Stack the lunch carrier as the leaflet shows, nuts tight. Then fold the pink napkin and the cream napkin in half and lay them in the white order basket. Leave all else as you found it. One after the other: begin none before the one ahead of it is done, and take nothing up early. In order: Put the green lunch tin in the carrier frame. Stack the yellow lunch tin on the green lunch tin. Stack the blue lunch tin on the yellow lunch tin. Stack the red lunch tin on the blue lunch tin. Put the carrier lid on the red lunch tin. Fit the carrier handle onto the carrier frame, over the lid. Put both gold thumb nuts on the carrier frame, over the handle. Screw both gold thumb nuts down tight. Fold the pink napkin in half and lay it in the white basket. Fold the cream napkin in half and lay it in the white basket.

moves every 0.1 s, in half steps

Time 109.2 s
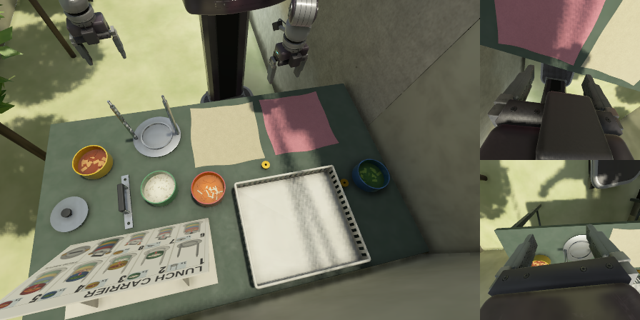C565 R397637400500600500594500534094e429527431 L545651400500600500406500466094e547534436

R501500502 L501500502
R501496502 L501496502
R501482502e500482500 L501484502e500482500
R501466502e500466500 L501468502e499466498
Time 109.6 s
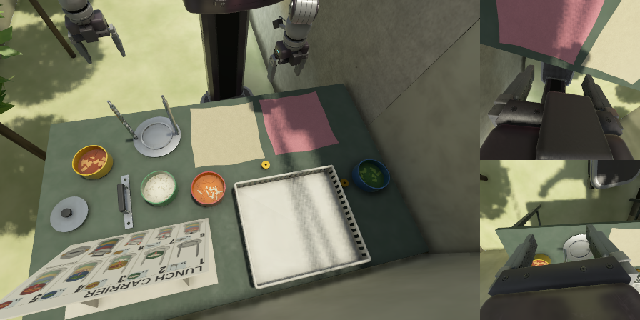C565 R397634400500600500594500534094e429525431 L544648400500600501406500466094e547533437

R500452500e501454502 L500454500e501454502
R501448502e503452503 L501448502e500452506
R503452501e503456501 L503452501e501454504
R503458501e500458500 L503460501e500458500
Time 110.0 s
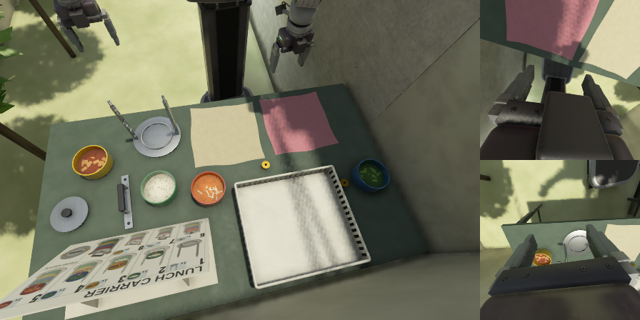C565 R397623400500600500594500534094e429515432 L545637400500600500406500466094e547522437

R501462502e499460498 L501462502e499460498
R501462502e497460499 L501462502e499460498
R501468502e496464495 L501470502e500464494
Re494478496 L501486502e499480492
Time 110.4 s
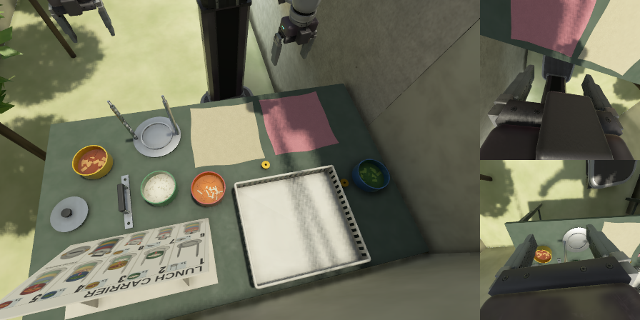C565 R397616400500600500594500534094e429507431 L545630400500600501406500466094e547514437

R500498500
hold
hold
hold
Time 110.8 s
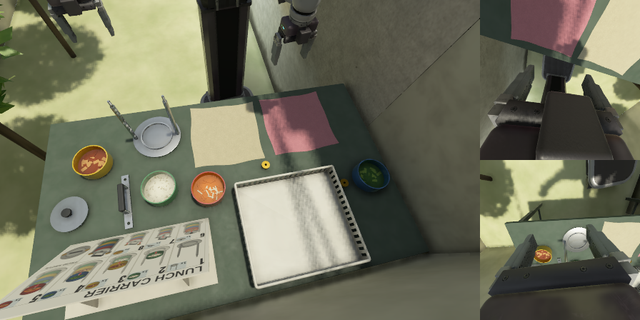C565 R397616400500600500594500534094e429506431 L544630400500600501406500466094e547513436

hold
B505499499
B515496496
B527492492
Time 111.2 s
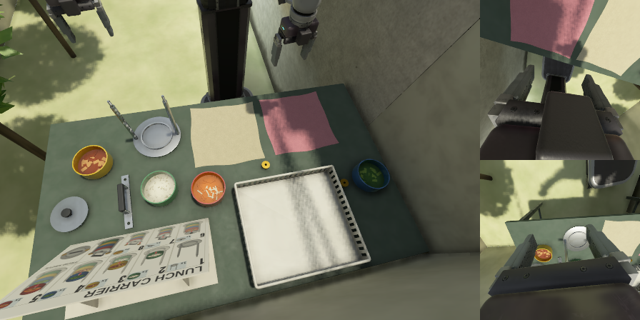C565 R396615398500600500594500533094e429506428 L544629396500600500406500467094e547513433

B539488488
B548486486
B555484484
B558483483
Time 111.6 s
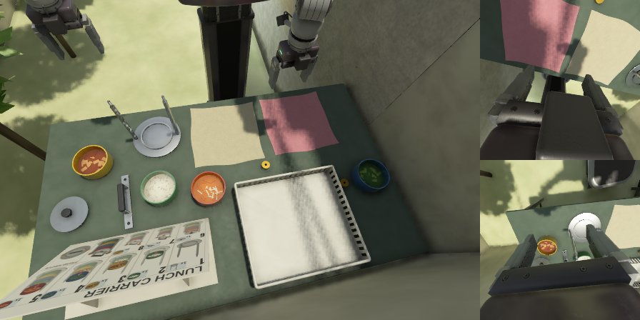C565 R393616379500600500596500529094e427506411 L541630371500600500404500471094e546513411

B558483482
B556484483
B552485485
B545487487
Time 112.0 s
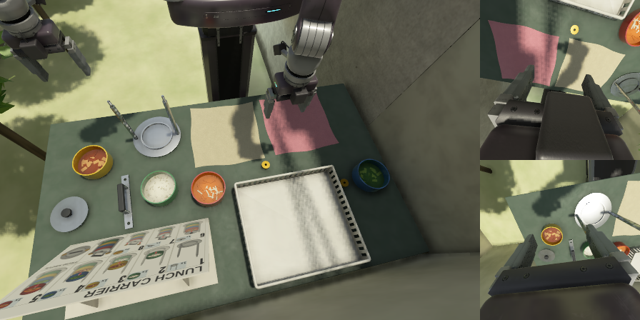C565 R389616359500600500597500524094e424506390 L536630344500600501403500476094e543513384

B535490490
B523493493
B511497497
hold
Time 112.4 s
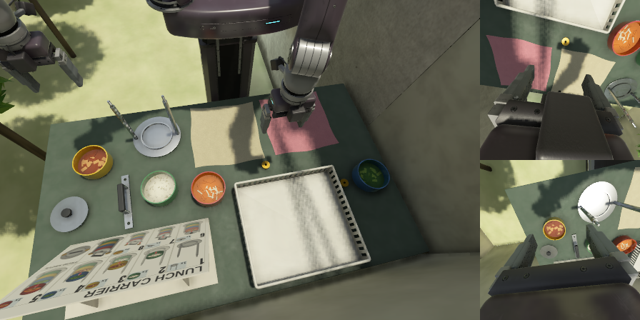C565 R387616353500600501597500522094e423506380 L534630335500600501403500478094e541513372

hold
hold
hold
hold
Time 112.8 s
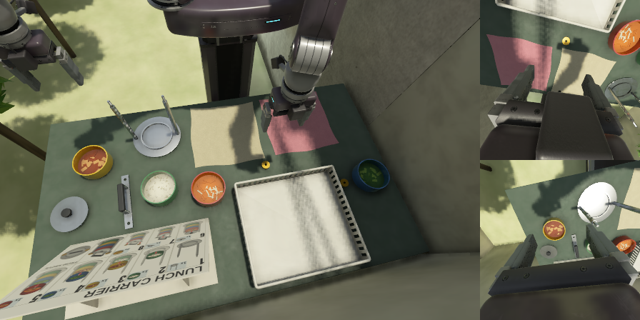C565 R387616353500600500597500522094e423506380 L534630335500600501403500478094e541513372

hold
hold
R520510489500490500460
R540522474500478500460
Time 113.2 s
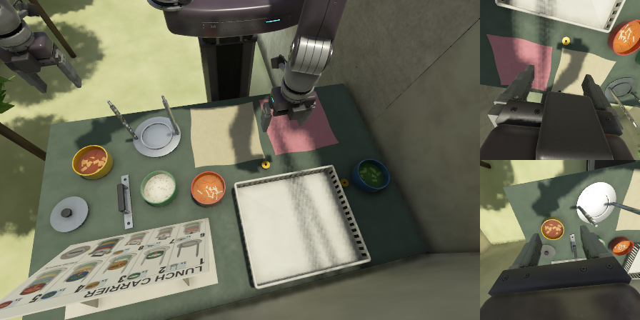C565 R390617351500600500596500527058e423506379 L534630336500600500403500478094e541513372

R557534462500466500461
R567540454500456500500
R574544449498450501500
R577548448498444501500
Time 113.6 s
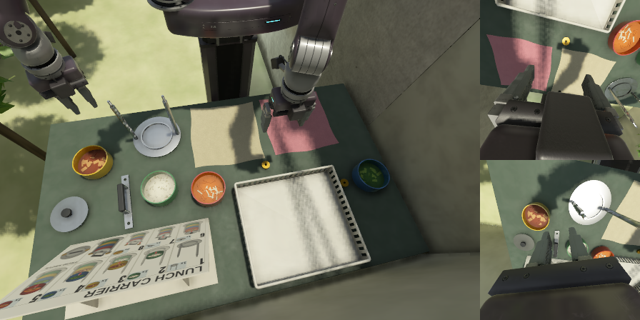C565 R404626341499600501582500557034e427510371 L534630335500600501403500478094e541513372

R575552449499440498500
R575554447499438498500
R573556447497438499500
R574558449497438499500
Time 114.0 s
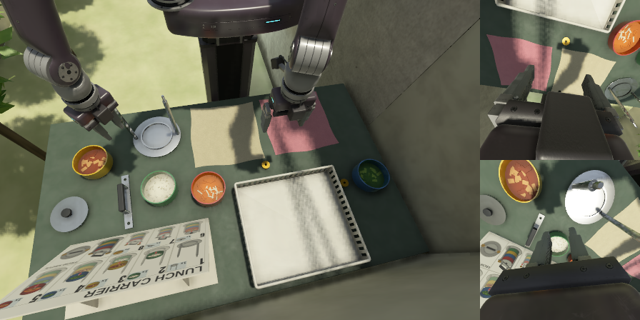C565 R419638329500600501549499587034e433518359 L534630335500600501403500478094e541513372

R572562452497438499500
R567566454497440499500
R562572458497444499500
R553576465498448501500
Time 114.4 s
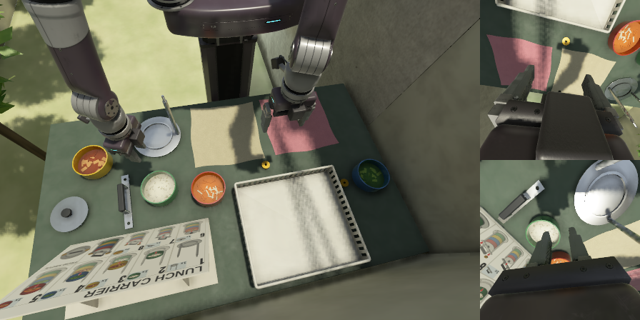C565 R433652319500600501509499600034e440530348 L534630335500600500403500478094e541513372

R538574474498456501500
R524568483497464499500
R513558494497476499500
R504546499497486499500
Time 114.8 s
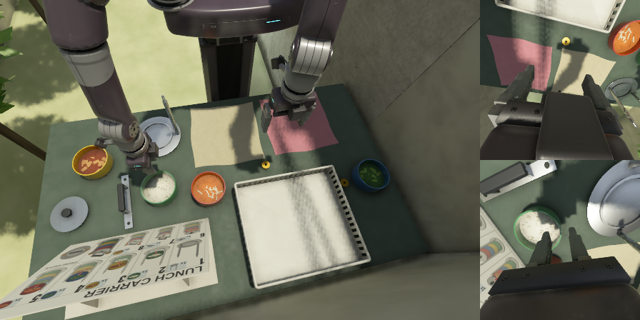C565 R438666316500600500486500599034e443543341 L534630335500600501403500478094e541513372

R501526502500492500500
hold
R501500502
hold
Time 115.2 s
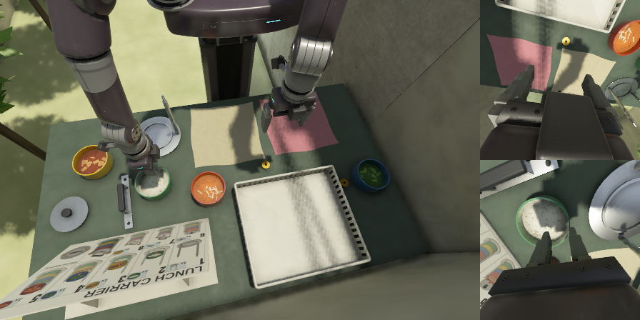C565 R438668316500600500483500599034e443546341 L534630335500600501403500478094e541513372

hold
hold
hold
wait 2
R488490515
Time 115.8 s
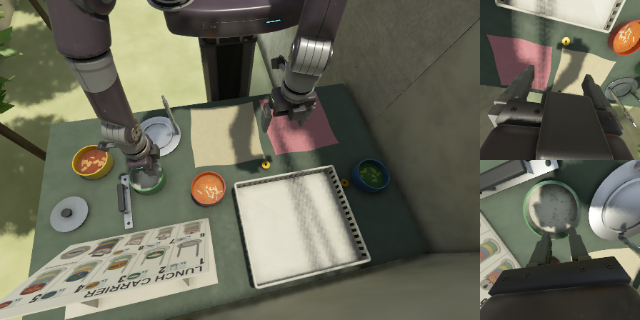C565 R438668316500600500483500599034e443546341 L534630335500600501403500478094e541513372

R476480529
R468476536
R466478537
R469490534
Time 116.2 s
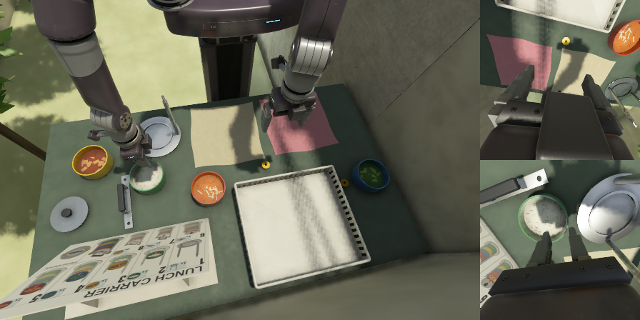C565 R431663323500600500483500599034e438541345 L534630335500600501403500478094e541513372

R476504527500500500500
R487520517
R496530508
R501522502
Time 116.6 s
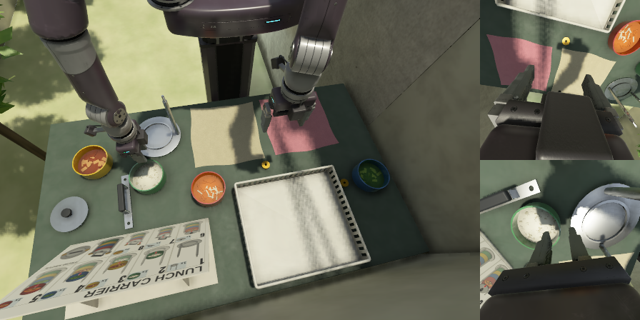C565 R428667326500600500483500599034e435543345 L534630335500600501403500478094e541513372

hold
hold
hold
R501514502
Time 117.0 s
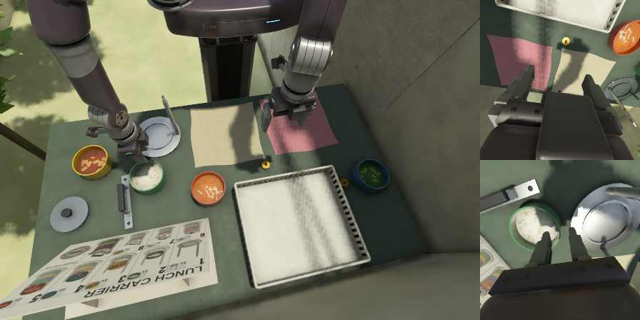C565 R428668326500600500483500599034e435544345 L534630335500600501403500478094e541513372

R501528502
R501530502
R500526500
R500520500
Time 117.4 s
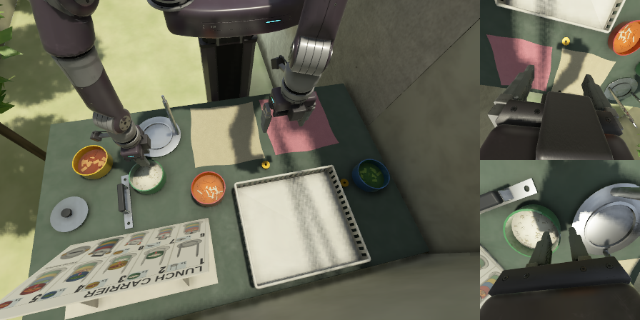C565 R428673326500600500483500599034e434550344 L534630335500600501403500478094e541513372

R501516502
R501516502
R501516502
R501516502
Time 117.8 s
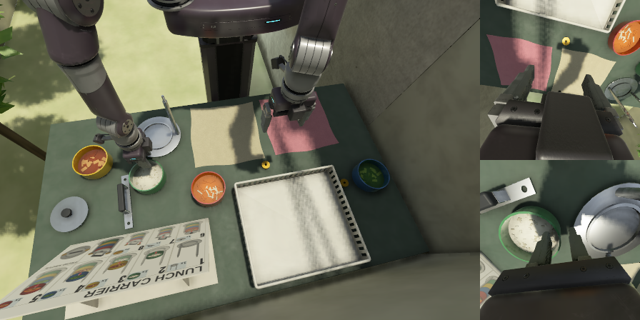C565 R428677326500600500483500599034e434553343 L534630335500600501403500478094e541513372

R501514502
hold
R501502502
hold
hold
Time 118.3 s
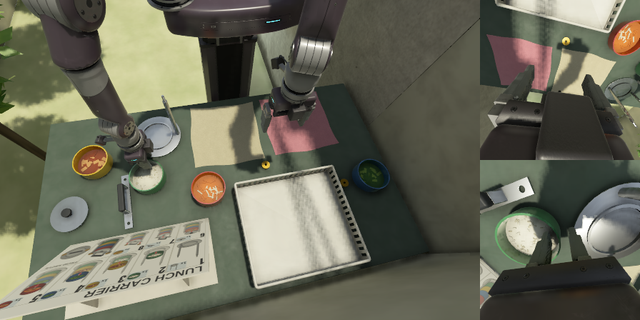C565 R428679326500600500483500599034e434555343 L534630335500600501403500478094e541513372

R501500502498500501466
hold
hold
hold
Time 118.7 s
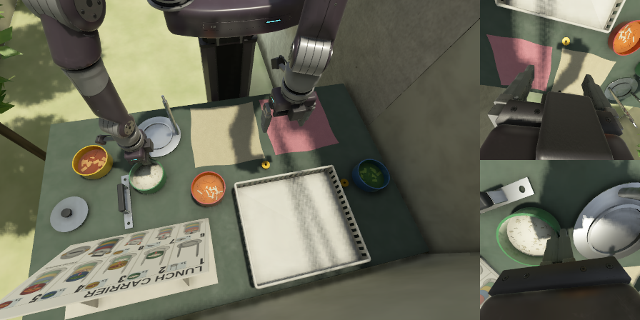C565 R428679326500600500483500599004e434555343 L534630335500600501403500478094e541513372

hold
hold
R500498500
R501484502
R501462502
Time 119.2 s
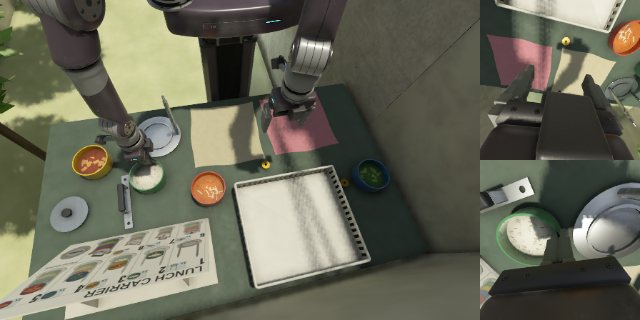C565 R428678326500600500483500599004e434554343 L534630335500600501403500478094e541513372

R501438502
R501420504
R501406510
R500398517
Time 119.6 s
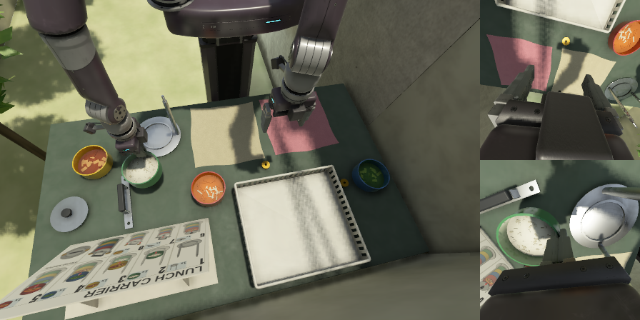C565 R428662327500600499483501599004e436538347 L534630335500600501403500478094e541513372

R498394524
R498396532
R499404547
R499410558
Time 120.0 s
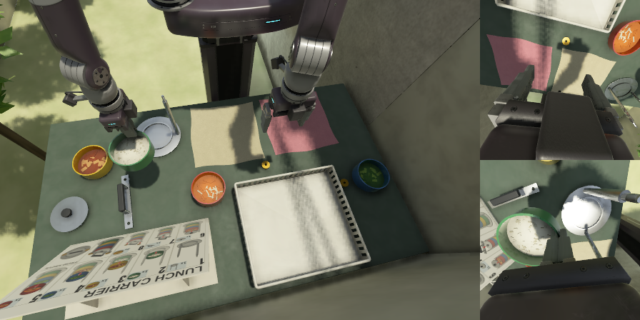C565 R427640334500600499483501599004e438518359 L534630335500600501403500478094e541513372

R499418570
R498430579
R496442586
R496450588
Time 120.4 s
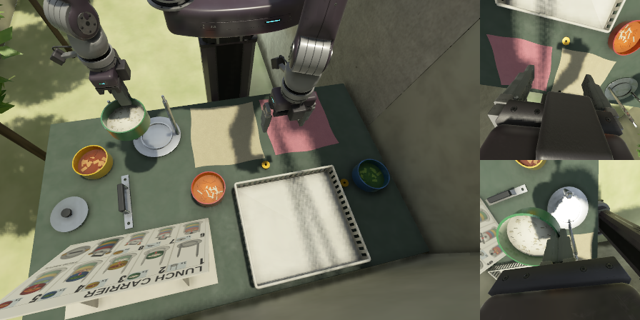C565 R427624350500600499483501599004e441504375 L534630335500600501403500478094e541513372

R497460584
R498472573e506470549 Le501500502
R497488560e494478525 Le501500504
R498502543e487490506 Le501500504
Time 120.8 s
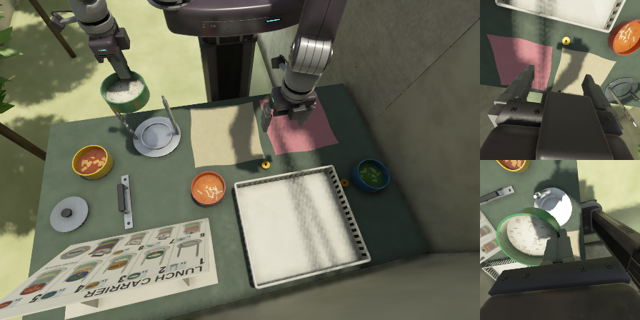C565 R426618366500600499483501599004e442497387 L534630336500600501403500478094e541513372

R500506523
hold
R501500502
hold
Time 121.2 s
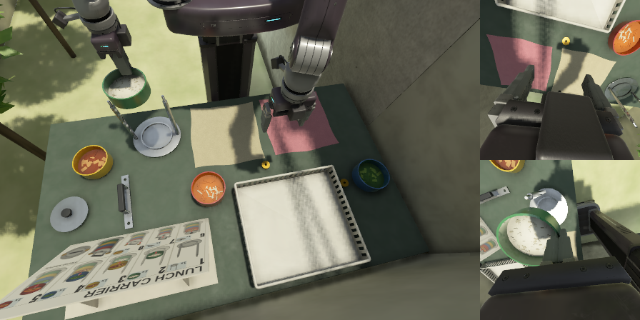C565 R426619369500600500483500599004e441496386 L534630336500600501403500478094e541514372

R501504502
R505522502
R510546505
R510570503
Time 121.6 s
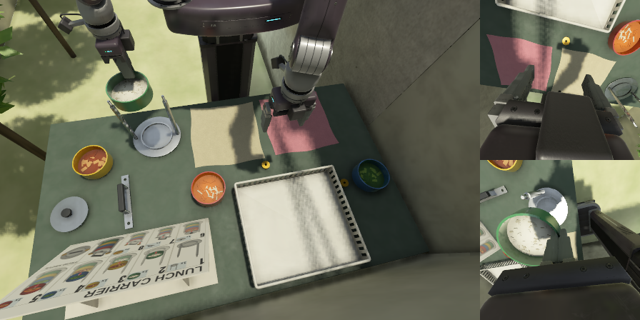C565 R427624369500600500483500599004e438500383 L534630336500600501403500478094e541514372

R505590502e470578462 Le499500498
R501600502
R501604502
R503604501498498501500
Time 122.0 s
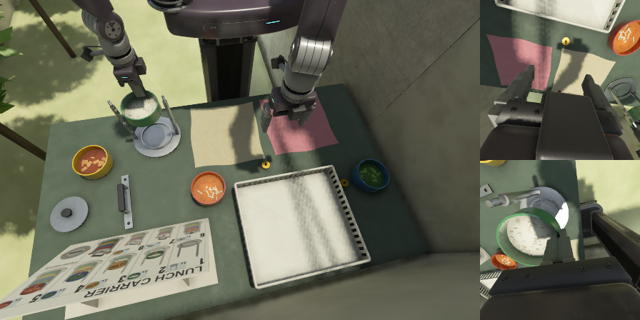C565 R427645369500600500484500599004e430519373 L534630335500600500403500478094e541513372

R503604503
R503586501
R501568502498500501500
R503558501
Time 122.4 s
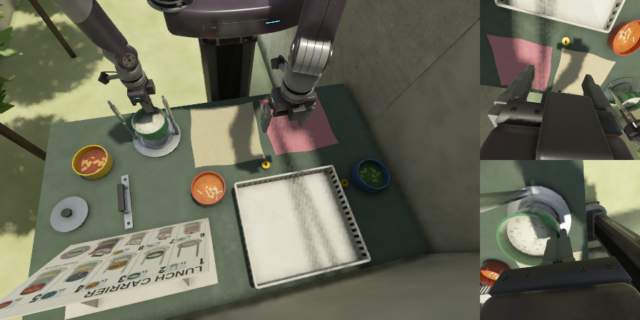C565 R427665369500600500483500599004e424539365 L534630335500600501403500478094e541513372

R503554503
R503540501
R503518501
Re537496551
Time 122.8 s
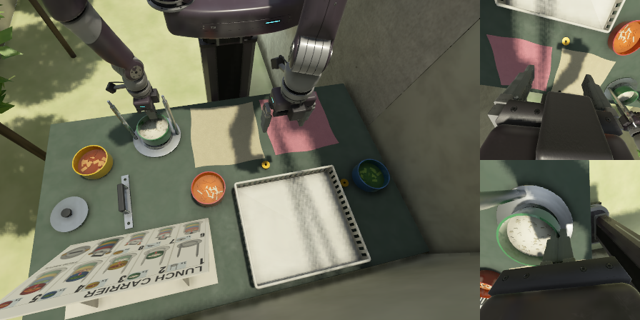C565 R428673369500600500483500599004e422548363 L534630335500600501403500478094e541513372

R501498502
hold
R497502499
R497506497
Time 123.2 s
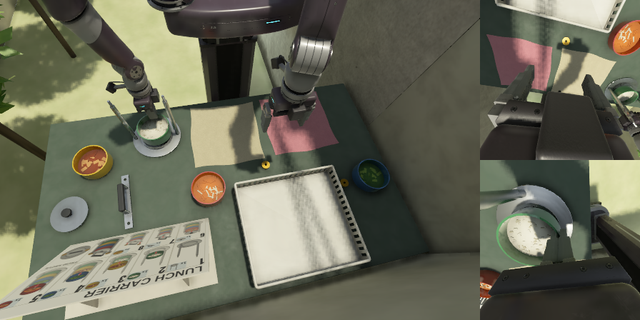C565 R427673369500600500483500599004e422548363 L534630335500600501403500478094e541513372

R496508495497500499500
R499508496
R500510500
R503510503
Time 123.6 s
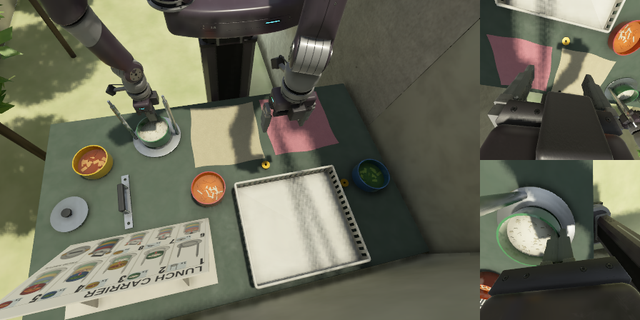C565 R427676368500600499483501598004e422550363 L534630335500600501403500478094e541513372

R501508502
hold
hold
hold
R503500501500500500530
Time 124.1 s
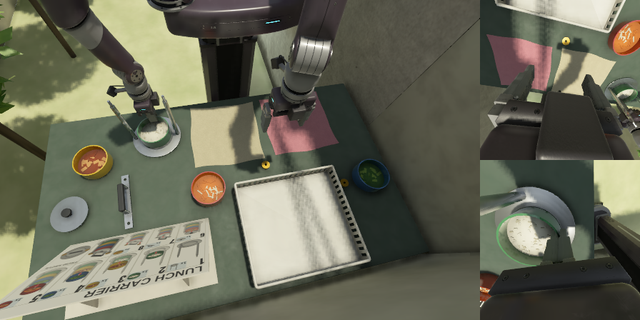C565 R427677369500600499483501598004e421551363 L534630335500600501403500478094e541513372

hold
hold
hold
R501492502
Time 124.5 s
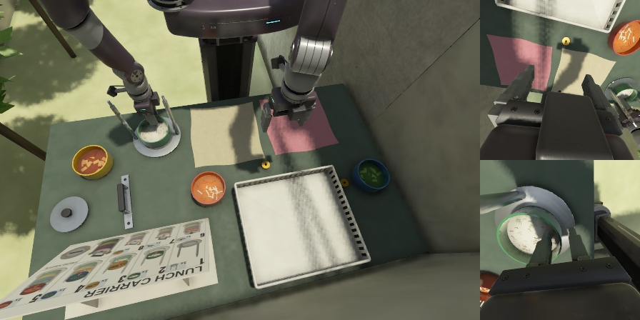C565 R427677368500600500483501598034e421551363 L534630335500600501403500478094e541513372

R501474502
R500452500
R500432500
R498414501
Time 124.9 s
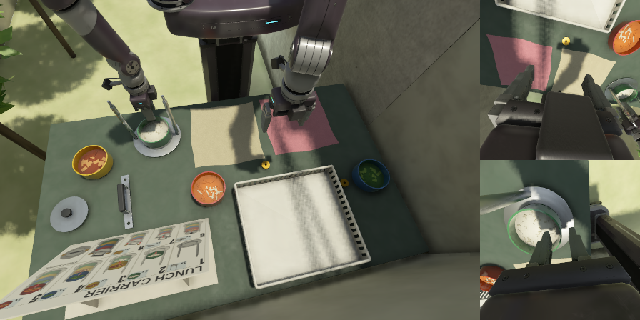C565 R427667368500600499483501598034e423541365 L534630335500600501403500478094e541513372

R496402499
R495394498
R492390494
R492402494
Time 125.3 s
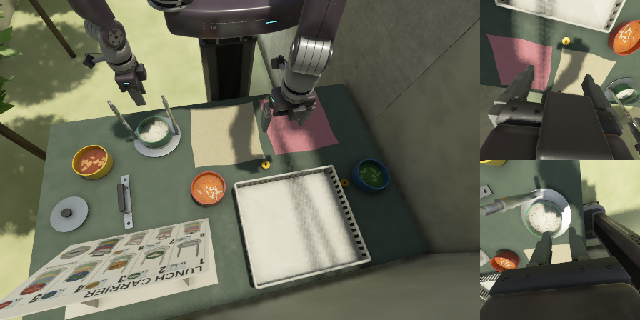C565 R426644368500600499483501598034e429518373 L534630336500600501403500478094e541514372

R492424494
R490442495
R489448493
R488452496
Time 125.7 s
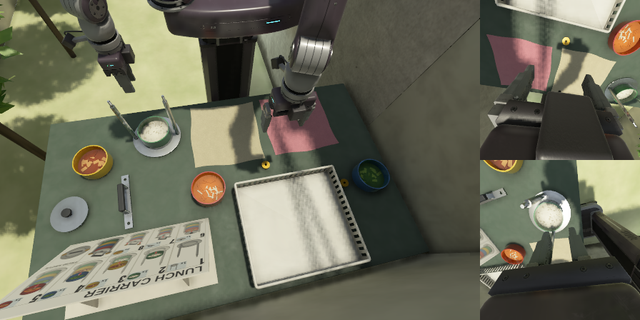C565 R424629367500600499483501598034e429503373 L534630335500600501403500478094e541513372

R486460496
R487468494e508472516 Le500500500
R486470490
R490470491
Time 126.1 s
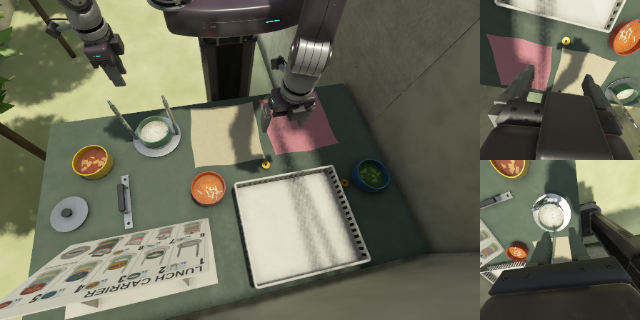C565 R421622365500600500483500598034e431497376 L534630336500600501403500478094e541514372

R487464494
R477468489
R455468473e508492518
R433478460e490508501
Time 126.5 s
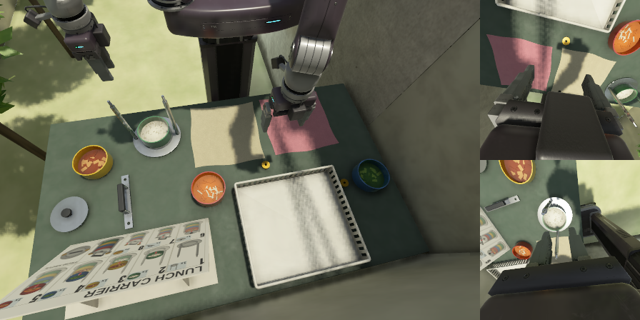C565 R415614362500600499483501598034e434493381 L534630336500600501403500478094e541514372

R420508451e461530478
R419540450
R422562453
R427572455
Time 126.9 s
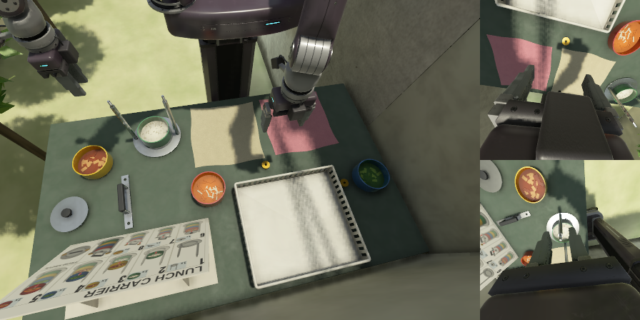C565 R398620351501600500483500598034e422502374 L534630335500600500403500478094e541514373

R433580460
R439588464
R447594468
R454598471
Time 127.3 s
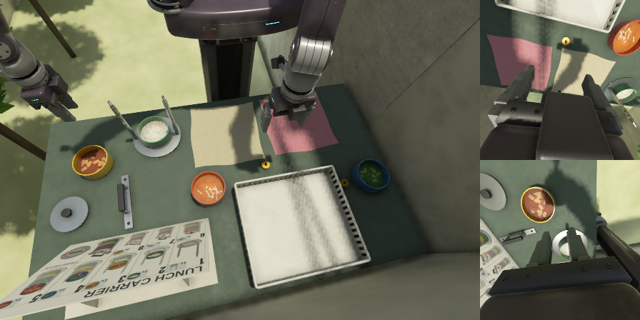C565 R385638343501600500483500598034e409520365 L534630335500600500403500478094e541514373

R465600478
R476598485
R487592492
R494578496
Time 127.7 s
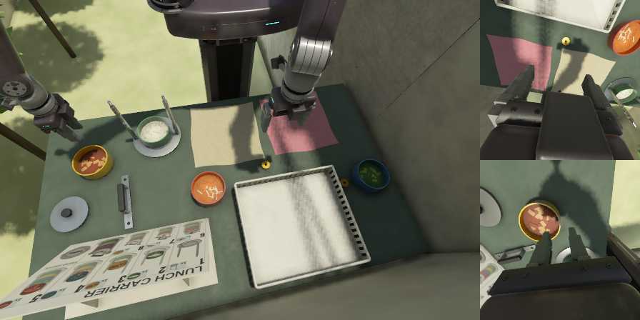C565 R378658339501600500483500598034e401539359 L534630335500600500403500478094e541514373

R500564500
R503546501
R503522501
hold
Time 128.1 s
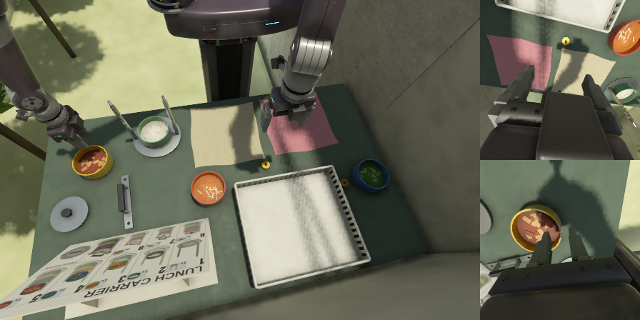C565 R378668338501600500483500598034e400548358 L534630335500600501403500478094e541514373

hold
hold
R503514503
R506528504
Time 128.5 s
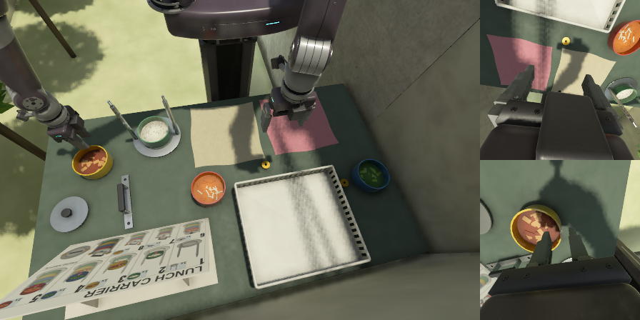C565 R378669339500600500483501598034e400549357 L534630335500600501403500478094e541514373

R506530504
R503526503
R503522501
R503518501
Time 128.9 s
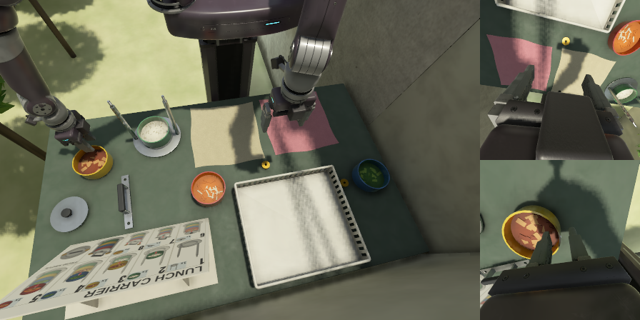C565 R379675339501600500483500598034e399554357 L534630335500600501403500478094e541514373

R503516501
R501516502
R501514502
R501512502
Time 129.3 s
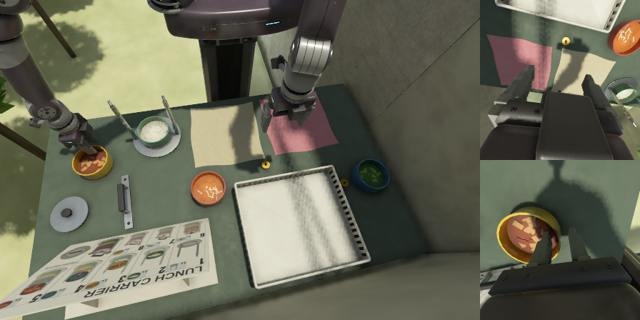C565 R379678339501600500483500598034e399557357 L534630335500600501403500478094e541514373

R500508500
hold
hold
hold
hold
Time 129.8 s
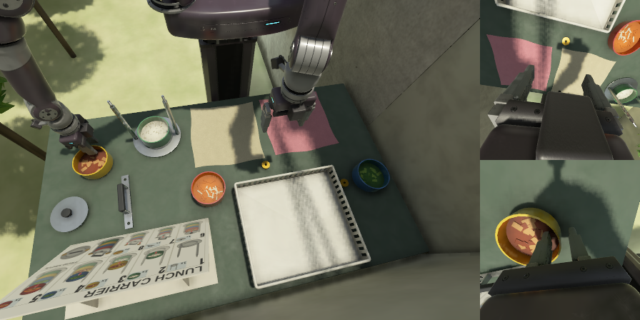C565 R379679339500600500483501598034e399558356 L534630335500600501403500478094e541514373

R503500501501500502466
hold
hold
R501500502
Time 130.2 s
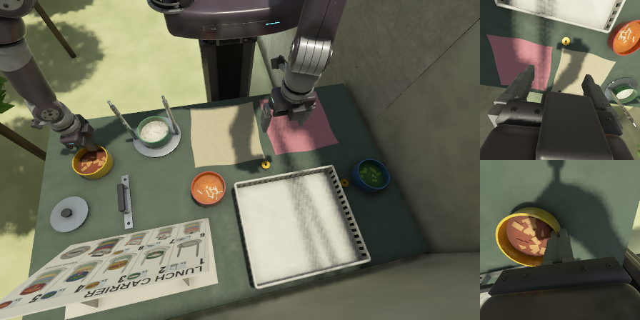C565 R379679339500600500483500598004e399558356 L534630335500600501403500478094e541514373

hold
hold
R501496502
R501482502
R501462502
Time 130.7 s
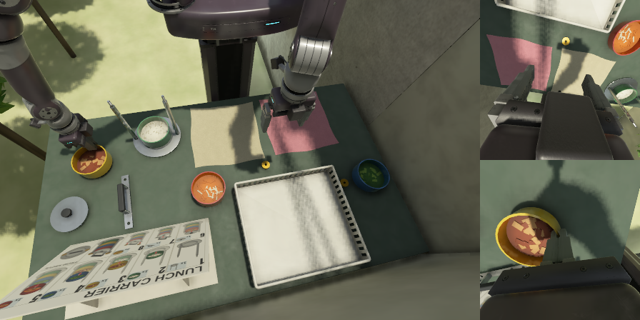C565 R379677339500600500483500598004e399556356 L534630335500600501403500478094e541514373

R503438501
R503418501
R505402502
R508394504
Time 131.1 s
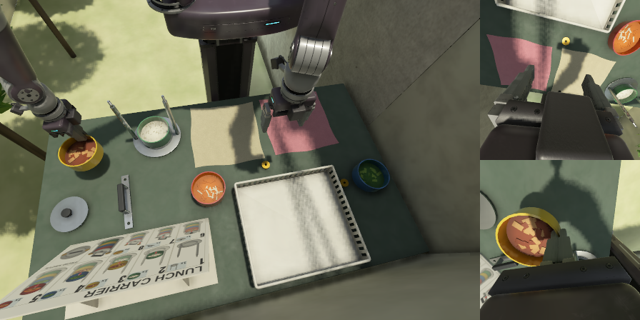C565 R379659339499600500483500598004e401541358 L534630335500600501403500478094e541514373

R511390507
R516390509
R522394516
R530398519
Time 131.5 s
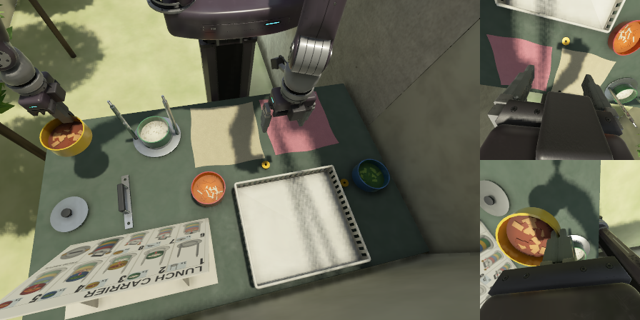C565 R383636342499600500483500598004e409521364 L534630335500600501403500478094e541514373

R540402524
R550406529
R564424539
R576442548
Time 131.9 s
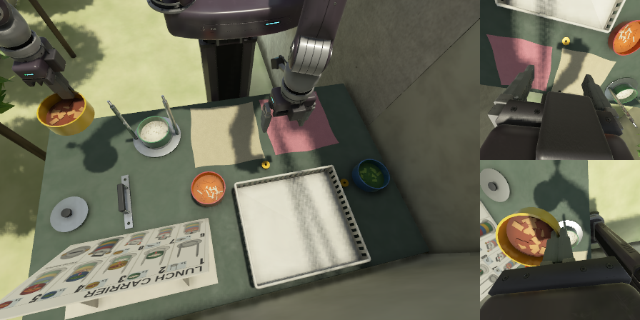C565 R395618349499600500483500598004e421504373 L534630335500600501403500478094e541514373

R585464555
R590482558
R592496559
R589502556
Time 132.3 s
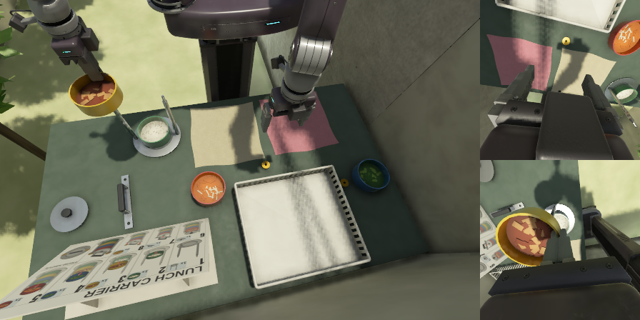C565 R413615361499600500483500599004e433495381 L534630335500600501403500478094e541514373

R581506552
R570510544
R552518533
R535522522
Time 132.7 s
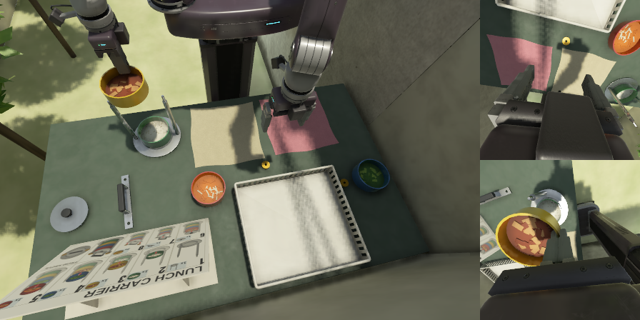C565 R426618369499600500483500599004e438494383 L534630336500600501403500478094e541514373

R519514512
hold
R503500501
hold
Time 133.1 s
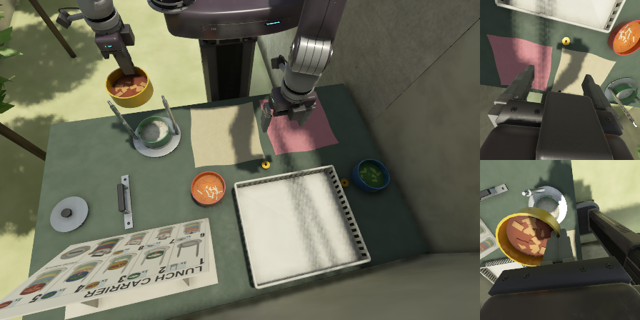C565 R428619370500600500483500599004e438494382 L534630336500600501403500478094e541514373

R501504502
R500524500e483520482
R499550498
R500576500
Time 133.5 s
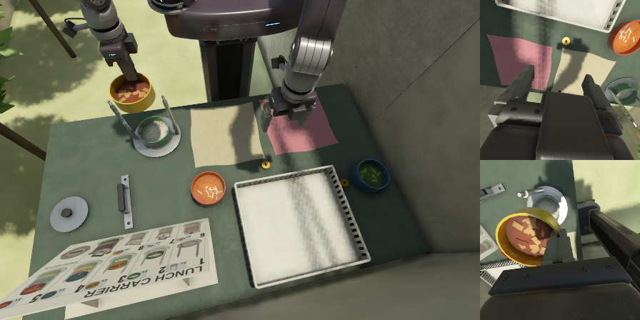C565 R428627369500600500483500599004e434499377 L534630336500600500403500478094e541514373

R501594502498498501500
R501604502
R503606501
R503598503
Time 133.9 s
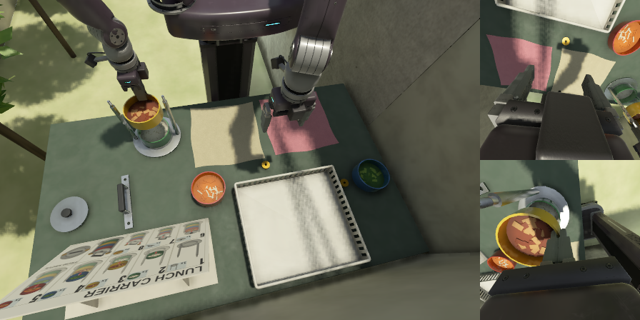C565 R427650369500600500482500598004e421521361 L534630335500600500403500478094e541514373

R503586503
R503570503
R503554503
R501528502
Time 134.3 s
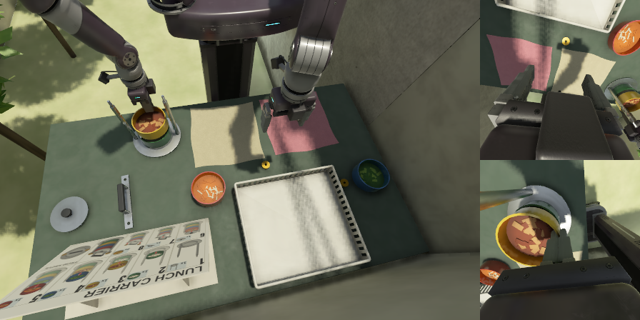C565 R428664369500600500482500598004e416539355 L534630335500600501403500478094e541514373

Re519500523
Re521488524
hold
R503500501 Le499494492
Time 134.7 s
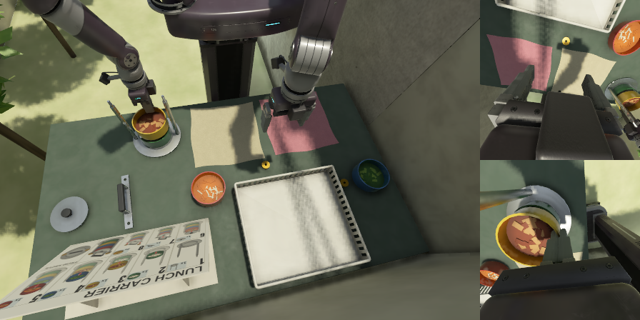C565 R428664369500600500482500598004e416540355 L534630336500600501403500478094e541514373

R501504497
R498508494
R499510498
R500508500500500500500
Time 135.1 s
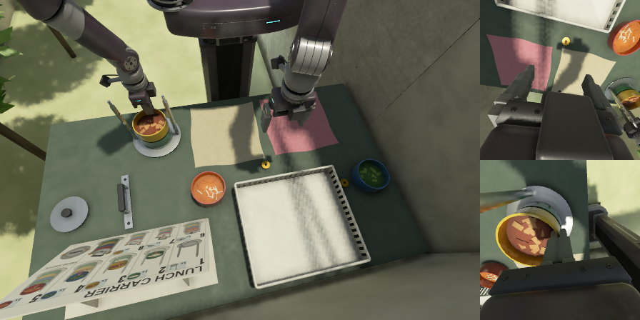C565 R427666369500600500482500598004e416542354 L534630335500600501403500478094e541513372

R501510502
R501508502
R503504501
hold
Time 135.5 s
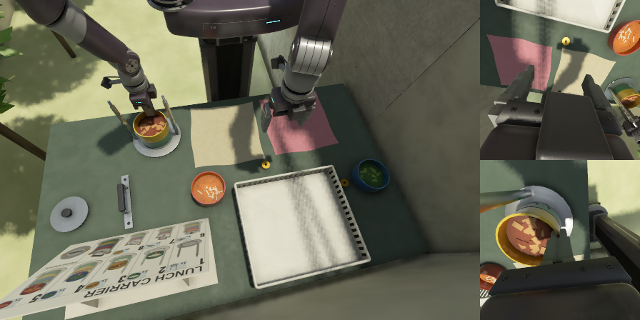C565 R427667368500600500482500598004e415544354 L534630335500600501403500478094e541513372

hold
hold
R501500502500500500530 L525510500500508500460
R501498502 L554518498500516500460
R500482500 L580526498500524500460
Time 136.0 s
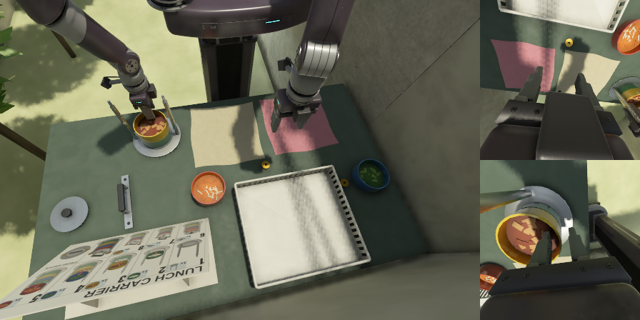C565 R427667369500600500482500598034e416544354 L539632335500600501401500483053e544515371

R502462499 L594532497500530500480
R502438499 L602536496499536498500
R504420501 L608538495499540498500
R511406496499498498500 L608538495499542498500
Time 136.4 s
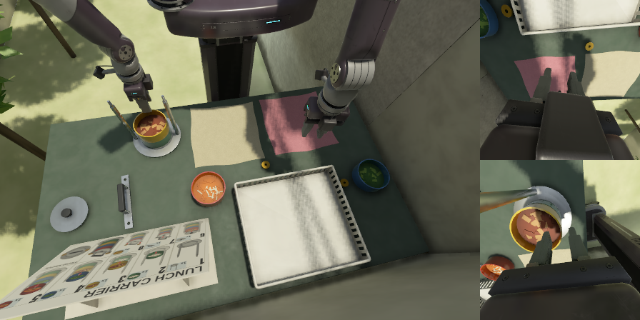C565 R428654368500600500482500598034e419530357 L560639334500600501400500509033e558520367

R521396493 L609538496497544499500
R530396488500498500500 L609540496497544499500
R541402484502498499500 L606540495499544498500
R552410480502498499500e600412563 L606542495499544498500e536526494
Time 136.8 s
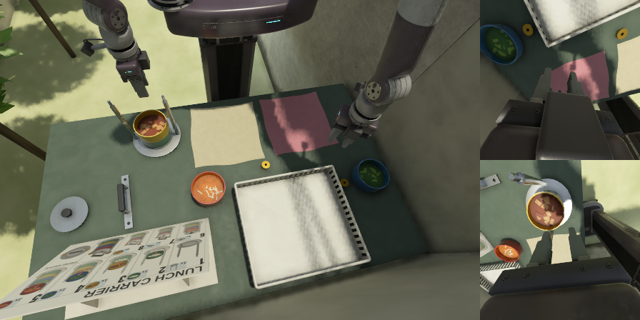C565 R434632366500600500480500598034e434506366 L583647333499600500408499540033e573529365

R563416474 L606542495499544498500e567552498
R571426472501498497500 L604546496499540498500
R574434468502496499500 L598546496499538498500
R574446468 L583548497499532498500
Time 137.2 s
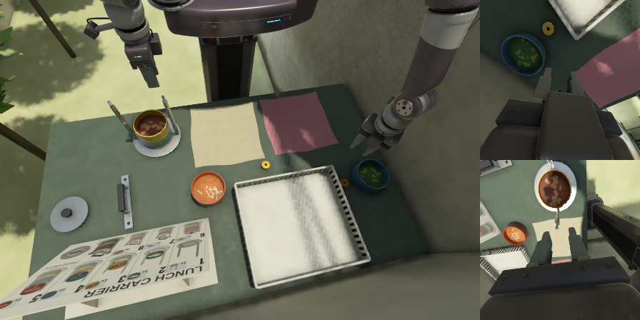C565 R448616360499600500479500598034e452492379 L604657331499600501424499566033e587541365

R567456473 L569548497499526498500
R552478480 L542546498499518496500
R539496484 L516542499497512497500
R522502490 L501528497
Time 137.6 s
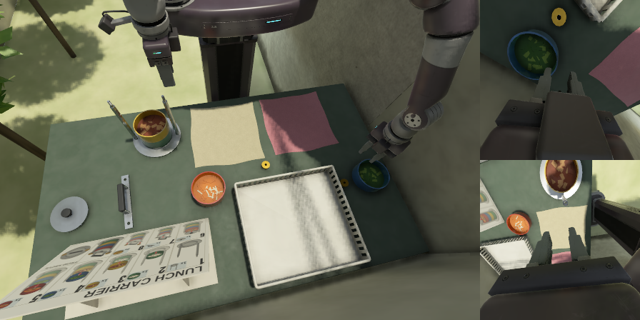C565 R460610355499600500478499598034e459490383 L614666331500600500435500576033e593552365

R508502497
R501502502499498498500
L499498503500500500500
L501500502
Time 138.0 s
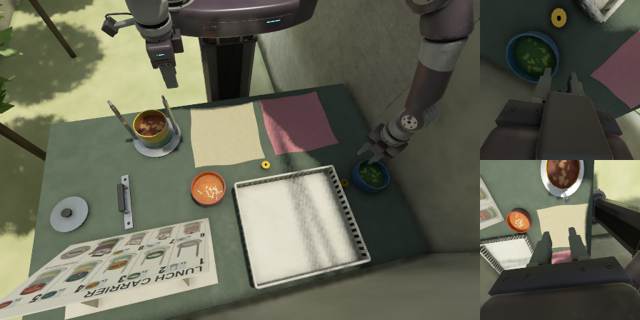C565 R461610355500600500477500597034e460490382 L614668331500600500435500576033e593553365

hold
L500504500
L503518497
L506532492
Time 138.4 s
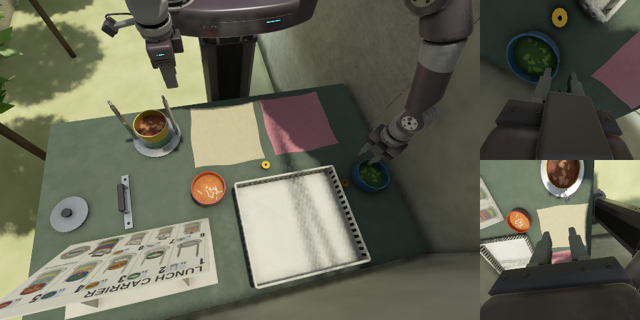C565 R461610355500600500478500597034e460490382 L615669330500600500435500576033e593555364

L504538494
L501534497
L500526500
L500520500
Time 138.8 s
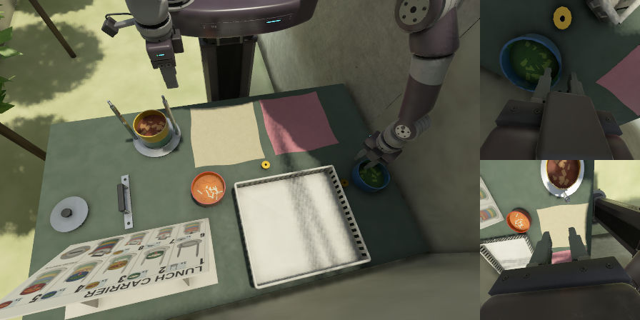C565 R461610355500600500478500597034e460490382 L615676329500600500435500576033e594562364

L500516500
L499516503
L500514500
L499514503
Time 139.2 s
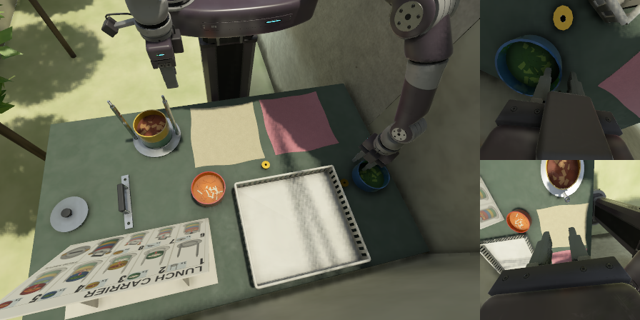C565 R461610355500600500478500597034e460490382 L615680329500600500435500576033e594566364

L499508503
hold
hold
L500500500500500500466
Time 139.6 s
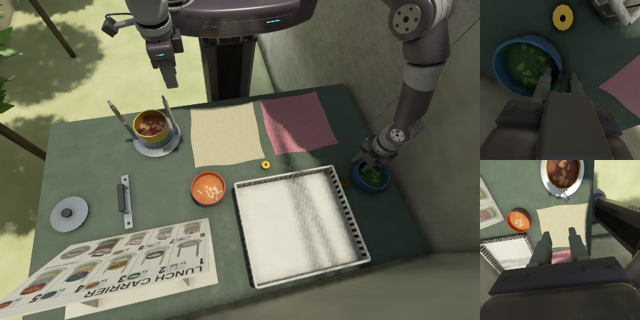C565 R461610355500600500478500597034e460490382 L615681329500600500435500576033e594567364

hold
hold
hold
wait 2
L498498501
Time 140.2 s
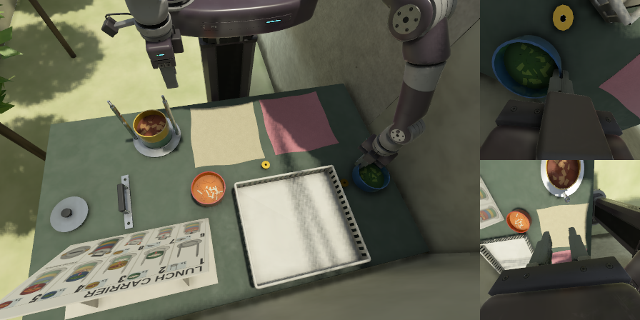C565 R461610355500600500478500597034e460490382 L615681329500600500435500576004e594567364

L499484503
L495464504
L477448508499504498500
L455440516500506500500
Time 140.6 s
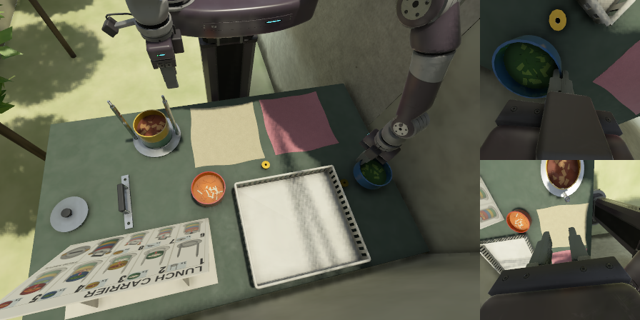C565 R461610355500600500478500597034e460490382 L612673330500600500437500577004e593559364

L432438523500508500500
L419440528500510500500
L411444531502512499500
L410446533503512501500
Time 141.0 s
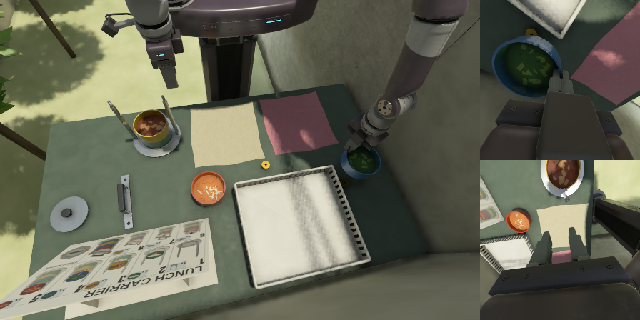C565 R461610355500600500478500597034e460490382 L595660336501600500443501582004e583542364

L408450534501512502500
L407452532501514502500
L407454532501514502500
L405454533501514502500
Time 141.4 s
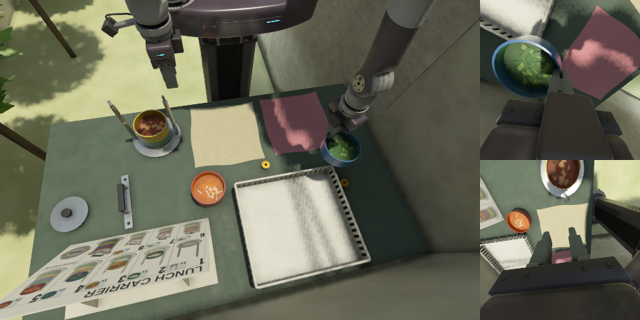C565 R461610355500600500478500597034e460490382 L576650343500600500451500587004e571528366

L406454534501514502500
L405454533500514500500
L404456535500512500500
L404458533501512502500
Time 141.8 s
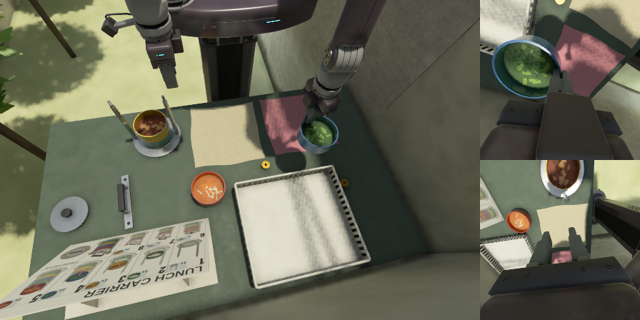C565 R461610355500600500478500597034e460490382 L556640350501600500459501591004e556517371

L404456533501514502500
L404456533501514502500
L405458533501514502500
L404458533501514502500
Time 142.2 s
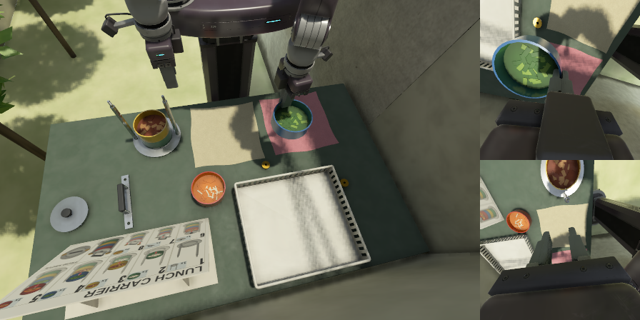C565 R461610355500600500478500597034e460490382 L536631357501600500469500595004e542509379

L404458533501512502500
L406460534501512502500
L405460533501512502500
L409462531501512502500
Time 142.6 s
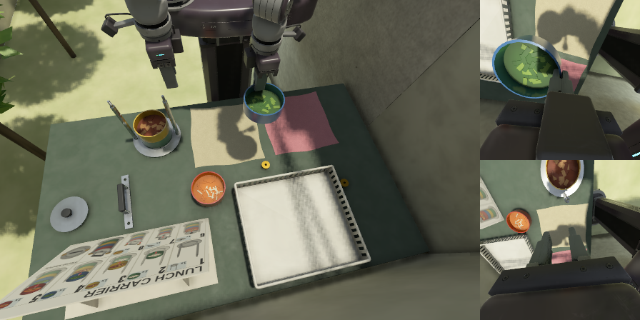C565 R461610355500600500477500597034e460490382 L516622364501600500477500597004e532503389

L419466528501510502500
L430470524499508503500
L445476519
L457480515500504500500
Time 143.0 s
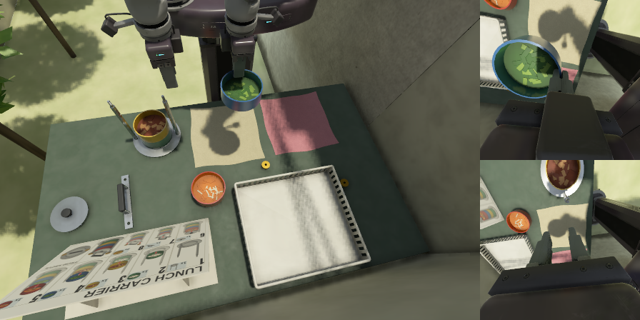C565 R461610355500600500477500597034e460490382 L502616368500600500482500598004e526500396

L475490508
hold
L500500500
hold
hold
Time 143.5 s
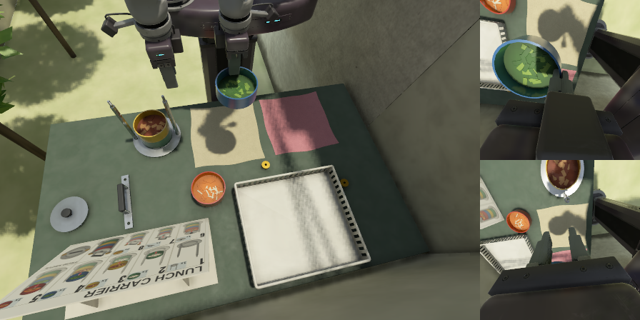C565 R461610355500600500478500597034e460490382 L500616369500600501483499599004e525499397

B499494500
B497484500
B494473500
B492463500
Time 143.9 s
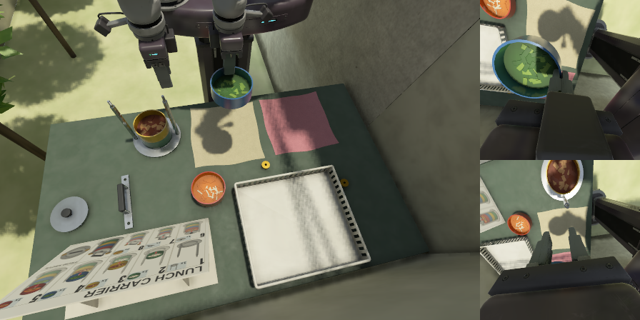C565 R456610354500600500478500597034e454490382 L495616369500600501483499599004e519499397

B490453500
B488446501
B487441501
B487438500
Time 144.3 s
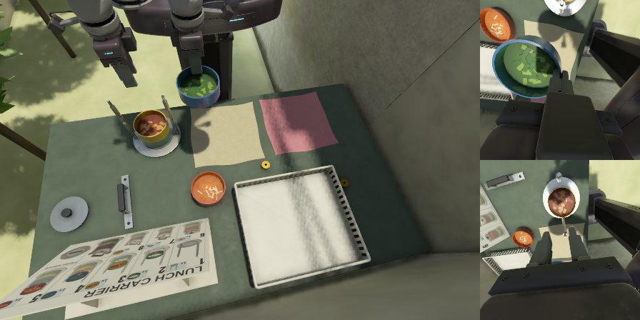C565 R432610354500600500477500597034e431490382 L472616369500600501483499599004e496499397

B487438500
B487439500
L502500499498500501500 B488442501
B489448500
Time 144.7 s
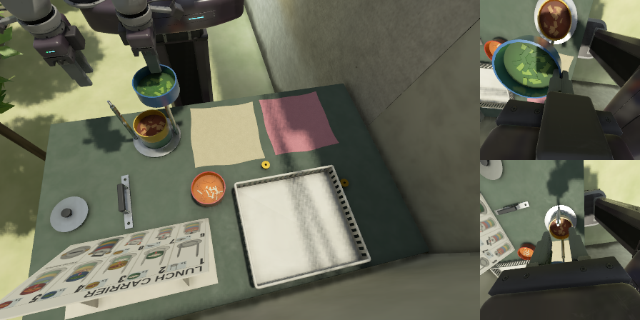C565 R405610354500600500477500597034e404490381 L444616368500600500483500599004e469499397

B490455500
B492464500
B495474500
B497486500
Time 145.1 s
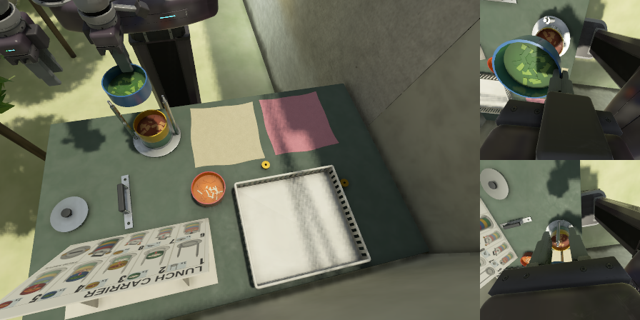C565 R388610353500600500477500597034e388490381 L428616368500600500483500599004e453499396

hold
hold
hold
hold
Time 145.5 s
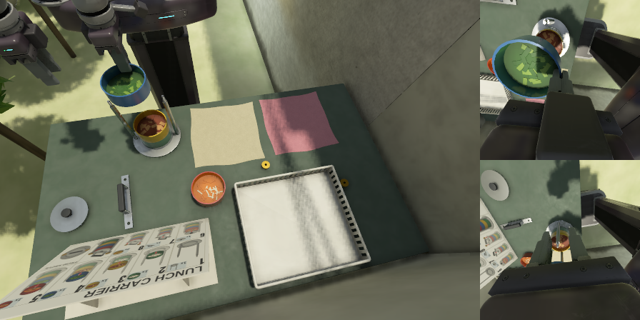C565 R388610354500600500477500597034e387490381 L428616368500600500483500599004e452499396

hold
hold
hold
R503500501
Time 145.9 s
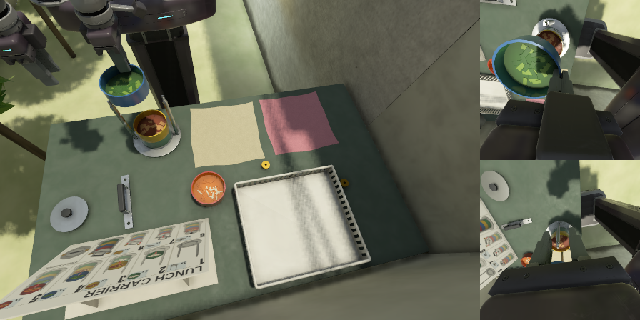C565 R388610353500600500477500597034e387490381 L427616368500600500483500599004e452499396

hold
hold
L503520509
L505544515
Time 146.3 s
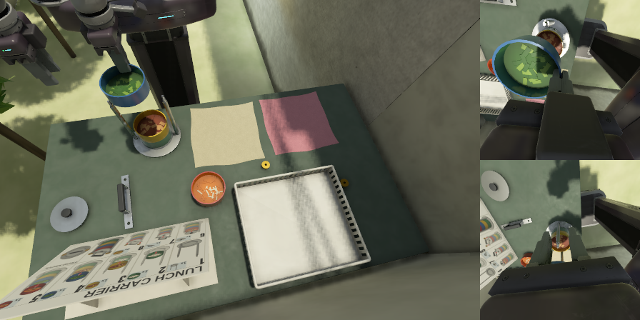C565 R388610353500600500477500597034e387490381 L427617368500600500483500599004e451500396

L505568515500502500500
L503584508498504501500
L501596502498504501500
L500598500
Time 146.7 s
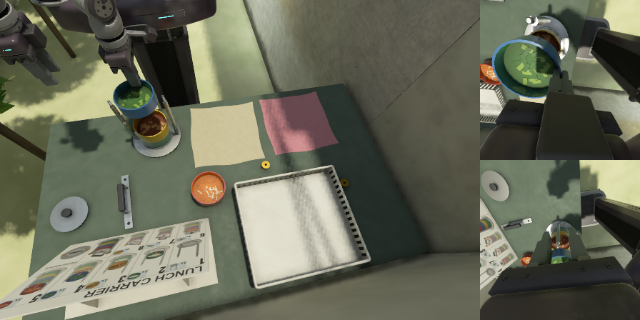C565 R388610353500600500477500597034e387490381 L428634370500600500485500599004e444511388

L501590502
L501578502
L500564500
L502550499
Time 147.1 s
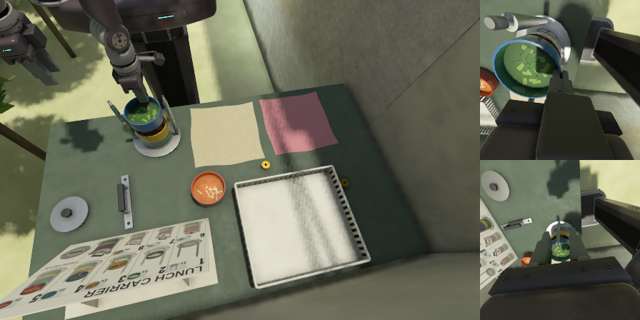C565 R388610353500600500477500597034e387490381 L428652370500600500485500599004e437526380

L502528499
hold
hold
hold
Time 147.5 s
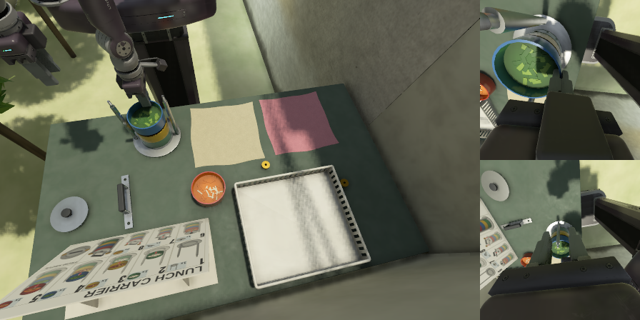C565 R388610353500600500477500597034e387490381 L428655370500600500485500599004e436529379

L500502500
L500506500
L500508500
Re499500498 L502508499e505510502
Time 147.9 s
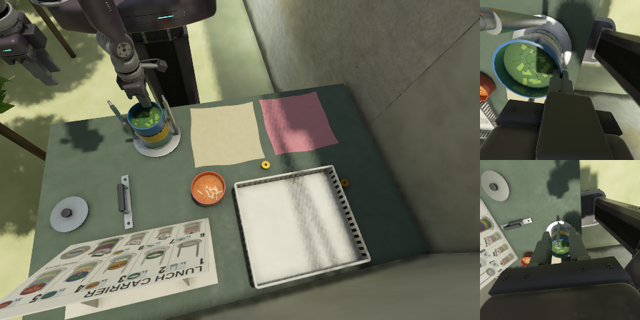C565 R388610353500600500477500597034e387490381 L428656370500600500485500599004e436530379

L502508499e505510502
L500508500e500508500
Le499506498
hold
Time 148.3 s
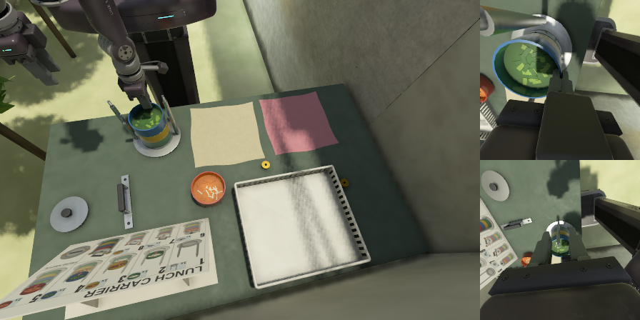C565 R388610353500600500477500597034e387490381 L428658370500600500485500599004e436532379

hold
L501500502500500500530
hold
hold
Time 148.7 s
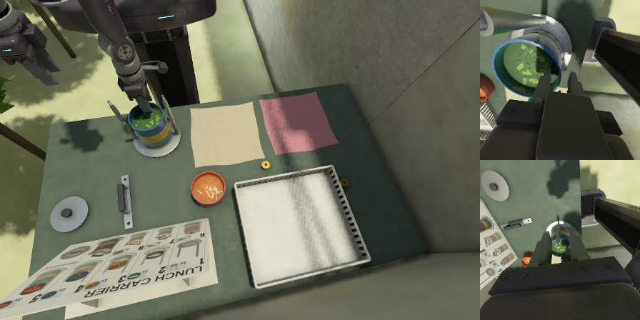C565 R388610353500600500477500597034e387490381 L428658370500600500485500599034e436532379

L502502499
L502498499
L500482500
L500464500
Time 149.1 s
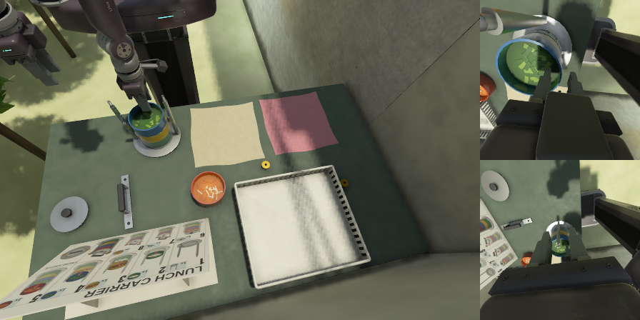C565 R388610353500600500477500597034e387490381 L428655370500600500485500599034e437530379

L502444495
L504432482
L506440451
L511458422
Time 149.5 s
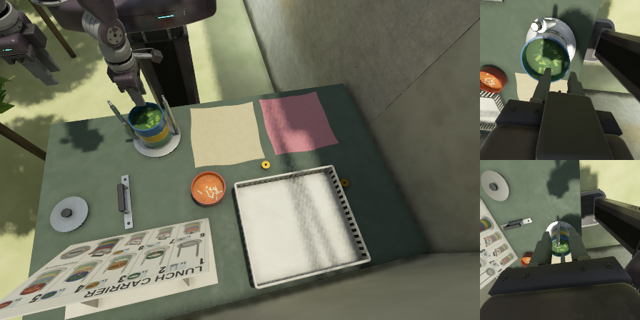C565 R388610354500600500477500597034e387490381 L429642363500600500485500599034e442520382

L517482403
L524500397
L542510401
L562512411
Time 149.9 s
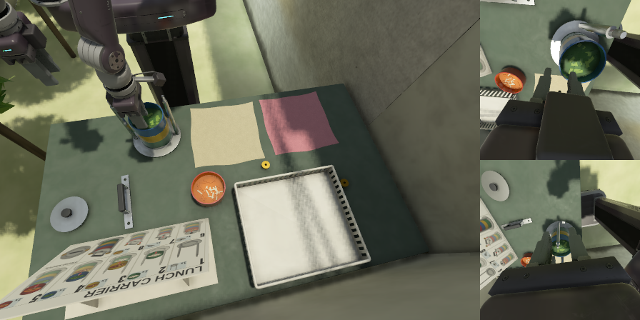C565 R388610353500600500477500597034e387490381 L435642342500600501485499599034e449522372

L579512422
L590510431
L598510441
L601512448
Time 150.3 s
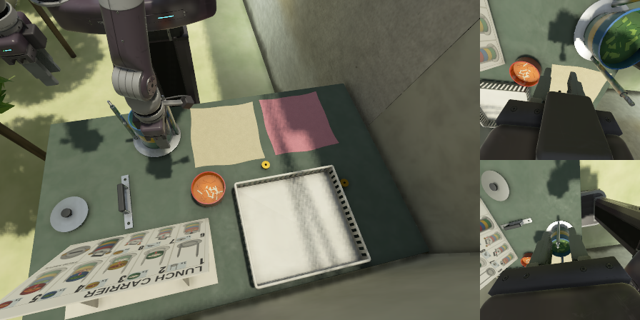C565 R388610353500600500477500597034e387490381 L454644328499600501485499599034e462527364

L601520455
L598532458
L587554464
L570570470
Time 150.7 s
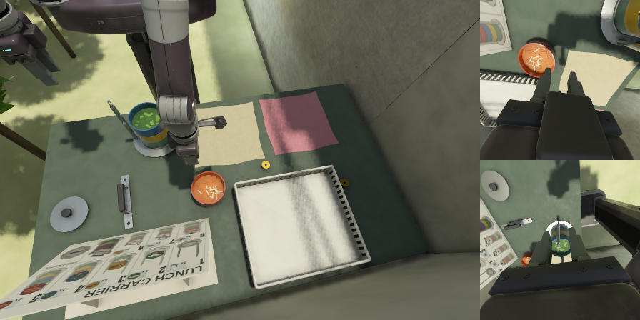C565 R388610353500600500477500597034e387490381 L473653319499600501485499599034e474535358

L548578479
L526576489
L512566498
L503552501
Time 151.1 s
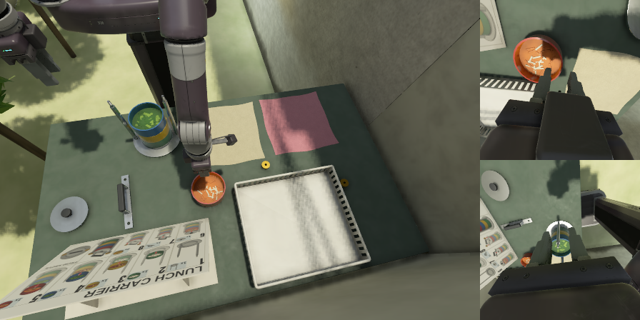C565 R388610353500600500477500597034e387490381 L478667316499600501485499599034e479549353

L499530503
hold
L501502502
hold
hold
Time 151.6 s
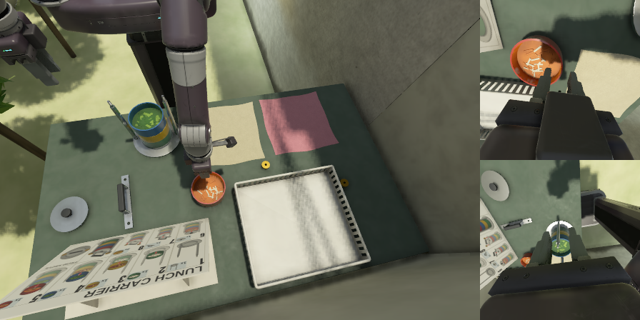C565 R388610353500600500477500597034e387490381 L478669316500600500485500599034e479552353

hold
L503514508500502500500
L506528511
L507530508
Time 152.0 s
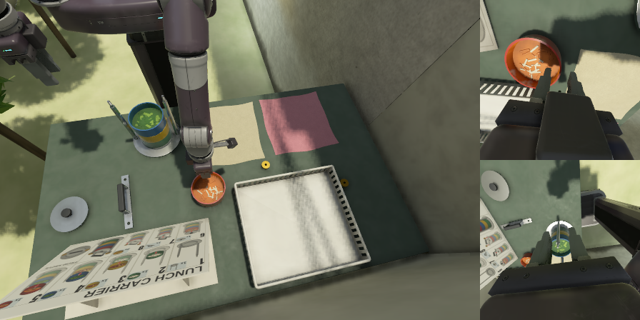C565 R388610353500600500477500597034e387490381 L479673318500600500486500599034e479555352

L503526503
L501522502
L499520503
L501516502
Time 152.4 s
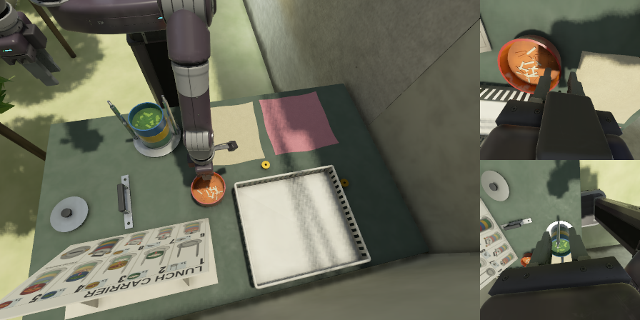C565 R388610353500600500477500597034e387490381 L479678318500600500486500599034e479559352

L501516502
L500516500
L500514500
hold
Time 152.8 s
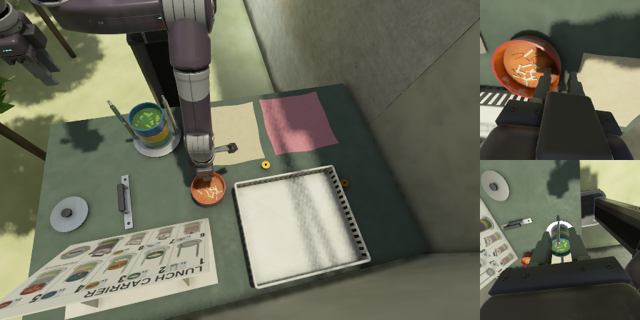C565 R388610353500600500477500597034e387490381 L479681318500600500486500599034e479562352

hold
hold
hold
L500502500500500500466
hold
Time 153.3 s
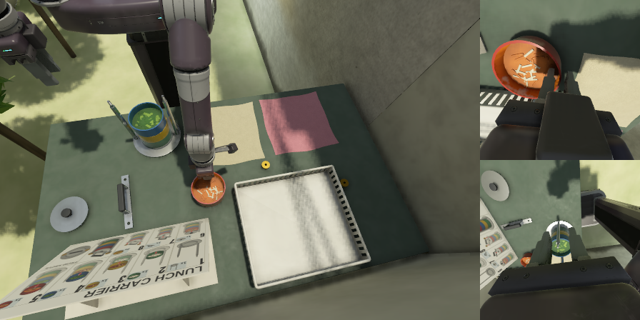C565 R388610353500600500477500597034e387490381 L479681318500600500486500599007e479562352

hold
hold
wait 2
L499490503
L499472503
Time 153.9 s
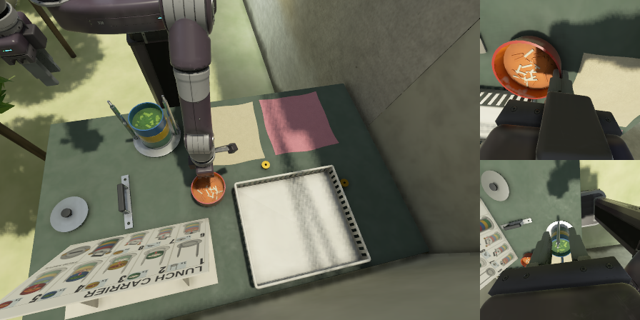C565 R388610353500600500477500597034e387490381 L479680318500600501486499599004e479562352

L494448506
L485428518
L472418531
L461414541
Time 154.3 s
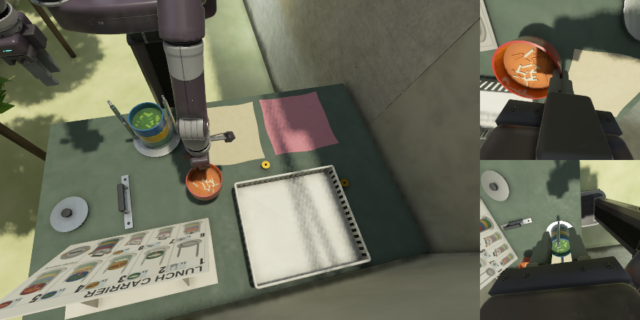C565 R388610353500600500477500597034e387490381 L476666321500600500486500599004e477547354

L452414550
L447416556
L444420559
L442422560
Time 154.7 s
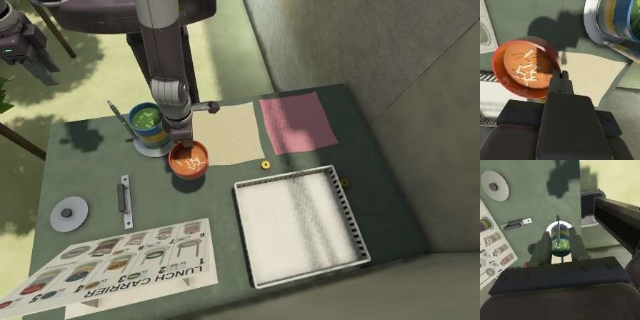C565 R388610353500600500477500597034e387490381 L466648332500600500486500599004e470528363

L441422563
L441424563
L441426563
L440428565
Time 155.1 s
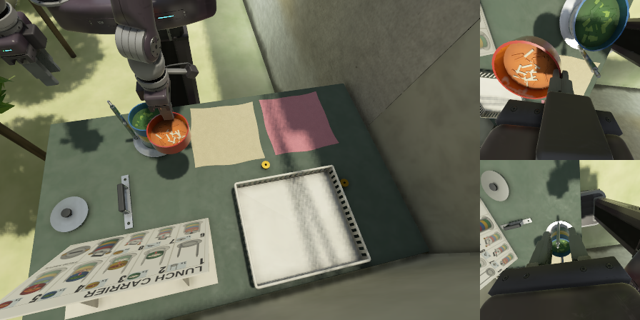C565 R388610353500600500477500597034e387490381 L453632345500600500486500599004e463513376

L438430566
L437434568
L435440569
L435450569
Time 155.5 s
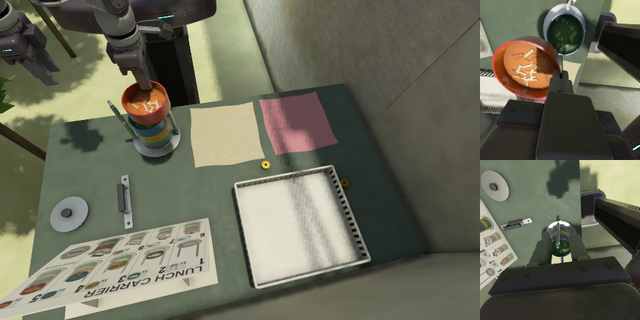C565 R388610353500600500477500597034e387490381 L440618359500600500486500599004e458501391

L439470563
L449498554
L462522538
L478540522
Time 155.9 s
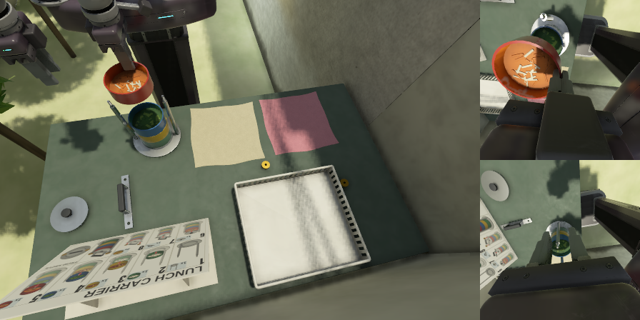C565 R388610354500600500477500597034e387490381 L429616370500600500486500599004e453500398

L491536510
hold
L501504502
hold
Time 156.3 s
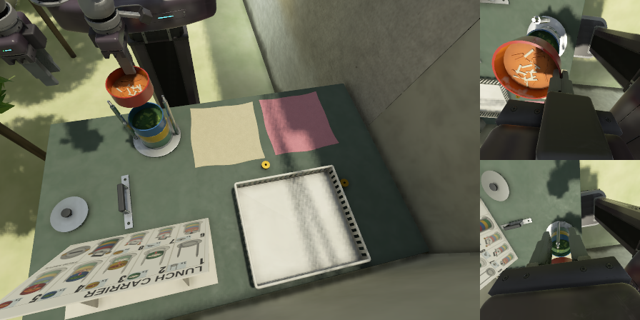C565 R388610353500600500477500597034e387490381 L428621371500600501486499599004e450502396

hold
hold
L498518494
L497538491497498499500
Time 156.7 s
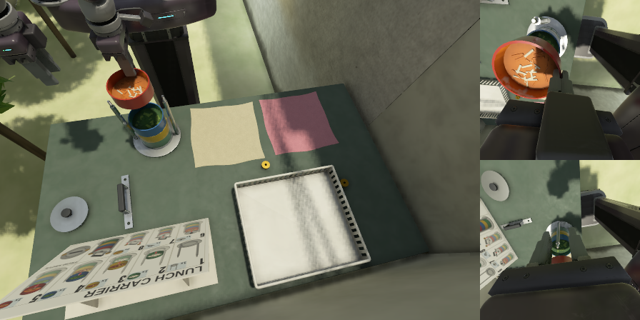C565 R388610354500600500477500597034e387490381 L428624371500600501486500599004e450503395

L498558494
L499570498
L500572500
L503564501
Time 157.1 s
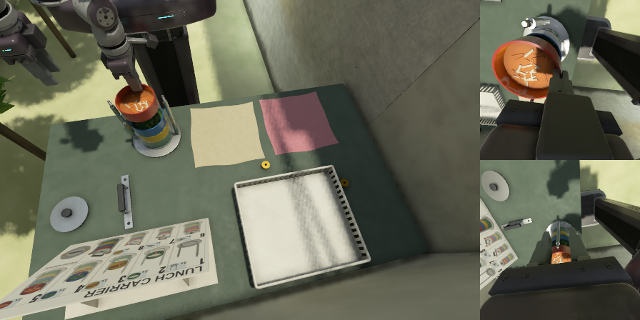C565 R388610353500600500477500597034e387490381 L427638370501600500485500599004e443513388

L503554501
L501544502
L500524500
hold
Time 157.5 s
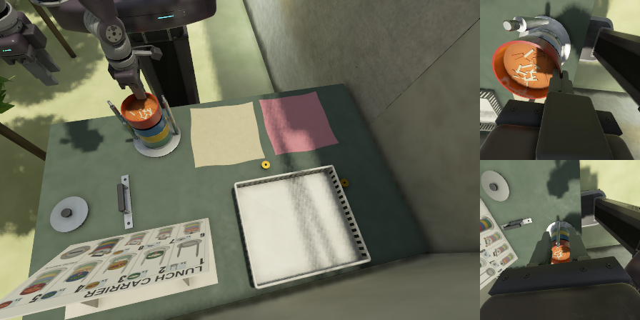C565 R388610353500600500477500597034e387490381 L428646370501600500485500599004e440521384

hold
hold
L503502501
L503506501
L503508501
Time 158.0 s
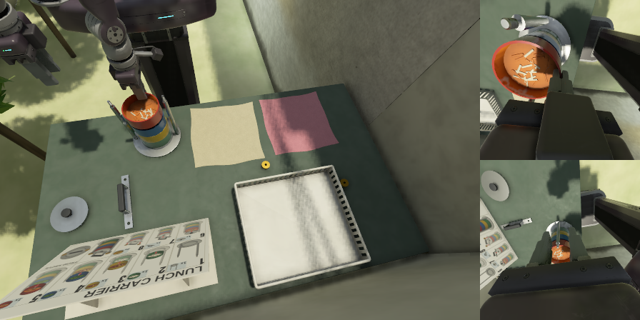C565 R388610353500600500477500597034e387490381 L428646370501600500485500599004e440521384

L500510500
L500510500
L502508499
hold
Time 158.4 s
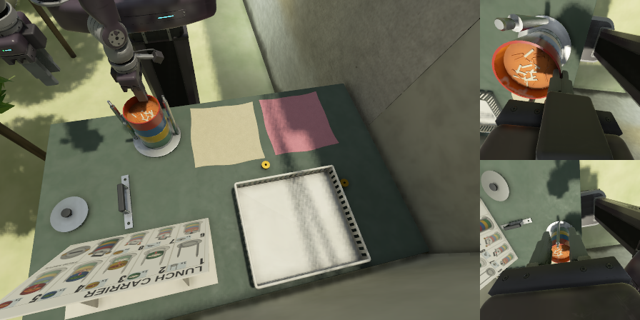C565 R388610353500600500477500597034e387490381 L428648370500600500485500599004e439523383

hold
hold
L501500502
R499504498500500500514 L501502502500500500530
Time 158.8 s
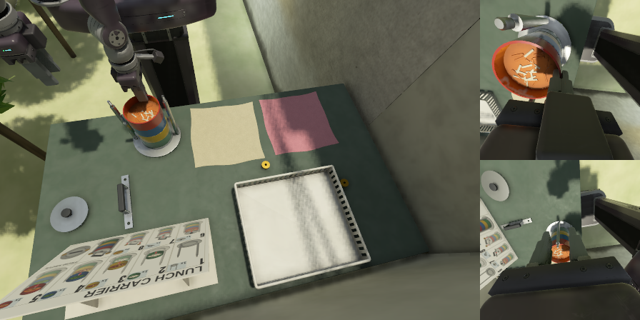C565 R388610353500600500477500597034e387490381 L428648370500600500485500599006e439523383

R496516482
R491530463e496526457 L500498500e499500498
R487542443500502500500 L500484500
R484552429 L503468501
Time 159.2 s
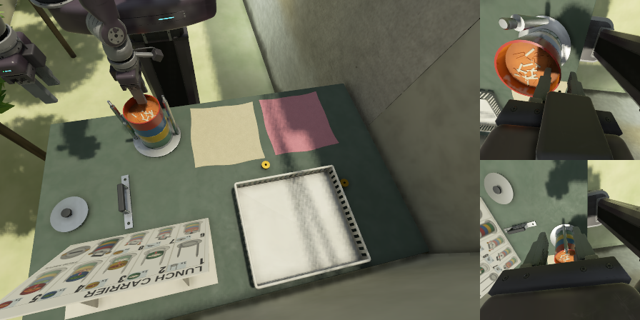C565 R385617344500600501478499598048e386495372 L428646370500600500485500599034e439522383

R482556424498502501500 L507448502500498500500
R481560420498502501500 L516436503
R481562420498504501500 L537430504500498500500
R481562420 L560430507
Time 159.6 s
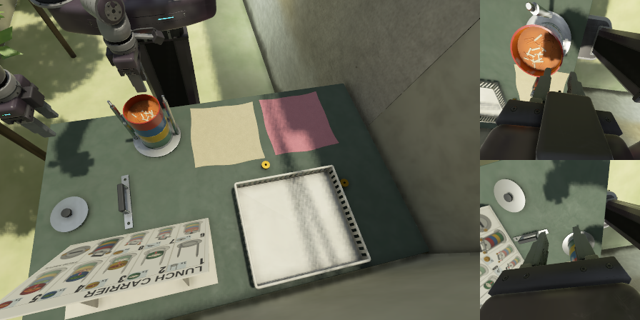C565 R381630327501600502480499598048e383507354 L433632370500600499484501599034e447510389

R481562420496502501500 L575438508502496499500
R483562419496502501500 L586448511502496499500
R481564420 L592456511
R481564420498504501500 L595462512501496497500
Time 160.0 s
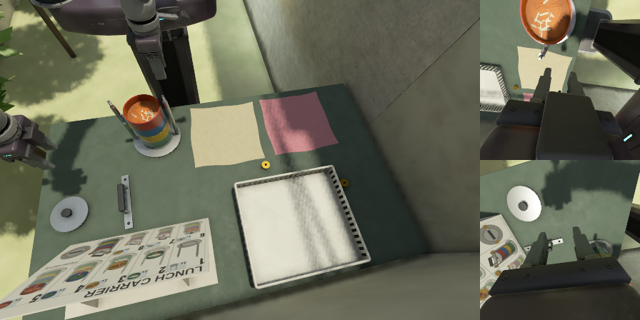C565 R377644310500600501481499598048e380523341 L451620372499600500482500598034e462500396

R480566418 L599466512
R482566422 L599472512499496498500
R482566424496502501500 L598476513
R484564429 L592478511501496497500
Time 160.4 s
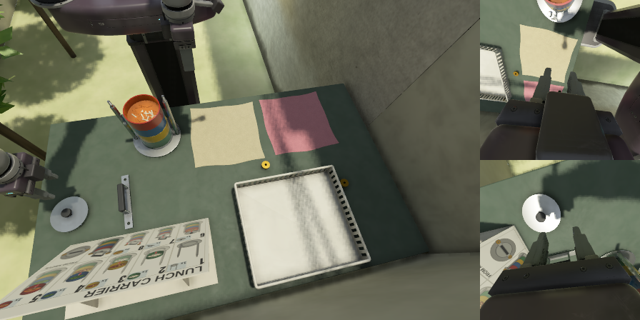C565 R373658293500600501483499599048e378541332 L471614374498600499479500598034e474494403

R486562439 L584482509
R488556453498502501500 L573488509501498496500
R493550473 L560490509
R499542490 L548492509e517492500
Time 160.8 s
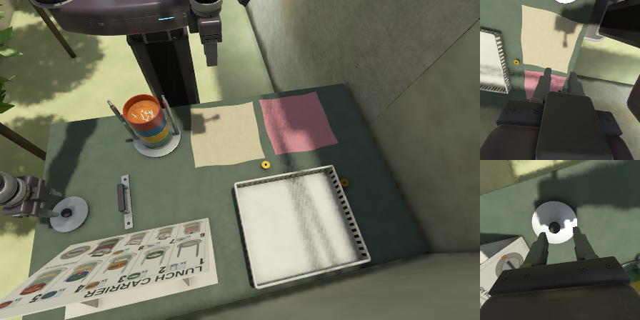C565 R371670285500600502484498599048e376558328 L485611375499600500478500598034e481492408

R499524498 L527496505
R500508500
hold
hold
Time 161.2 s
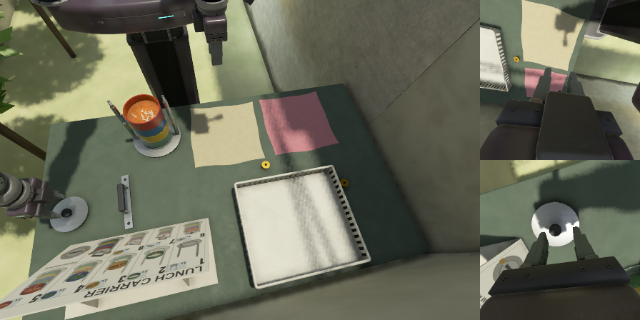C565 R371671285500600501484499599048e376561328 L488611376500600500478500598034e482491407

R504514494497502499500
R507530485
R508534487
R504530492
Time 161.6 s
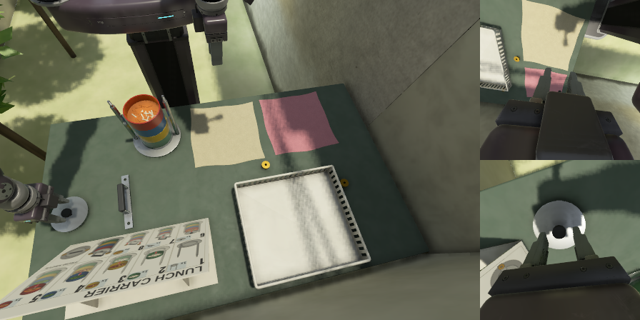C565 R372677282500600500485500599048e377567328 L488611375500600500478500598034e482491407

R501526497
R500520500
R501516502
R499516503
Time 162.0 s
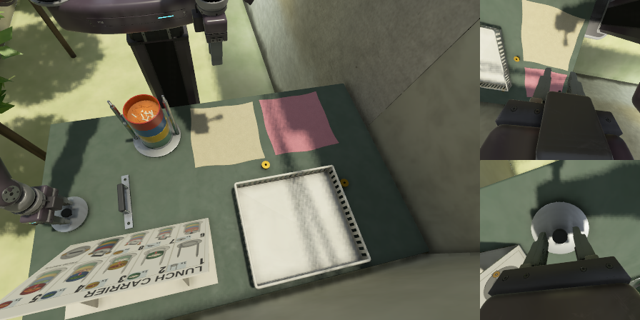C565 R373681282500600500485500599048e377572328 L488611375500600500478500598034e482491407

hold
R500502500
hold
hold
R501500502500500500460
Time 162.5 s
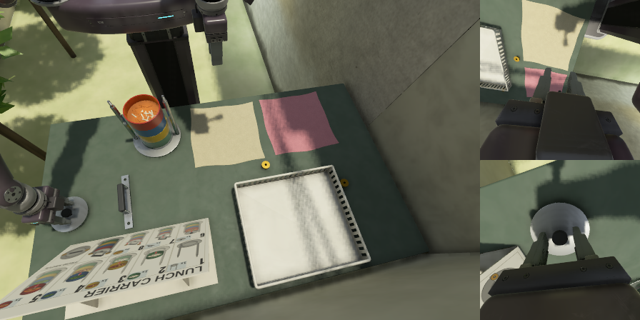C565 R372682282500600500485500599048e377574328 L488611375500600500478500598034e482491407

R501500502500500500460
R501500502500500500460
R500500500500500500490
R498500501500500500490
R498502501500500500490
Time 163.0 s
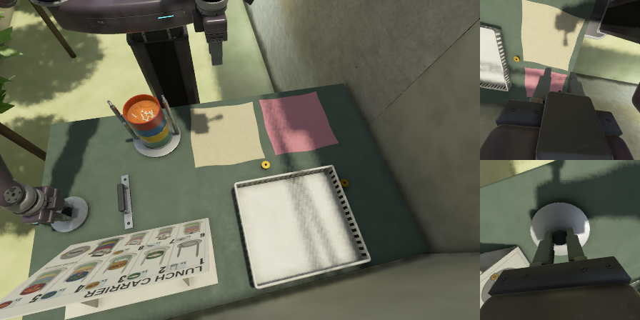C565 R372682282500600500485500599026e377574328 L488611376500600500478500598034e482491407

R501498502
R501482502
R503460503
R512438517
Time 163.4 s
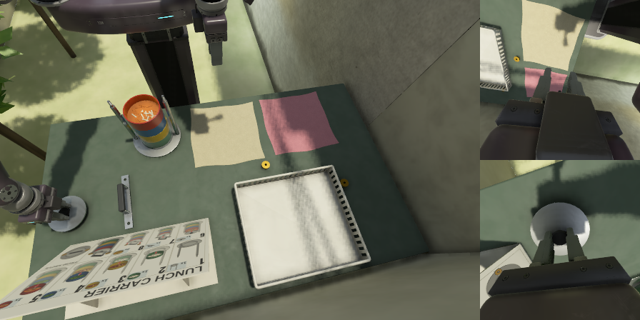C565 R373678282500600500485501599026e377569328 L488611375500600500478500598034e482491407

R524426532
R535418547
R546418560
R551420569
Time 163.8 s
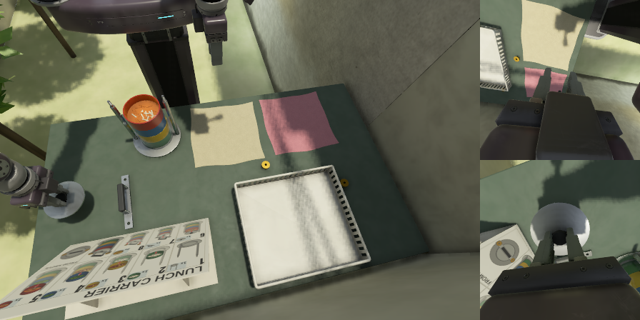C565 R379662291500600499485501599026e381547330 L488611375500600500478500598034e482491407

R554424572
R554430572
R557430573
R558432575
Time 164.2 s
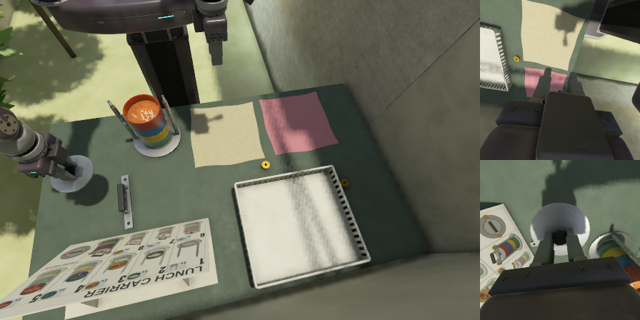C565 R391646306500600499485501599026e389527338 L488611375500600500478500598034e482491407

R558436577
R560436577
R560438577
R561440578
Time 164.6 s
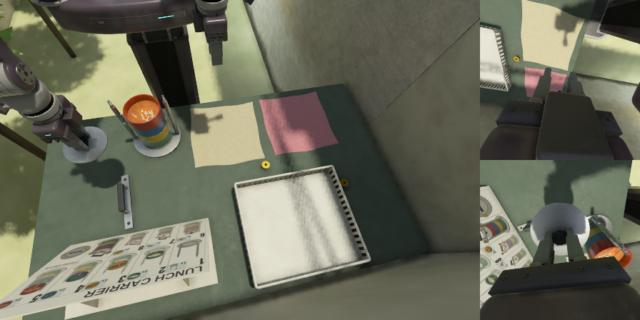C565 R404632322500600499485501599026e398512350 L488611376500600500478500598034e482491407

R561442580
R561446580
R562450582
R562458582
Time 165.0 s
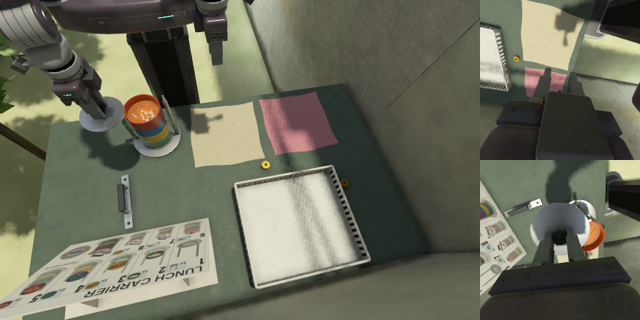C565 R417620339500600499485501599026e404501366 L488611376500600500478500598034e482491407

R561468580
R556492572
R546516560
R528534539
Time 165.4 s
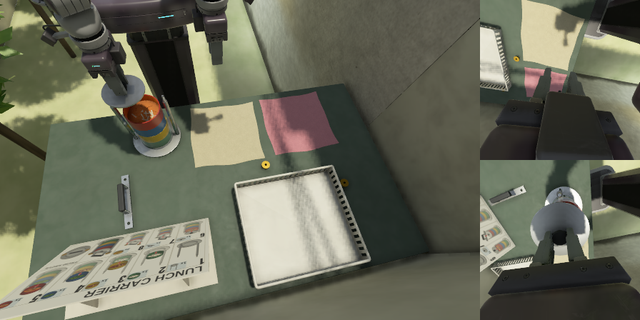C565 R428618354500600499485501599026e411498376 L488611376500600500478500598034e482491407

R515540520
R506528506
R501512502500500500500
R499502503
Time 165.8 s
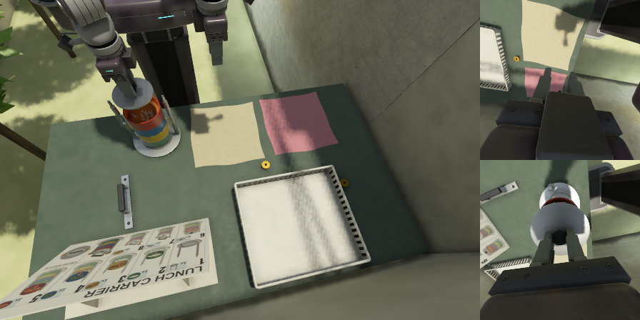C565 R430624356500600500485500599026e415501373 L488611376500600500478500598034e482491407

hold
R500504500
R502522499500498500500
R502540499
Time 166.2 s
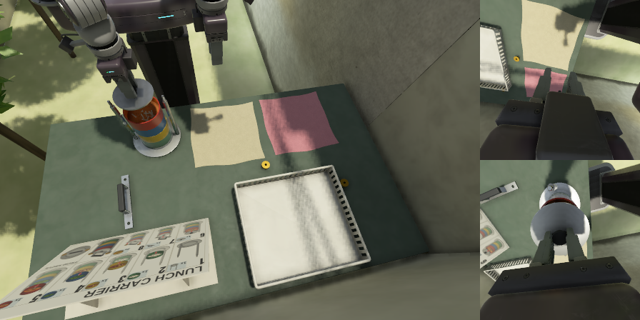C565 R431625356500600500485500599026e416503372 L488611376500600500478500598034e482491407

R500552500500496500500
R498554501
R498546501
R499536503
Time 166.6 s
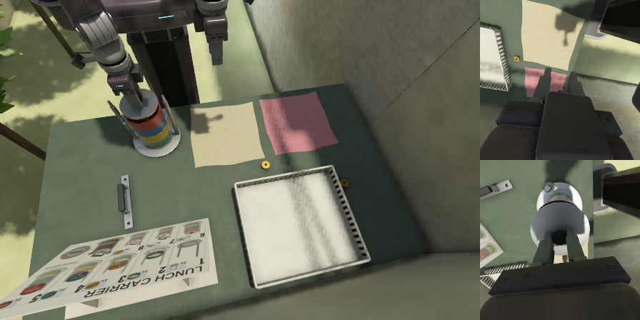C565 R431636356500600500483500599026e422511366 L488611376500600500478500598034e482491407

R501524502
R500514500
R498506501
hold
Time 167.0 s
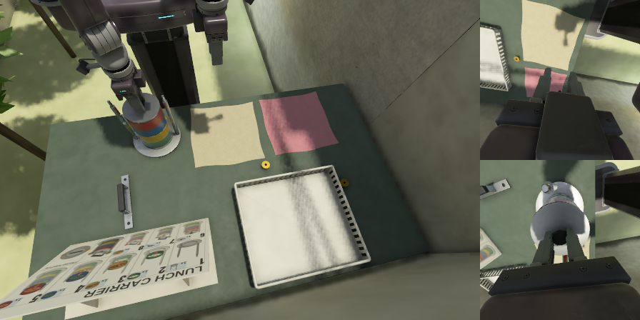C565 R431640356500600500483500599026e423514364 L488611376500600500478500598034e482491407

hold
hold
R500500500500500500522
hold
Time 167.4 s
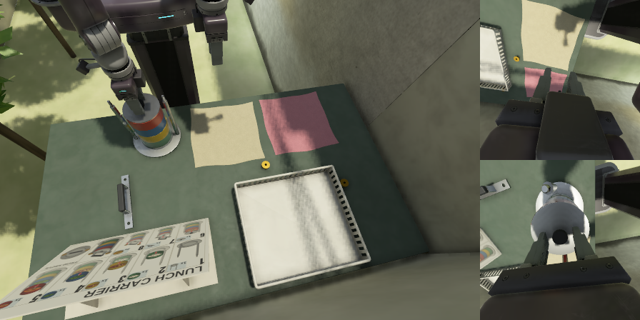C565 R431640356500600500483500599048e423514364 L488611376500600500478500598034e482491407

hold
hold
R499492503
R501476502
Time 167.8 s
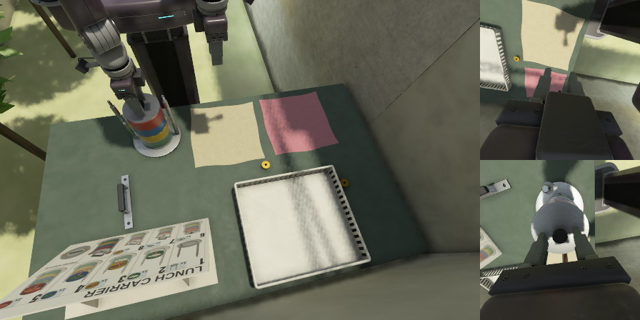C565 R431638356500600500483500599048e423514365 L488611376500600500478500598034e482491407

R499462496500504500500
R495452487500514500500
R490460465500524500500
R484482442500534500500
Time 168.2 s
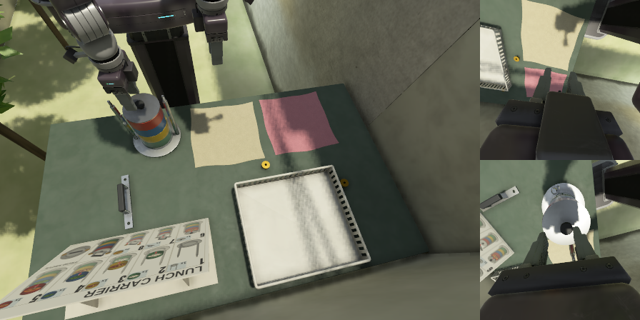C565 R429629351500600500496500600048e417506368 L488611376500600500478500598034e482491407

R482506422500542500500
R480522410500550500500
R476534407501556502500
R475542409499558503500
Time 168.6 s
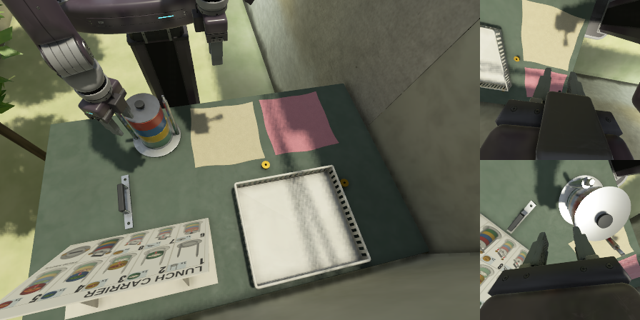C565 R425634332500600501533499594048e413512357 L488611376500600500478500598034e482491407

R475546409498560501500
R476548411498562501500
R478550410498562501500
R478554410498560501500
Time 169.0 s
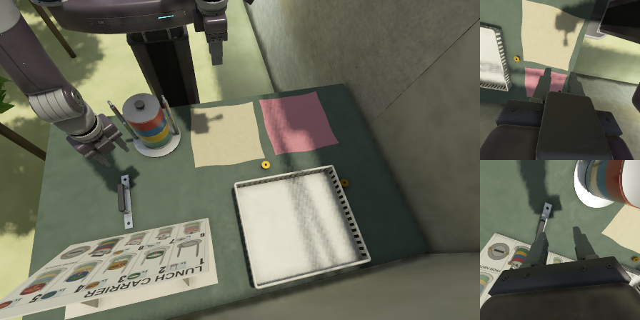C565 R420644313500600501571499571048e409524344 L488611376500600500478500598034e482491407

R479556414498558501500
R479558421496554501500
R483558432496548499500
R486558448497540499500
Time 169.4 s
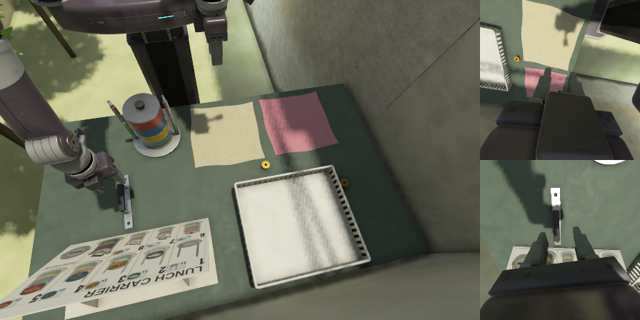C565 R416656297500600501592500540048e406540335 L488611375500600500478500598034e482491407

R491556467498528501500
R495552485498518501500
R499538498498510501500
R501518502
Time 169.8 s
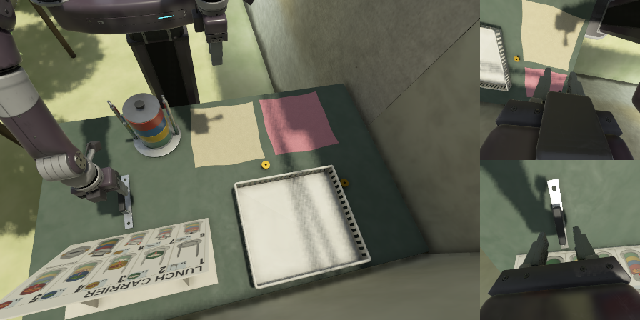C565 R415665294500600501596500528048e405551332 L488611375500600500478500598034e482491407

hold
hold
R500518500497502499496
R500532500
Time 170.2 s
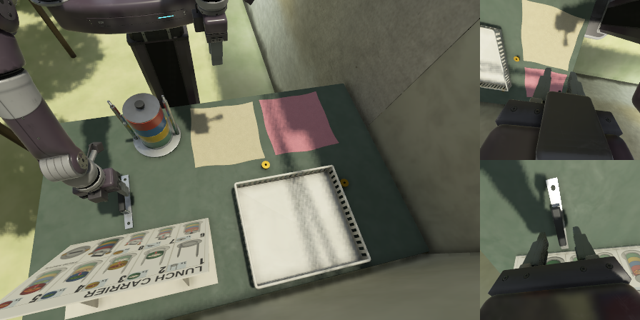C565 R415667293500600500596500527044e405552332 L488611376500600500478500598034e482491407

R500536500
R500530500
R501524502
R499520503
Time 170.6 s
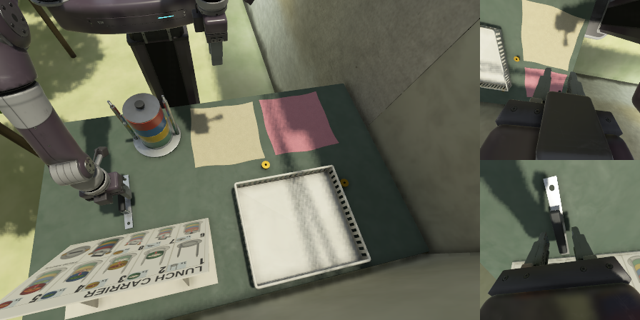C565 R415673293500600500596500527044e405558331 L488611375500600500478500598034e482491407

R499518503
R500518500
R500516500
R501514502
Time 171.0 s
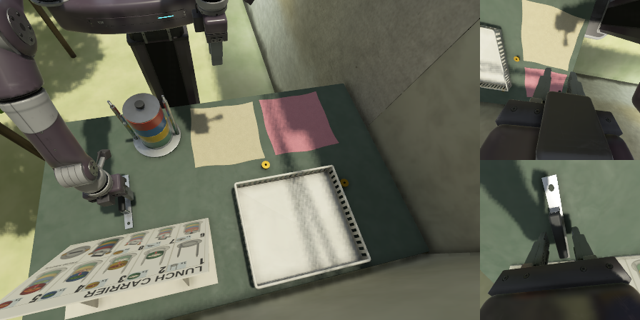C565 R415677293500600500596500527044e405562331 L488611375500600500478500598034e482491407

R499510503
hold
hold
hold
R500500500500500500460
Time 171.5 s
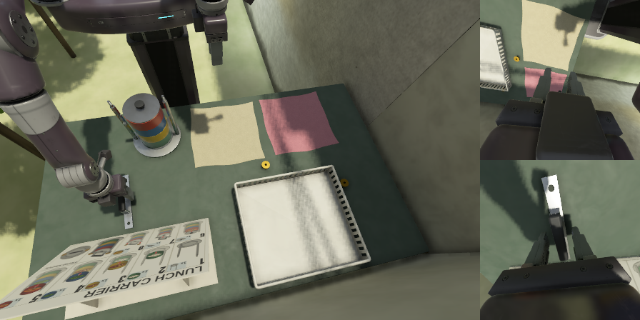C565 R415678293500600500596500527044e405563331 L488611376500600500478500598034e482491407

R500500500500500500460
R501500502500500500473
hold
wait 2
R501492502
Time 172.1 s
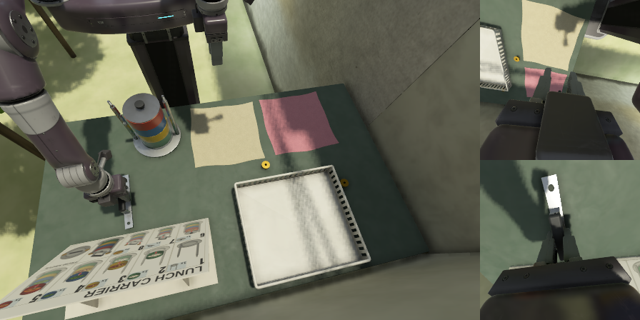C565 R415678293500600500596500527017e405563331 L488611376500600500478500598034e482491407

R501476502
R501456508500492500500
R503440522500480500500
R509430539500468500500
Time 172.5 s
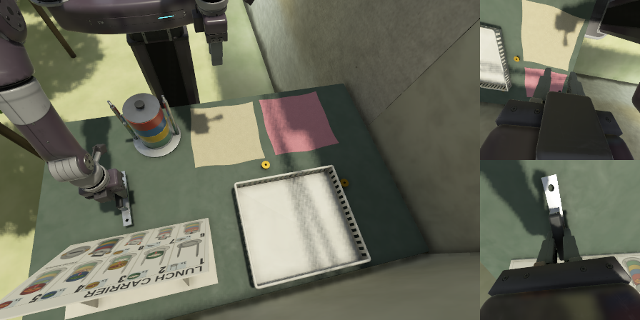C565 R415669295500600499594500534017e406554332 L488611375500600500478500598034e482491407

R512424553503460501500
R513420561503454501500
R514418565502450499500
R515422567502448499500
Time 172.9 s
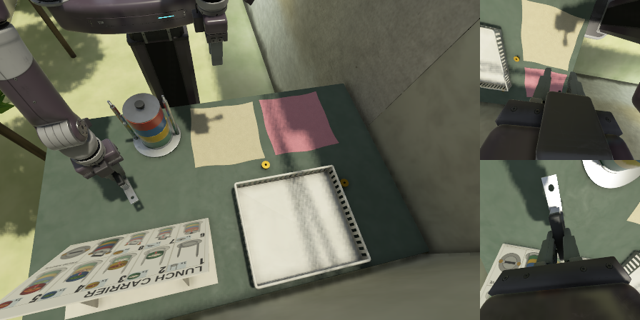C565 R418653307500600499578500562017e408535339 L488611375500600500478500598034e482491407

R515424567501446502500
R513426569501446502500
R515424569503448501500
R515426569503448501500
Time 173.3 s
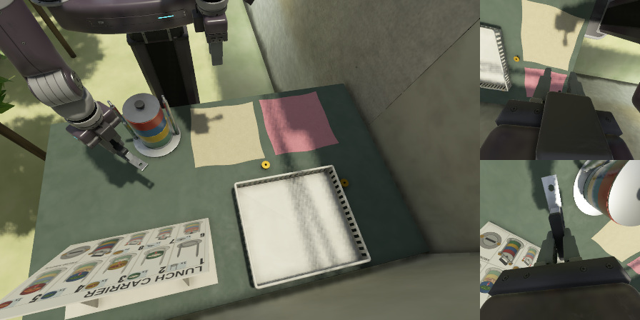C565 R422636322500600499549501587017e409517350 L488611376500600500478500598034e482491407

R515430567502452499500
R513436561502458499500
R512442553503464501500
R509452544503472501500
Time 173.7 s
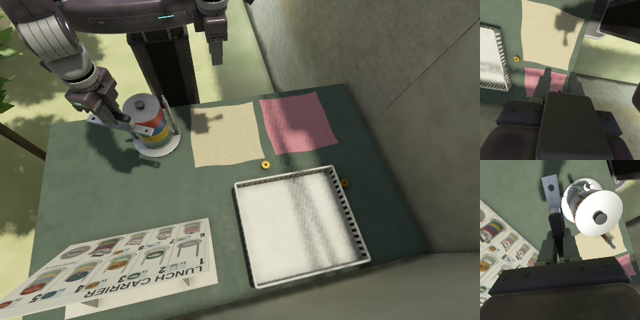C565 R424623334500600500519500598017e409505363 L488611376500600500478500598034e482491407

R508462535500478500500
R507476525500486500500
R502488512
R499498503502498499500
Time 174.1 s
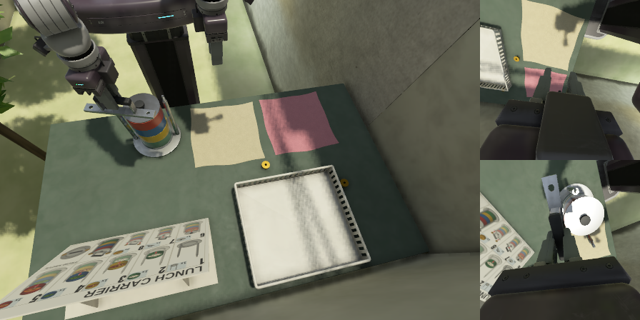C565 R426617340500600500508501600017e408500370 L488611376500600500478500598034e482491407

hold
R500500500
hold
R505500515500494500500
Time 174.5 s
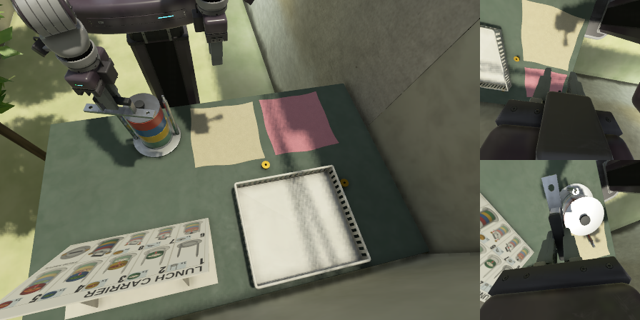C565 R426617340500600500508500600017e408500369 L488611376500600500478500598034e482491407

R512502540500484500500
R518502557500478500500
R518504566500474500500
R515508556500474500500
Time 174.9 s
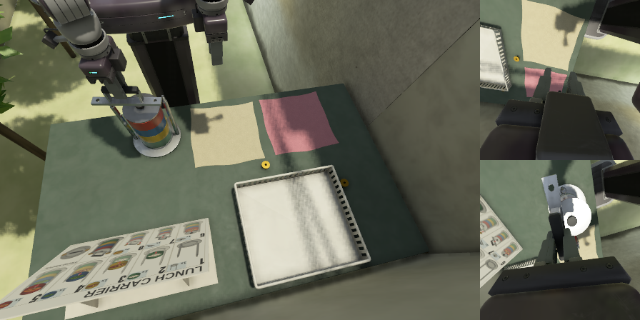C565 R429617350500600500493500600017e410498375 L488611376500600500478500598034e482491407

R510514541500480500500
R506512523502488499500
R503506509
hold
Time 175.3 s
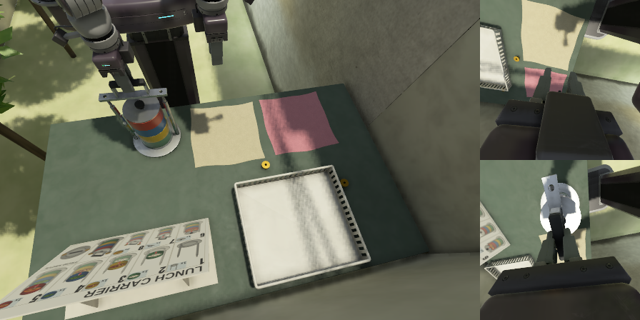C565 R431619356500600500483500599017e412499376 L488611376500600500478500598034e482491407

hold
hold
R499504503
R499508503
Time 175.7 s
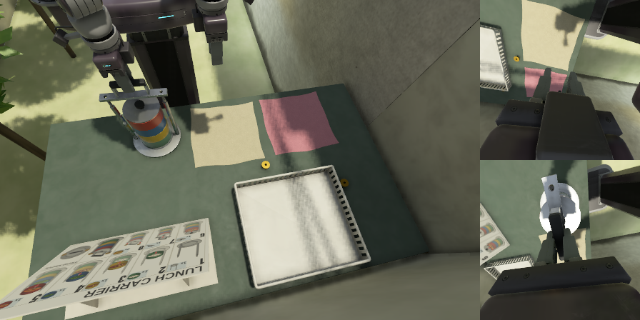C565 R431620356500600500483500599017e412499376 L488611376500600500478500598034e482491407

R498512501
R500512500
R500510500
R500510500
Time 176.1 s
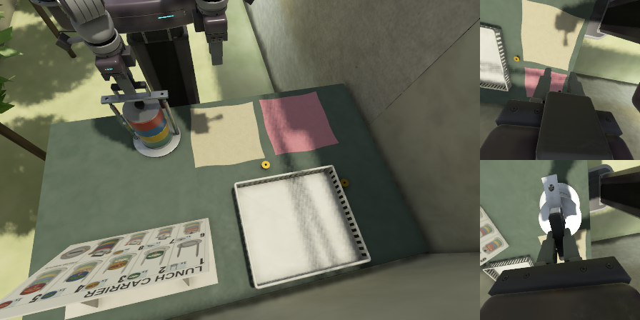C565 R431622356500600500483500599017e414501375 L488611376500600500478500598034e482491407

R498512501
R498512501
R500510500
R501510502
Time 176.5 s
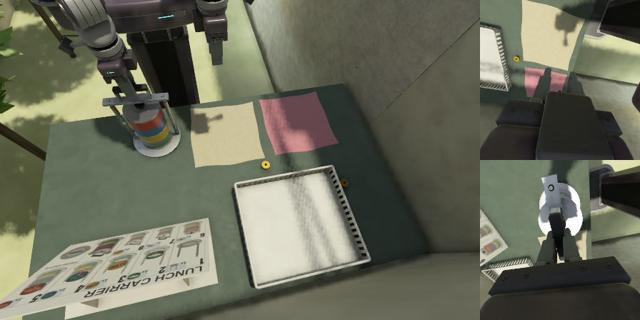C565 R431625356500600500483500599017e415502373 L488611376500600500478500598034e482491407

R499512503
R498512501
R500512500
R498500501
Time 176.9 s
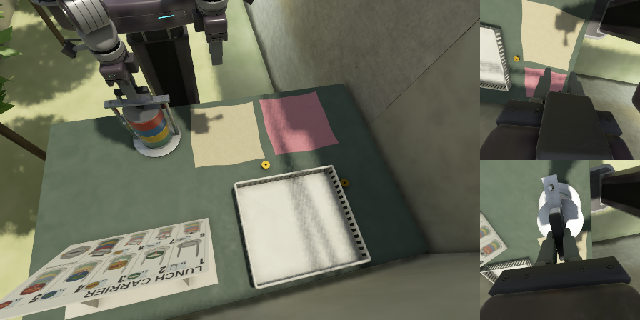C565 R430627356500600500483500599017e416504372 L488611376500600500478500598034e482491407

hold
hold
hold
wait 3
R502500499
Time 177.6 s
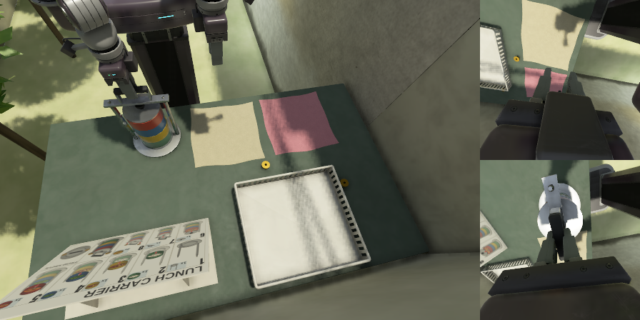C565 R430626356500600500483500599017e416504372 L488611376500600500478500598034e482491407

R502502499
R502502499
R503502501
R501504504
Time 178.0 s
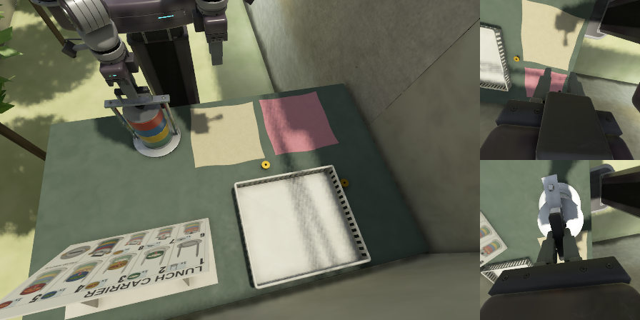C565 R431627356499600500484500599017e416504372 L488611376500600500478500598034e482491407

R499504504500502500500
R498502505500500500500
R497502503500498500500
R496504501
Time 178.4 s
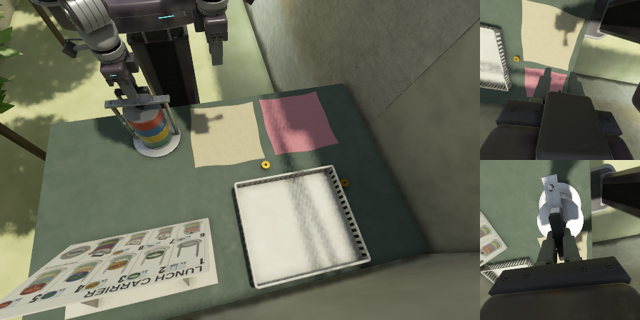C565 R431627356500600500483500599017e416504372 L488611376500600500478500598034e482491407

R496504499
R499502498500502500500
R502502499
hold
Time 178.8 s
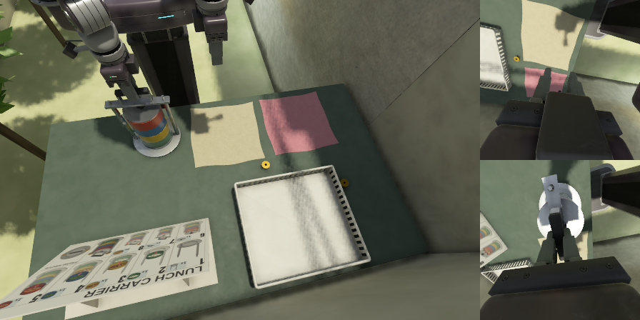C565 R431628356500600500484500599017e417505372 L488611376500600500478500598034e482491407

R501504502
R499504503
R499504503
hold
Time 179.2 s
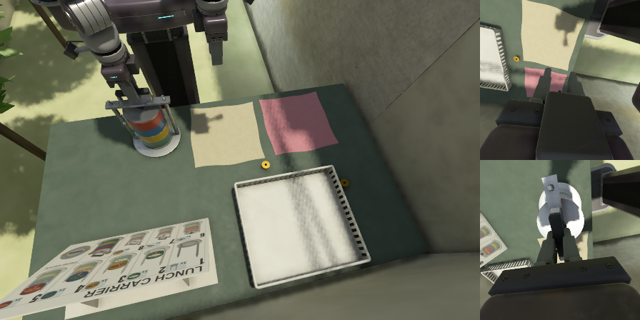C565 R431628356500600499484501599017e417505371 L488611376500600500478500598034e482491407

hold
R498502501500500500529 L507514485500498500512
R498498501 L517528469500496500500
R500484500 L524540454500492500500
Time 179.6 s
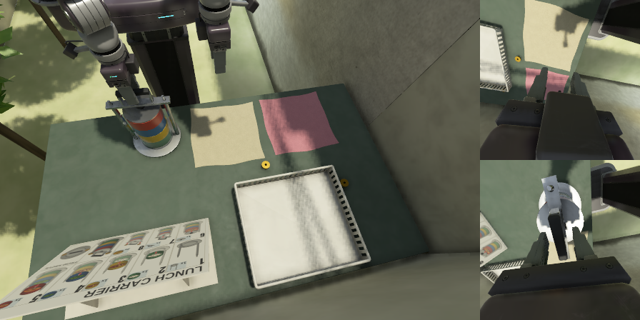C565 R430628356500600499484501599046e417505371 L490614371500600500476500597046e483493402

R502468499 L529546443500490500500
R505452496501492502500 L532548438500488500500
R511446488503482501500 L532548438497488499500
R523460469502468499500 L530544445497490499500
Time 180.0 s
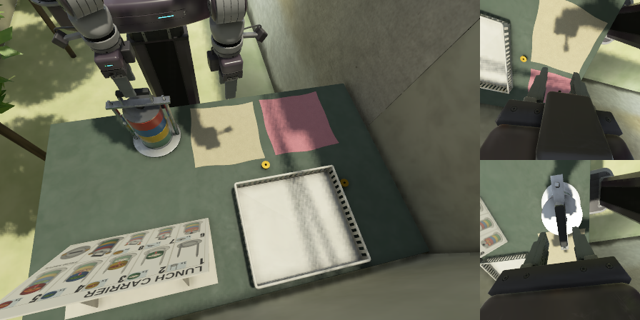C565 R432617354500600500475500597046e412499377 L497624358500600500468500595046e489502387

R539484448500456500500 L524538454499492498500
R550512436500446500500 L521532461499492498500
R552532436500442500500 L517524469
R540550450500446500500 L509514484498498501500
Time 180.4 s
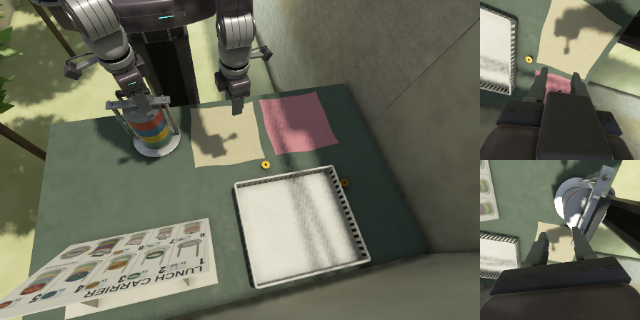C565 R442621341499600501439499579046e417504370 L501631350500600500464500593046e492509379

R525558468499454498500 L502504495
R512554485499464498500
R502546495499474498500
R499528498
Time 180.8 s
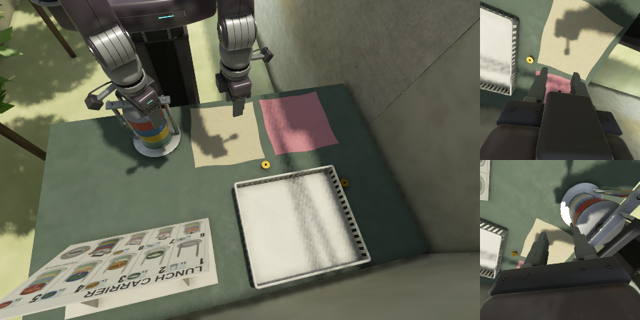C565 R445631338499600501422499563046e423513363 L501631350500600500464500593046e493510378

R498510501497496499500
hold
R499500503
hold
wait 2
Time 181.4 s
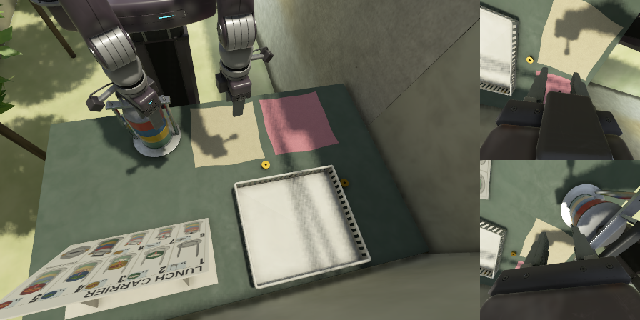C565 R445631338500600500422500562046e423514362 L501631350500600500464500593046e493510378

R500500500
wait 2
R498502501
hold
B501502500
B503509500
B507519500
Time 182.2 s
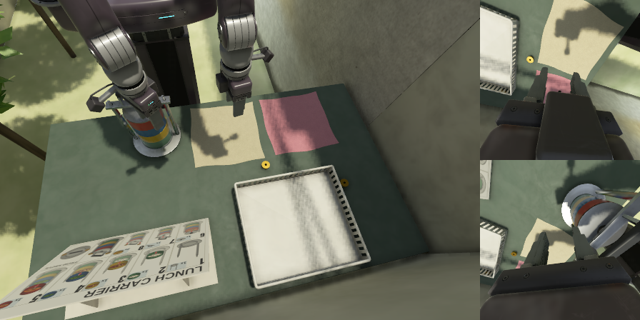C565 R446632337500600500422500562046e425514362 L502630350500600500464500593046e494510378

B510530500
B513539500
B516547500
B519553501
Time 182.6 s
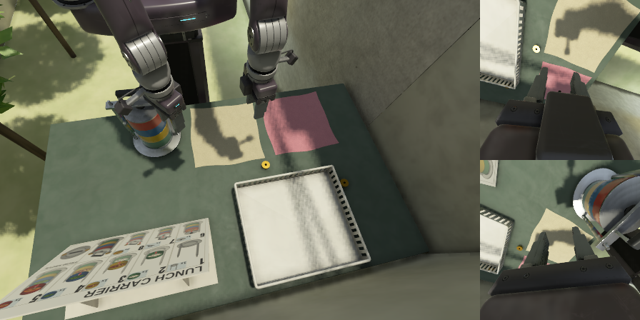C565 R463632336500600500422500562046e442514360 L519631348500600500464500593046e511510376

B521558501
B522563500
B522564500
B522565501
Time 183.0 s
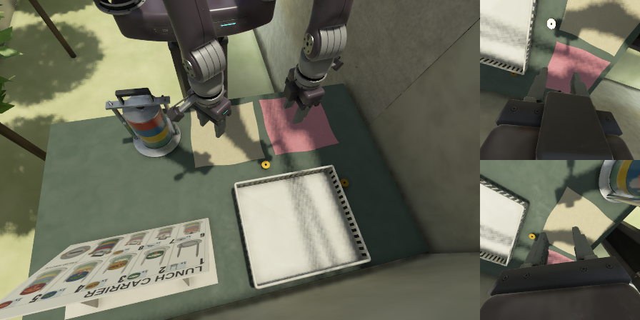C565 R491632332500600500422500562046e469514357 L547631345500600500464500593046e539510373

B521562501
B521559500
B519554500
B516547500
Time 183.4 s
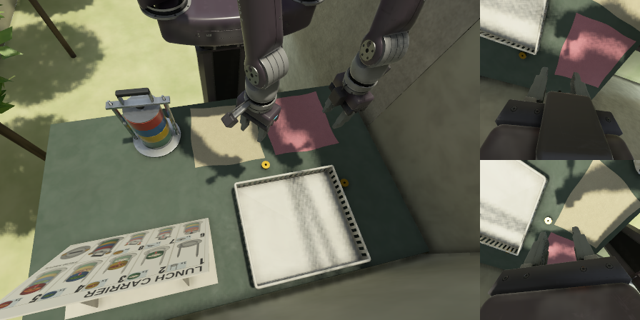C565 R518632330500600500421500562046e496514354 L574631343500600500464500593046e566510371

B514539501
B511531500
B507521500
B503511500
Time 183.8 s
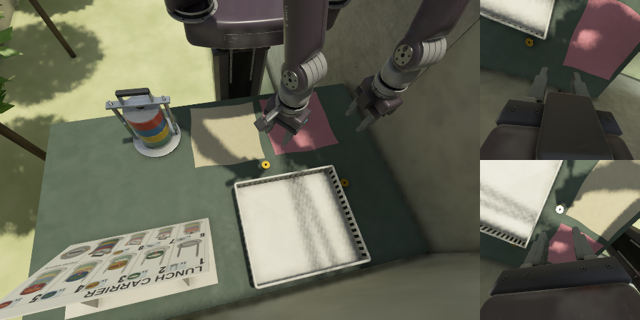C565 R533632328500600500421499562046e511514353 L589631341500600500464500593046e580510369

hold
hold
hold
hold
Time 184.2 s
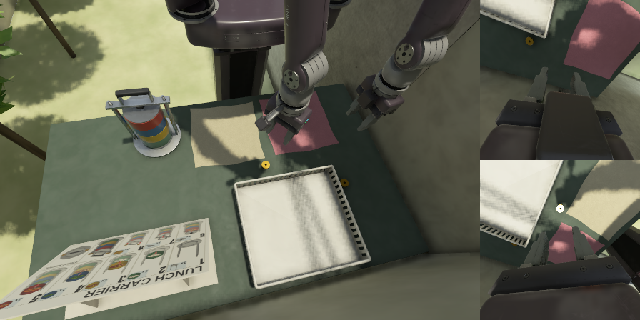C565 R533632328500600500421500562046e512514353 L589631341500600500464500593046e581510369

hold
hold
hold
R498504501 L499504498
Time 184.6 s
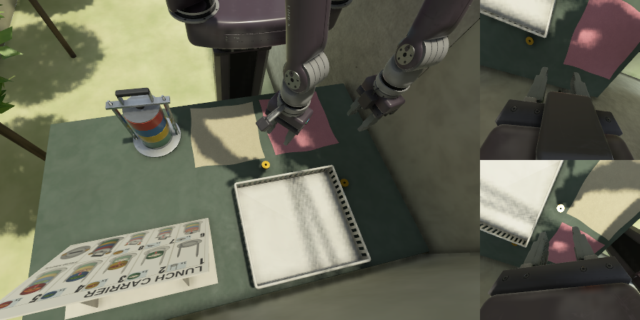C565 R533632328500600500421500562046e512514353 L589631341500600500464500593046e581510369

R496526501 L506520485
R496550501 L512538468
R494574502 L520556453
R492590503 L524568441
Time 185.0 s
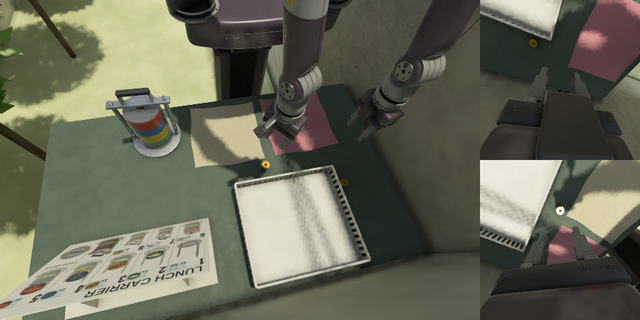C565 R533641328500600501421499562046e515521349 L592638335500600500464500593046e583517363

R492598503 L525576437
R491598503 L525580437
R491588503 L523582439
R493576504497500499500 L523582443
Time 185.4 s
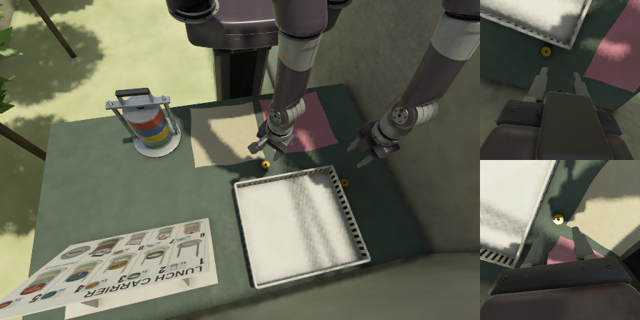C565 R531661328500600501421499562046e519538343 L597655321500600501464499593046e588536352

R497560503 L520578453
R499546503 L514570466
R499526503 L506556481
L502546493
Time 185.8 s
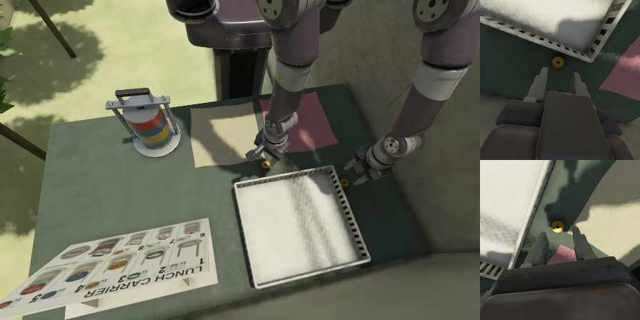C565 R531672328500600500421500562046e521547341 L600670314500600501464499593046e590552347

R498500501 L500526500
L499510503
hold
hold
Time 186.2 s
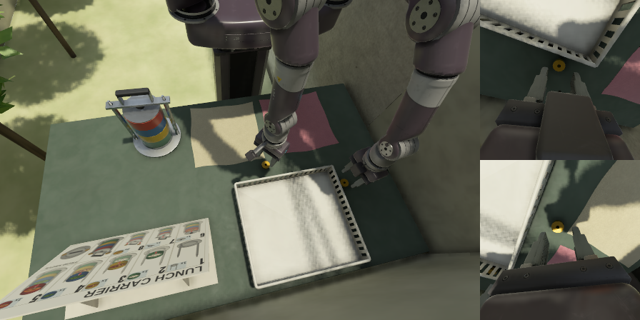C565 R531672328500600500421500562046e520547341 L600674313500600500464500593046e590556347

hold
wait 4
R503516501500502500500 L501514502
R508530499 L503530501
R506540498 L502538499
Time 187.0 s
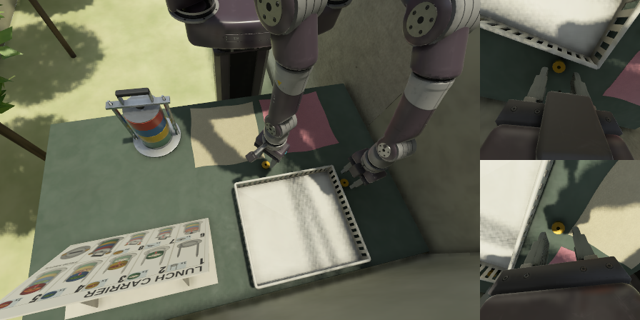C565 R532675328500600500422500563046e521551341 L600677313500600500464500593046e590558346

R504540499 L500538500
R501534502 L499534503
R499526503 L499526503
R499522503 L500520500
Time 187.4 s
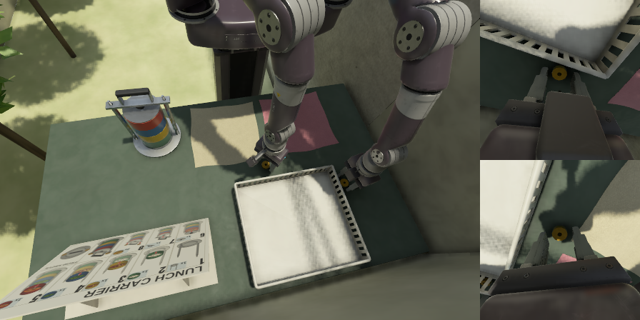C565 R532682328500600500422500563046e522558340 L600684313500600500464500593046e590565346

R498518501 L498516501
R500512500 L498514501
R499510503 L499512503
R501506502
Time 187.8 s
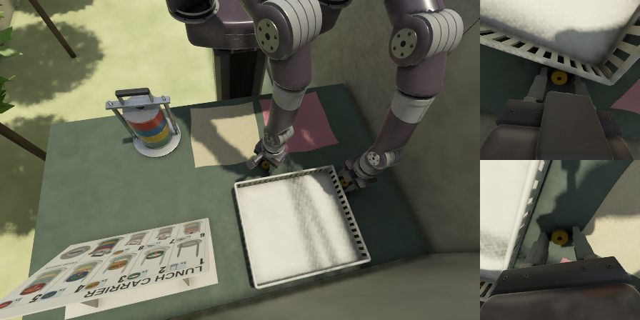C565 R532685328500600500422500563046e522561340 L600687313500600500464500593046e590569346

hold
hold
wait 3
R497500503
hold
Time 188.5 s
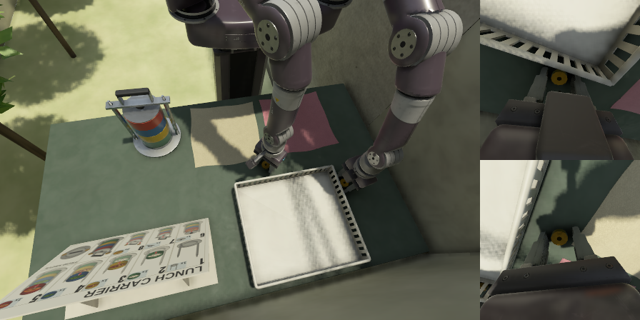C565 R532685328500600500422500563046e522561340 L600687313500600500464500593046e590569346

hold
hold
R500502500500500500460 L499500503500500500460
R501502502500500500460 L499500503500500500460
R499500503500500500460 L500500500500500500466
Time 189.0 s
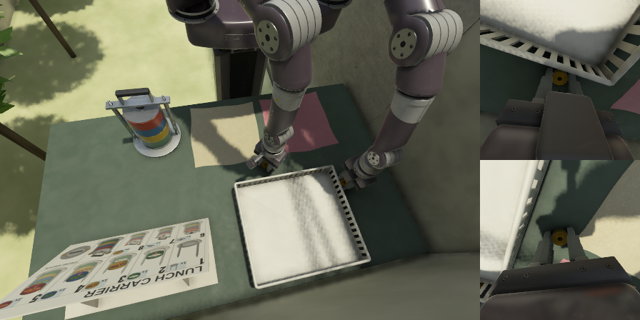C565 R532686328500600500422500563029e522561340 L600687313500600500464500593029e590569346

R499500503500500500490
R498500501500500500490
R498500501500500500490 L499500503
R499490503 L499490503
R499472503 L499472503
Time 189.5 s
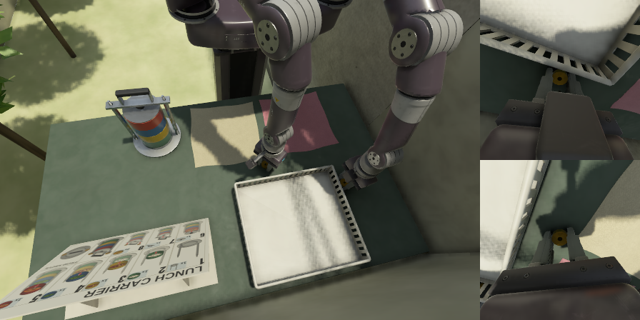C565 R532685328500600500422500563028e522560340 L600686313500600500464500593029e590568346

R486454503500502500500 L497450503
R461442505500506500500 L492428503500498500500
R441434506500508500500 L486412503
R427428504500510500500 L479402505502498499500
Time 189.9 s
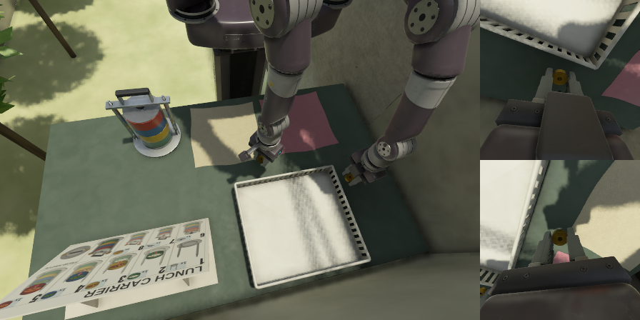C565 R525673328500600499424501565028e517548339 L599672313500600499463501593029e589554347

R419426505501510502500 L469396509502498499500
R415428506503512501500 L455400511
R416430508503512501500 L445406513501498502500
R415432506500512500500 L435412514501496502500
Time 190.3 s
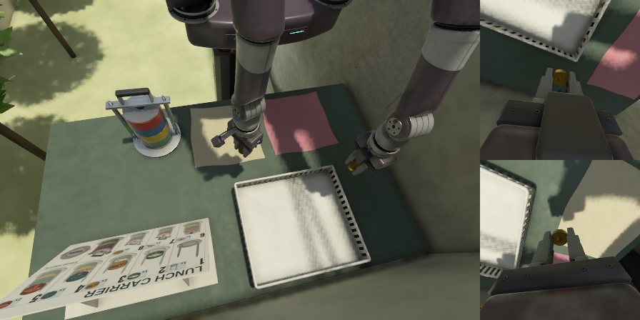C565 R508657329500600500430500572028e503531338 L591651315500600499461501592029e582534351

R415430504500514500500 L424418518
R413430505501514502500 L416426520503498501500
R412430503503512501500 L410436520503498501500
R414432502501512502500 L405444520501496502500
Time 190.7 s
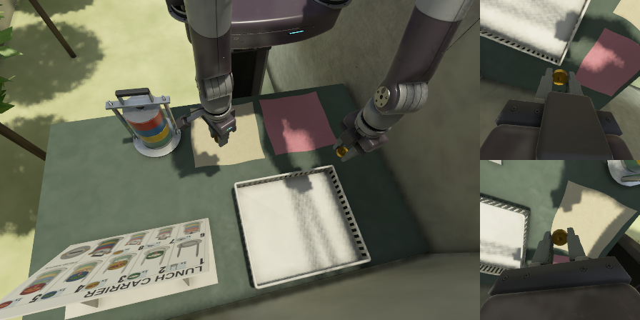C565 R489642331500600499437501578028e487517340 L574635319501600500459500591029e571519358

R414432502500514500500 L402452521
R412430503502514499500 L398458522501498502500
R414432502502512499500 L397464521501498502500
R413434505500512500500 L393468522501496502500
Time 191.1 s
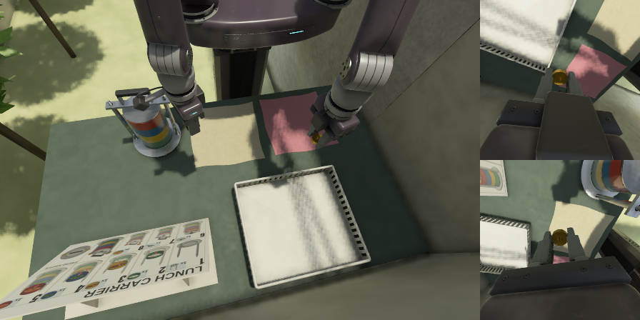C565 R471627331501600500445501584028e471503349 L553625323500600500457501590029e559512364

R417440505501510502500 L391472523
R427446504501508502500 L392476524501498502500
R439456502501506502500 L393476522501498502500
R452464502501506502500 L391476523501498502500
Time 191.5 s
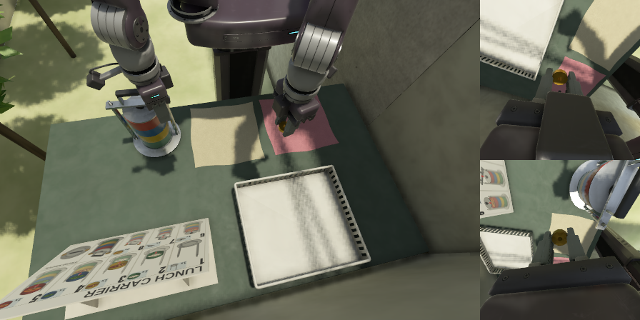C565 R455616332501600499450501587028e463496360 L530620328501600500455501589029e547509369

R468478500 L391480523501496502500
R485490501 L391480523
L393480522501498502500
L396484523501498502500
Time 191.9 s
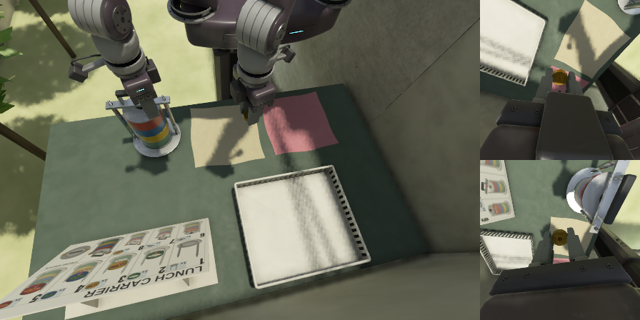C565 R451613332500600500452500588028e462494363 L508615332501600500453500588029e536509374

L402486521501498502500
L414492519
L427498517
L443506513501498502500
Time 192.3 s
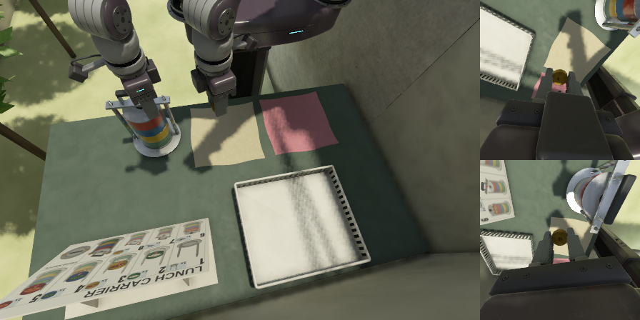C565 R451613332500600500452500588028e462494363 L489613336501600500452500588029e526512376

L465508508
L484506503
hold
hold
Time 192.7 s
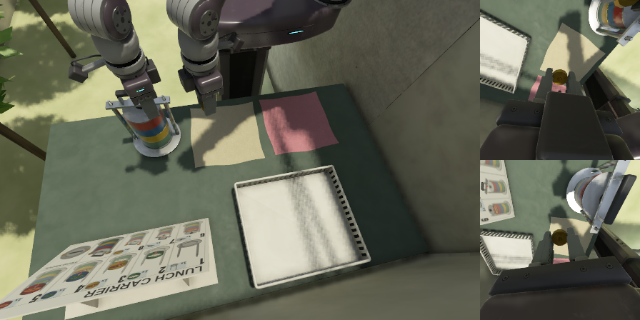C565 R451613332500600500452500588028e462494363 L484614337500600500452500588029e523514376

hold
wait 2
R503500501 L504502501
hold
hold
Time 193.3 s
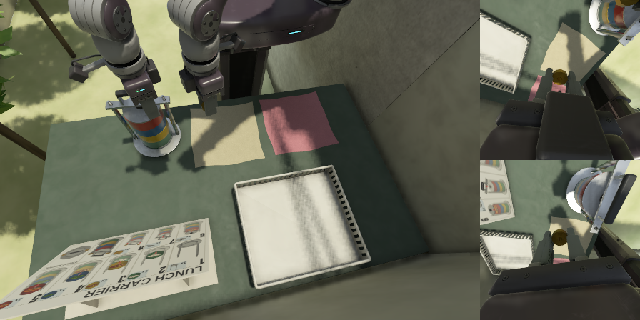C565 R451613332500600500452500588028e462494363 L484614337500600500452500588029e524514376

R502500499
hold
B499499500
B494494500
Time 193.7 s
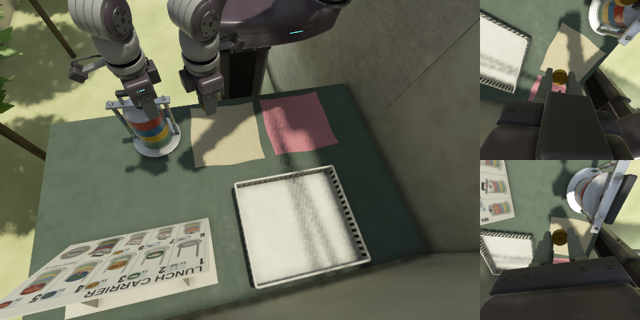C565 R451613332500600500452500588028e462494363 L484614337500600501452499588029e523514376

B485484500
B475472499
B467463499
B462458499
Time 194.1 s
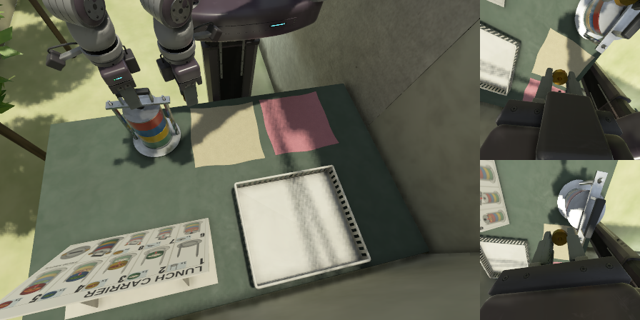C565 R436613341500600500452500588028e449494370 L469614346500600501452499588029e511514383

B462458499
R503500501 B465461499
B470468499
B478477499
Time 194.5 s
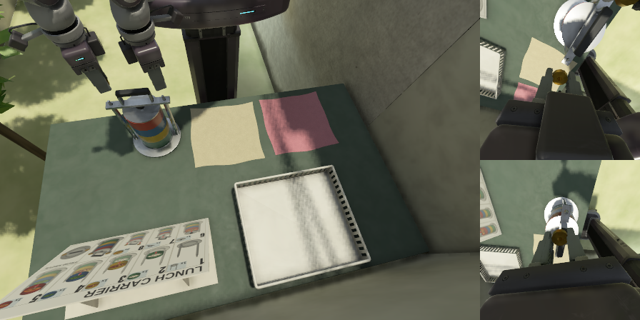C565 R416613352501600499452501588028e429494381 L450614356500600500452500588029e491514394

B490488500
hold
hold
hold
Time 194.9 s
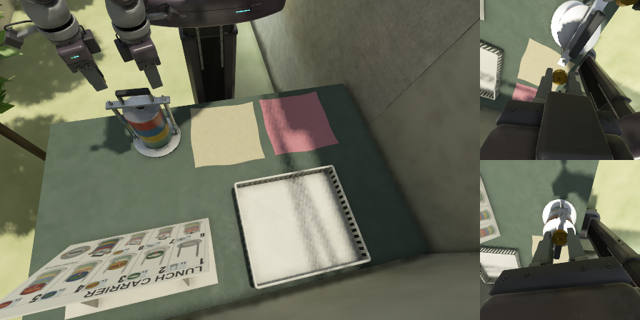C565 R415613352500600500452500588028e426494383 L449615357500600501452499588029e488514395

hold
hold
hold
hold
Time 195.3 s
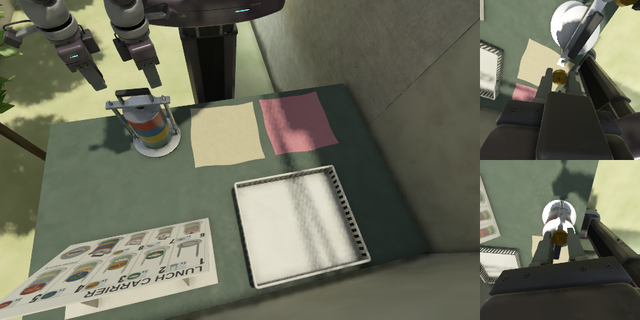C565 R415613352500600500452501588028e426494383 L448614357500600500452500588029e488514395

R494522502 L505522509
R482544504 L504544518500502500500
R482556504 L501556516498504501500
R490558501501500502500 L499556509
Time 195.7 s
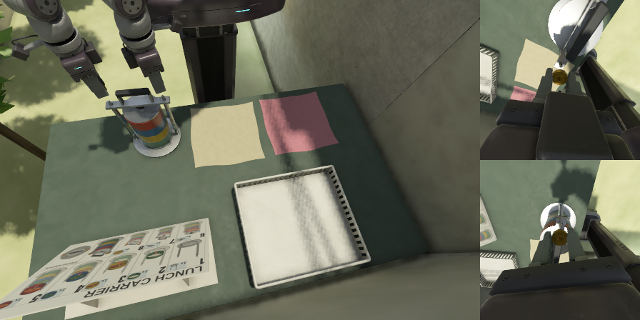C565 R412622353501600500452500588028e422499377 L449624360500600500454500589029e486517395

R499550503 L502550506
R501534502 L503534501
R501518502 L503518503
R501506502 L501506504
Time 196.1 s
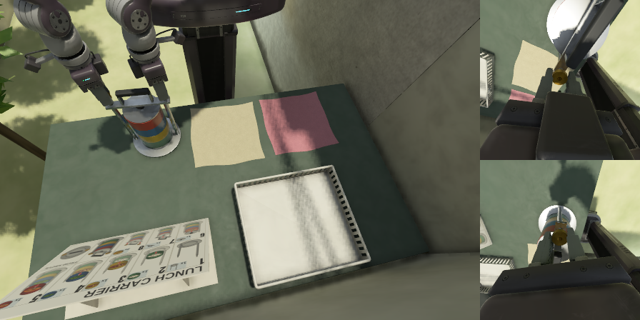C565 R411629352500600500452500588028e419505371 L449630360500600500454500589029e484522393

hold
hold
R503500501 L502500499500498500500
R503504501500492500500 L502504499500490500500
R501508502500480500500 L501508502500482500500
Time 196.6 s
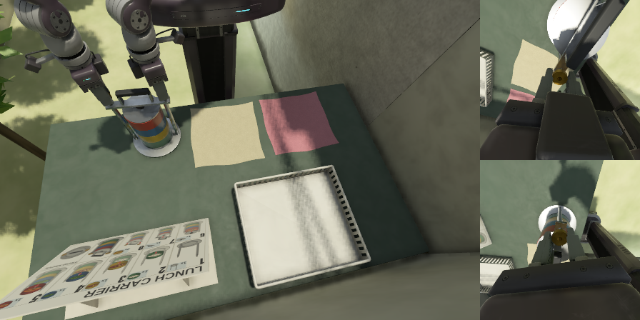C565 R411629353500600500450500587028e419505370 L449630360500600500451500587029e484522393

R501510502500474500500 L501510502500476500500
R501510502498472501500 L501512502500472500500
R503510501498472501500 L501512502500470500500
R503512501500472500500 L501510502501470502500
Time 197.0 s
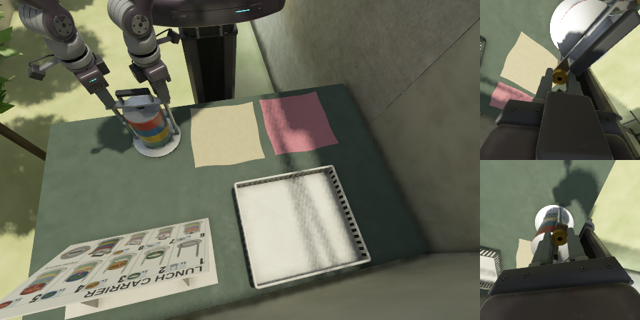C565 R411631352500600499434500575028e418507369 L448633360500600500435500576029e483524392

R503512501502472499500 L501510502501474502500
R503510501500476500500 L503508501500476500500
R501504504500486500500 L503506501
L501502502500496500500
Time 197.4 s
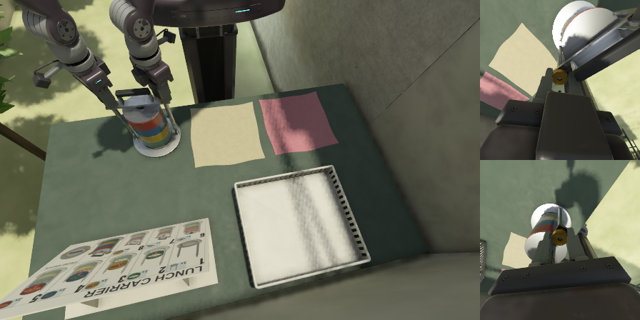C565 R411633352500600500422500563028e418508368 L449634360500600500423500564029e482525392

R503500501
R503500501500500500500
hold
hold
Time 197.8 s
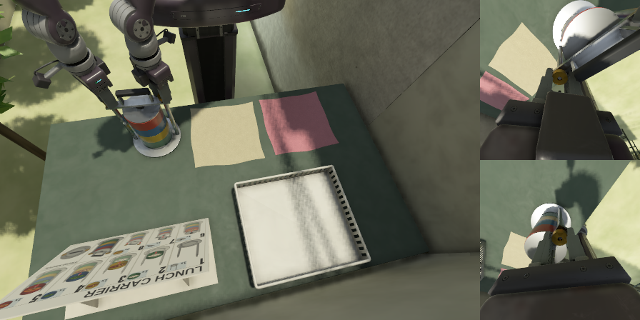C565 R411633352500600500422500563028e418508368 L449634360500600500423500564029e482525392

hold
hold
R503500503
hold
R503502503
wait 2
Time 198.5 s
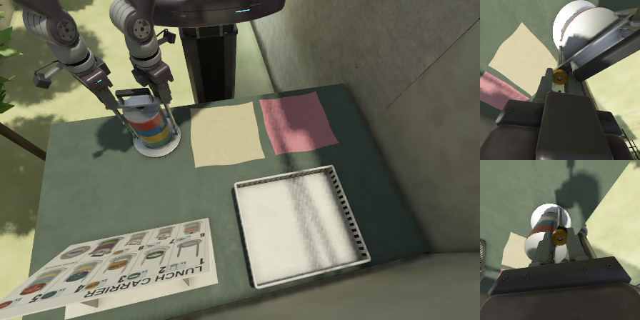C565 R411633352500600500422500563028e418509367 L449634360500600500423500564029e482525392

R503500501 L503500501
R503500503 L501500502
hold
hold
hold
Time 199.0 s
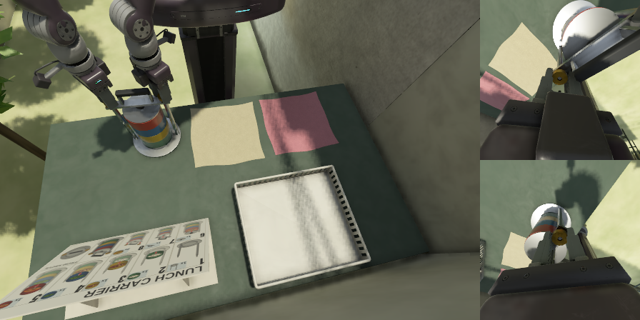C565 R411633352500600500422500563028e417509367 L449634360500600500423500564029e482525392

hold
R504500505500532500500 L501500502501532502500
R504500505500566500500 L501502502501566502500
R504502505500590500500 L500502500498588501500
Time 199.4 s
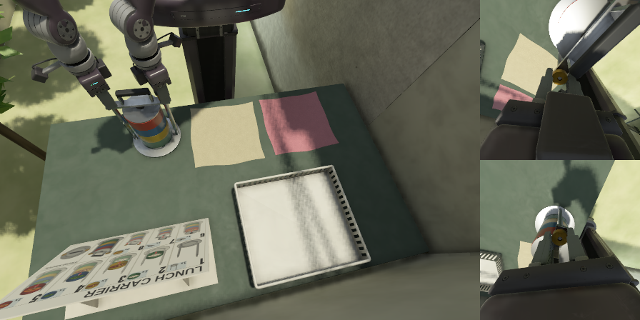C565 R411633352500600500445500584028e418509367 L449634360500600500446500584029e482525392

R506502504500600500500 L500504500498600501500
R506502504499606498500 L500504500500606500500
R506502504501604497500 L500504500500604500500
R504502505501606497500 L500504500499606503500
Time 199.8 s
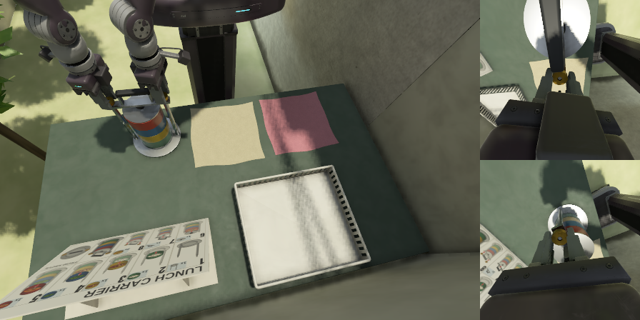C565 R411633352500600499518501598028e418509367 L449635360500600500520500598029e482525392

R504502505502600499500 L500504500501598502500
R504502505502564499500 L500504500500564500500
R504502505500524500500
hold
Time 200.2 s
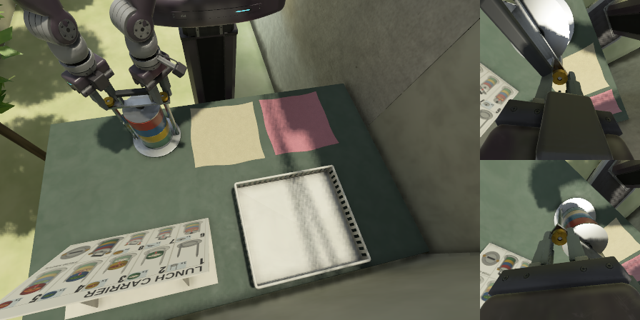C565 R411633352499600499554501584028e418509367 L449635360500600501555500584029e482525392

hold
R504502505502468499510 L500504500498468501510
R504504505502434499500 L500504500500434500509
R502502499500412500500e500500500 L503504501500412500500
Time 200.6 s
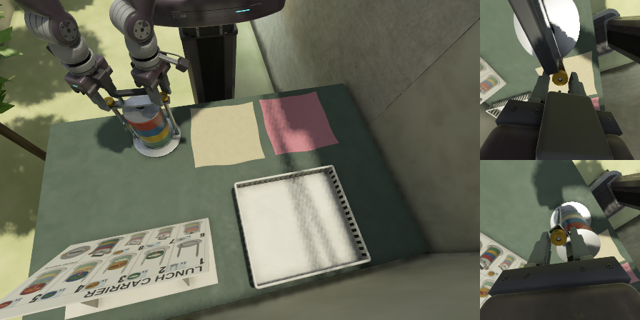C565 R412634353500600500525500597038e417509367 L448635360500600500527500596038e482526392

R502500499500400500500 L503502501500400500500
R503500501500394500500 L503500503500394500500
R501500502500396500500e499500503 L503500503500396500500e500496500
R501500502500396500500 L503502501501396502500
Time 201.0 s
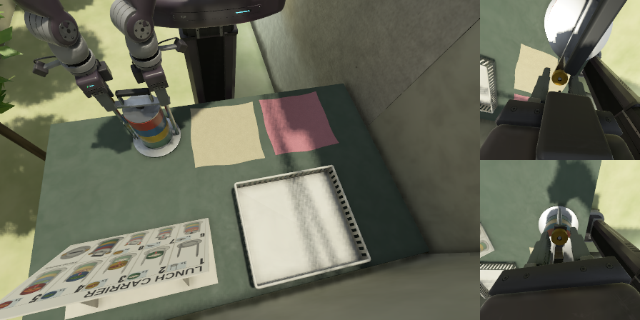C565 R411633353500600500450500587038e418509367 L449635360500600500452500588038e482526392

R501500502500402500500 L500500500501402502500
R503502501500438500500 L501500502500438500500
L501502502500478500500
hold
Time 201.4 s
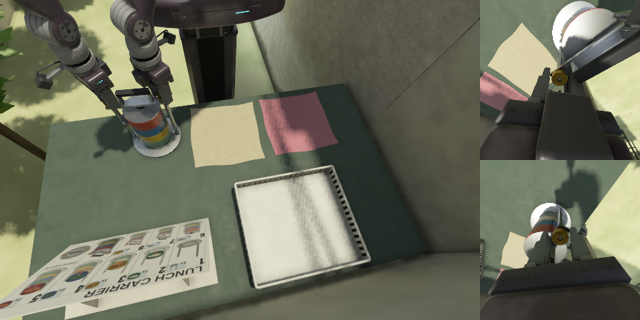C565 R412634353500600500422500563038e417509367 L448635360500600500423500564038e482526392

hold
R501500502500532500462 L503500501500532500462
R501500502500566500500 L503500501500566500500
R502500499498588501500 L503500501500588500500
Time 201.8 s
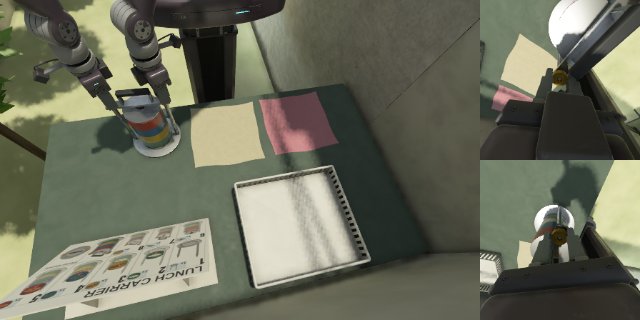C565 R412634353500600500445500584028e417509367 L448635360500600500446500584028e482526392

R500500500500600500500 L503500501500600500500
R501500502500606500500 L503500501500606500500
R501500502498604501500 L503500501500606500500
R501500502500604500500 L503500501498604501500
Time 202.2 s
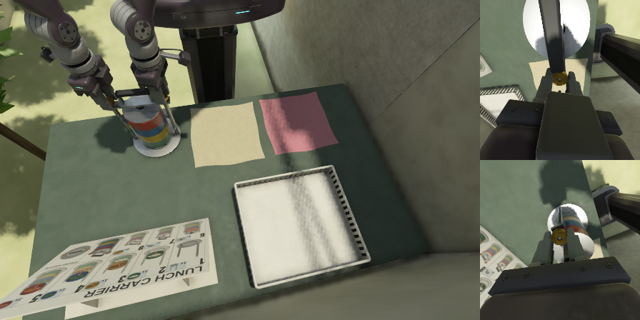C565 R412634352500600500519500598028e418509367 L448635360500600501520500598028e482526392

R499500504500598500500 L504500501498598501500
R499500504500562500500 L504500499499564498500
hold
R500500506500504500500 L504500499498504501500
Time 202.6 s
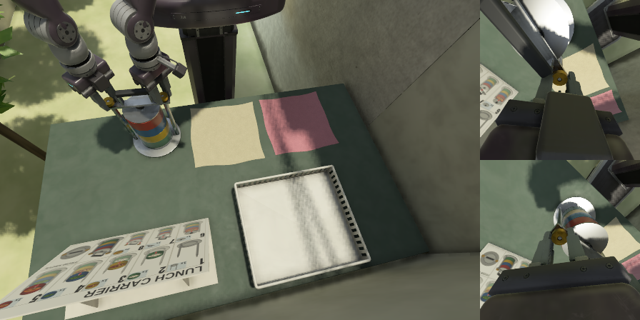C565 R412634352500600500554500584028e417509367 L448635360500600501555499584028e482526392

hold
hold
R501500502500500500500 L501500502500500500500
hold
hold
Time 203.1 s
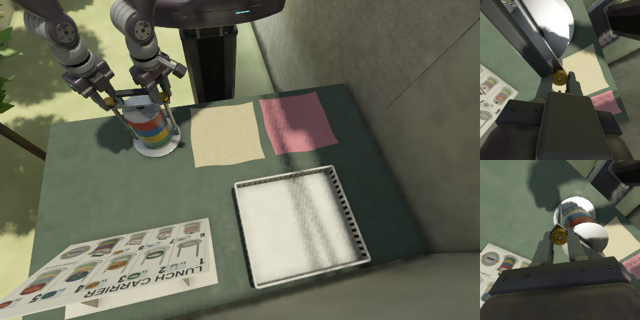C565 R412634352501600500554500584028e417509367 L448635360500600501555500584028e482526392

hold
R501500504501466502510 L503500501498468501510
R502500506501432502500 L503500501498434501500
R501500504500412500500 L503500501500412500500
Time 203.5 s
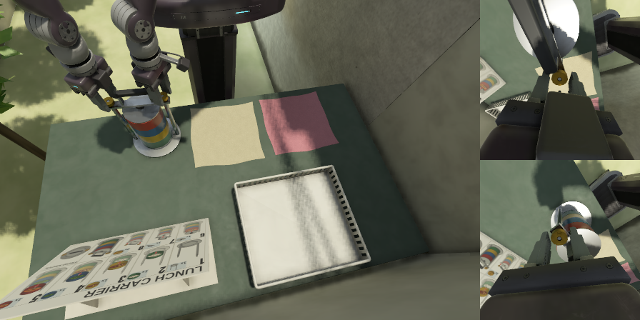C565 R412634353500600500525500597038e418509367 L449635360500600500526500597038e483525392

R501500502500402500500 L503502501500402500500
R501500502500396500500 L502502499500396500500
R503500501500394500500 L500500500500394500500
R503500501500394500500 L501500502500394500500
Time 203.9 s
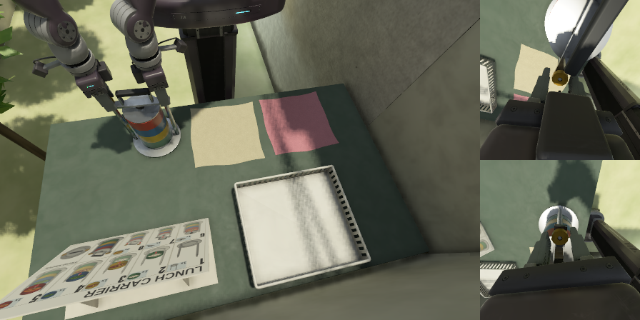C565 R412634352500600500450500587038e417509367 L448635360500600500451500587038e482526392

R501500502500404500500 L503500501501404502500
R501502502498438501500 L503500501501438502500
L501500502500476500500
R503500501500496500500
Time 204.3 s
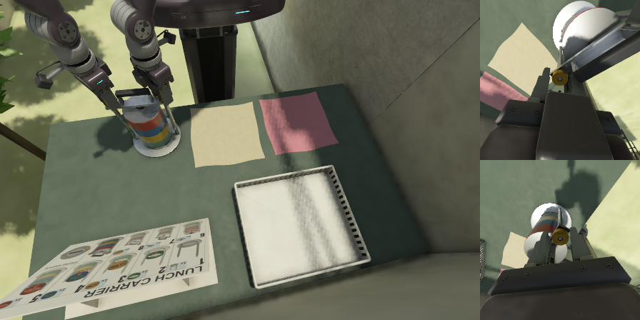C565 R412634353500600500422500563038e417509366 L449635360500600500423500563038e482526392

hold
L503502501
R501500502500506500462 L503502501500506500462
R501500502500534500500 L503500501500532500500
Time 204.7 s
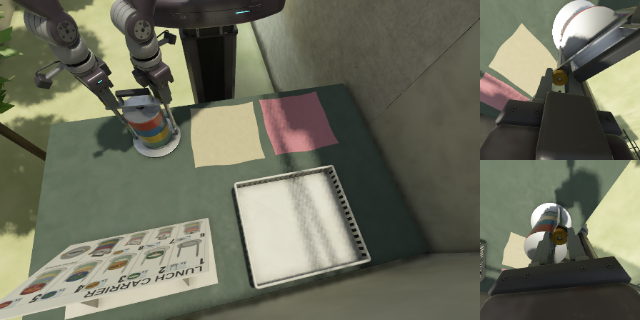C565 R412634353500600500425500566029e417509367 L448635360500600500426500567029e482526392

R500500500500564500500 L502500499500564500500
R503500501500586500500 L503500501500588500500
R501500502500600500500 L503500501500600500500
R501500502500604500500 L503500501500604500500
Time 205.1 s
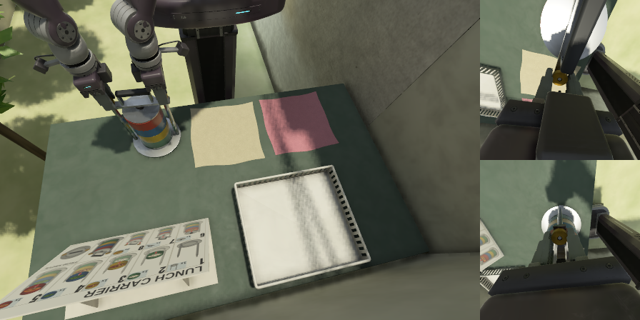C565 R412634352500600500480500598029e417509366 L448635360500600500482500598029e482526392

R501500502500604500500 L503500501500604500500
R501500504500606500500e504500505 L503500501500606500500e502498499
R501500504500598500500 L503500501500598500500
R502500506500560500500 L503500501500560500500
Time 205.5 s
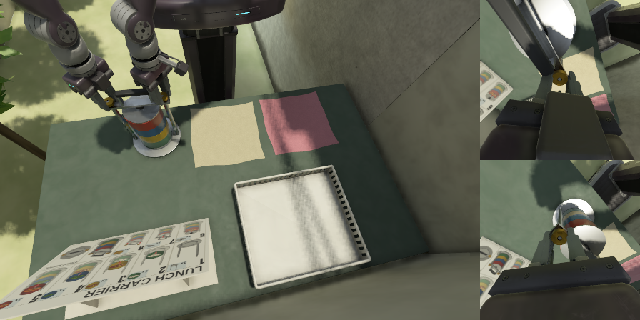C565 R412634352500600500550500587029e417509367 L448635360500600500551500586029e483526392

R502500506500522500500 L503500501500522500500
hold
hold
R501500502500500500500
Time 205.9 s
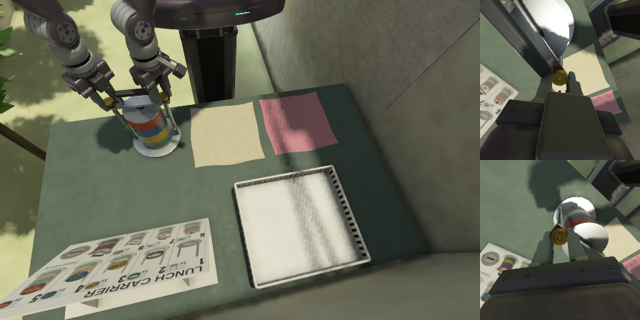C565 R412634352500600500554500584029e417509367 L448635360500600500555500584029e482526392

hold
hold
hold
R501500502500500500500
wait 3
R501500502500494500510 L503500501500494500510
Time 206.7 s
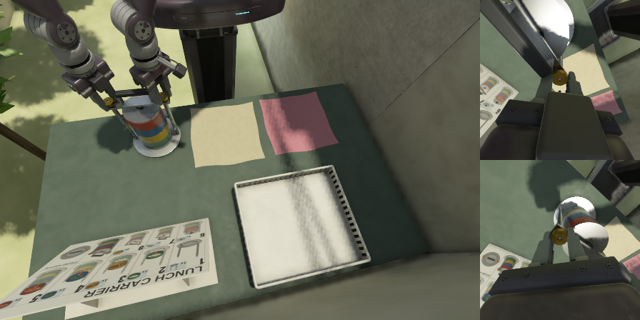C565 R412634352500600500554500584029e417509366 L448635360500600500554500584030e482526392

R501500504500466500509 L503500501500468500509
R502500506501434502500 L503500501500438500500
R501500504501412502500 L501500502500414500500
R503500503500400500500 L501500502500400500500
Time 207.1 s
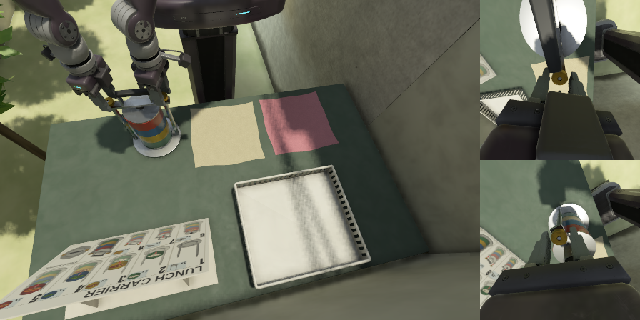C565 R412634352500600500506500600038e418509367 L449635360500600500508500600038e483526392

R503502501500396500500 L500502500500394500500
R501502502500396500500 L502502499500396500500
R501500502500396500500 L503500501500396500500
R503500501500402500500 L501500502500402500500
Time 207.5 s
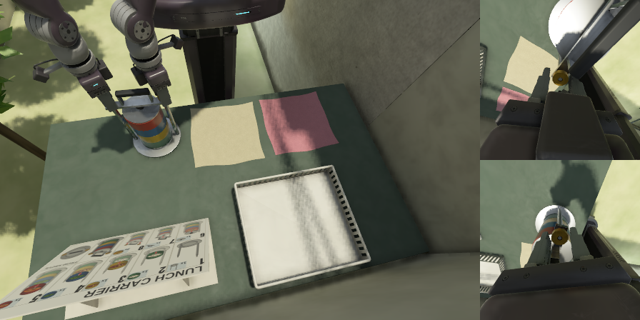C565 R412634353500600500435500576038e417509366 L449635360500600500436500577038e482526392

R502500499500438500500 L501500502500438500500
R500500500500476500500 L503500501501478502500
R501500502
L501502502500500500500
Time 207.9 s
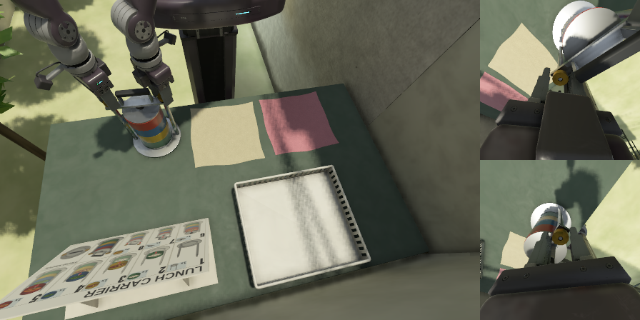C565 R412634352500600500422500562038e417509366 L449635360500600500423500564038e483526392

L501502502
hold
R501500502500506500462 L503500501500506500462
R501500502500534500500 L503500501500532500500
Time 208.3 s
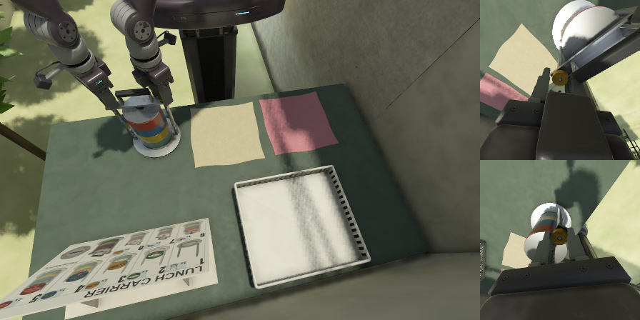C565 R411634353500600500425500566029e417509366 L448635360500600500426500567029e482526392

R502502499498564501500 L501500502500564500500
R502500499498588501500 L503500501500588500500
R500500500500598500500 L503500501500598500500
R500500500500604500500 L503500501500604500500
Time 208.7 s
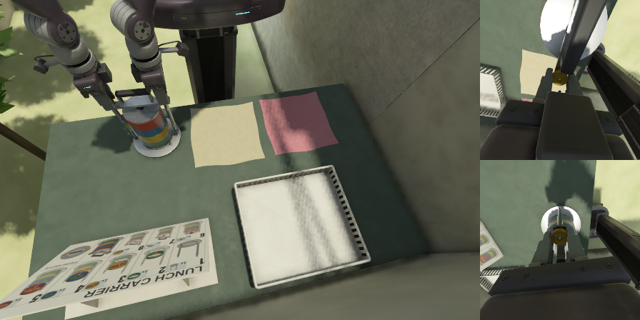C565 R412634352500600500480500598029e417509366 L448635360500600500481500598028e482526392

R500500500500604500500 L503500501500604500500
R501500502500606500500 L503500501500606500500
R501500502500598500500 L503500501500598500500
R501500504500562500500 L503500501500562500500
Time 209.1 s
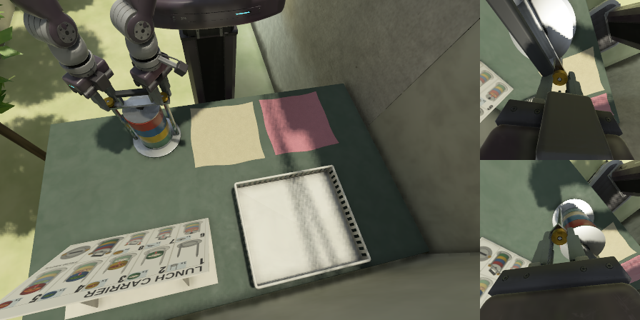C565 R412634352500600500550500587029e417509366 L448635360500600501551500586028e483526392

R501500504
R501500504500504500500
hold
R501500504500494500510 L503500501500494500510
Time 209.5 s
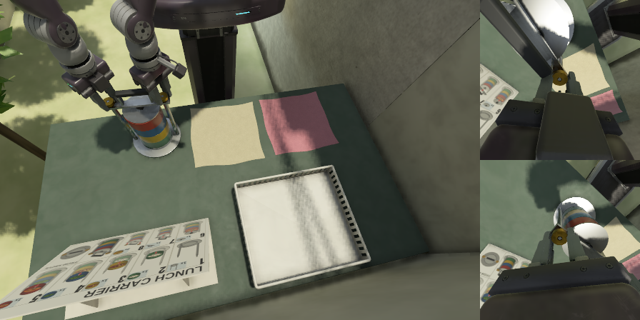C565 R412634352500600500554500584031e417509366 L448635360500600501555500584028e483526392

R501500504500466500500 L503500501500468500500
R501500502500436500500 L503502501500436500500
R503502501500412500500 L503502501500412500500
R503502501498400501500 L501502502500400500500
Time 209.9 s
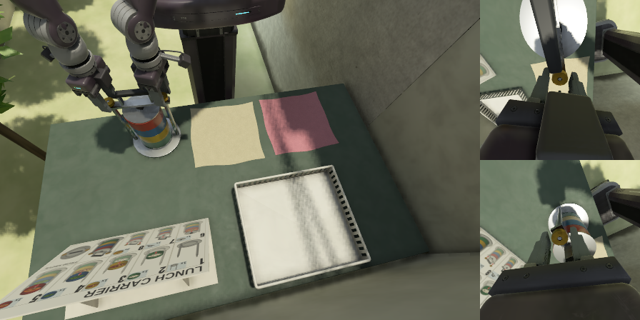C565 R412634352500600500506500600039e417509366 L449635360500600500508500600038e483526392

R503500501498396501500 L501500502500396500500
R501500502500396500500 L501500502500396500500
R501500502500396500500 L503500501500396500500
R501500502500402500500 L503502501500402500500
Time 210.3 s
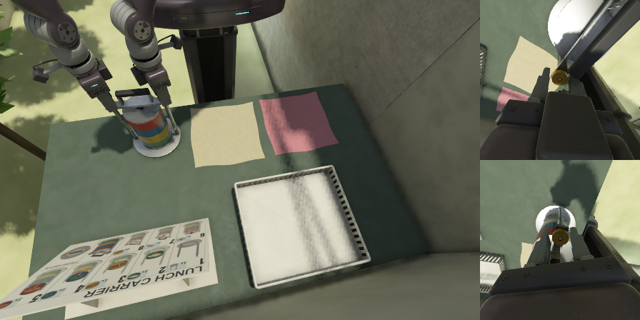C565 R412634352500600500435500576039e417509365 L449635360500600500436500577038e482526392

R503500501500438500500 L501500502500436500500
R503500501500478500500 L501500502
hold
hold
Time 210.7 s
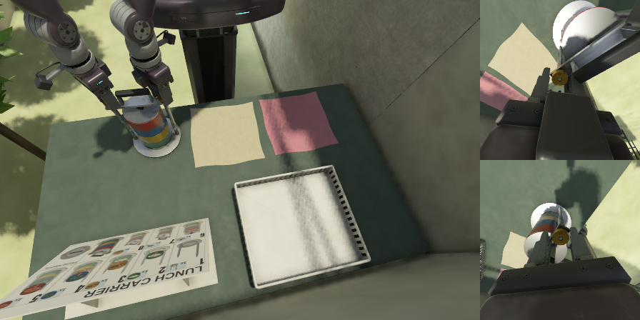C565 R412634352500600500422500563039e417509365 L448635360500600500423500564038e482526392

R501500502498532501461 L503502501501532502462
R501500502498566501500 L503502501500566500500
R501502502500588500500e502502506 L503500501500588500500e498498501
R503500501500602500500 L503500501500600500500
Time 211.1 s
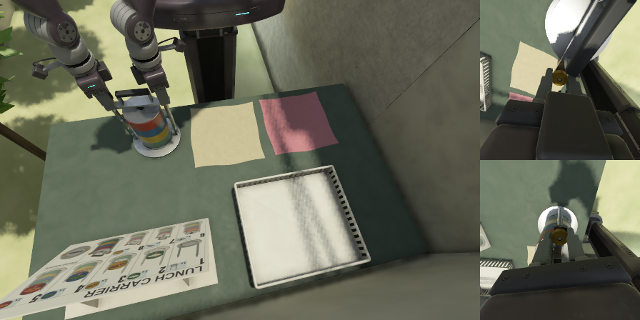C565 R411634352500600500461500592028e417509366 L448635360500600501463499593028e482526392

R503500501500606500500 L503500501498604501500
R503500503500606500500 L503500501498606501500
R501500504500604500500 L503500501500606500500
R501500504500598500500 L503500501497600499500
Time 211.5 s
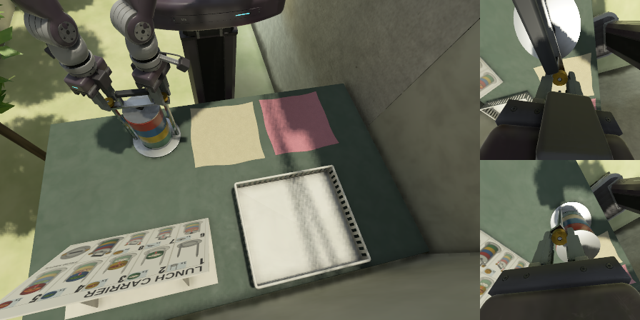C565 R411634352500600500537500593028e417509366 L448635360500600501539499592028e482526392

R501500504500562500500 L503500501498562501500
R502500506500524500500 L503500501500522500500
hold
hold
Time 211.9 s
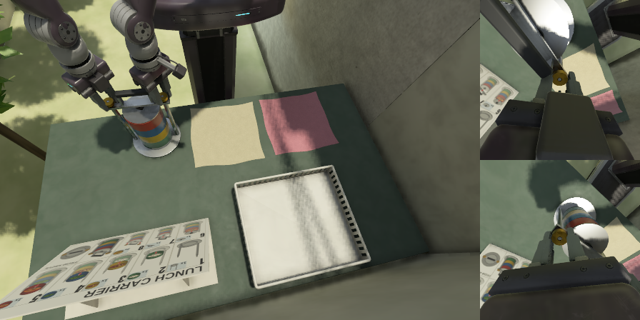C565 R411634352500600500554500584028e417509366 L448635360500600501555499584028e482526392

R501500502500500500500
hold
hold
hold
R501500502500500500500
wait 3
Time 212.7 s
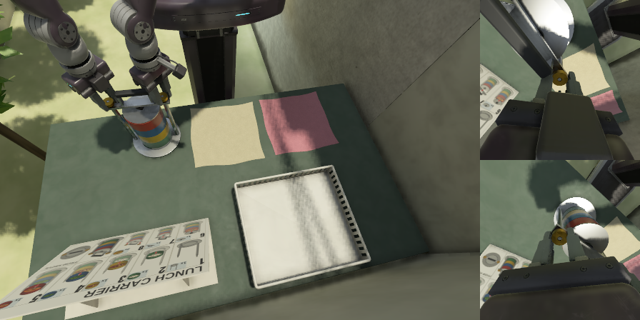C565 R411634352500600500555500584028e417509366 L448635360500600501555500584028e482526392

R501500502500492500510 L503500501498494501510
R503500503500464500500 L503500501498468501500
R503500503500434500500 L503500501500436500500
R503500503500412500500 L500500500500412500500
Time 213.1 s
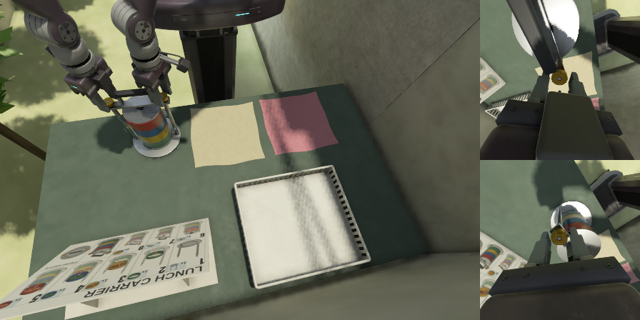C565 R412634352500600500525500597038e417509366 L449635360500600500526500597038e483526392

R501500502500402500500 L500500500500400500500
R501502502500396500500 L501502502500396500500
R501502502500394500500 L503502501500394500500
R503500501500394500500 L503500501501396502500
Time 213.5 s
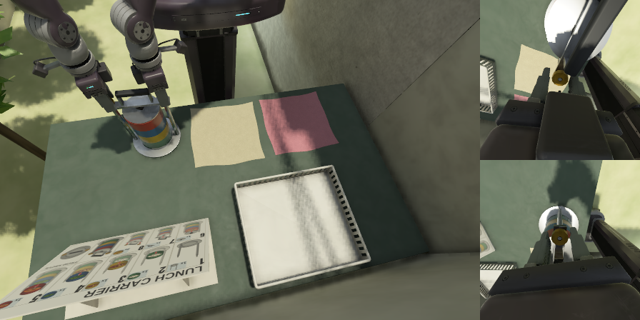C565 R411634352500600500451500587038e417509366 L449635360500600500452500588038e482526392

R503500501500402500500 L503500501501402502500
R503500501500438500500 L501500502500436500500
R500500500500476500500
hold
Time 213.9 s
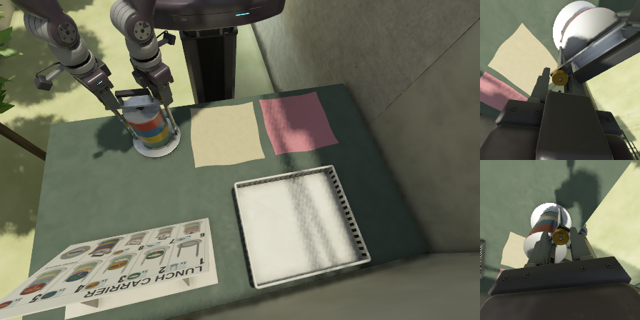C565 R411634352500600500422500562038e417509366 L448635360500600500423500563038e482526392

hold
R501500502498534501462 L503502501500532500462
R501500502498568501500 L503502501500566500500
R501500502500590500500 L503500501500590500500
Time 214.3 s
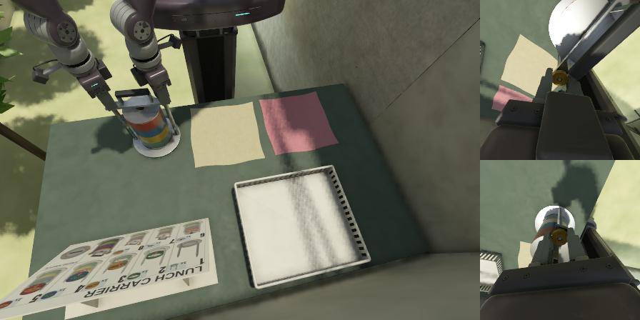C565 R411634352500600500446500584029e417509366 L448635360500600500446500584029e482526392

R503500501500598500500 L503500501500600500500
R503500501500604500500 L503500501500604500500
R501500502500606500500 L503500501500606500500
R501500502500604500500 L503500501500604500500
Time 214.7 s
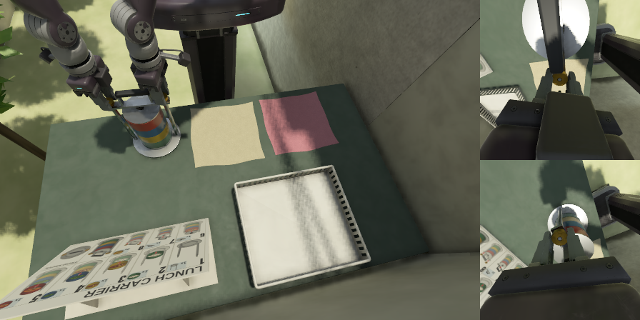C565 R411634352500600500519500598029e417509366 L448635360500600500520500598029e483526392

R501500504500598500500 L503500501500598500500
R501500504500562500500 L503500501500562500500
R501500504500524500500 L502500499500524500500
hold
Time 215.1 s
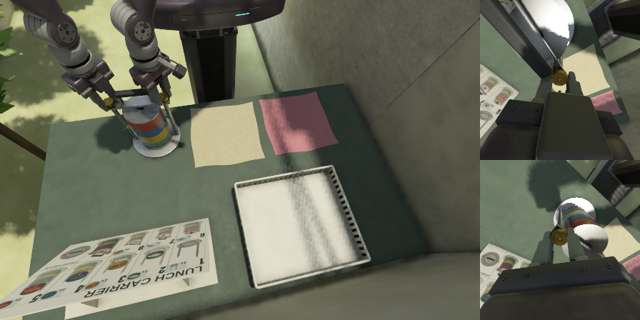C565 R411634352500600500554500584029e417509366 L448635360500600500555500583029e483526392

hold
R501500502500500500500 L501500502500500500500
hold
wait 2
R503500501500466500510 L503500501500466500510
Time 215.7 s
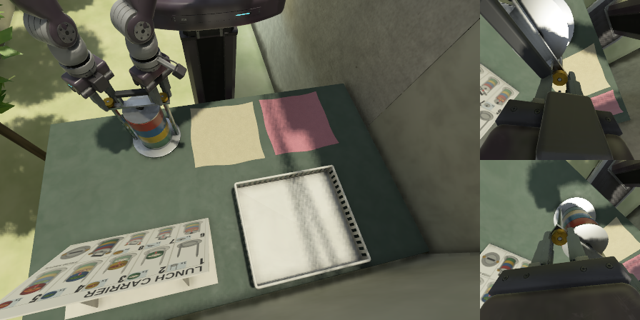C565 R411634352500600500552500585030e417509366 L448635360500600500553500585031e483526392

R503500503500432500509 L503500501500432500509
R501500504500410500500 L503502501500410500500
R501500502500402500500 L503502501500402500500
R503502501500398500500 L503500501500398500500
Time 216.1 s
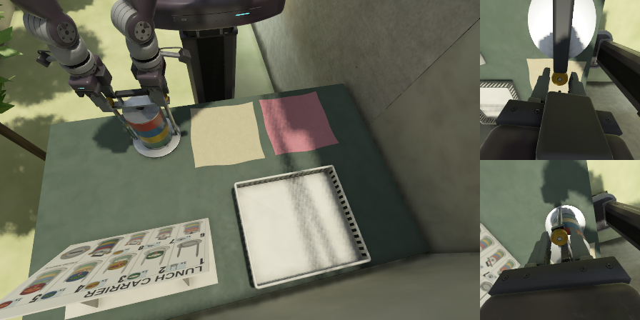C565 R411634352500600500487500599038e417509366 L448635360500600500489500599038e483526392

R503502501500396500500 L501500502500396500500
R501500502500394500500 L501502502500394500500
R501500502500400500500 L501502502501400502500
R503500501500438500500 L503500501501438502500
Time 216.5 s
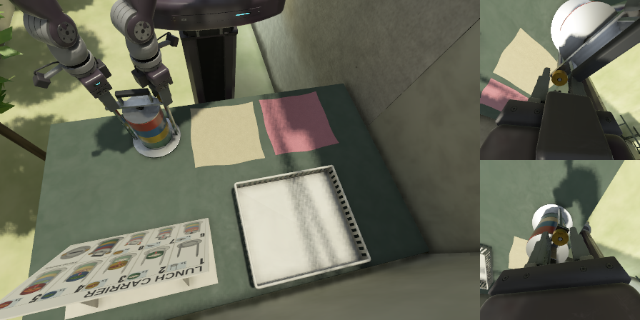C565 R411634352500600500425500566038e417509366 L448636360500600500426500567038e483526392

R503500501498478501500 L503500501500478500500
hold
hold
R501500502500534500462 L500500500500532500462
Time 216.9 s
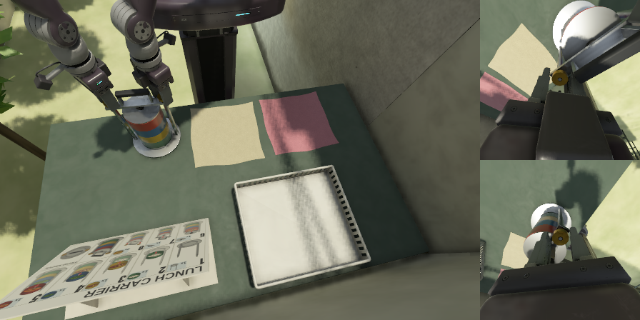C565 R411634352500600500424500565037e417509366 L448635360500600500424500566035e483526392

R501500502500568500500 L500500500500566500500
R503502501500588500500 L502500499500590500500
R503500501500600500500 L503500501500600500500
R503500501500604500500 L503500501500604500500
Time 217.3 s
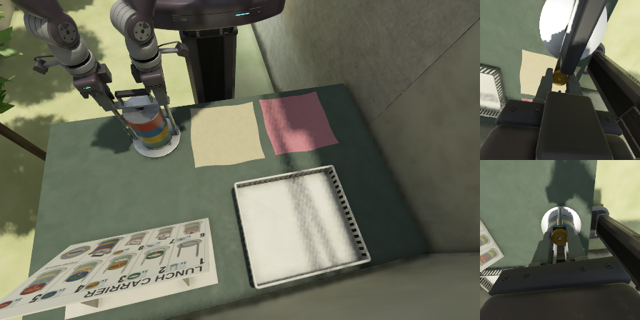C565 R411634352500600500480500598029e417509366 L448636360500600500481500598028e483527392

R503500503500606500500 L503500501500606500500
R501500504500606500500 L503500501500606500500
R501500504500596500500 L503500501500596500500
R501500504500562500500 L503500501500562500500
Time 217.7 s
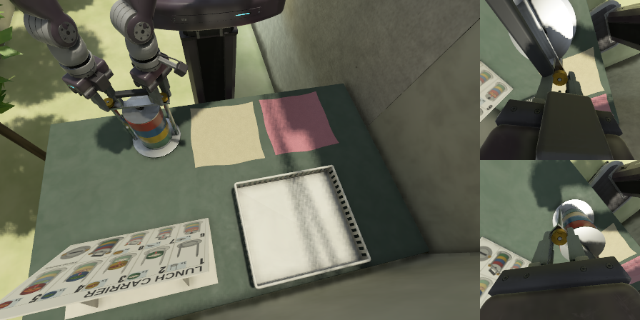C565 R411634352500600500550500587029e417509366 L448636360500600500551500586028e483527392

R502500506500524500500 L503500501500524500500
hold
hold
R501500502
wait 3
R501500502500500500500
hold
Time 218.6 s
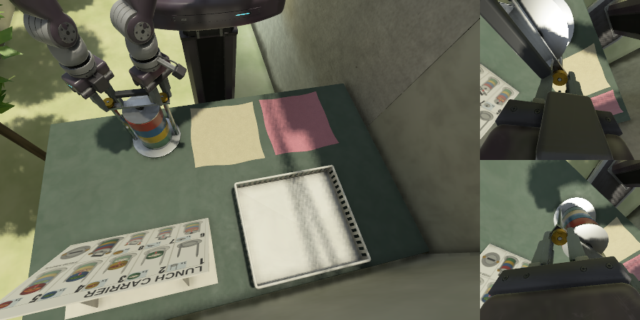C565 R411634352500600500554500584029e417509366 L448636360500600500555500583028e483527392

hold
hold
R501500502500494500510 L503500501500494500510
R503500503500466500500 L503500501500466500500
R503500503500434500500 L503500501500436500500
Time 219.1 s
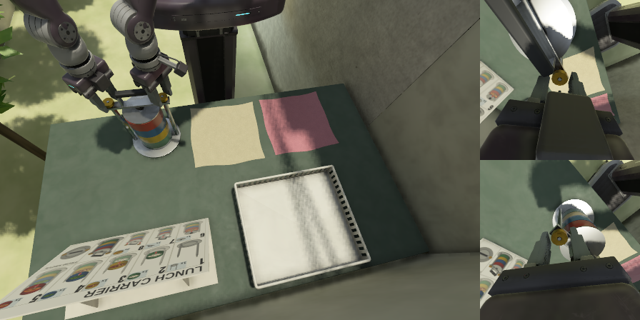C565 R411634352500600500539500592039e417509366 L448635360500600500541500591038e483527392

R503502501500412500500 L503502501500412500500
R501502502500402500500 L503502501500400500500
R501500502500396500500 L501500502500396500500
R501500502500394500500 L501500502500396500500
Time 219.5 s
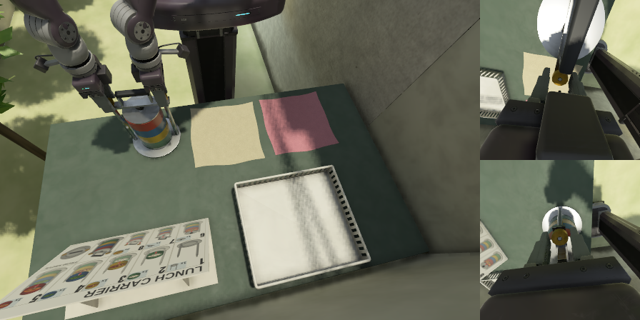C565 R411634352500600500468500595039e417509365 L448635360500600500469500595038e483527392

R503500501500396500500 L501500502500396500500
R503500501500402500500 L503502501501400502500
R503500501500438500500 L503502501501438502500
hold
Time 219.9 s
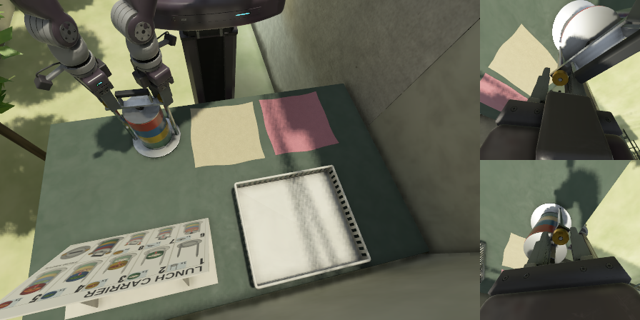C565 R411634352499600500422499563039e417509365 L448636360500600500423500564038e483527392

L501500502
L501500502500500500500
hold
hold
R501500502500532500461 L501500502500534500462
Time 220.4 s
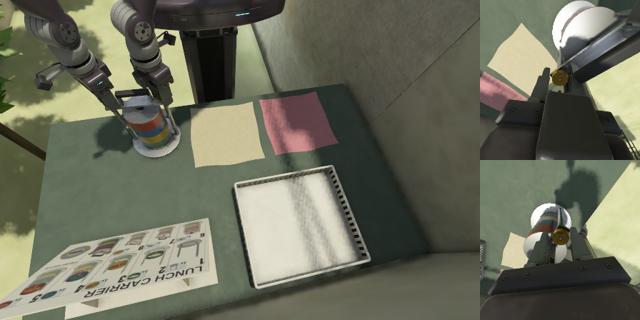C565 R411634352500600500422500563039e417509365 L448636360500600500423500563038e483527392

R501500502500566500500 L500500500500568500500
R501500502500588500500 L500500500500588500500
R501500502500600500500 L502500499498598501500
R501500502498604501500 L502500499498604501500
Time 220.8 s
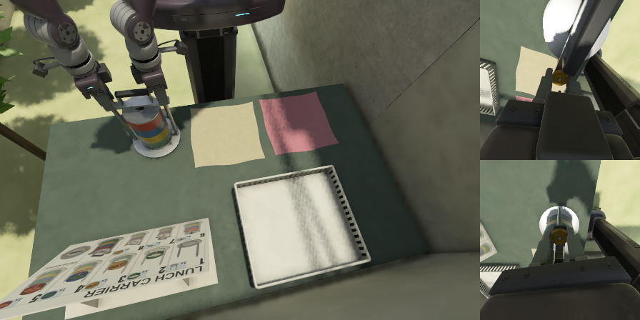C565 R411634352500600500472500596028e417509365 L448636360500600500473500596029e483527392

R501500502498604501500 L502500499500604500500
R501500504500604500500 L503500501497604499500
R501500504500598500500 L503500501497598499500
R502500506500564500500 L502500499498564501500
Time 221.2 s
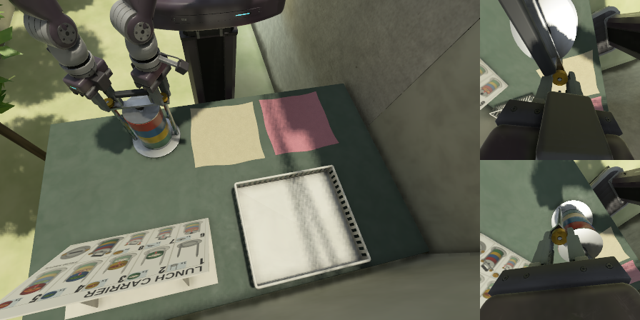C565 R411634352500600500544500590028e417509365 L448636360500600501546499589029e483527392

R500500506
hold
hold
R501500502500500500500 L501500502500500500500
hold
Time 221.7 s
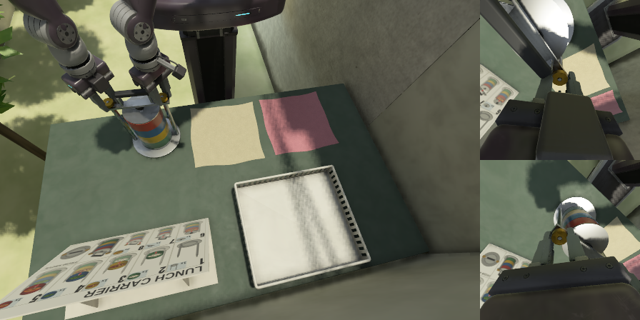C565 R411634351500600500554500584028e417509365 L448636360500600501555499583029e483527392

hold
hold
R501500504500466500510 L503500501498466501510
R502500506500432500500 L503500501498432501509
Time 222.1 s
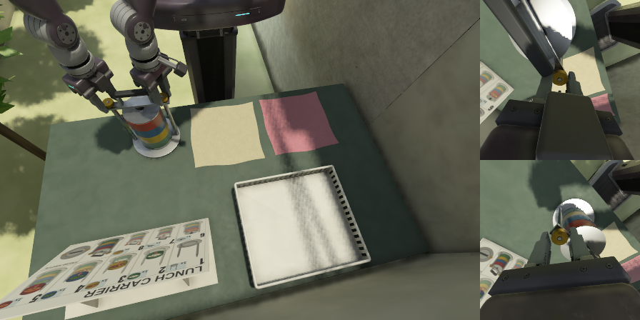C565 R411634352500600500540500592038e417509365 L448636360500600500541500591039e483527392

R502500506500410500500 L503500501500412500500
R501500502500400500500 L503500501500400500500
R500502500500396500500 L502502499500396500500
R503502501500396500500 L501502502500396500500
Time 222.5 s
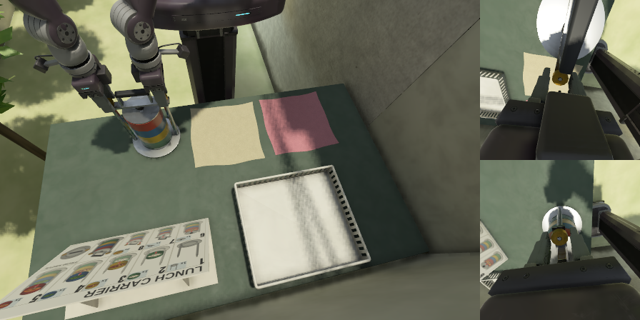C565 R411634352500600500468500595038e417509365 L448636359500600500469500595038e483527392

R503500501500394500500 L501500502501394502500
R501500502498404501500 L501500502501402502500
R501500502498438501500 L503500501500438500500
R503500501500478500500 L503500501500478500500
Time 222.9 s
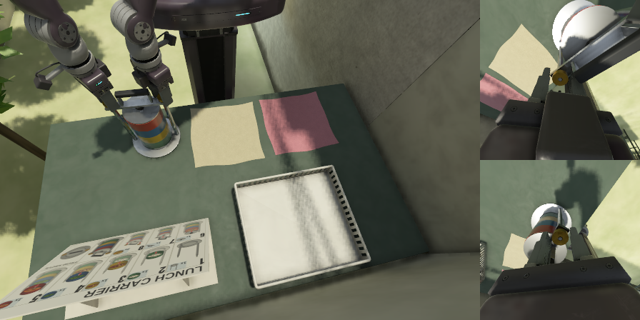C565 R411634352500600500422500563038e417509365 L448636360500600500423500564038e483527392

hold
hold
R501500502500534500462 L501500502500534500462
R501500502500566500500 L500500500500568500500
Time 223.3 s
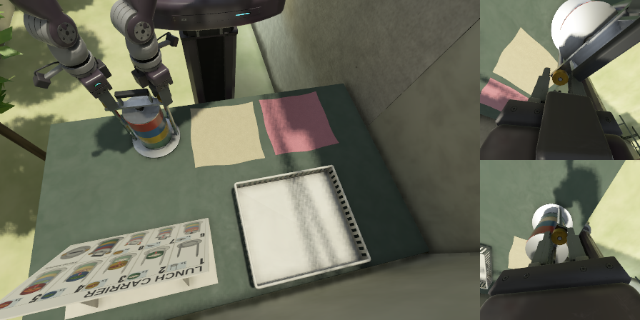C565 R411634352500600500433500574029e417509365 L448635360500600500434500575028e483527392

R501502502500588500500 L500502500500588500500
R501500502500600500500 L502502499500598500500
R501500502500606500500 L502502499500604500500
R501500504500606500500 L502502499498606501500
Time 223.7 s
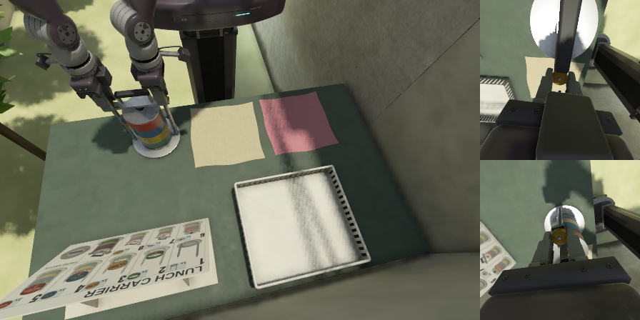C565 R411634352500600500500500600029e417509365 L448636360500600501501499600028e483527392

R501500504500606500500 L503502501498606501500
R499500504500598500500 L501502502498598501500
R500500506500562500500 L501500502498562501500
L501500502498524501500
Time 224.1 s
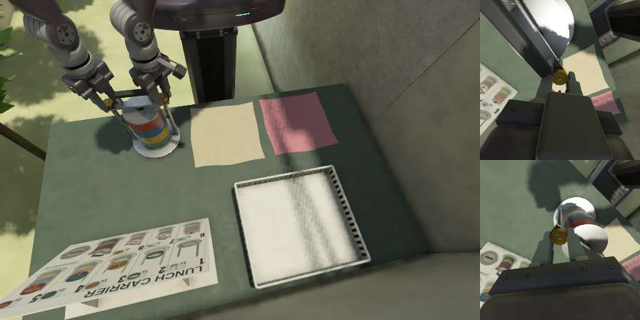C565 R411634351500600500553500585029e417509365 L448636360500600501554500584028e483527392

R500500506500504500500
hold
hold
R501500502
hold
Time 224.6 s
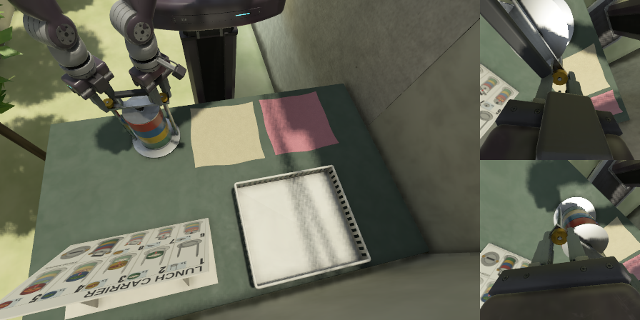C565 R411634351500600500554500584029e417509365 L448636359500600501555499584028e483527392

hold
hold
R502500506500468500510 L501502502498468501510
R502500506500432500509 L501502502498434501500
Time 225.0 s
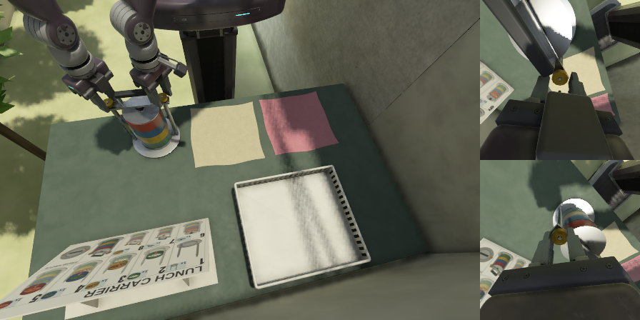C565 R411634352500600500540500592039e417509365 L448636359500600500541500591038e483527392

R502500506500410500500 L501500502500412500500
R501500502500402500500 L503500501500402500500
R501502502500396500500 L503502501500396500500
R501502502498394501500 L503502501500394500500
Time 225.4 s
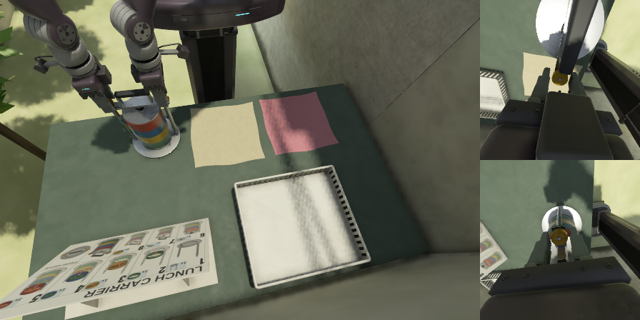C565 R411634352500600500468500595038e417509365 L448636359500600500469500595038e483527392

R501500502498396501500 L501500502500396500500
R503500501500402500500 L501500502501402502500
R503500501500438500500 L501500502501438502500
R503500501500478500500 L503500501500476500500
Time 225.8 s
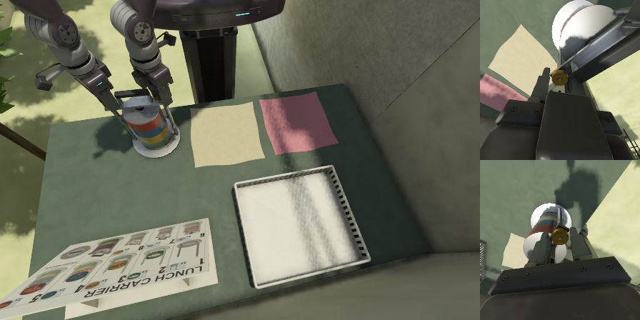C565 R411634352500600500422500563038e417509365 L448636359500600500423500564038e483527392

hold
hold
R500500500500534500462 L501502502500534500462
R500500500500566500500 L501502502500568500500
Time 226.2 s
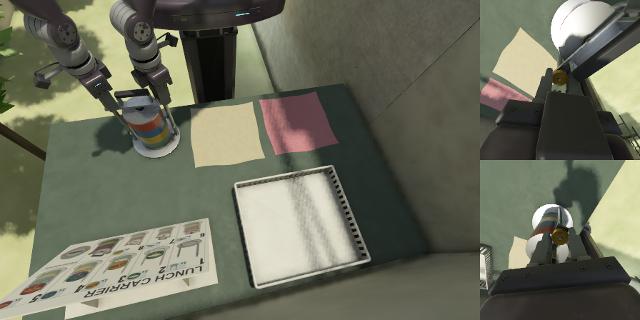C565 R411634352500600500433500574028e417509365 L448636360500600500434500575029e483527392

R500500500500588500500 L502500499500588500500
R501500502500600500500 L503500501500600500500
R501500502500606500500 L503500501500606500500
R501500502500606500500 L503500501500606500500
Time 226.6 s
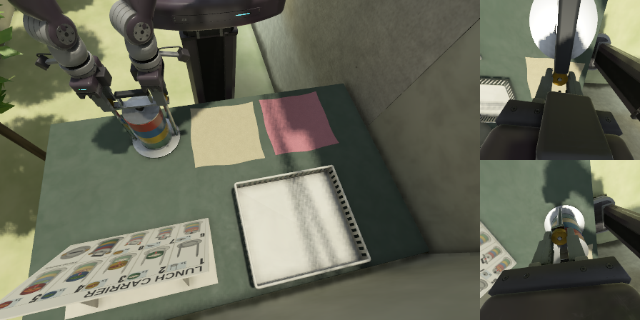C565 R411634351500600500500500600028e417509365 L448636360500600500501500600029e483527392

R501500504500604500500 L503500501498604501500
R501500504500598500500 L503500501498598501500
R501500504500564500500 L503500501500564500500
hold
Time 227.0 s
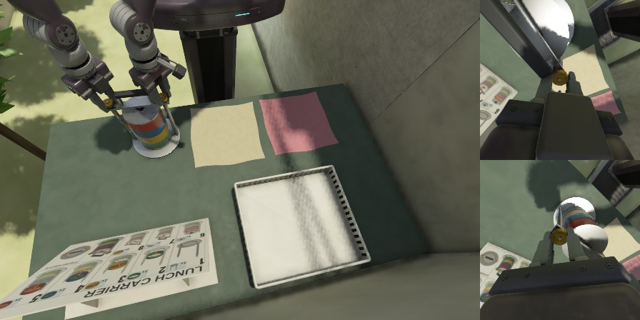C565 R411634351500600500554500584028e417509365 L448636360500600501554500584029e483527392

L503500501498504501500
hold
hold
R501500502500500500500
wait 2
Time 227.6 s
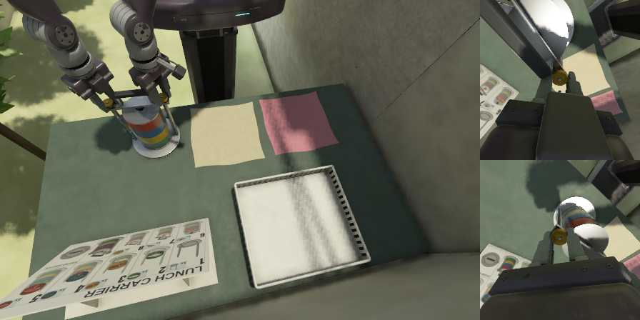C565 R411634351501600500554499584028e416509365 L448636360500600501555500583029e483527392

hold
R501500502500500500500
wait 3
R501500502500492500510 L503500501500494500510
R501500504499464503500 L503500501500466500509
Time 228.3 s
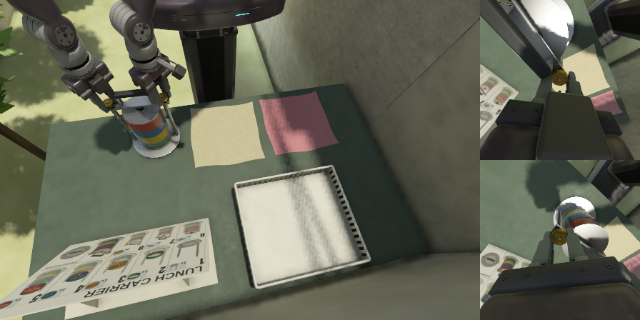C565 R411634351501600500553499585033e416509365 L448636360500600501554499584039e483527392

R501500504499434503500 L502500499498436501500
R503500503500412500500 L501502502498414501500
R503500503500402500500 L501502502500402500500
R501502502500396500500 L501500502500396500500
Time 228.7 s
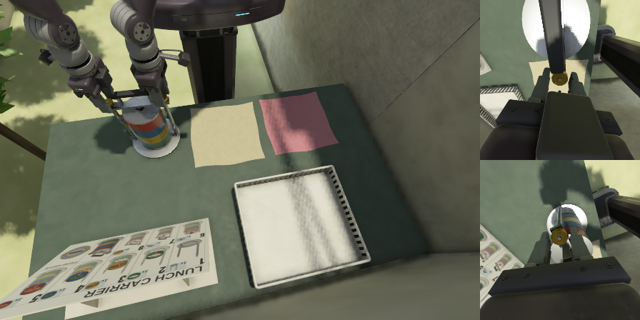C565 R411634352500600500497500600038e417509365 L448636359500600500498500600038e483527392

R501502502500394500500 L503500501500394500500
R501500502500396500500 L503500501501394502500
R503500501500404500500 L501500502501402502500
R503500501500440500500 L501500502500440500500
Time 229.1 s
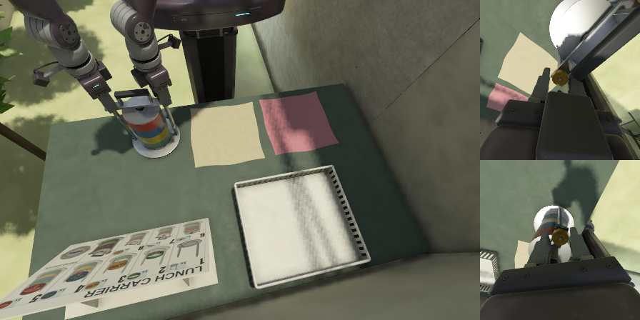C565 R411634352499600500429499570038e417509364 L448636359500600500429500571038e483527392

L501502502500478500500
R501500502499496498500
hold
L503500501
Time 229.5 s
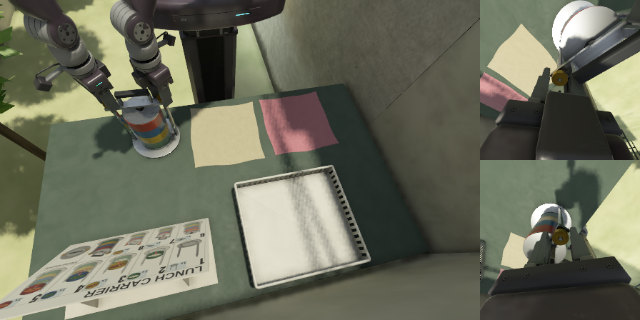C565 R411634352500600500422500562038e416509364 L448636359500600500423500564038e483527392

R503500501500502500500
hold
hold
R501502502500532500462 L501500502500532500462
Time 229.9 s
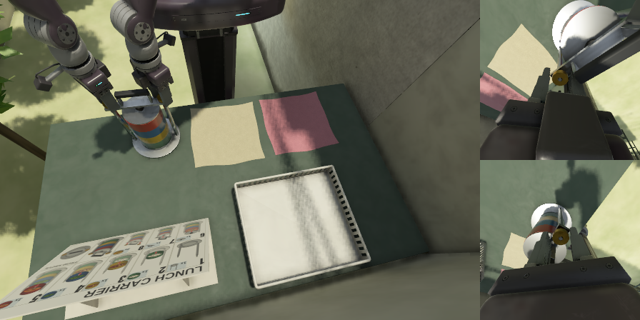C565 R411634352500600500422500563038e417509364 L448636359500600500423500564038e483527392

R501502502500566500500 L501500502500566500500
R501500502500588500500 L502500499500588500500
R501500502500600500500 L502500499500600500500
R501500502500604500500 L502500499500604500500
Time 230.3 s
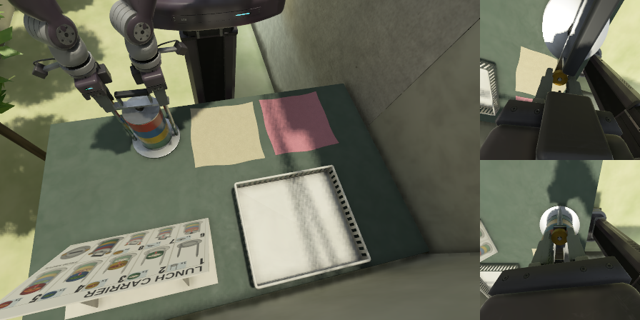C565 R411634351500600500471500596029e416509364 L448636359500600500472499596028e483527392

R501500504500606500500 L503500501498606501500
R501500504500606500500 L503500501498606501500
R499500504501600502500 L503500501497598499500
R500500506501564502500 L503500501497562499500
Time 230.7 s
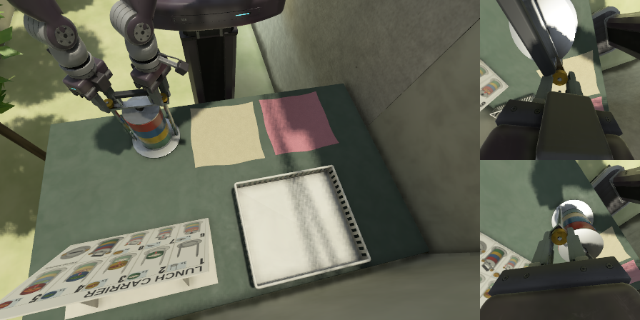C565 R411635351500600499545500589029e416509364 L448636359500600501546500589028e483527392

hold
hold
L503500501500500500500
hold
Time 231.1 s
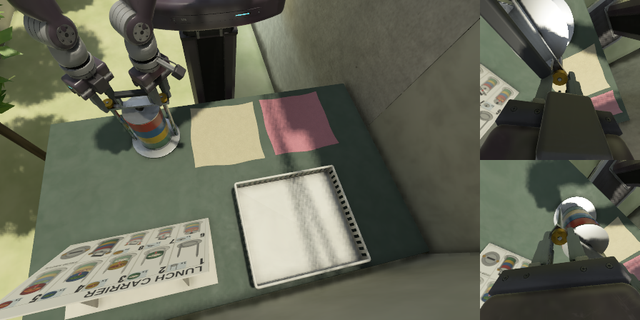C565 R411635351500600499554501584029e416509364 L448636359500600501555500584028e483527392

hold
R503500501500500500500
hold
hold
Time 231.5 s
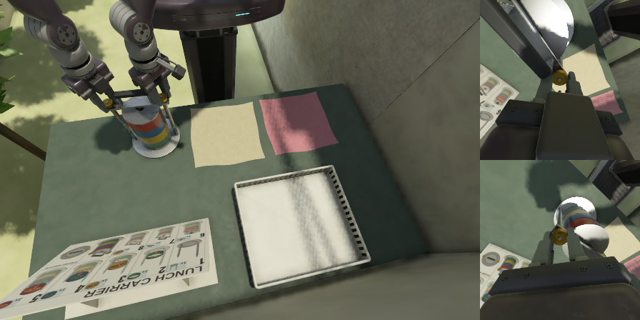C565 R411635351500600499554500584029e416509364 L448636359500600501555500584028e483528392

hold
R501500504500468500510 L503500501498468501510
R502500506500432500500 L503500501500434500500
R502500506500410500500 L503500501500412500500
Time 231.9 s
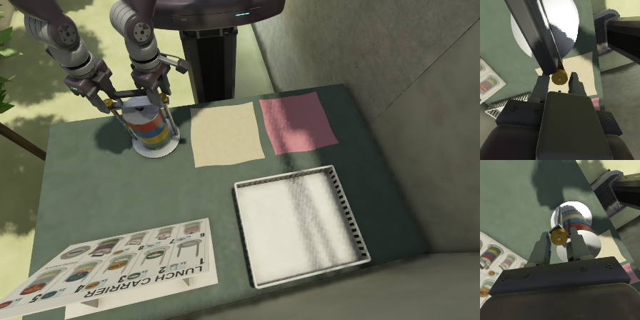C565 R411635352500600500524500597039e416509364 L448636359500600501526499597038e483527392

R503500501500402500500 L503502501500400500500
R503500501500398500500 L501502502500396500500
R501500502500396500500 L501500502500396500500
R501500502500396500500 L501500502500396500500
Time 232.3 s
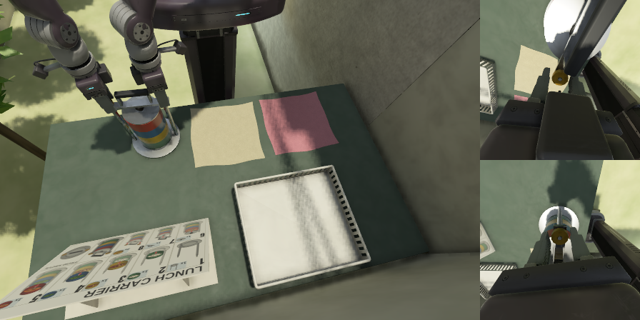C565 R411634352499600500451500587039e417509364 L448636359500600500452500588038e483527392

R501500502500402500500 L503500501500402500500
R503500501500438500500 L503500501500438500500
R503500501499478498500 L501500502500478500500
L501502502
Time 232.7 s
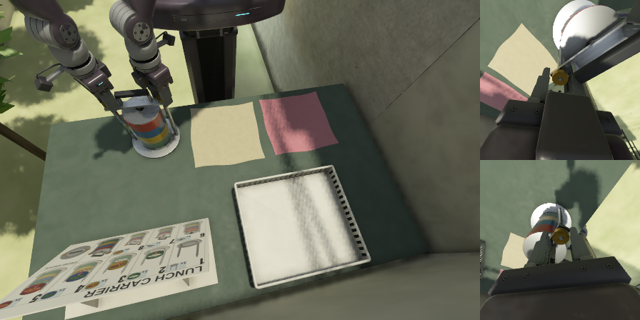C565 R411634352500600500422500562039e417509364 L448636359500600500423500563038e483527392

hold
R501502502500502500500
hold
hold
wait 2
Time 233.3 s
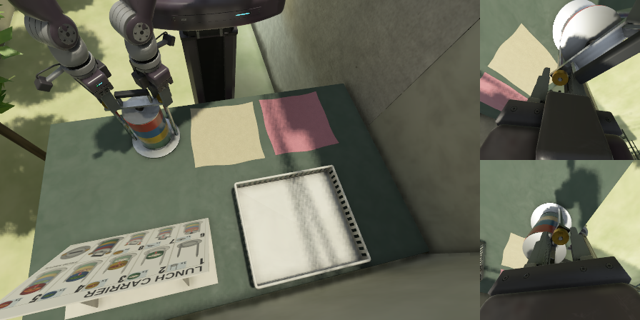C565 R411635352500600500422500563039e416509364 L448636359500600500423500564038e483528392

R500500500500532500461 L500500500500532500462
R500500500500566500500 L500500500500566500500
R501500502500588500500 L502500499498588501500
R503500503500600500500 L503500501498600501500
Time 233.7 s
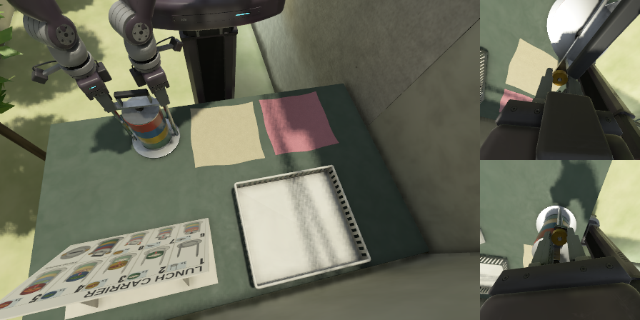C565 R411635351500600500453500588029e416509364 L448636359500600500455500589029e483528392

R501500504500604500500 L503500501500604500500
R501500504500606500500 L503500501500606500500
R501500504500606500500 L503500501500604500500
R502500506500596500500 L503500501500596500500
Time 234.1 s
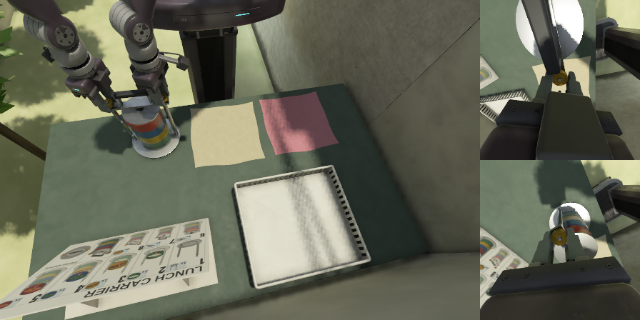C565 R411635351500600499529501596029e416509364 L448636359500600500530500595029e483528392

R502500506501560502500 L503500501500560500500
R503500508503524501500 L503500501500524500500
hold
hold
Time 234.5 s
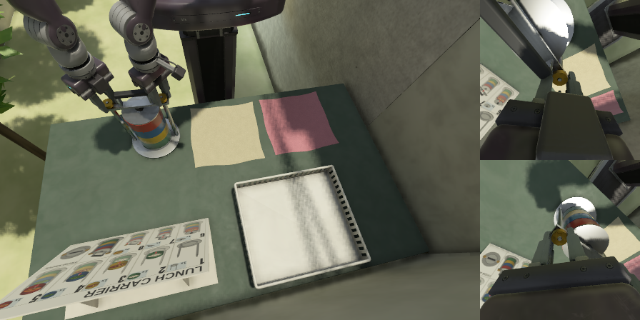C565 R411635351500600499554501584029e416509364 L448636359500600500555500583029e483528392

hold
R503500501500500500500
hold
hold
hold
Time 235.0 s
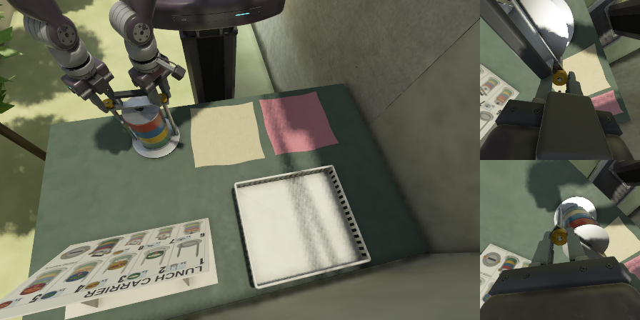C565 R411635351500600499555501584029e416510364 L448636359500600500555500583029e483528392

R502500506502466499510 L503500501500466500510
R504500505502432499500 L503500501500432500509
R504500505500410500500 L503500501500410500500
R501500504500400500500 L501500502500402500500
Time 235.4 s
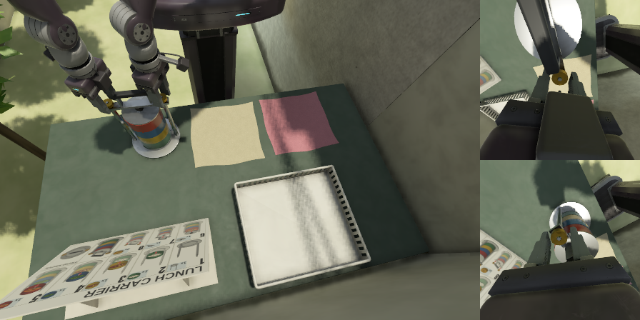C565 R411635352500600500516500599039e416509364 L448636359500600500516500599038e483528392

R501500504500396500500 L501502502500398500500
R501500502500396500500 L501502502500396500500
R502500499500396500500 L503500501500394500500
R503502501500402500500 L503500501500402500500
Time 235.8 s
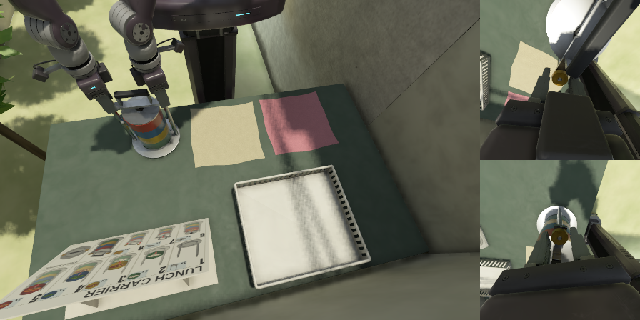C565 R411635352499600500442499582039e417509364 L448636359500600500443500582038e483528392

R501502502500438500500 L503500501500438500500
R501500502499478498500
L501500502
hold
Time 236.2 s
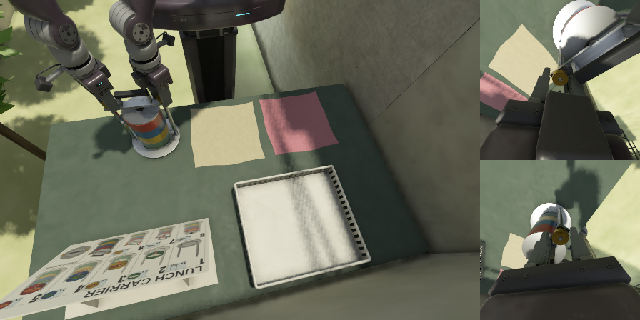C565 R411635352500600500422500562039e416509364 L448636359500600500423500564038e483528392

hold
R501500502500532500461 L501502502500532500462
R501500502500566500500 L501502502500566500500
R501502502500590500500 L503500501500590500500
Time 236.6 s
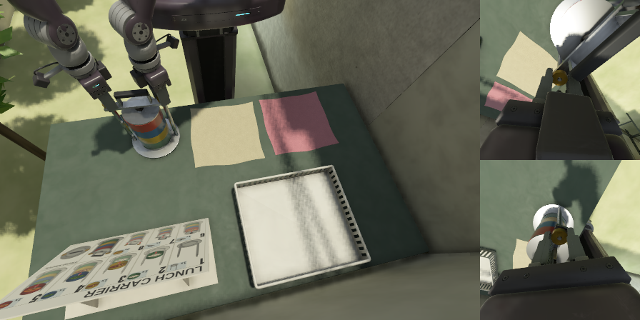C565 R411635352500600500438500579029e416510364 L448636359500600500440500580029e483528392

R501502502500600500500 L503500501500600500500
R501502502500604500500 L503500501500602500500
R499502504500600500500 L503500501500600500500
R499502504501576502500 L503500501500576500500
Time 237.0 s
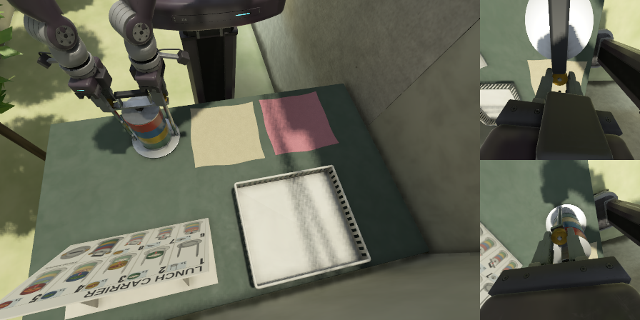C565 R411635351501600500508500600028e416510364 L448636359500600500509500600028e483528392

R500502506501552502500 L503500501500552500500
R500502506501538502500 L503500501500538500500
R500500506501536502500 L503500501500534500500
R500500506500536500500 L503500501500534500500
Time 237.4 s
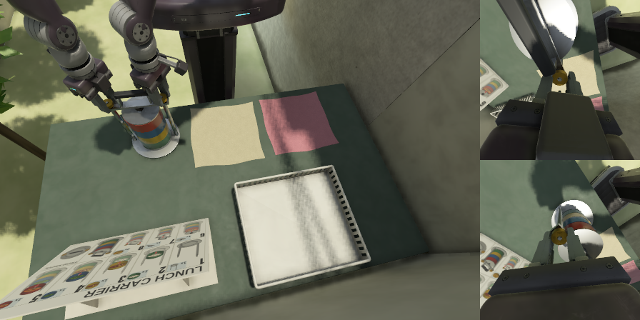C565 R411635351500600500540500592028e416510364 L448636359500600500541500591028e483528392

R501500508500532500500 L503500501500532500500
R501500508500520500500 L503500501500520500500
L503500501500508500500
hold
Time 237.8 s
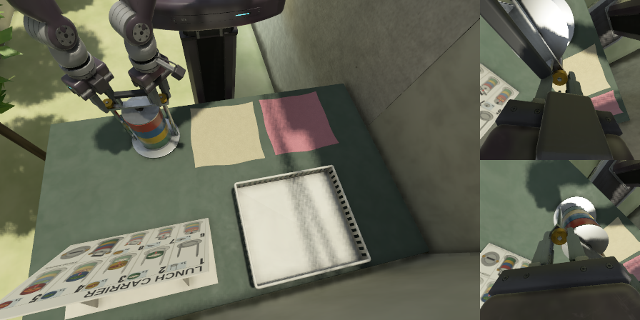C565 R411635351500600499554500584028e416510364 L448636359500600500555500584028e483528392

hold
R501500504
hold
hold
hold
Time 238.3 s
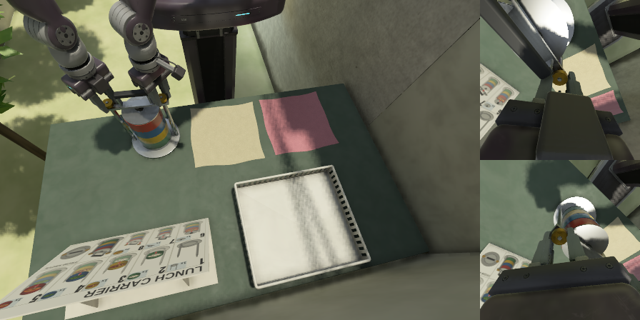C565 R411635351500600500554500584028e416510364 L448636359500600500555500583028e483528392

R503500501
hold
hold
hold
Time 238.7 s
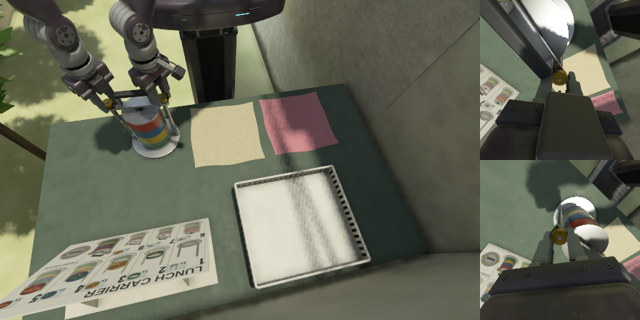C565 R411635351500600500554500584028e416510364 L448636359500600500555500584028e483528392

R501500504500468500510 L503500501500468500510
R502502506501434502500 L503500501500434500500
R502502506501410502500 L503502501500410500500
R501502504500400500500 L501502502500400500500
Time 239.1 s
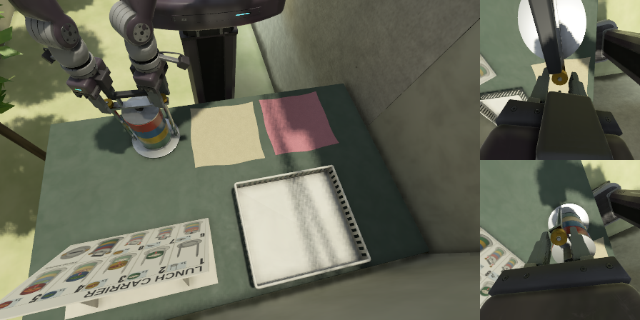C565 R411635352499600500506500600038e416510364 L448636359500600500507500600038e483528392

R501500502500396500500 L501500502500396500500
R503500501502396499500 L501500502500396500500
R503500501501396497500 L503500501500396500500
R503500501499404498500 L503500501501402502500
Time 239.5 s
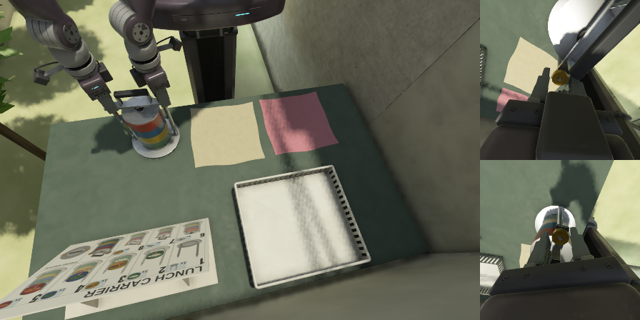C565 R411635351499600500434499575039e417510363 L448636359500600500436500577038e483528392

R501500502499440498500 L503500501501438502500
R500500506501478497500 L501502504500478500500
R501500510
hold
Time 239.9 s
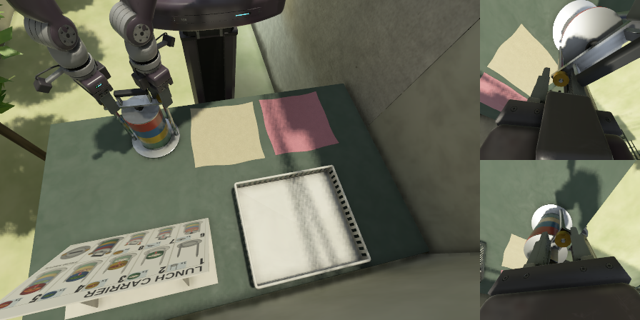C565 R411635351500600499422500563040e416510363 L448636359500600500423500563038e483528392

hold
hold
hold
L501498504
hold
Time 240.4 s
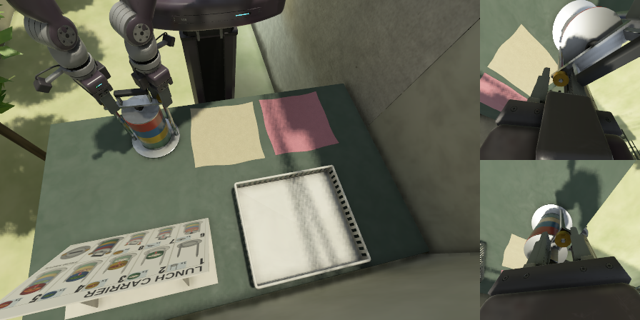C565 R411635351500600499422500563040e416510364 L448636359500600500423500564038e483528392

hold
hold
R504500511502532499460 L501500504500532500461
R502500512502566499500 L500500506500566500500
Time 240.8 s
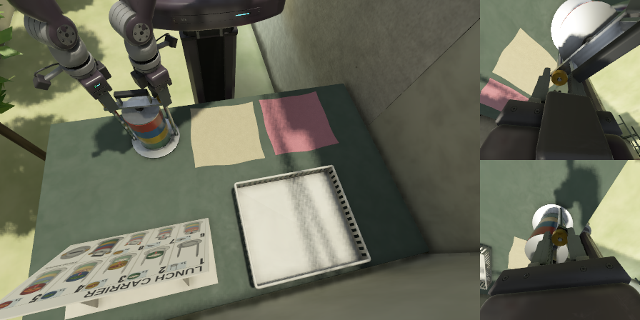C565 R411635352500600499432501574028e416510364 L448636359500600500434500575029e483528392

R503502508500590500500 L500500506498588501500
R504502507502602499500 L502500506500600500500
R505502509502606499500 L504500505500604500500
R505500509502606499500 L504500505500606500500
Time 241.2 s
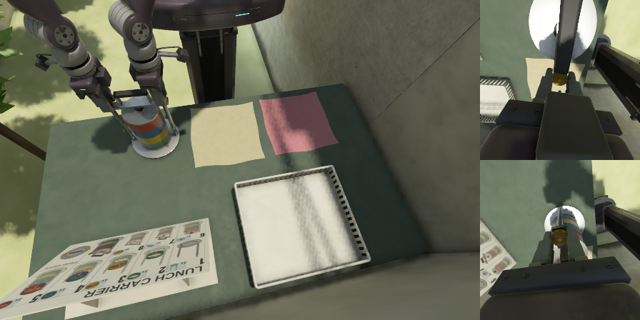C565 R411635352500600499499501600028e416510364 L447636359500600500501500600028e483528392

R505502509502608499500 L504500505500606500500
R503500503500496500500 L503500503500496500500
hold
hold
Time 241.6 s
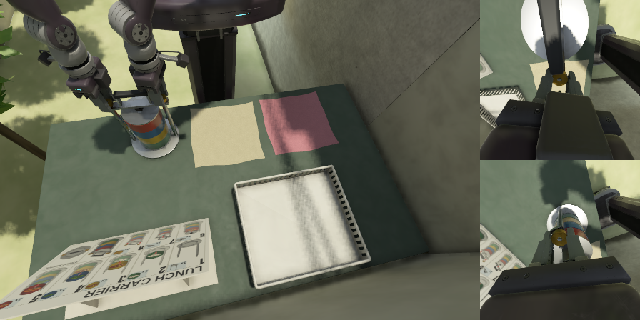C565 R411635352500600499505501600028e416510364 L447636359500600500510500600028e483528392

hold
hold
L504500505498522501500
L504500505498548501500
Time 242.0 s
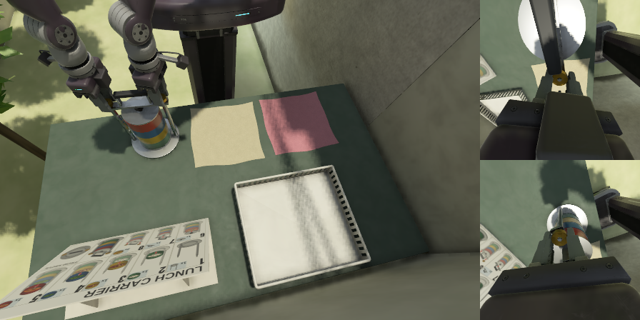C565 R411635352500600499505501600028e416510364 L447636359500600500521500598028e483528392

L504500505497562499500
L504500505497564499500
L504500505498542501500
hold
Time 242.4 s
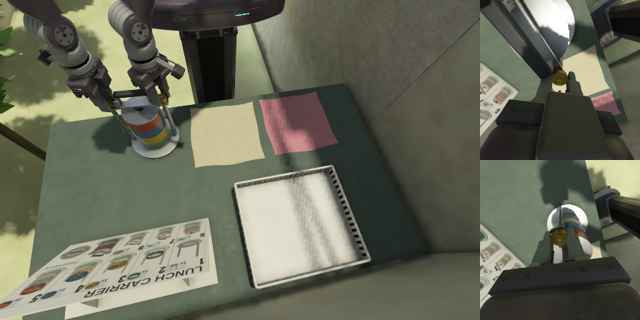C565 R410635352500600499506501600028e415510364 L447636359500600500553500584028e483528392

hold
R503500503 L503500503500498500500
hold
hold
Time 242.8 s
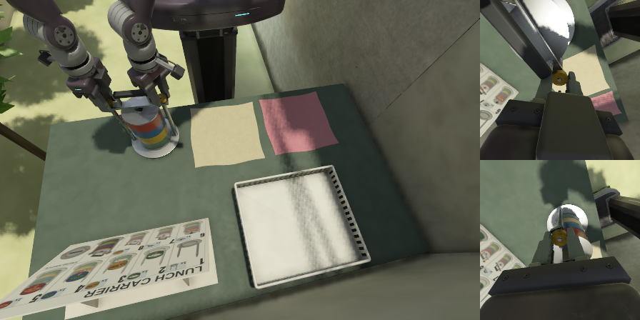C565 R410635352500600499506501600028e415510364 L447636359500600500553500585028e482528392

hold
hold
R503500503
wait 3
R504498505500474500510 L504500505498468501510
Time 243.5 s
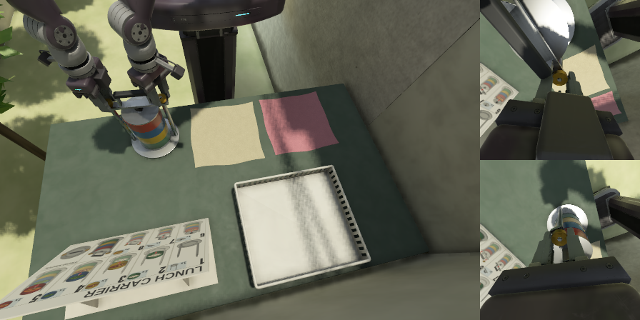C565 R410635352500600499506501600028e415510364 L447636359500600500553500585028e482528392

R504498505501448502500 L504500505498434501500
R503496503501432502500 L503498503501414502500
R503498501500432500500 L503500503501406502500
R500500500500456500500 L503502501500404500500
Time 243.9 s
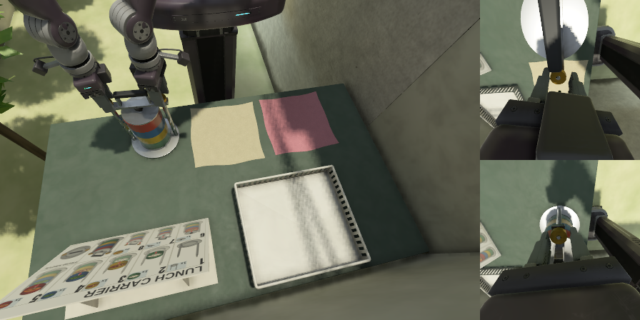C565 R411634352500600500462500592038e416509364 L448636360500600500498500600038e483527393

L501502502500408500500
R501500502 L501500502500442500500
hold
hold
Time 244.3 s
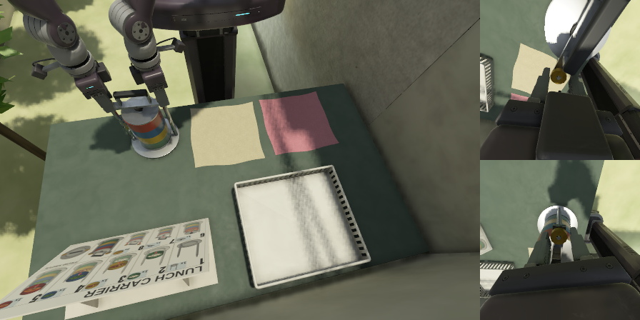C565 R411634352500600500456500590038e416509364 L448636360500600500456500590038e483528393

hold
hold
hold
L502502499
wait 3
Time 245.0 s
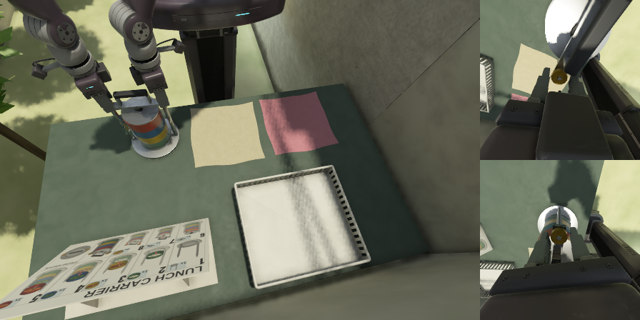C565 R411634352500600500456500590038e416509364 L448636359500600500456500590038e483528392

R501500502500510500462 L502500499500516500461
R501500502500520500500 L502500499500532500500
R501500502500528500500 L500500500500538500500
R499500503498532501500 L501500502500540500500
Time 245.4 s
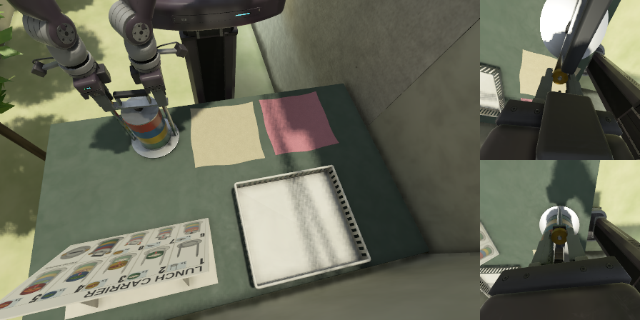C565 R411634352500600500467500595028e416509364 L448636359500600500473500596029e483528392

R499500503498534501500 L500500500500542500500
R499500503500534500500 L499500503500542500500
R501500502500528500500 L499500503498532501500
R499500504500518500500 L499500504498520501500
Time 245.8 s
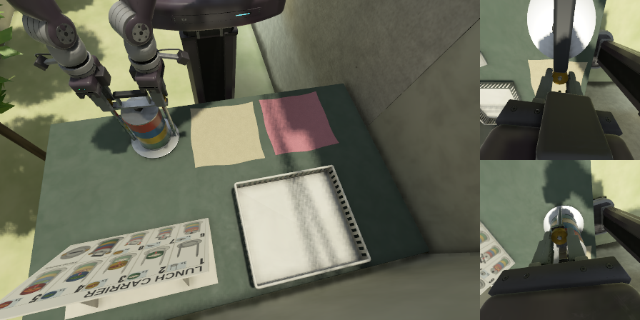C565 R411634352500600500490500599028e416509364 L448636359500600500500500600028e483528392

R499500504500514500500 L501500504500514500500
R499500504500514500500 L501502504500514500500
R499500504500514500500 L501502504500514500500
R499500504500514500500 L499500504500514500500
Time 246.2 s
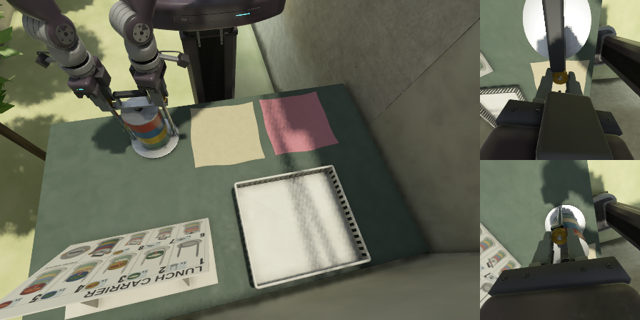C565 R410634352500600500498500600028e416509364 L448636358500600500509500600028e483528392

R501500502500498500500 L501500502500498500500
hold
hold
hold
hold
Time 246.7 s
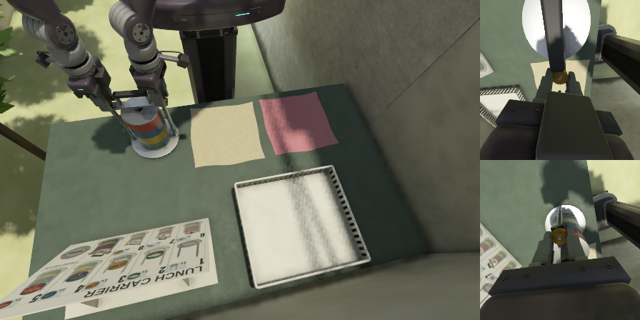C565 R410634352500600500498500600028e416509364 L448636358500600500510500600028e483528392

R499500504500514500500
R499500503500528500500
R499500503500540500500
R501500502500498500500 L501500502500500500500
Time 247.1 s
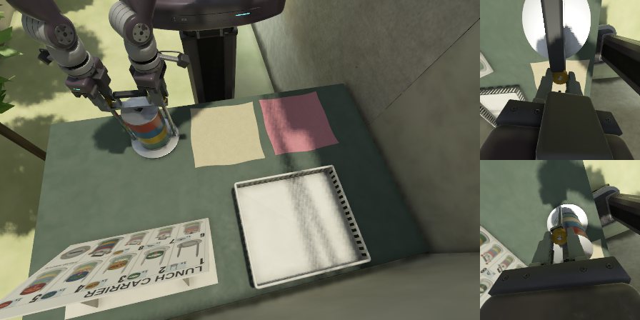C565 R410634352500600500513500599028e416509364 L448636358500600500509500600028e483528392

hold
hold
hold
hold
R501500502500498500523 L501500502500500500523
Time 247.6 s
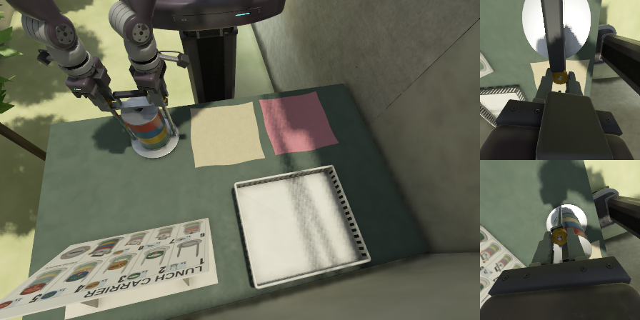C565 R410634352500600500506500600028e416509364 L448636358500600500509500600028e483528392

hold
hold
hold
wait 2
R503500501
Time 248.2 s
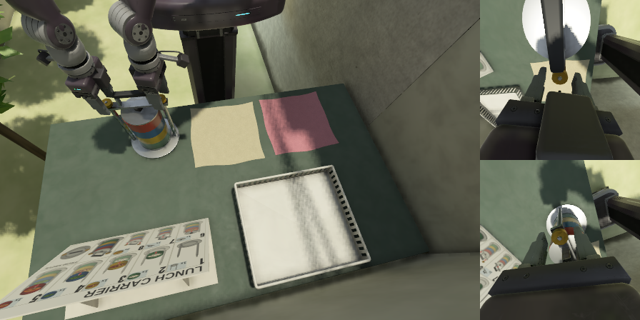C565 R410634352500600500505500600051e416509364 L448636359500600500509500600051e483528392

R503486501 L501486502
R503468501 L503468501
R503446503 L503448503
R504428505 L505434502
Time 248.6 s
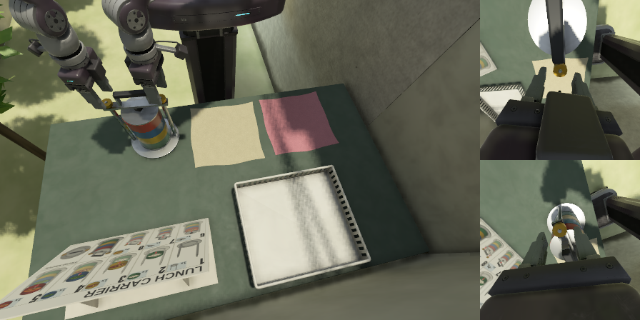C565 R410626352500600500505500600051e418504369 L448627359500600500509500600051e484524394

R518426504500498500500 L522438507
R541436507500496500500e544458561 L544456510500498500500
R569460510500496500500 L570480514500496500500
R594482516502494499500 L593496517500494500500
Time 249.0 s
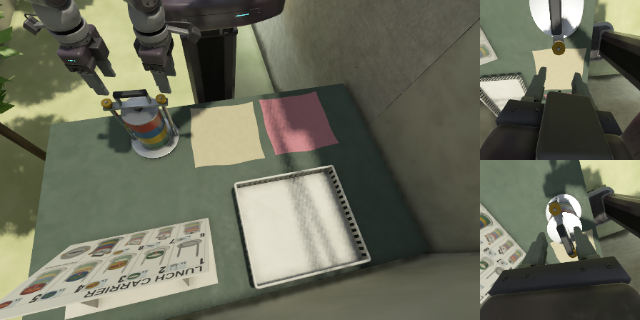C565 R421614353499600499503501600051e427495382 L458619361499600499507501600051e492515397

R606502519502494499500 L604510519500494500500
R608516518499494498500 L606520520501494497500
R608526520499494498500 L606524520501494497500
R606530520499494498500 L606526520500494500500
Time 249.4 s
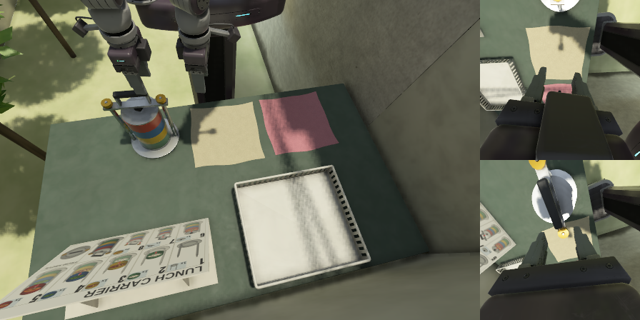C565 R443618357499600500498500600051e440495381 L481623364499600500503500600051e503509399

R606534520501494497500 L608530520500494500500
R606538519501494497500 L606532520499492498500
R603540517499494498500 L606534520501492497500
R602542520499492498500 L604534519501494497500
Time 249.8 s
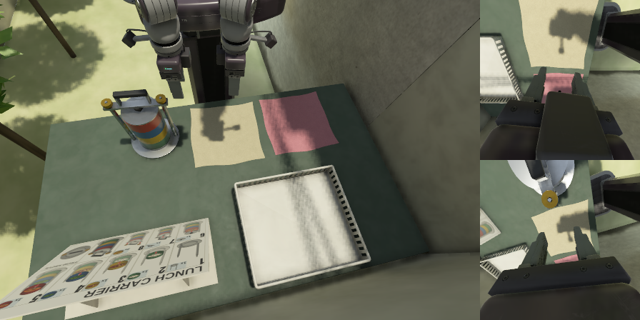C565 R465625361499600500494500600051e456500376 L503629368499600500498500600051e513509397

R602544520501492497500 L605536521499494498500
R602544520501494497500 L605536521499492498500
R602546520499494498500 L606536519499492498500
R602546520499494498500 L606536519499492498500
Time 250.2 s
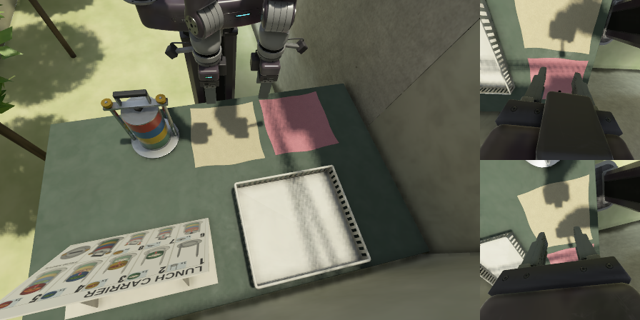C565 R487634364498600500489500599051e475509375 L525636372499600500492500600051e526512393

R601546518499494496500 L605538521501494497500
R599548519501492496500 L605538521501494496500
R598548519501492497500 L602538520499492496500
R599548519499494498500 L602538520499492498500
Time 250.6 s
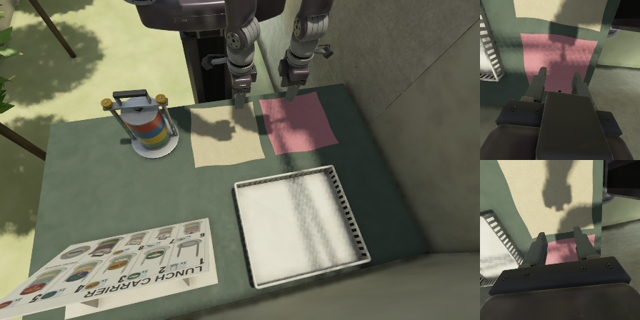C565 R508644368499600500483500599051e490519379 L547644376500600500487500599051e542517390

R601550518499494498500 L606540519499492498500
R597552517501494497500 L604540519499494498500
R593554517501494497500 L602542520500494500500
R587554514499494498500e529540511 L603542517500494500500e577546526
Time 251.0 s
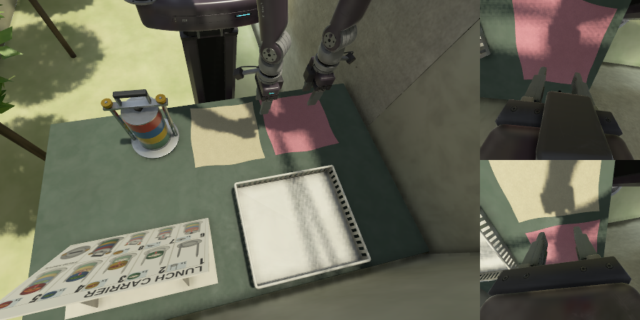C565 R528655371499600500479500598051e502533383 L569653380499600501483499598051e561525389

R572556513499496498500 L599544517499494498500
R557558512499496498500 L593546519499494498500
R532554508 L577548516499496498500
R511550502 L561550513499496498500
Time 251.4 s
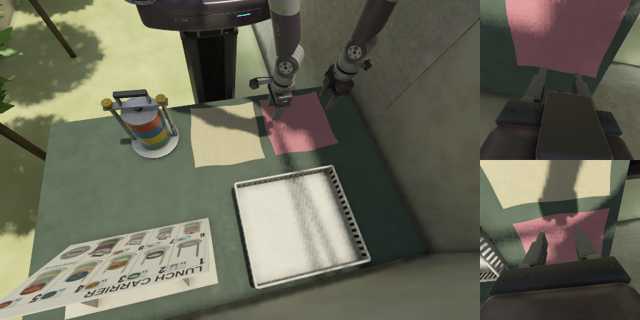C565 R539666373499600500477500597051e509546386 L587663383499600500479500598051e575536394

R500534500 L535550509
L512548504
L503532501
L500512500
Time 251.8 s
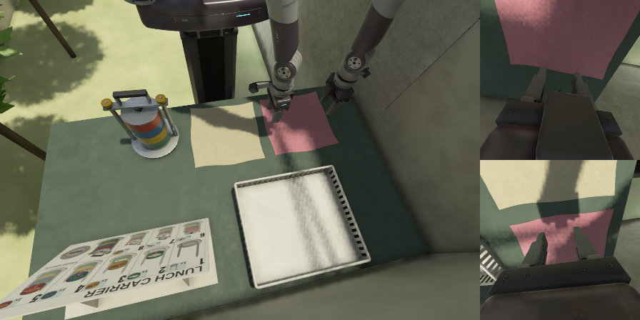C565 R539669373500600500477500597051e510550385 L590671384499600500478500598051e579545394

L498502501
hold
hold
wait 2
R496500499 L496500499
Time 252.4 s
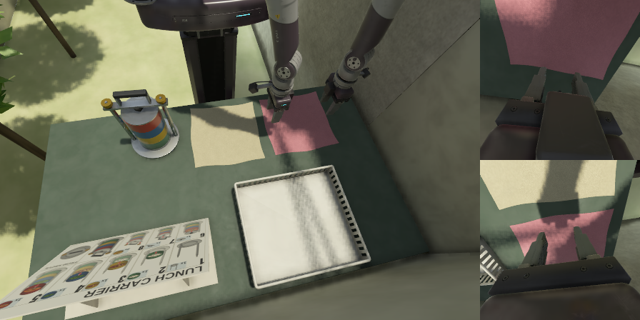C565 R539669373500600500477500597051e510550385 L590671384499600500478500598051e579545394

hold
hold
hold
R504522499 L503520503
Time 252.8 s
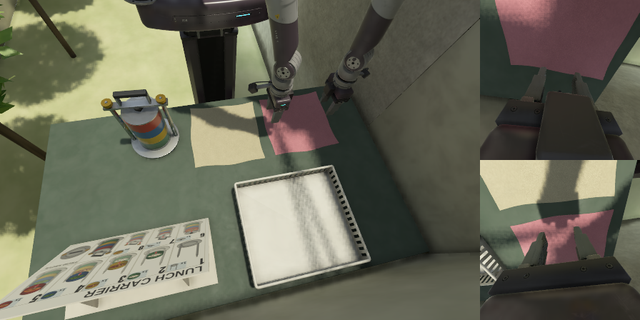C565 R538669372500600500477500597051e510550385 L590671384500600500478500598051e579545394

R508544497500502500500 L508542504
R505554496500504500500 L507554502
R503556497 L504554501499500498500
R500550500 L503546501
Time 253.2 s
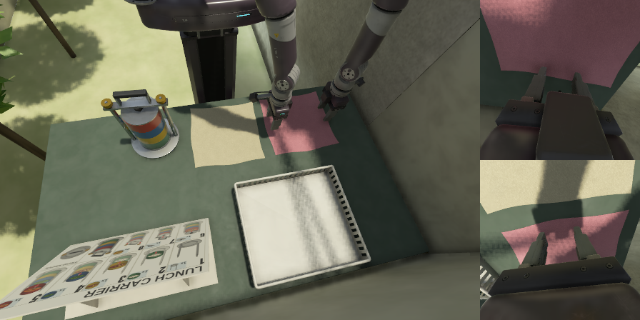C565 R540680372499600500479500598051e511560384 L591682384500600500478500598051e582555393

R498538501 L501536502
R498524501 L498524501
R496516501 L498516501
R498510501 L498510501
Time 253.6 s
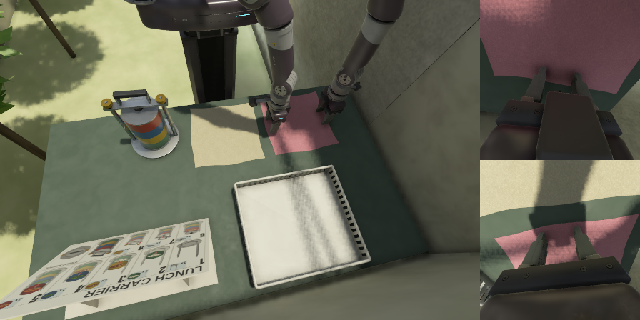C565 R540685372500600500479500598051e511566384 L591687384500600500478500598051e582560393

R498508501 L496508501
R498508501 L498506501
R498506501 L498506501
hold
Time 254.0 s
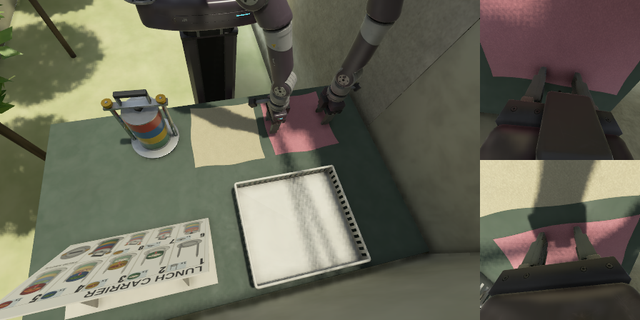C565 R540686372500600500479500598051e511567384 L591687384500600500478500598051e583561392

hold
R498506501500500500496 L498508501500500500496
hold
R498506501500500500496 L499506498500500500496
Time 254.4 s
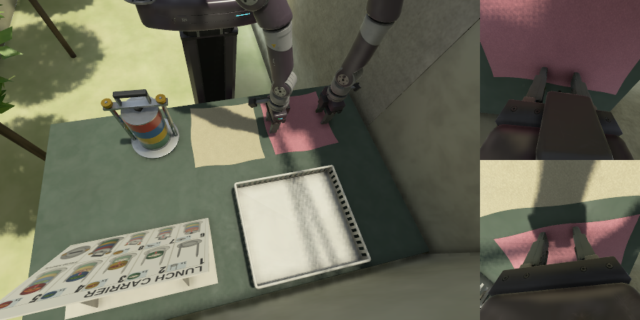C565 R540686372500600500479500598044e511567384 L591687384500600500478500598045e583561392

L499506498
R498506501500500500496 L499506498499500498496
hold
R498506501500500500496 L499506498500500500496
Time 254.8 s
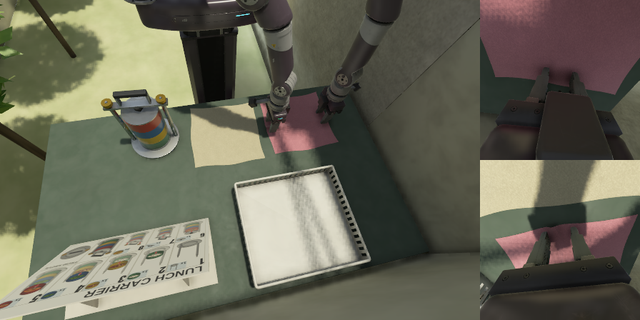C565 R540686372500600500479500598037e511567384 L591687384500600500478500598038e582561393

hold
R498506501500500500496 L499506498498500501496
hold
R498506501500500500496 L498506501500500500496
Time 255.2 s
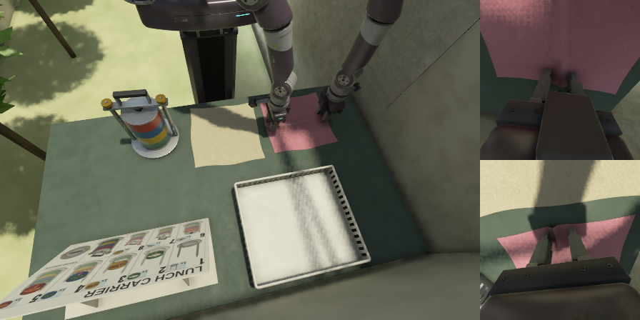C565 R540686372500600500479500598030e511567384 L591687384500600500478500598031e582561392

hold
R498506501500500500496 L497506499500500500496
hold
R498506501500500500496 L500506500500500500496
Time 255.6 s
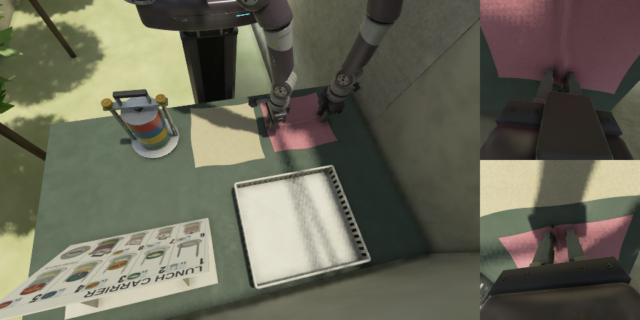C565 R540686372500600500479500598023e511567385 L591687384500600500478500598024e582561392

hold
R498506501500500500497 L498506501500500500496
hold
hold
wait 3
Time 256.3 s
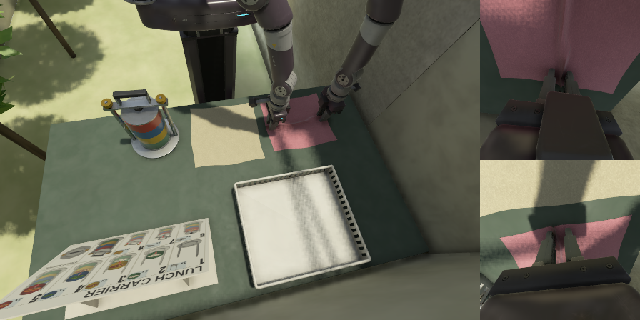C565 R540686372500600500479500598021e511567385 L591687384500600500478500598021e582561392

R498506501500500500496 L498506501500500500496
hold
R498506501500500500496 L498506501500500500496
hold
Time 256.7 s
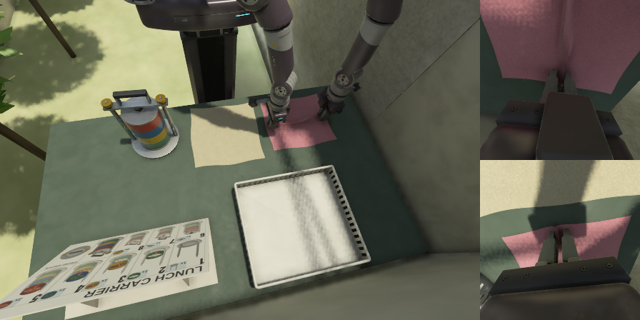C565 R540686372500600500479500598014e511567385 L591687384500600500478500598014e582561392

R497506499502500499496 L498506501500500500496
hold
R498506501500500500497 L498506501500500500497
hold
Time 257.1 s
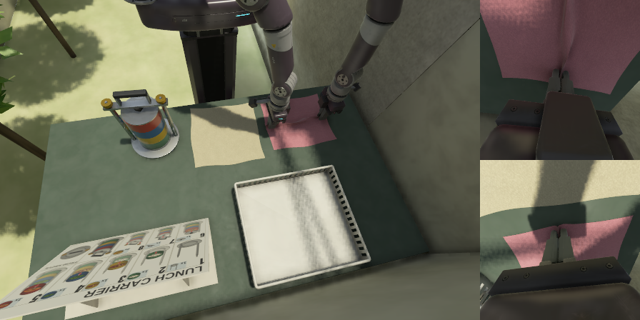C565 R540686372500600500479500598005e511567384 L591687384500600500478500598006e582561392

R496506501500500500497 L500506500500500500497
hold
L499506498
hold
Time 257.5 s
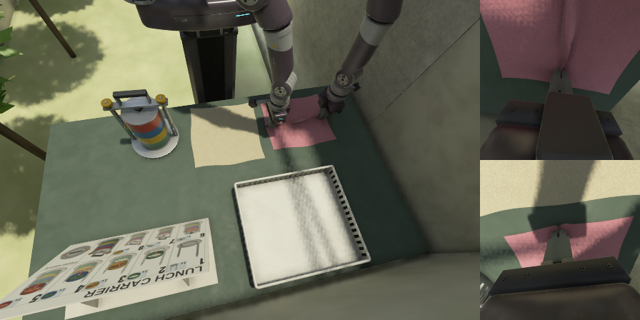C565 R540686372500600500479500598002e511567384 L591687384500600500478500598002e582561392

hold
R497506503500500500505
hold
hold
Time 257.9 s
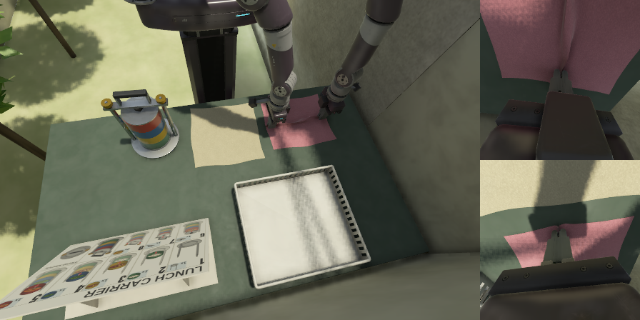C565 R540686372500600499479501598002e511567384 L591687384500600501478499598002e582561392

R496498501 L499498498
R496482501 L499482498
R498458501 L498458501
R498436501 L497436503
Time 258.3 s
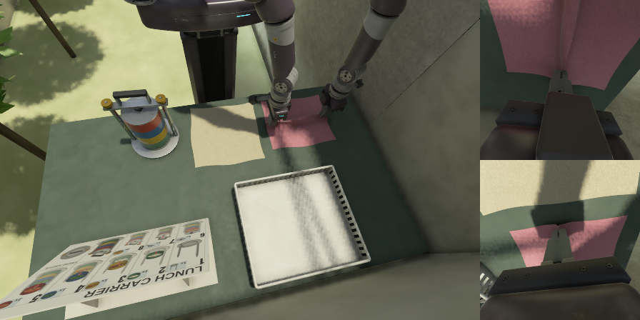C565 R540680372500600500479500598002e511563384 L591681384500600500478500598002e582557393

R499420503 L497422503
R500412500 L498414501
R491412492 L489412493
R475416481 L475416483
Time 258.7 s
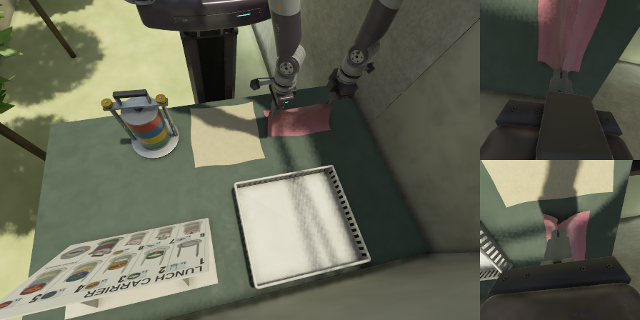C565 R539661371501600500479500598002e508546385 L590663383501600500478500598002e578540395

R455428469 L456426471
R439438458 L441436457
R429448448 L431446446
R425454443 L425454441
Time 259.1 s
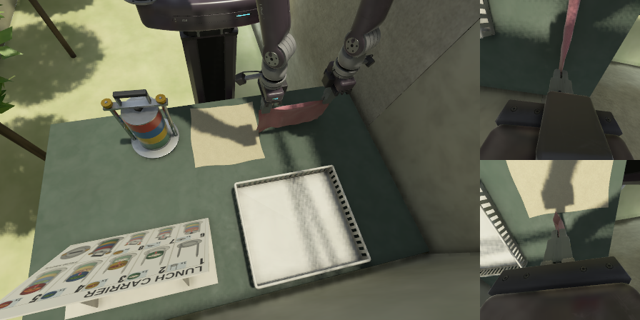C565 R526648361501600500479500598002e499531379 L578650373501600500478500598002e566527392

R424460446 L424460444
R425464448 L424464446
R430470450 L432468449
R438476454 L438474454499500503500
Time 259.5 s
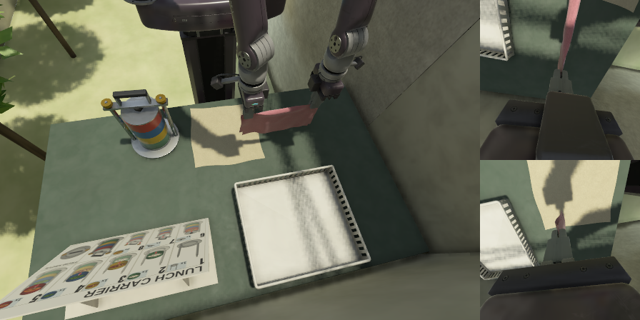C565 R511641350501600500479500598002e488523372 L563642362501600500478500598002e553521388

R449482463 L448482461
R460486469 L460486469
R472490480 L470490481
R487496492
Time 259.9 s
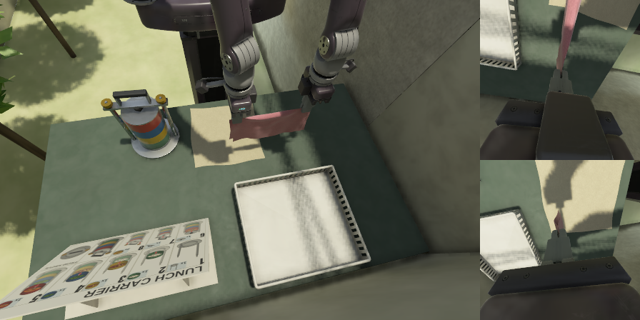C565 R504638344500600500479500598002e482520369 L556639357500600500478500598002e547520386

L496498499
L500500500
hold
hold
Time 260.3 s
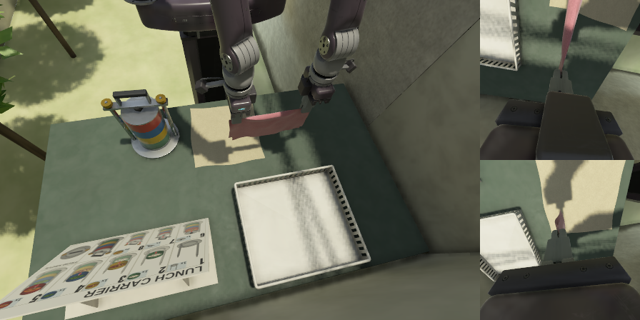C565 R504638344500600500479500598002e481520369 L556639356500600500478500598002e546519386

hold
R499502503
hold
hold
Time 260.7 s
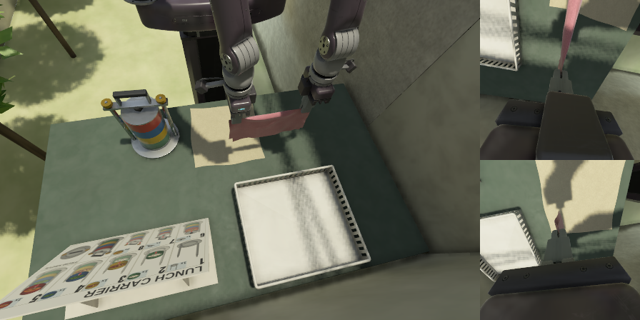C565 R503638344500600500479500598002e481520368 L556639356500600500478500598002e547519386

hold
hold
B502500500
B509501500
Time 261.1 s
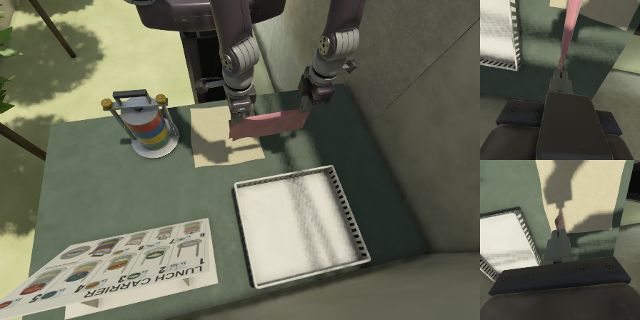C565 R504638344500600500479500598002e482520368 L556639356500600500478500598002e547519386

B520503499
B532505499
B542507499
R501504496 B550508498
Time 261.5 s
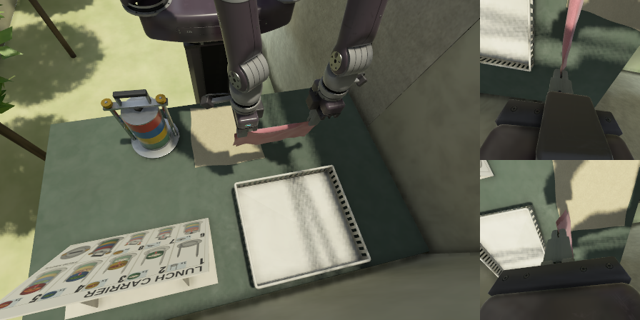C565 R509638330500600500479500598002e486520357 L561639342500600500478500598002e551519374

B555509498
B557509498
B557509498
B553508498
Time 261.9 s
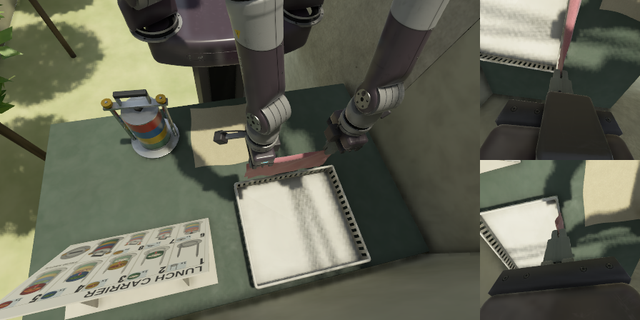C565 R517638306500600500480500598002e494520334 L570639318500600500479500598002e560519351

B547507498
B539506498
B529504499
B517503500
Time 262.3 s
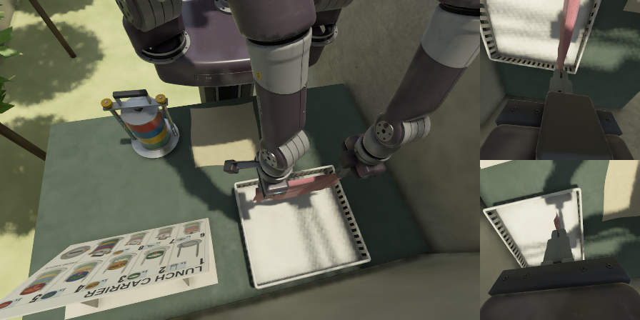C565 R523638292500600500480500598002e500520318 L575640303500600500480500598002e566519335

hold
hold
hold
hold
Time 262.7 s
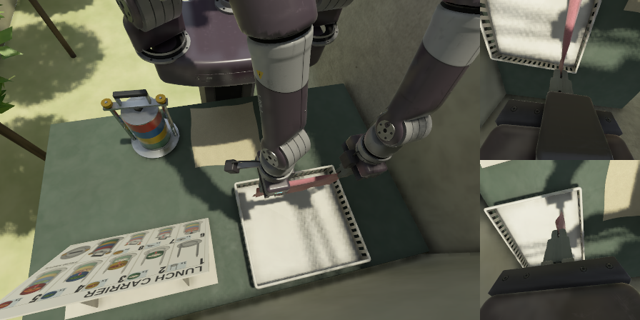C565 R523638292500600500480500598002e501520316 L575639304500600500479500598002e566519334

hold
hold
hold
hold
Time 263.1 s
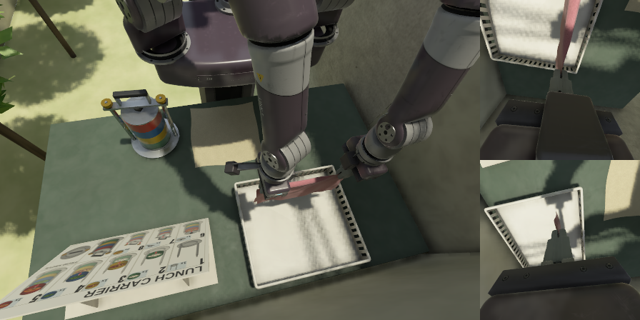C565 R523638292500600500480500598002e501520316 L575639303500600500479500598002e566519333

hold
hold
hold
hold
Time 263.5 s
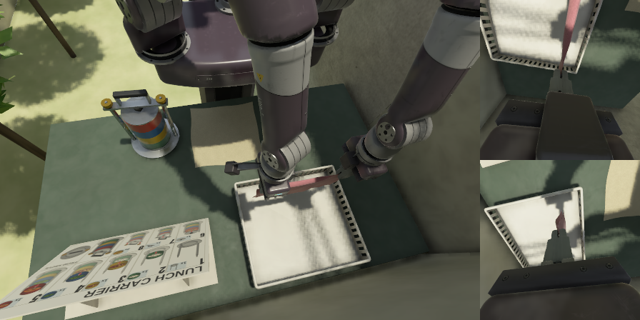C565 R523638292500600500480500598002e501520316 L575639303500600500479500598002e566519333

hold
R501526497497500499500e514516485 L501526497497500499500e506516481
R503554490493500498500 L502556493493500498500
R507578483490500497500 L504578488491500499500
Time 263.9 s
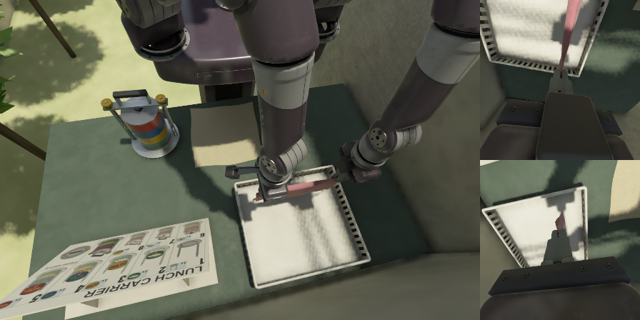C565 R523645290501600497480503598002e504524314 L575647302501600497480503598002e568523330

R507588478489500498500 L506588481489500498500
R510586467486500496500 L508588468486500496500
R512582454485500494500 L512584454484500497500
R515574438485500494500 L513574440484500497500
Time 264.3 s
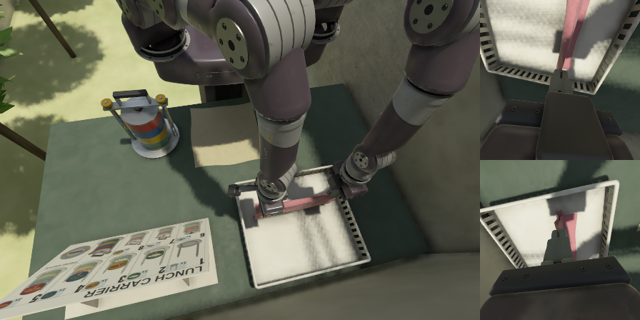C565 R526663282503599489480512597002e508540308 L578665294502599489480512597002e570540323

R515566427484500497500 L516564429484500495500
R517560420484498497500 L516558423484500495500
R518554418484498497500 L516554418484500497500
R520548411484500497500 L519546413484500497500
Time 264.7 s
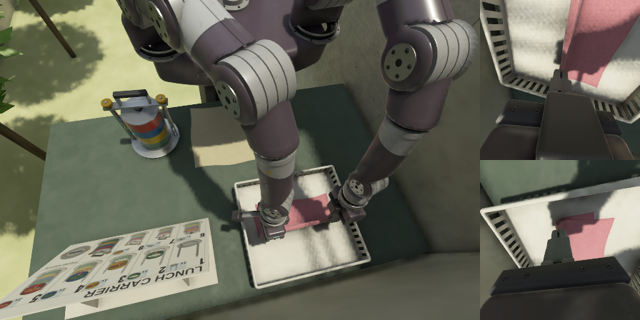C565 R529676265504598479479522595002e507557303 L581677278504598479480522596002e571556319

R519540407484500497500 L518538411484500497500
R517530414486500496500 L518530416488500496500
R516522423490500497500 L514522425490500497500
R511516435 L511514439
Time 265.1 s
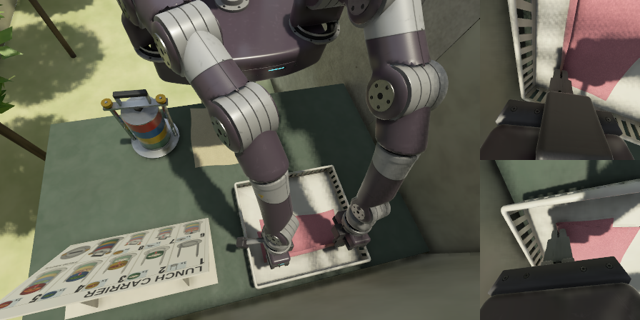C565 R533682248506596472480528594002e504572301 L585683261506596472480529594002e571569315

R509510452 L508508455
R506504475 L504504475
hold
hold
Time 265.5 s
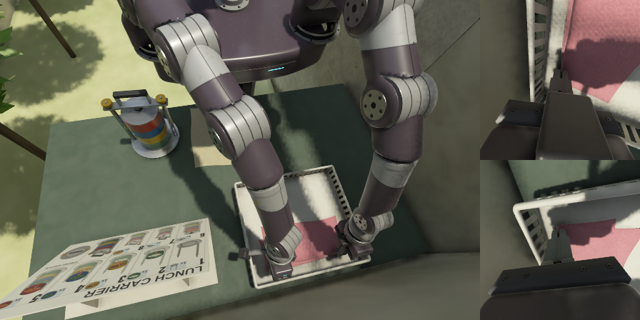C565 R534683243506596472480529594002e503579300 L586684256506596471481529594002e571574314

hold
R498480505 L499480504
R496458508 L498458507
R496438514505500502500 L496438512504498501500
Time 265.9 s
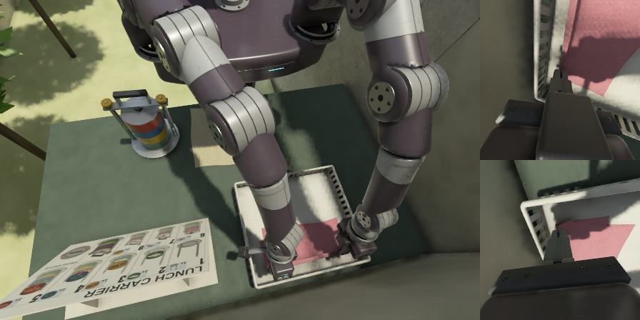C565 R534677244506596472480529594002e503573300 L586679257506596471480529594002e571569314

R495426516511500502500 L496426518511498502500
R496420518516500505500 L495420521518500504500
R494420519521500505500 L495418521521500505500
R496416520523500505500 L495416521523500505500
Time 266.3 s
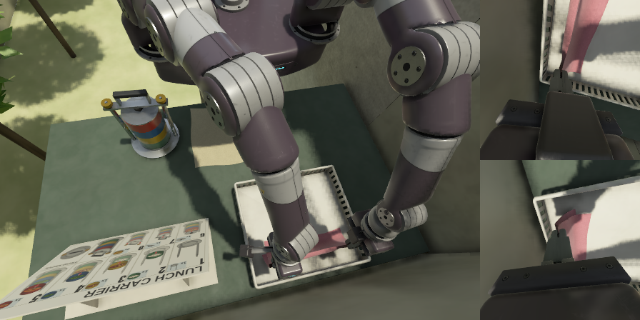C565 R533660248503599483479517596002e503558299 L585661261503599483479517596002e571554314

R496418520523500505500 L495418521523500505500
R496426518520500504500 L496424520520500504500
R497432516518500502500 L496432518518500504500
R496444514514500504500 L496446514514500504500
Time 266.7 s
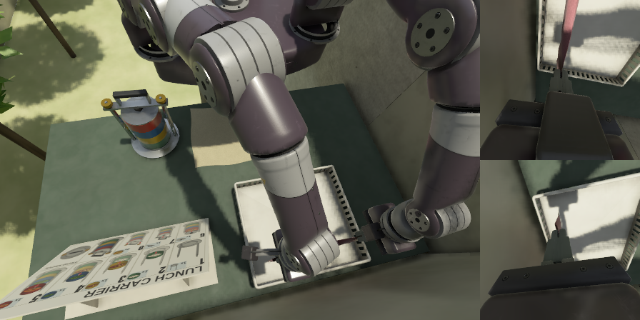C565 R532644251501600496479504598002e501547300 L584646264501600497479504598002e570542316

R498464511510500503500 L498464511510500503500
R499500509 L498498507
R498538507 L498538507
R498570511 L497570510502500499500
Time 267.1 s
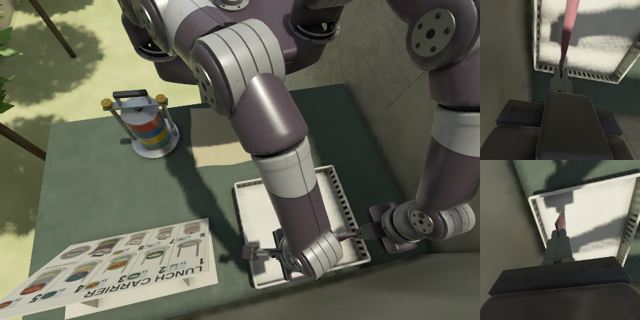C565 R532647253500600500479500598002e501548300 L584648266500600500479500598002e570542316

R496586518 L496586518
R491586535 L491586535
R488578551 L488578551
R485570567500500500500 L484572565
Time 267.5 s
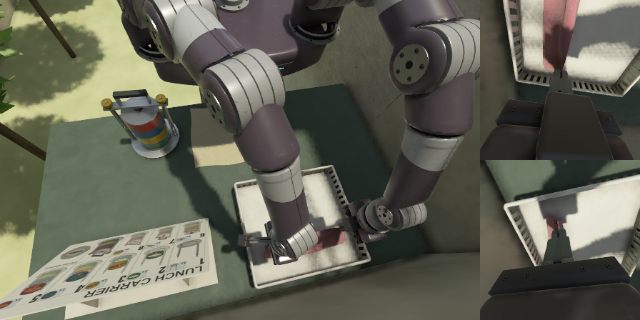C565 R530665261500600500479500598002e503556300 L582666274500600500479500598002e571552314

R483562574 L484564571
R482556578 L484558575
R482552582 L481552581
R479544586 L481544585
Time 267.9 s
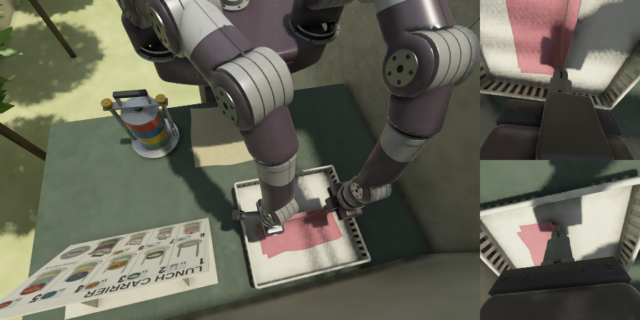C565 R527677278500600500479500598002e506558302 L578678290500600500479500598002e571556316

R479534587 L481536587
R480524583 L482528582
R484518575 L483520574
R485512562 L485512562
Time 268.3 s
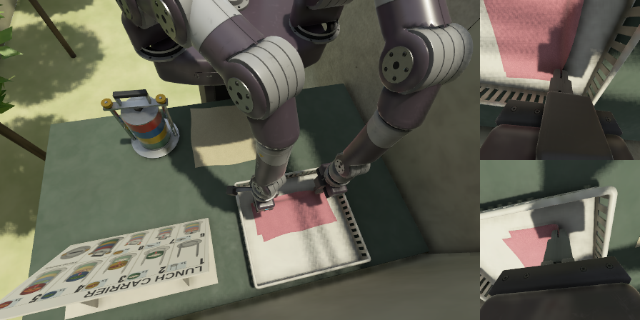C565 R523682294500600500479500598002e510558307 L575684307500600500479500598002e571558319

R488508546 L489506548
R492504526 L493504528
hold
hold
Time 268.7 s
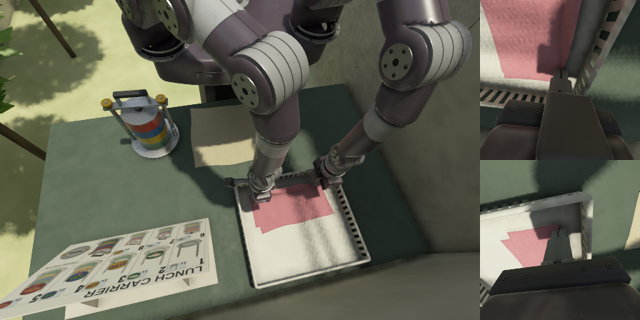C565 R522683299500600500479500598002e512558309 L574684312500600500479500598002e571557321

hold
R501500502
R501500502500500500520 L500500500500500500520
hold
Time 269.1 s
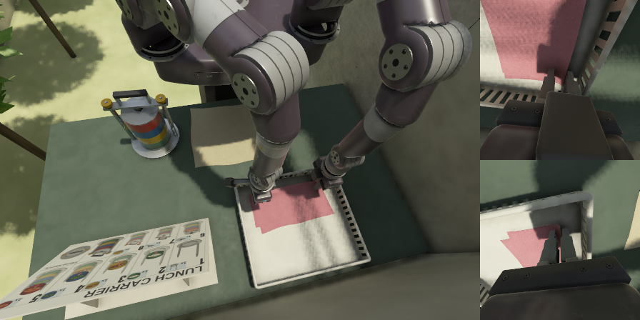C565 R522683299500600500479500598022e512558309 L574684312500600500479500598022e571557321

hold
L499500503
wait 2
R498494501 L498494501
R498478501 L498478501
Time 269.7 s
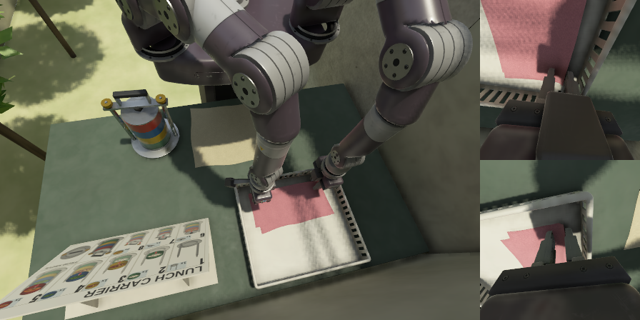C565 R522682299500600500479500598022e512557309 L574684312500600500479500598022e571557321

R499458503 L499456503
R499436503 L499436503
R499428503500510500500 L493430504
R499438503500536500500 L482438510
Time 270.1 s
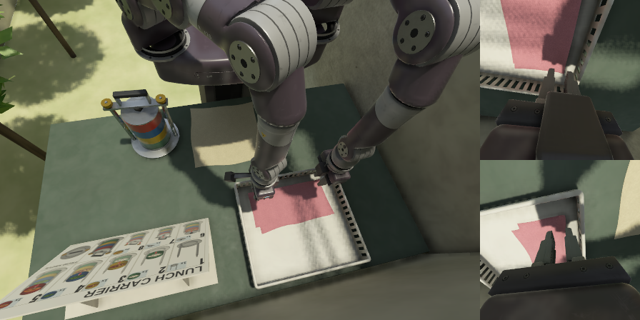C565 R522670299500600500482500598022e511545311 L574671312500600500479500598022e570545323

R497454503500558500500 L463454517
R494466502500568500500 L437474526500502500500
R491472505500570500500 L421490534
R487474506502570499500e493484504 L419502536502502499500e435496490
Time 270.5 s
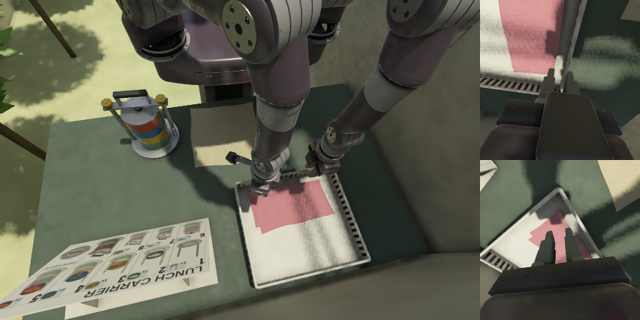C565 R521661299500600499529500596022e509537312 L562665317500600499480501598022e561538324

R486476509502570499500e490488501 L428508531503502501500e439504489
R486478509501572502500 L441508525501502502500
R484482510501570502500 L460506518
R482484510500570500500 L480504511
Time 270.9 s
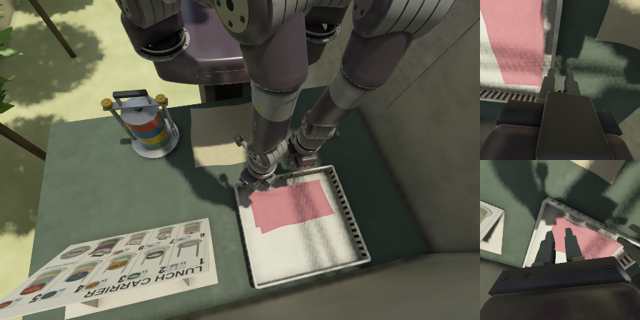C565 R518656301500600500573500569022e507532313 L550666322500600500481500598022e550538323

R480486511500572500500
R480488511500572500500
R479490513500572500500
R477492514500572500500 L499502503
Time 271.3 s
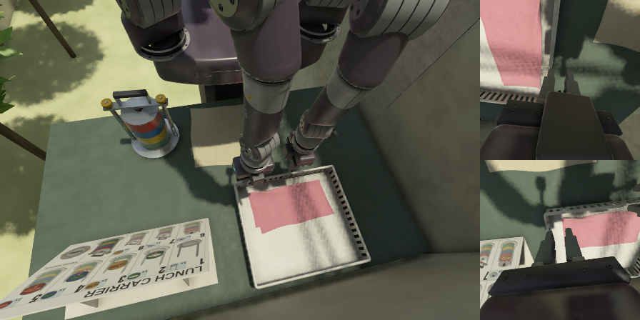C565 R514653303500600500598500522022e504529314 L549666322500600500481500598022e549539323

R477492512500570500500
R479494512500570500500
R477496512500570500500
R475496513501570502500
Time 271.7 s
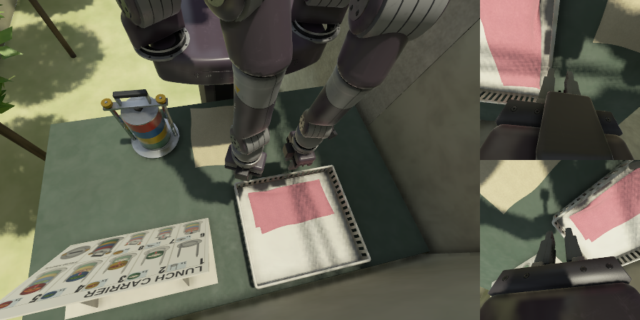C565 R509652306500600500595500469022e502527314 L549666323500600500481500598022e549539323

R475496513500572500500
R474498515498572501500
R472500518500570500500
R470502519500570500500
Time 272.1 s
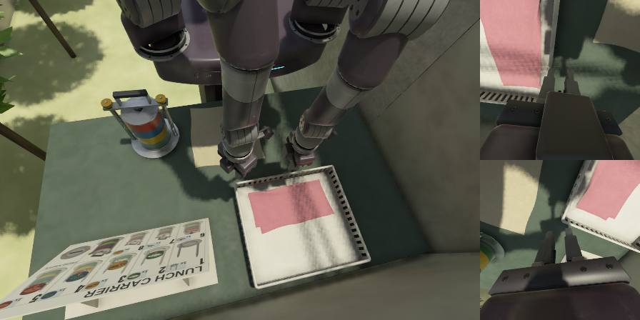C565 R504651309500600500566500425022e498526316 L549666323500600500481500598022e549539323

R472508516500570500500
R477518514500570500500
R482520510500558500500 L500500500
R491512505501532502500
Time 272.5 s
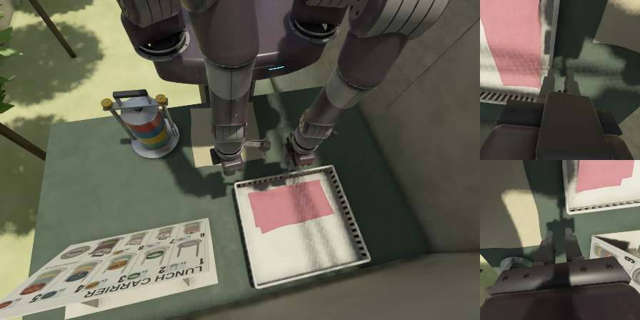C565 R499654311500600500522500403022e493528319 L549666323500600500481500598022e549539323

R497504503
hold
hold
B498499500
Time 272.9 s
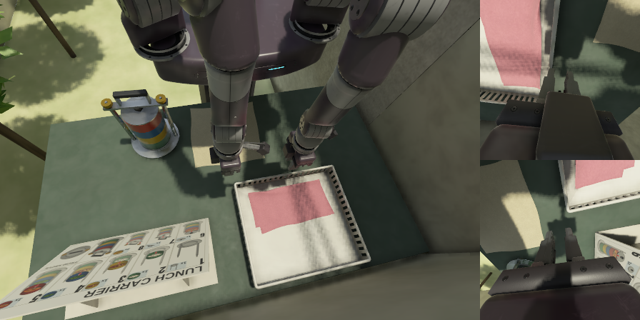C565 R499654311500600500518501402022e494529318 L549666323500600500481500598022e549539323

B490496500
B478492500
B465487500
R496498508497500499500 B454483500
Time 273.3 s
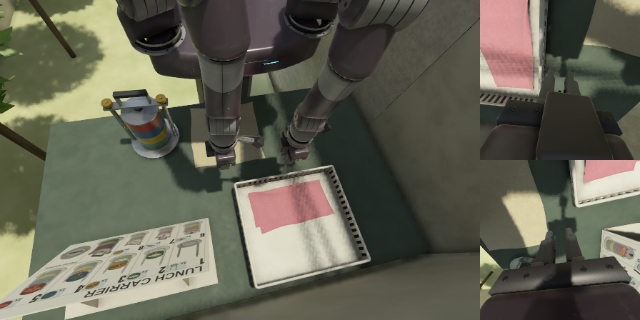C565 R494655318499600501518501402022e489529326 L544666330500600500481500598022e544539331

B447481499
B443480499
B443479500
B447480500
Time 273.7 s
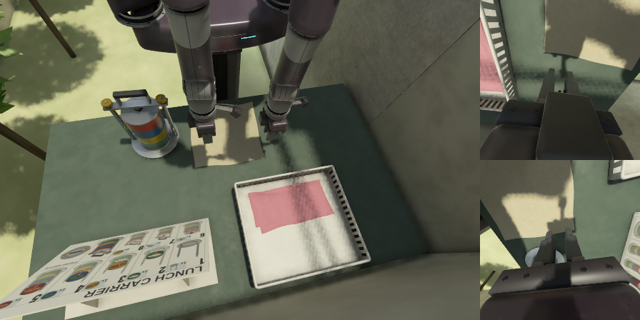C565 R480654341500600500518500402022e475529347 L530666352500600500481500598022e531539352

B453483499
B462486499
B473490500
B487495500
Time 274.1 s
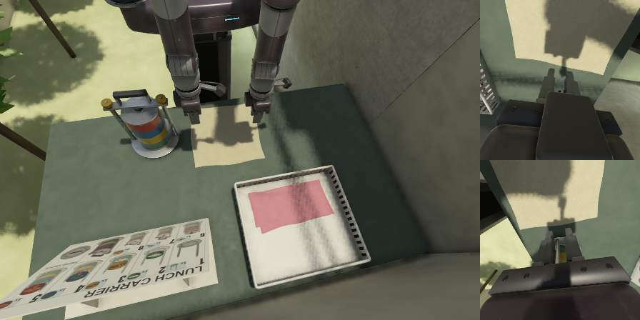C565 R470654356500600500518499402022e465529363 L520666367500600500482500598022e521539367

hold
hold
hold
hold
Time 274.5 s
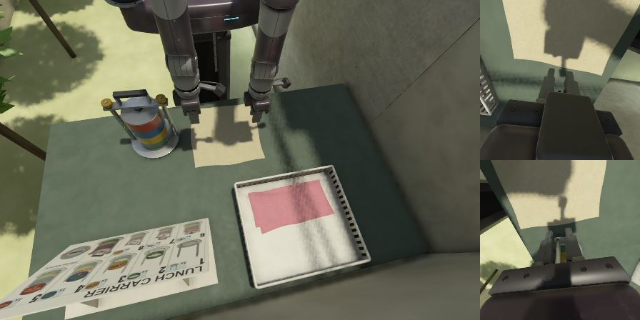C565 R470654356500600500518500402022e465529363 L520666367500600500482500598022e521539368

hold
hold
hold
R501520502500500500529 L500514500500500500529
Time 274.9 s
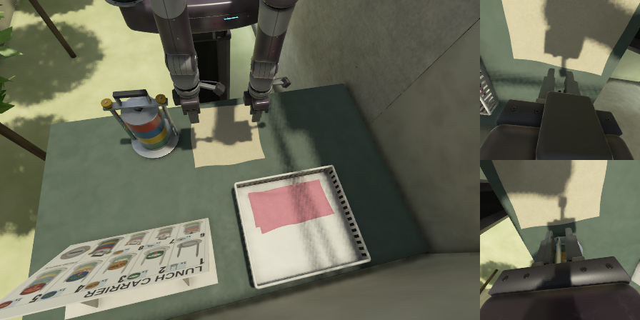C565 R470654356500600500518500402022e465529363 L520666367500600500482500598022e521539368

R499540504 L499528503
R499558504 L499540504
R502568506 L501546502
R502572506 L500548500
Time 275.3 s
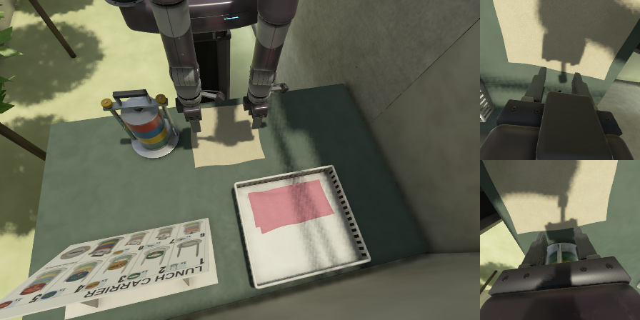C565 R470666357500600500518500402051e465540364 L520674368500600500482500598051e521546366

R501572504 L501546502
R501564502 L499542503
R499552503 L498536501
R499540503 L500528500
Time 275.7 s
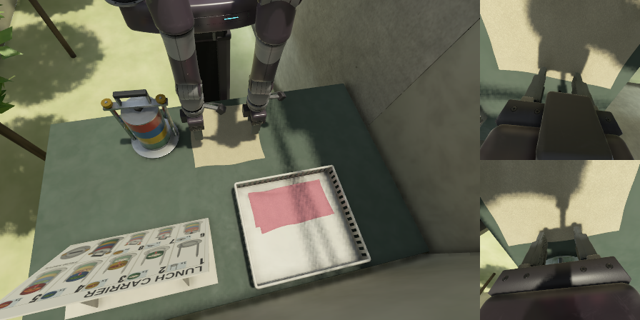C565 R471680357500600500518500402051e465554364 L520683368500600500482500598051e520555364

R500532500 L501522502
R502522499 L499518503
R500514500 L498514501
R500510500 L500510500
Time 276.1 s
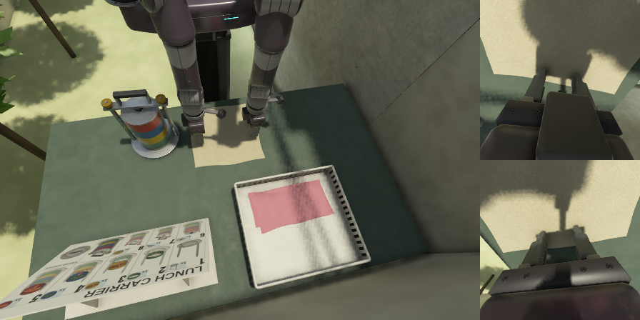C565 R471685357500600500518500402051e465559364 L520687368500600500482500598051e520559364

R501510502 L500508500
R501508502 L500508500
R498506501
hold
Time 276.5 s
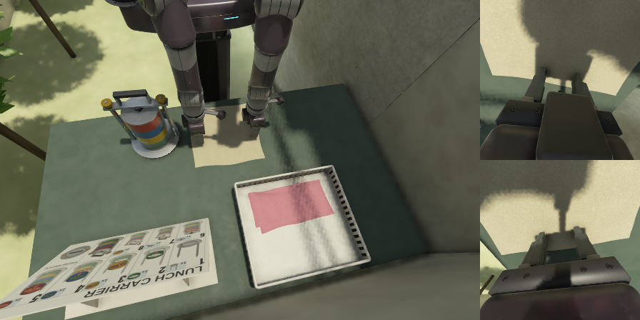C565 R471686357500600500518500402051e465561365 L520687368500600500482500598051e520560363

L501508502
hold
hold
R500504500
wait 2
R500506500500500500496 L501508502500500500496
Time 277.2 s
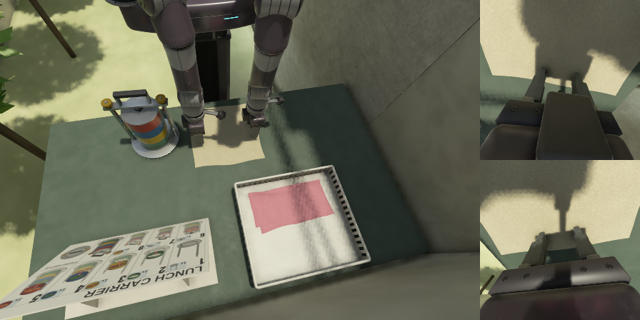C565 R471686357500600500518500402051e465561365 L520687368500600500482500598050e520560364

hold
R500506500500500500496 L500508500498500501496
hold
R500502500500500500496 L500502500500500500496
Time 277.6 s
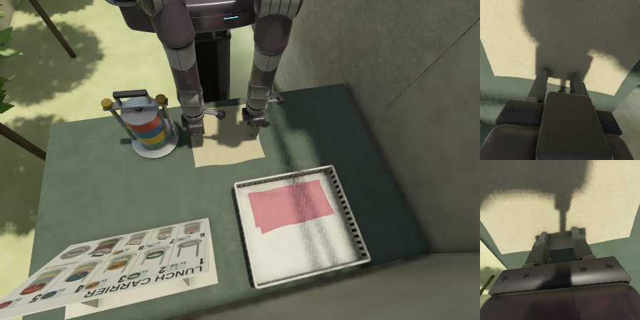C565 R470686357500600500518500402039e465560365 L520687368500600500482500598041e520560364

hold
R500502500500500500496 L500502500500500500496
hold
R500502500500500500496 L500502500500500500496
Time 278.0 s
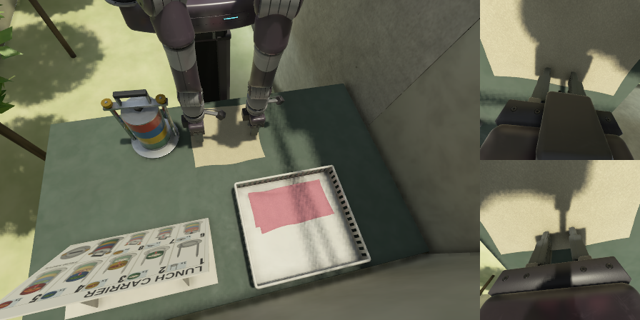C565 R471686357500600500518500402031e465561364 L520687368500600500482500598032e520560364

hold
R501502502500500500496 L500502500498500501496
R501504502
R501506502500500500496 L501502502500500500496
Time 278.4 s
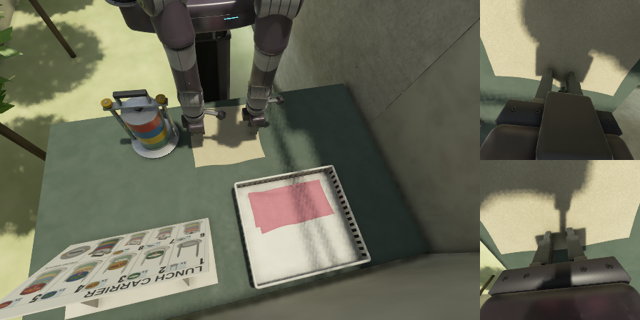C565 R471686357500600500518500402023e465561364 L520687368500600500482500598025e520560364

R500508500 L500504500
R500508500500500500497 L500504500500500500496
hold
L500504500500500500497
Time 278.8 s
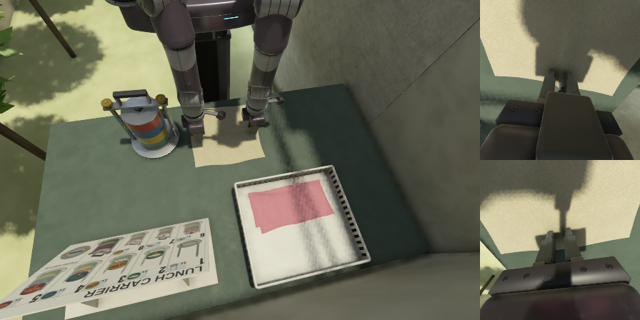C565 R470686357500600500518500402020e465561364 L520687368500600500482500598018e520560364

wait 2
R500506500
R502504499 L500506500
R502504499
L500506500500500500503
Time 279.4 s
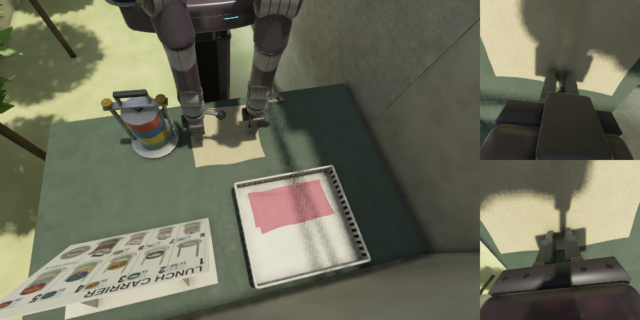C565 R471686357500600500518500402020e465560364 L520687368500600500481500598018e520560364

hold
hold
L501506502500500500497
hold
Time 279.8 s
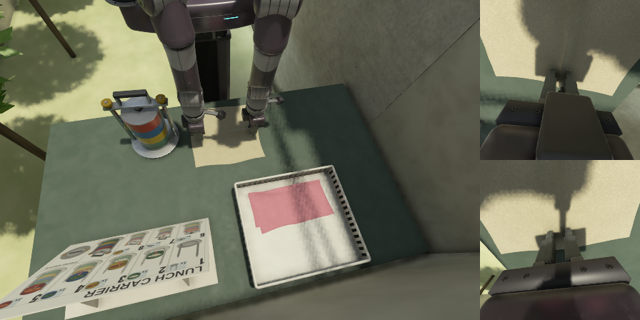C565 R471686357500600500518500402020e465561364 L520687368501600500481500598018e520560364

hold
hold
hold
hold
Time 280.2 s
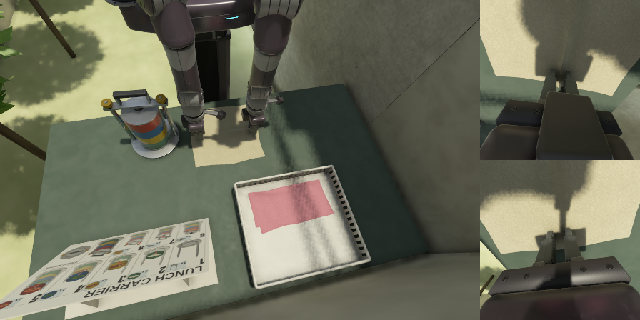C565 R471686357500600500518500402020e465561364 L520687368500600500481500598018e520560364

L500506500500500500503
hold
R500502500 L500506500498502501497
R500500500 L500508500
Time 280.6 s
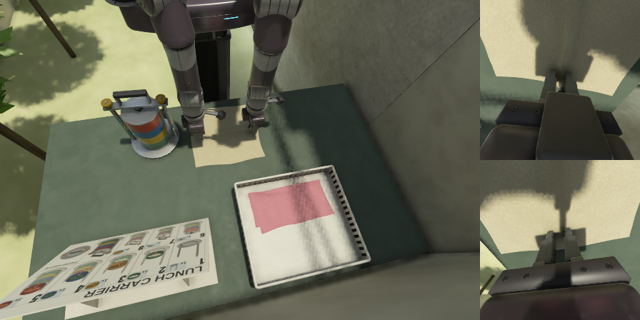C565 R471686357500600500518500402020e465561364 L520687368500600500482500598018e520560364

L500508500500500500500
hold
hold
hold
L500508500500500500503
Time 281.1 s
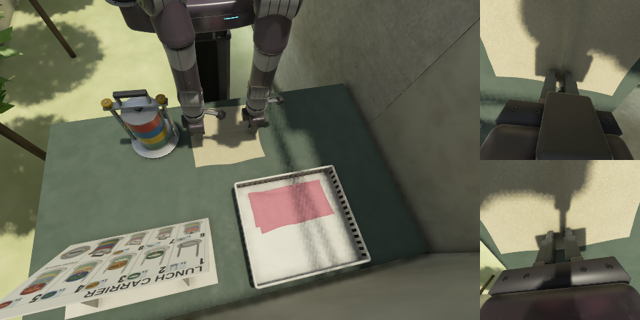C565 R471686357500600500518500402020e465560364 L520687368501600500482500598018e520560364

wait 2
R500504500
R500506500 L500506500
R500506500
L500506500498500501497
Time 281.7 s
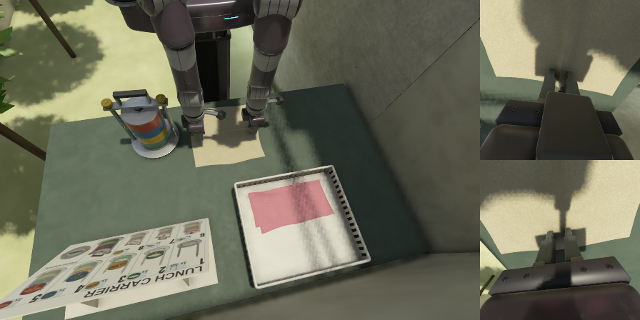C565 R471686357500600500518500402020e465561364 L520687368501600500482500598020e520560363

hold
hold
hold
hold
R500502500 L500500500
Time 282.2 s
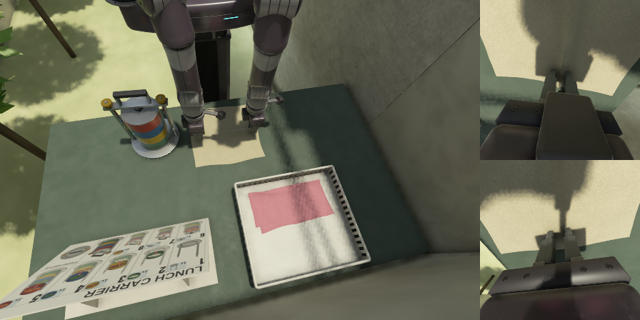C565 R470686357500600500518500402020e465560364 L520687368500600500482500598018e520560364

L500500500500500500503
hold
hold
hold
R500502500 L500504500500500500497
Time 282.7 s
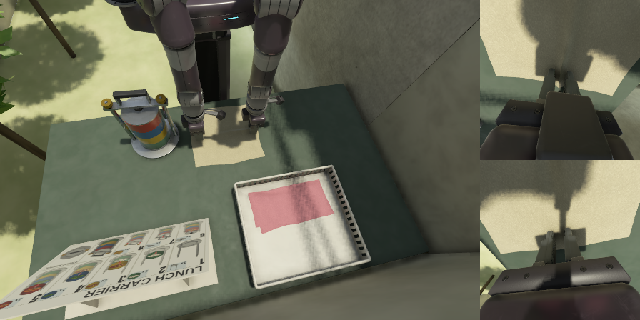C565 R470686357500600500518500402020e465560364 L520687368500600500482500598021e520560364

R500504500 L500506500500500500509
L500506500
hold
hold
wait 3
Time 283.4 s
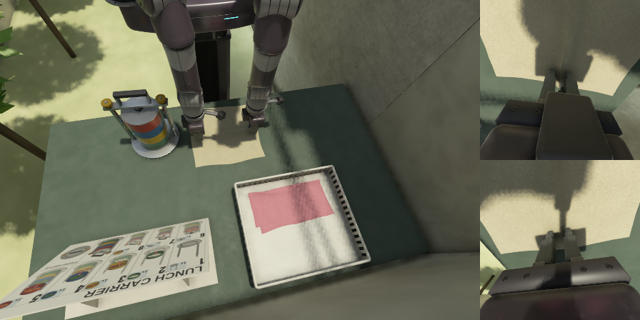C565 R470686357500600500518500402020e465561364 L520687368501600500482500598020e520560364

hold
hold
R500494500500500500540
R500484500
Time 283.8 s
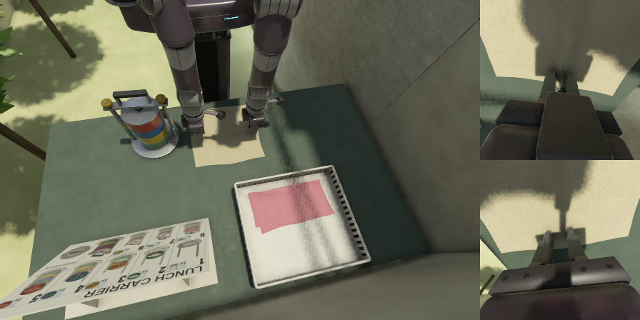C565 R470685357500600500518500402044e465560364 L520687368500600500482500598020e520560364

R500486500
R500492500
R499504503
R501510502
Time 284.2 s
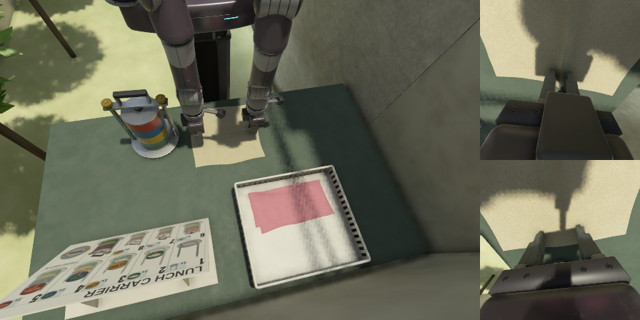C565 R470684357500600500518500402060e465558364 L520687368500600500482500598020e520560364

R500512500
R500512500
R500510500
R501508502
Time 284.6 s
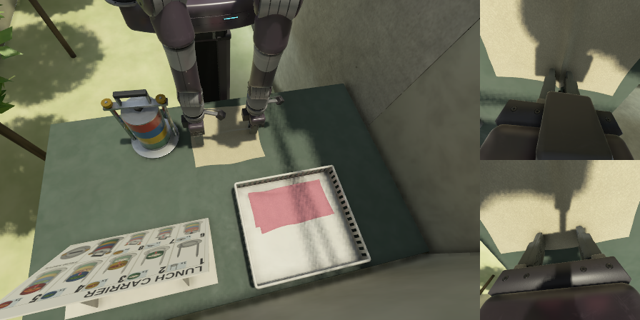C565 R471686357500600500518500402060e465560364 L520687368501600500482500598020e520560364

hold
R500506500
hold
hold
hold
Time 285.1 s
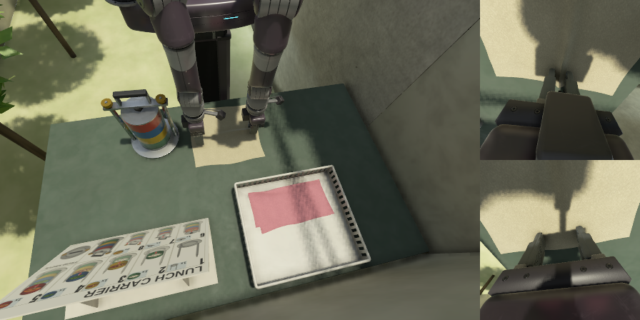C565 R470686357500600500518500402060e465561364 L520687368501600500482500598020e520560364

hold
R500502500 L500502500
hold
R500502500
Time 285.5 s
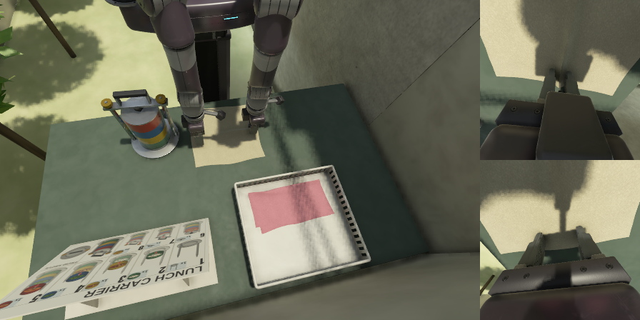C565 R470686357500600500518500402060e465561364 L520687368500600500482500598020e520560364

hold
hold
R501506502
hold
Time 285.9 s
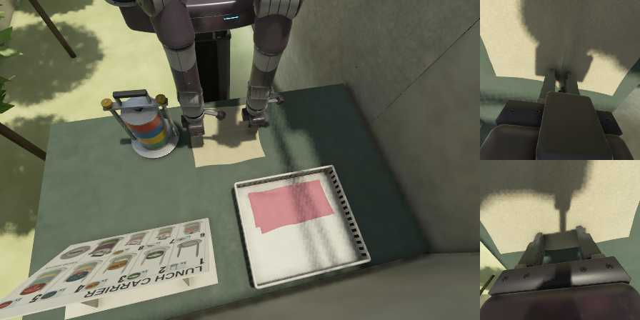C565 R470686357500600500518500402060e465560364 L520687368500600500482500598020e520560364

R500508500
R500508500
hold
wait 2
R500508500500500500496
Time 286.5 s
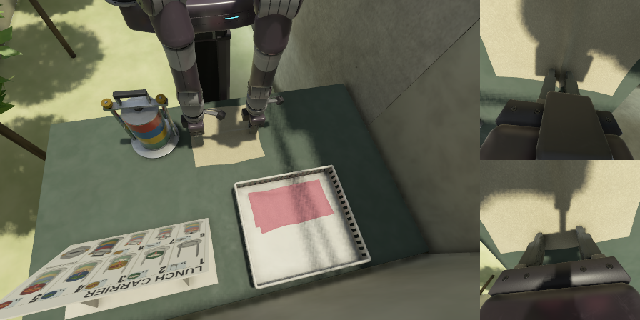C565 R470686357500600500518500402060e465560364 L520687368500600500482500598020e520560364

R500502500
R500502500500500500496
hold
R500502500500500500496
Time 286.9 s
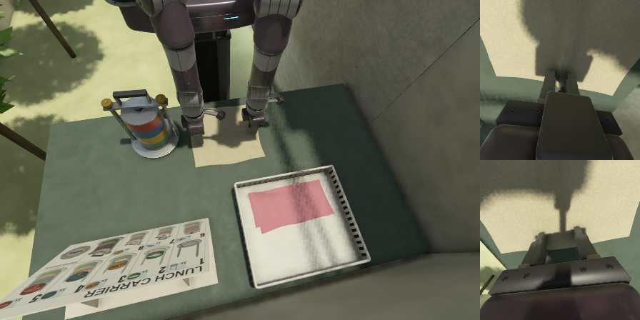C565 R470686357500600500518500402048e465560364 L520687368500600500482500598020e520560364

R500502500 L500502500
R500502500500500500496
R501498502
R501494502500500500496 L500500500
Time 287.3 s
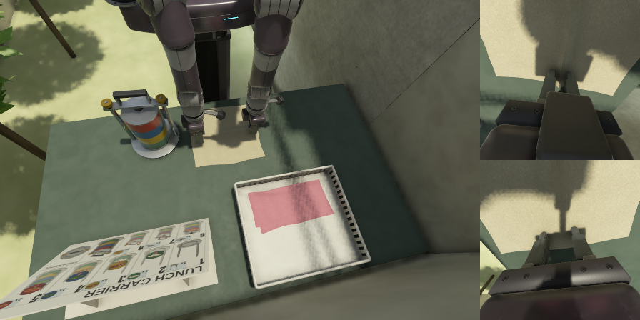C565 R470686357500600500518500402040e465560364 L520687368500600500482500598020e520560364

hold
R500500500500500500496
hold
R498502501500500500496
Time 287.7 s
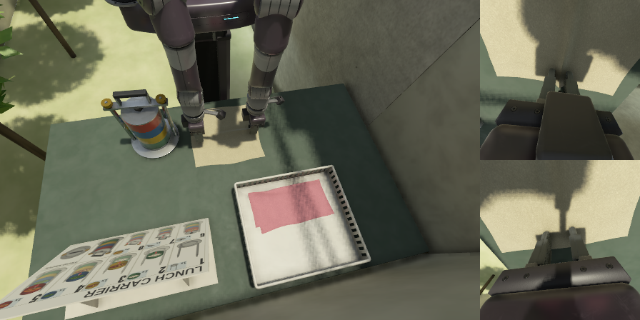C565 R470685357500600500518500402032e465560364 L520687368500600500482500598020e520560364

hold
R501500502500500500496
R501500502 L501502502
R500502500500500500496
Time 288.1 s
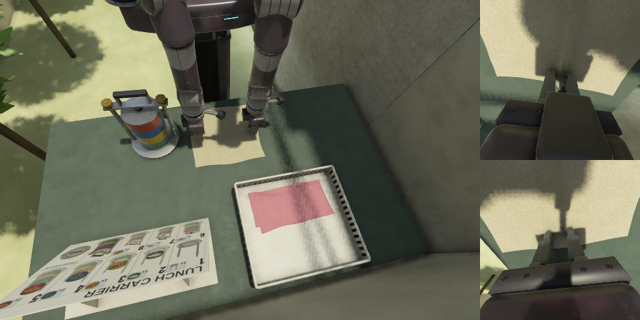C565 R470685357500600501518501402024e465560364 L520687368500600500482500598020e520560364

hold
R498500501500500500496
R499500503
hold
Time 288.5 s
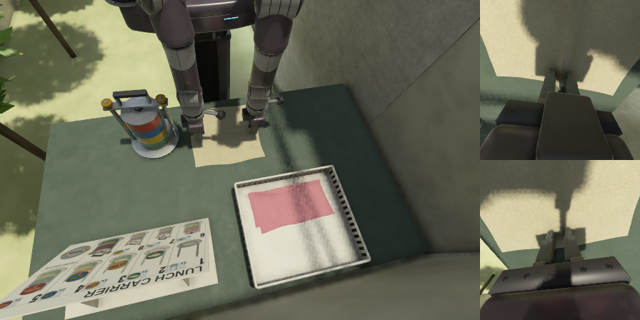C565 R470685357500600501518501402020e465560364 L520687368500600500482500598020e520560364

R501504502 L501504502
R500506500 L501506502
hold
L501506502
hold
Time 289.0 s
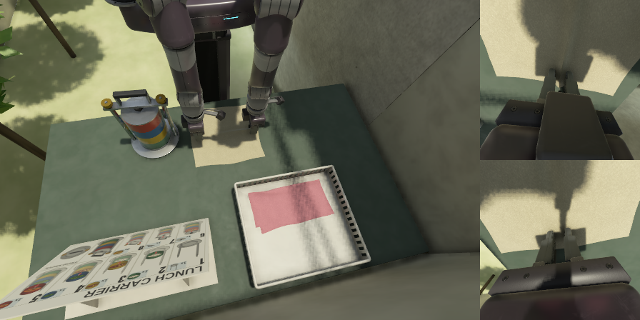C565 R470686357500600501518501402020e465560364 L520687368500600500482500598020e520560364

R501502502
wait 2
R500504500 L501508502
R500506500
L501510502
hold
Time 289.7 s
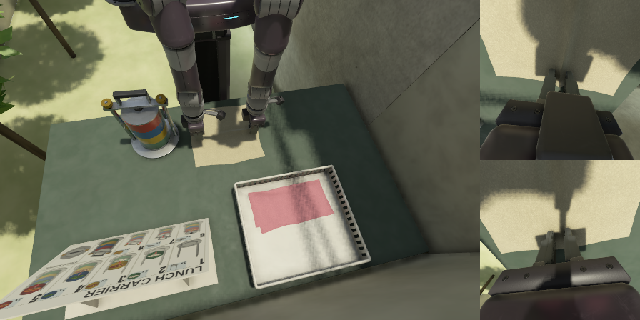C565 R470686357500600500518500402020e465561364 L520687368500600500482500598020e520560363

hold
hold
hold
R500502500 L500502500
hold
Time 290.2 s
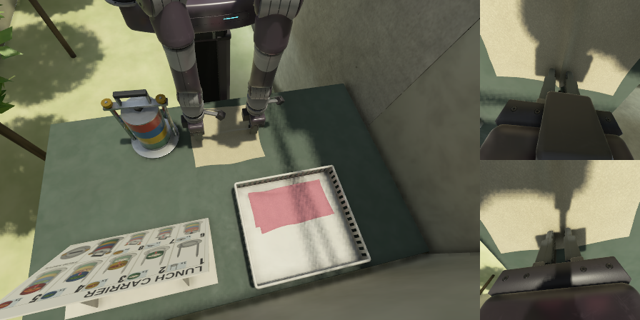C565 R470686357500600501518501402020e465560364 L520687368500600500482500598020e520560364

hold
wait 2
R500504500
R500506500 L500504500
hold
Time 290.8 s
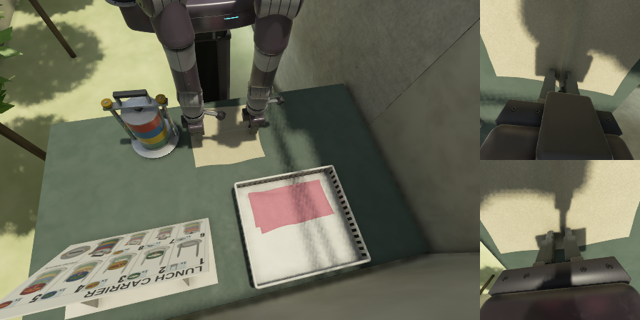C565 R470686357500600501518501402020e465561364 L520687368500600500482500598020e520560364

R501508502
hold
hold
hold
hold
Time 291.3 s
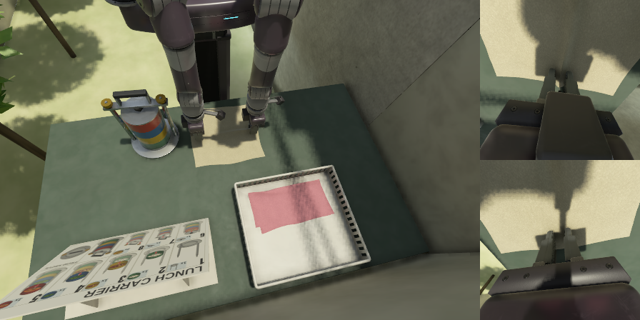C565 R470686357500600500518500402020e465560364 L520687368501600500482500598020e520560363

R500502500 L500502500
hold
R500504500
R500502500
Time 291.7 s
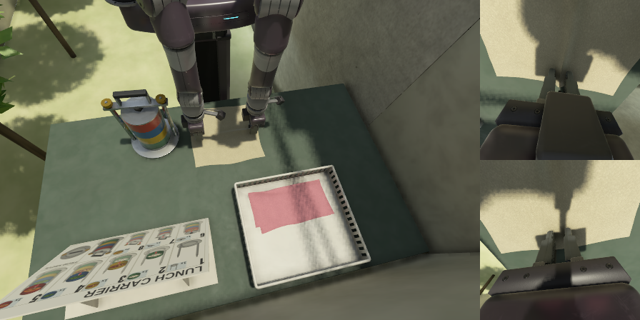C565 R470686357500600500518501402020e465560364 L520687368500600500482500598020e520560364

R500502500
hold
hold
R500504500
R500506500 L500504500
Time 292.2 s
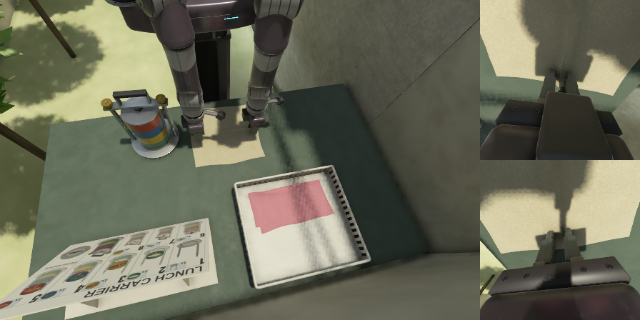C565 R470686357500600501518501402020e465561364 L520687368500600500482500598020e520560364

hold
hold
R500506500500500500496 L500504500500500500496
hold
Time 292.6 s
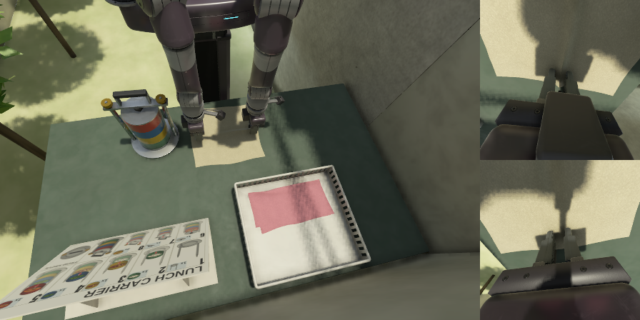C565 R470686357500600500518500402016e465561364 L520687368500600500482500598018e520560363

R501506502500500500496 L500504500500500500496
R500502500 L500502500500500500496
R500502500500500500497 L500502500500500500496
L500502500500500500497
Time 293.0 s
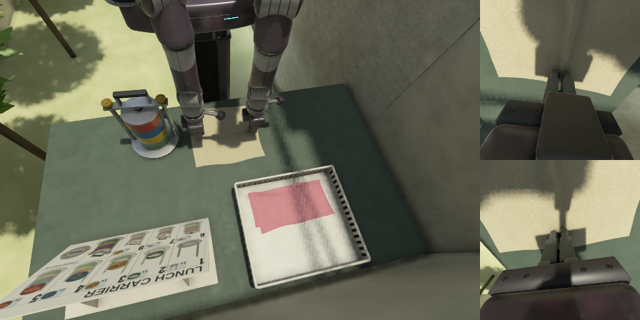C565 R470686357500600500518501402008e465560364 L520687368501600500482500598010e520560363

R500502500500500500497 L500502500500500500497
hold
L501502502500500500497
hold
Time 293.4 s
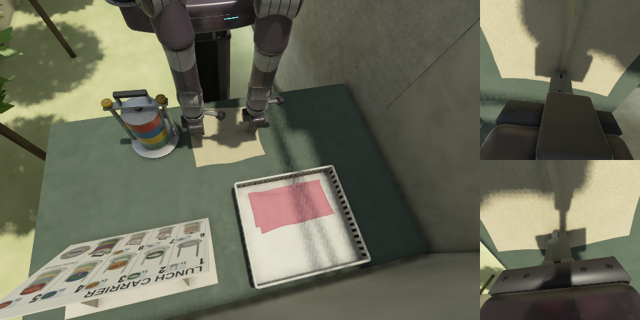C565 R470686357500600501518501402000e465561364 L520687367501600501482500598002e520560363

hold
L499504503
hold
L501504502500500500505
hold
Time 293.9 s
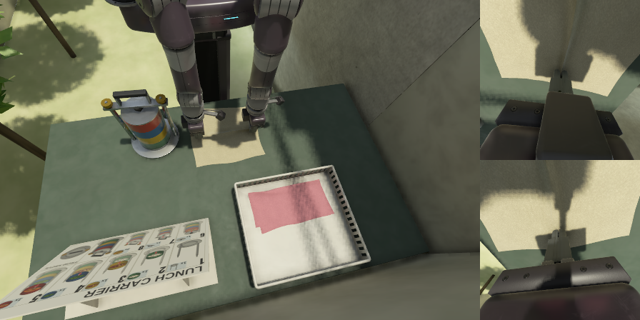C565 R470686357500600501518501402000e465561364 L520687367501600500482500598002e520560363

hold
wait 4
R499500503
R499496503
hold
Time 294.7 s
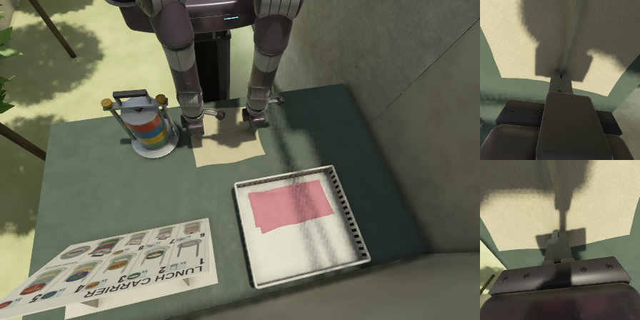C565 R470686357500600501518501402000e465560364 L520687367501600501482500598002e520560363

hold
R500502500
hold
hold
R500504500
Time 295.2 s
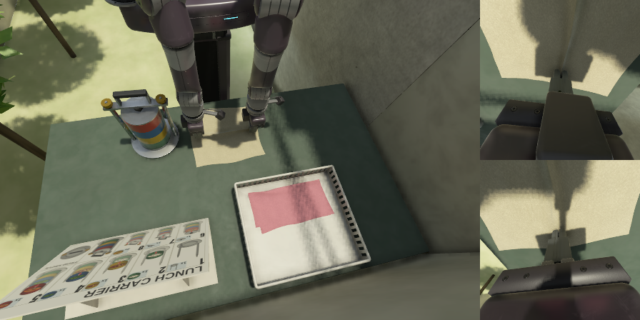C565 R470686357500600501518501402000e465560364 L520687367501600500482500598002e520560363

R501506502
hold
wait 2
R498504501 L501506502
R500508500
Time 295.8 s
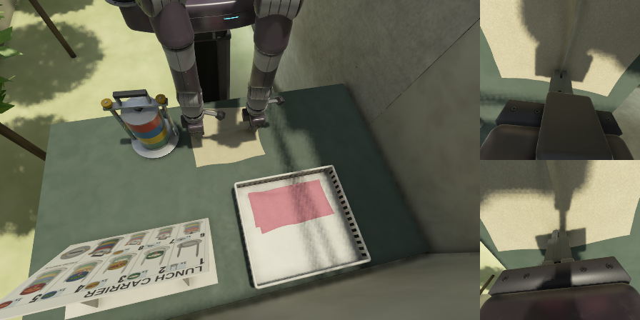C565 R470686357500600500518500402000e465561364 L520687367501600500482500598002e520560363

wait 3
L500506500
hold
hold
R500504500 L500508500
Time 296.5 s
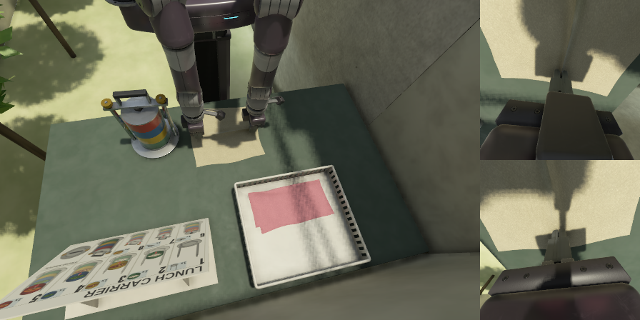C565 R470686357500600500518500402000e465561364 L520687368501600501482500598002e520560363

R500502500
L500508500
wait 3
R500500500 L500504500
R500498500 L500502500
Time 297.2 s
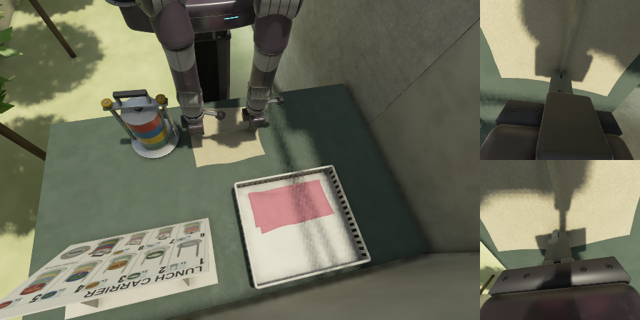C565 R470686357500600501518501402000e465560364 L520687368501600501482500598002e520560363

L500500500
hold
R499500503
hold
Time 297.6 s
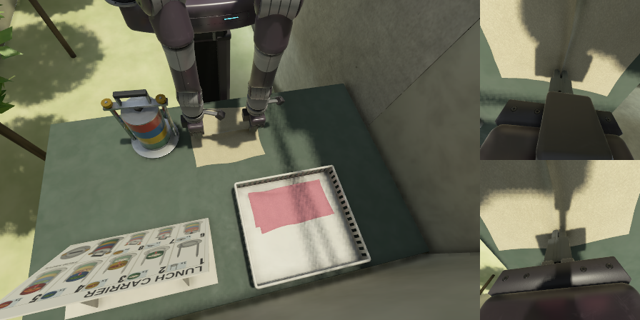C565 R470686357500600501518501402000e465560364 L520687368501600501482499598002e520560363

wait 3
L499500503
L499498503
hold
hold
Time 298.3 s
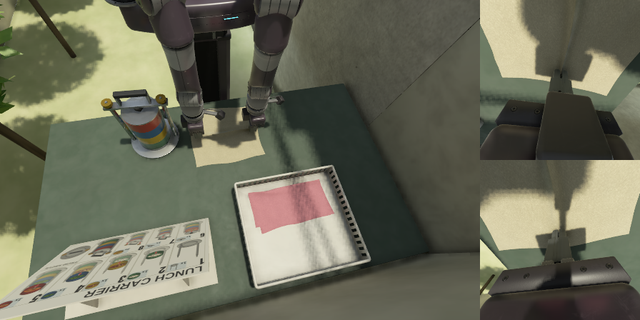C565 R470686357500600501518501402000e465560364 L520687368501600501482500598002e520560364

hold
R499488503500500500540
R499478503500500500540
R498482501500500500540
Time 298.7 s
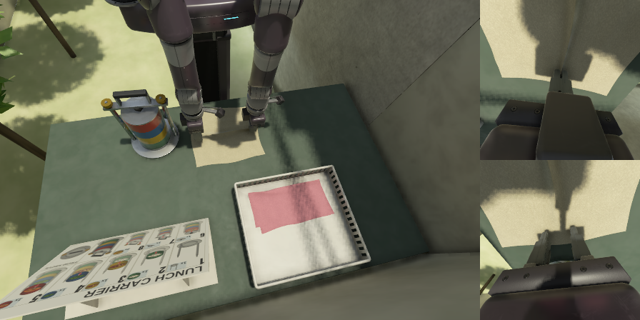C565 R470683357500600501518501402043e464557364 L520687368501600501482499598002e520560364

R498494501500500500521
R499504503
R501510502
R501512502
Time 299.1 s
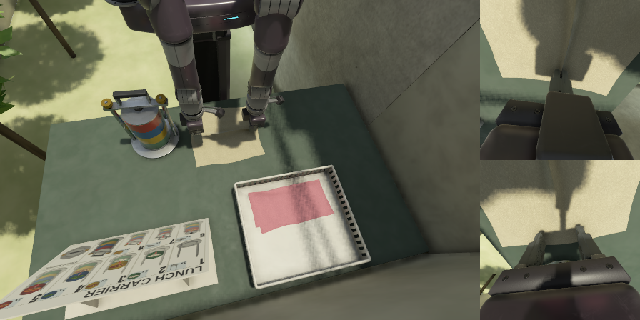C565 R470683357500600501518501402060e464557364 L520687368501600501482500598002e520560364

R500512500
R498510501
R498506501
R500504500
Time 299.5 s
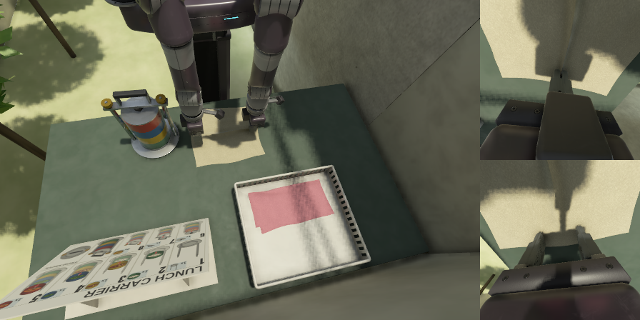C565 R470685357500600501518501402060e464559364 L520687368501600501482500598002e520560364

R501504502
R501504502
hold
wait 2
R500504500
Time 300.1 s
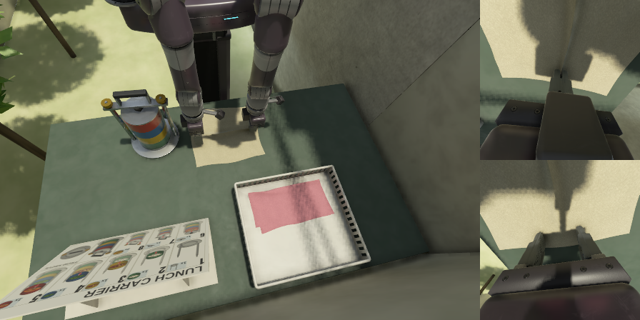C565 R470686357500600501518501402060e464560364 L520687368501600501482500598002e520560364

R500506500
hold
R499502503
hold
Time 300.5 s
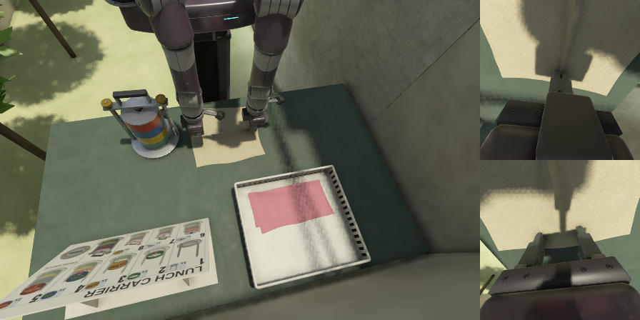C565 R470686357500600501518501402060e464560364 L520687368501600501482500598002e520560364

hold
R500504500
R500506500
hold
hold
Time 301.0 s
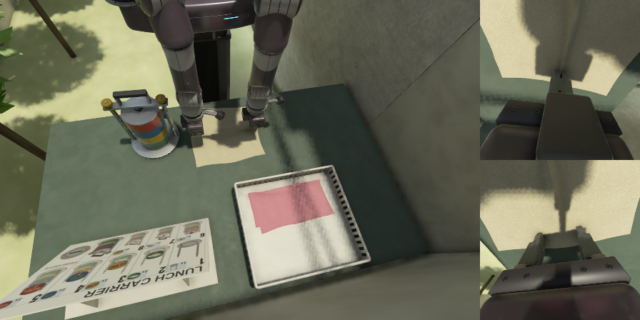C565 R470686357500600500518500402060e464561364 L520687368501600501482500598002e520560364

hold
R501506502
hold
R500502500
hold
R500502500
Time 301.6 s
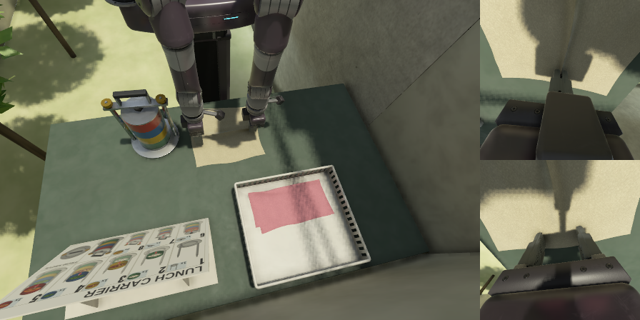C565 R470686357500600500518500402060e464561364 L520687368501600501482500598002e520560364

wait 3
R501504502
R501506502
hold
hold
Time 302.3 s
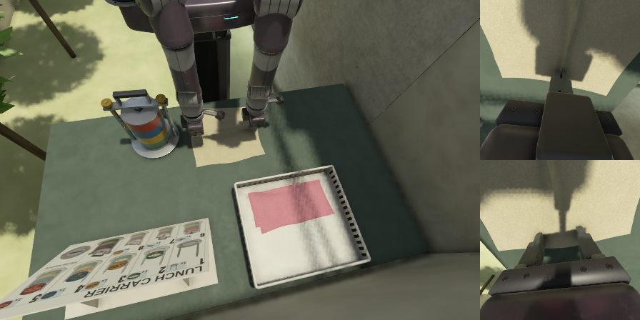C565 R470686357500600500518500402060e464561364 L520687368501600501482500598002e520560364

R500508500
R500508500
R500504500
R500502500
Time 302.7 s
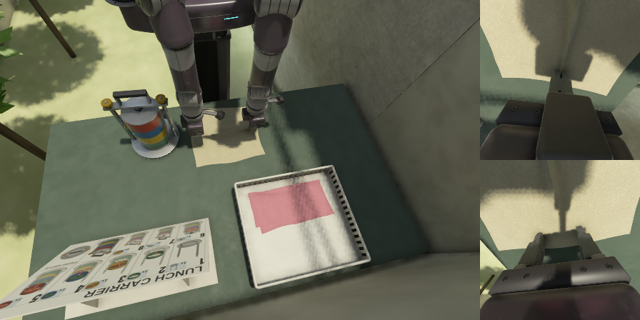C565 R470686357500600500518500402060e464560364 L520687368501600501482500598002e520560364

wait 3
R501504502
R501506502
hold
hold
R500506500500500500496
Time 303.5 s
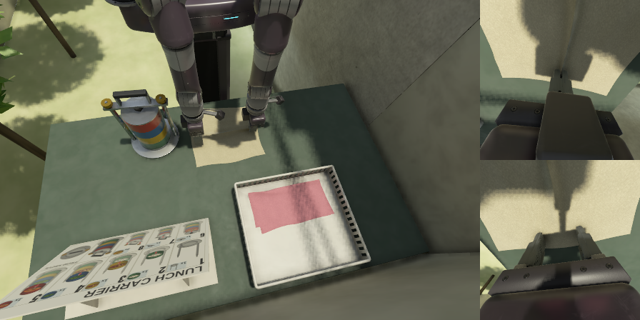C565 R470686357500600500518500402060e464561364 L520687368501600501482500598002e520560364

R500502500
R500502500500500500496
hold
R501502502500500500496
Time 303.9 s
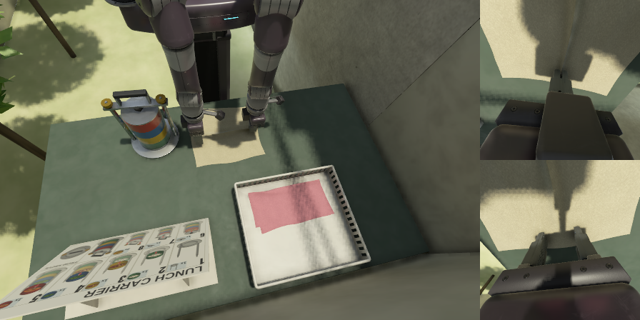C565 R470686357500600500518500402048e464560364 L520687368501600501482500598002e520560364

hold
R500502500500500500496
hold
R499502503500500500496 L500506500
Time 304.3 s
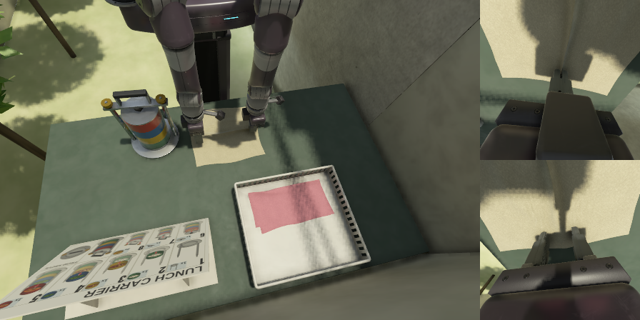C565 R470686357500600500518500402040e465560364 L520687368501600501482500598002e520560364

hold
R499502503500500500496
L499504503
R500502500500500500496
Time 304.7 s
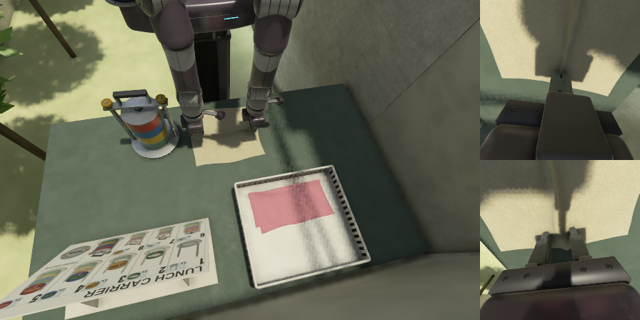C565 R470686357500600500518500402032e464560364 L520687368501600500482500598002e520560363

hold
R500502500500500500496
hold
R500502500500500500496
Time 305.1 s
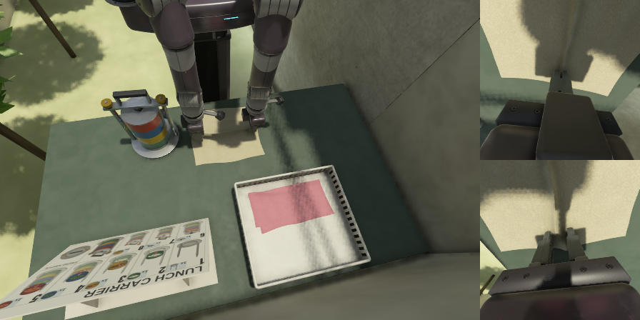C565 R470686357500600500518500402025e465561364 L520687368501600500482500598002e520560363

R500504500
R499504503500500500496 L501504502
hold
R499504503500500500496
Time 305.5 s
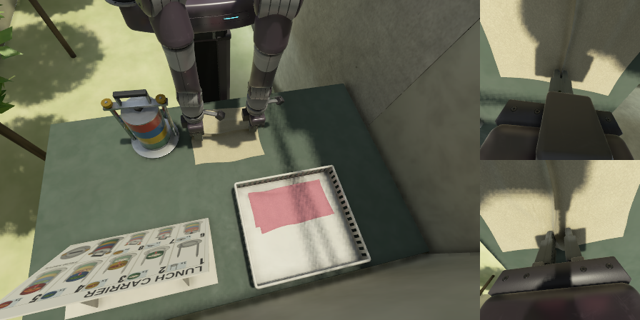C565 R470686357500600500518500402017e465561364 L520687368501600500482500598002e520560363

hold
R498504501500500500496
hold
R500504500500500500496
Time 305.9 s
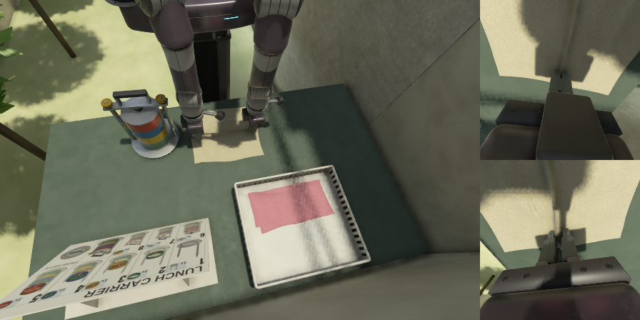C565 R470686357500600500518500402010e464561364 L520687368501600501482500598002e520560363

hold
R500506500500500500497 L500506500
R500508500
R499508503500500500497
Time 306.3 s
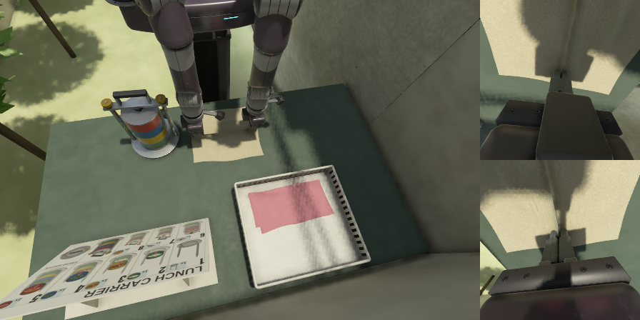C565 R470686357500600500518500402004e464561364 L520687368501600501482500598002e520560363

hold
R499508503
hold
hold
R499508503501500502505 L500504500
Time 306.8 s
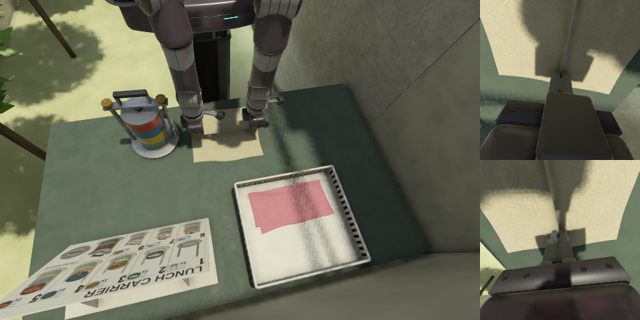C565 R470686357500600500518500402004e464560365 L520687368501600501482500598002e520560363

R499506503 L500502500
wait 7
L500504500
hold
L500506500
hold
hold
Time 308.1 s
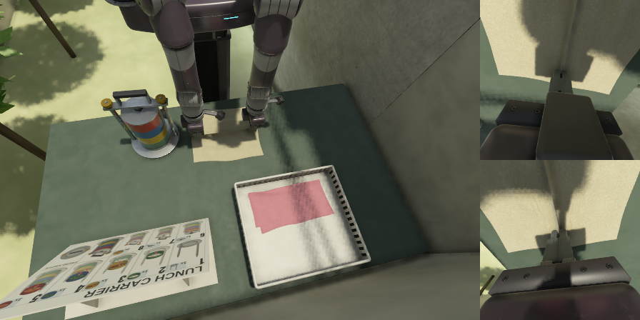C565 R470686357500600500518500402004e464560364 L520687368501600501482500598002e520560363

R499488503 L500488500
R499466503 L500466500
R499442503500500500505 L501438502
R500420500 L499420503
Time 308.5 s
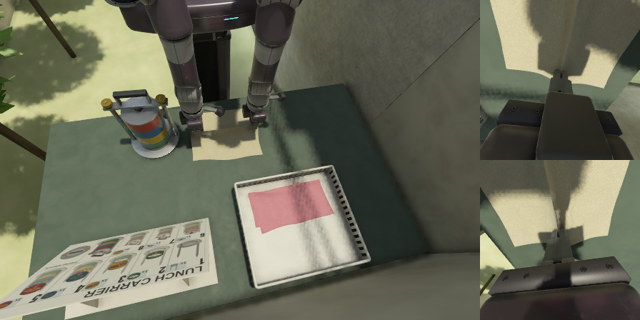C565 R470679357500600500518500402002e464553365 L520680368500600500482500598002e520553364

R500404500 L501404502
R503398497 L504398499
R512410485 L513410487
R518428473503498501500 L519428476
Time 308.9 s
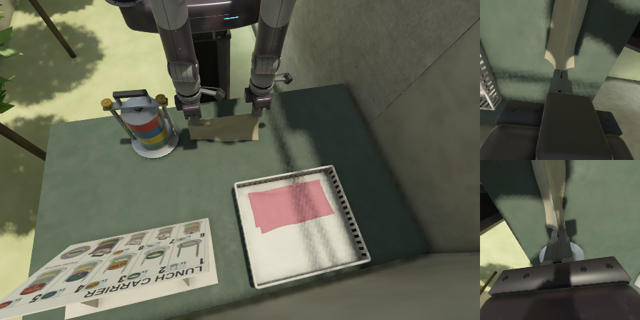C565 R471658355501600499518499402002e465533363 L521660366501600500482500598002e522533370

R522442467 L522442471
R520458472 L519458475500498500500
R516472480 L516472480
R515480482499500498500 L514478485
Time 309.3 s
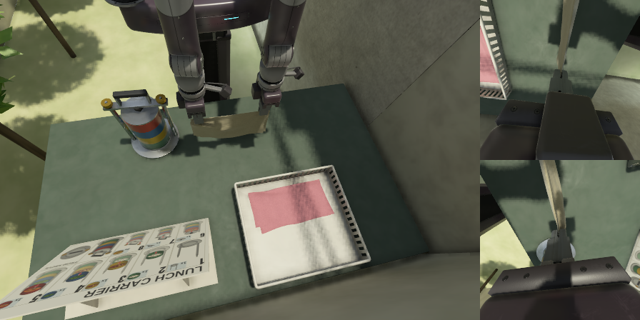C565 R475648350501600501518500402002e469523357 L525650361500600500481500598002e525523372

R516482484 L514480485
R515482482 L513480483
R512480481501498502500e499486504 L514480480
R515478476 L516480480
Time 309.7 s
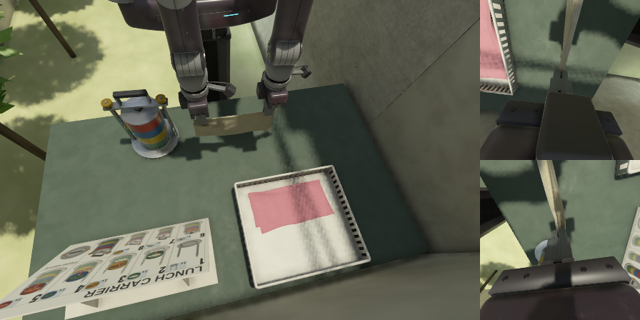C565 R478645346502600501519500402002e470519356 L528645356500600500481500598002e527520372

R516472471 L518478479
R522466467498500501500 L524470473
R525474468e496492506 L526472470500498500500e524468454
R524474466 L526474470
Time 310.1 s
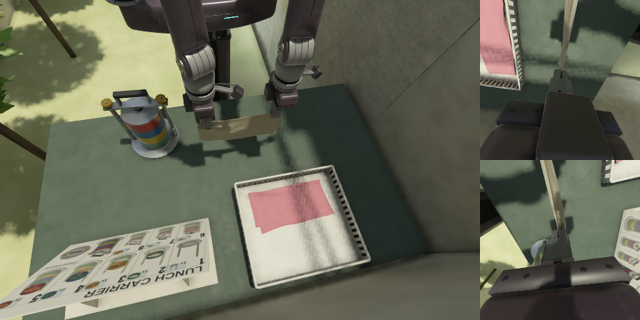C565 R483638339500600500519500402002e468516358 L533639351500600500481500598002e530515372

R518480473 L523482475
R510490486 L513492487
L504498499
hold
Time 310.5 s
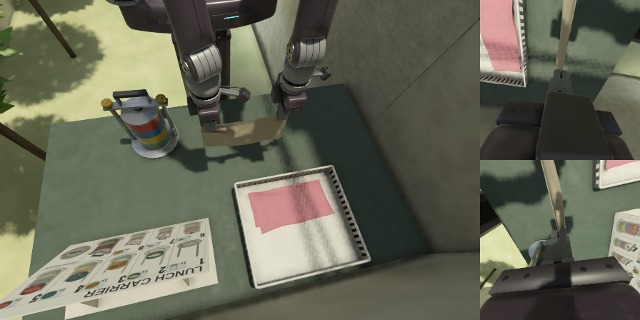C565 R485635335500600500519500402002e468515359 L536637347500600500480500598002e533513369

hold
hold
B504502500
B513508501
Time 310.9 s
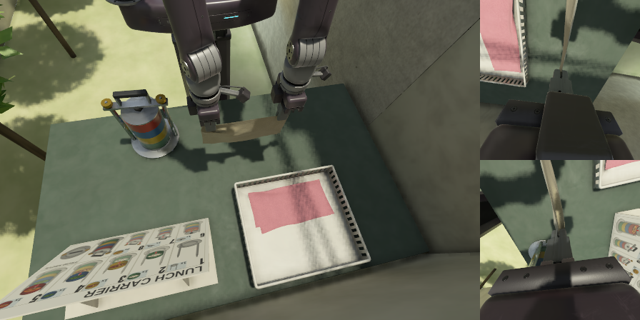C565 R485635335500600500519500402002e468515358 L536637347500600500480500598002e533513368

B525515501
B536521501
B545526502
B551529503
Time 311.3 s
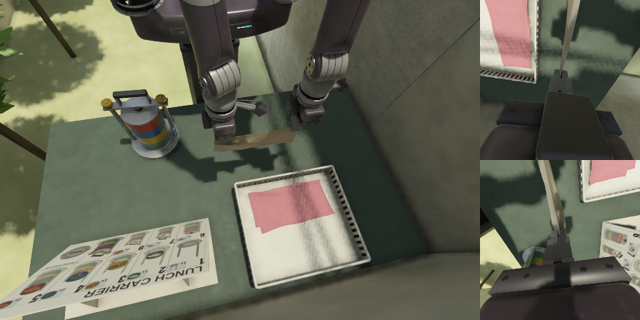C565 R497635323500600500520500402002e480515346 L548637335500600500480500598002e545513357

B553531503
B554531502
B551529502
B546527502
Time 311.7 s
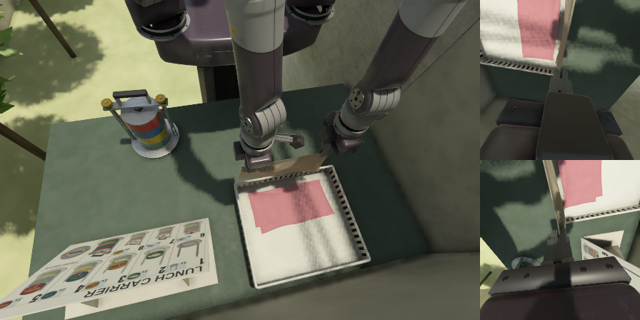C565 R516635304500600500521500402002e498515327 L566637316500600500479500598002e563513337

B538522502
B528516501
B516509501
hold
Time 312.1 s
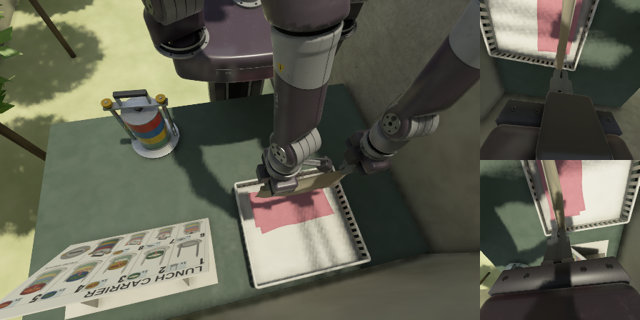C565 R526635293500600500521500402002e508515316 L577637305499600500479500598002e573513327

hold
hold
hold
R501502497
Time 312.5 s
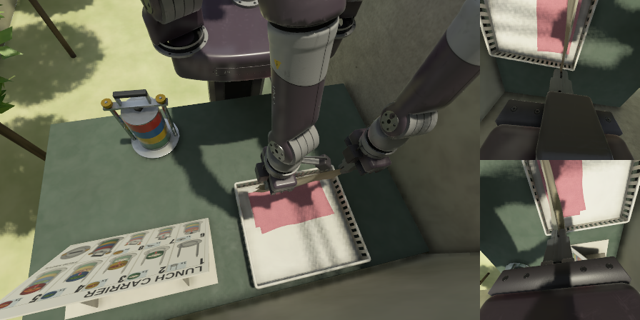C565 R526635293500600500521500402002e508515316 L576637306500600500479500598002e573513327

hold
hold
hold
hold
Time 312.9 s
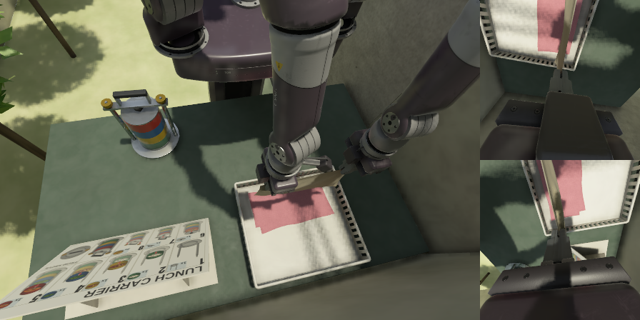C565 R526635293500600500521500402002e508515316 L576637306500600500479500598002e573513327

hold
hold
hold
hold
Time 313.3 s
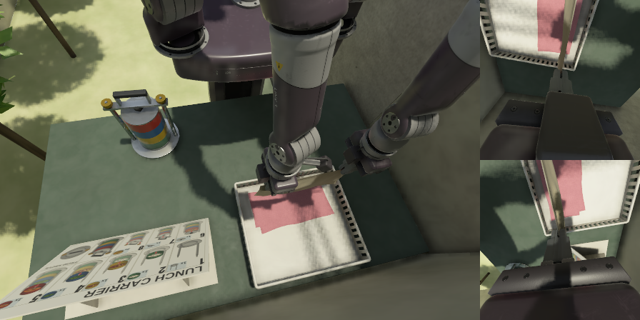C565 R526635293500600500521500402002e508515316 L576637306500600500479500598002e573513327

Re502500499 Le497504510
hold
Re502500499 L499500503e496508520
Re499500498 Le496508525
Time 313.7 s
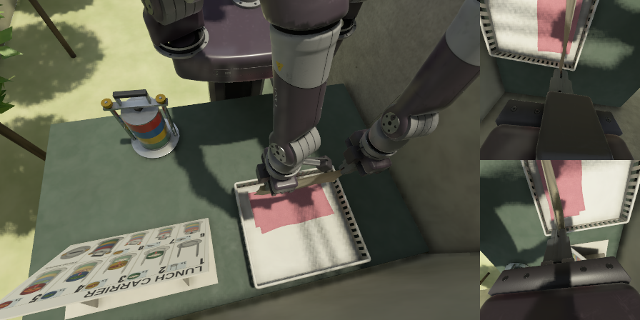C565 R526635293500600500521500402002e508515316 L576637305500600500479500598002e572514329

Re500498500 Le496510525
Re500500500 Le495510523
Re500500500 Le496512525
Re500500500 Le495514529
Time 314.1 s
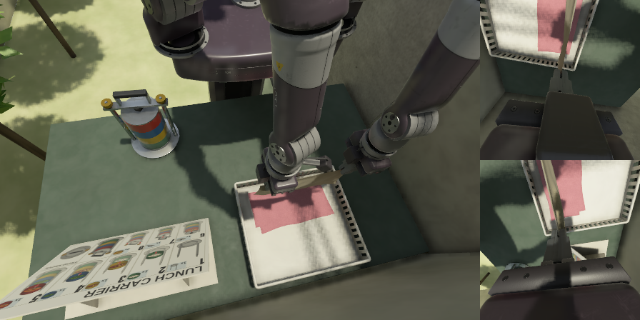C565 R526635293500600500521500402002e508515316 L576637305500600500479500598002e571516335

R499504503e500498500 L501502502e495516527
R499522498497500499500e506516492 L500522500497500499500e499526509
R498544494496500499500e512534481 L500546494496500499500
R499566490493500498500e519550475 L500566487493500498500
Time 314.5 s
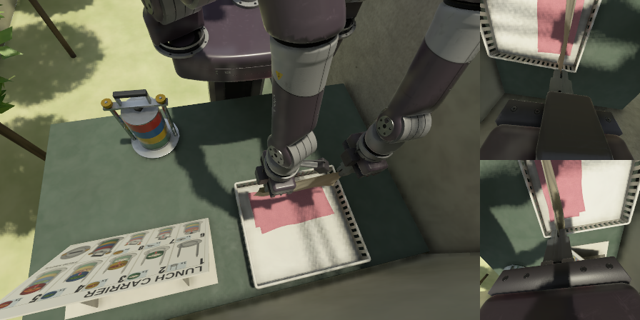C565 R526640292501600499521499402002e510519314 L576641305500600499479501598002e571522336

R498580488490500497500 L502578482489500498500
R500584481488500496500 L503582478486500496500
R504580473488500496500 L504580469486500496500
R507576459487500498500 L508576455486500496500
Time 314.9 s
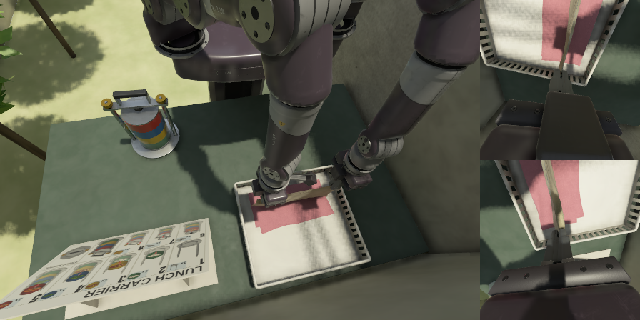C565 R526657288503600492521492403002e514534307 L577659300502600491479509597002e572536329

R510566444485500499500 L512566443486500496500
R511560435482500498500 L516560435486500496500
R515554432484500497500 L515554432486502496500
R515550427486500496500 L518550428486502496500
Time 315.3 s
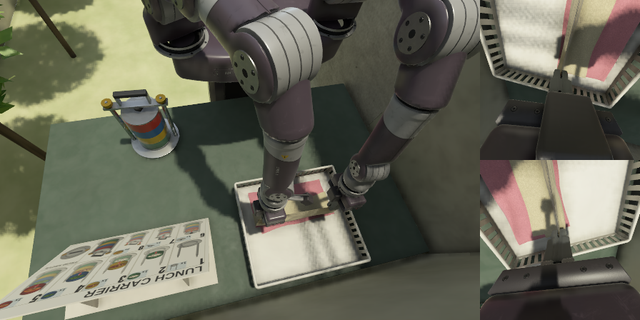C565 R529671275504598482521481404002e512550306 L580672286504598482479518596002e573551323

R515544421486500496500 L518546424486500496500
R518538418486500496500 L518540422486500496500
R518532418487500498500 L519532421486500496500
R516524423 L519524426
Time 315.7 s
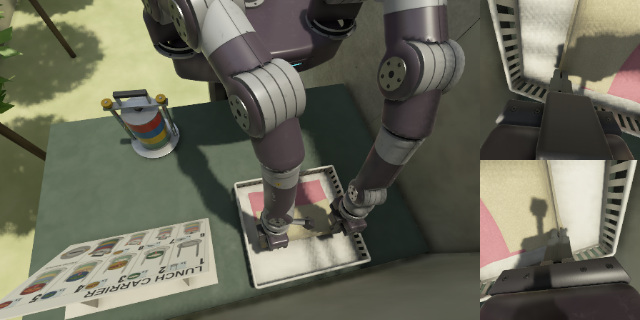C565 R532679258506596474520473406002e511563301 L583681270506596474480527594002e574565319

R514518430493500498500e486558496 L516518435493500498500
R511514441 L512512447
R508506455 L510508461
R502504476498500501500 L507502477
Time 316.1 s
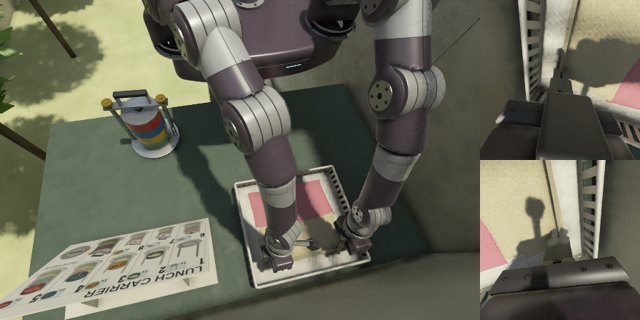C565 R535682246507596472520471406002e509573300 L586684258506596471480529594002e575574317

R501502491
hold
hold
R498480501 L500482500
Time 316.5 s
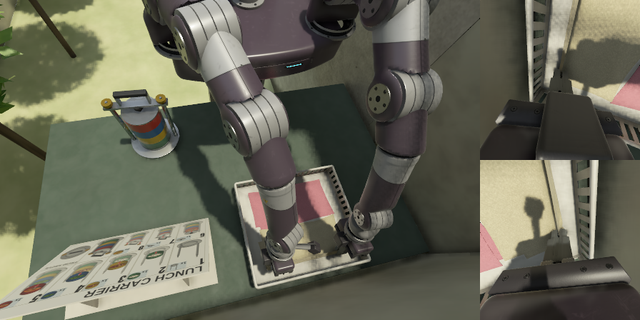C565 R535683245507595471520470407002e509574300 L586684257506595471480530593002e575574317

R497460499 L502462499
R499444498 L502444499
R499434496 L500434500
R499428496 L501426497
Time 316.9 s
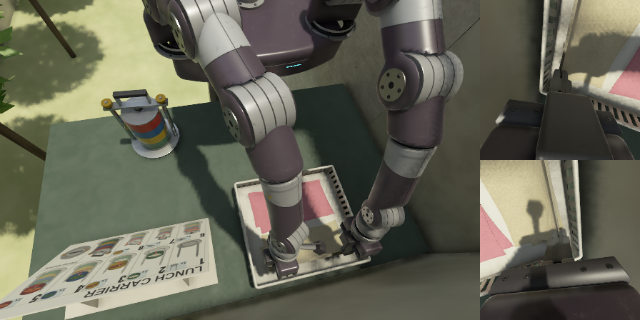C565 R535672244507595471520470407002e509564299 L586673256506595470480530593002e575564317

R499428498 L501428497
R501428496 L501428497
R499428496 L502428499
R499434496 L502434499
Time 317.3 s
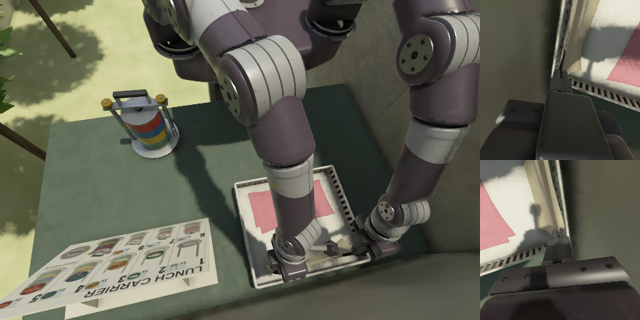C565 R535656243507595471520470407002e508550300 L586658255506595470480530593002e575551318

R499440498 L502440499
R499452498 L500452500
R499468498 L500466500
R498500501503500501500 L501500502504500501500
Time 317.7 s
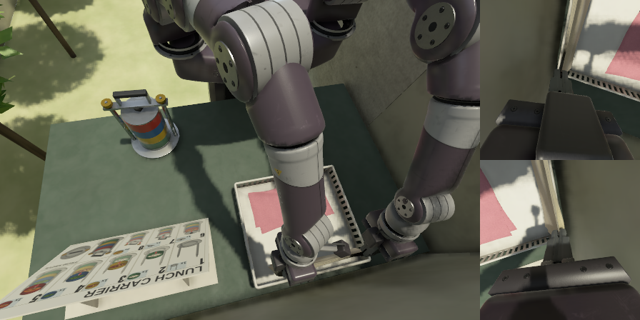C565 R536646243507596471520470407002e507542302 L586647255506595471480530593002e574543320

R496534508505500502500 L500536506507500502500
R494562519510500503500 L498562518509500501500
R493572530513500502500 L495570529511500502500
R490574544514500504500 L490574546514500504500
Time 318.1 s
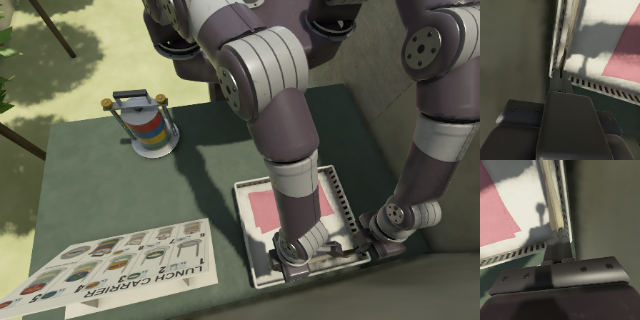C565 R535657246505597478521478405002e508551300 L586658258504597478480523595002e575551318

R485570554514500504500 L489570554516500503500
R484566563516502503500 L487566561516500503500
R485564567516500503500 L487562566516500503500
R484560569516500505500 L485558568516500503500
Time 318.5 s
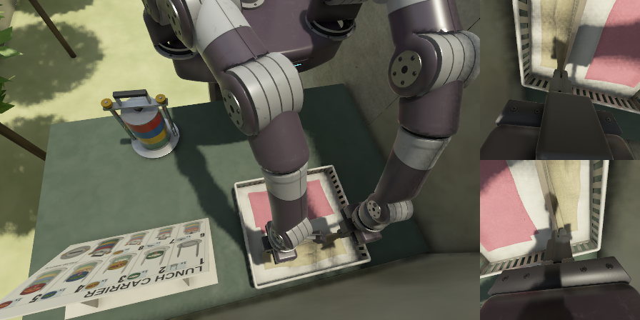C565 R532671258503599489521489403002e510559300 L583672270502599489479511597002e575559317

R483554574516500503500 L485556573516500503500
R482542572513500502500 L485544573513500502500
R484532569511500502500 L486532570511500501500
R485520560 L487520560
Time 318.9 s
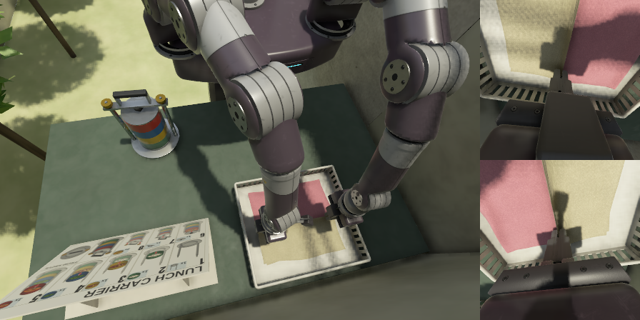C565 R529680273501600499521499402002e511563301 L580682285500600499479501598002e575563318

R488512546 L490512546
R493506528 L495506527
hold
hold
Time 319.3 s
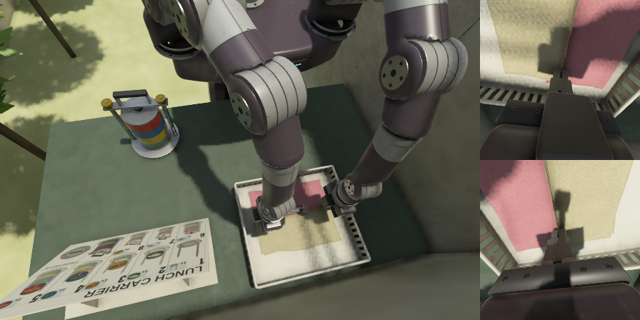C565 R528682279500600500521500402002e512562303 L579684291500600499479501598002e574562319

hold
hold
R499500503500500500520 L501500502500500500520
hold
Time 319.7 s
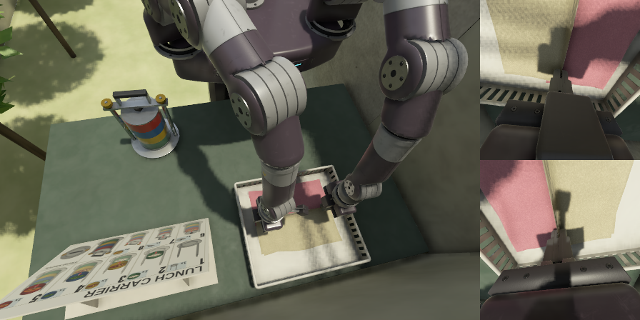C565 R528682279500600500521500402017e512562302 L579684291500600500479500598007e574562319

R498500501
hold
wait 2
L498498501
R501484502 L498484501
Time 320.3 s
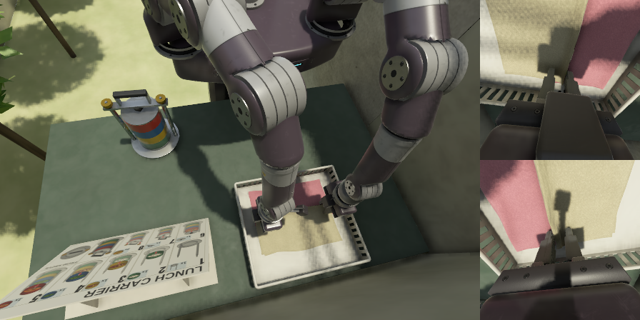C565 R528682279500600500521500402022e512562302 L579683291500600500479500598022e574562319

R499466503 L499466503
R499442503 L499442503
R499426503 L499424504
R498412511 L496410514
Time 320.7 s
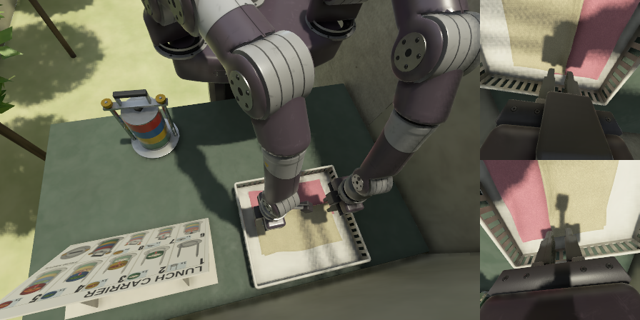C565 R528671279501600500521500402022e511551304 L579672291500600499479501598022e574551321

R495406527 L493406530
R489408548 L489410548
R486414564 L484416565
R483424574 L482426576
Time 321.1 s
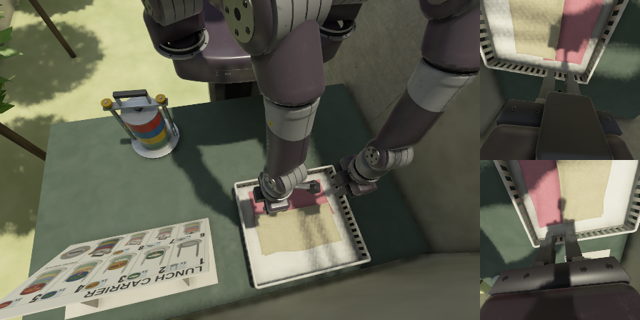C565 R526651288501600499521499402022e509531311 L577653300500600499479501598022e572532329

R482434576 L482434578
R482444572 L483444574
R486454564 L484456565
R488464553 L487464553
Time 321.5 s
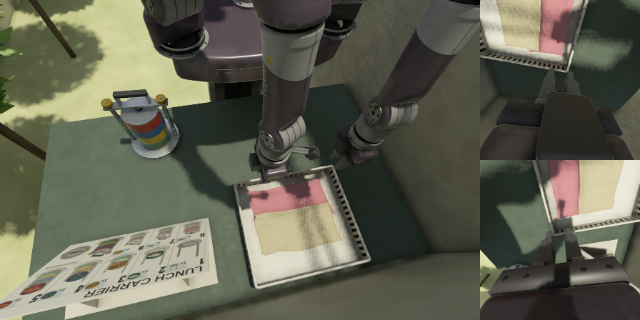C565 R522638303501600499521499402022e507516321 L574640314500600499479501598022e570518340

R491472541 L489474542
R494486525 L494486525
R497496510 L497496510
Re509496490 Le501500502
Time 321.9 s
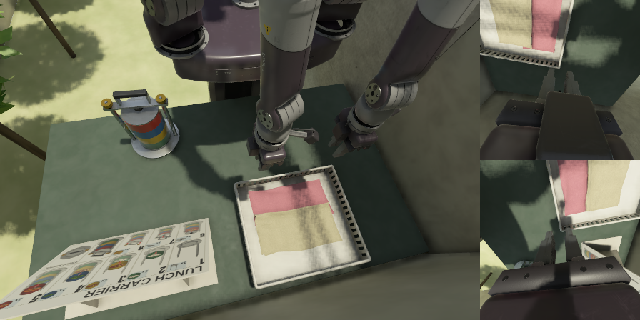C565 R521634308500600500521500402022e506512325 L572636320500600499479501598022e569513345

hold
hold
R499502503
hold
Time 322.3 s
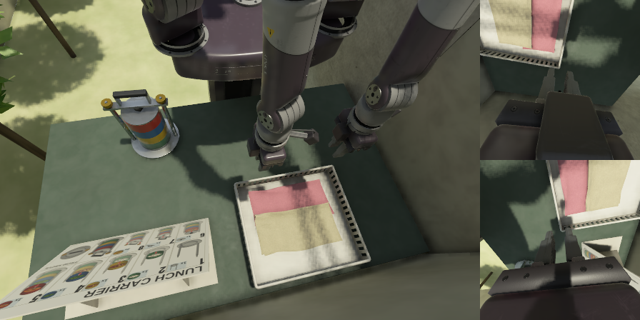C565 R521635308500600500521500402022e507512324 L572636320500600500479500598022e569514345

hold
hold
hold
hold
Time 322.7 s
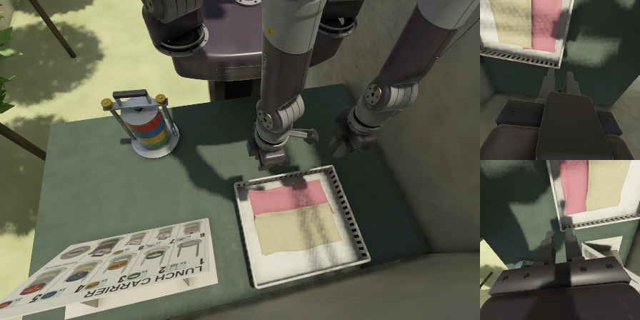C565 R521635308500600500521500402022e507512324 L572636320500600500479500598022e569514345

hold
hold
hold
hold
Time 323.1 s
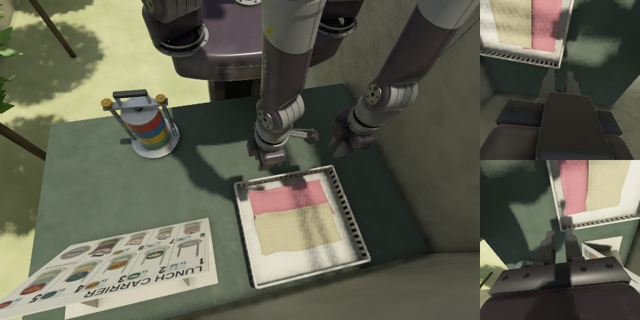C565 R521635308500600500521500402022e507512324 L572636320500600500479500598022e569514345

done
